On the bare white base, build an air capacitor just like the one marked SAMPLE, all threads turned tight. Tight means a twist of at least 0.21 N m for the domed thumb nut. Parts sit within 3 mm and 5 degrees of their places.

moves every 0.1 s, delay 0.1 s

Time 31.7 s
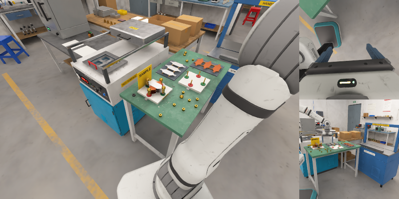C547 R614617337500600500594500533110e545517291

hold
B500500498
B499500493
B498500485
B497500474
B497500464
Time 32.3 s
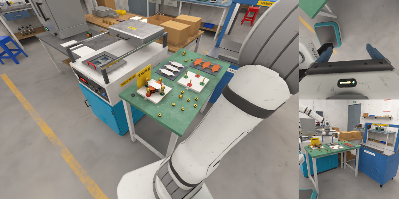C547 R614617338500600500594500533110e545517291

R501500499 B496500455
B495501444
B494501434
B493500426
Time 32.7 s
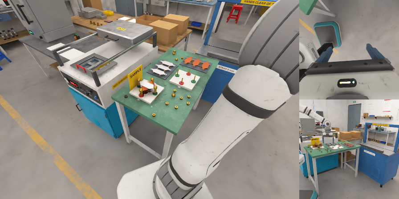C547 R615617337500600500594500533110e545517291

B493501418
R500500499 B492501410
B492501402
B491502395
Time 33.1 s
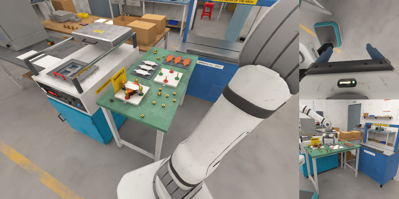C547 R615617337499600500594500533110e545517290

R500500499500501500500 B491502387
B491502384
B490504384
R500499499 B489505380
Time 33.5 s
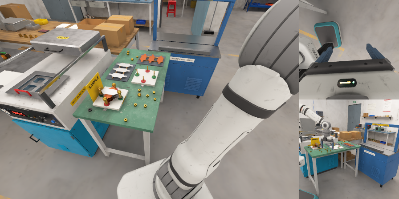C547 R615618337499600500595501532110e545518290

B491503380
B490505377
B486510386
B489505395
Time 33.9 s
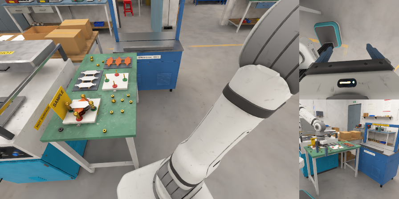C546 R615617337499600500595500532110e546517292

B491502400
B490509407
R495496493 B491508412
B495505413
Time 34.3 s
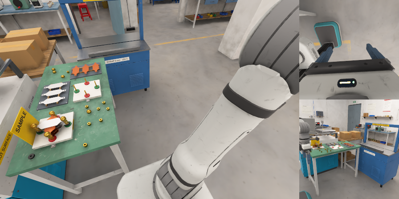C546 R615616338500600501595500532110e547517293

B493509415
B492512421
R497496495 B495507427
B494509429
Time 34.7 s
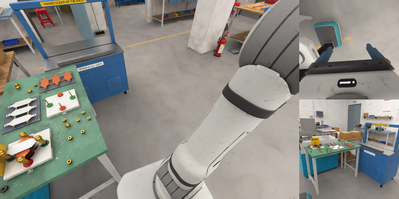C547 R615617337500600500595500532110e545517291

B492513438
B495510443
B495510447
R501502504 B494513456
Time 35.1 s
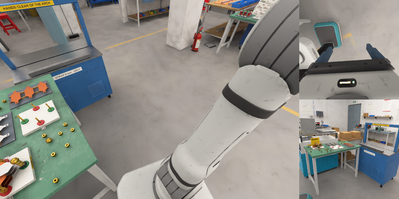C547 R614618337499600500595501533110e545518289

B495512463
R499500501500499500500 B496511470
B496512478
hold
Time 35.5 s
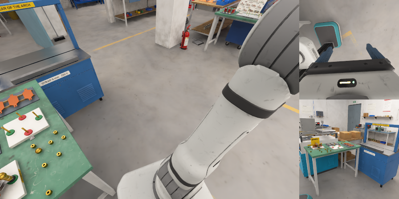C547 R614618337499600500594501533110e545517291

R500499500 B499512491
B502512494
B506512496
R499500500 B510512498
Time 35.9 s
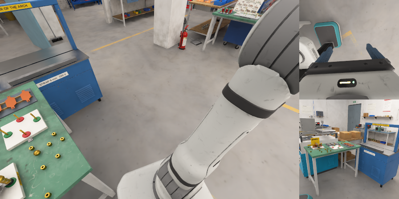C547 R614617338499600500594501533110e545517291

B513512499
B516511497
B520511496
B524510495
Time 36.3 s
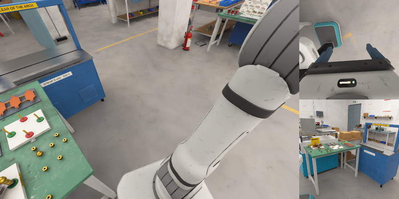C547 R614617338499600500594501533110e545517291

B527510495
B530509495
B534509497
B537508498
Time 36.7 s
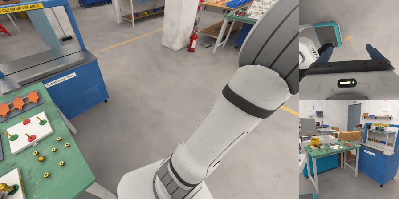C547 R614617338499600500594501533110e545517291

B539508499
B542507501
B544507502
B547506502
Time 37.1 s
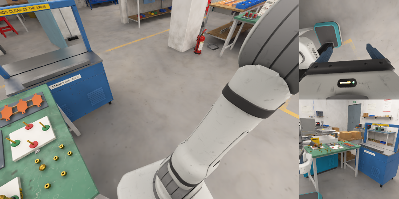C547 R614617337499600500594501533110e545517291

B549506503
B551505505
B552505507
B554504508
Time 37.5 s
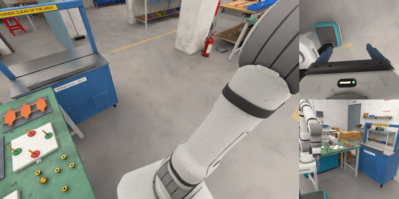C547 R614617337499600500594501533110e545517291

B556504509
B558504511
B559503513
B559503513
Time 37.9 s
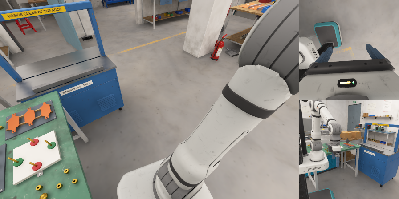C547 R614617337499600500594501533110e545517291

B559503515
B560503516
B561503516
B560502517
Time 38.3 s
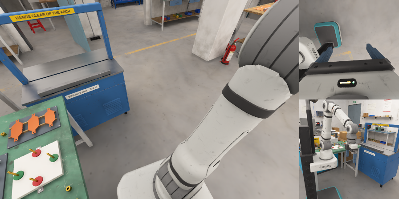C547 R614617337499600500594501533110e545517291

B560502518
B559503519
B558502518
B557502518
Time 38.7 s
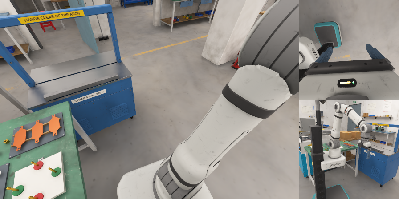C547 R614617337499600500594501533110e546517290

B556503518
B555502517
B553502515
B551502515
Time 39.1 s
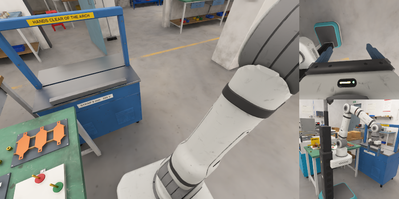C547 R614617337499600500594501533110e545517290

B549502515
B546502514
B544502514
B541502513
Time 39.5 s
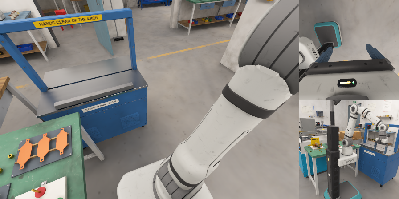C547 R614617338499600500594501533110e545517291

B539502510
B535502510
B533502508
B530502507
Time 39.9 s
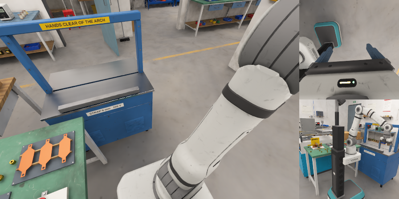C547 R614617337499600500594501533110e545517291

B526502506
B523502505
B519502504
B516502503
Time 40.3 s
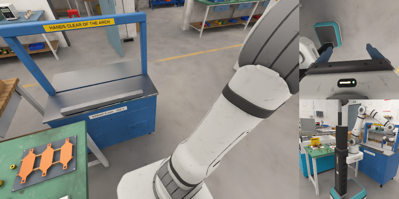C547 R614617337499600500594501533110e546517290

B513502503
B509502503
B505502503
B502502504
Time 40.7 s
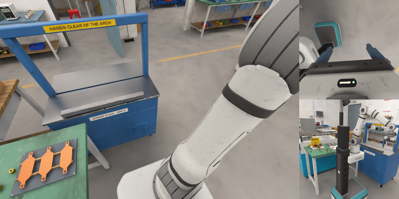C547 R614617337499600500594501533110e545517291

B501502508
B501502515
B502502524
B504502532
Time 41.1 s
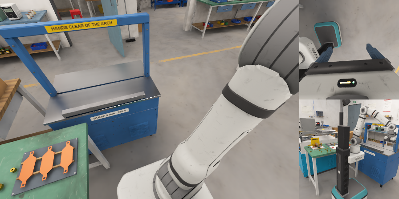C547 R614617337499600500594501533110e545517291

B505502541
R499500501 B506502550
B506502559
R499500501 B507502566
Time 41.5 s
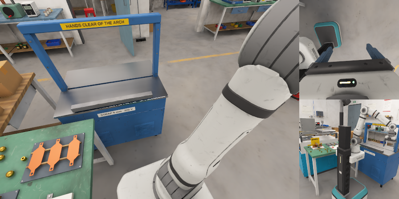C547 R614617338499600500594501533110e545517291

B508502573
B509502581
B509502587
R500500500 B510501594
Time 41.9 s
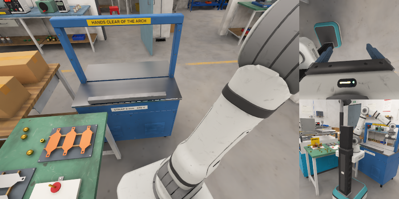C547 R614617338499600500594501533110e545517291

B511502600
B511501606
B511501612
R501500500500499500500 B512503615
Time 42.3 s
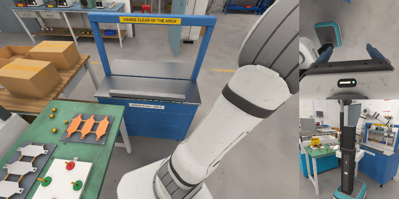C547 R614618338499600500594501533110e544518291

B513503616
B509498613
B511502614
B513506607
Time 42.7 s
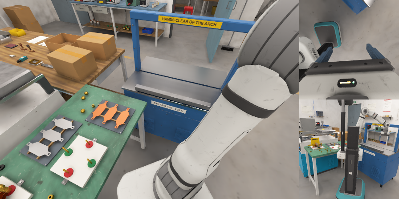C546 R613618338499600500594501534110e543518292

B511500603
B511501605
B514506596
B512502592
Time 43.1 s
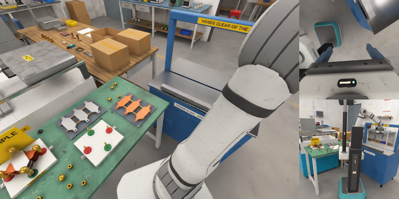C547 R614617338500600500594500534110e547517290

B511500593
R505502497 B514505586
B510501578
B508499576
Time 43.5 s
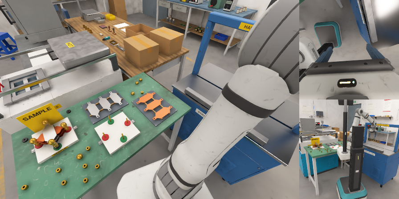C547 R615617337500600500594500534110e547517290

R507502497 B508503570
B506503567
B504501563
B505504557
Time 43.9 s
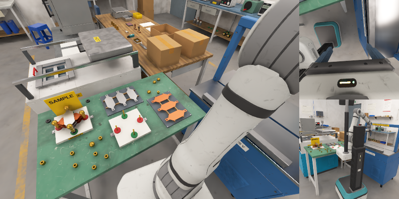C547 R614618338499600500594501534110e544517291

B505504551
B504502544
R505501498500501500500 B504503538
R500500500500501500500 B503504530
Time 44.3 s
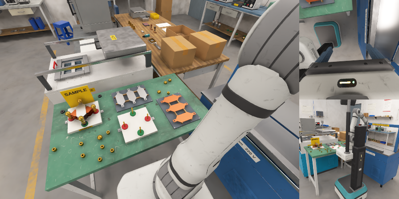C547 R614618338499600500594501534110e545517291

B501503521
hold
R501500499
hold
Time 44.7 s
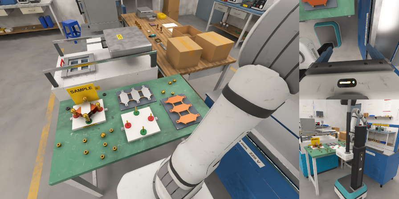C547 R614617338500600500594500533110e545517291

hold
R500500500
hold
hold
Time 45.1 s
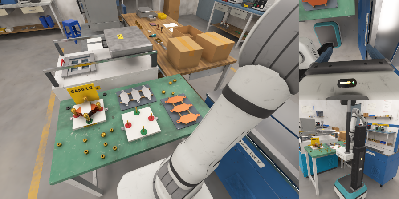C547 R614617338499600500594501533110e545517291

hold
R491507505500506500460 B500500500
R482515512500513500500
R472524518500521500500
R466529522500527500500
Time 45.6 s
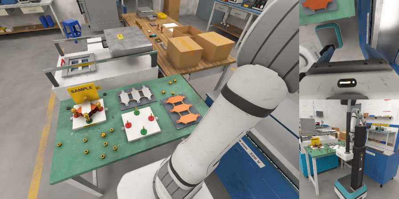C547 R609622341500600500598500521093e544517292

R463531523500530500500
R462531524500530500500
R462532524501530500500
R463532524501530500500
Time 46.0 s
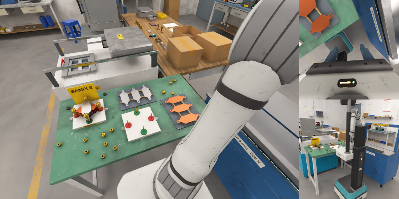C547 R593635351500600499597500478070e544519299

R463532524501531500500
R463531524501531500500
R462531524501530501500
R463532523501530501500
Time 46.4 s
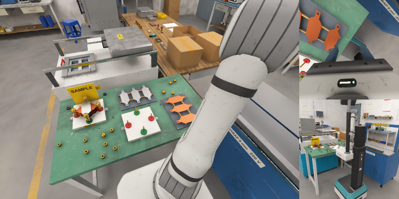C547 R578649361501600500578499437070e544522309

R466530522500530500500
R470527519500529500500
R479521514501524501500
R488515508501518501500
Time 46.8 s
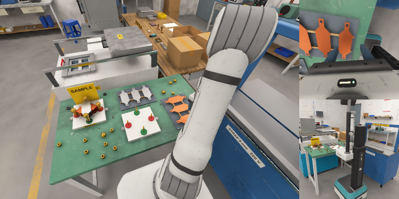C547 R564661369501600499545499411070e543527321

R496508503501510500500
R499503501
hold
hold
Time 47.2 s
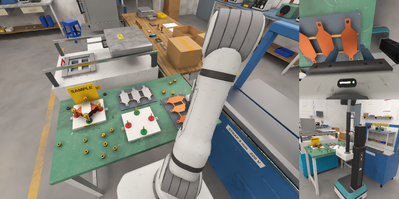C547 R562664371500600500533500406070e543528323

R500505499
R500511498
R500517498
R500519498
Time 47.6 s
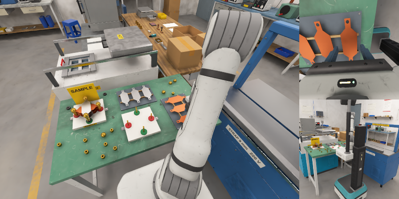C547 R562668370500600500534500406070e544529326

R500516498
R500511499500500500475
R500506500
hold
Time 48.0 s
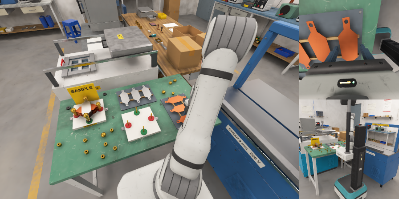C547 R562674370500600500533500406069e546532330

R500501500
hold
hold
hold
hold
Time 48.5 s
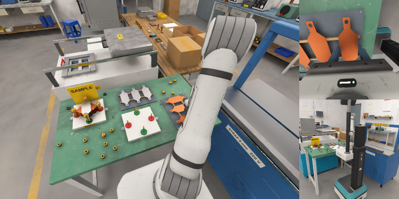C547 R562674370500600500534500406055e546532330

R496490499
R490480499
R475476499
R461478498
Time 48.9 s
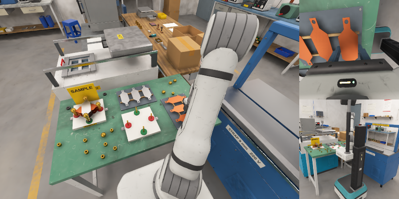C547 R557667369500600500533500406055e541528325

R453482497
R450486496500500501500
R448489496
R448490497
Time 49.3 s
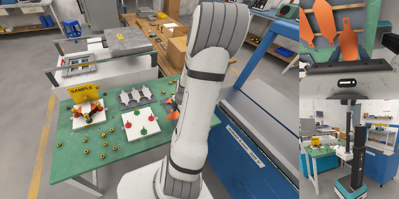C547 R536661368501600500534500406055e529523319

R448491496
R448491496
R447491497
R447491497
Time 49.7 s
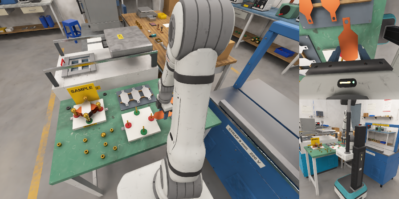C547 R514657366501600500534500406055e520521314

R447492496
R448493497
R452497497
R458501497499500502500
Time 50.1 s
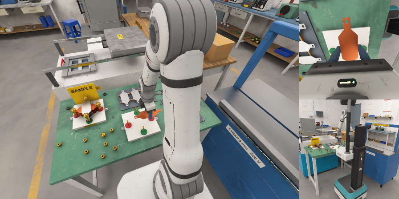C547 R493655365501600500534500406055e511521312

R471506499
R485509500500500501500
R494506500
hold
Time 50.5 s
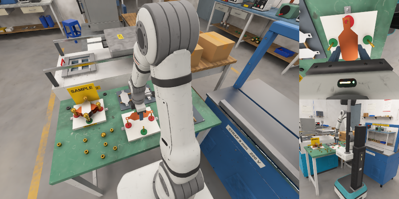C547 R485658364499600499534500406055e507523314

R500500500
hold
hold
hold
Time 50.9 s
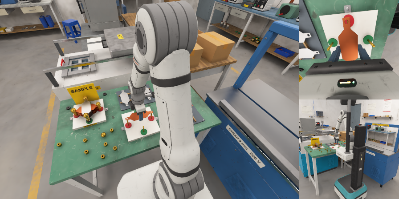C547 R484658364499600500534500406055e507523315

R500500499
R500502498
R501504497
R501505498
R501505499
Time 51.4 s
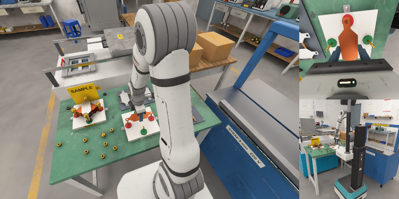C547 R485659363499600500534500406055e506524316

R500505499
R500505499
R500505500
R500506500
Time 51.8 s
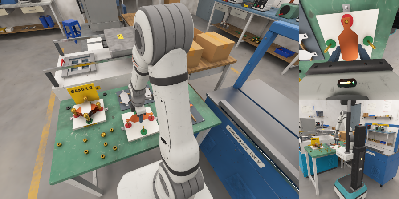C547 R485662363499600500534500406055e506525317

R500506500
R500505500
R500503501
hold
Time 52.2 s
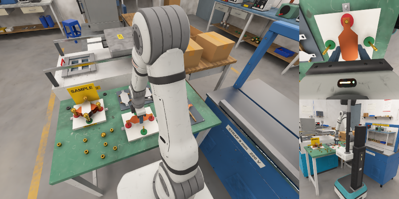C547 R485664363500600499534500406055e505526319

hold
R498500499
R499501499
R502501499
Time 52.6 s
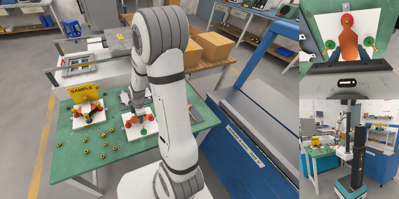C547 R484664363500600500534500406055e504526319

R502501500
R501501502
R499501502
R500503500
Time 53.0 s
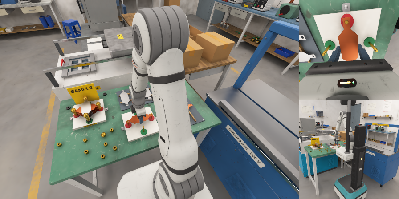C547 R485665363499600499534499406055e505526320

R500504500500500500500
R499505500
R500505500
R500505500
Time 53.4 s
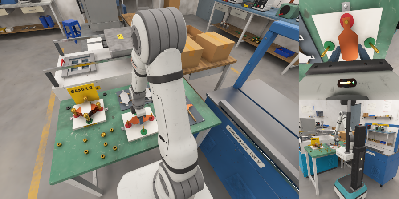C547 R485667363499600499534499406055e504527322

R500506500
R500506500
R500505500
R500505500
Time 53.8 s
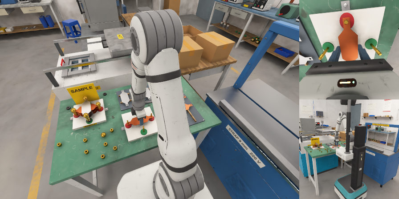C547 R485669363499600499534499406055e503528324

R500505500
R500505500
R500505500
R500505500
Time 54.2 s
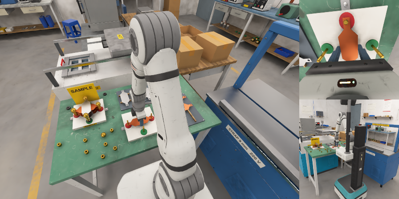C547 R485672363499600499534499406055e502530326

R500503500
R500501500
hold
hold
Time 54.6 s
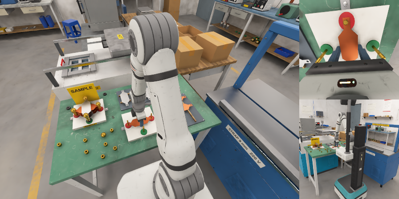C547 R485673363500600499534499406055e502530326

R500500500500500501511
hold
hold
hold
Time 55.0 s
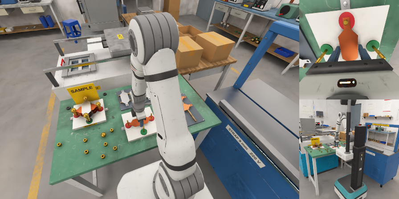C547 R485673363499600499534500406066e502530326

hold
hold
R500494500
R499482500
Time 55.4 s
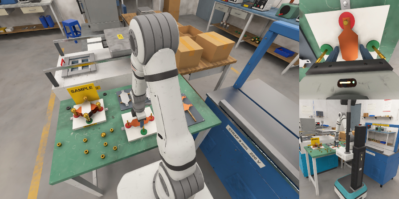C547 R485672363499600499534500406066e502530326

R497467502
R492456507
R484455515500500499476
R474463525
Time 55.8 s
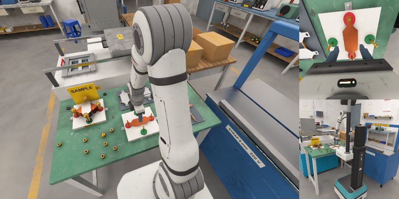C547 R481656367499600500533500406066e506523315

R465477532
R461493536
R459505538
R459510538
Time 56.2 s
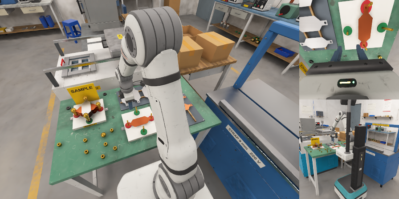C547 R465651381500600499534499406042e499528322

R459512538
R459512537
R459512537
R460512538
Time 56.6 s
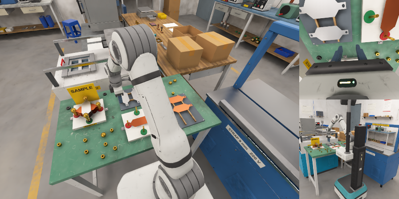C547 R448656397500600499534499406042e488541334

R460513538
R459513538
R459512537
R460512537
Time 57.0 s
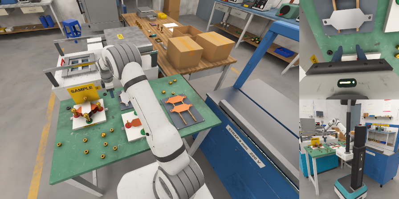C547 R431661413500600499534499406042e477559346

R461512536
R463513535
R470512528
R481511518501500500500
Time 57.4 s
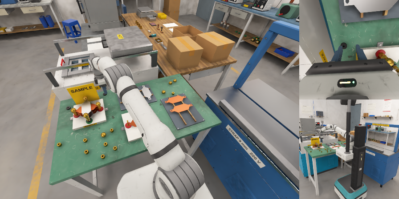C547 R415666427500600499534499406042e468584354

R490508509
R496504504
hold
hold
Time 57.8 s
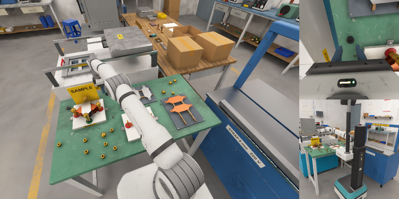C547 R413669429500600499534499406042e467592356

hold
hold
R506495500
R513491501
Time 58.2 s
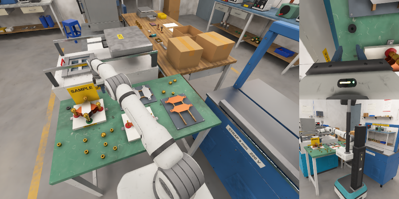C547 R414668429500600500534499406042e467591356

R525492502
R532499502
R527505502
R516507501
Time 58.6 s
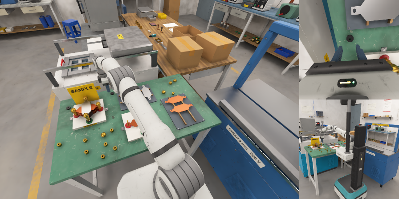C547 R424667430500600500534500406042e473580356

R506506500
hold
R500499500
hold
R500501500
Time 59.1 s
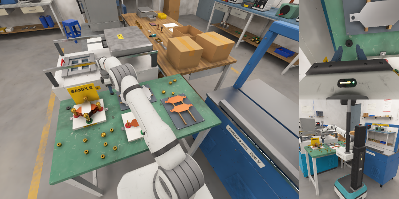C547 R426668430500600500534500406042e474580356

R500505500
R500510500
R501514500
R501516500
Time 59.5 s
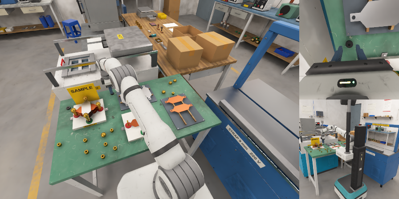C547 R426672431500600500534500406042e473582357

R501514500
R500510500500500500475
R500505500
R500502500
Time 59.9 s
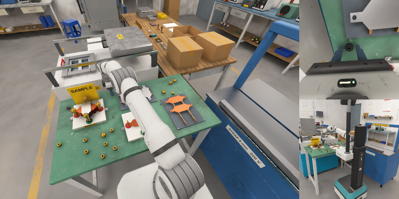C547 R426677431500600500534499406042e473584358

hold
hold
hold
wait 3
R501488499
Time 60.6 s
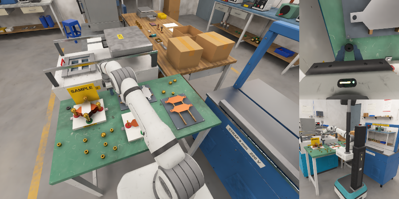C547 R426677431500600500534500406027e473584358

R502475496
R508464489
R515462480
R523466471
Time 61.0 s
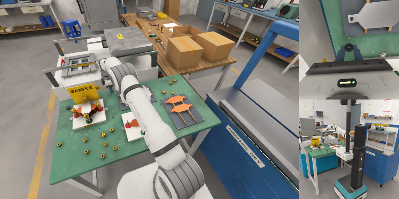C547 R429666427500600500534500406027e476571353

R528475463
R530484459
R531490458
R532493458
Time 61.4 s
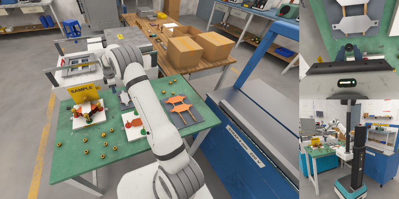C547 R440657412500600500534500406027e484549342

R533495458
R533495458
R532495458
R532495458
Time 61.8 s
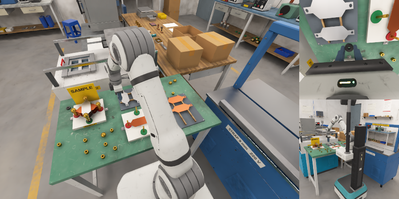C547 R454655394500600500534500406027e492536330

R532495457
R532495457
R532495458
R532495458
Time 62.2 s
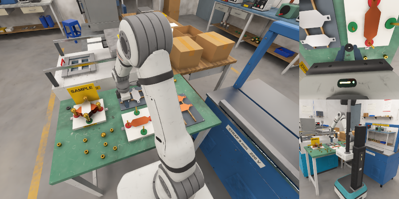C547 R468652376500600500534500406027e501526318

R532495458
R532496458
R531498459
R529501462
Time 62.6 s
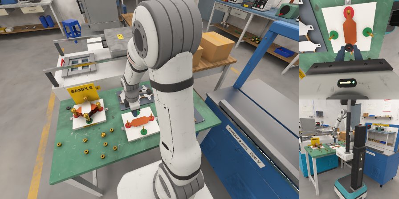C547 R482651358500600500534500406027e509519304

R525504466
R517508477
R509510488
R503507497
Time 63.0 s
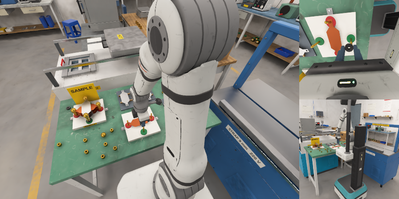C547 R490653346500600500533500406027e513517300

hold
R500500500
hold
hold
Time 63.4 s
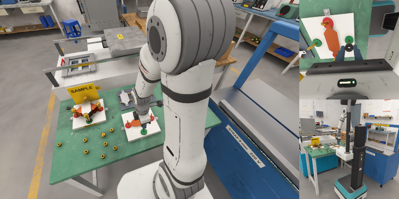C547 R491654346500600500533500406027e513517300

R500502500
R500506499
R500512500
R500516500
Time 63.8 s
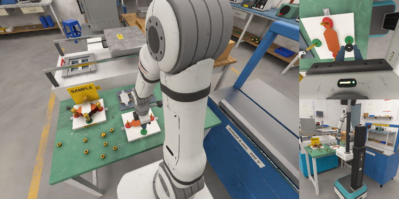C547 R491656345500600500533500406027e511518303

R501511500
R501504499
R501500499
R500500501
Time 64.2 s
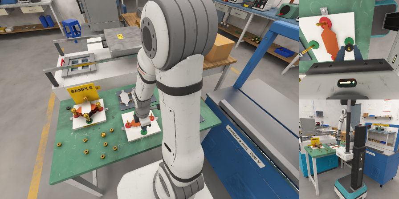C547 R491660345500600500533500406027e510519305

R499500501
R499501500
R499507500
R500513500
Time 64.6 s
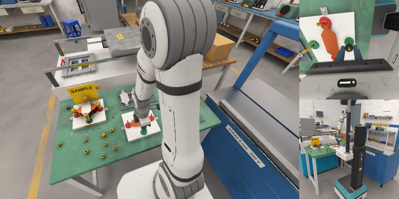C547 R491660346500600500533500406027e509520307

R500515500
R500515500
R500515500
R500515500
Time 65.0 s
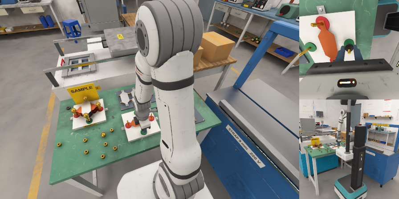C547 R491667345500600500533500406027e506523314

R500511500
R500506500
R500503500
hold
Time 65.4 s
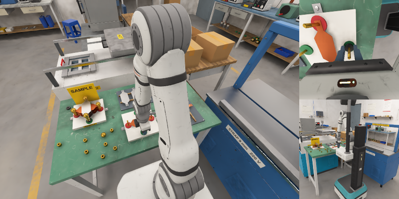C547 R491671346500600500533500406027e505524317

hold
R500500500
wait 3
R500500500500500500511
hold
hold
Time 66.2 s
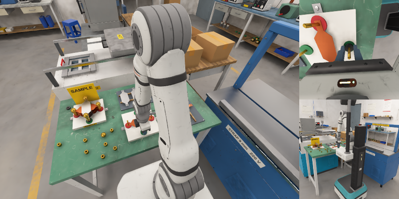C547 R491671345500600500533500406031e505524317

hold
hold
hold
R500495500500499500500
R500484500501496501500
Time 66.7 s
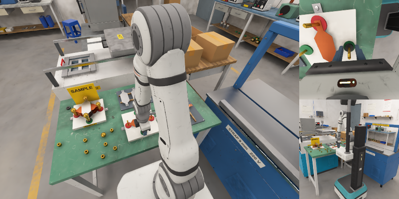C547 R491670345500600500534499406038e505524316

R499470500502493501504
R495457501502489500500
R484454505503486500500
R468464510503486500500
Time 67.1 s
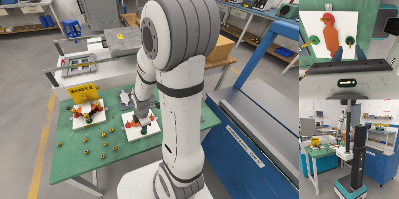C547 R488654347499600503548503412042e512517300

R455477514503486500500
R448490517503485499500
R446498517503485499500
R445501517503486500500
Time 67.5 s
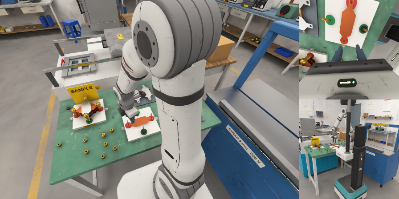C547 R467648353500600508565506425042e505519300

R445502517503486500500
R445501517503486500500
R445501517503485500500
R445501517504485500500
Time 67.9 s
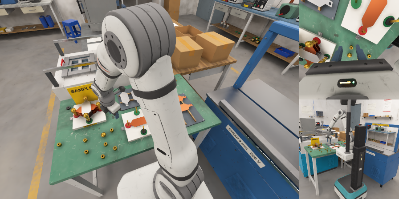C547 R444648360498599512580508440042e492524307

R445502516504486499500
R445501516504486499500
R445501517503486499500
R446501517503486499500
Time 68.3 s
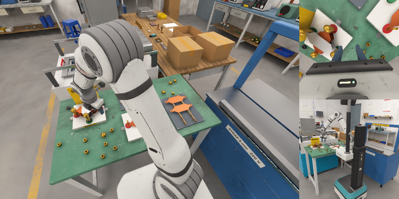C547 R421649367498599516591509459042e479532312

R446501517504486498500
R446501516504486498500
R446501517504486498500
R446501517504486498500
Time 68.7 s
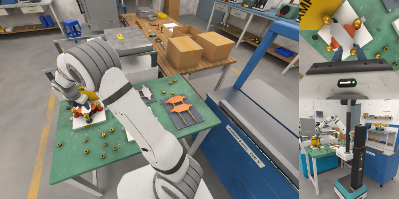C547 R398649374497598521598507479042e465544317

R445501517504485498500
R445501516504485498500
R447501516504486498500
R451501515504486497500
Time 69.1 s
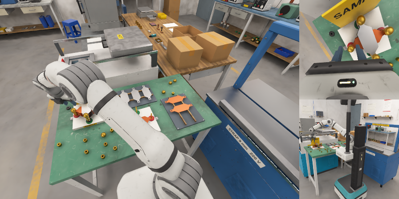C547 R374650381496597525600504501042e451561321

R458500514504487497500
R469500510503490498500
R481500506502494499500
R492499503502497500500
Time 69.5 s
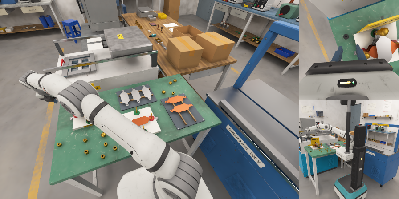C547 R361650385496596528599500516042e443578323

R498499501
hold
hold
B502500500
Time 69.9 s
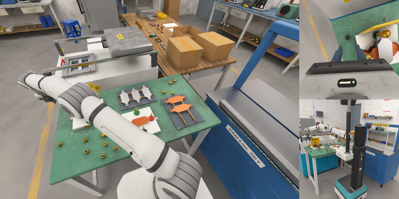C547 R360650385495596529599500517042e443578323

B509500500
B519500500
B524500500
B521500500
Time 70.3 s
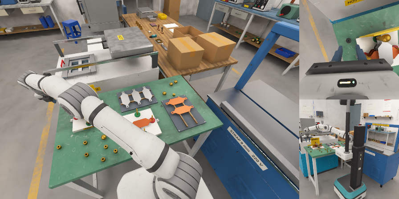C547 R360650385495596529599500517042e443578323

B513500500
hold
hold
hold
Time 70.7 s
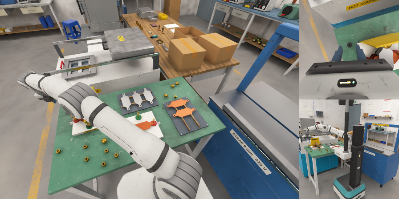C547 R360650386495596529599500517042e443578323

hold
hold
hold
R500511499
R500523499
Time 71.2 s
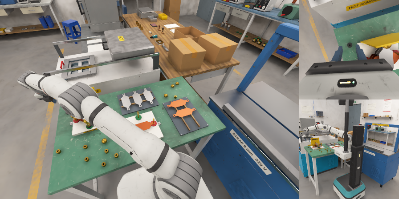C547 R360650386495596529599500517042e442578323

R500533499
R500535500
R500529500
R500520500
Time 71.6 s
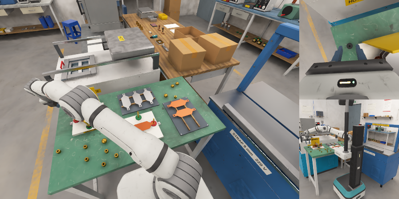C547 R360664385496596529599500517042e441584324

R500509500
hold
hold
hold
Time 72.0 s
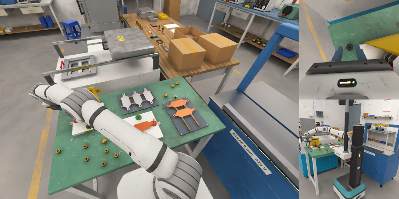C547 R360668385495596529599500516042e440585324

R501504498
R501510497
R501515496
R501517497
R500514498
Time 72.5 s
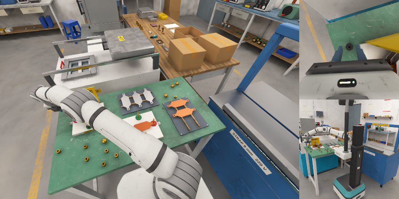C547 R360673384495596529599500517042e440586324

R500510499499500500475
R500505500
hold
R500500500
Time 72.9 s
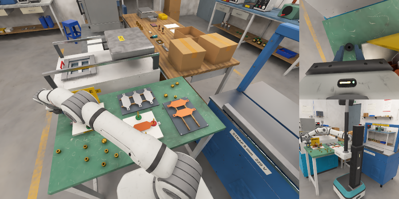C547 R360676384496596528599500517027e439588324

hold
hold
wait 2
R501488500500502500500
R505474499500504500500
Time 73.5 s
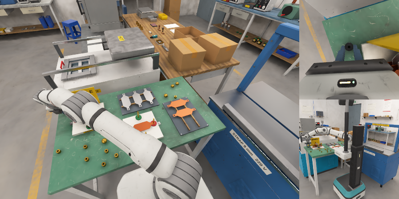C547 R361675384496596528599500515026e440587324

R515462498500506501500
R527459497499508500500
R540465496499509500500
R548475495499509499500
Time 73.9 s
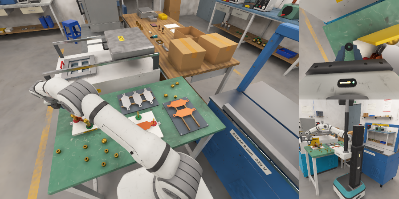C547 R371660383498596528600501505026e447569322

R552483494499509499500
R554488494499509499500
R555492494499509500500
R555493494499509500500
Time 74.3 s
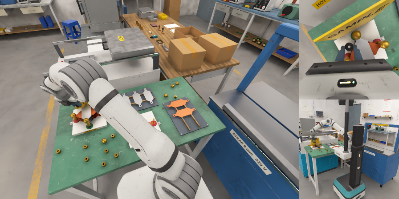C547 R394654380502596527600501492026e460550320

R556493494499509499500
R555493494500509499500
R555493494500509499500
R555493494500508499500
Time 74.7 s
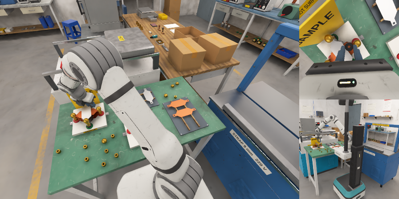C547 R417651378506596527598500479026e473538317

R555493494499509500500
R555493494500509499500
R555492494500509499500
R555492494500509499500
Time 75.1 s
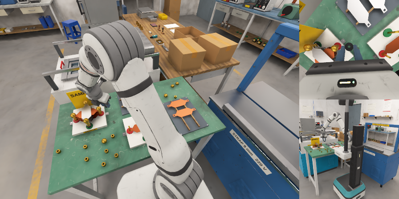C547 R441648375509596526594500466026e486529313

R555493494500509499500
R555494494500509499500
R555496494500509499500
R554499494501509499500
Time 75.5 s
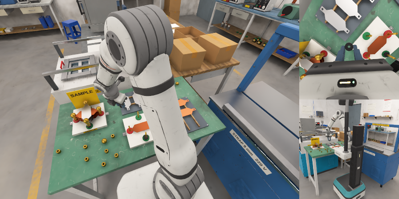C547 R464645373513596524589500454026e498522308

R549507495501509499500
R540514495501508499500
R525517498500507499500
R511516499500505500500
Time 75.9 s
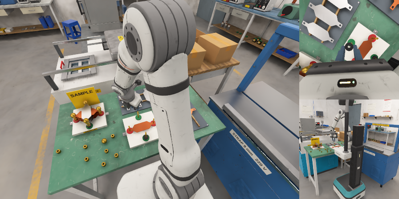C547 R481650371516596523583500444026e503521308

R503510500500503500500
hold
R499500500
hold
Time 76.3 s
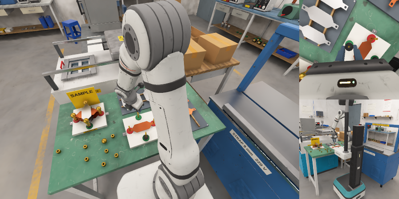C547 R482653371517596523581500442026e502522310

hold
R499504499
R499509498
R499514499
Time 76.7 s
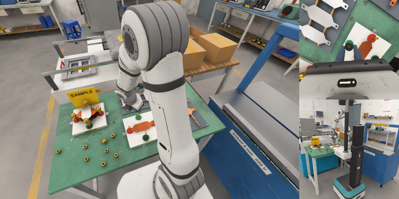C547 R481655371517596523581500442026e501523311

R499516500
R500512499
hold
R501500500
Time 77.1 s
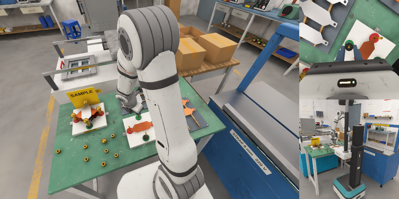C547 R481660370517596523581500442026e499525314

R501500501
R499500501
R498501500501500500500
R499506499
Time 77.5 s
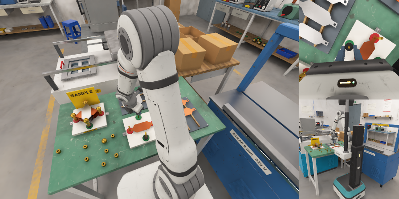C547 R481660371517596523581500442026e499525315

R500512500
R500516500
R500516500
R500515500
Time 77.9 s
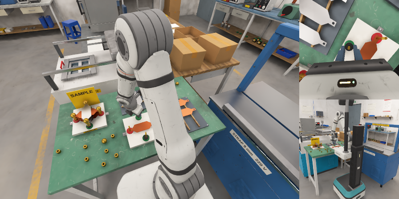C547 R481666371517596524581500442026e496528319

R500515500
R500511500
R500506500
R500502500
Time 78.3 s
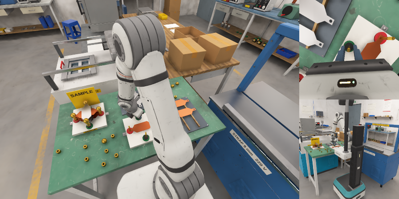C547 R481670371517596524581500442026e494530322

hold
hold
R500500500
hold
hold
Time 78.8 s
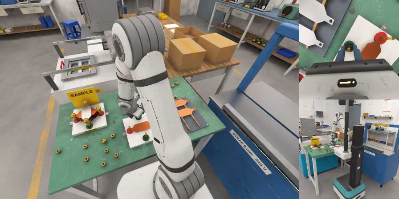C547 R481670371517596524581500442026e494530322

hold
R500500500500500500512
hold
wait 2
R500496500499498500500
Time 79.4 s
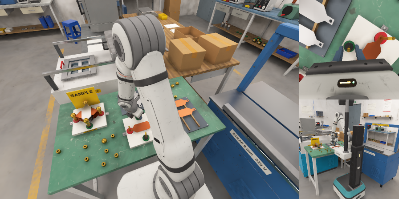C547 R481670371517596524581500442038e494530322

R500486500497494499500
R499473500496490499500
R497462502494484500500
R493460509492480500532
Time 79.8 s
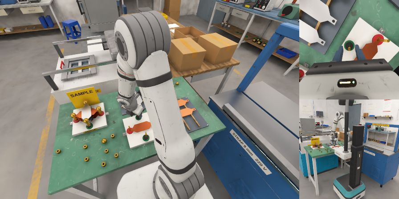C547 R481662371515597521587497451038e499525315

R485471522491479500500
R478488533492479500500
R473503540492478500500
R473511542493478501500
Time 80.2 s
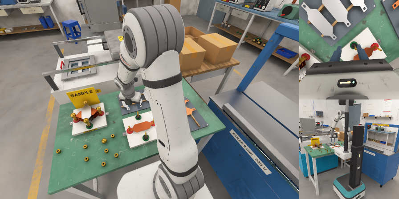C547 R474653381509599513598493480058e499527320

R473515543493478502500
R474516541494478502500
R475515537494478503500
R480514530495480503500
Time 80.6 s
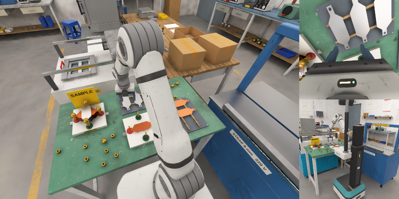C547 R462659399504600505599495513070e492540336

R487512520497484503500
R493509511498489502500
hold
hold
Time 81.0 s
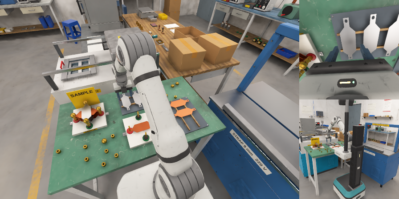C547 R457664406500600500594500534070e490546342

R500500499
hold
R500502500
R500507500
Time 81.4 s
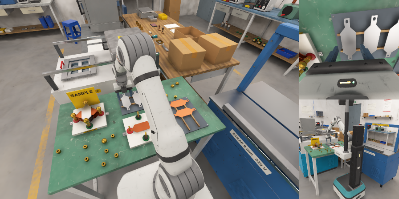C547 R457664406500600500594500534070e490546342

R500514499
R499519499
R499519499
R500515499
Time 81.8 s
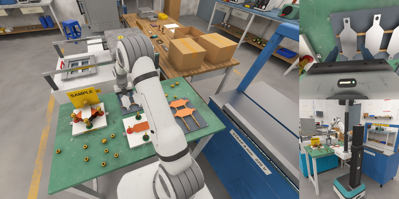C547 R457670406500600500594500533070e489549345

R501510500500500500475
R500505500
R500502500
hold
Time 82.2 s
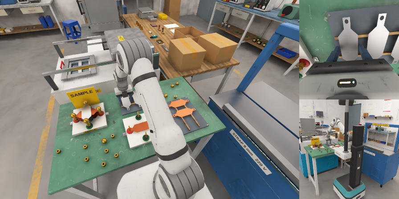C547 R457674406500600500594500533056e488551346

hold
hold
hold
R501489499
R502477497
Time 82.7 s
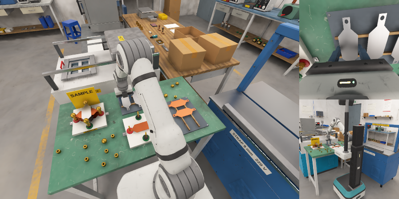C547 R457673406500600500594500533055e489550345

R507465489
R512463478
R518469468
R523479461
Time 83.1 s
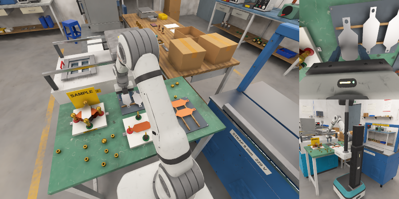C547 R462658398500600500594500533055e494538335

R525488458
R526494456
R526497456
R526499456
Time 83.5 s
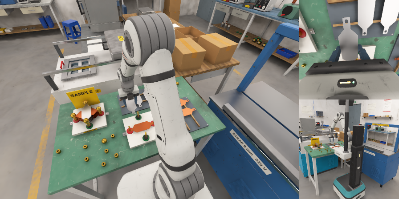C547 R473655379500600500594500533055e501528322

R526500456
R526500456
R524500459
R521500465
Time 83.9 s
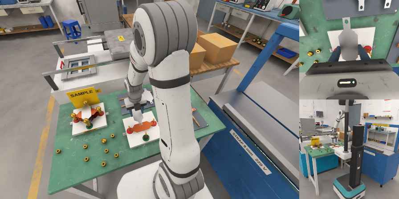C547 R483655361500600500594500533055e507521311

R514502475
R508504485
R504503494
hold
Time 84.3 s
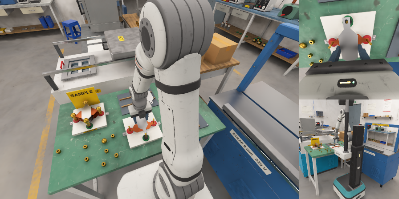C547 R488656353500600500594500533055e510520307

hold
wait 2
R500502500
R500503500
R500505500
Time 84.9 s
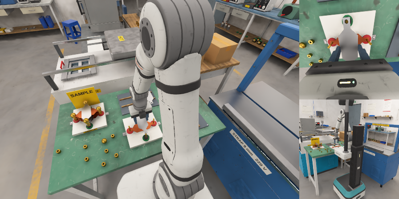C547 R488657354500600500594500533055e509520308

R500505500
R500506500
R500506500
R500506500
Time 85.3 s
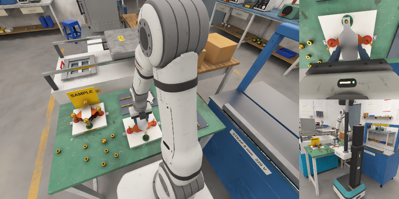C547 R488659354500600500594500533055e508521310

R500505500
R500505500
R500505500
R501503501
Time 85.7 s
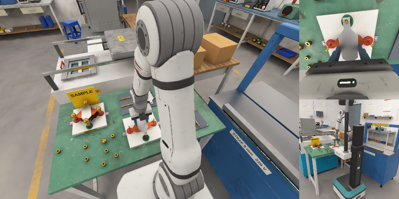C547 R488662354500600500594500533055e507522312

R500501501
R499501500
R499502499
R500502498
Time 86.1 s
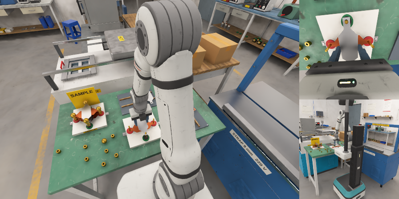C547 R488662354500600500594500533055e507522312

R502502499
R501502501
R500502502
R499502500
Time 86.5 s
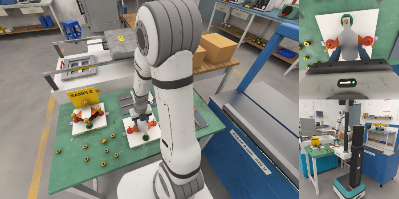C547 R488662354500600500594500533055e507522313

R499504500
R500505500
R500505500
R500506500
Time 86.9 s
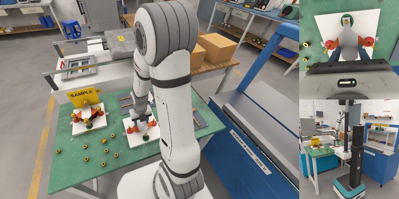C547 R488664354500600500594500533055e506523314

R500506500
R500505500
R500505500
R500506500
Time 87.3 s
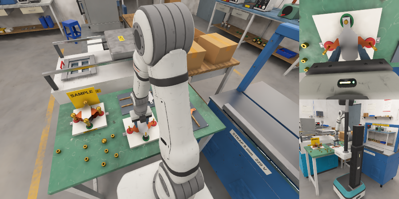C547 R488666354500600500594500533055e505524317

R500506500
R500505500
R500505500
R500506500
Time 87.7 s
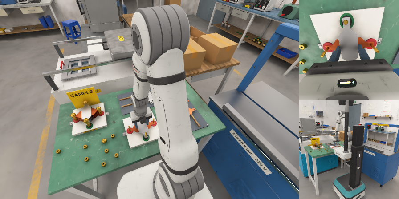C547 R488669354500600500594500533055e504526319

R500505500
hold
R500500500
hold
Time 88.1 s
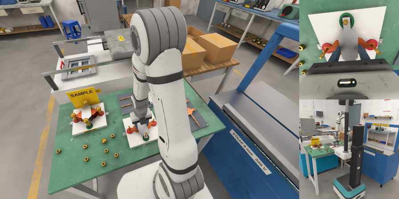C547 R488670354500600500594500533055e504526320

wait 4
R500500500500500500511
hold
hold
hold
R500497500
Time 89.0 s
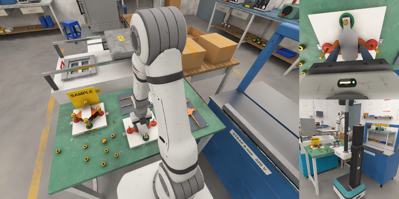C547 R488670354500600500594500533066e504526320

R499487499
R497475498
R490465496
R481462494500500500468
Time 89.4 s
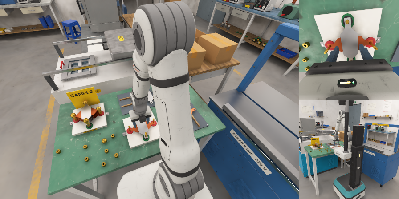C547 R486661353500600500594500533066e507522311

R468471490
R458485487
R453500486
R452510485
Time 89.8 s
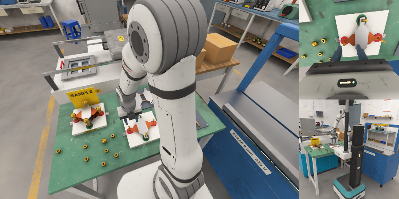C547 R470653348501600500594499533037e503520303

R452516485
R454518486
R459520487
R467521489
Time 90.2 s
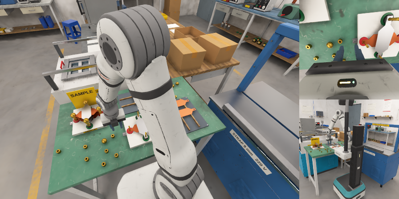C547 R451660342501600500594499533034e490525307

R479519494
R490515498
R497509499
hold
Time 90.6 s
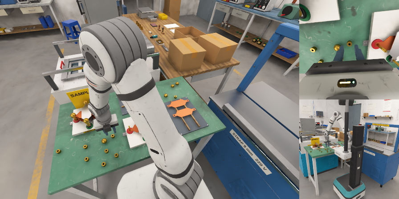C547 R445667340500600500594500533034e483529309

hold
hold
R501506500
R501512500
R501517500
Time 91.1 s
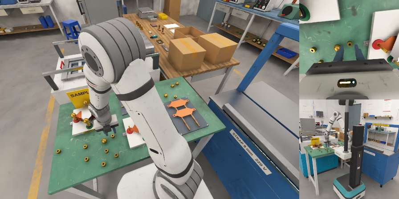C547 R445668340500600500594500533034e483529310

R501518500
R501516499
R500511500500500500476
R500506500
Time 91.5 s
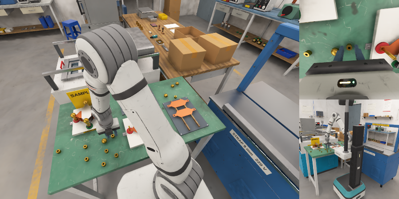C547 R446676340500600500594500533034e478533314

R500502500
hold
hold
hold
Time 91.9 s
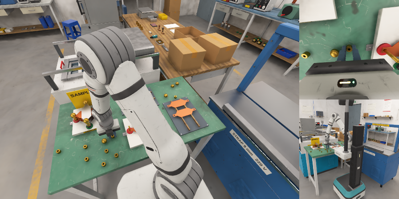C547 R446676340500600500594500533019e477534314

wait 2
R501487500
R503474501
R510461503
R519456506
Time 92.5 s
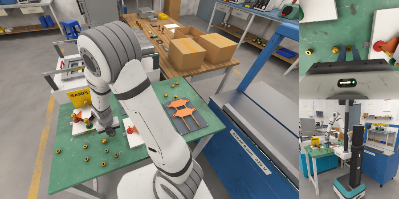C547 R448667341500600500594500533019e484528310

R531461510
R542472513
R548485516
R551493517
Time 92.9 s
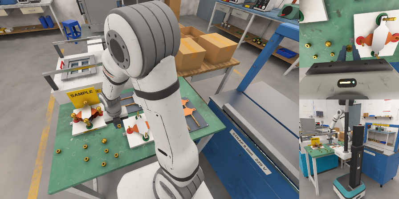C547 R464654346500600500594501533019e500521304

R553498518
R553501518
R553502518
R552503518
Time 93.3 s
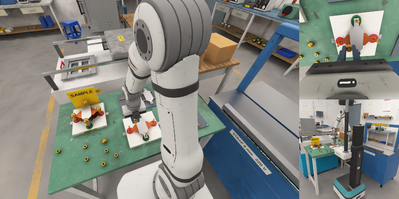C547 R486654353499600500594501533019e510519305

R549503516
R544503514
R531504511
R519505507
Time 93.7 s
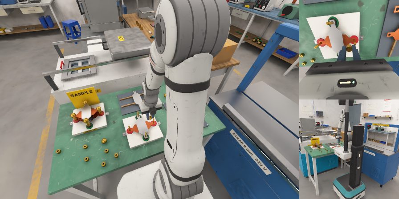C547 R503655359499600500594501533019e516519308

R509504503
R503502501
hold
hold
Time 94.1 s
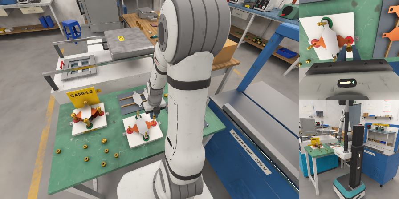C547 R506656360500600500594500533019e517520310

R499502500
R499506501
R500513501
R500516500
R500512499
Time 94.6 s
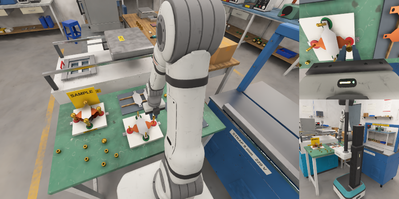C547 R506660360500600500594500533019e516522314

hold
R501501500
R501501501
R500501501
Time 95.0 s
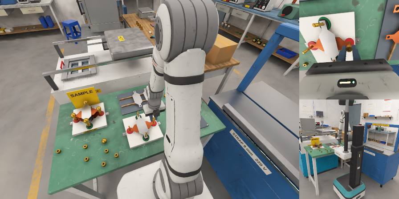C547 R506662360500600500594500533018e515522316

R498501500
R499506500
R500513500
R500517500
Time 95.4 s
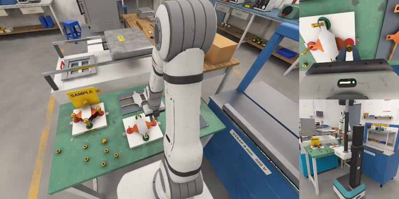C547 R505664360500600500594500533018e515524319

R500516500
R500511500
R500507500
hold
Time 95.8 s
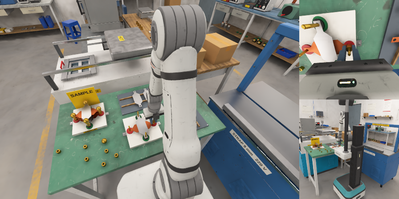C547 R506670360500600500594500533018e514526323

hold
R500500500
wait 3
R500500500500500500512
hold
hold
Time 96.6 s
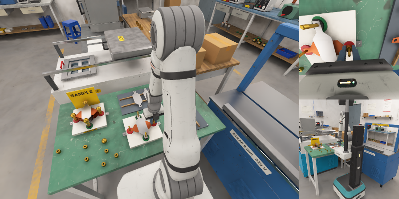C547 R506670360500600500594500533020e514526323

hold
R500499500
R500490500
R499478499500500500504
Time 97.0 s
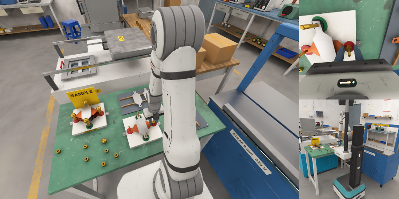C547 R506669360500600500594500533030e514525322

R497465497
R493457495
R482464486
R471478476
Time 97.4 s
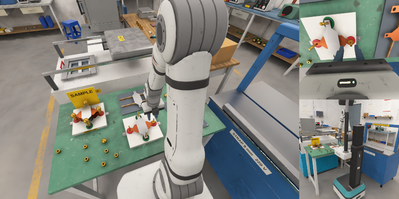C547 R502653357500600500594500533034e516519305

R463495469
R461506466
R460512464
R460514463
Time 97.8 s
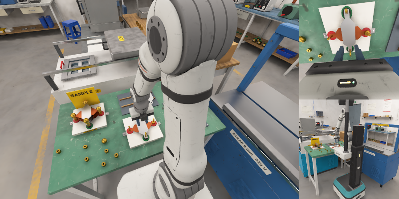C547 R486654344501600500594499533034e511517299

R462515461
R463514461
R463514461
R462514461
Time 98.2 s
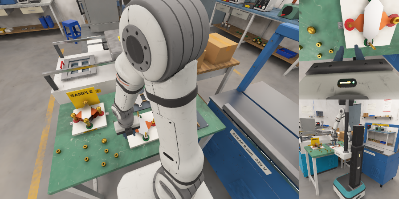C547 R470659328501600501594499533034e502519297

R464514463
R468513467
R477513476
R486512485
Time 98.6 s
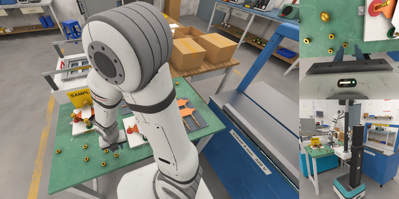C547 R457665314501600501594499533034e491521295

R493508493
hold
R500500499500500501500
R500500500
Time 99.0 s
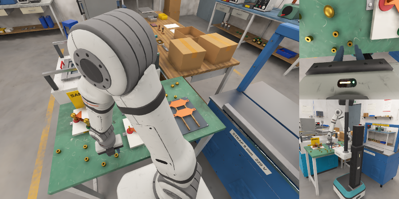C547 R455667312500600500594500533034e488522295

hold
R500501500
R501505500
R502510500
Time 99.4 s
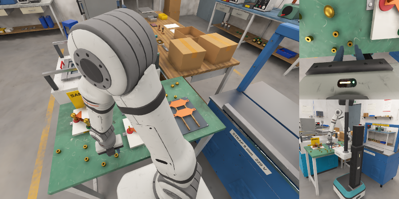C547 R455668312500600500594500533034e487523296

R502515500
R501519500
R501517500
R500512500500500500476
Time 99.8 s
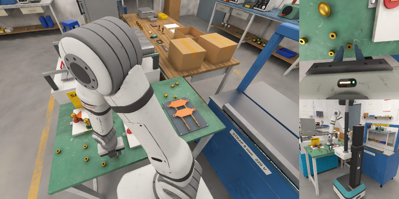C547 R456675312500600500594500533034e480527300

R500506500
R500503500
hold
hold
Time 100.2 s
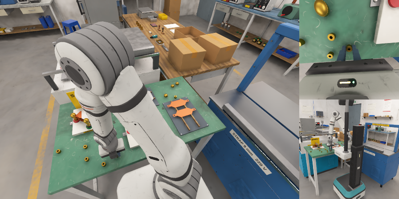C547 R456676312500600500594500533019e478528301

hold
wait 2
R502492505
R505484511
R510477521
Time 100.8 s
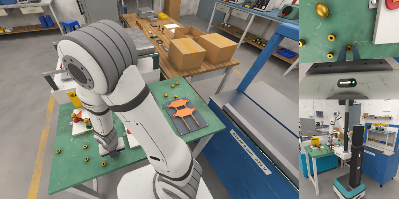C547 R457673315500600500594500533019e482526300

R513475531
R515474538
R516474540
R517475540
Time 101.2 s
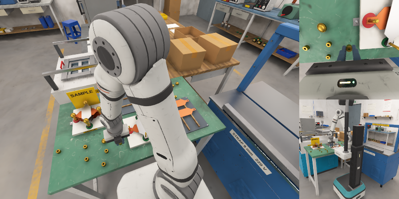C547 R463662329499600500594501533019e496521301

R517477539
R515482536
R512488531
R508498521
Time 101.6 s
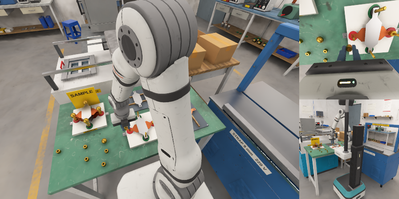C547 R469655344499600500594501533019e503520302

R505505512
R502505505
hold
hold
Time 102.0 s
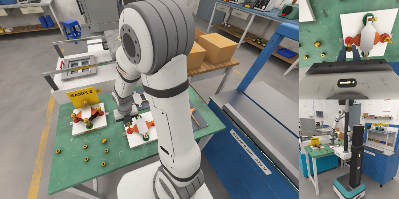C547 R470656347500600500594500533019e502521305

hold
R500503500
R500507499
R500513499
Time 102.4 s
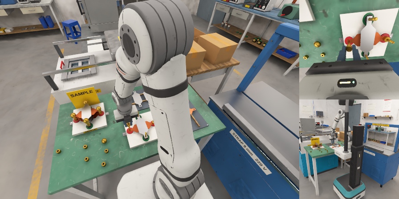C547 R470658347500600500594500533019e501521306

R500516499
R501511499
R501504499
R501501500
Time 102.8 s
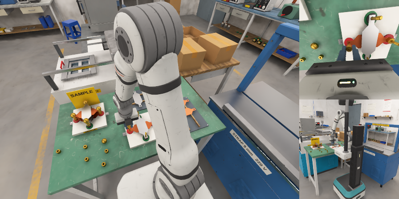C547 R471662347500600500594500533019e499523309

R500501501
R499501501
R498502500
R499507499
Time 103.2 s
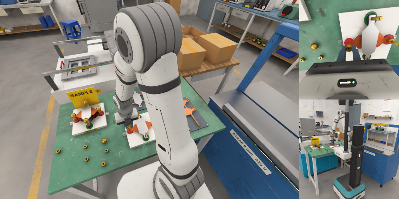C547 R470662347500600500594500533019e499523310

R500513500
R500517500
R500516500
R500512500
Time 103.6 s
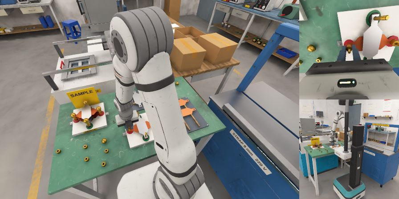C547 R471669347500600500594500533019e495526315

R500507500
hold
hold
R500500500
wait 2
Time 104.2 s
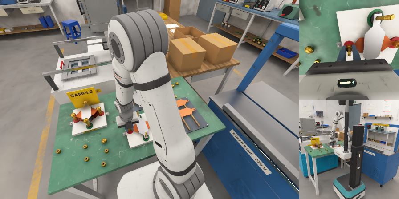C547 R471670347500600500594500533019e494527316

hold
R500500500500500500511
hold
hold
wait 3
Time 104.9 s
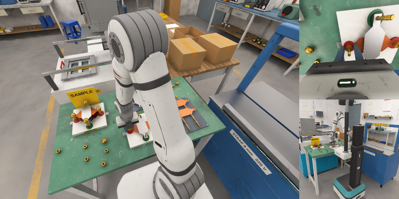C547 R471670347500600500594500533030e494527316

R500495500500502500500
R500485500500505500500
R502472500500510500540
R506460501500516500500
R514457505500520500500
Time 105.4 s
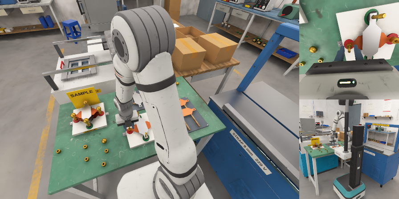C547 R471662347500600500597500523030e501522307

R528467511500521500500
R541482516499521500500
R548496519499521500500
R550505520500521499500
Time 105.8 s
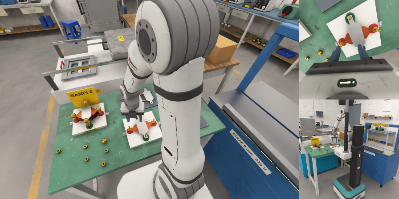C547 R484650352499600499600501492064e512518302

R551508520500521499500
R552509519500521499500
R552509519500521499500
R551509520501521499500
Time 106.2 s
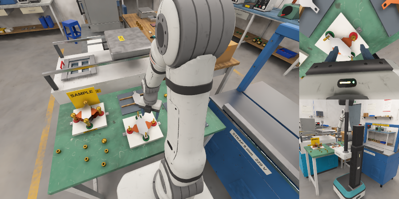C547 R506653361499600499592500462070e518519308

R551509520501521499500
R552509520500521499500
R552509520500521499500
R552509520500521499500
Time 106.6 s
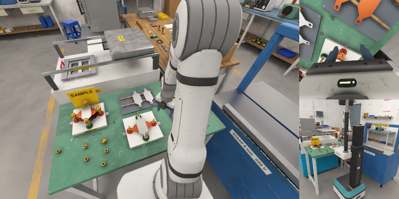C547 R527656369499600500576500435070e527522316

R551509520500521499500
R550509519500521499500
R546509518500521499500
R539509515501520499500
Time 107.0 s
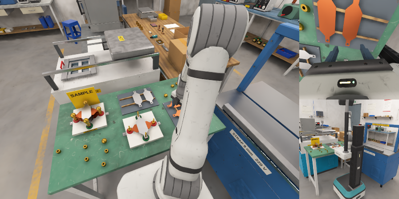C547 R548660377499600499552500415070e537527324

R526510510501516499500
R514509505500510499500
R505505502
R501501501500501500500
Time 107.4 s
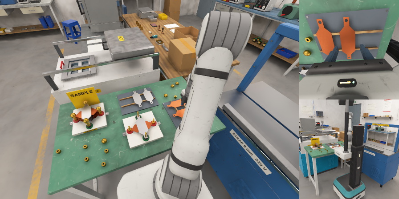C547 R558664381500600500534500406070e541530328

hold
hold
R499506501
R499513501
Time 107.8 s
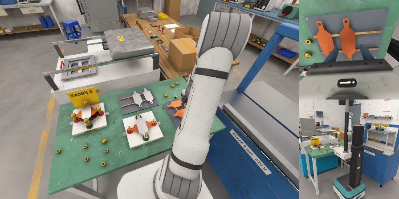C547 R558664381500600500534500406070e541530329

R499518502
R499520501
R499517501
R500512500501500500475
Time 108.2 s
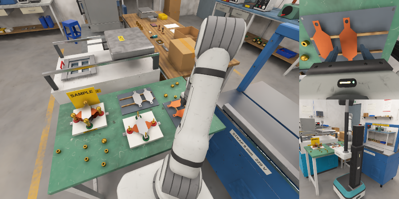C547 R557671381500600499534500406070e543535334

R500506500
R500503500
hold
R500500500
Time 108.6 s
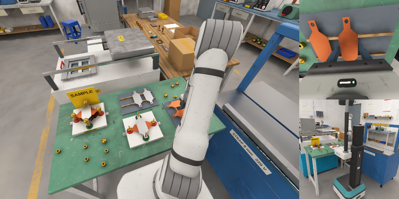C547 R557674382500600500534500406056e543536335

hold
hold
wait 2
R499488499
R495477497
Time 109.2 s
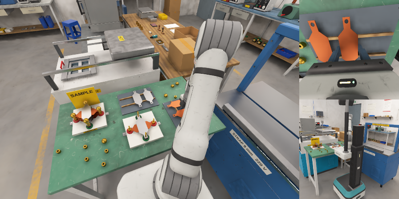C547 R557673381500600500534500406055e542535334

R482469493
R469470488
R460476484499500500500
R455483481
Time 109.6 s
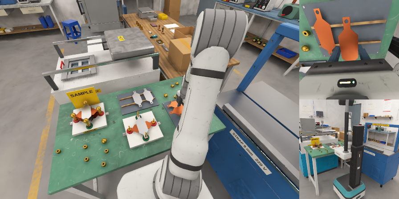C547 R546661377500600500534500406055e534526324

R453490481
R452493481
R451494481
R451495480
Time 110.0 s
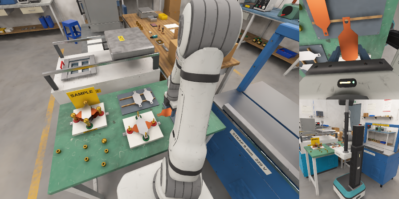C547 R526657369501600500534500406055e524522315

R451495480500500501500
R451495480
R451496481
R452498481
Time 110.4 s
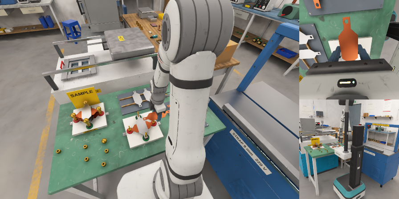C547 R505655360500600500534500406055e516520309

R456501482
R462504484
R474507490
R486510495
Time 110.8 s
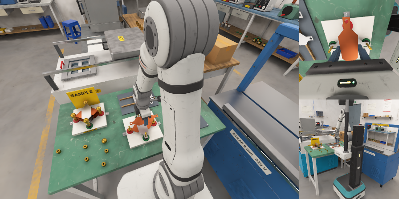C547 R490657354500600500534500406055e510520307

R494507499
R498503500500500501500
hold
hold
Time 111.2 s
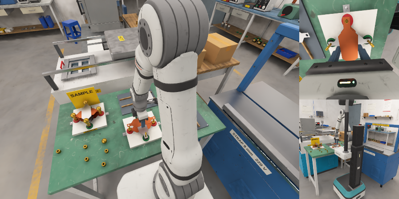C547 R488659354499600500534500406055e509521309

hold
R500501500
R500503500
R500505500
R500505499
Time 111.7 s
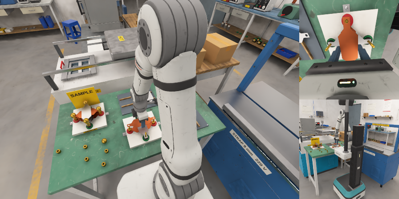C547 R488660354499600500534500406055e508521310

R500505499
R500506500
R500506500
R500505500
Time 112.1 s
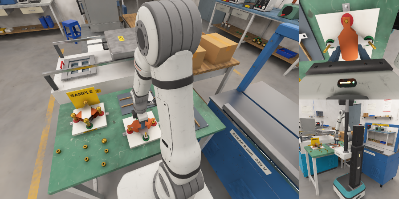C547 R488663353499600500534500406055e507522313

R501505499
R501505500
R500503502
hold
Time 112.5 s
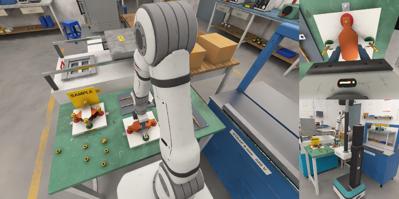C547 R488665354499600500534500406055e506523315

R499499500
R498499499
R500500498
R502500499
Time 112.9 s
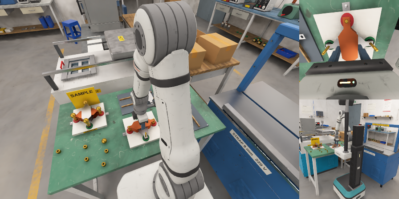C547 R488665353499600500534500406055e506523314

R501500501
R500500502
R499502500
R499504499
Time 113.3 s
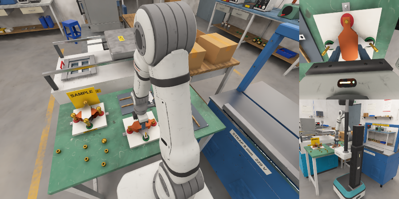C547 R488665354499600500534500406055e506523315

R500505499
R500505500
R500505500
R500505500
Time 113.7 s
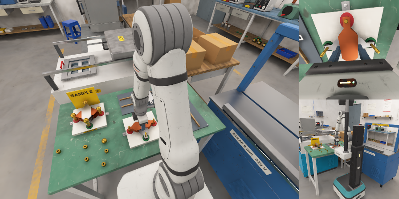C547 R488668354499600500534500406055e505525317

R500504499
hold
hold
R500501500499500500511
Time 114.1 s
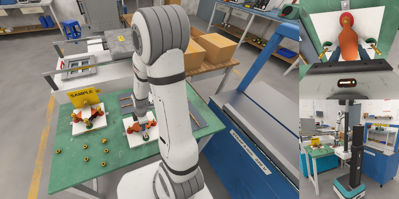C547 R488669353499600500534500406055e505525318

hold
R500501500500500500500
hold
R500499500
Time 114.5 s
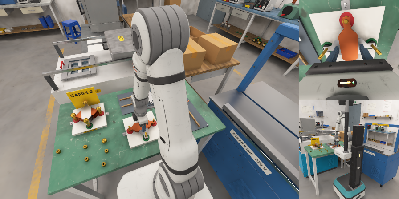C547 R488669353500600499534500406066e504525319

R499490500500498500500
R497477498500496500500
R488469490500493500500
R476469481500490500500
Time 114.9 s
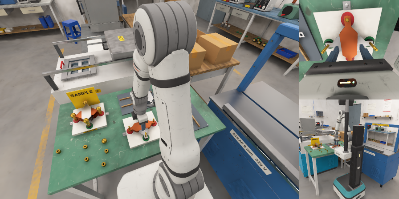C547 R486661352499600500539500408066e507521310

R465480474500488500500
R458493468500488500468
R455505466500488500500
R454511466500489500500
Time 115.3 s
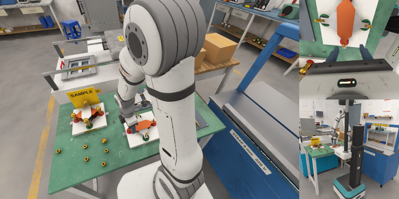C547 R469656339500600500555500416066e502519301

R454514466499489501500
R454514466499488501500
R457514467499488501500
R460514470500488500500
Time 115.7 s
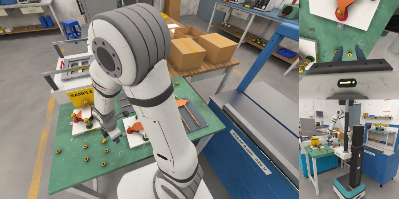C547 R450662325500600500568500427034e490523299

R470513477500490500500
R480512485499492501500
R490508493499496501500
hold
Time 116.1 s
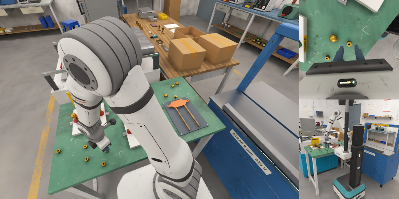C547 R441667318500600500576500435034e481526298

hold
hold
R501506500
R501512500
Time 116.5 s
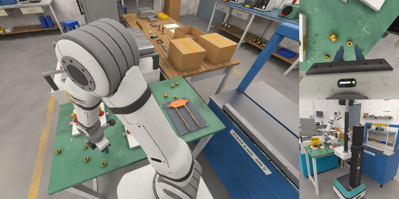C547 R441668318500600500576500435034e480527299

R501517500
R501518499
R501516499
R500511500500500500475
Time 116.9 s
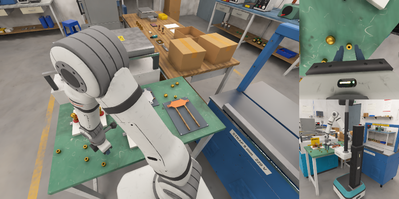C547 R442675318500600500576500435034e475530301

R500506500
R500503500
hold
hold
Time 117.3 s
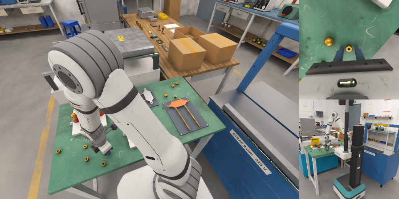C547 R442677318500600500576500435034e473532302

hold
hold
hold
hold
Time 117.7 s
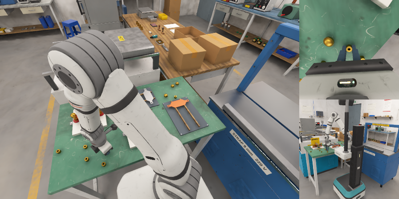C547 R442677318500600500576500435018e473532302

R501487502
R504475505
R513467515
R521467527
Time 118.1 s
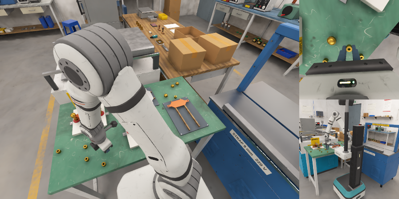C547 R444668321500600500576500435018e481526301

R527472536500500500500
R530478540
R532484542
R533487543
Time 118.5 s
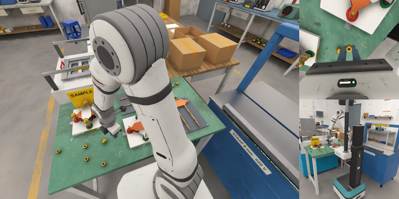C547 R456658337499600499576500435018e495522303

R533489543
R533489543
R533490543
R533491543
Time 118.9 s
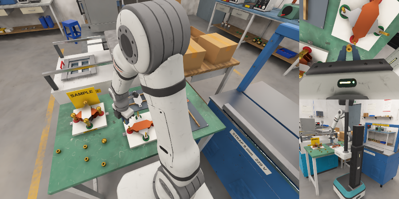C547 R470653355499600499576500435018e503521308

R531495541
R527499536
R518505525
R510509514
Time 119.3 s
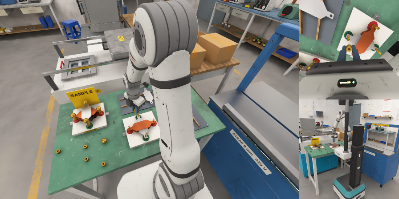C547 R481652370499600499576500435018e506523314

R504507506
hold
hold
hold
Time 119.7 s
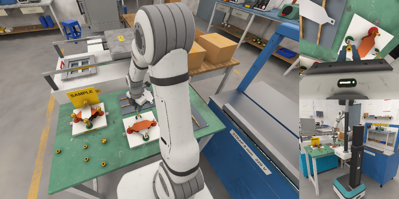C547 R482654371500600500576500435018e506524317

R500503499
R500506499
R500512500
R499516500
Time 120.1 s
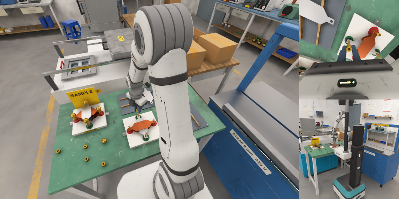C547 R482657371500600500576500435018e505525318

R500512499
hold
R501500500
R501500501
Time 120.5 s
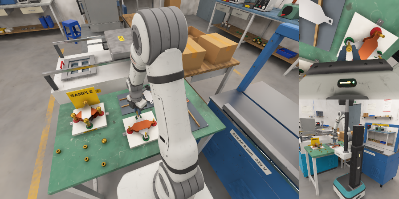C547 R482660371500600500576500435018e504526321

R499500501
R498501500
R499507499
R500513500
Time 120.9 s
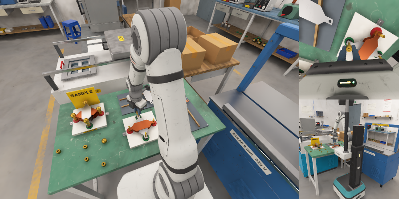C547 R481661371500600500576500435018e504527322

R500517500
R500516500
R500512500
R500507500
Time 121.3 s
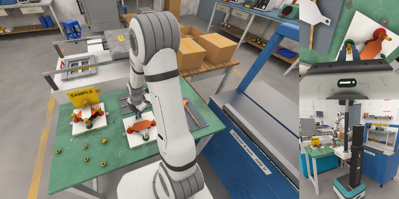C547 R482668371500600500576500435018e502530326

hold
hold
R500500500
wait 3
R500500500500500500512
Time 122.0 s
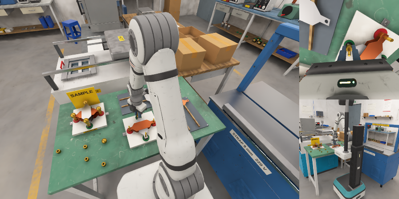C547 R482668371500600500576500435018e502530326

hold
hold
hold
R500495499
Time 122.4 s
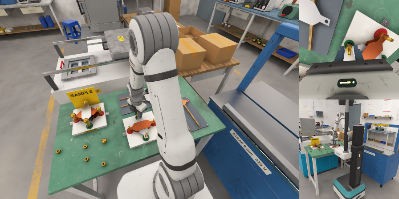C547 R482668371500600500576500435030e502530326

R499484498500499500500
R496474492500498500500
R489468480500497500500
R482471468500497500500
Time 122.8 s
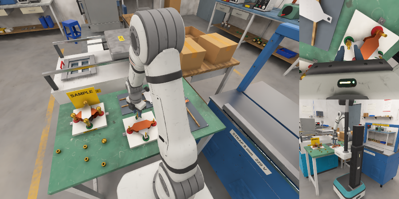C547 R479659367500600500578500437030e504525317

R476483458500497500500
R473496453500497500500
R471505452499497500500
R471509452499497500504
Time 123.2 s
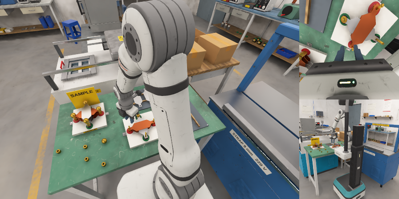C547 R468655348500600500580500441030e502521305

R472510452
R472510452500497501500
R472510452500497501500
R472511452499497500500
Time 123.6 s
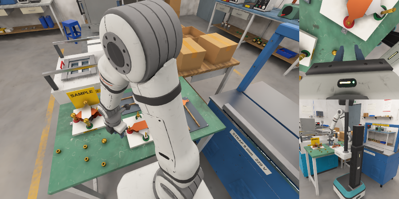C547 R458659331500600501583500444034e497521300

R472511452499497500500
R472510453499497501500
R474510456499497501500
R479510463499497501500
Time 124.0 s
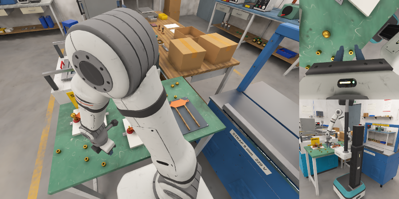C547 R445663309500600501585500448034e486522292

R485510475
R492509487499499500500
R496505495
hold
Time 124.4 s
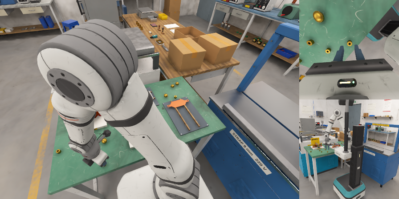C547 R441667301501600500586499449034e481524290

R500500500
hold
R500502500
R501507500
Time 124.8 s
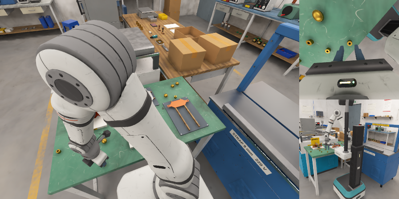C547 R441667301500600500586500449034e480525290

R502513500
R502518500
R502518500
R501514500
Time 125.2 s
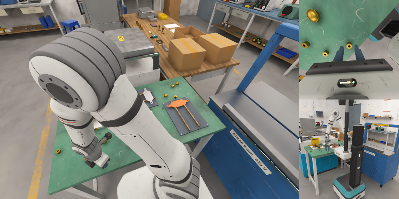C547 R442674301500600500586499449034e474528292

R500509500500500501476
R500505500
R501502500
hold
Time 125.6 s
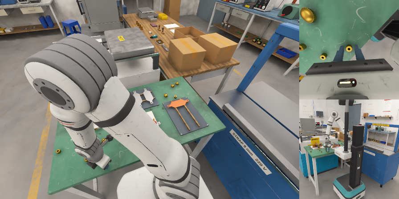C547 R442676301500600500586500449034e472530293

R500500500
hold
hold
hold
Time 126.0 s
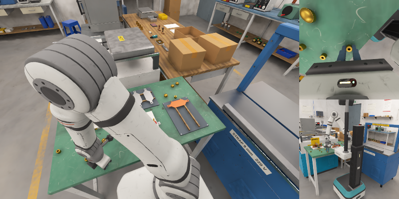C547 R442677301500600500586500449019e472530293

hold
R504493504
R510486509
R520482519
R528482527
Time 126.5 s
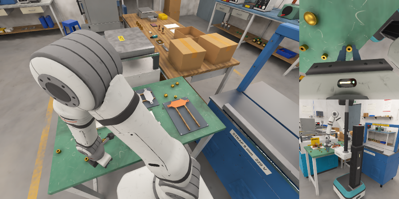C547 R445673304499600500586500449019e479526294

R534482532
R536483534501500499500
R536483534
R536484533
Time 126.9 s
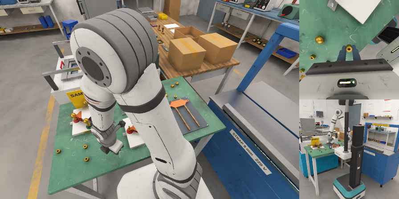C547 R459665318499600500586501449019e493521298

R538484533
R538484533
R538484532
R538484531
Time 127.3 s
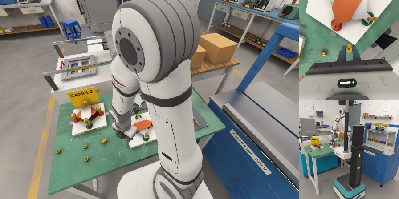C547 R475658331499600500586501449019e506518298

R535485529
R531487526
R522491519
R515494513
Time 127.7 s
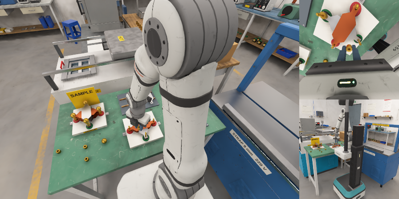C547 R489653343499600500586501449019e513517297

R507497507
hold
hold
hold
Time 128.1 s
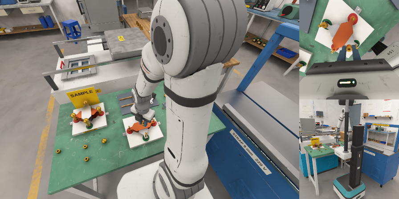C547 R491652345500600500586500449019e514517297

B499500500
B492500500
B482500500
B475500500
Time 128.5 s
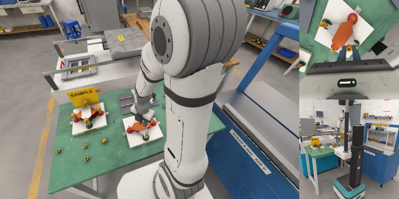C547 R491652345500600500586500449019e515517295

B477500500
B486500500
hold
hold
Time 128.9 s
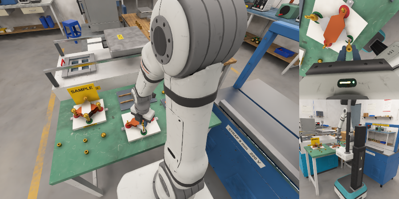C547 R491652345500600500586500449019e514517297

R500499500
hold
hold
hold
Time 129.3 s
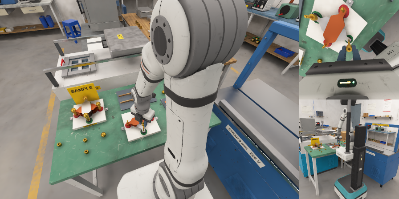C547 R491651345500600500586500449019e514516297

R500503500
R500506500
R500505501
hold
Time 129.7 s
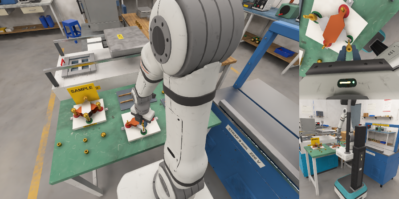C547 R491653345500600500586500449019e513517299

R500500500
hold
hold
R499503500
R499508500
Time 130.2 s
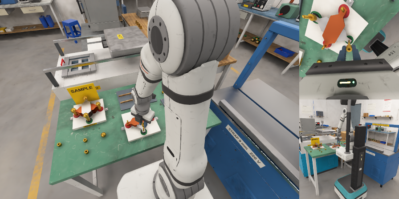C547 R491653345500600500586500449019e513517299

R500514500
R500517499
R500512499
hold
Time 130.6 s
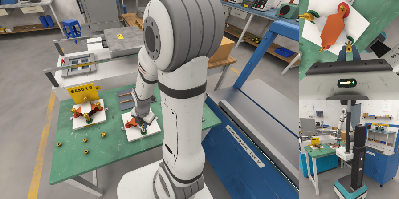C547 R491659345500600500586500449019e510519305

R501501500500500500500
R501501501
R500501501
R498501500
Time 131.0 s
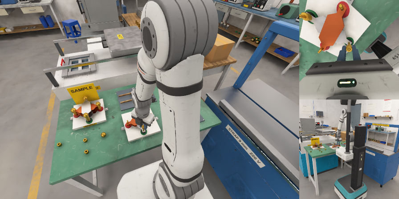C547 R491660345500600500586500449019e510519306

R499507499
R500513500
R500517500
R500516500
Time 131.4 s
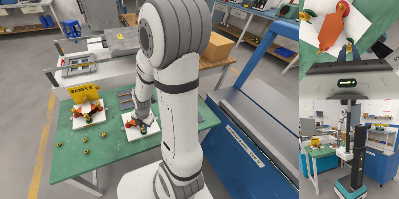C547 R491664345500600500586500449019e508521310

R500511500
R500506500
R500503500
hold
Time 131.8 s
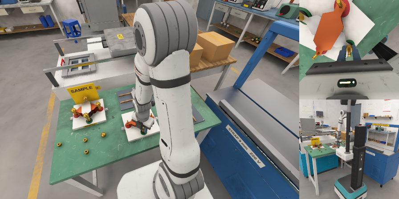C547 R491668346500600500586500449019e506523314

hold
R500500500
hold
hold
hold
R500500500500500500511
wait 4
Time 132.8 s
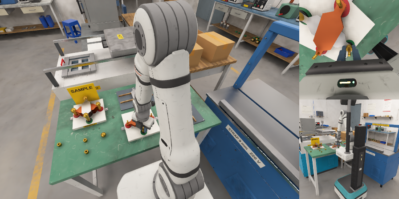C547 R491668346500600500586500449020e506523314

hold
hold
hold
R500496500500499500500
R500485500500497500500
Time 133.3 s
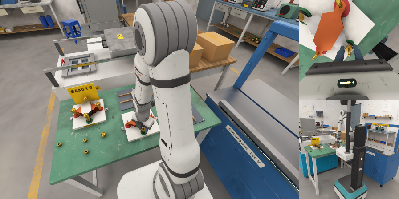C547 R491667345500600500587500450030e506523313

R499472502500493500540
R498460508500490500500
R496456518500488500500
R494462531500487499500
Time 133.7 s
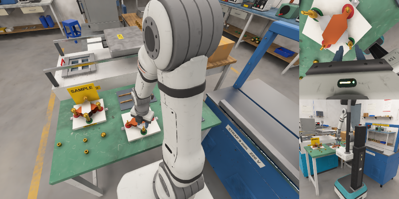C547 R490652349500600500592500462046e513517301

R491475541499487499500
R489492548499487500500
R489504551500487500500
R490510552501487500500
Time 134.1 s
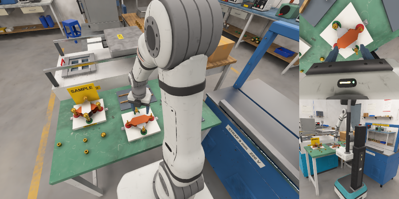C547 R486647368500600499598500481070e510521309

R489513551501487500500
R489514551500487500500
R489514551500487500500
R489514551501487500500
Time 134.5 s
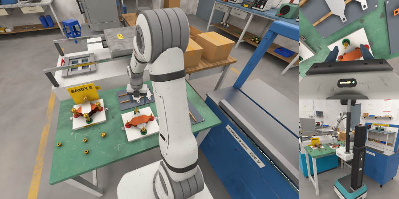C547 R481653390500600499600500500070e505530327

R489514550501487500500
R489514550501487500500
R490514549501487500500
R491514545501487500500
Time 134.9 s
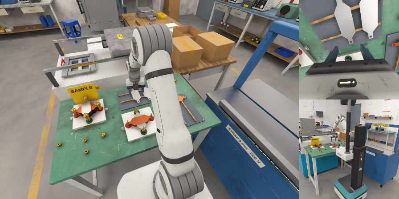C547 R477659411501600499598500519070e501542342

R492513537501488500500
R495511524500491500500
R497508513500494501500
hold
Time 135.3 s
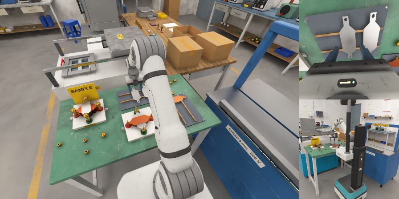C547 R474664423500600499594500533070e499552351

hold
R500500499501500500500
R500500500
hold
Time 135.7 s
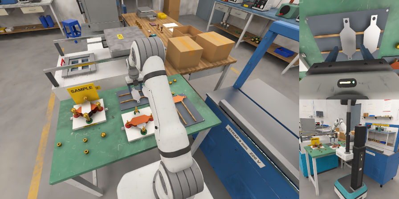C547 R474664423500600500594500534070e499552351

R500502500
R500508499
R499514499
R499518499
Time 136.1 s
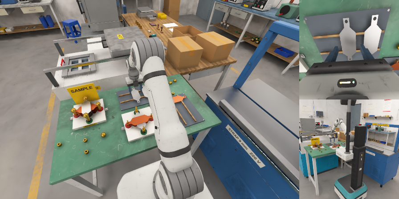C547 R474667423500600500594500533070e498553352

R499518499
R499515500
R500510500500500500475
R500505500
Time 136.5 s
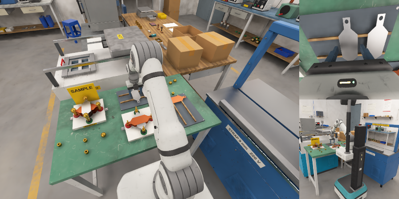C547 R473673423500600500594500533070e497557354

hold
R500500500
hold
hold
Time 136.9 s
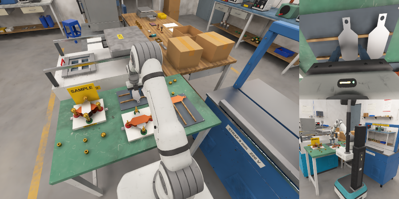C547 R473674423500600500594500533055e497557354

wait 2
R500489499
R501477496
R503466487
R504462476
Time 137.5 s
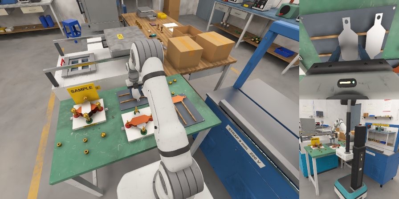C547 R474666420500600500594500533055e499551350

R506468465
R508478456
R509488451
R509494450
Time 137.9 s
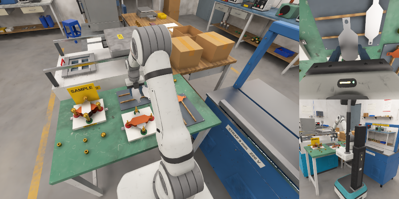C547 R477656403500600500594500533055e502537336

R509498449
R510499449
R510499449
R509499450
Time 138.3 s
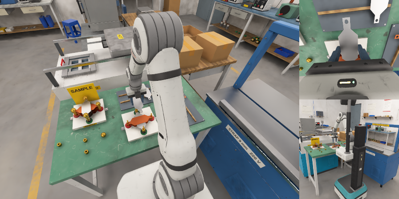C547 R481655382500600500594500533055e505527323

R508500455
R507501461
R505502472
R503503483
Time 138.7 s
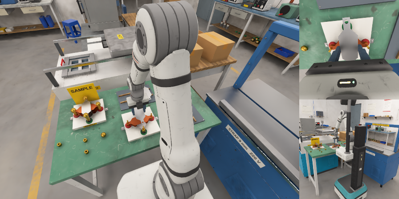C547 R484655365500600500594500533055e507522314

R502503493
hold
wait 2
R500501500
R500503499
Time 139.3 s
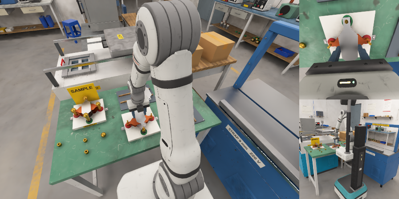C547 R485656363500600500594500533055e507522313

R500504499
R500505500
R500506500
R500506500
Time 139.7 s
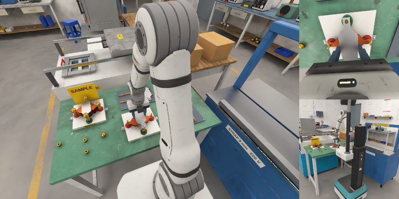C547 R485658363500600500594500533055e506523315

R500505500
R500505500
R500505500
R500506500
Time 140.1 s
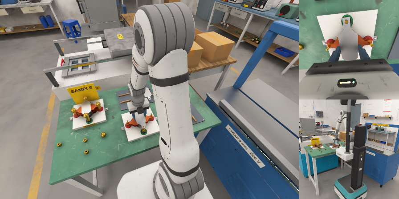C547 R485661363500600500594500533055e506524317

R500504500
R500502501
hold
R498500499
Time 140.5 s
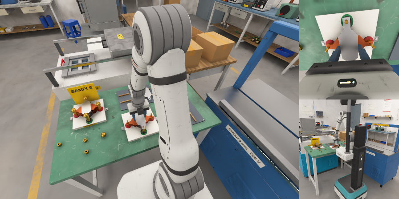C547 R485662363500600500594500533055e505525318

R499500499
R501500498
R501500500
R501500502
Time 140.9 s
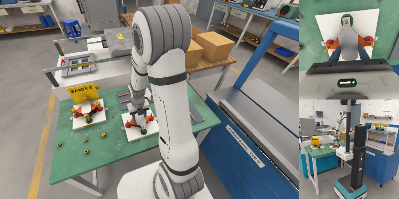C547 R485662363500600500594500533055e505525318

R500501502
R499503500
R499505499
R500506499
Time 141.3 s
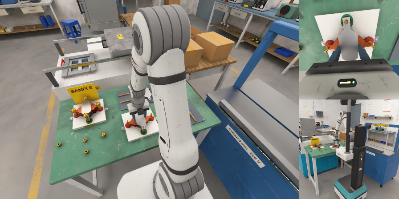C547 R485664363500600500594500533055e505525319

R500506500
R500506500
R500505500
hold
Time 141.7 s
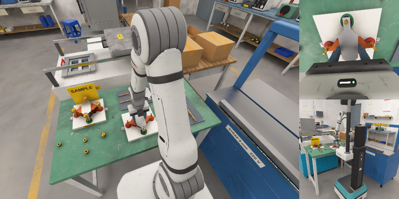C547 R485666363500600500594500533055e504527321

hold
R500501500500500500511
hold
hold
hold
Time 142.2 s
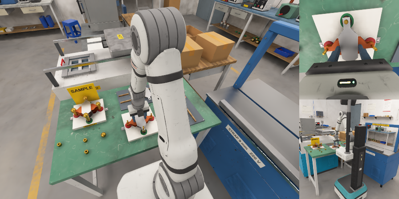C547 R485666363500600500594500533066e504527321

R500496500
R498485499
R494473497500500500468
R480467492
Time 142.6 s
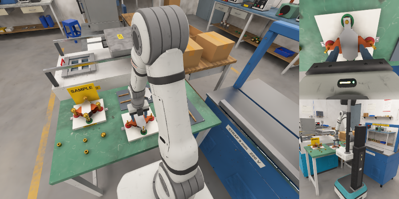C547 R483661363500600500594500533066e505524316

R466470487
R454483484
R449497481
R447506480
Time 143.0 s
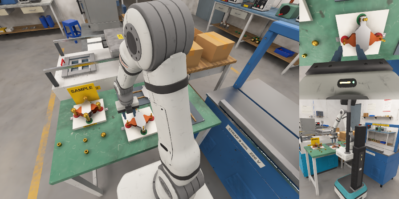C547 R466653356501600500594499533034e500522308

R446510480
R446512480
R447512480
R447512480
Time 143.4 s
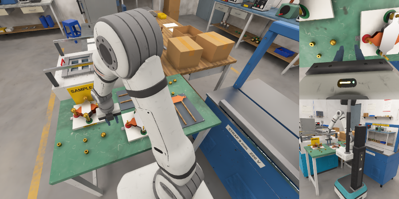C547 R444657348501600500594499533034e488526308

R447512480
R446513480
R447513480
R451512481500500501500
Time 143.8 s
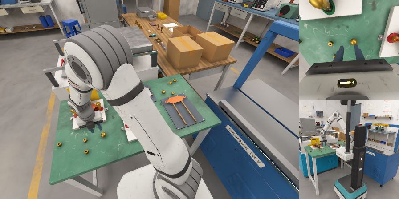C547 R421662339501600500594499533034e473533307

R457511484
R469511489
R482510494
R493506497
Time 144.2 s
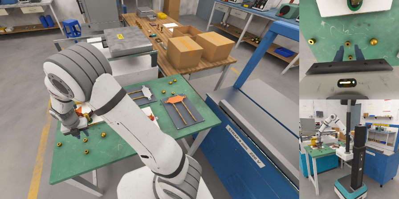C547 R407667334501600500594499533034e464539306

hold
hold
hold
R501506500
R502512499
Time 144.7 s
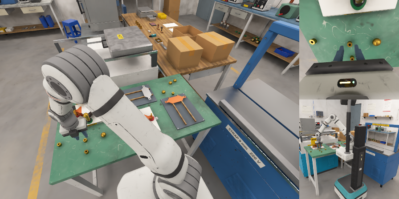C547 R407667334500600500594500533034e463540306

R502517499
R501518499
R501515500
R501511500500500500476
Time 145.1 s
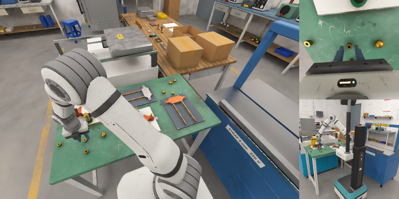C547 R408674333500600500594500533034e460543308

R500506500
hold
R500501500
R500500500
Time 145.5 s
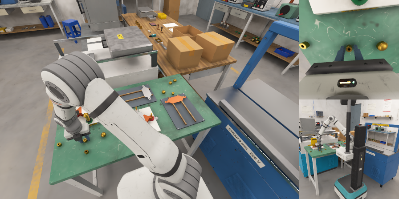C547 R408677334500600500594500533020e459544308

hold
hold
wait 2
R504489501
R510479504
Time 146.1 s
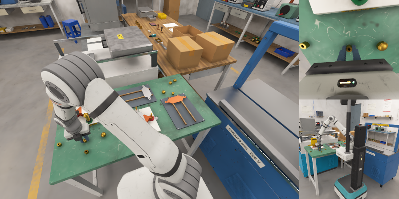C547 R408675334500600500594500533019e460543308

R524474509
R538476514
R546480518
R549483519
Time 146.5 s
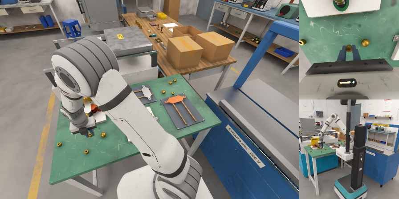C547 R422665339500600500594500533019e472534308

R550486519
R550488519
R550489519
R550488519
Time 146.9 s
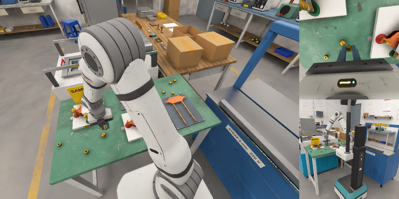C547 R443660347500600500594501533019e486527310

R550488519
R551488519
R551489519
R550488519
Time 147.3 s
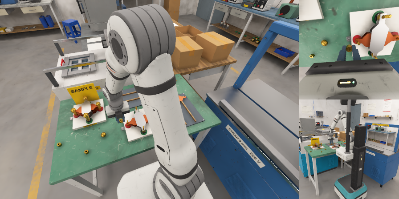C547 R465655355499600500594501533019e499523309

R550488519
R550489520
R551491520
R550494520
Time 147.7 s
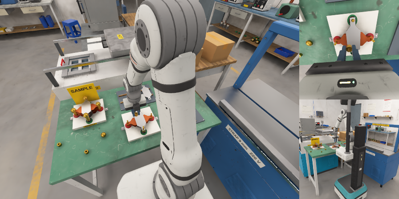C547 R486650363499600500594501533019e510520308

R546503518
R539511515
R524516510500500499500
R510515505
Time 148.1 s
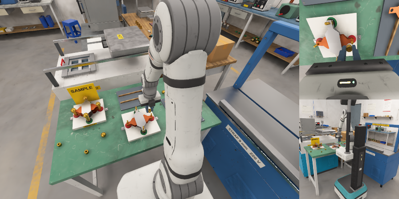C547 R501654369499600499594501533019e515522313

R502510502
hold
hold
hold
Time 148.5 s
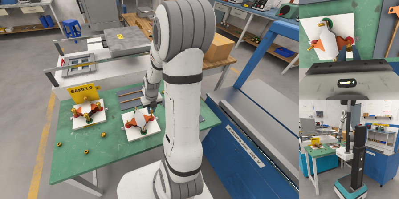C547 R502656370500600500594500533019e515523316

R500502499
R501506499
R500512499
R500516500
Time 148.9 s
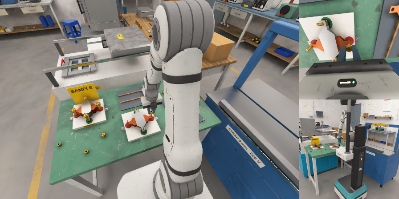C547 R502659370500600500594500533019e514524318

R500512500
R501505499
hold
R501499501
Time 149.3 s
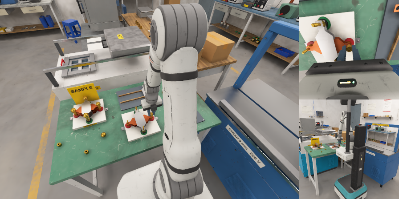C547 R502662370500600500594500533019e514525321

R500500501
R498501500
R499505500
R500509499
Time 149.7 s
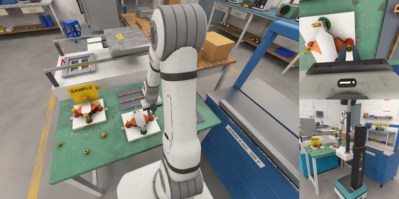C547 R502663370500600500594500533019e513525322

R500509500
R500506500
R500503500
hold
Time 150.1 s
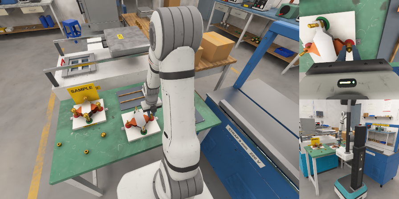C547 R502666370500600500594500533019e513527324

hold
R500500500
hold
hold
hold
R500500500500500500511
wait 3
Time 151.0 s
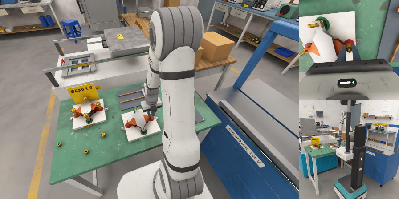C547 R502666370500600500594500533023e513526324

hold
hold
R500496500
R500486500
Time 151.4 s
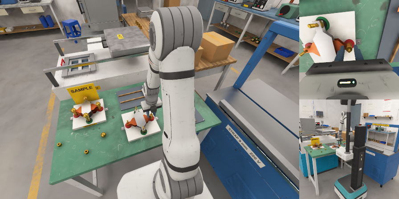C547 R502665370500600500594500533030e513526323

R503477503
R510475512
R517481523
R525492534
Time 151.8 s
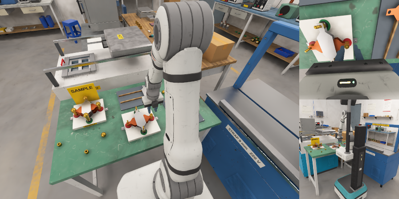C547 R506656375500600500594500533030e516524319

R530501541
R532506543
R531508543500500499504
R531509543
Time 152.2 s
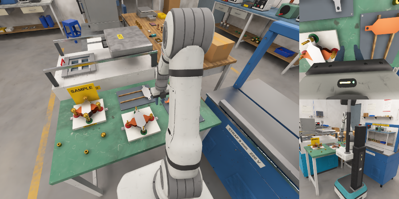C547 R519657392500600499594500533030e522530330

R531509543
R532509542
R531508542501500500500
R531508543
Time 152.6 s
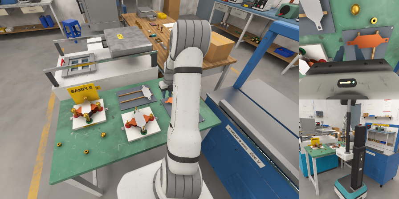C547 R532661411500600499594500533034e528539343

R530509541
R528509538
R523508531
R515508520
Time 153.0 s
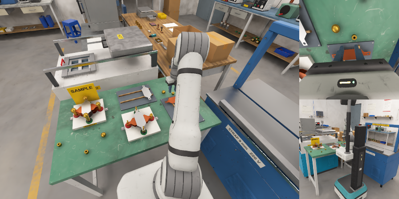C547 R544665426500600499594501533034e534550353

R507508511
hold
R501501501
hold
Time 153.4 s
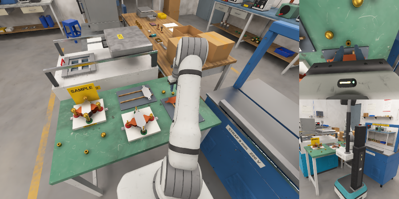C547 R546667429500600500594500533034e535553355

hold
R499505500
R498511501
R498517501
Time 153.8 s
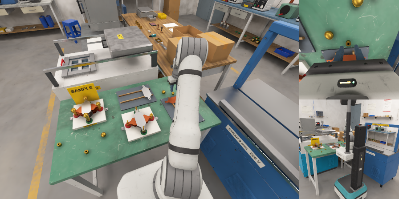C547 R545669430500600500594500533034e535554356

R498519501
R499515500
R499511500500500500476
R500506500
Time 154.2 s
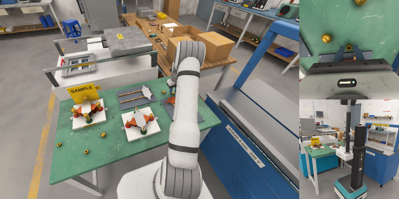C547 R545676430500600500594500533031e535558358

R500503500
hold
hold
hold
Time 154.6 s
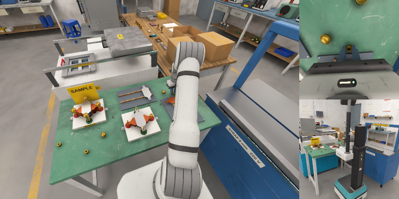C547 R545677430500600500594500533018e535559359

hold
R497489497
R492479492
R480474481
R469478471
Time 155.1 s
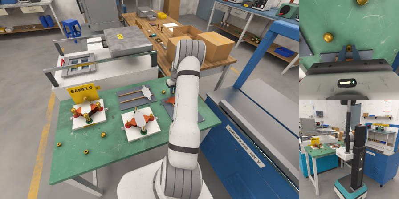C547 R542671427500600500594500533018e533552354

R462482465
R460486463
R460489462
R460491462
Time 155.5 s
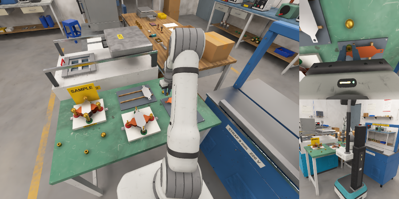C547 R526664413500600500594500533018e524540344

R460491463
R461491463
R461491462
R460491462
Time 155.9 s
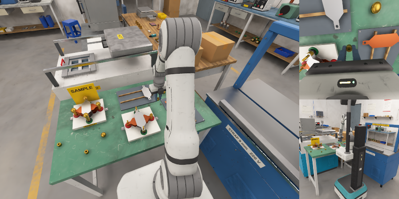C547 R510661397501600500594499533018e516532333

R459491462
R460491463
R460490463
R460490463
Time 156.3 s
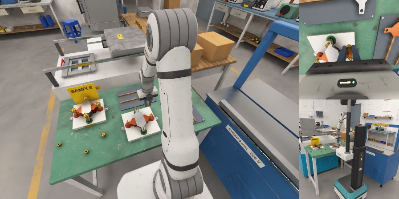C547 R493657381501600500594499533018e509526322

R460492462
R460493463
R462496465
R467500469
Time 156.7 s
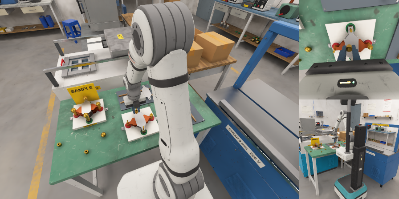C547 R476653365501600500594499533018e503523312

R477506479
R487509489
R494507496
hold
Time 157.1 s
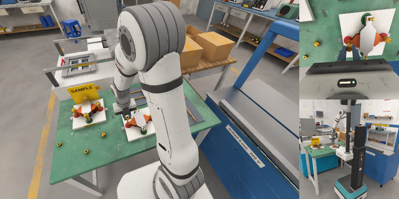C547 R467656357501600500594500533018e500523311

hold
hold
R500502501
R500506501
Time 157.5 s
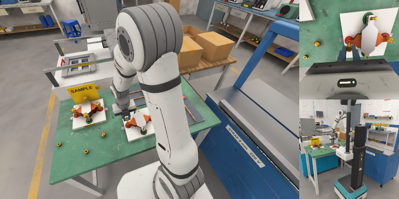C547 R467657357500600500594500533018e499523311

R500512500
R500516500
R501512499
hold
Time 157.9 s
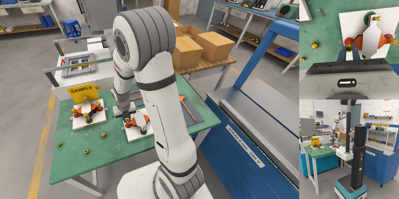C547 R467662356500600500594500533018e497525314

R501500500
R500501501
R499501501
R498501500
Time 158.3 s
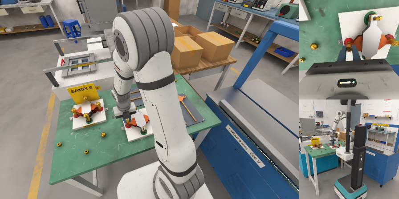C547 R467662357500600500594500533018e497526315

R499505499
R500509500
R500509500
R500506500
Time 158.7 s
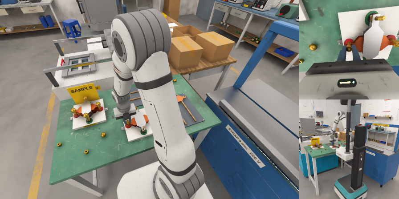C547 R467665357501600500594500533018e495527317

hold
hold
R500502500500500500512
hold
hold
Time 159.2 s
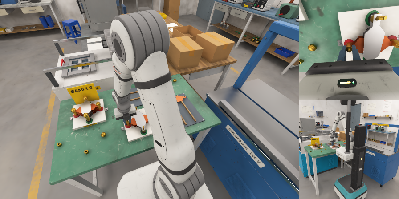C547 R467666357500600500594500533019e495527318

hold
R500497499500501500500
R501487500500505500500
R503475502500509500540
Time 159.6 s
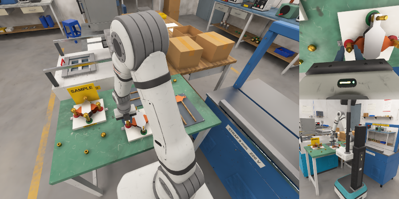C547 R467666357500600500594500533030e495527317

R510463506500514500500
R519459512500519500500
R530467520500521500500
R538481526500521500500
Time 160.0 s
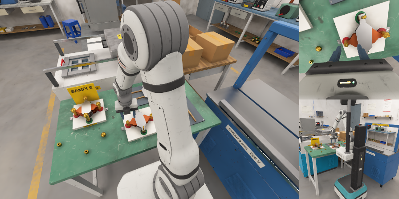C547 R473650361500600500600500510061e506521308

R543495529500521500500
R545504530500521500500
R545509530500521499500
R545510530500521499500
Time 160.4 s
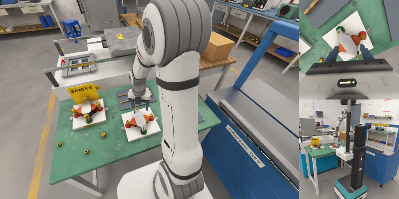C547 R491648373499600500598501478070e512522314

R545511530500521499500
R545511530500521499500
R545511530501521499500
R545511530501521499500
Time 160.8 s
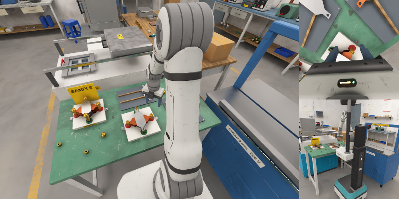C547 R510653385500600499586500449070e519526324

R545511530501521500500
R545511530500521500500
R544511530500521499500
R544511529501521499500
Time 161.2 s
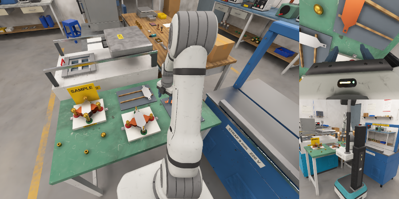C547 R529657398499600499566500425070e527533334

R541511527501521500500
R536510524500521500500
R525510517500517499500
R514509509501512499500
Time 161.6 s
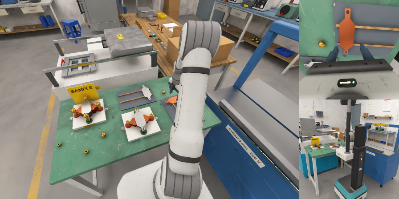C547 R545662409499600499541500409070e535540342

R506505504501506500500
hold
hold
hold
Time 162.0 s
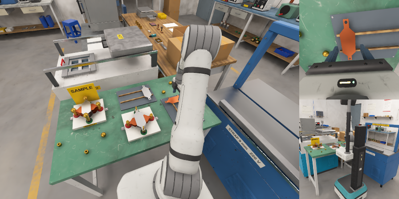C547 R548664410500600500533500406070e536541343

hold
hold
R499506500
R499513501
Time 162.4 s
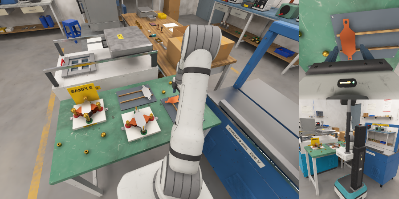C547 R547664411500600500533500406070e536541344

R499519501
R499520502
R499517501
R499512500500500499475
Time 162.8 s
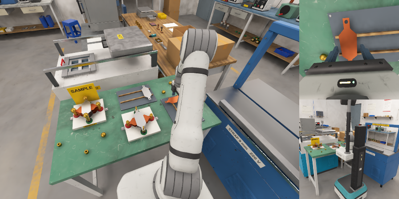C547 R547672411500600500533500406070e537545348

R500506499
R500502500500500500500
R500501500
hold
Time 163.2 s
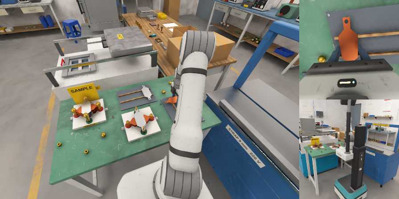C547 R547674411500600500533500406055e536546349

hold
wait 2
R495494496
R488487491
R476481482
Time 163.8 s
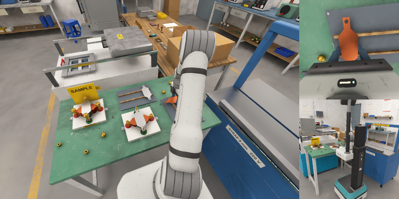C547 R545671409500600500533500406055e535544347

R466481474
R461482470
R459484468
R459485468
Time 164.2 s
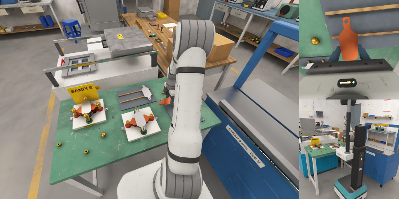C547 R529664397501600500534500406055e526534337

R459485469
R459484468499500501500
R459484468
R458485468
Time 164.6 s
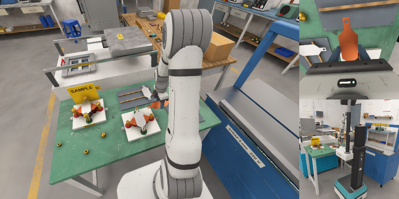C547 R512658384500600500534500406055e518527325

R458485468
R458487468
R459491468
R462499471
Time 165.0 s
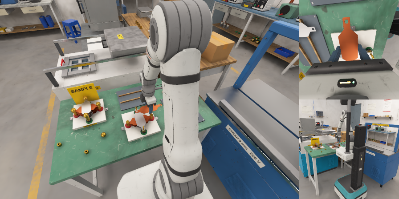C547 R494653370500600500534500406055e512522314

R468508476
R480514485
R491515494
R497509499500500501500
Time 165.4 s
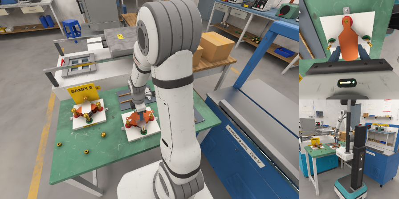C547 R485657363500600499534499406055e507523314

R500503500500500501500
hold
hold
R500500500
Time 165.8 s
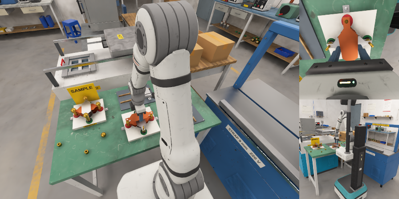C547 R485658363499600499534500406055e507523315

R500501500
R500503500
R500505500
R500505500
R500505499
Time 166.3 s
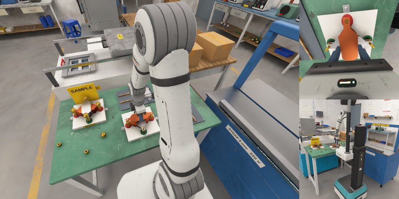C547 R485660363499600499534500406055e506524316

R500505499
R500506500
R500506500
R500505500
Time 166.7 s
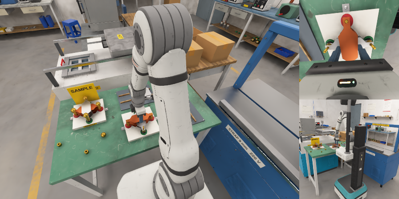C547 R485663363499600499534500406055e505525318

R500503500
hold
hold
R500501500500500501511
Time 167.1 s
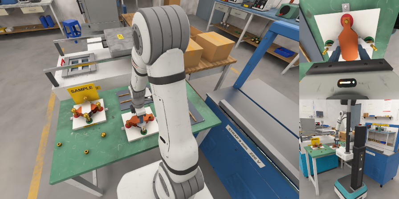C547 R485664363500600500533500406055e505525319

hold
hold
hold
hold
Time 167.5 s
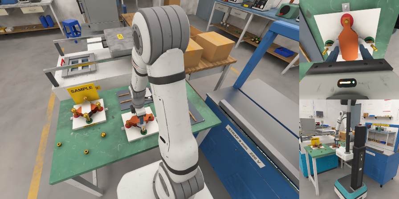C547 R485664363499600500533500406066e505525319

R497493498500499500500
R492484495500496500500
R480483487500493500500
R467489478500490500500
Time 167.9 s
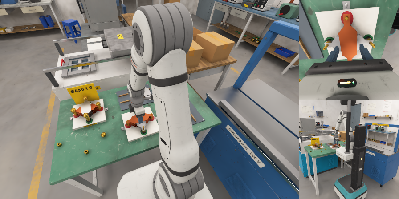C547 R480659361499600500538500408066e504523314

R458496473500488500500
R455501471500488500500
R454504470500488500500
R453505470500488500468
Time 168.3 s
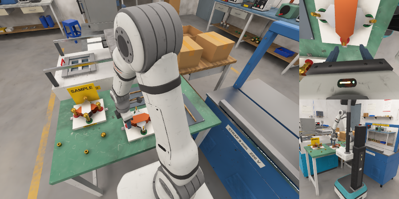C547 R462659349500600500554500416066e496523308

R453506470499488501500
R453506470499488501500
R453506470500488500500
R453506469500489500500
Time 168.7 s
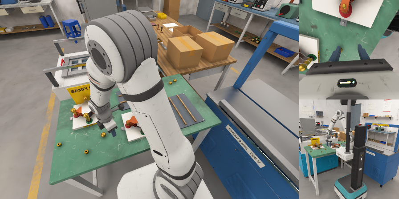C547 R443661336500600500568500427045e485526304

R454506470499489501500
R454506471499488501500
R456507472500488501500
R460507474500488500500
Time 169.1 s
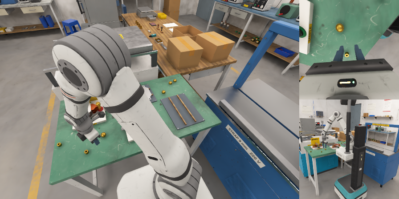C547 R424664323500600500579500439034e474530300

R470507481500490500500
R481508488499492501500
R491506494
hold
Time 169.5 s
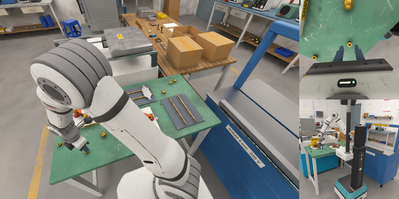C547 R414667318500600500586500449034e467534298

R499500500500500500500
hold
R500500500
R501504500
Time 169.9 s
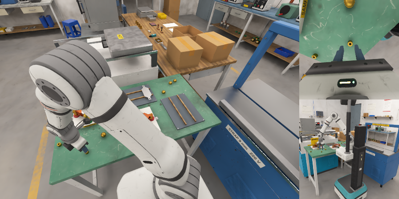C547 R414667318500600500586500449034e467534298

R502509499
R502515499
R501519499
R501517499
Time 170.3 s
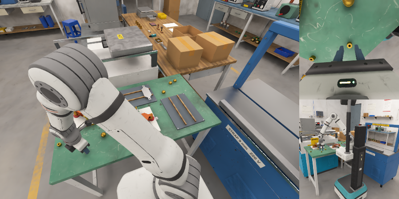C547 R415673317500600500586500449034e464537299

R501513500500500500475
R500507500
R500504500
hold
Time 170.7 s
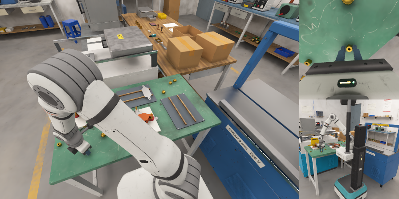C547 R415677317500600500586500449019e462539300

hold
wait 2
R506493502
R515486505
R528481511
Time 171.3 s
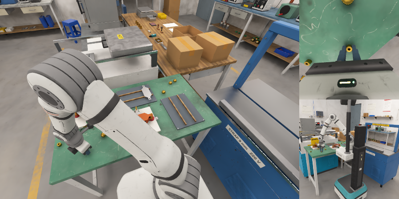C547 R416676317500600500586500449018e463538300

R540481515
R547482518
R549483518
R549484518
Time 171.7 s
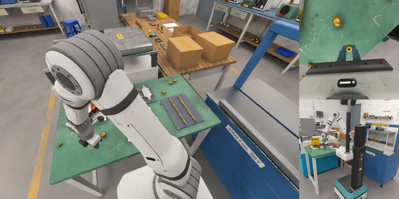C547 R434667324500600499586500449018e479528302

R549485518
R550484519
R550484519
R549484519
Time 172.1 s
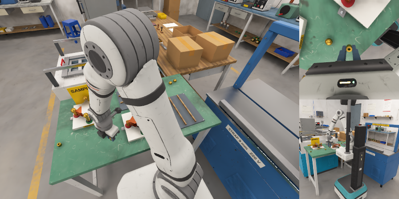C547 R452661331499600499586500449018e491523302

R549484518
R550485519
R550486519
R546490518
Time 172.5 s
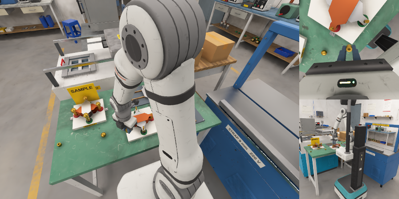C547 R475654340499600499586500449018e508517298

R541494515
R529501511
R516507507
R506507503
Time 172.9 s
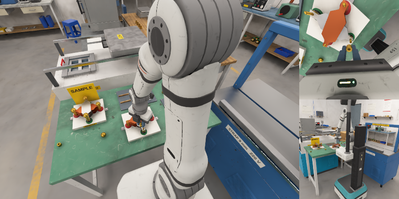C547 R490653345499600499586500449018e513517299

hold
hold
hold
R499502501
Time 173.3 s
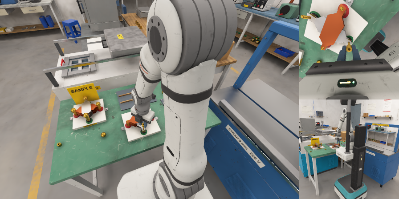C547 R491654345500600500586500449018e513517300

R500506501
R500512500
R500516499
R500512499
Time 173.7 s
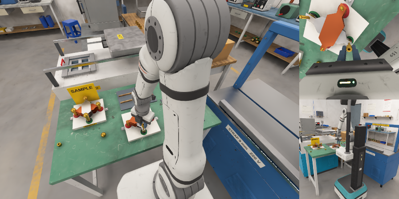C547 R491658345500600500586500449018e511519304

hold
R501500500
R500500501
R499500501
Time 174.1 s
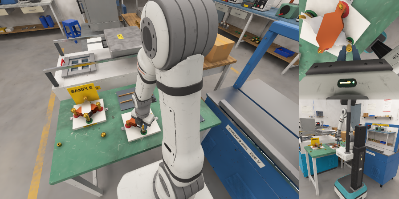C547 R491660346500600500586500449018e510519305

R498501500
R499505500
R500509500
R500510500
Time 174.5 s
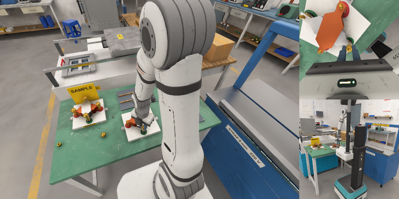C547 R491661346500600500586500449018e509520308

R500506500
R500503500
hold
hold
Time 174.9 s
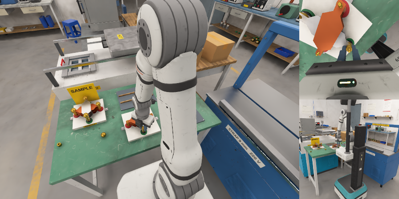C547 R491663346500600500586500449018e508521309

R500500500
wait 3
R500500500500500500512
hold
hold
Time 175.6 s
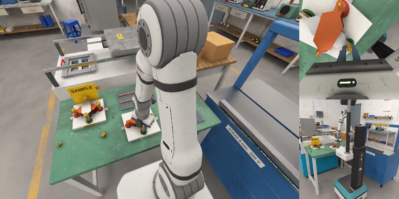C547 R491663346500600500586500449022e508521309

hold
hold
hold
R499495500500499500500
R498483500500498500500
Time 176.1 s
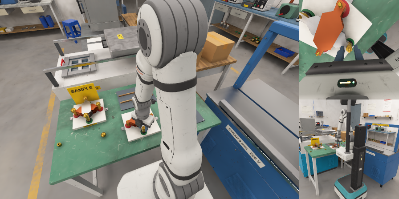C547 R491663345500600500586500449030e509520308

R491472498500497500504
R477467496500495500500
R461472494500494500500
R450484493500493500500
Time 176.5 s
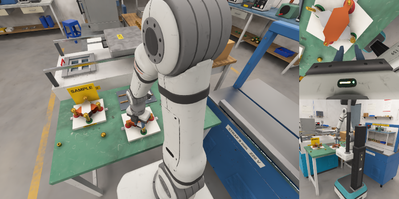C547 R481651344500600500589500455034e511517297

R445496492500493500500
R443505492500494500500
R443509492499494501500
R443510492499493501500
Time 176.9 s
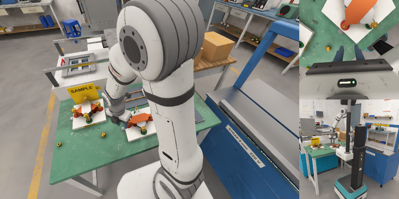C547 R458651341501600500593499464034e500520300

R444510492500493501500
R443510491500494501500
R443510491500494501500
R443510492500494501500
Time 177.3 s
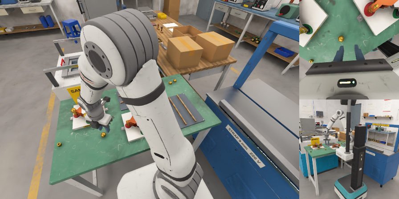C547 R434655337500600500596500473034e485526303

R443510492500493501500
R444510492500493500500
R444510492500494500500
R443510492499494501500
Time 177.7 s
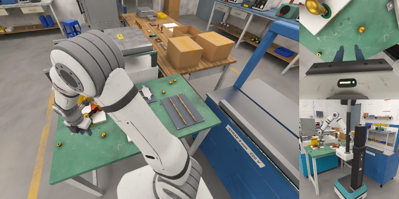C547 R410659333501600500598499482034e469534304

R443510492499493501500
R444510492500493501500
R445510492500494501500
R449510493500494501500
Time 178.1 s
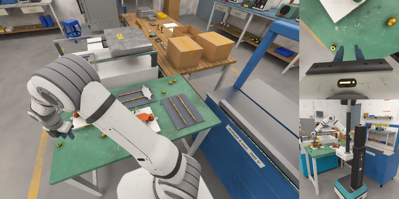C547 R386663330500600500600499492034e455547304

R457510494500494500500
R471509496500495500500
R484508498500497501500
R494504500
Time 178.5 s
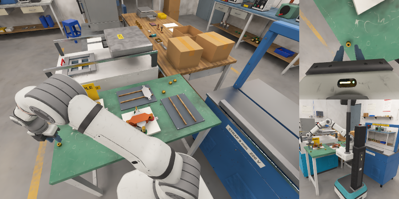C547 R373667328501600500600499499034e446556303

hold
hold
R502506499
R502512498
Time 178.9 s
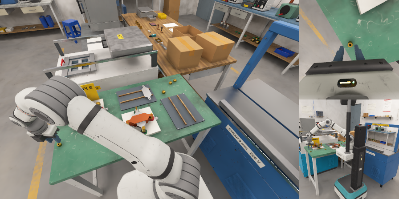C547 R373668328500600500600500499034e446557303

R502517498
R501518498
R501516499
R501511500500500500476
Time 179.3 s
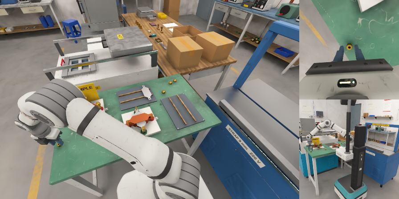C547 R373675327500600500600500499034e444560304

R500506500
R500502500
hold
hold
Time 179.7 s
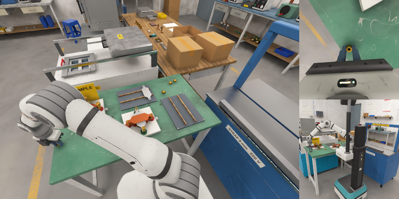C547 R373677327500600500600500499018e443561304

hold
R500500500
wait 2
R506493503
R514487507
R528484514
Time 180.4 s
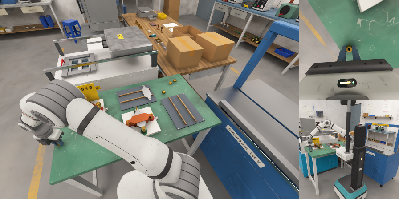C547 R376674329500600500600500499018e446558305

R539486520
R546487523
R548487524
R548488524
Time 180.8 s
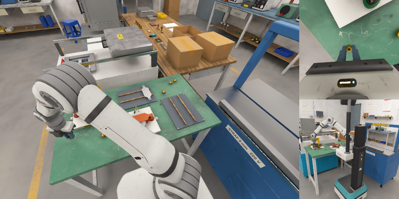C547 R394669338499600500600501499018e457547309

R548488525
R548489525
R548489524
R548489524
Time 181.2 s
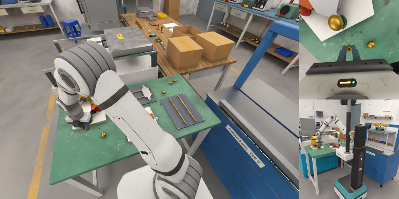C547 R415664348500600500600500499018e469538313

R548488524
R548488525
R548488525
R548489525
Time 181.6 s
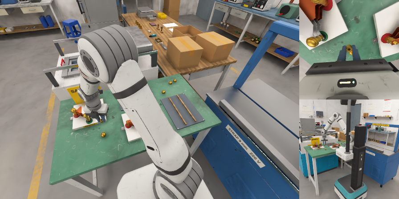C547 R435659359499600500600501499018e482532316

R548489524
R548489524
R548488524
R548489525
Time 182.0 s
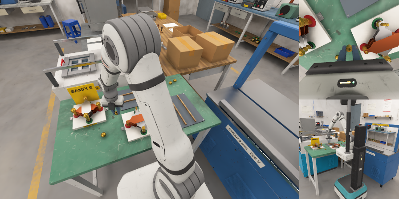C547 R455654369499600500600501499018e494528318

R548491525
R545494523
R539498520
R527504514
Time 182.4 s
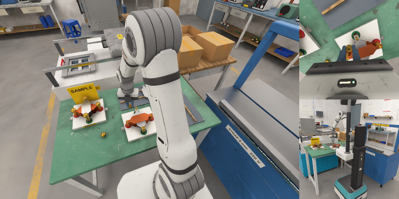C547 R474652379499600499600501499018e503526320

R515509508
R505507503
R501502501
hold
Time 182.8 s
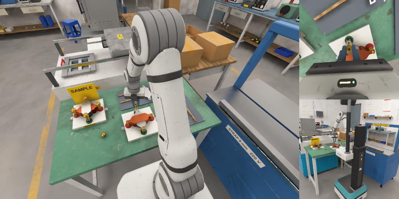C547 R478654381500600500600500499018e504527322

hold
R500503500
R500506500
R499512500
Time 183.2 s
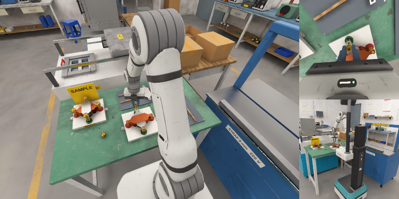C547 R478655381500600500600500499018e504528323

R499516500
R500512499
R501505499
R501500500
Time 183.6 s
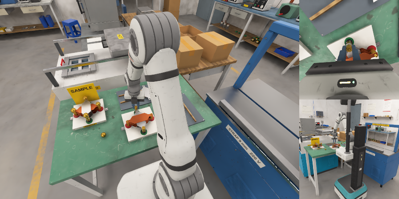C547 R478660381500600500600500499018e502530326

R500500501
R499500501
R498501500
R499505500
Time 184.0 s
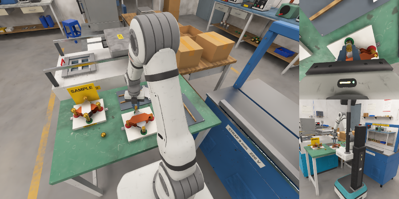C547 R478660381500600500600500499018e502530326

R500509500
R500509500
R500506500
R500503500
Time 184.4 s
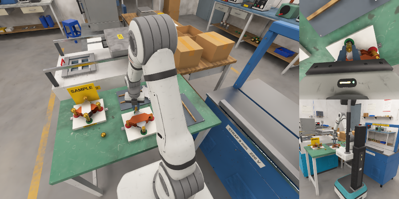C547 R478663381500600500600500499018e501531328

hold
hold
R500500500
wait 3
R500500500500500500512
hold
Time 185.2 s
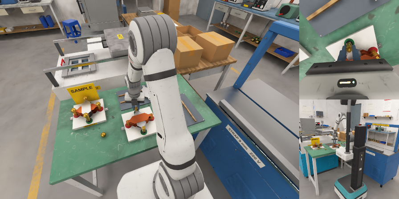C547 R478663381500600500600500499018e501531328

hold
hold
R500496500500499500500
R501485501500497500500
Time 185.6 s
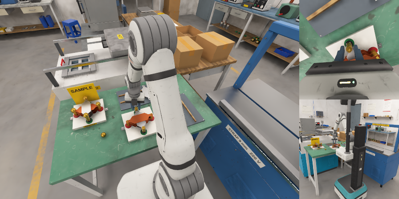C547 R478663381500600500600500499030e502531328

R502475507500496500540
R506471519500494500500
R510476531500493500500
R514488542500492500500
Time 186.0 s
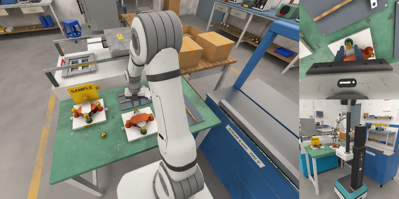C547 R480653387500600500600500506040e505529326

R516500548500492499500
R516509550500492499500
R516514549500492500500
R516515548501492500500
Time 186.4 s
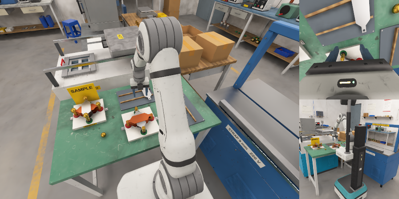C547 R486654406500600499598500518070e507538339

R515515547501493500500
R513515543501493500500
R511514535501493500500
R507512523501494500500
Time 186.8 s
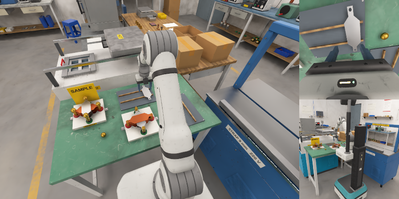C547 R492661425500600500596500529070e509550352

R504509512500496500500
hold
hold
hold
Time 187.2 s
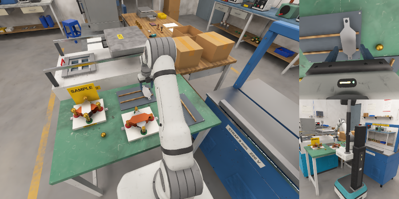C547 R494664430500600499594501533070e509553354

hold
R500506500
R499512500
R499518500
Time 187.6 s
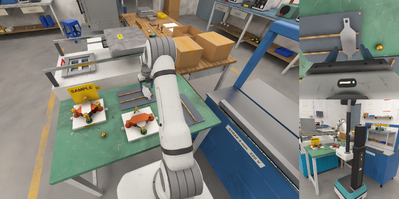C547 R494665430500600500594500533070e509554355

R499520500
R499517500
R500511499501500500475
R500506500
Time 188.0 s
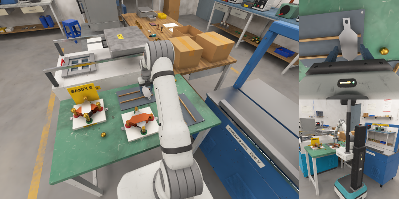C547 R493673430500600500594500533070e508558357

R500502500
R500501500
hold
hold
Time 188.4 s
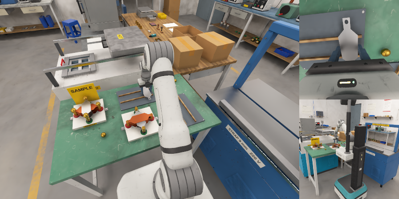C547 R493674430500600500594500533055e508558358

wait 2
R500488497
R499475493
R497467479
R496468465
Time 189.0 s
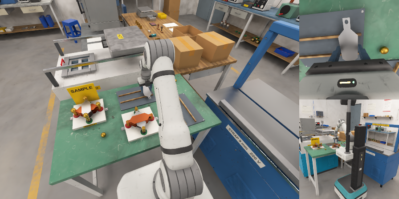C547 R493667428500600501594500533055e508551352

R494474455
R493482450499500500500
R493488447
R493491446
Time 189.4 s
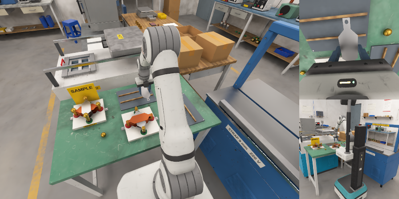C547 R490658409500600501594500533055e508536338

R493492446
R493492446
R493493446
R493494447
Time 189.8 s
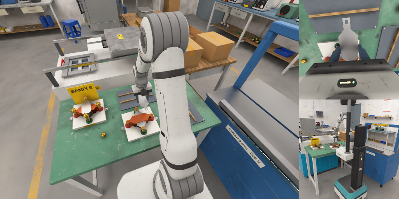C547 R488654386500600501594500533055e508527322

R493498450
R494501456
R496506470
R498509484
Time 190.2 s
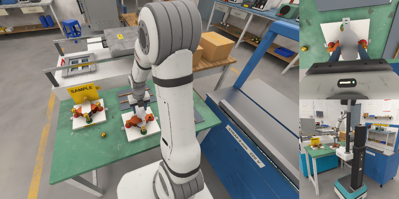C547 R485654366500600501594500533055e508522312

R499508494
hold
hold
hold
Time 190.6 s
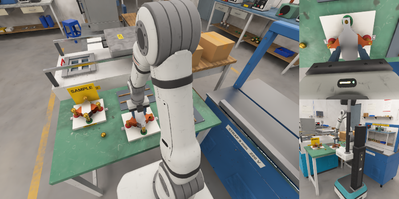C547 R485656363500600500594500533055e507522313

hold
R500501501
R500503501
R501505500
R501505500
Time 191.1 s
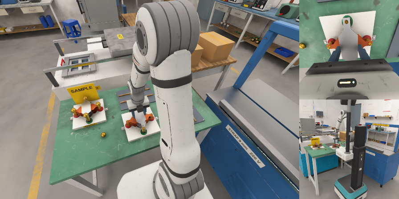C547 R485657363500600500594500533055e507523314

R500505500
R500506500
R500506500
R500506500
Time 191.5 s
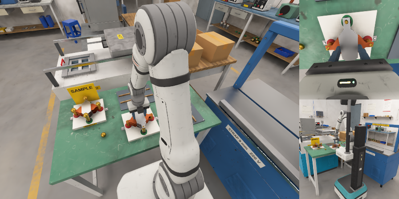C547 R485660363500600500594500533055e506524316

R500505499
R500504499
hold
hold
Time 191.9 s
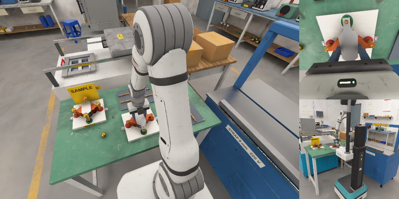C547 R485661363500600500594500533055e506524317

R500501500499500500511
hold
hold
hold
R500499500
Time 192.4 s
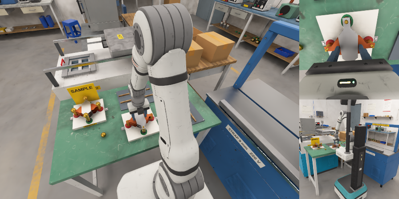C547 R485662363500600499594500533066e505525317

R501491502500497500500
R503480505500492500476
R510476515500486500500
R518479529501480500500
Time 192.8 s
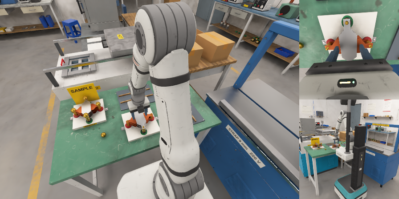C547 R486656365500600499591500541065e508523314

R525489540500477500500
R528498545500476500500
R529505547500477499500
R529508547500477499500
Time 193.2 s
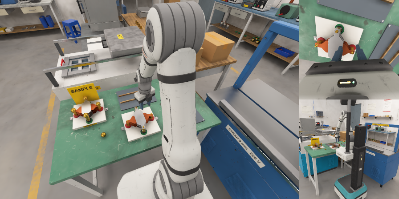C547 R496653382499600499573501569042e513526323

R529510546501476500500
R529511546501476500500
R529510546501477499500
R528510547501477499500
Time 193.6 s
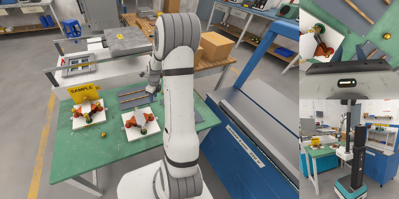C547 R508657402499600499545501589042e517535337

R528510546501476499500
R529510546500476500500
R527510544500477500500
R525510540501477500500
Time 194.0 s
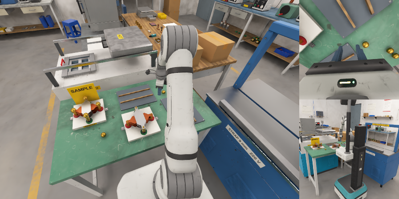C547 R521661421500600499512501599042e523546350

R518510530501480499500
R511509518501485499500
R505506509501491500500
R502502503
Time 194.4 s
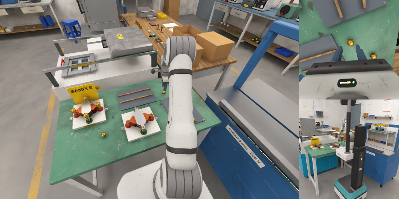C547 R527665432500600500485500599042e526554356

hold
hold
R498506500
R498513500
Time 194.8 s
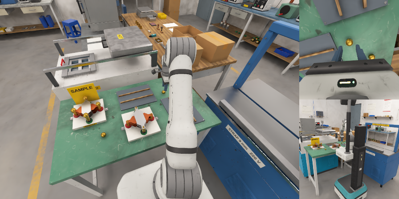C547 R528666433500600500484500599042e526554356

R498520501
R499522501
R499518500
R500513500500500500475
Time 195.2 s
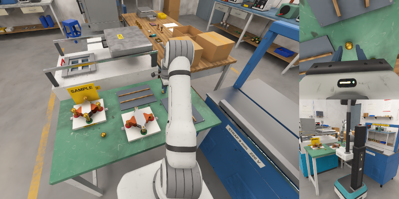C547 R527674433500600500484500599042e526559360

R500507500
hold
R500500500
hold
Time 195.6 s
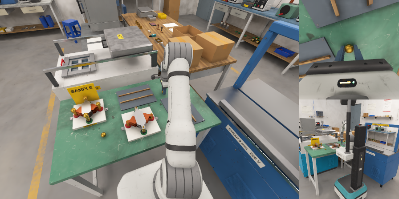C547 R527677433500600500484500599027e526560360

hold
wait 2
R498492494500494500500
R495485486500488500500
R489480472500482500500
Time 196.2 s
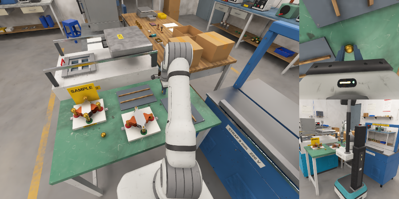C547 R526675431500600500478500598027e525556358

R485480461500478500500
R482481454500476500500
R482482452499475500500
R482483452499474500500
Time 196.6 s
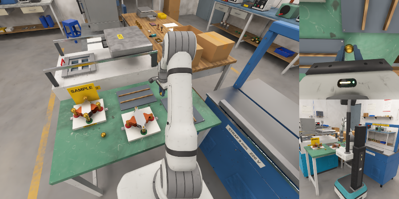C547 R520667415500600501449500586027e522542346

R481483452499475500500
R481483452499475500500
R482483452499475500500
R482484452500475500500
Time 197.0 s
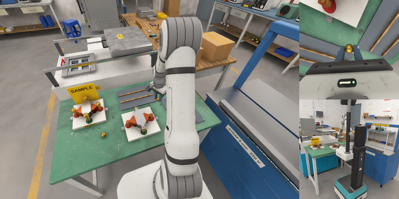C547 R512660395500600500420500561027e518530331

R482485452500475500500
R483489456499475500500
R485493461499476500500
R489501474499480500500
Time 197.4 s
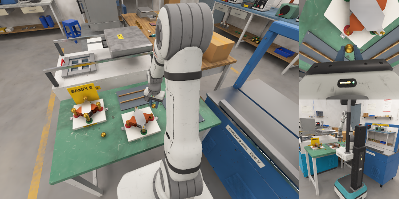C547 R505654375500600500404500528027e516523316

R494506485499485500500
R498506495499492501500
hold
R500500500
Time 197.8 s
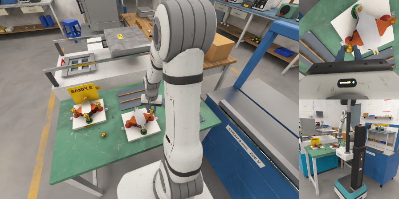C547 R502656369500600499400500510027e515522316

hold
hold
R500502500
R500505500
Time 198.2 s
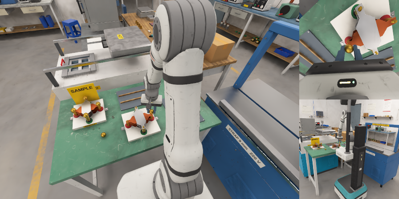C547 R502656369500600500400500510027e515523316

R499506500
R500506500
R500505500
R500505500
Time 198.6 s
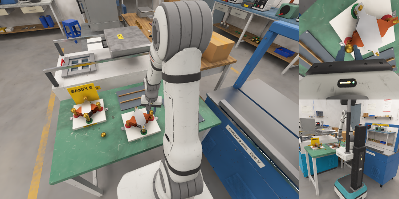C547 R502659370500600499400500510027e514524318

hold
hold
R499500500500523500500
R499500500500546500500
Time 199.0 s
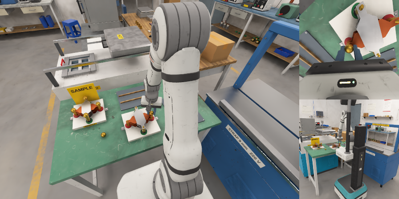C547 R502660369500600499401500513027e514524319

R499500500500555500500
R499500500500556500500
R499500500500556500500
R499500500500556500500
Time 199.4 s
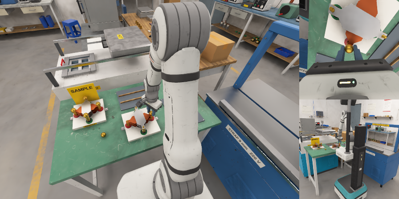C547 R502660370500600500440500580027e514524319

R499500500500556500500
R499500500500556500500
R499500500500557500500
R499500500500557500500
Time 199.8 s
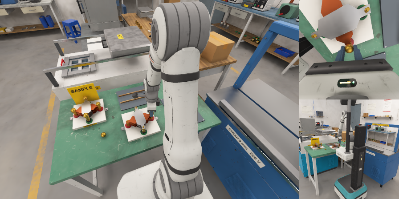C547 R502660370500600500518500598027e514524319

R499500500500556500500
R499500500500556500500
R499500500500556500500
R499500500500556500500
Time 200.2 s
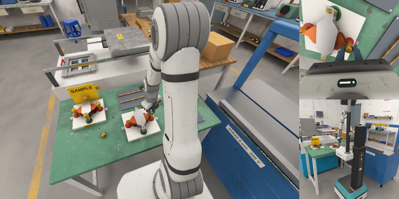C547 R502660370500600500584500554027e514524319

R499500500500556500500
R500500500500557500500
R500500500500557500500
R500500500500556500500
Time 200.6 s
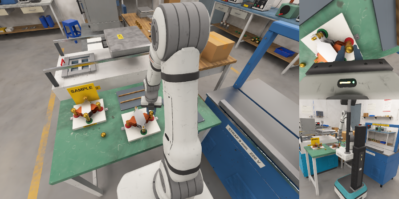C547 R502660370500600499597500475027e514524319

R500500500500556500500
R500500500500556500500
R500500500500556500500
R500500500500556500500
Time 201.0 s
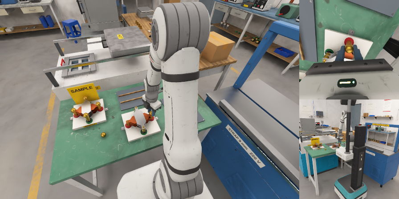C547 R502660370500600499547499412027e514524319

R500500500500555500500
R500500500500555500500
R500500500500556500500
R500500500500556500500
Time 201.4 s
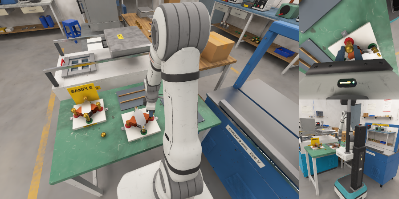C547 R502660370500600499468499405027e514524319

R499500500500556500500
R499500500500552500511
R499500500500533500500
hold
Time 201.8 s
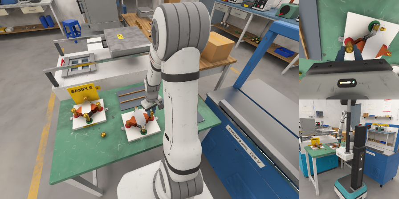C547 R502660370500600500411500454033e514524319

R500500500500502500500
R501500500500497500500
R501500500500478500500
R500500500500458500500
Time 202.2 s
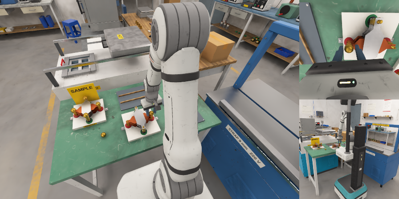C547 R502660370500600500412500453038e514524319

R500500500500449500500
R500500500500448500500
R500500500500447500500
R500500500500447500500
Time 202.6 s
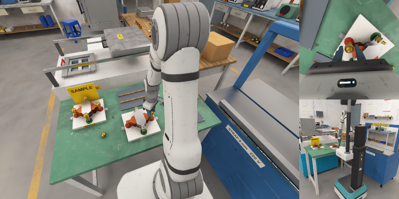C547 R502660370500600499466499406038e514524319

R500500500500447500500
R500500500500447500500
R500500500500447500500
R500500500500447500500
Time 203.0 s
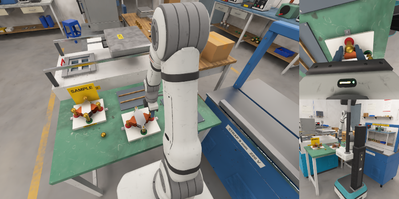C547 R502660370500600500542500409038e514524319

R500500500500448500500
R500499500500448500500
R500499500500447500500
R500500500500447500500
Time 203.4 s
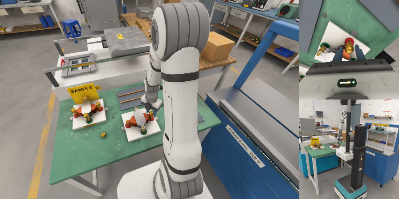C547 R502660370500600500594500465038e514524319

R500500500500447500500
R499500500500447500500
R499500500500447500500
R500500500500447500500
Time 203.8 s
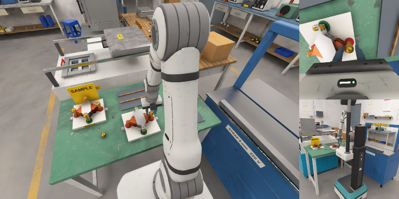C547 R502660370500600500591500541038e514524319

R500500500500447500500
R500499499500448500500
R500500499500448499500
R500500500500447500500
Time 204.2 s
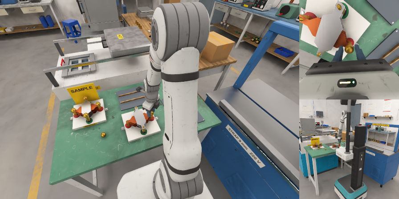C547 R502660370500600500537501593038e514524319

R500500500500447500500
R501499500500447500500
R500500499500447500500
R500500500500447500500
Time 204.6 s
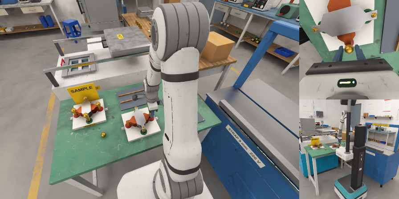C547 R502660370500600499460501592038e514524319

R500500500500447500500
R501499500500448500500
R501500499500448500500
R500500500500451500476
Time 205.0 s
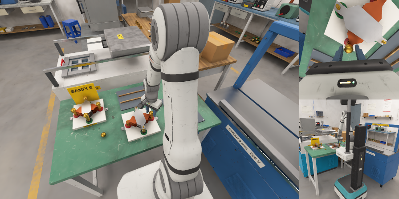C547 R502660370500600499407500538038e514524319

R500500500500469500500
hold
hold
hold
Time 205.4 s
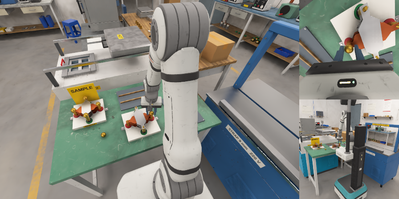C547 R502660369500600500400500502028e514524319

hold
hold
hold
R499500500500523500500
R499500500500546500500
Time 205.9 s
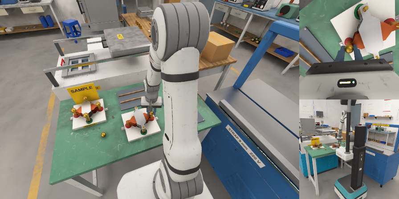C547 R502660369500600499401500514027e514524319

R499500500500556500500
R499500500500557500500
R499500500500557500500
R499500500500557500500
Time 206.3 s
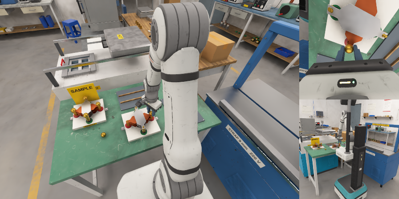C547 R502660369500600499443501582027e514524319

R499500500500557500500
R499500500500557500500
R499500500500557500500
R499500500500557500500
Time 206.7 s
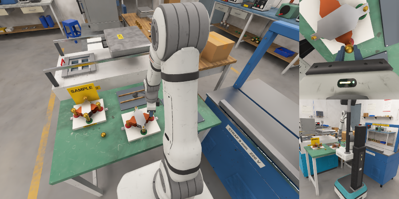C547 R502660370500600499522501598027e514524319

R499500500500557500500
R499500500500558500500
R499500500500558500500
R500500500500557500500
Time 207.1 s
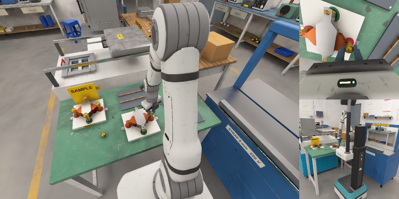C547 R502661370500600499587500549027e514524319

R500500500500557500500
R500500500500557500500
R500500500500556500500
R500500500500556500500
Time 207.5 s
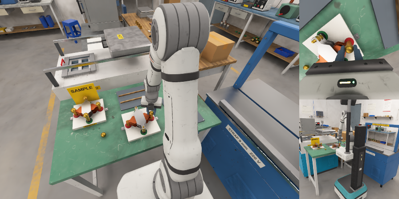C547 R502661370500600500595500468027e514524319

R500500500500557500500
R500500500500557500500
R500500500500557500500
R500500500500557500500
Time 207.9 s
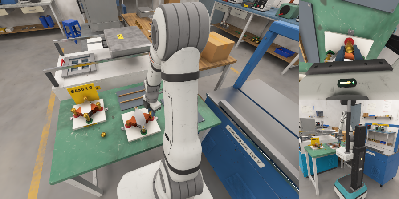C547 R502661370500600500540500408027e514524319

R500500500500556500500
R500500500500556500500
R500500500500557500500
R499500500500557500500
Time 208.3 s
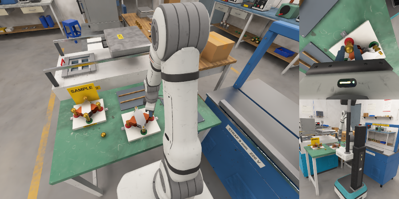C547 R502661370500600500459500409027e514524319

R499500500500556500500
R499500500500553500511
R500500500500534500500
hold
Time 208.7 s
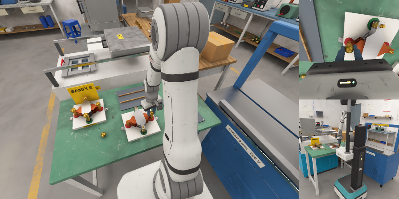C547 R502661369500600500410500456029e514524319

hold
R500500500500496500500
R500500500500479500500
R500500500500459500500
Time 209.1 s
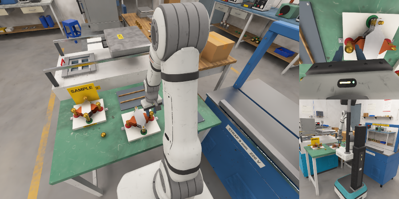C547 R502661370500600500412500453038e514524320

R500499500500449500500
R500499500500447500500
R500500500500447500500
R500500500499447500500
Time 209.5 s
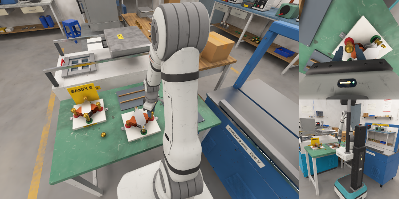C547 R502661370500600500476500403038e514524319

R500500500499447500500
R500500500500447500500
R500500500500448500500
R500500500500448500500
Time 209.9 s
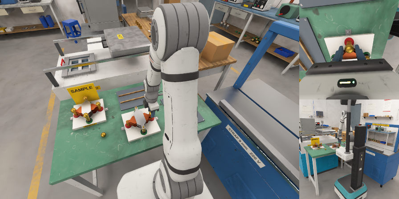C547 R502661370500600500551500414038e514524320

R500500500500447500500
R500500500500447500500
R500499500500447500500
R499500500500447500500
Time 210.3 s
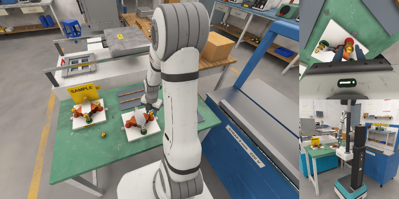C547 R502661370500600500597500474038e514524319

R500500500500447500500
R500500500500447500500
R500499500500448500500
R500500500500448500500
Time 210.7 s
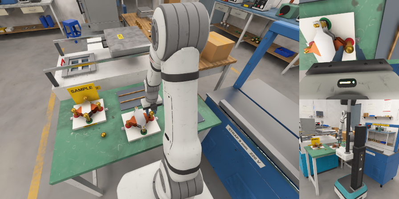C547 R502661370500600500587500549038e514524319

R500500500500447500500
R500500500500447500500
R500499499500447499500
R500500499500447499500
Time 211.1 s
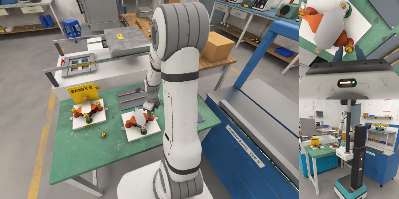C547 R502661370500600500527500596038e514524319

R500500500500447500500
R500500500500447500500
R500500500500447500500
R500500499500447500500
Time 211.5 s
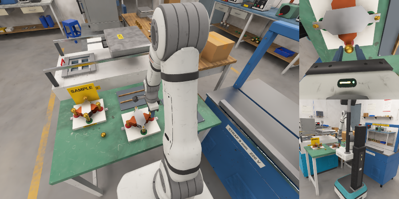C547 R502661370500600500451500587038e514524320

R500500500500448500500
R501499500500448500500
R500499500500447500500
R500500500500451500476
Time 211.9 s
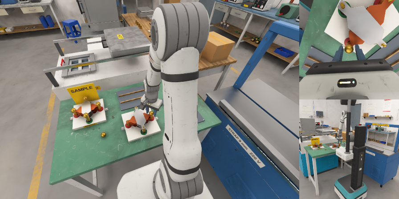C547 R502661369500600500404500528038e514524319

R500500500500469500500
hold
hold
hold
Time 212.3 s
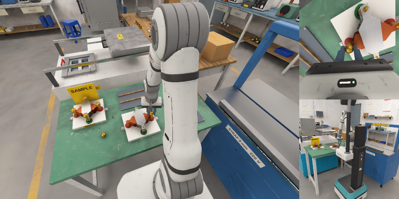C547 R502661369500600500400500501027e514524319

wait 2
R499500500500524500500
R499500500500547500500
R499500500500556500500
R499500500500557500500
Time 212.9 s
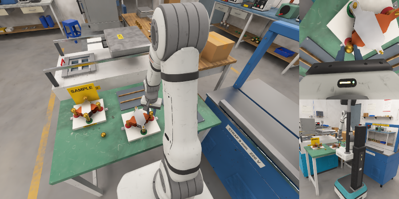C547 R502661369500600499410500543027e514524320

R499500500500557500500
R499500500500557500500
R499500500500558500500
R499500500500558500500
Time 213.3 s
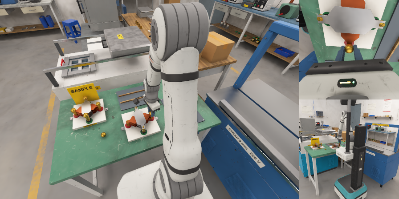C547 R502661370500600499470501595027e514524320

R499500500500557500500
R499500500500557500500
R499500500500558500500
R499500500500558500500
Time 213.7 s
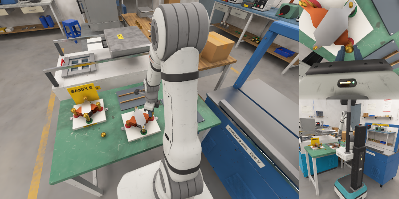C547 R502661370500600499551501586027e514524320

R499500500500557500500
R499500500500557500500
R500500500500558500500
R500500500500558500500
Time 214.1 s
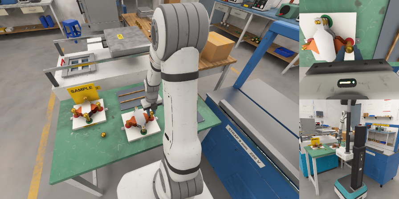C547 R502661370500600499598500520027e514524320

R500500500500557500500
R500500500500556500500
R500500500500557500500
R500500500500557500500
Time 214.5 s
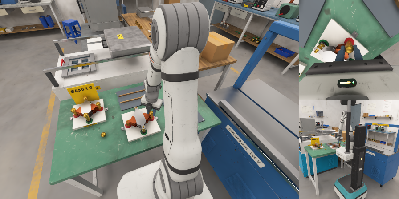C547 R502661370500600500581500441027e514524320

R500500500500556500500
R500500500500556500500
R500500500500557500500
R500500500500557500500
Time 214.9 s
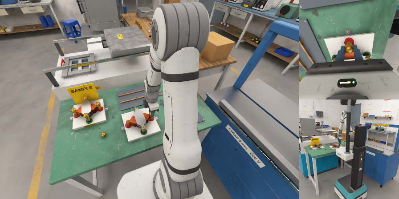C547 R502661370500600500510500401027e514524320

R500500500500557500500
R500500500500557500500
R500500500500556500500
R500500500500552500511
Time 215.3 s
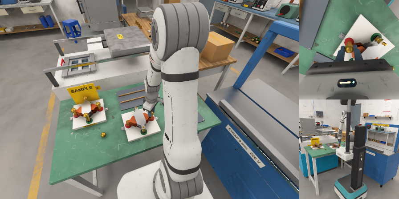C547 R502661370500600500433500426027e514524320

R500500500500534500500
hold
hold
R500500500500496500500
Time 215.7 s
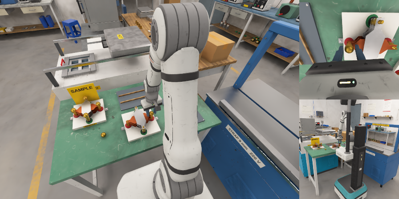C547 R502661370500600500409500458038e514524320

R500500500500478500500
R500500500500459500500
R500499500500449500500
R500499500500447500500
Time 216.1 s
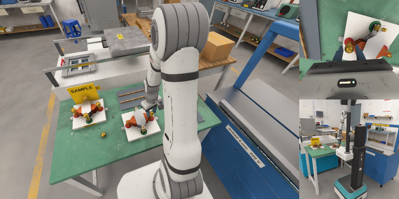C547 R502661370500600500433500426038e514524320

R500500500500447500500
R500500500500448500500
R500500500499448500500
R500500500500447500500
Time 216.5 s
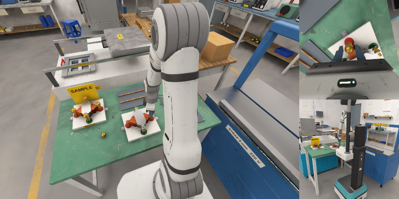C547 R502661370500600500504500400038e514524320

R500500500500447500500
R500500500500447500500
R500500500500447500500
R500500500500447500500
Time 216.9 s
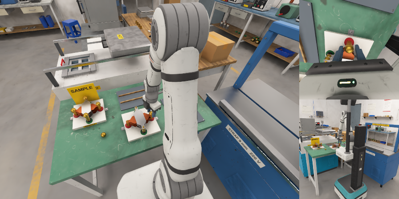C547 R502661370500600500574500432038e514524320

R500499500500447500500
R499499500500447500500
R499500500500448500500
R500500500500448500500
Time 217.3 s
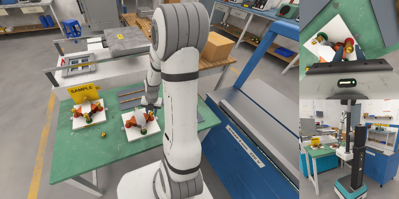C547 R502661370500600500600500503038e514524320

R500500500500447500500
R500500500500447500500
R500500500500447500500
R500500500500447500500
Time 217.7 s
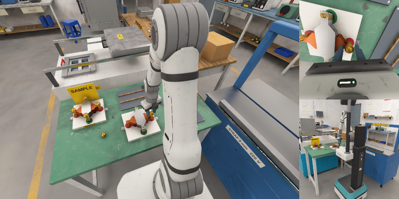C547 R502661370500600499569501572038e514524320

R500499499500447500500
R500499499500447500500
R500500500501447500500
R500500500501447500500
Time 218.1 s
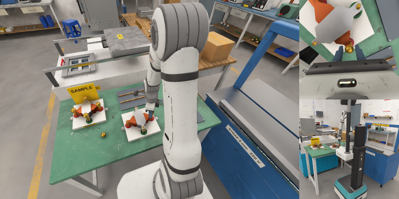C547 R502661370500600499498501600038e514524320

R500500500500448500500
R500500499500448500500
R501500500500447500500
R501500500500447500500
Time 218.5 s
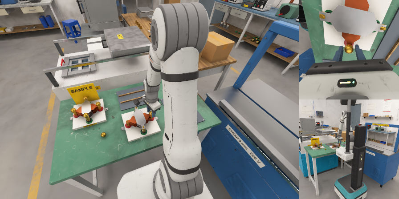C547 R502661369500600500429500570038e514524320

R500500500500447500500
R500500500500451500476
R500499500500469500500
hold
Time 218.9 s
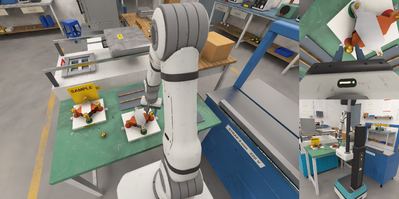C547 R502661369500600499400500505037e514524320

hold
hold
hold
hold
R499500500500524500500
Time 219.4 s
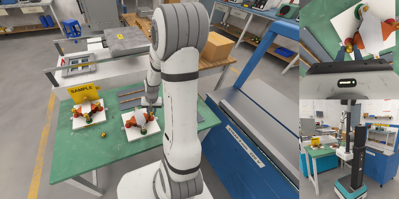C547 R502661369500600499400500501027e514524320

R499500500500547500500
R499500500500556500500
R499500500500557500500
R499500500500557500500
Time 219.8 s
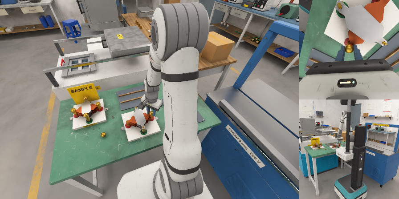C547 R502661369500600499427500568027e514524320

R499500500500557500500
R499500500500558500500
R499500500500558500500
R499500500500557500500
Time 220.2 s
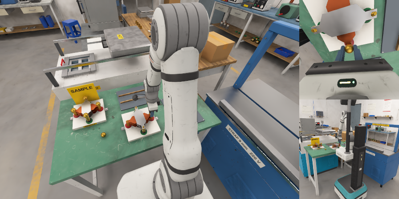C547 R502661370500600499502501600027e514524320

R499500500500557500500
R499500500500557500500
R499500500500557500500
R499500500500558500500
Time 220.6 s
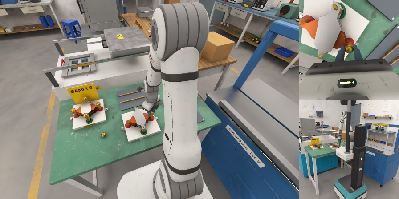C547 R502661370500600500575500566027e514524320

R499500500500558500500
R500500500500557500500
R500500500500557500500
R500500500500557500500
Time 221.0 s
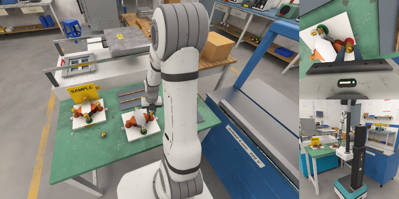C547 R502661370500600500599500489027e514524320

R500500500500557500500
R500500500500557500500
R500500500500557500500
R500500500500556500500
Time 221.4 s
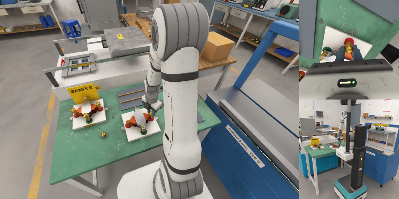C547 R502661370500600500558500419027e514524320

R500500500500556500500
R500500500500557500500
R500500500500557500500
R500500500500556500500
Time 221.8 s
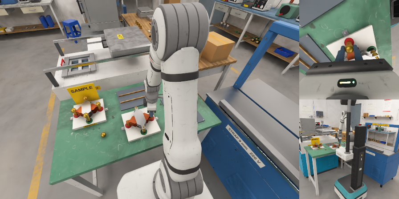C547 R502661370500600500479500402027e514524320

R500500500500556500500
R500500500500557500500
R500500500500553500511
R500500500500534500500
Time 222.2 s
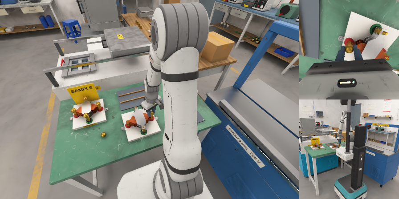C547 R502661370500600500415500448029e514524320

hold
hold
R500500500500496500500
R500500500500478500500
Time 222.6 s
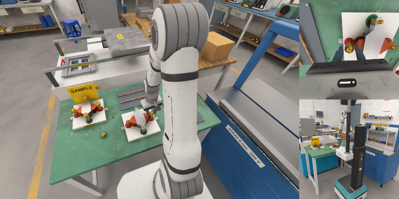C547 R502661370500600500410500456038e514524320

R500500500500459500500
R500500500500449500500
R500500500500447500500
R500500500500447500500
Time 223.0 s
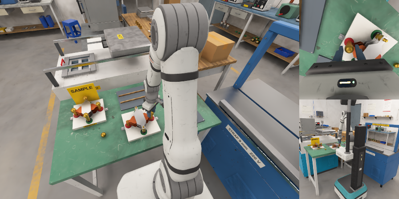C547 R502661370500600500458500409038e514525320

R500500500500447500500
R500499500500447500500
R500499500500447500500
R500500500500447500500
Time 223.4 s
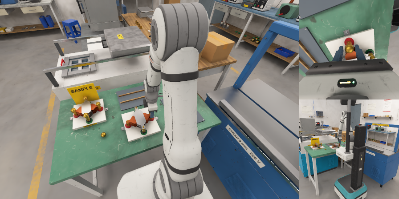C547 R502661370500600500534500406038e514524320

R500500500499447500500
R500500500499447500500
R500500500500447500500
R500500500500447500500
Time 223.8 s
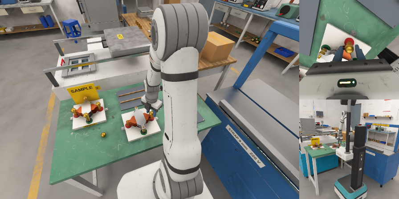C547 R502661370500600499590500457038e514525320

R499500500500446500500
R499500500500446500500
R500500500500447500500
R500499500500447500500
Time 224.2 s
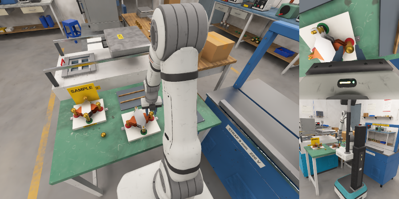C547 R502661370500600499594500534038e514525320

R500499500500447500500
R500500500500447500500
R500500500500451500476
R500500500500469500500
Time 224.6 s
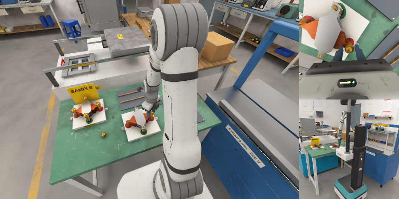C547 R502661370500600499545501589035e514525320

hold
hold
hold
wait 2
R500500500500520500500
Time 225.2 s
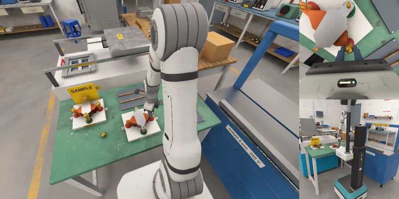C547 R502661370500600499536501593027e514525320

R500500500500540500500
R500500500500548500500
R500500500500549500500
R500500499500549500500
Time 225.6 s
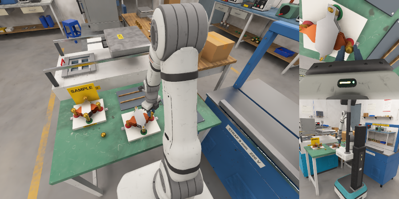C547 R502661370500600499579500561027e514525320

R500500499500549500500
R500500499500549500500
R500500499500548500500
R500499499500548500500
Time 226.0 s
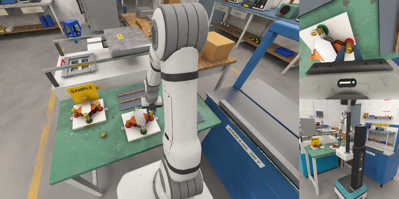C547 R502661370500600500600500493027e514525320

R500499499500549500500
R499499499500549500500
R499499499500548500500
R499499499500548500500
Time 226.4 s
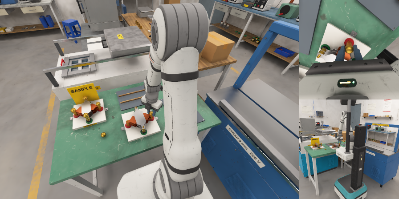C547 R502661370500600500571500429027e514525320

R499499499500548500500
R499499499500540500500
R499499500500531500500
R499499500500521500500
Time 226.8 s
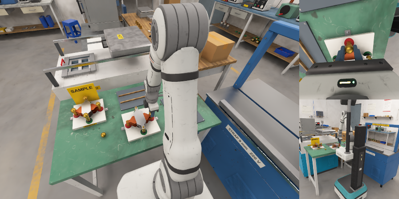C547 R502661370500600500517500401027e514525320

R499499500500514500500
R500500500500494500500
hold
hold
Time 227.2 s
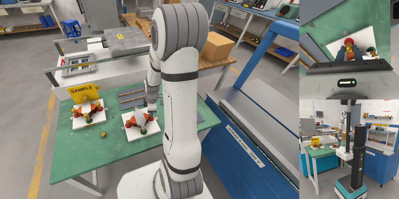C547 R502661370500600500510500400027e514525320

hold
hold
R500500500500504500500
R500500500500507500500
R500500500500507500500
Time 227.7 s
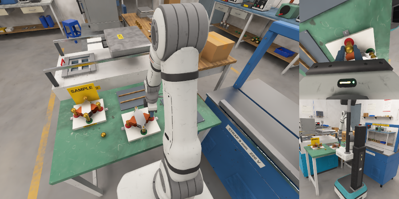C547 R502661370500600500507500400027e514525320

hold
hold
R500500500500501500511
hold
hold
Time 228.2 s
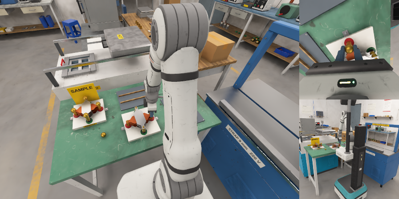C547 R502661370500600500504500400028e514525320

hold
hold
hold
R500498500
R500487500500496500500
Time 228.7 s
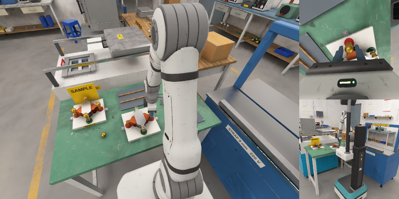C547 R502661370500600500503500400038e514524320

R501477502500492500504
R506474511500487500500
R512478524500483500500
R517489537500481500500
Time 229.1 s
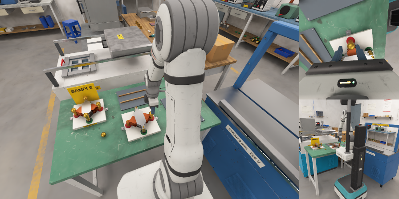C547 R505652375500600500521500402042e516522315

R520499545500481500500
R522505550500482500500
R523507550500482499500
R523508549500481499500
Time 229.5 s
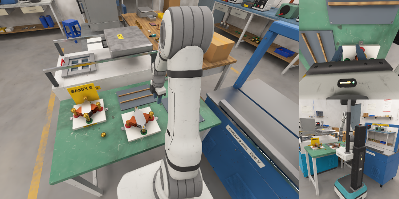C547 R514653395500600499547500412042e520529328

R522508549500481500500
R522509550501481500500
R523509549501481500500
R522508549501481500500
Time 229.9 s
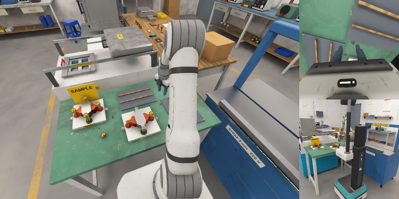C547 R523656416500600499570500429042e524540343

R522508549501482500500
R522508549501482499500
R522508549500481499500
R522508549500481500500
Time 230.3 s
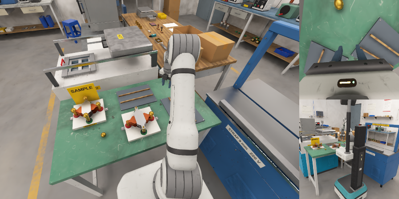C547 R533660437500600499587500451042e529554357

R522509549501482500500
R521508545501482500500
R518508540501482500500
R513509528501485500500
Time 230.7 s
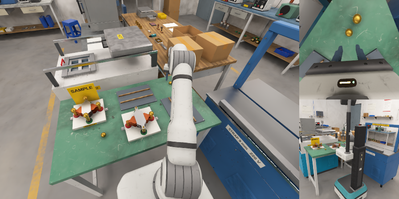C547 R541663456499600499597500476042e533576368

R507509516501489499500
R503504507501494499500
hold
hold
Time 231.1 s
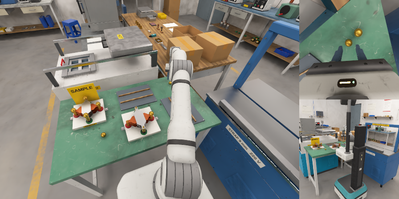C547 R543666460500600500599500486042e534583371

hold
hold
R499507501
R498514501
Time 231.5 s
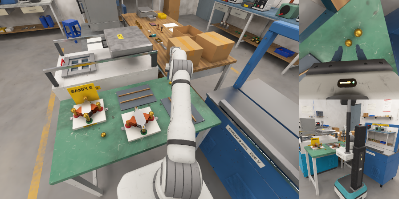C547 R543667461500600500599500486042e534583371

R499520501
R499521500
R500519500
R500513500500501500475
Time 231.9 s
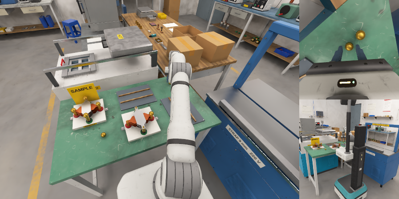C547 R543675461500600500599500486042e534588372

R500507500
hold
R500500500
hold
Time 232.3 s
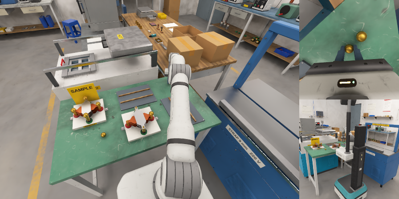C547 R543677461500600500599500485027e534589373

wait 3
R497494495500492500500
R492487488500484500500
R483483478500475500500
R476485468500467500500
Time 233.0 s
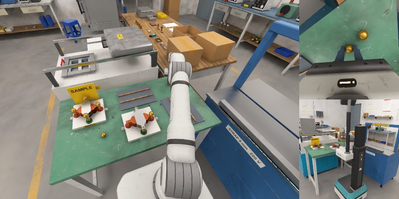C547 R541674457500600500600500501027e532579370

R472487461500464500500
R471487459499464500500
R470488459499464500500
R470489459499464500500
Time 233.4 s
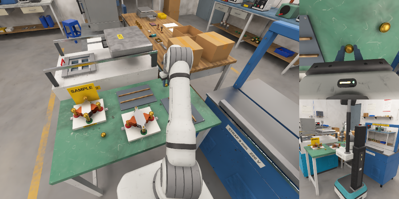C547 R529668441500600500586500551027e526559360

R471488458499464500500
R471488459499464500500
R470489459499464500500
R470489459499464500500
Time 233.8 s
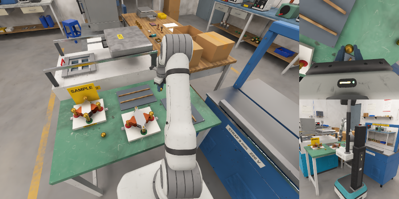C547 R516664424500600500548500588027e519546349

R470488459500464500500
R471488459500464500500
R471489459499464500500
R470489459499464500500
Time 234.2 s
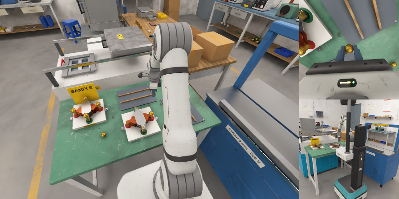C547 R503659406500600501496499600027e513535337

R470489460499464501500
R470489459499464501500
R471489459499464500500
R470489459500464500500
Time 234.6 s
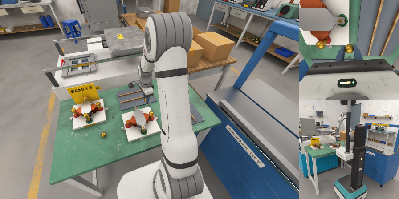C547 R491655389500600500446500584027e508528325

R470489459500464500500
R470490459499464500500
R470492459499464500500
R470496460499464501500
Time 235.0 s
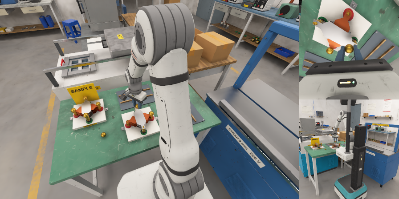C547 R478650371501600500410501544027e505523313

R474504464499464501500
R479512471500465501500
R487516483500471500500
R494514493499479500500
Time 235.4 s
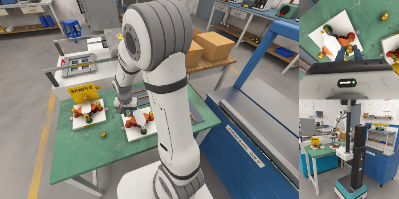C547 R468653357500600500400500494027e501522309

R498508499499489501500
R500503500
hold
hold
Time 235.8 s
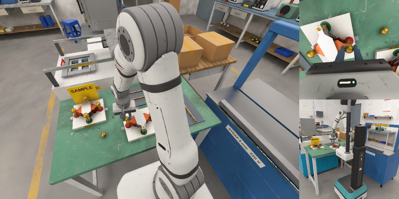C547 R467656356499600499402499480027e500523311

R500502501
R500505501
R500506500
R500506500
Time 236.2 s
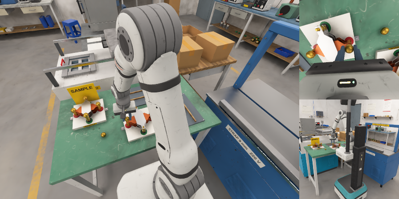C547 R467658357500600499402499480027e499524312

R500505500
R500505500
hold
hold
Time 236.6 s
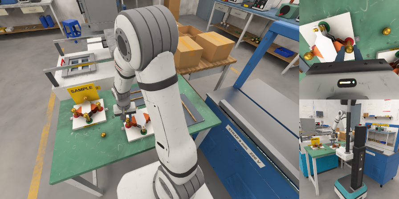C547 R467660357500600499402499480027e498525313

R500501500501523499500
R500501500501545499500
R499501500500555500500
R499501500500555500500
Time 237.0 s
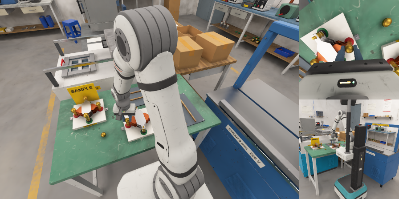C547 R467660357500600500402500521027e498525313

R499501500500556500500
R499500500500556500500
R499500500500556500500
R499500500500555501500
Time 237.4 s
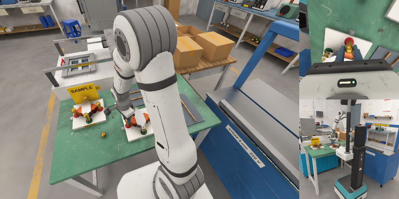C547 R467660357500600500448500585027e498525313

R499501500500555501500
R499501501500555500500
R500501501500555500500
R500501501500555500500
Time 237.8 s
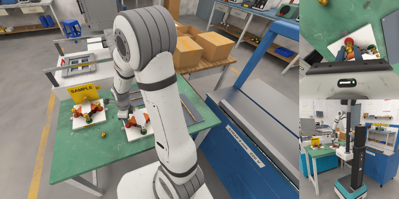C547 R467660357501600500526500597027e497525314

R500501501500556501500
R500501501500556501500
R500501501500555500500
R500500501500555500500
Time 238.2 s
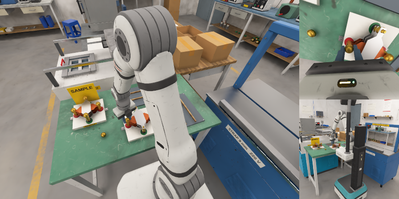C547 R467660357500600500588500547027e498525314

R500500501500555500500
R500500500500555500500
R500500500500555500500
R500501500500555500500
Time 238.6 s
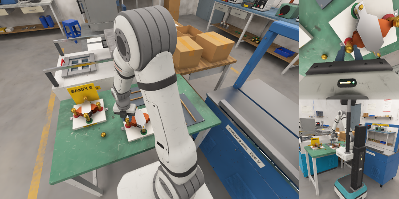C547 R467660357500600499595500469027e498525314

R500501500500555500500
R500501500500555500500
R500501500500555500500
R500501500500555500500
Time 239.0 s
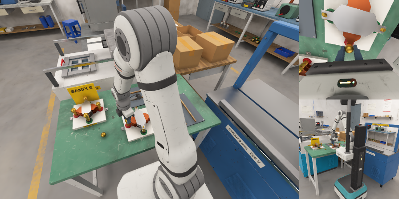C547 R467660357500600499543499410027e498525314

R500500500500555500500
R500500500500555500500
R500500500500555500500
R500501500500552500511
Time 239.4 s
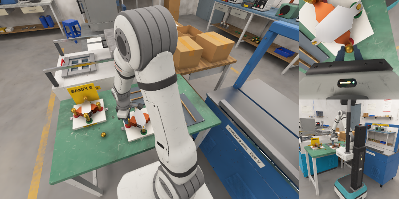C547 R467660357500600499465499407027e498525314

R500501500500533500500
R500501500500512500500
hold
R500499499500496500500
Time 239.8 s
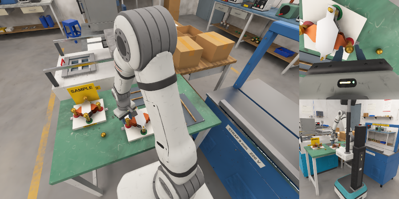C547 R467661357500600500431500428038e498525314

R500499500500478500500
R501500500500459500500
R501500501500449500500
R500500501500447500500
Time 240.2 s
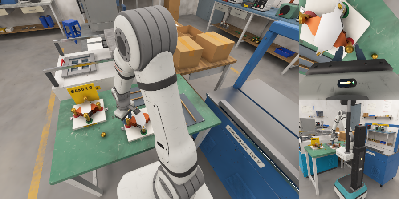C547 R467660357500600500465500406038e498525314

R500500500500447500500
R500500500500447500500
R500500500500447500500
R499500501500448500500
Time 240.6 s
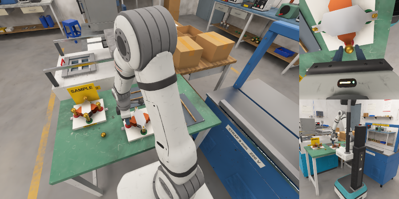C547 R467660357500600500541500409038e498525314

R499500501500448500500
R500499500500447500500
R500499500500447500500
R499500500500447500500
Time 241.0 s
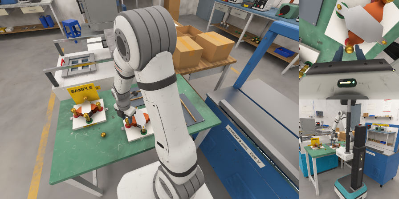C547 R467660357500600500593500464038e498525314

R499500500500447500500
R500500500500447500500
R500500499500447500500
R500500499500447500500
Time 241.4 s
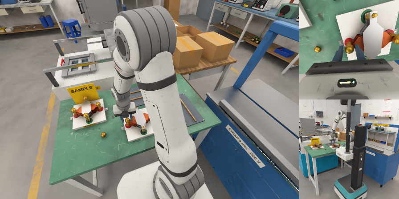C547 R467660357500600500592500540038e497525314

R499500500500448500500
R500500500500448500500
R500500500500447500500
R500500499500447500500
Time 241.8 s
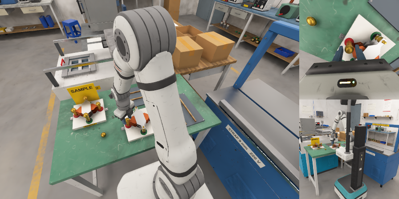C547 R467661357500600499537501593038e497525314

R500499499500447500500
R500499499500447500500
R500500500500447500500
R500500500501447500500
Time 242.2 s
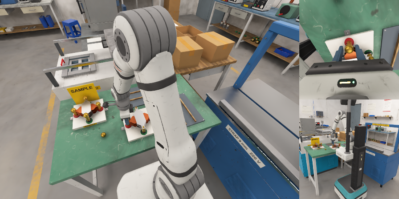C547 R467660357500600499461501592038e497525314

R501500500501447500500
R501500499500448500500
R501500499500448500500
R500500500500447500500
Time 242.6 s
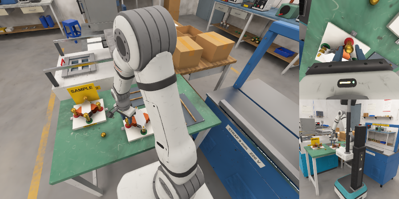C547 R467660357500600500408500539038e498525314

R501499500500447500500
R501500500500451500476
R501500500500469500500
hold
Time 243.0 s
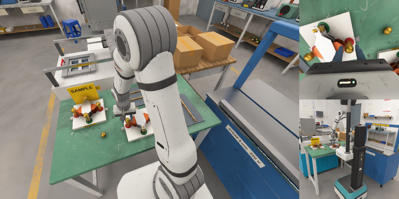C547 R467660357500600500405500468035e498525314

hold
hold
hold
hold
R500500500500524500500
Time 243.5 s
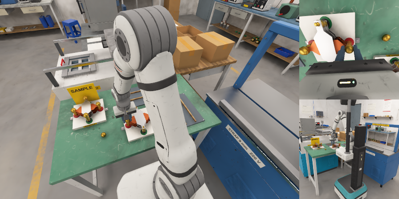C547 R467660357500600500407500464027e498525314

R500500500500547500500
R499500500500556500500
R499500500500556500500
R499500500500556500500
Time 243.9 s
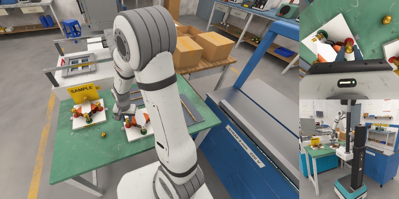C547 R467661357500600500404500527027e497525314

R499500500500557500500
R499500500500557500500
R499500500500556500500
R500500501500556500500
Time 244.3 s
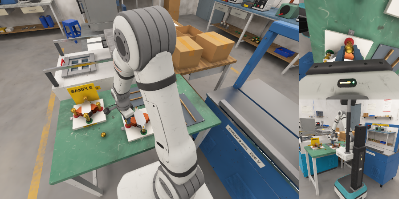C547 R467661357500600500456501590027e497525314

R500500501500557500500
R500500501500557500500
R500500501500557500500
R500500501500557500500
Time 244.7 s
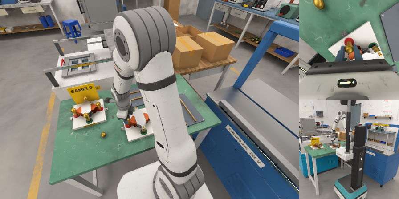C547 R467661357500600499536500593027e497525314

R500500501500556500500
R500500501500556500500
R500500501500557500500
R500500500500557500500
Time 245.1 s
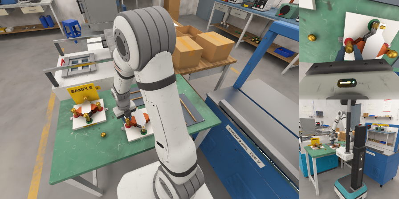C547 R467661357500600499593500536027e497525314

R500500500500556500500
R500500500500556500500
R500500500500557500500
R500500500500557500500
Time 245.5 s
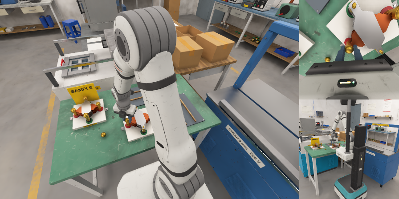C547 R467661357500600499589500455027e497525314

R500500500500557500500
R500500500500556500500
R500500500500556500500
R500500500500557500500
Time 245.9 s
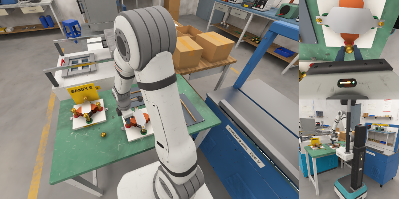C547 R467661357500600500527500404027e498525314

R500500500500557500500
R500500500500557500500
R500500500500553500511
R500500500500533500500
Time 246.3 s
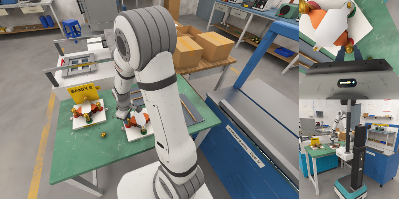C547 R467661357500600500447500415027e498525314

R500500500500512500500
hold
R500500499500496500500
R500500500500478500500
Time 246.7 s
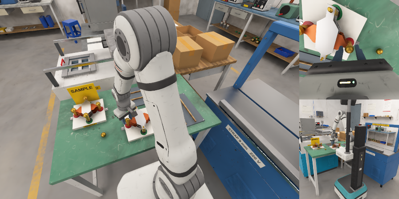C547 R467661357500600500432500427038e498525314

R501499500500459500500
R501499500500449500500
R500500500500448500500
R500500501500447499500
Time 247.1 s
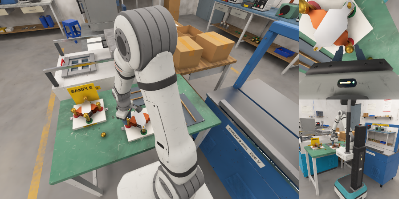C547 R467661357500600500484500401038e498525314

R500500501500447499500
R500500500500447500500
R500500500500447500500
R500500500500447500500
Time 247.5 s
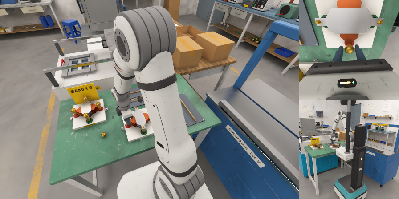C547 R467661357500600500558500419038e498525314

R499500500500447500500
R499500500500448500500
R499499500500448500500
R500499500500447500500
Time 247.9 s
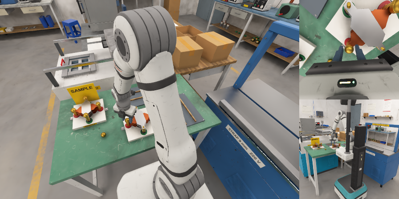C547 R467661357500600500598500483038e497525314

R500500500500447500500
R500500500500447500500
R499500500500447499500
R500500500500447499500
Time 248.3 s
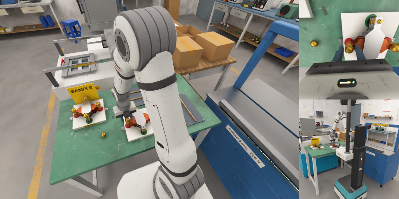C547 R467661357500600500582500557038e497525314

R500500499500447500500
R500500499500448500500
R500499499500448500500
R500500500500447500500
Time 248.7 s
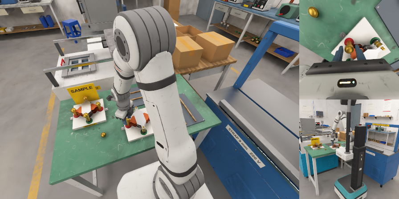C547 R467661357500600500519500598038e497525314

R500500500500447500500
R500500499500447500500
R500499499500447500500
R501500500500447500500
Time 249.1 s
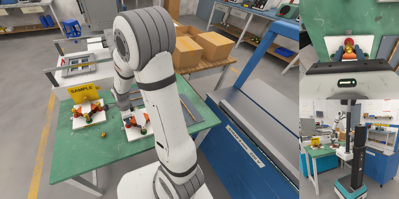C547 R467661357500600500444500583038e497525314

R501500500500447500500
R500500500500447500500
R500499499500448500500
R501500500500448500500
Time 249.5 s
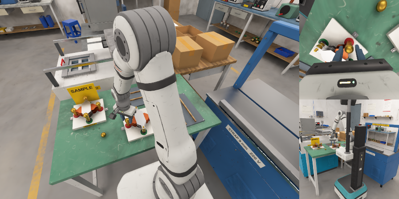C547 R467661357500600499402500520038e497525314

R501500500500451500476
R500500500500469500500
hold
hold
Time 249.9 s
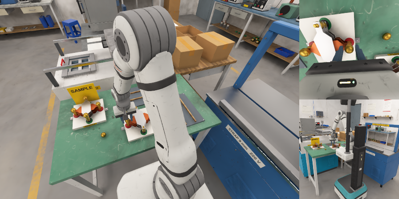C547 R467661356500600500407500464031e497525314

hold
R500500500
hold
hold
R500500500500523501500
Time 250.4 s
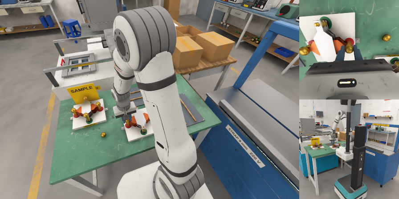C547 R467661357500600500406500465027e497525314

R500500500500546500500
R499500500500556500500
R499500500500557500500
R499500500500557500500
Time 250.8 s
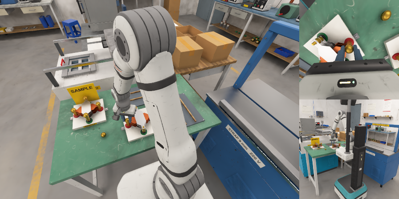C547 R467661356500600500407500537027e497525314

R499500500500556500500
R499500500500556500500
R500500500500557500500
R500500501500557500500
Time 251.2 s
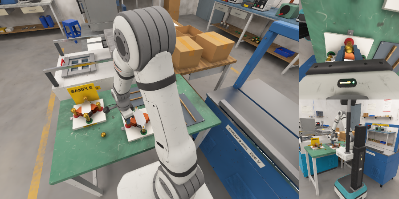C547 R467661357500600500465500594027e497525314

R500500501500557500500
R500500501500556500500
R500500501500556500500
R500500501500557500500
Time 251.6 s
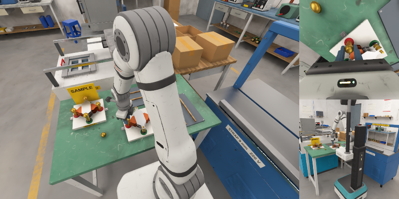C547 R467661357500600500546500589027e497525314

R500500501500557500500
R500500501500557500500
R500500501500556500500
R500500500500556500500
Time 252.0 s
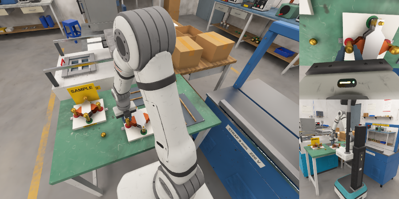C547 R467661357500600500597500526027e497525314

R500500500500557500500
R500500500500557500500
R500500500500557500500
R500500500500556500500
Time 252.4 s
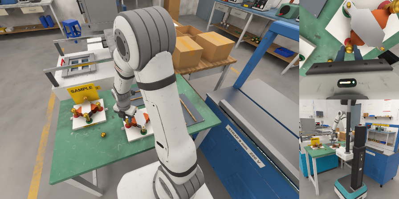C547 R467661357500600500584500446027e497525314

R500500500500556500500
R500500500500557500500
R500500500500557500500
R500500500500557500500
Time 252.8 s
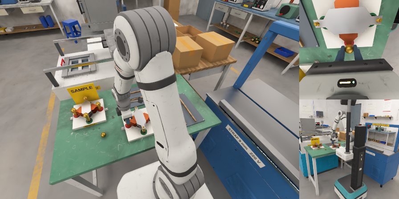C547 R467661357500600500517500401027e497525314

R500500500500556500500
R500500500500556500500
R500500500500553500511
R500500500500534500500
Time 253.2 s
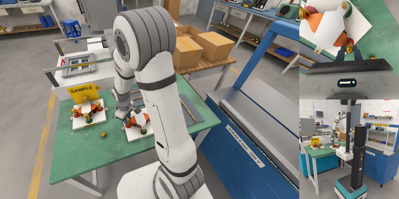C547 R467661357500600500440500420027e497525314

hold
R500500499500502500500
R500500499500496500500
R500500500500478500500
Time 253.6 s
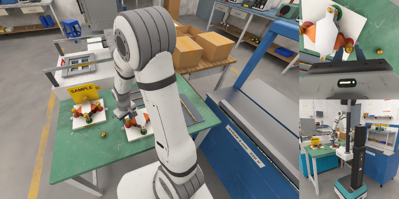C547 R467661357500600500433500426038e497525314

R501500501500459500500
R501500501500449500500
R500500500500447500500
R500499500500447500500
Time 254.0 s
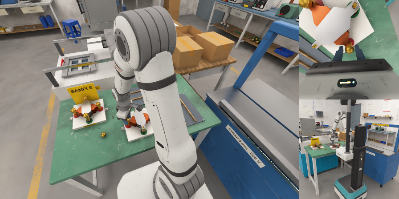C547 R467661357500600500494500400038e497525314

R500499500500447500500
R500500501500448500500
R499500501500448500500
R499500500500447500500
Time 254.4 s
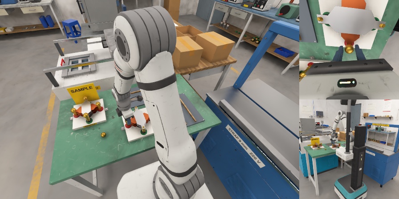C547 R467661357500600500565500424038e497525314

R500500500500447500500
R500500500500447500500
R500500500500447500500
R499500500500447500500
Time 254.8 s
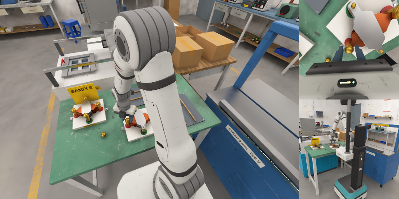C547 R467661357500600500600500493038e497525314

R499500500500447500500
R499500500500447500500
R500499499500447500500
R500499499500448500500
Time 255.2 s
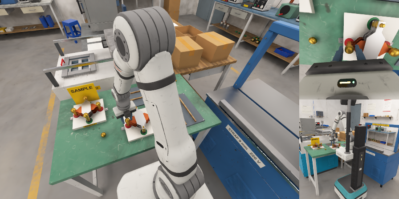C547 R467661357500600499576501565038e497525314

R500500499500448500500
R500500500500447500500
R500500500501447500500
R500500500501447500500
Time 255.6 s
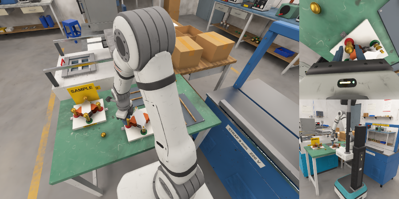C547 R467661357500600500509500600038e497525314

R500500499500447500500
R500500499500447500500
R501500499500447500500
R501499499500447500500
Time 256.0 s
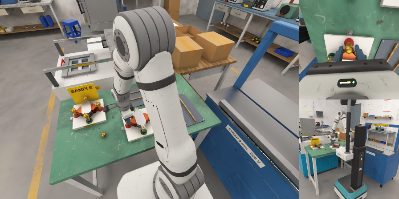C547 R467661357500600500436500577038e497525314

R501499500500448500500
R500500500500448500500
R500500500500447500500
R501500500500447500500
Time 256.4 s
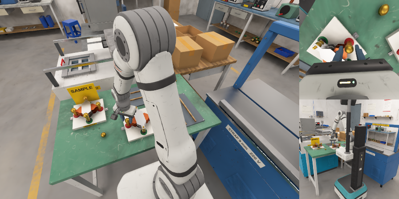C547 R467661356500600499401500510038e497525314

R501500500500451500476
R500500500500469500500
hold
hold
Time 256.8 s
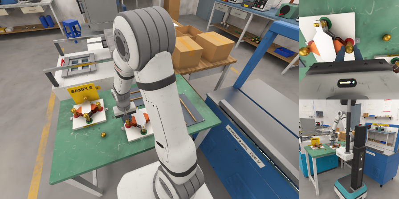C547 R467661356500600499407500464027e497525314

hold
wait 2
R500500500500524500500
R500500500500547500500
R499500500501556500500
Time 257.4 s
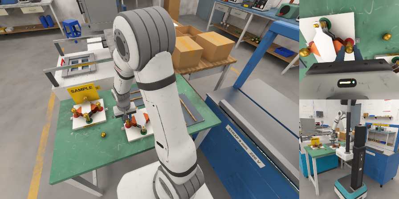C547 R467661357500600499401500487027e497525314

R499500500501556500500
R499500500500556500500
R499500500500556500500
R499500500500557500500
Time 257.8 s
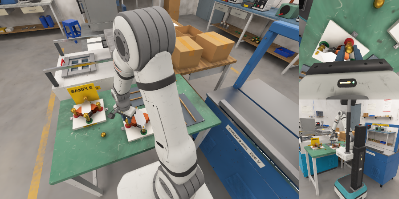C547 R467661357500600500423500564027e497525314

R500500500500557500500
R500500501500557500500
R500500501500557500500
R500500501500556500500
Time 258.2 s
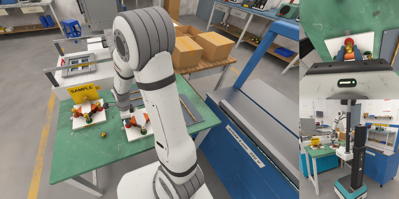C547 R467661357500600499496501600027e497525314

R500500501500556500500
R500500501500557500500
R500500501500557500500
R500500501500556500500
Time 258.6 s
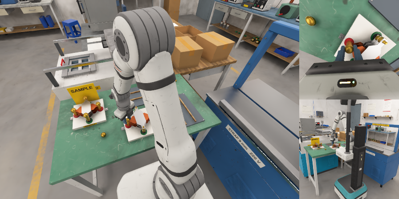C547 R467661357500600499571500570027e497525315

R500500501500556500500
R500500500500557500500
R500500500500557500500
R500500500500557500500
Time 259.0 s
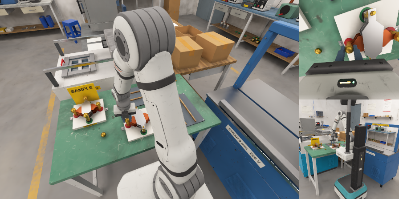C547 R467661357500600500600500495027e497525314

R500500500500557500500
R500500500500556500500
R500500500500556500500
R500500500500557500500
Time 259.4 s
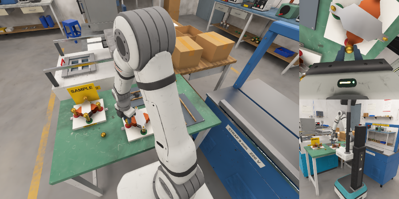C547 R467661357500600500564500423027e497525314

R500500500500557500500
R500500500500556500500
R500500500500556500500
R500500500500557500500
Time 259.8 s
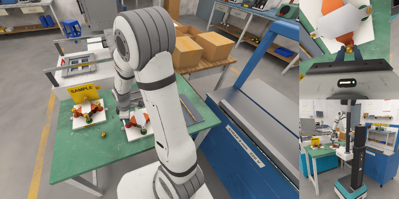C547 R467661357500600500486500401027e497525314

R500500500500553500511
R500500500500534500500
hold
hold
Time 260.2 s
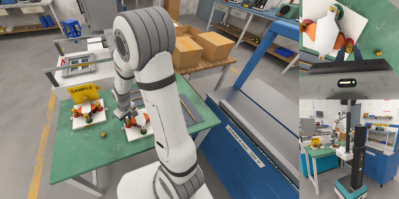C547 R467661357500600500431500427031e497525314

hold
hold
R500500500500496500500
R500500500500478500500
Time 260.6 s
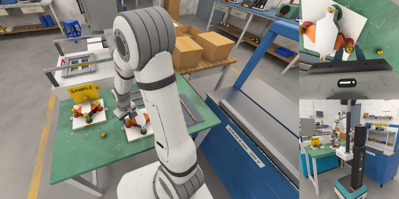C547 R467661357500600500432500427038e497525314

R500499500500458500500
R500499500500448500500
R500500500500446500500
R500500501500446500500
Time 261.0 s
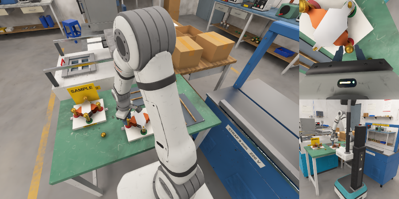C547 R467661357500600500486500401038e497525314

R500500501500446500500
R500500500500446500500
R500500500500446500500
R500500500500446500500
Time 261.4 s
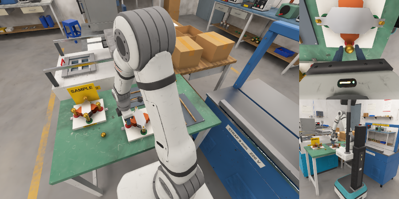C547 R467661357500600500561500421038e497525314

R500500500500446500500
R499500500500446500500
R499499500500446500500
R500499500500445500500
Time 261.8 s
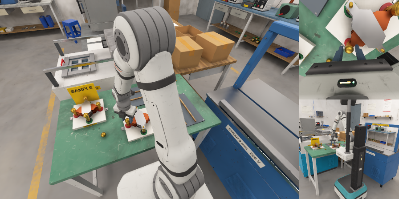C547 R467661357500600500599500488038e497525314

R500500500500445500500
R500500500500446499500
R499500500500446499500
R499500499500446500500
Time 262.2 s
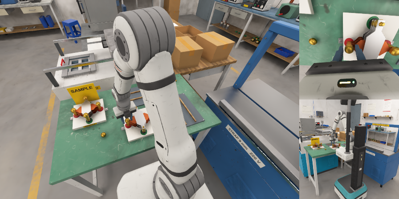C547 R467661357500600500578500563038e497525314

R500500499500446500500
R500500499500446500500
R500500500500450500476
R500500500500469500500
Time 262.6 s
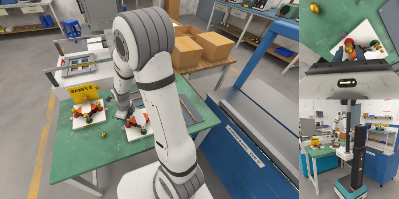C547 R467661357500600499510501600038e497525314

R500499500500489500500
hold
hold
hold
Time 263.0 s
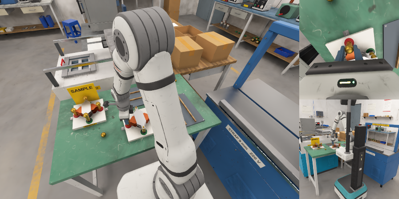C547 R467661357500600499492501600027e497525314

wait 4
R500499500
hold
hold
R500499500500520500500
R500499501500541500500
R500499501500550500500
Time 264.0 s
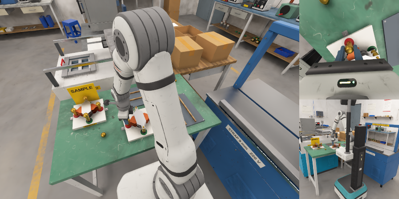C547 R467661357500600499520501598027e497525314

R500499501500550500500
R500499500500550500500
R500499500500550500500
R500499500500550500500
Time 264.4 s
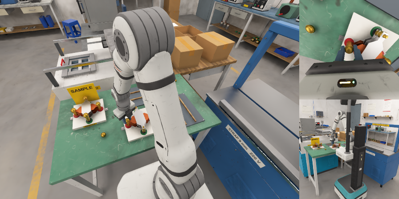C547 R467661357500600499581500559027e497525315

R500499500500550500500
R500499500500550500500
R500499500500550500500
R500498500500550500500
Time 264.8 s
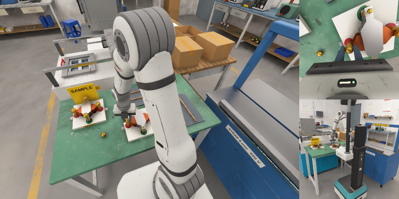C547 R467661357500600499599500489027e497525315

R500498500500550500500
R500498500500550500500
R500498500500549500500
R500498500500541500500
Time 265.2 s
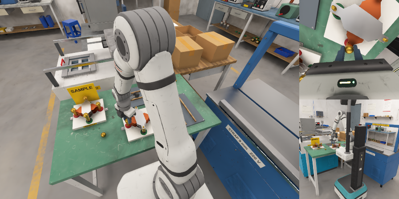C547 R467661357500600500567500426027e497525315

R500498500500533500500
R500498500500529500500
R500499500500526500500
R499499500500520500500
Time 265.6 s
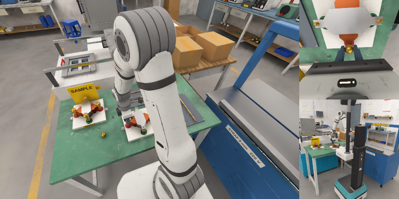C547 R468661357500600499529500404027e497525315

R499499500500513500500
R499499500500510500500
R499499500500510500500
R500499500500510500500
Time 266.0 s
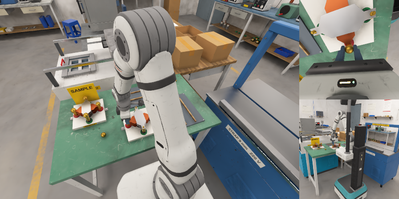C547 R467661357500600499512499401027e497525314

R500500500500496500500
hold
hold
hold
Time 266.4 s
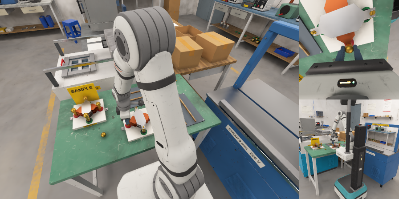C547 R467661357500600499515499401027e497525314

hold
R500500500500504500500
R500500500500507500500
R500500500500507500500
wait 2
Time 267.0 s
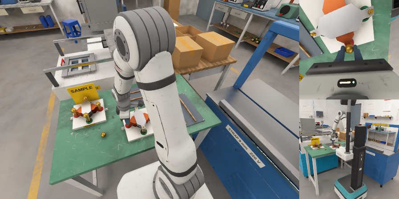C547 R467661357500600499509499400027e497525314

R500500500500501500511
hold
hold
hold
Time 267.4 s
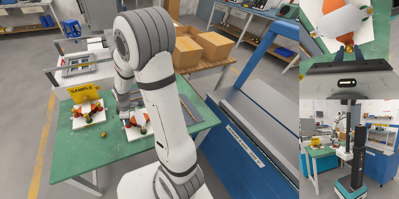C547 R467661357500600499508499400038e497525314

R501499500500499500500
R500494500500493500500
R499488499500485500504
R495483498500476500500
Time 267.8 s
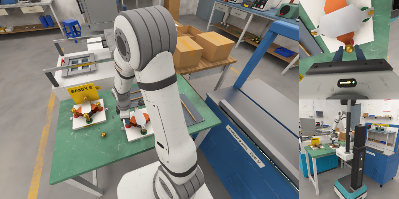C547 R467659357500600499519499402039e498524313

R490481496500469500500
R483486493500465500500
R476493490500464500500
R472500489500465500500
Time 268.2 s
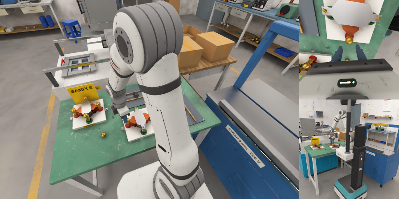C547 R460653354500600500563500422042e498523308

R470505488500465500500
R470509488500465500500
R470511488500465500500
R470512488499465501500
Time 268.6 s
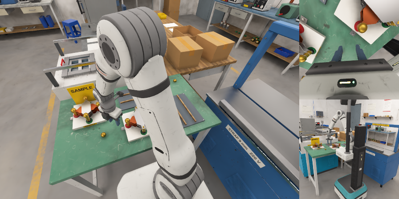C547 R448657349501600500593499464042e490525308

R471512488499465501500
R473512489500465501500
R475511489500465500500
R479509491500465500500
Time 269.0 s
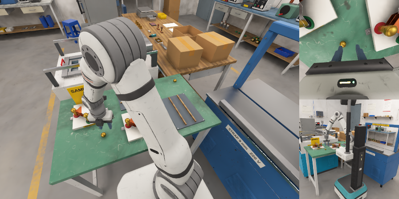C547 R436662344500600500599500515042e481529309

R484509493500466500500
R490508496500472501500
R495506498500480501500
R499503500500489500500
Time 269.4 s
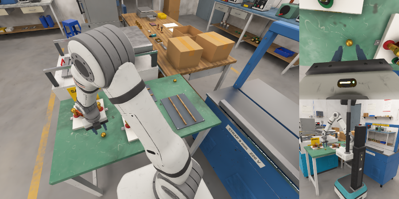C547 R431665342500600500584500554042e477532310

R500501500
hold
hold
R501506500
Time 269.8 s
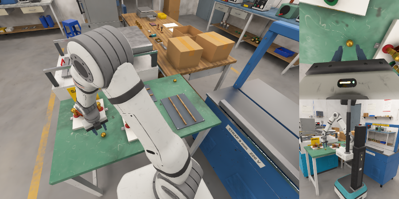C547 R431665342500600500582500557042e477532310

R502514500
R502520500
R501521500
R501518500
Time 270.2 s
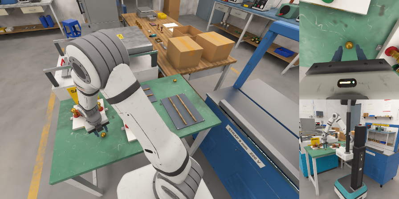C547 R432673342500600500582500557042e473536313

R500513500500501501475
R500507500
hold
R500501500
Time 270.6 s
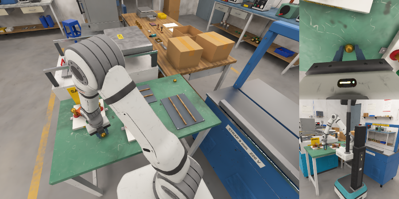C547 R432677342500600500583501556028e471538314

R500500500
hold
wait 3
R504494500500492500500
R509487500500483500500
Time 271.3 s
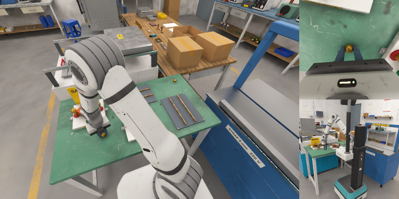C547 R432676342500600500580501559027e472537314

R520482501501474500500
R530482502501467499500
R537482503500464499500
R539482502500464500500
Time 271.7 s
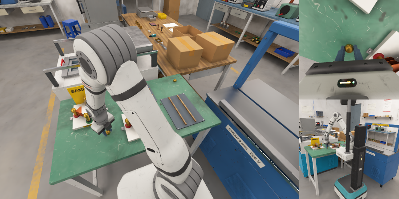C547 R441669343500600500552500585027e478532312

R540482502500463500500
R541483502500463499500
R541484502500463499500
R541484502500463499500
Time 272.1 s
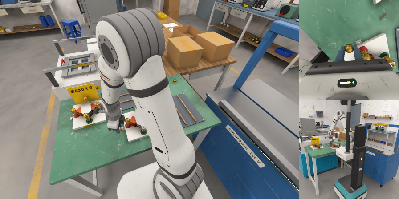C547 R461661344499600500494500600027e495523308

R541483502500463499500
R541483502500463500500
R541485503501463500500
R540487503501463499500
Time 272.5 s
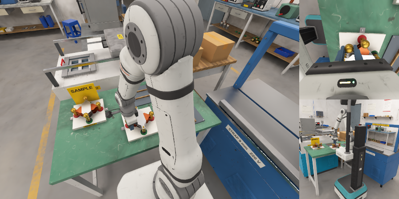C547 R478654345499600500443500582027e507518301

R535491502500463499500
R529496502500464499500
R519502502500470499500
R509506501500479500500
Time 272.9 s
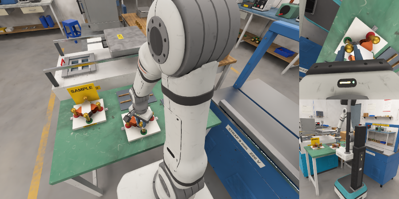C547 R490652345499600500413500549027e513517298

R503505500500489500500
hold
hold
hold
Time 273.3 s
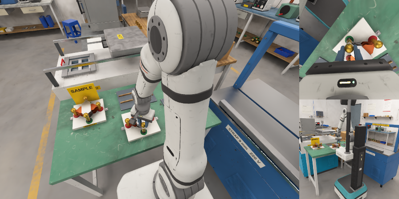C547 R491654345500600500407500536027e513517299

R499503500
R499505500
R500506500
R500506500
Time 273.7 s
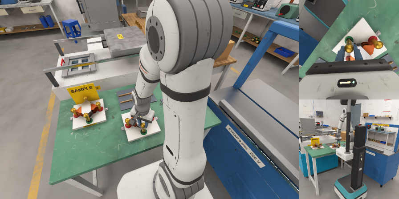C547 R491656345500600499407500536027e512518301

R500505500
R500504500
R500503500
hold
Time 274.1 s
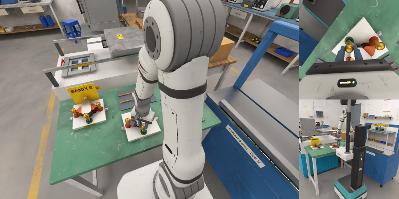C547 R491657346500600500407500536027e511518303

hold
R500501500500522500500
R500501500500544500500
R500501500500554500500
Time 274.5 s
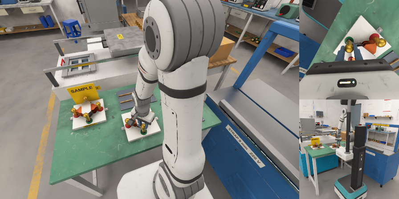C547 R491657346500600500422500562027e511518303

R500501500500556500500
R500501500500556500500
R500501500500556500500
R500501500500556500500
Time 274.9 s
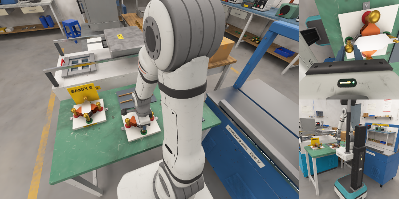C547 R491657346500600500491500600027e511518303

R500501500500556500500
R500501500500556500500
R500501500500556500500
R500501500500556500500
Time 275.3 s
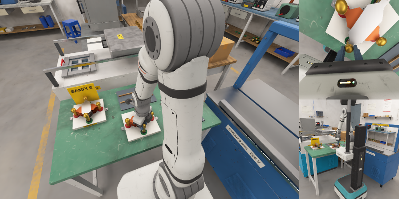C547 R491658346500600500566500575027e511518303

R500501500500555501500
R500501500500555501500
R500501500500556500500
R500501500500556500500
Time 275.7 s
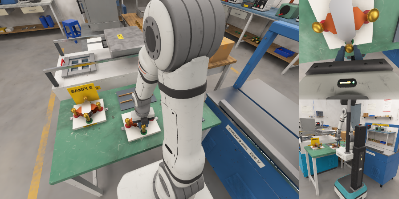C547 R491658346500600500600500504027e511518303

R500501500500556501500
R500501500500556501500
R500501500500556501500
R500501500500556501500
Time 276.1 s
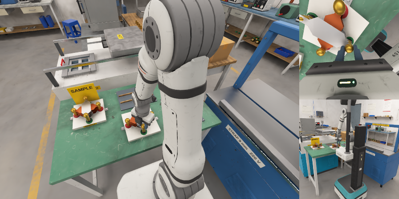C547 R491658346500600500571500430027e511518303

R500501500500556501500
R500501500500556500500
R500501500500556500500
R500501500500555501500
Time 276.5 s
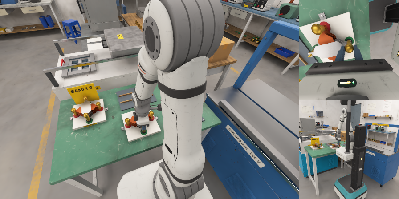C547 R491658346500600500498500400027e511518303

R500501500500556501500
R500501500500556500500
R500501500500552500511
R500501500500533500500
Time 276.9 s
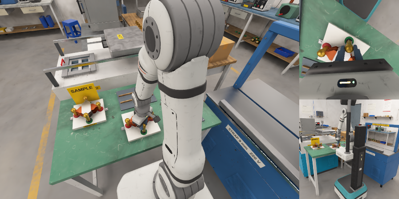C547 R491658346500600500428500431031e511518303

R500501500500513500500
hold
R500500500500497500500
R500500500500478500500
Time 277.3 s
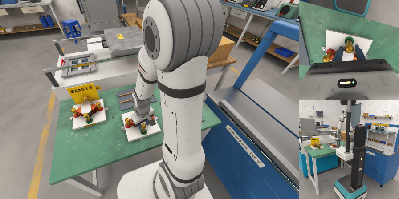C547 R491658346500600500421500438038e511518303

R500500500500459500500
R500500500500449500500
R500500500500447500500
R500500500500447500500
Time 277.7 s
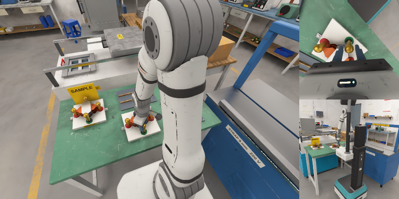C547 R491658346500600500478500402038e511519304

R500499500500447500500
R500499500500447500500
R500500500500447500500
R500500500500448500500
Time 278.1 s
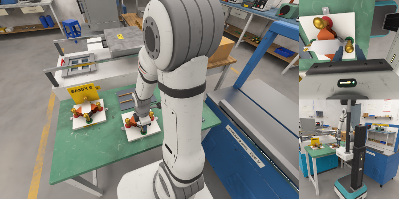C547 R491658346499600500553500415038e511519304

R500500500500448500500
R500500500500447500500
R500500500500447500500
R500500500501447500500
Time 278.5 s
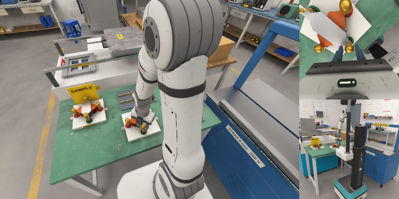C547 R491658346499600499597500476038e511519304

R500500500501447500500
R500500500500447499500
R500500500500447499500
R500500500500447500500
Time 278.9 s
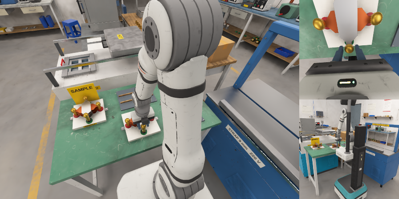C547 R491658346500600500586500552038e511519304

R500499500500448500500
R500499500500448500500
R500500500500447500500
R500500500500447500500
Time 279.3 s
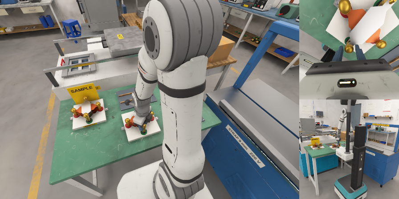C547 R491658346500600499525501597038e511519304

R500500500501447500500
R500500500501447500500
R500500499500447500500
R500500500500447500500
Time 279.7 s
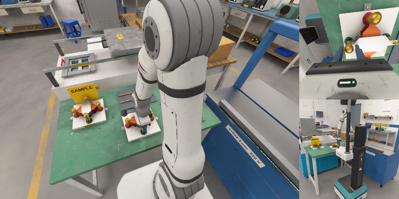C547 R491658346500600500450500586038e511519304

R500500500500447500500
R501500500501448500500
R500500500501448500500
R500499500500447500500
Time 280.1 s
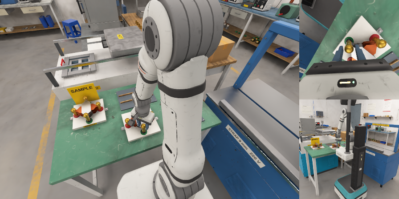C547 R491658346499600500404499527038e511519304

R500500500500450500476
R500500500500469500500
hold
hold
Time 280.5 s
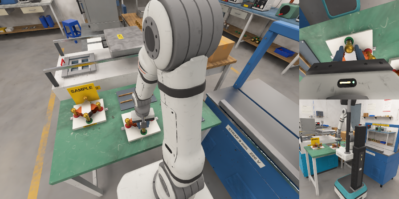C547 R491658346500600500402500480028e511519304

hold
hold
hold
R500500500500524500500
R500500500500547500500
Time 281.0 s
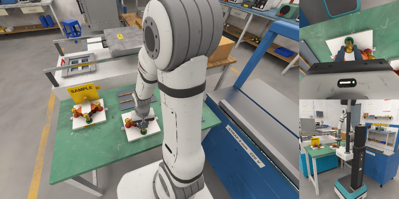C547 R491658346500600500400500493027e511519304

R500500500500556500500
R500500500500556500500
R500500500500556500500
R500500500500556500500
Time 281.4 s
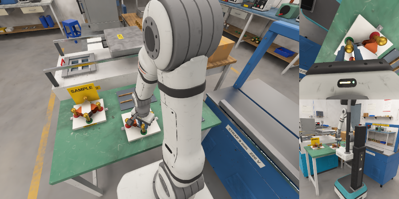C547 R491658346500600500427500568027e511519304

R500500500500557500500
R500500500500557500500
R500500500500557500500
R500500500500556501500
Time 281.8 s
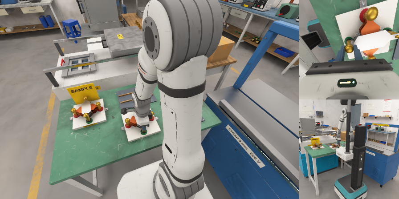C547 R491658346500600500502500600027e511519304

R500500500500556501500
R500500500500557500500
R500500500499557500500
R500500500500557501500
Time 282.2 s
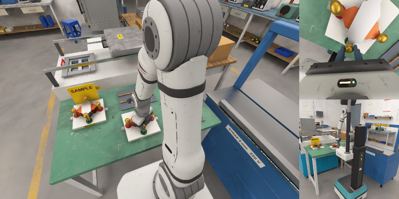C547 R491658346500600500575500566027e511519304

R500500500500557500500
R500500500500556500500
R500500500500556501500
R500500500500557501500
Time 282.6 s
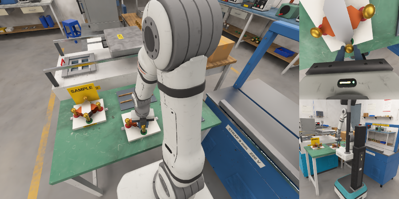C547 R491658346500600500599500489027e511519304

R500500500500557501500
R500500500500556501500
R500500500500556501500
R500500500500557501500
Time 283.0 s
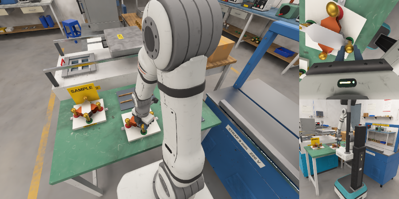C547 R491658346500600500559500419027e511519304

R500500500500557501500
R500500500500557500500
R500500500500557500500
R500500500500556500500
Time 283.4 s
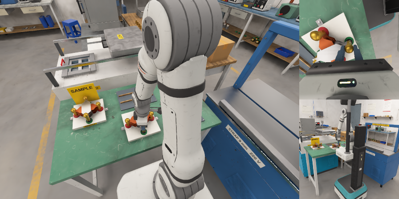C547 R491658346500600500479500402027e511519304

R500500500500556500500
R500500500500553500511
R500500500500534500500
hold
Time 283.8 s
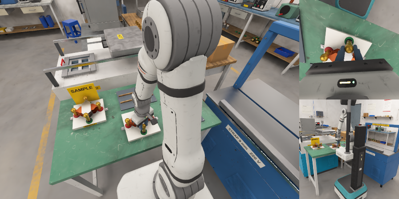C547 R491658346500600500421500438031e511519304

hold
R500500500500496500500
R500500500500479500500
R500500500500459500500
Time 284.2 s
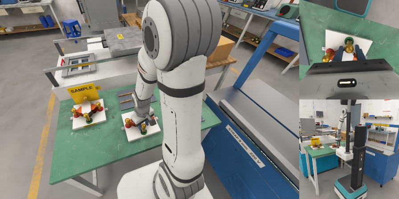C547 R491658346500600500429500430038e511519304

R500499500500449500500
R500499500500447500500
R500500500500447500500
R500500500500447500500
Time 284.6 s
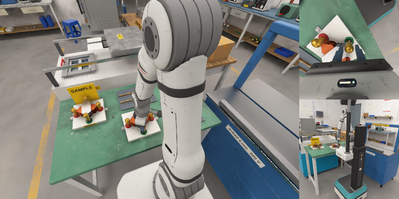C547 R491658346500600500497500400038e511519304

R500500500500447500500
R500500500500447500500
R500500500500448500500
R500500500500448500500
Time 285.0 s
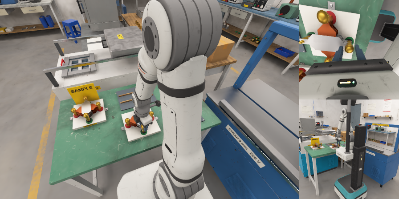C547 R491658346500600500568500427038e511519304

R500500500500447500500
R500500500500447500500
R500500500500447500500
R500499500500447500500
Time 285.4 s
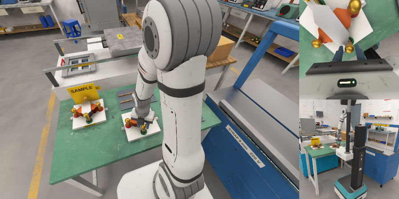C547 R491658346499600500600501496038e511519304

R500499500500447500500
R500500500501447500500
R500500500501447500500
R500500500500447499500
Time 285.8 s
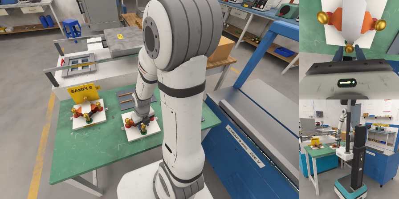C547 R491658346499600500574500567038e511519304

R500500500500448499500
R500500500500448500500
R500500500500447500500
R500500500500447500500
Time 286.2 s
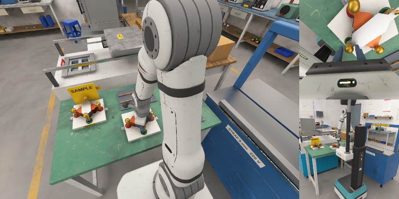C547 R491658346500600500506500600038e511519304

R500500500500447500500
R500499500501447500500
R500499500501447500500
R500500499500447500500
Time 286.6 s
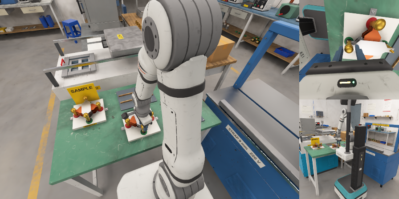C547 R491658346500600500434500575038e511519304

R500500500500448500500
R501500500500448500500
R501500500500447500500
R500500500500450500476
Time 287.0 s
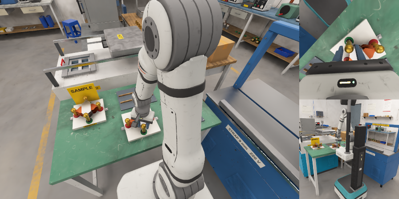C547 R491658346500600500400500507038e511519304

R500500500500469500500
hold
hold
hold
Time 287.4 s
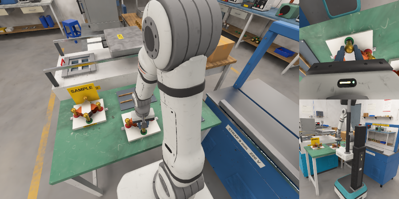C547 R491658345500600499402500480028e511519304

hold
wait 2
R500500500500523500500
R500500500500547500500
R500500500500556500500
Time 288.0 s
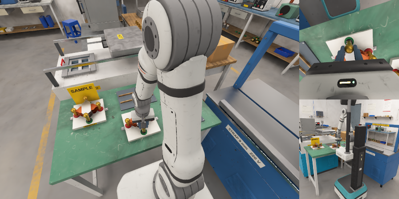C547 R491658345500600499400500503027e511519304

R500500500500556500500
R500500500500556500500
R500500500500557500500
R500500500500557500500
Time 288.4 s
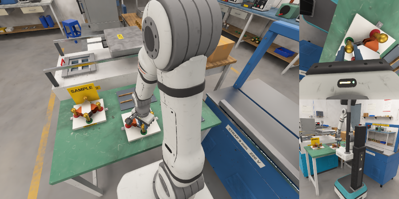C547 R491658345500600500434500575027e511519304

R500500500500557500500
R500500500500557500500
R500500500500556500500
R500500500500556500500
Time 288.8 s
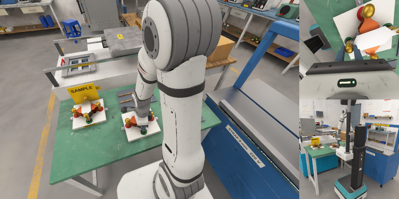C547 R491659346500600500512500599027e511519304

R500500500500557500500
R500500500500557500500
R500500500500556501500
R500500500500556501500
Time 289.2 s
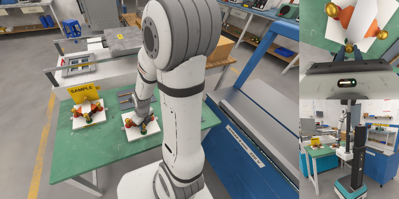C547 R491659346500600500581500558027e511519304

R500500500500557500500
R500500500500557500500
R500500500500557501500
R500500500500557501500
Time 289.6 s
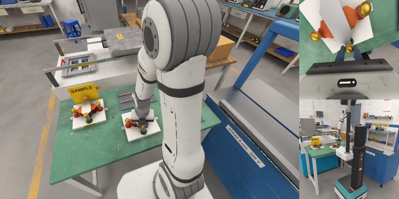C547 R491659346500600500598500479027e511519304

R500500500500556501500
R500500500500556501500
R500500500500557501500
R500500500500557501500
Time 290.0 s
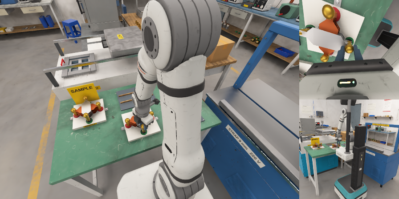C547 R491659346500600500550500414027e511519304

R500500500500557500500
R500500500500557500500
R500500500500556500500
R500500500500556500500
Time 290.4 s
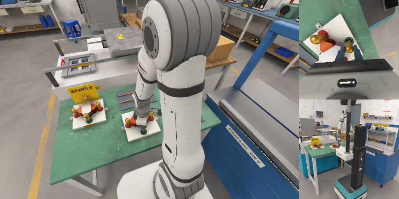C547 R491659346500600500469500405027e511519304

R500500500500553500511
R500500500500534501500
hold
R500500500500502500500
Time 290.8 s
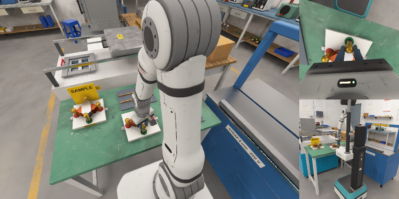C547 R491659346499600500420500439034e511519304

R500500500500496499500
R500499500500478500500
R500499500500459500500
R500500500500449500500
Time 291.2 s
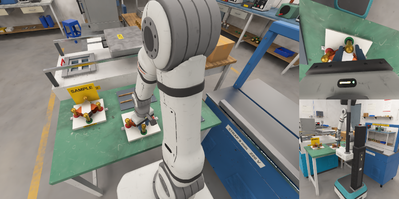C547 R491659346500600500435500424038e511519304

R500500500500447500500
R500500500500447500500
R500500500500447500500
R500500500500447500500
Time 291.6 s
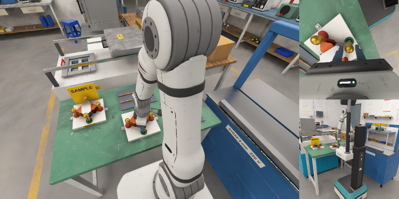C547 R491659346500600500507500400038e511519304

R500500500500447500500
R500500500500447500500
R500500500500448500500
R500500500500448500500
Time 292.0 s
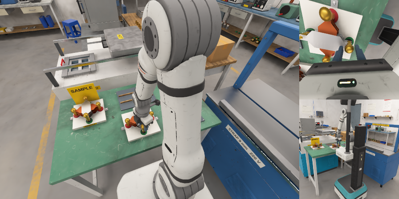C547 R491659346500600500575500434038e511519304

R500499500500447500500
R500499500501447500500
R500500500501447500500
R500500500500447500500
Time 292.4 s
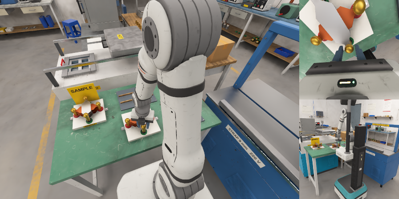C547 R491659346499600500600501505038e511519304

R500500500500447499500
R500500500500447499500
R500500499500447500500
R500500500500448500500
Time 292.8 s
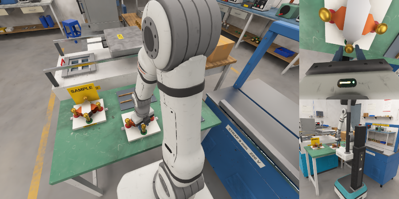C547 R491659346500600500567500574038e511519304

R500500500500448500500
R500500500500447500500
R500500500500447500500
R500499500501447500500
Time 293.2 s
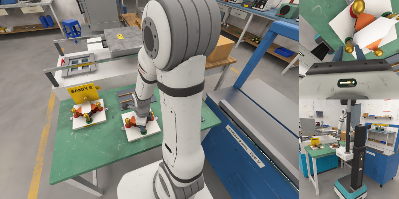C547 R491659346500600500496500600038e511519304

R500499500501447500500
R500500500500447500500
R500500500500447500500
R500500500500447500500
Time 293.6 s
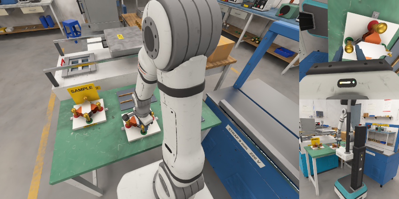C547 R491659346500600500427500568038e511519304

R500500499500448500500
R500500500500448500500
R500500500501451500476
R501500500501469500500
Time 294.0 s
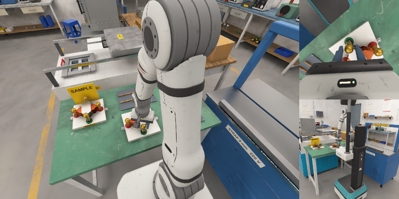C547 R491659345500600499400500498038e511519304

hold
hold
hold
hold
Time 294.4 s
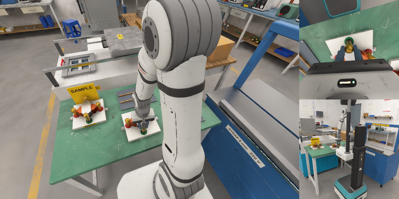C547 R491659346500600500402500480027e511519304

hold
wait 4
R500500500500523500500
R500500500499546500500
R500500500499556500500
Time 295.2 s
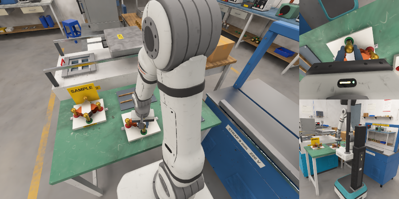C547 R491659346500600500401500513027e511519304

R500500500500556500500
R500500500500556500500
R500500500500557500500
R500500500500557500500
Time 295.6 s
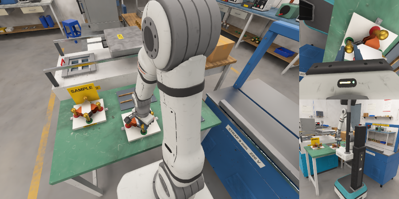C547 R491659346500600500443500582027e511519304

R500500500500557500500
R500500500500556500500
R500500500500556500500
R500500500500557501500
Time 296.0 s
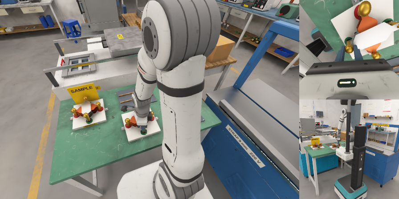C547 R491659346500600500522500598027e511519304

R500500500500557501500
R500500500500557500500
R500500500499556500500
R500500500500556500500
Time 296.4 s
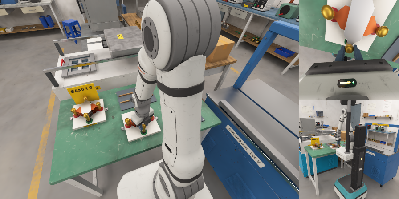C547 R491659346500600500587500549027e511519304

R500500500500557500500
R500500500500557501500
R500500500500557501500
R500500500500557501500
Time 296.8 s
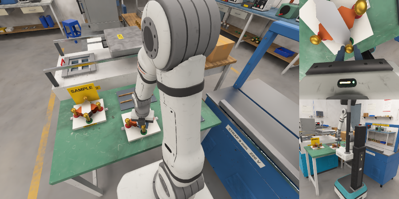C547 R491659346500600500595500469027e511519304

R500500500500556501500
R500500500500556501500
R500500500500557501500
R500500500500557500500
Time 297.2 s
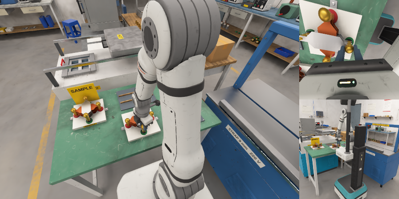C547 R491659346500600500541500409027e511519305

R500500500500557500500
R500500500500556500500
R500500500500556500500
R500500500500557500500
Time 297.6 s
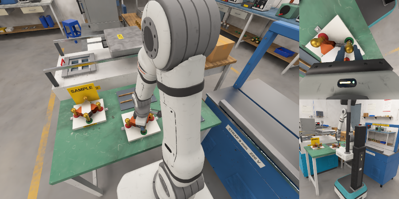C547 R491659346500600500460500408027e511519305

R500500500500553500511
R500500500500533500500
R500500500500512500500
hold
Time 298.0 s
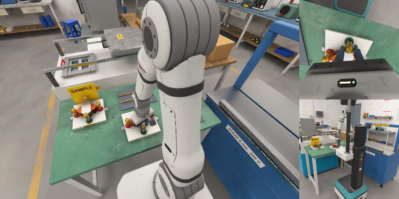C547 R491659346500600500421500439038e510519305

R500500500500497500500
R500500500500478500500
R500500500500458500500
R500500500500448500500
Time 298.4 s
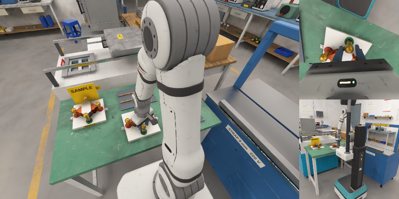C547 R491659346500600500443500418038e510519305

R500500500500446500500
R501500500500445500500
R501500500500445500500
R500500500500446500500
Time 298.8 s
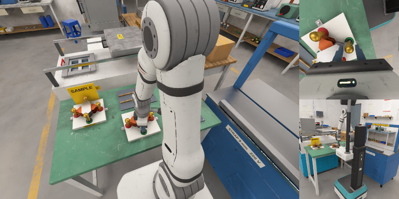C547 R491659346500600500519500402038e510519305

R499500500500446500500
R500500500500446500500
R500499500500446500500
R500499500500446500500
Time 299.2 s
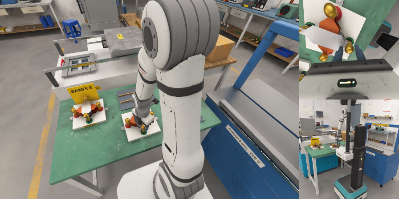C547 R491659346500600500584500445038e511519305

R500500500500446500500
R500500500500446500500
R500500500500446500500
R500500500500445500500
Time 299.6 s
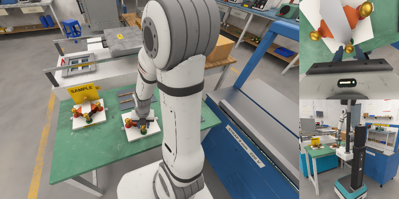C547 R491659346499600500598501521038e511519305

R500500500501445500500
R500500500501446500500
R500500500500446499500
R500500500500446499500
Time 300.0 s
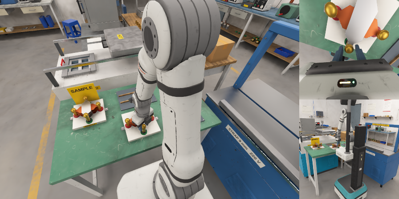C547 R491659346500600500553500585038e510519305

R500500500500446500500
R500499499500446500500
R500499499500450500476
R500500500500468500500
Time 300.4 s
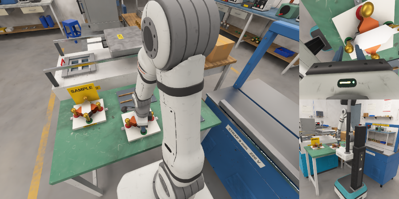C547 R491659345500600500478500598036e510519305

hold
hold
hold
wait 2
R500500500500521500500
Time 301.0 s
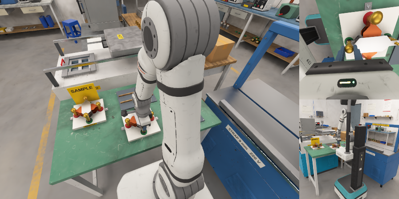C547 R491659346500600499468500595027e510519305

R500500500500542500500
R500500500500550500500
R500500500500550500500
R500500500500551500500
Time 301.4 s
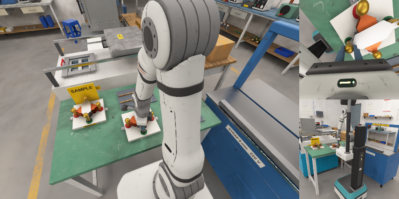C547 R491659346500600500525500597027e510519305

R500500500500551500500
R500500500500551500500
R500500500500551500500
R500500500500551500500
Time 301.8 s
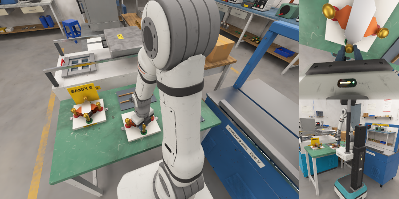C547 R491659346500600500584500554027e510519305

R500500500500550500500
R500500500500550500500
R500500500500551500500
R500500500500551500500
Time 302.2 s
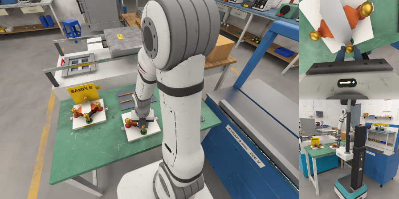C547 R491659346500600500599500483027e510519305

R500500500500551500500
R500500500500551500500
R500500500500549501500
R500500500500541501500
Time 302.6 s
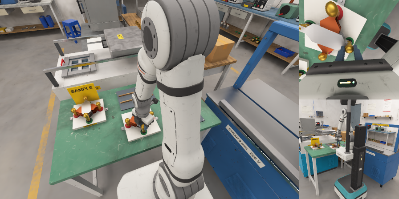C547 R491659346500600500568500426027e510519305

R500500500500533500500
R500500500500528500500
R500500500500526500500
R500500500500497500500
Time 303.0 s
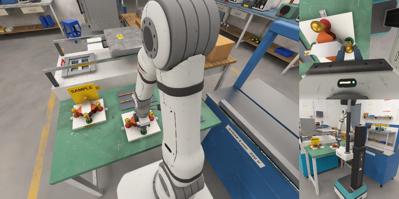C547 R491659346500600500518500402027e510519305

hold
hold
hold
hold
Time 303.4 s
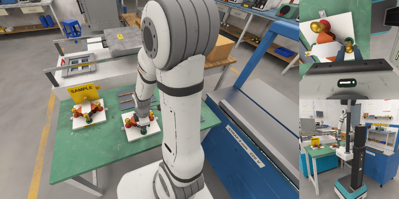C547 R491659346500600500525500403027e510519305

R500500500500504500500
R500500500500508500500
R500500500500507500500
hold
hold
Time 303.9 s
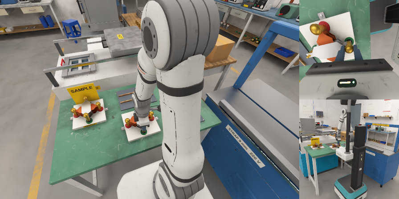C547 R491659346500600500519500402027e510519305

R500500500500502500511
hold
R500500500500501500500
hold
hold
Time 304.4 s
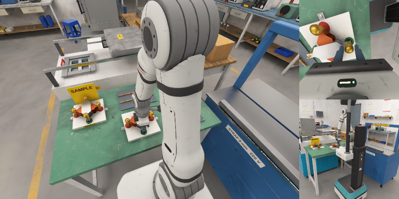C547 R491659346500600500518500402038e510519305

hold
R500493500500498500504
R500481500501493500500
R504474507501488501500
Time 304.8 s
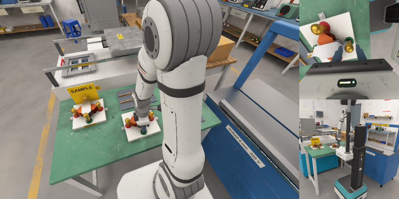C547 R491656345500600500522500402042e512518301

R510474518501483501500
R516483532501480500500
R522493543501478500500
R525502548501478500500
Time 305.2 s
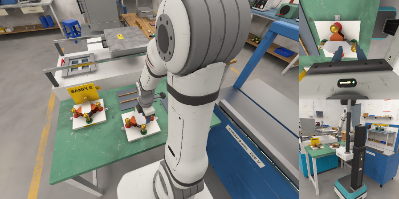C547 R497648358498600502548502412042e516517301

R526506550502478500500
R525507549502478500500
R525506549502478500500
R526507549502478500500
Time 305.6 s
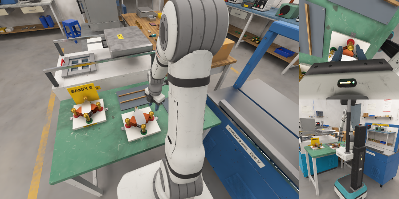C547 R508651379497600503574504433042e518522316

R526507549503479499500
R526507549503479499500
R525507549502478499500
R525507549502478500500
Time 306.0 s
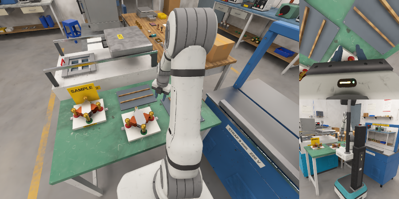C547 R519654400496600504591506459042e523530331

R525507550503479500500
R526506549503479499500
R525506549503478499500
R525507549503478499500
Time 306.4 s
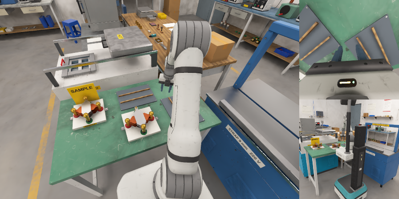C547 R530657421494600506599506490042e529540344

R525507549503478499500
R526507549503479499500
R525506549503479499500
R525507549503479499500
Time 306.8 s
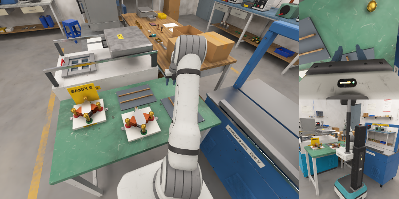C547 R541660442493599507597505522042e535555357

R525507549504478499500
R524507547504478499500
R523507544504479498500
R518508534503482498500
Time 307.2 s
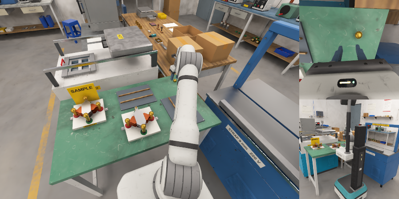C547 R551663462492599509585502552042e540578368

R511509522502486499500
R505506511502491499500
hold
R500499501501499500500
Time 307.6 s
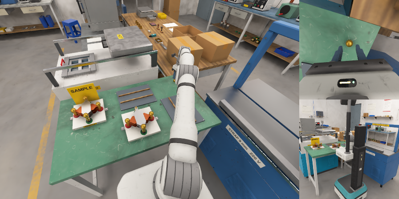C547 R554665468491599510577500564042e542590372

hold
hold
R499507501
R498514502
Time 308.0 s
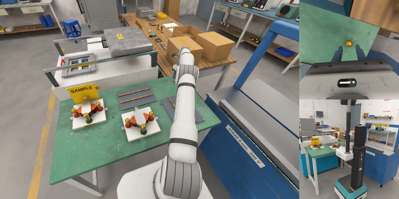C547 R554666468491599511577500564042e542590372

R498520502
R499521501
R500518500
R500514500500500500475
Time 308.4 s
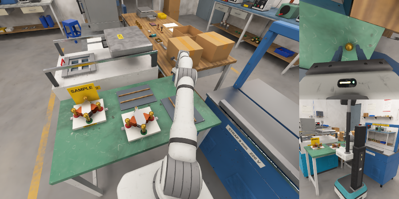C547 R553675468491599510577500564042e542596373

R500507500
R500503500
hold
hold
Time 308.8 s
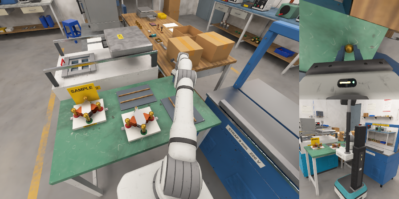C547 R553677469491599511577500564027e542597373

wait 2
R496494495500494499500
R490487488500487498500
R481482478500479497500
R473484467499473497500
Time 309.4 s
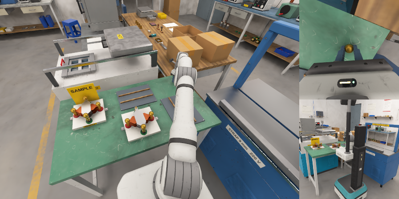C547 R550673465492599510568499574027e540585371

R467486461499471497500
R465487460499470497500
R465487460498470497500
R466488460498470498500
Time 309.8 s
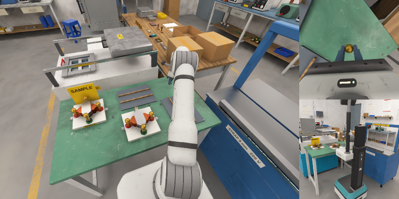C547 R537668449493600506530497595027e532564363

R466488459498470498500
R466488459498470498500
R465488460498470499500
R465488460498470499500
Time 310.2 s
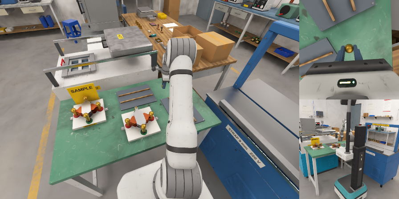C547 R522663432495600501486499599027e524550353

R466488460498471500500
R465488460497471500500
R465488460497470500500
R465488460498470500500
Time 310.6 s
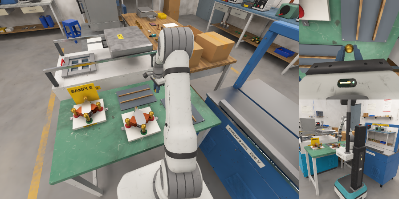C547 R507658415496600496445501584027e516540343

R466488460498470501500
R466488460497470501500
R466489460497471502500
R466490460497471502500
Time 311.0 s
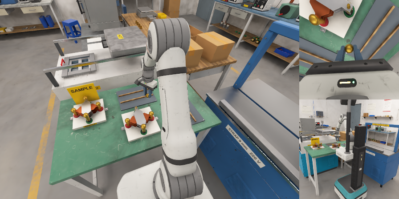C547 R493653397498600492414503551027e509533333

R468494463497470502500
R472498468497471502500
R481504478497477503500
R489508488497484502500
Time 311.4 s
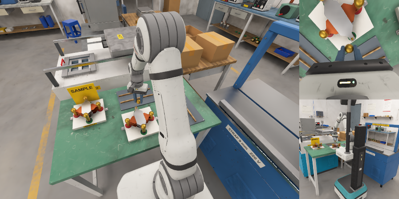C547 R480652383500599488401501511027e504529326

R496507495498491501500
hold
hold
hold
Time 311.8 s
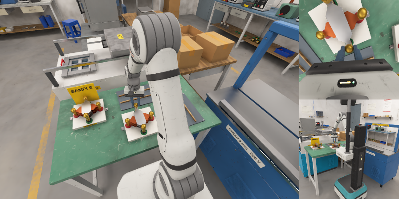C547 R478654381500599486400500500027e503530327

R500502500
R500504500
R500506500
R500506500
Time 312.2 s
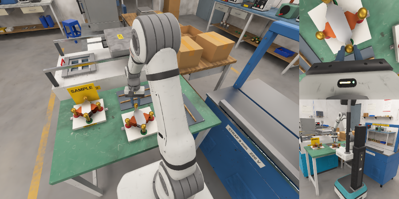C547 R478655381500599486400500500027e503531328

R500505500
R500504500
hold
hold
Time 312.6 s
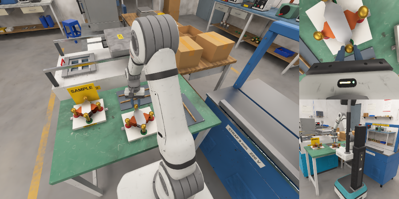C547 R478657380500599485400500500027e503532329

hold
R500500500500500500515
hold
hold
hold
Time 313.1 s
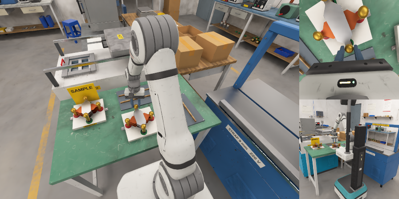C547 R478657380500599485400500500039e503532329

hold
hold
R500500500505500500500
R500501501512500500500
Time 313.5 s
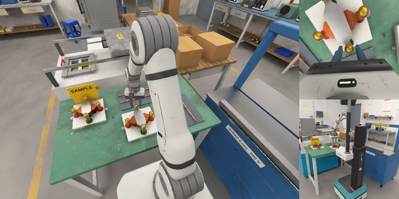C547 R478658380500599488400500500042e503531328

R500500501513500500475
hold
R500500500502500500500
R500500500
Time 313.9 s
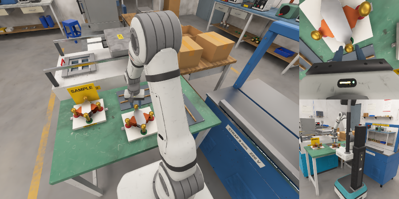C547 R478658381500600500400500500029e503529324

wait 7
R500498499
hold
hold
R500499499500523500500
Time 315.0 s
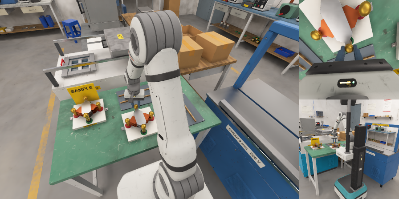C547 R478658381500600500400500500027e503529324

R500499499500545500500
R500499500500554500500
R500499500500554500500
R500500500500554501500
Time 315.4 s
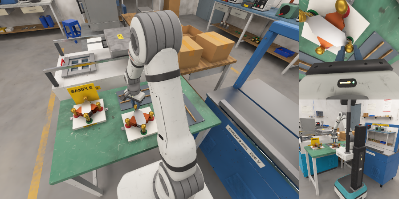C547 R478657381500600500425500566027e503529324

R500500500500555501500
R500500500500555500500
R499499500500555500500
R499499500500555500500
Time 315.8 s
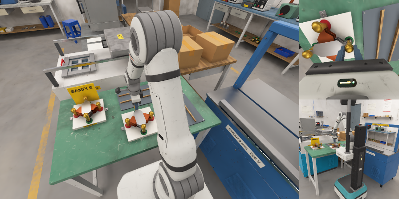C547 R478658381500600500496500600027e503529325

R499499500500555500500
R499499500500555501500
R499499501500555501500
R499499501500554501500
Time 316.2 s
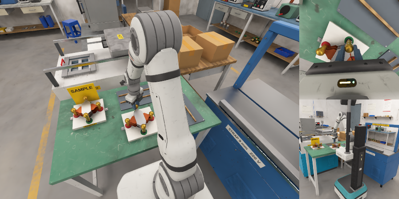C547 R478658381500600500562500579027e503529324

R499499501500554501500
R499499501500555501500
R500499501500555501500
R500499501500555501500
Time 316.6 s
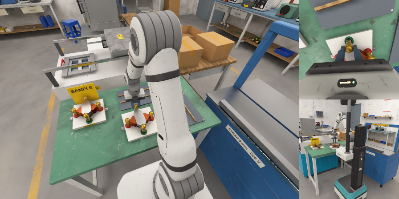C547 R478658381500600500600500500027e503529325

R500499501500555501500
R500499501500555500500
R500499501500555500500
R500499501501555500500
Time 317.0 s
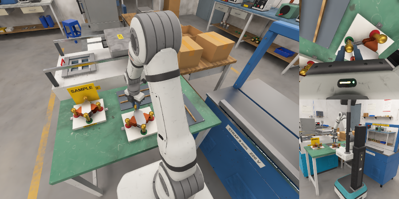C547 R478658381500600499569500428027e503529325

R501499501500555500500
R501499501500555500500
R501499501501555500500
R501499500500555500500
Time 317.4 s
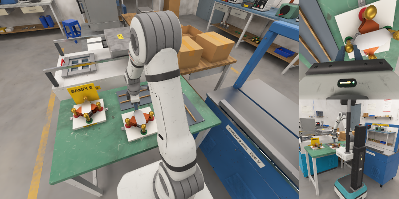C547 R478658381500600499496499400027e503529325

R501499500500555500500
R501499500500554500500
R501499500500551500511
R501499500500533500500
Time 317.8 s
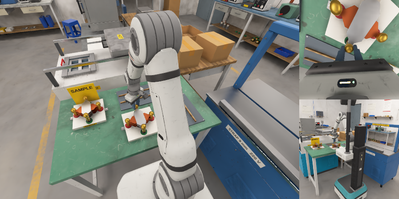C547 R478658381500600500426499433027e503529325

hold
hold
R499500500500496500500
R500500500500478500500
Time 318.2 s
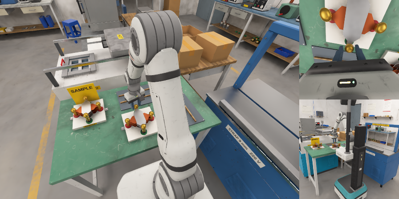C547 R478658381499600500420499439038e503529325

R500500499500459500500
R500500499500449500500
R500500500500447500500
R500500500500447500500
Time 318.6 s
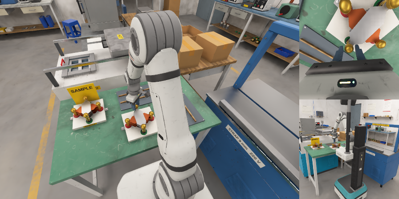C547 R478658381500600499476499403038e503529325

R500499500501447500500
R500499500501447500500
R500500500500448500500
R500500500500448500500
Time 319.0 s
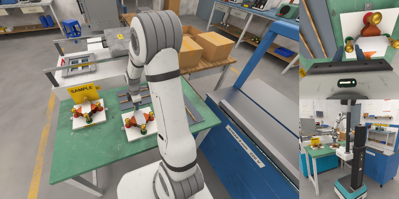C547 R478658381500600500551500414038e503529325

R500500500500447500500
R500499500500447500500
R500500500500447499500
R500500500500447499500
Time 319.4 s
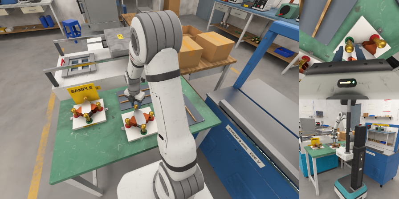C547 R478658381500600500597500475038e503529325

R500500499500447500500
R500500500500447500500
R501500500500447500500
R500500500500448500500
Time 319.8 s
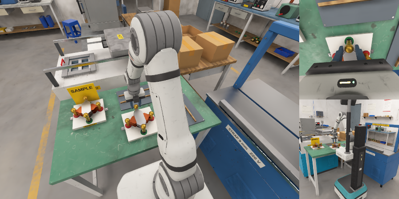C547 R478658381500600500586500550038e503529325

R500499500500448500500
R500499500500447500500
R500500500500447500500
R500500500500447500500
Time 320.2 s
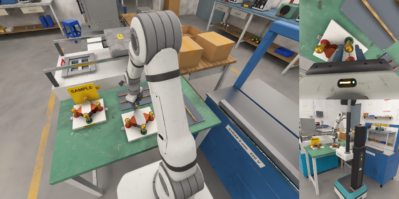C547 R478658381500600499527501596038e503529325

R500500500501447500500
R500500500501447500500
R500500499500447500500
R500500500500447500500
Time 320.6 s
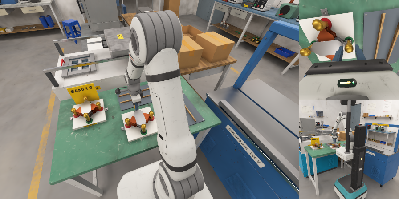C547 R478658381500600500451500587038e503529325

R500500500500448500500
R500499500500448500500
R500499500500447500500
R500500500501447500500
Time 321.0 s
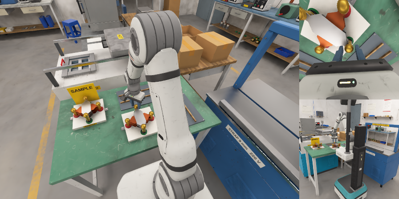C547 R478658381500600499404500528038e503529325

R500500500501451500476
R500500499500469500500
hold
hold
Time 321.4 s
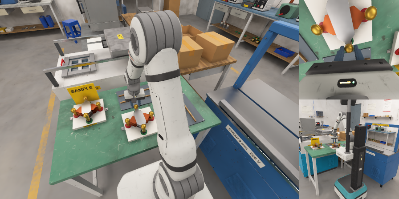C547 R478658381500600500402500481027e503529325

hold
hold
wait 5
R500500500500523500500
R500500500500547500500
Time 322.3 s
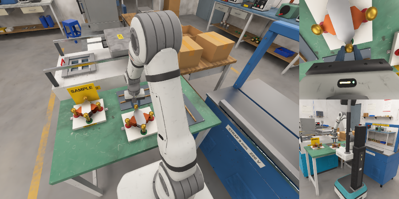C547 R478658381500600500401500485027e503529325

R500500500500556500500
R500500500500556500500
R500500500500556500500
R500500500500557500500
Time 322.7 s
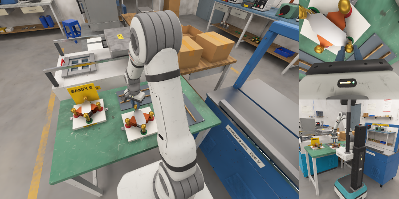C547 R478658381500600500421500562027e503529325

R500500500500557500500
R500500500500557500500
R500500500500556500500
R500500500500556501500
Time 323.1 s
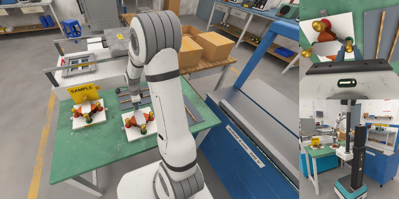C547 R478658381500600500493500600027e503529325

R500500500500557501500
R499500500500557500500
R500500500500556500500
R500500500500556500500
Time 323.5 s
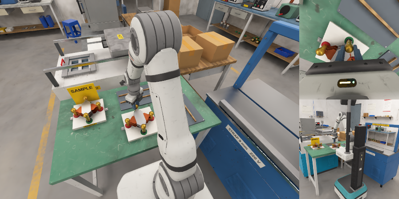C547 R478658381500600500569500573027e503529325

R499500500500557500500
R500500500500557501500
R499500500500557501500
R499500500500557500500
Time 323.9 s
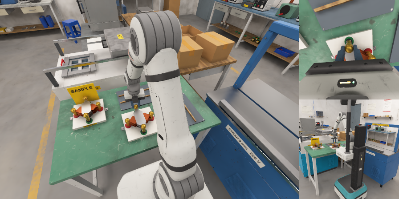C547 R478658381500600500600500498027e503529325

R499500500500556500500
R499500500500556501500
R499500500500557501500
R499500500500557500500
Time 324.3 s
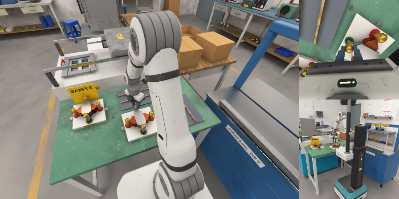C547 R478658381500600500566500425027e503529325

R499500500500557500500
R499500500500557501500
R499500500500557501500
R499500500500556500500
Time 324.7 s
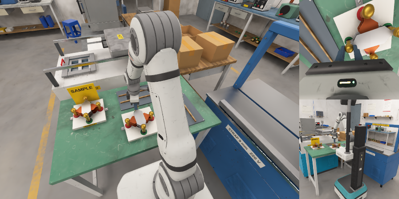C547 R478658381500600499488499401027e503529325

R499500500500556500500
R499500500500553500511
R499500500500534500500
hold
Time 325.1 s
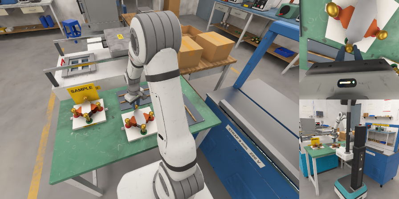C547 R478658381500600499422500437027e503529325

R500500500500502500500
R501500500500497500500
R501500500500478500500
R500500500500458500500
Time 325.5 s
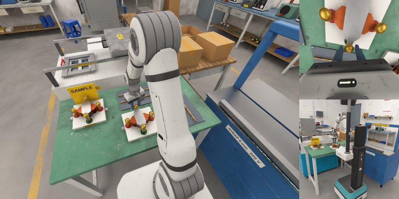C547 R478658381500600499423500437038e503529325

R500500500500449500500
R500500500500448500500
R500500500500447500500
R500500500500447500500
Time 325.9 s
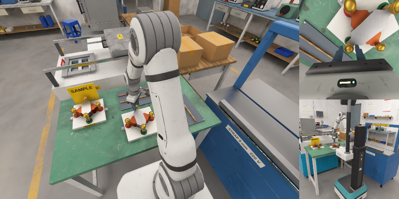C547 R478658381500600500485500401038e503529325

R500500500500447500500
R500499500500447500500
R500499499500447500500
R500500499500448500500
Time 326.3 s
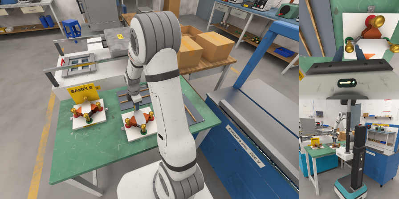C547 R478658381500600500559500420038e503529325

R500500500500448500500
R500500501500447500500
R500500500500447500500
R500500500500447500500
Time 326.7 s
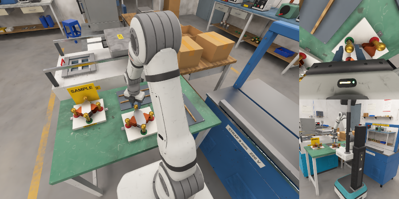C547 R478658381500600500599500484038e503529325

R500500500500447500500
R500500500500447500500
R500500500500447500500
R500499500500447500500
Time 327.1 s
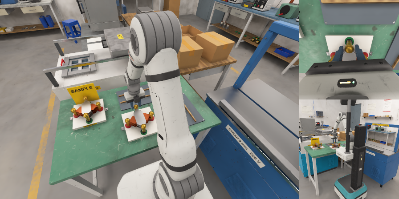C547 R478658381500600500581501558038e503529325

R500499500500448500500
R500500500500448500500
R500500500501447499500
R500500500501447500500
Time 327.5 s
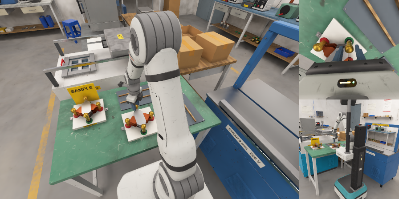C547 R478658381500600499518501598038e503529325

R500499499500447500500
R501500500500447500500
R500500500500447500500
R500500500500447500500
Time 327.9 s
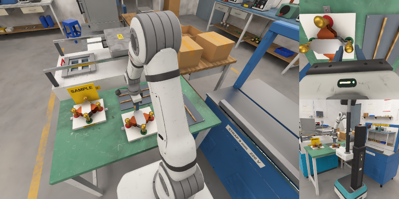C547 R478658381500600500443500582038e503529325

R500500500500447500500
R500500500500448500500
R500499500501448500500
R500499500501451500476
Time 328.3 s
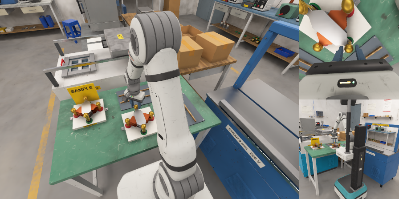C547 R478658381500600499402500519038e503529325

R500500499500469500500
hold
R500500500
hold
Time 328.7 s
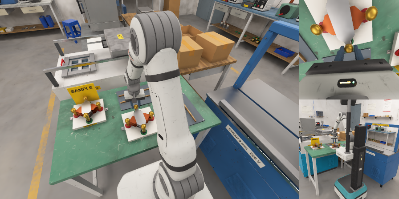C547 R478658381500600500402500482027e503529325

hold
hold
hold
R500499500500523500500
R500500500500546500500
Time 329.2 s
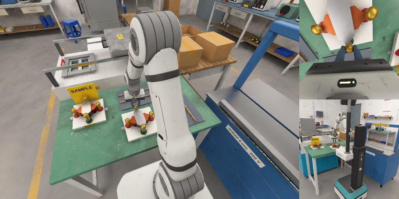C547 R478658381500600500400500494027e503529325

R500500500500556500500
R499500500500557500500
R499500500500557500500
R499499500500556500500
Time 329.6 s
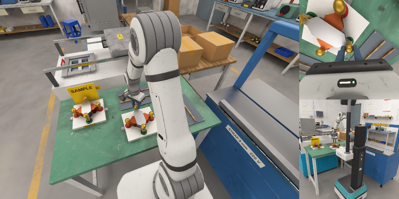C547 R478658381500600500428500570027e503529325

R499499500500556500500
R499499500500557500500
R499499500500557500500
R499500500500556500500
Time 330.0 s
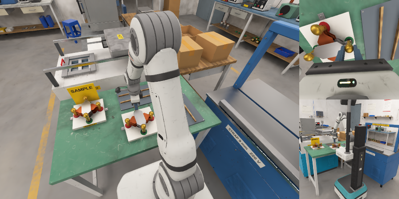C547 R478658381500600500503500600027e503529325

R499500500500556500500
R499500500500557500500
R499500500500557500500
R499500500500557500500
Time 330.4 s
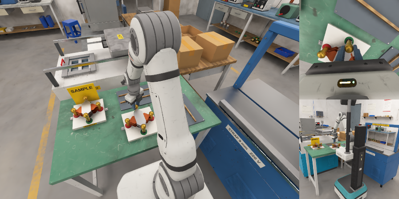C547 R478658381500600500576500565027e503529325

R499500500500556500500
R499500500500556500500
R499500500500557500500
R499499500500557500500
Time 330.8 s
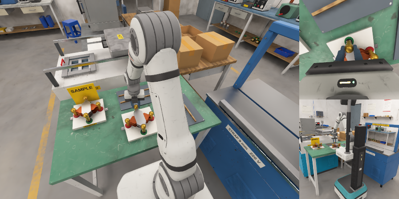C547 R478658381500600499599500487027e503529325

R500499500500556500500
R500499500500556500500
R500500500500557500500
R500500500500557500500
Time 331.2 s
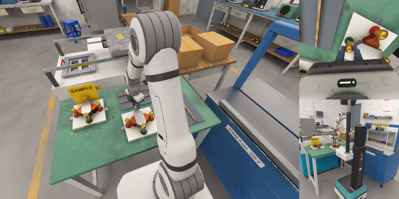C547 R478658381500600499557500418027e503529325

R500500500500557500500
R500500500500557500500
R500500500500556500500
R500500500500556500500
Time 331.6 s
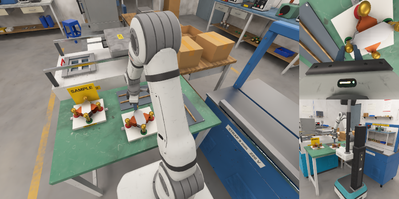C547 R478659381500600500478499402027e503529325

R500500500500557500500
R500500500500553500511
R500500500500533500500
R500499500500513500500
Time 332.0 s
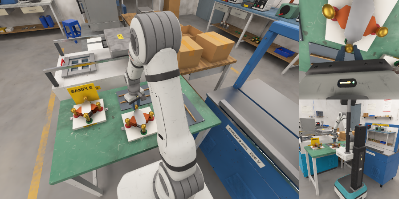C547 R478659381500600500421500439028e503529325

hold
hold
R500500500
R500500500500496500500
R500500500500478500500
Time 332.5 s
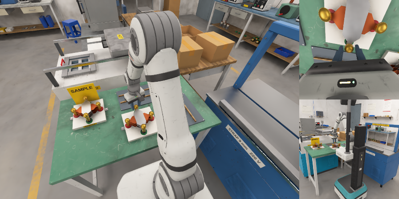C547 R478658381500600500419500441038e503529325

R500500500500458500500
R500500500500449500500
R500500500500448500500
R500500500500447500500
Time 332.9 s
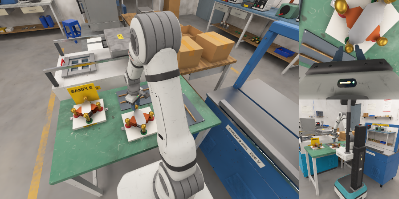C547 R478658381500600500466500406038e503529325

R500500500500447500500
R500500500500447500500
R500499500500447500500
R500499499500447500500
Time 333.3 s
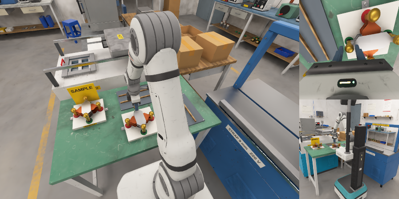C547 R478659381500600500543500410038e503529325

R500500499500447500500
R500500500500448500500
R500500500500448500500
R500500500500447500500
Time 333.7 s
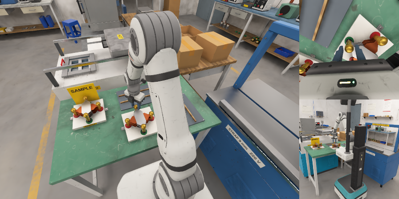C547 R478658381500600500590500456038e503529325

R500500500500447500500
R500500500500447500500
R500500500500447500500
R500499500500447500500
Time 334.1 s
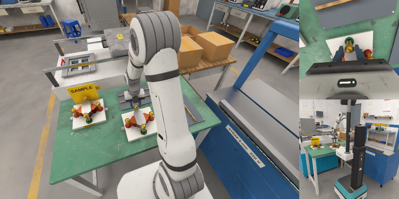C547 R478659381500600500591500541038e503529325

R500499500500447500500
R500500500501447500500
R500500500501448500500
R500500500500448500500
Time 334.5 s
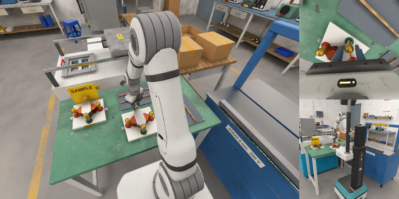C547 R478659381500600500536500593038e503529325

R500500500500447500500
R501500500500447500500
R501499500500447500500
R500499500501447500500
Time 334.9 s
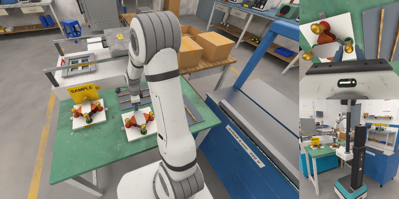C547 R478659381499600499460500592038e503529325

R500500500501447500500
R500500499500447500500
R500500500500447500500
R500500500500448500500
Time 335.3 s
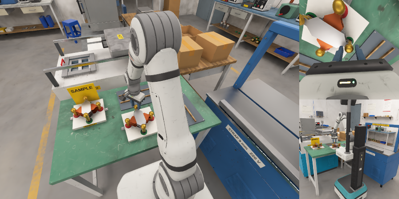C547 R478658381499600499407500537038e503529325

R500500500500451500476
R500500500500469500500
hold
hold
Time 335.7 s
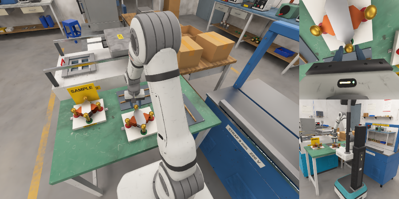C547 R478659381500600499402500482033e503529325

hold
hold
hold
hold
R500499500500523500500
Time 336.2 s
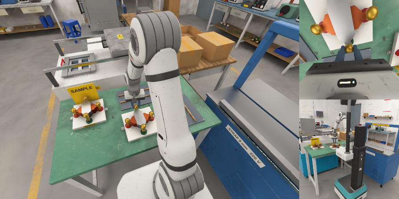C547 R478659381500600499402500482027e503529325

R500499500500547500500
R500500500500556500500
R499500500500556500500
R499499500500556500500
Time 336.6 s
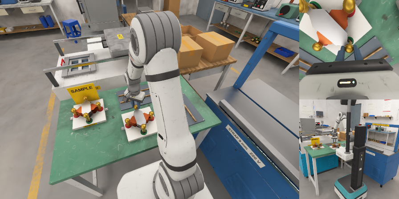C547 R478659381500600500415500553027e503529325

R499499500500557500500
R499499500500557500500
R499499500500557500500
R499500500500556500500
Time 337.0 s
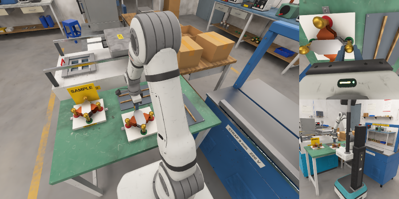C547 R478659381500600500483500599027e503529325

R499500500500556500500
R499500500500557500500
R499500500500557500500
R499500500500556500500
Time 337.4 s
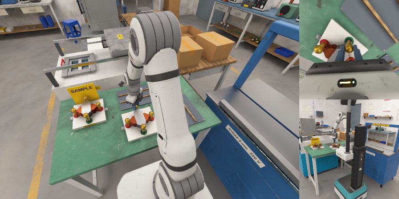C547 R478659381500600500561500579027e503529325

R499500500500556500500
R499500500500557500500
R499500500500557500500
R499500500500557500500
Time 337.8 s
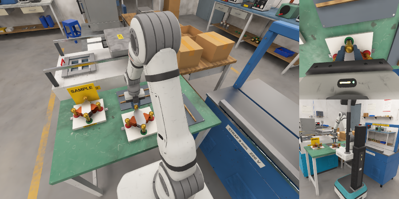C547 R478659381500600499600500508027e502529325

R499500501500557500500
R500500501500556500500
R500500500500556500500
R500500500500557500500
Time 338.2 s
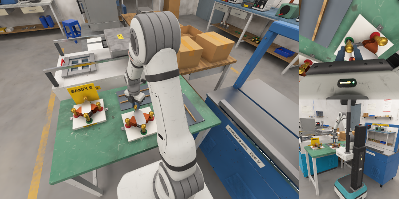C547 R478659381500600499573500432027e503529325

R500500500500557500500
R500500500500557500500
R500500500500556500500
R500500500500556500500
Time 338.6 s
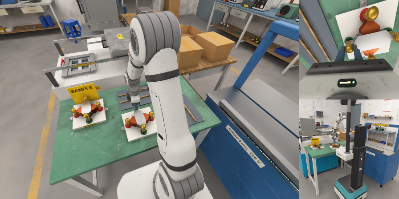C547 R478659381500600499499499400027e503529325

R500500500500557500500
R500500500500557500500
R500500500500553500511
R500500500500533500500
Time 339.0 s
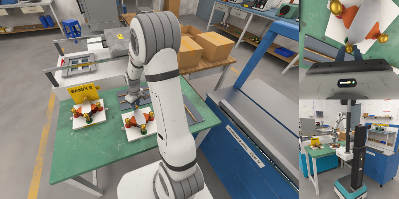C547 R478659381500600500426500432027e503529325

R500500500500512500500
R500499500500502500500
hold
hold
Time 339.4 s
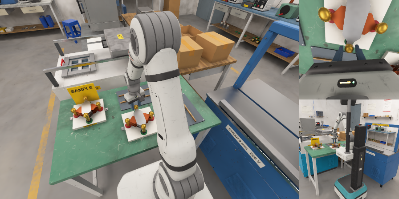C547 R478659381500600500419500441038e503529325

R500500500500496500500
R500500500500478500500
R500500500500458500500
R500500500500448500500
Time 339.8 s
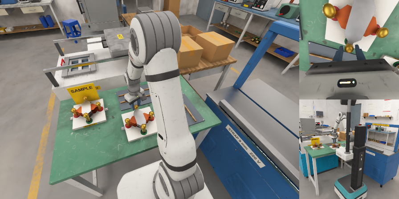C547 R478659381500600500442500419038e503529325

R500500500500445500500
R500500500500445500500
R500500500500446500500
R500500500500446500500
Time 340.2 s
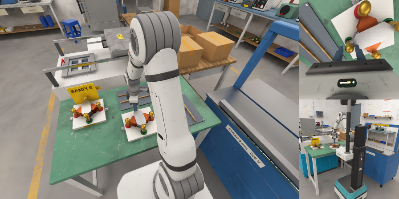C547 R478659381500600500518500402038e503529325

R500500500500445500500
R500499500500445500500
R500499500500446500500
R500500500500446500500
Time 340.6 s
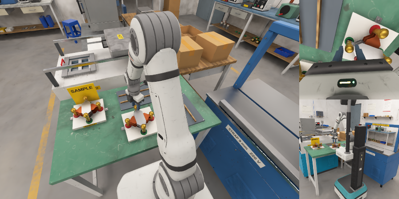C547 R478659381500600500583500444038e503529325

R500500499500446500500
R500500499500445500500
R500500500500445500500
R500500500500446500500
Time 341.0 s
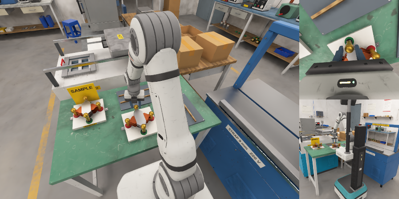C547 R478659381500600500598500521038e503529325

R500500500500446500500
R500499500500446500500
R500499500500445500500
R500500500501445500500
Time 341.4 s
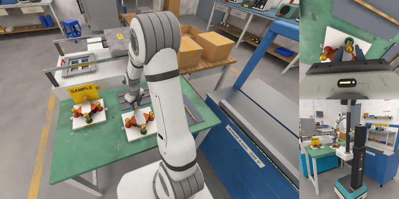C547 R478659381500600499553501585038e503529325

R500500500501449500476
R500500500500469500500
hold
R500500500500499500500
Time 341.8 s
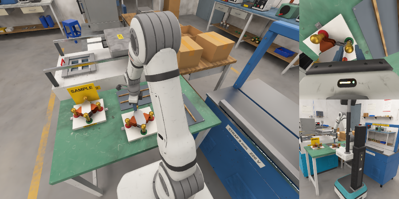C547 R478659381500600499508501600028e503529325

hold
hold
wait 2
R500499500500521500500
R500499500500541500500
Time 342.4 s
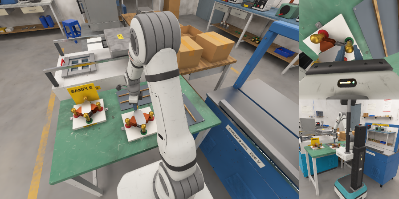C547 R478659381500600500519501598027e503529325

R500499500500550500500
R500499500500551500500
R500499500500551500500
R500499500500550500500
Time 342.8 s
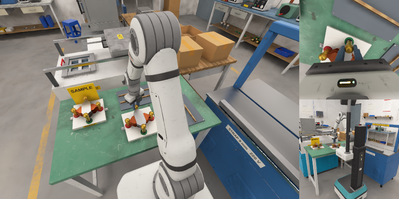C547 R478659381500600500580500560027e503529325

R500499500500550500500
R500499499500550500500
R500499499500551500500
R500499499500551500500
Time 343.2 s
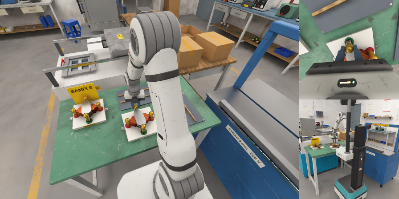C547 R478659381500600500599500490027e503529325

R499499499500551500500
R499499499500550500500
R499499499500550500500
R499499499500549501500
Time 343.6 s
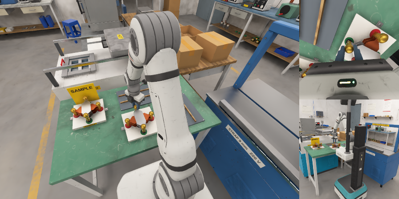C547 R478659381500600500567500425027e502529325

R499499500500541501500
R499499500500532501500
R499499500500528501500
R499499500500527500500
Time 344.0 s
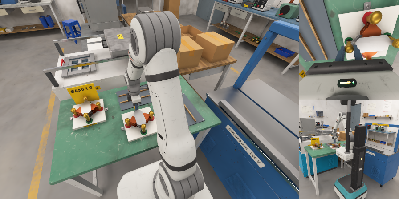C547 R478659381500600500520500402027e503529325

R499499500500527500500
R499499500500527500500
R499499500500527501500
R499499500500527501500
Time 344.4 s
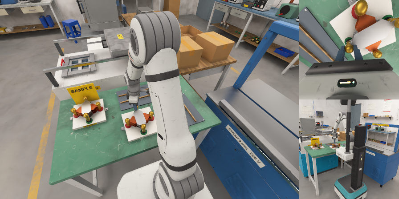C547 R478659381500600500481500402027e503529325

R499499500500527500500
R499499500500527500500
R499499501500527500500
R499499501500526501500
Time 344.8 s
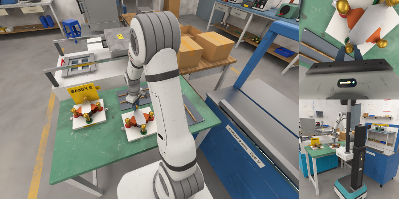C547 R478659381500600499445500417027e502529325

R499499501500521501500
R500499500500514500500
R500499500500510500500
R500499500500509500500
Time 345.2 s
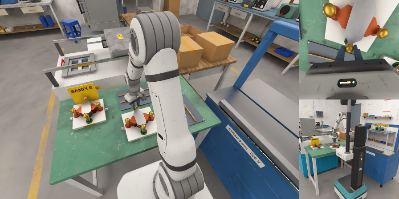C547 R478659381500600499427499432027e503529325

R500499500500509500500
R500499500500508500500
R500499500500505500500
hold
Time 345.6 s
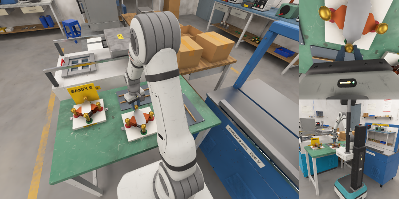C547 R478659381500600500420499440027e503529325

R500499499500501500500
hold
R500499499500501500511
hold
hold
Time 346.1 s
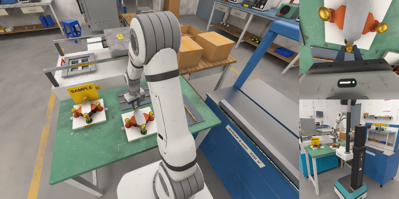C547 R478659381500600500419500441035e503529325

hold
R500500500500496500500
R500500500500479500500
R500500500500460500500
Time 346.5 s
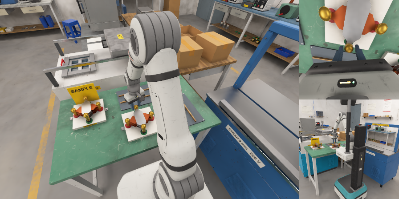C547 R478659381500600500427499431038e503529325

R500500500500450500500
R500500500500448500500
R500500500500448500500
R500500500500448500500
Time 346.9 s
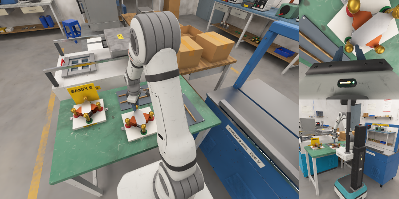C547 R478659381500600499494499400038e503529325

R501499500500448500500
R501499500500448500500
R500500500500448500500
R500500500500448500500
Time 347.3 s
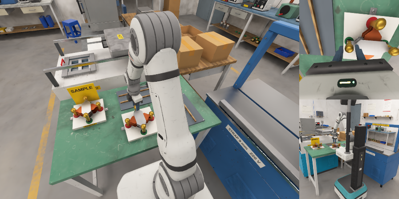C547 R478659381500600500565500424038e503529325

R500500500500448500500
R500500500500448500500
R500500500500448500500
R500500500500448500500
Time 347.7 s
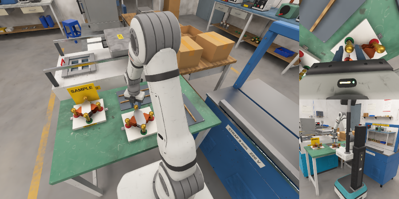C547 R478659381500600500600500490038e503529325

R500499500500448500500
R500499500500452500476
R500500500500470500500
hold
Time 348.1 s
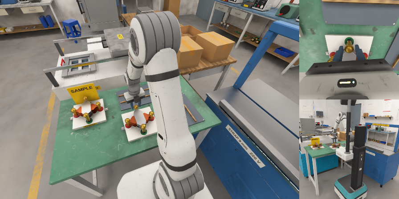C547 R478659381500600500586500551030e503529325

hold
hold
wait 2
R500500499500513500500
R500500499500525500500
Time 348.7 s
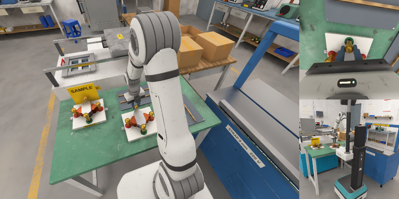C547 R478659381500600500585500552027e503529325

R500500499500530500500
R500500500500529500500
R499500500500523500500
R500500500500515500500
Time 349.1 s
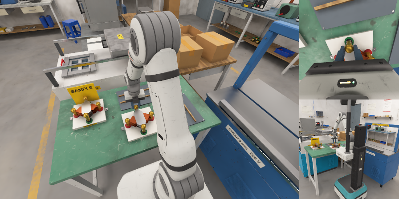C547 R478659381500600500599500513028e503529325

R500500500500511500500
R499499500500510500500
R499499500500510500500
R500499500500511500500
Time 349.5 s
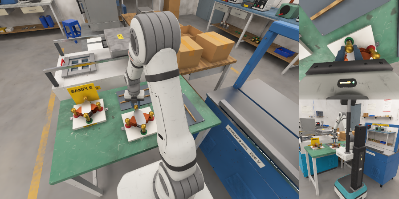C547 R478659381500600500600500497027e502529325

R499499500500519500500
R500500499500497500500
hold
R500500500
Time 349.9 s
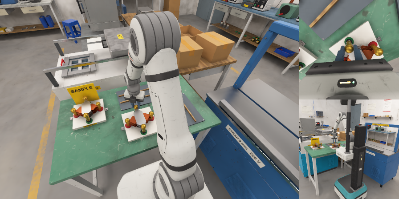C547 R478659381500600500600500493027e503529325

hold
hold
R500500501500504500500
R500500501500508500500
R500500500500507500500
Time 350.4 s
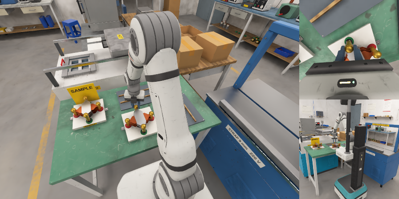C547 R478659381500600500600500491027e503529326

R500500500500504500500
hold
hold
R500500500500501500511
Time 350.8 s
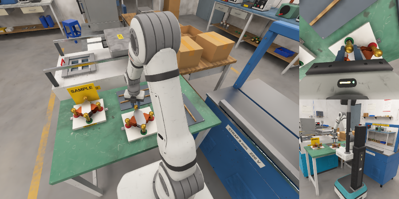C547 R478659381500600500599500486027e503529325

hold
hold
hold
hold
hold
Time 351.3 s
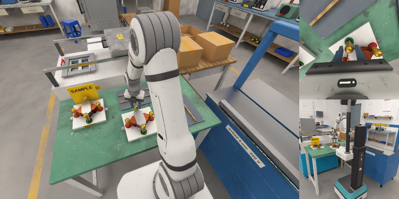C547 R478659381500600500599500486038e503529325

R500492500
R500480500
R500465499
R500453499
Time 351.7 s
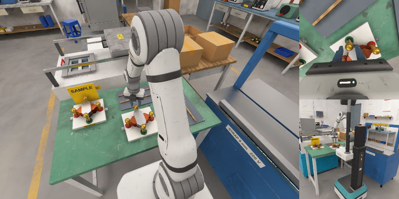C547 R478651381500600500599500486038e505526320

R500449499
R500450500
R500459500
R500471500
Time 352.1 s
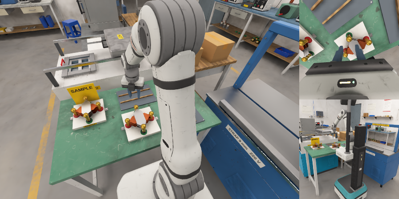C547 R478630381500600500599500486038e509521310

R500484500
hold
R500499500
hold
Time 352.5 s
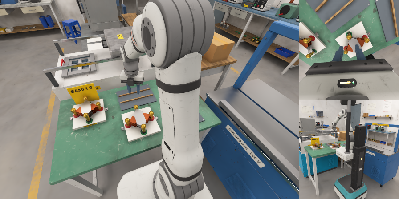C547 R478626381500600500599500486038e510520308

hold
hold
hold
hold
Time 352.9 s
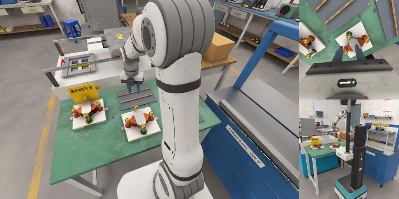C547 R478626381500600500599500486038e510520308

hold
hold
hold
hold
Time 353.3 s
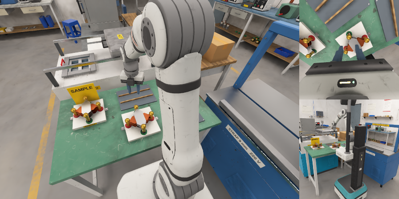C547 R478626381500600500599500486038e510520308

done
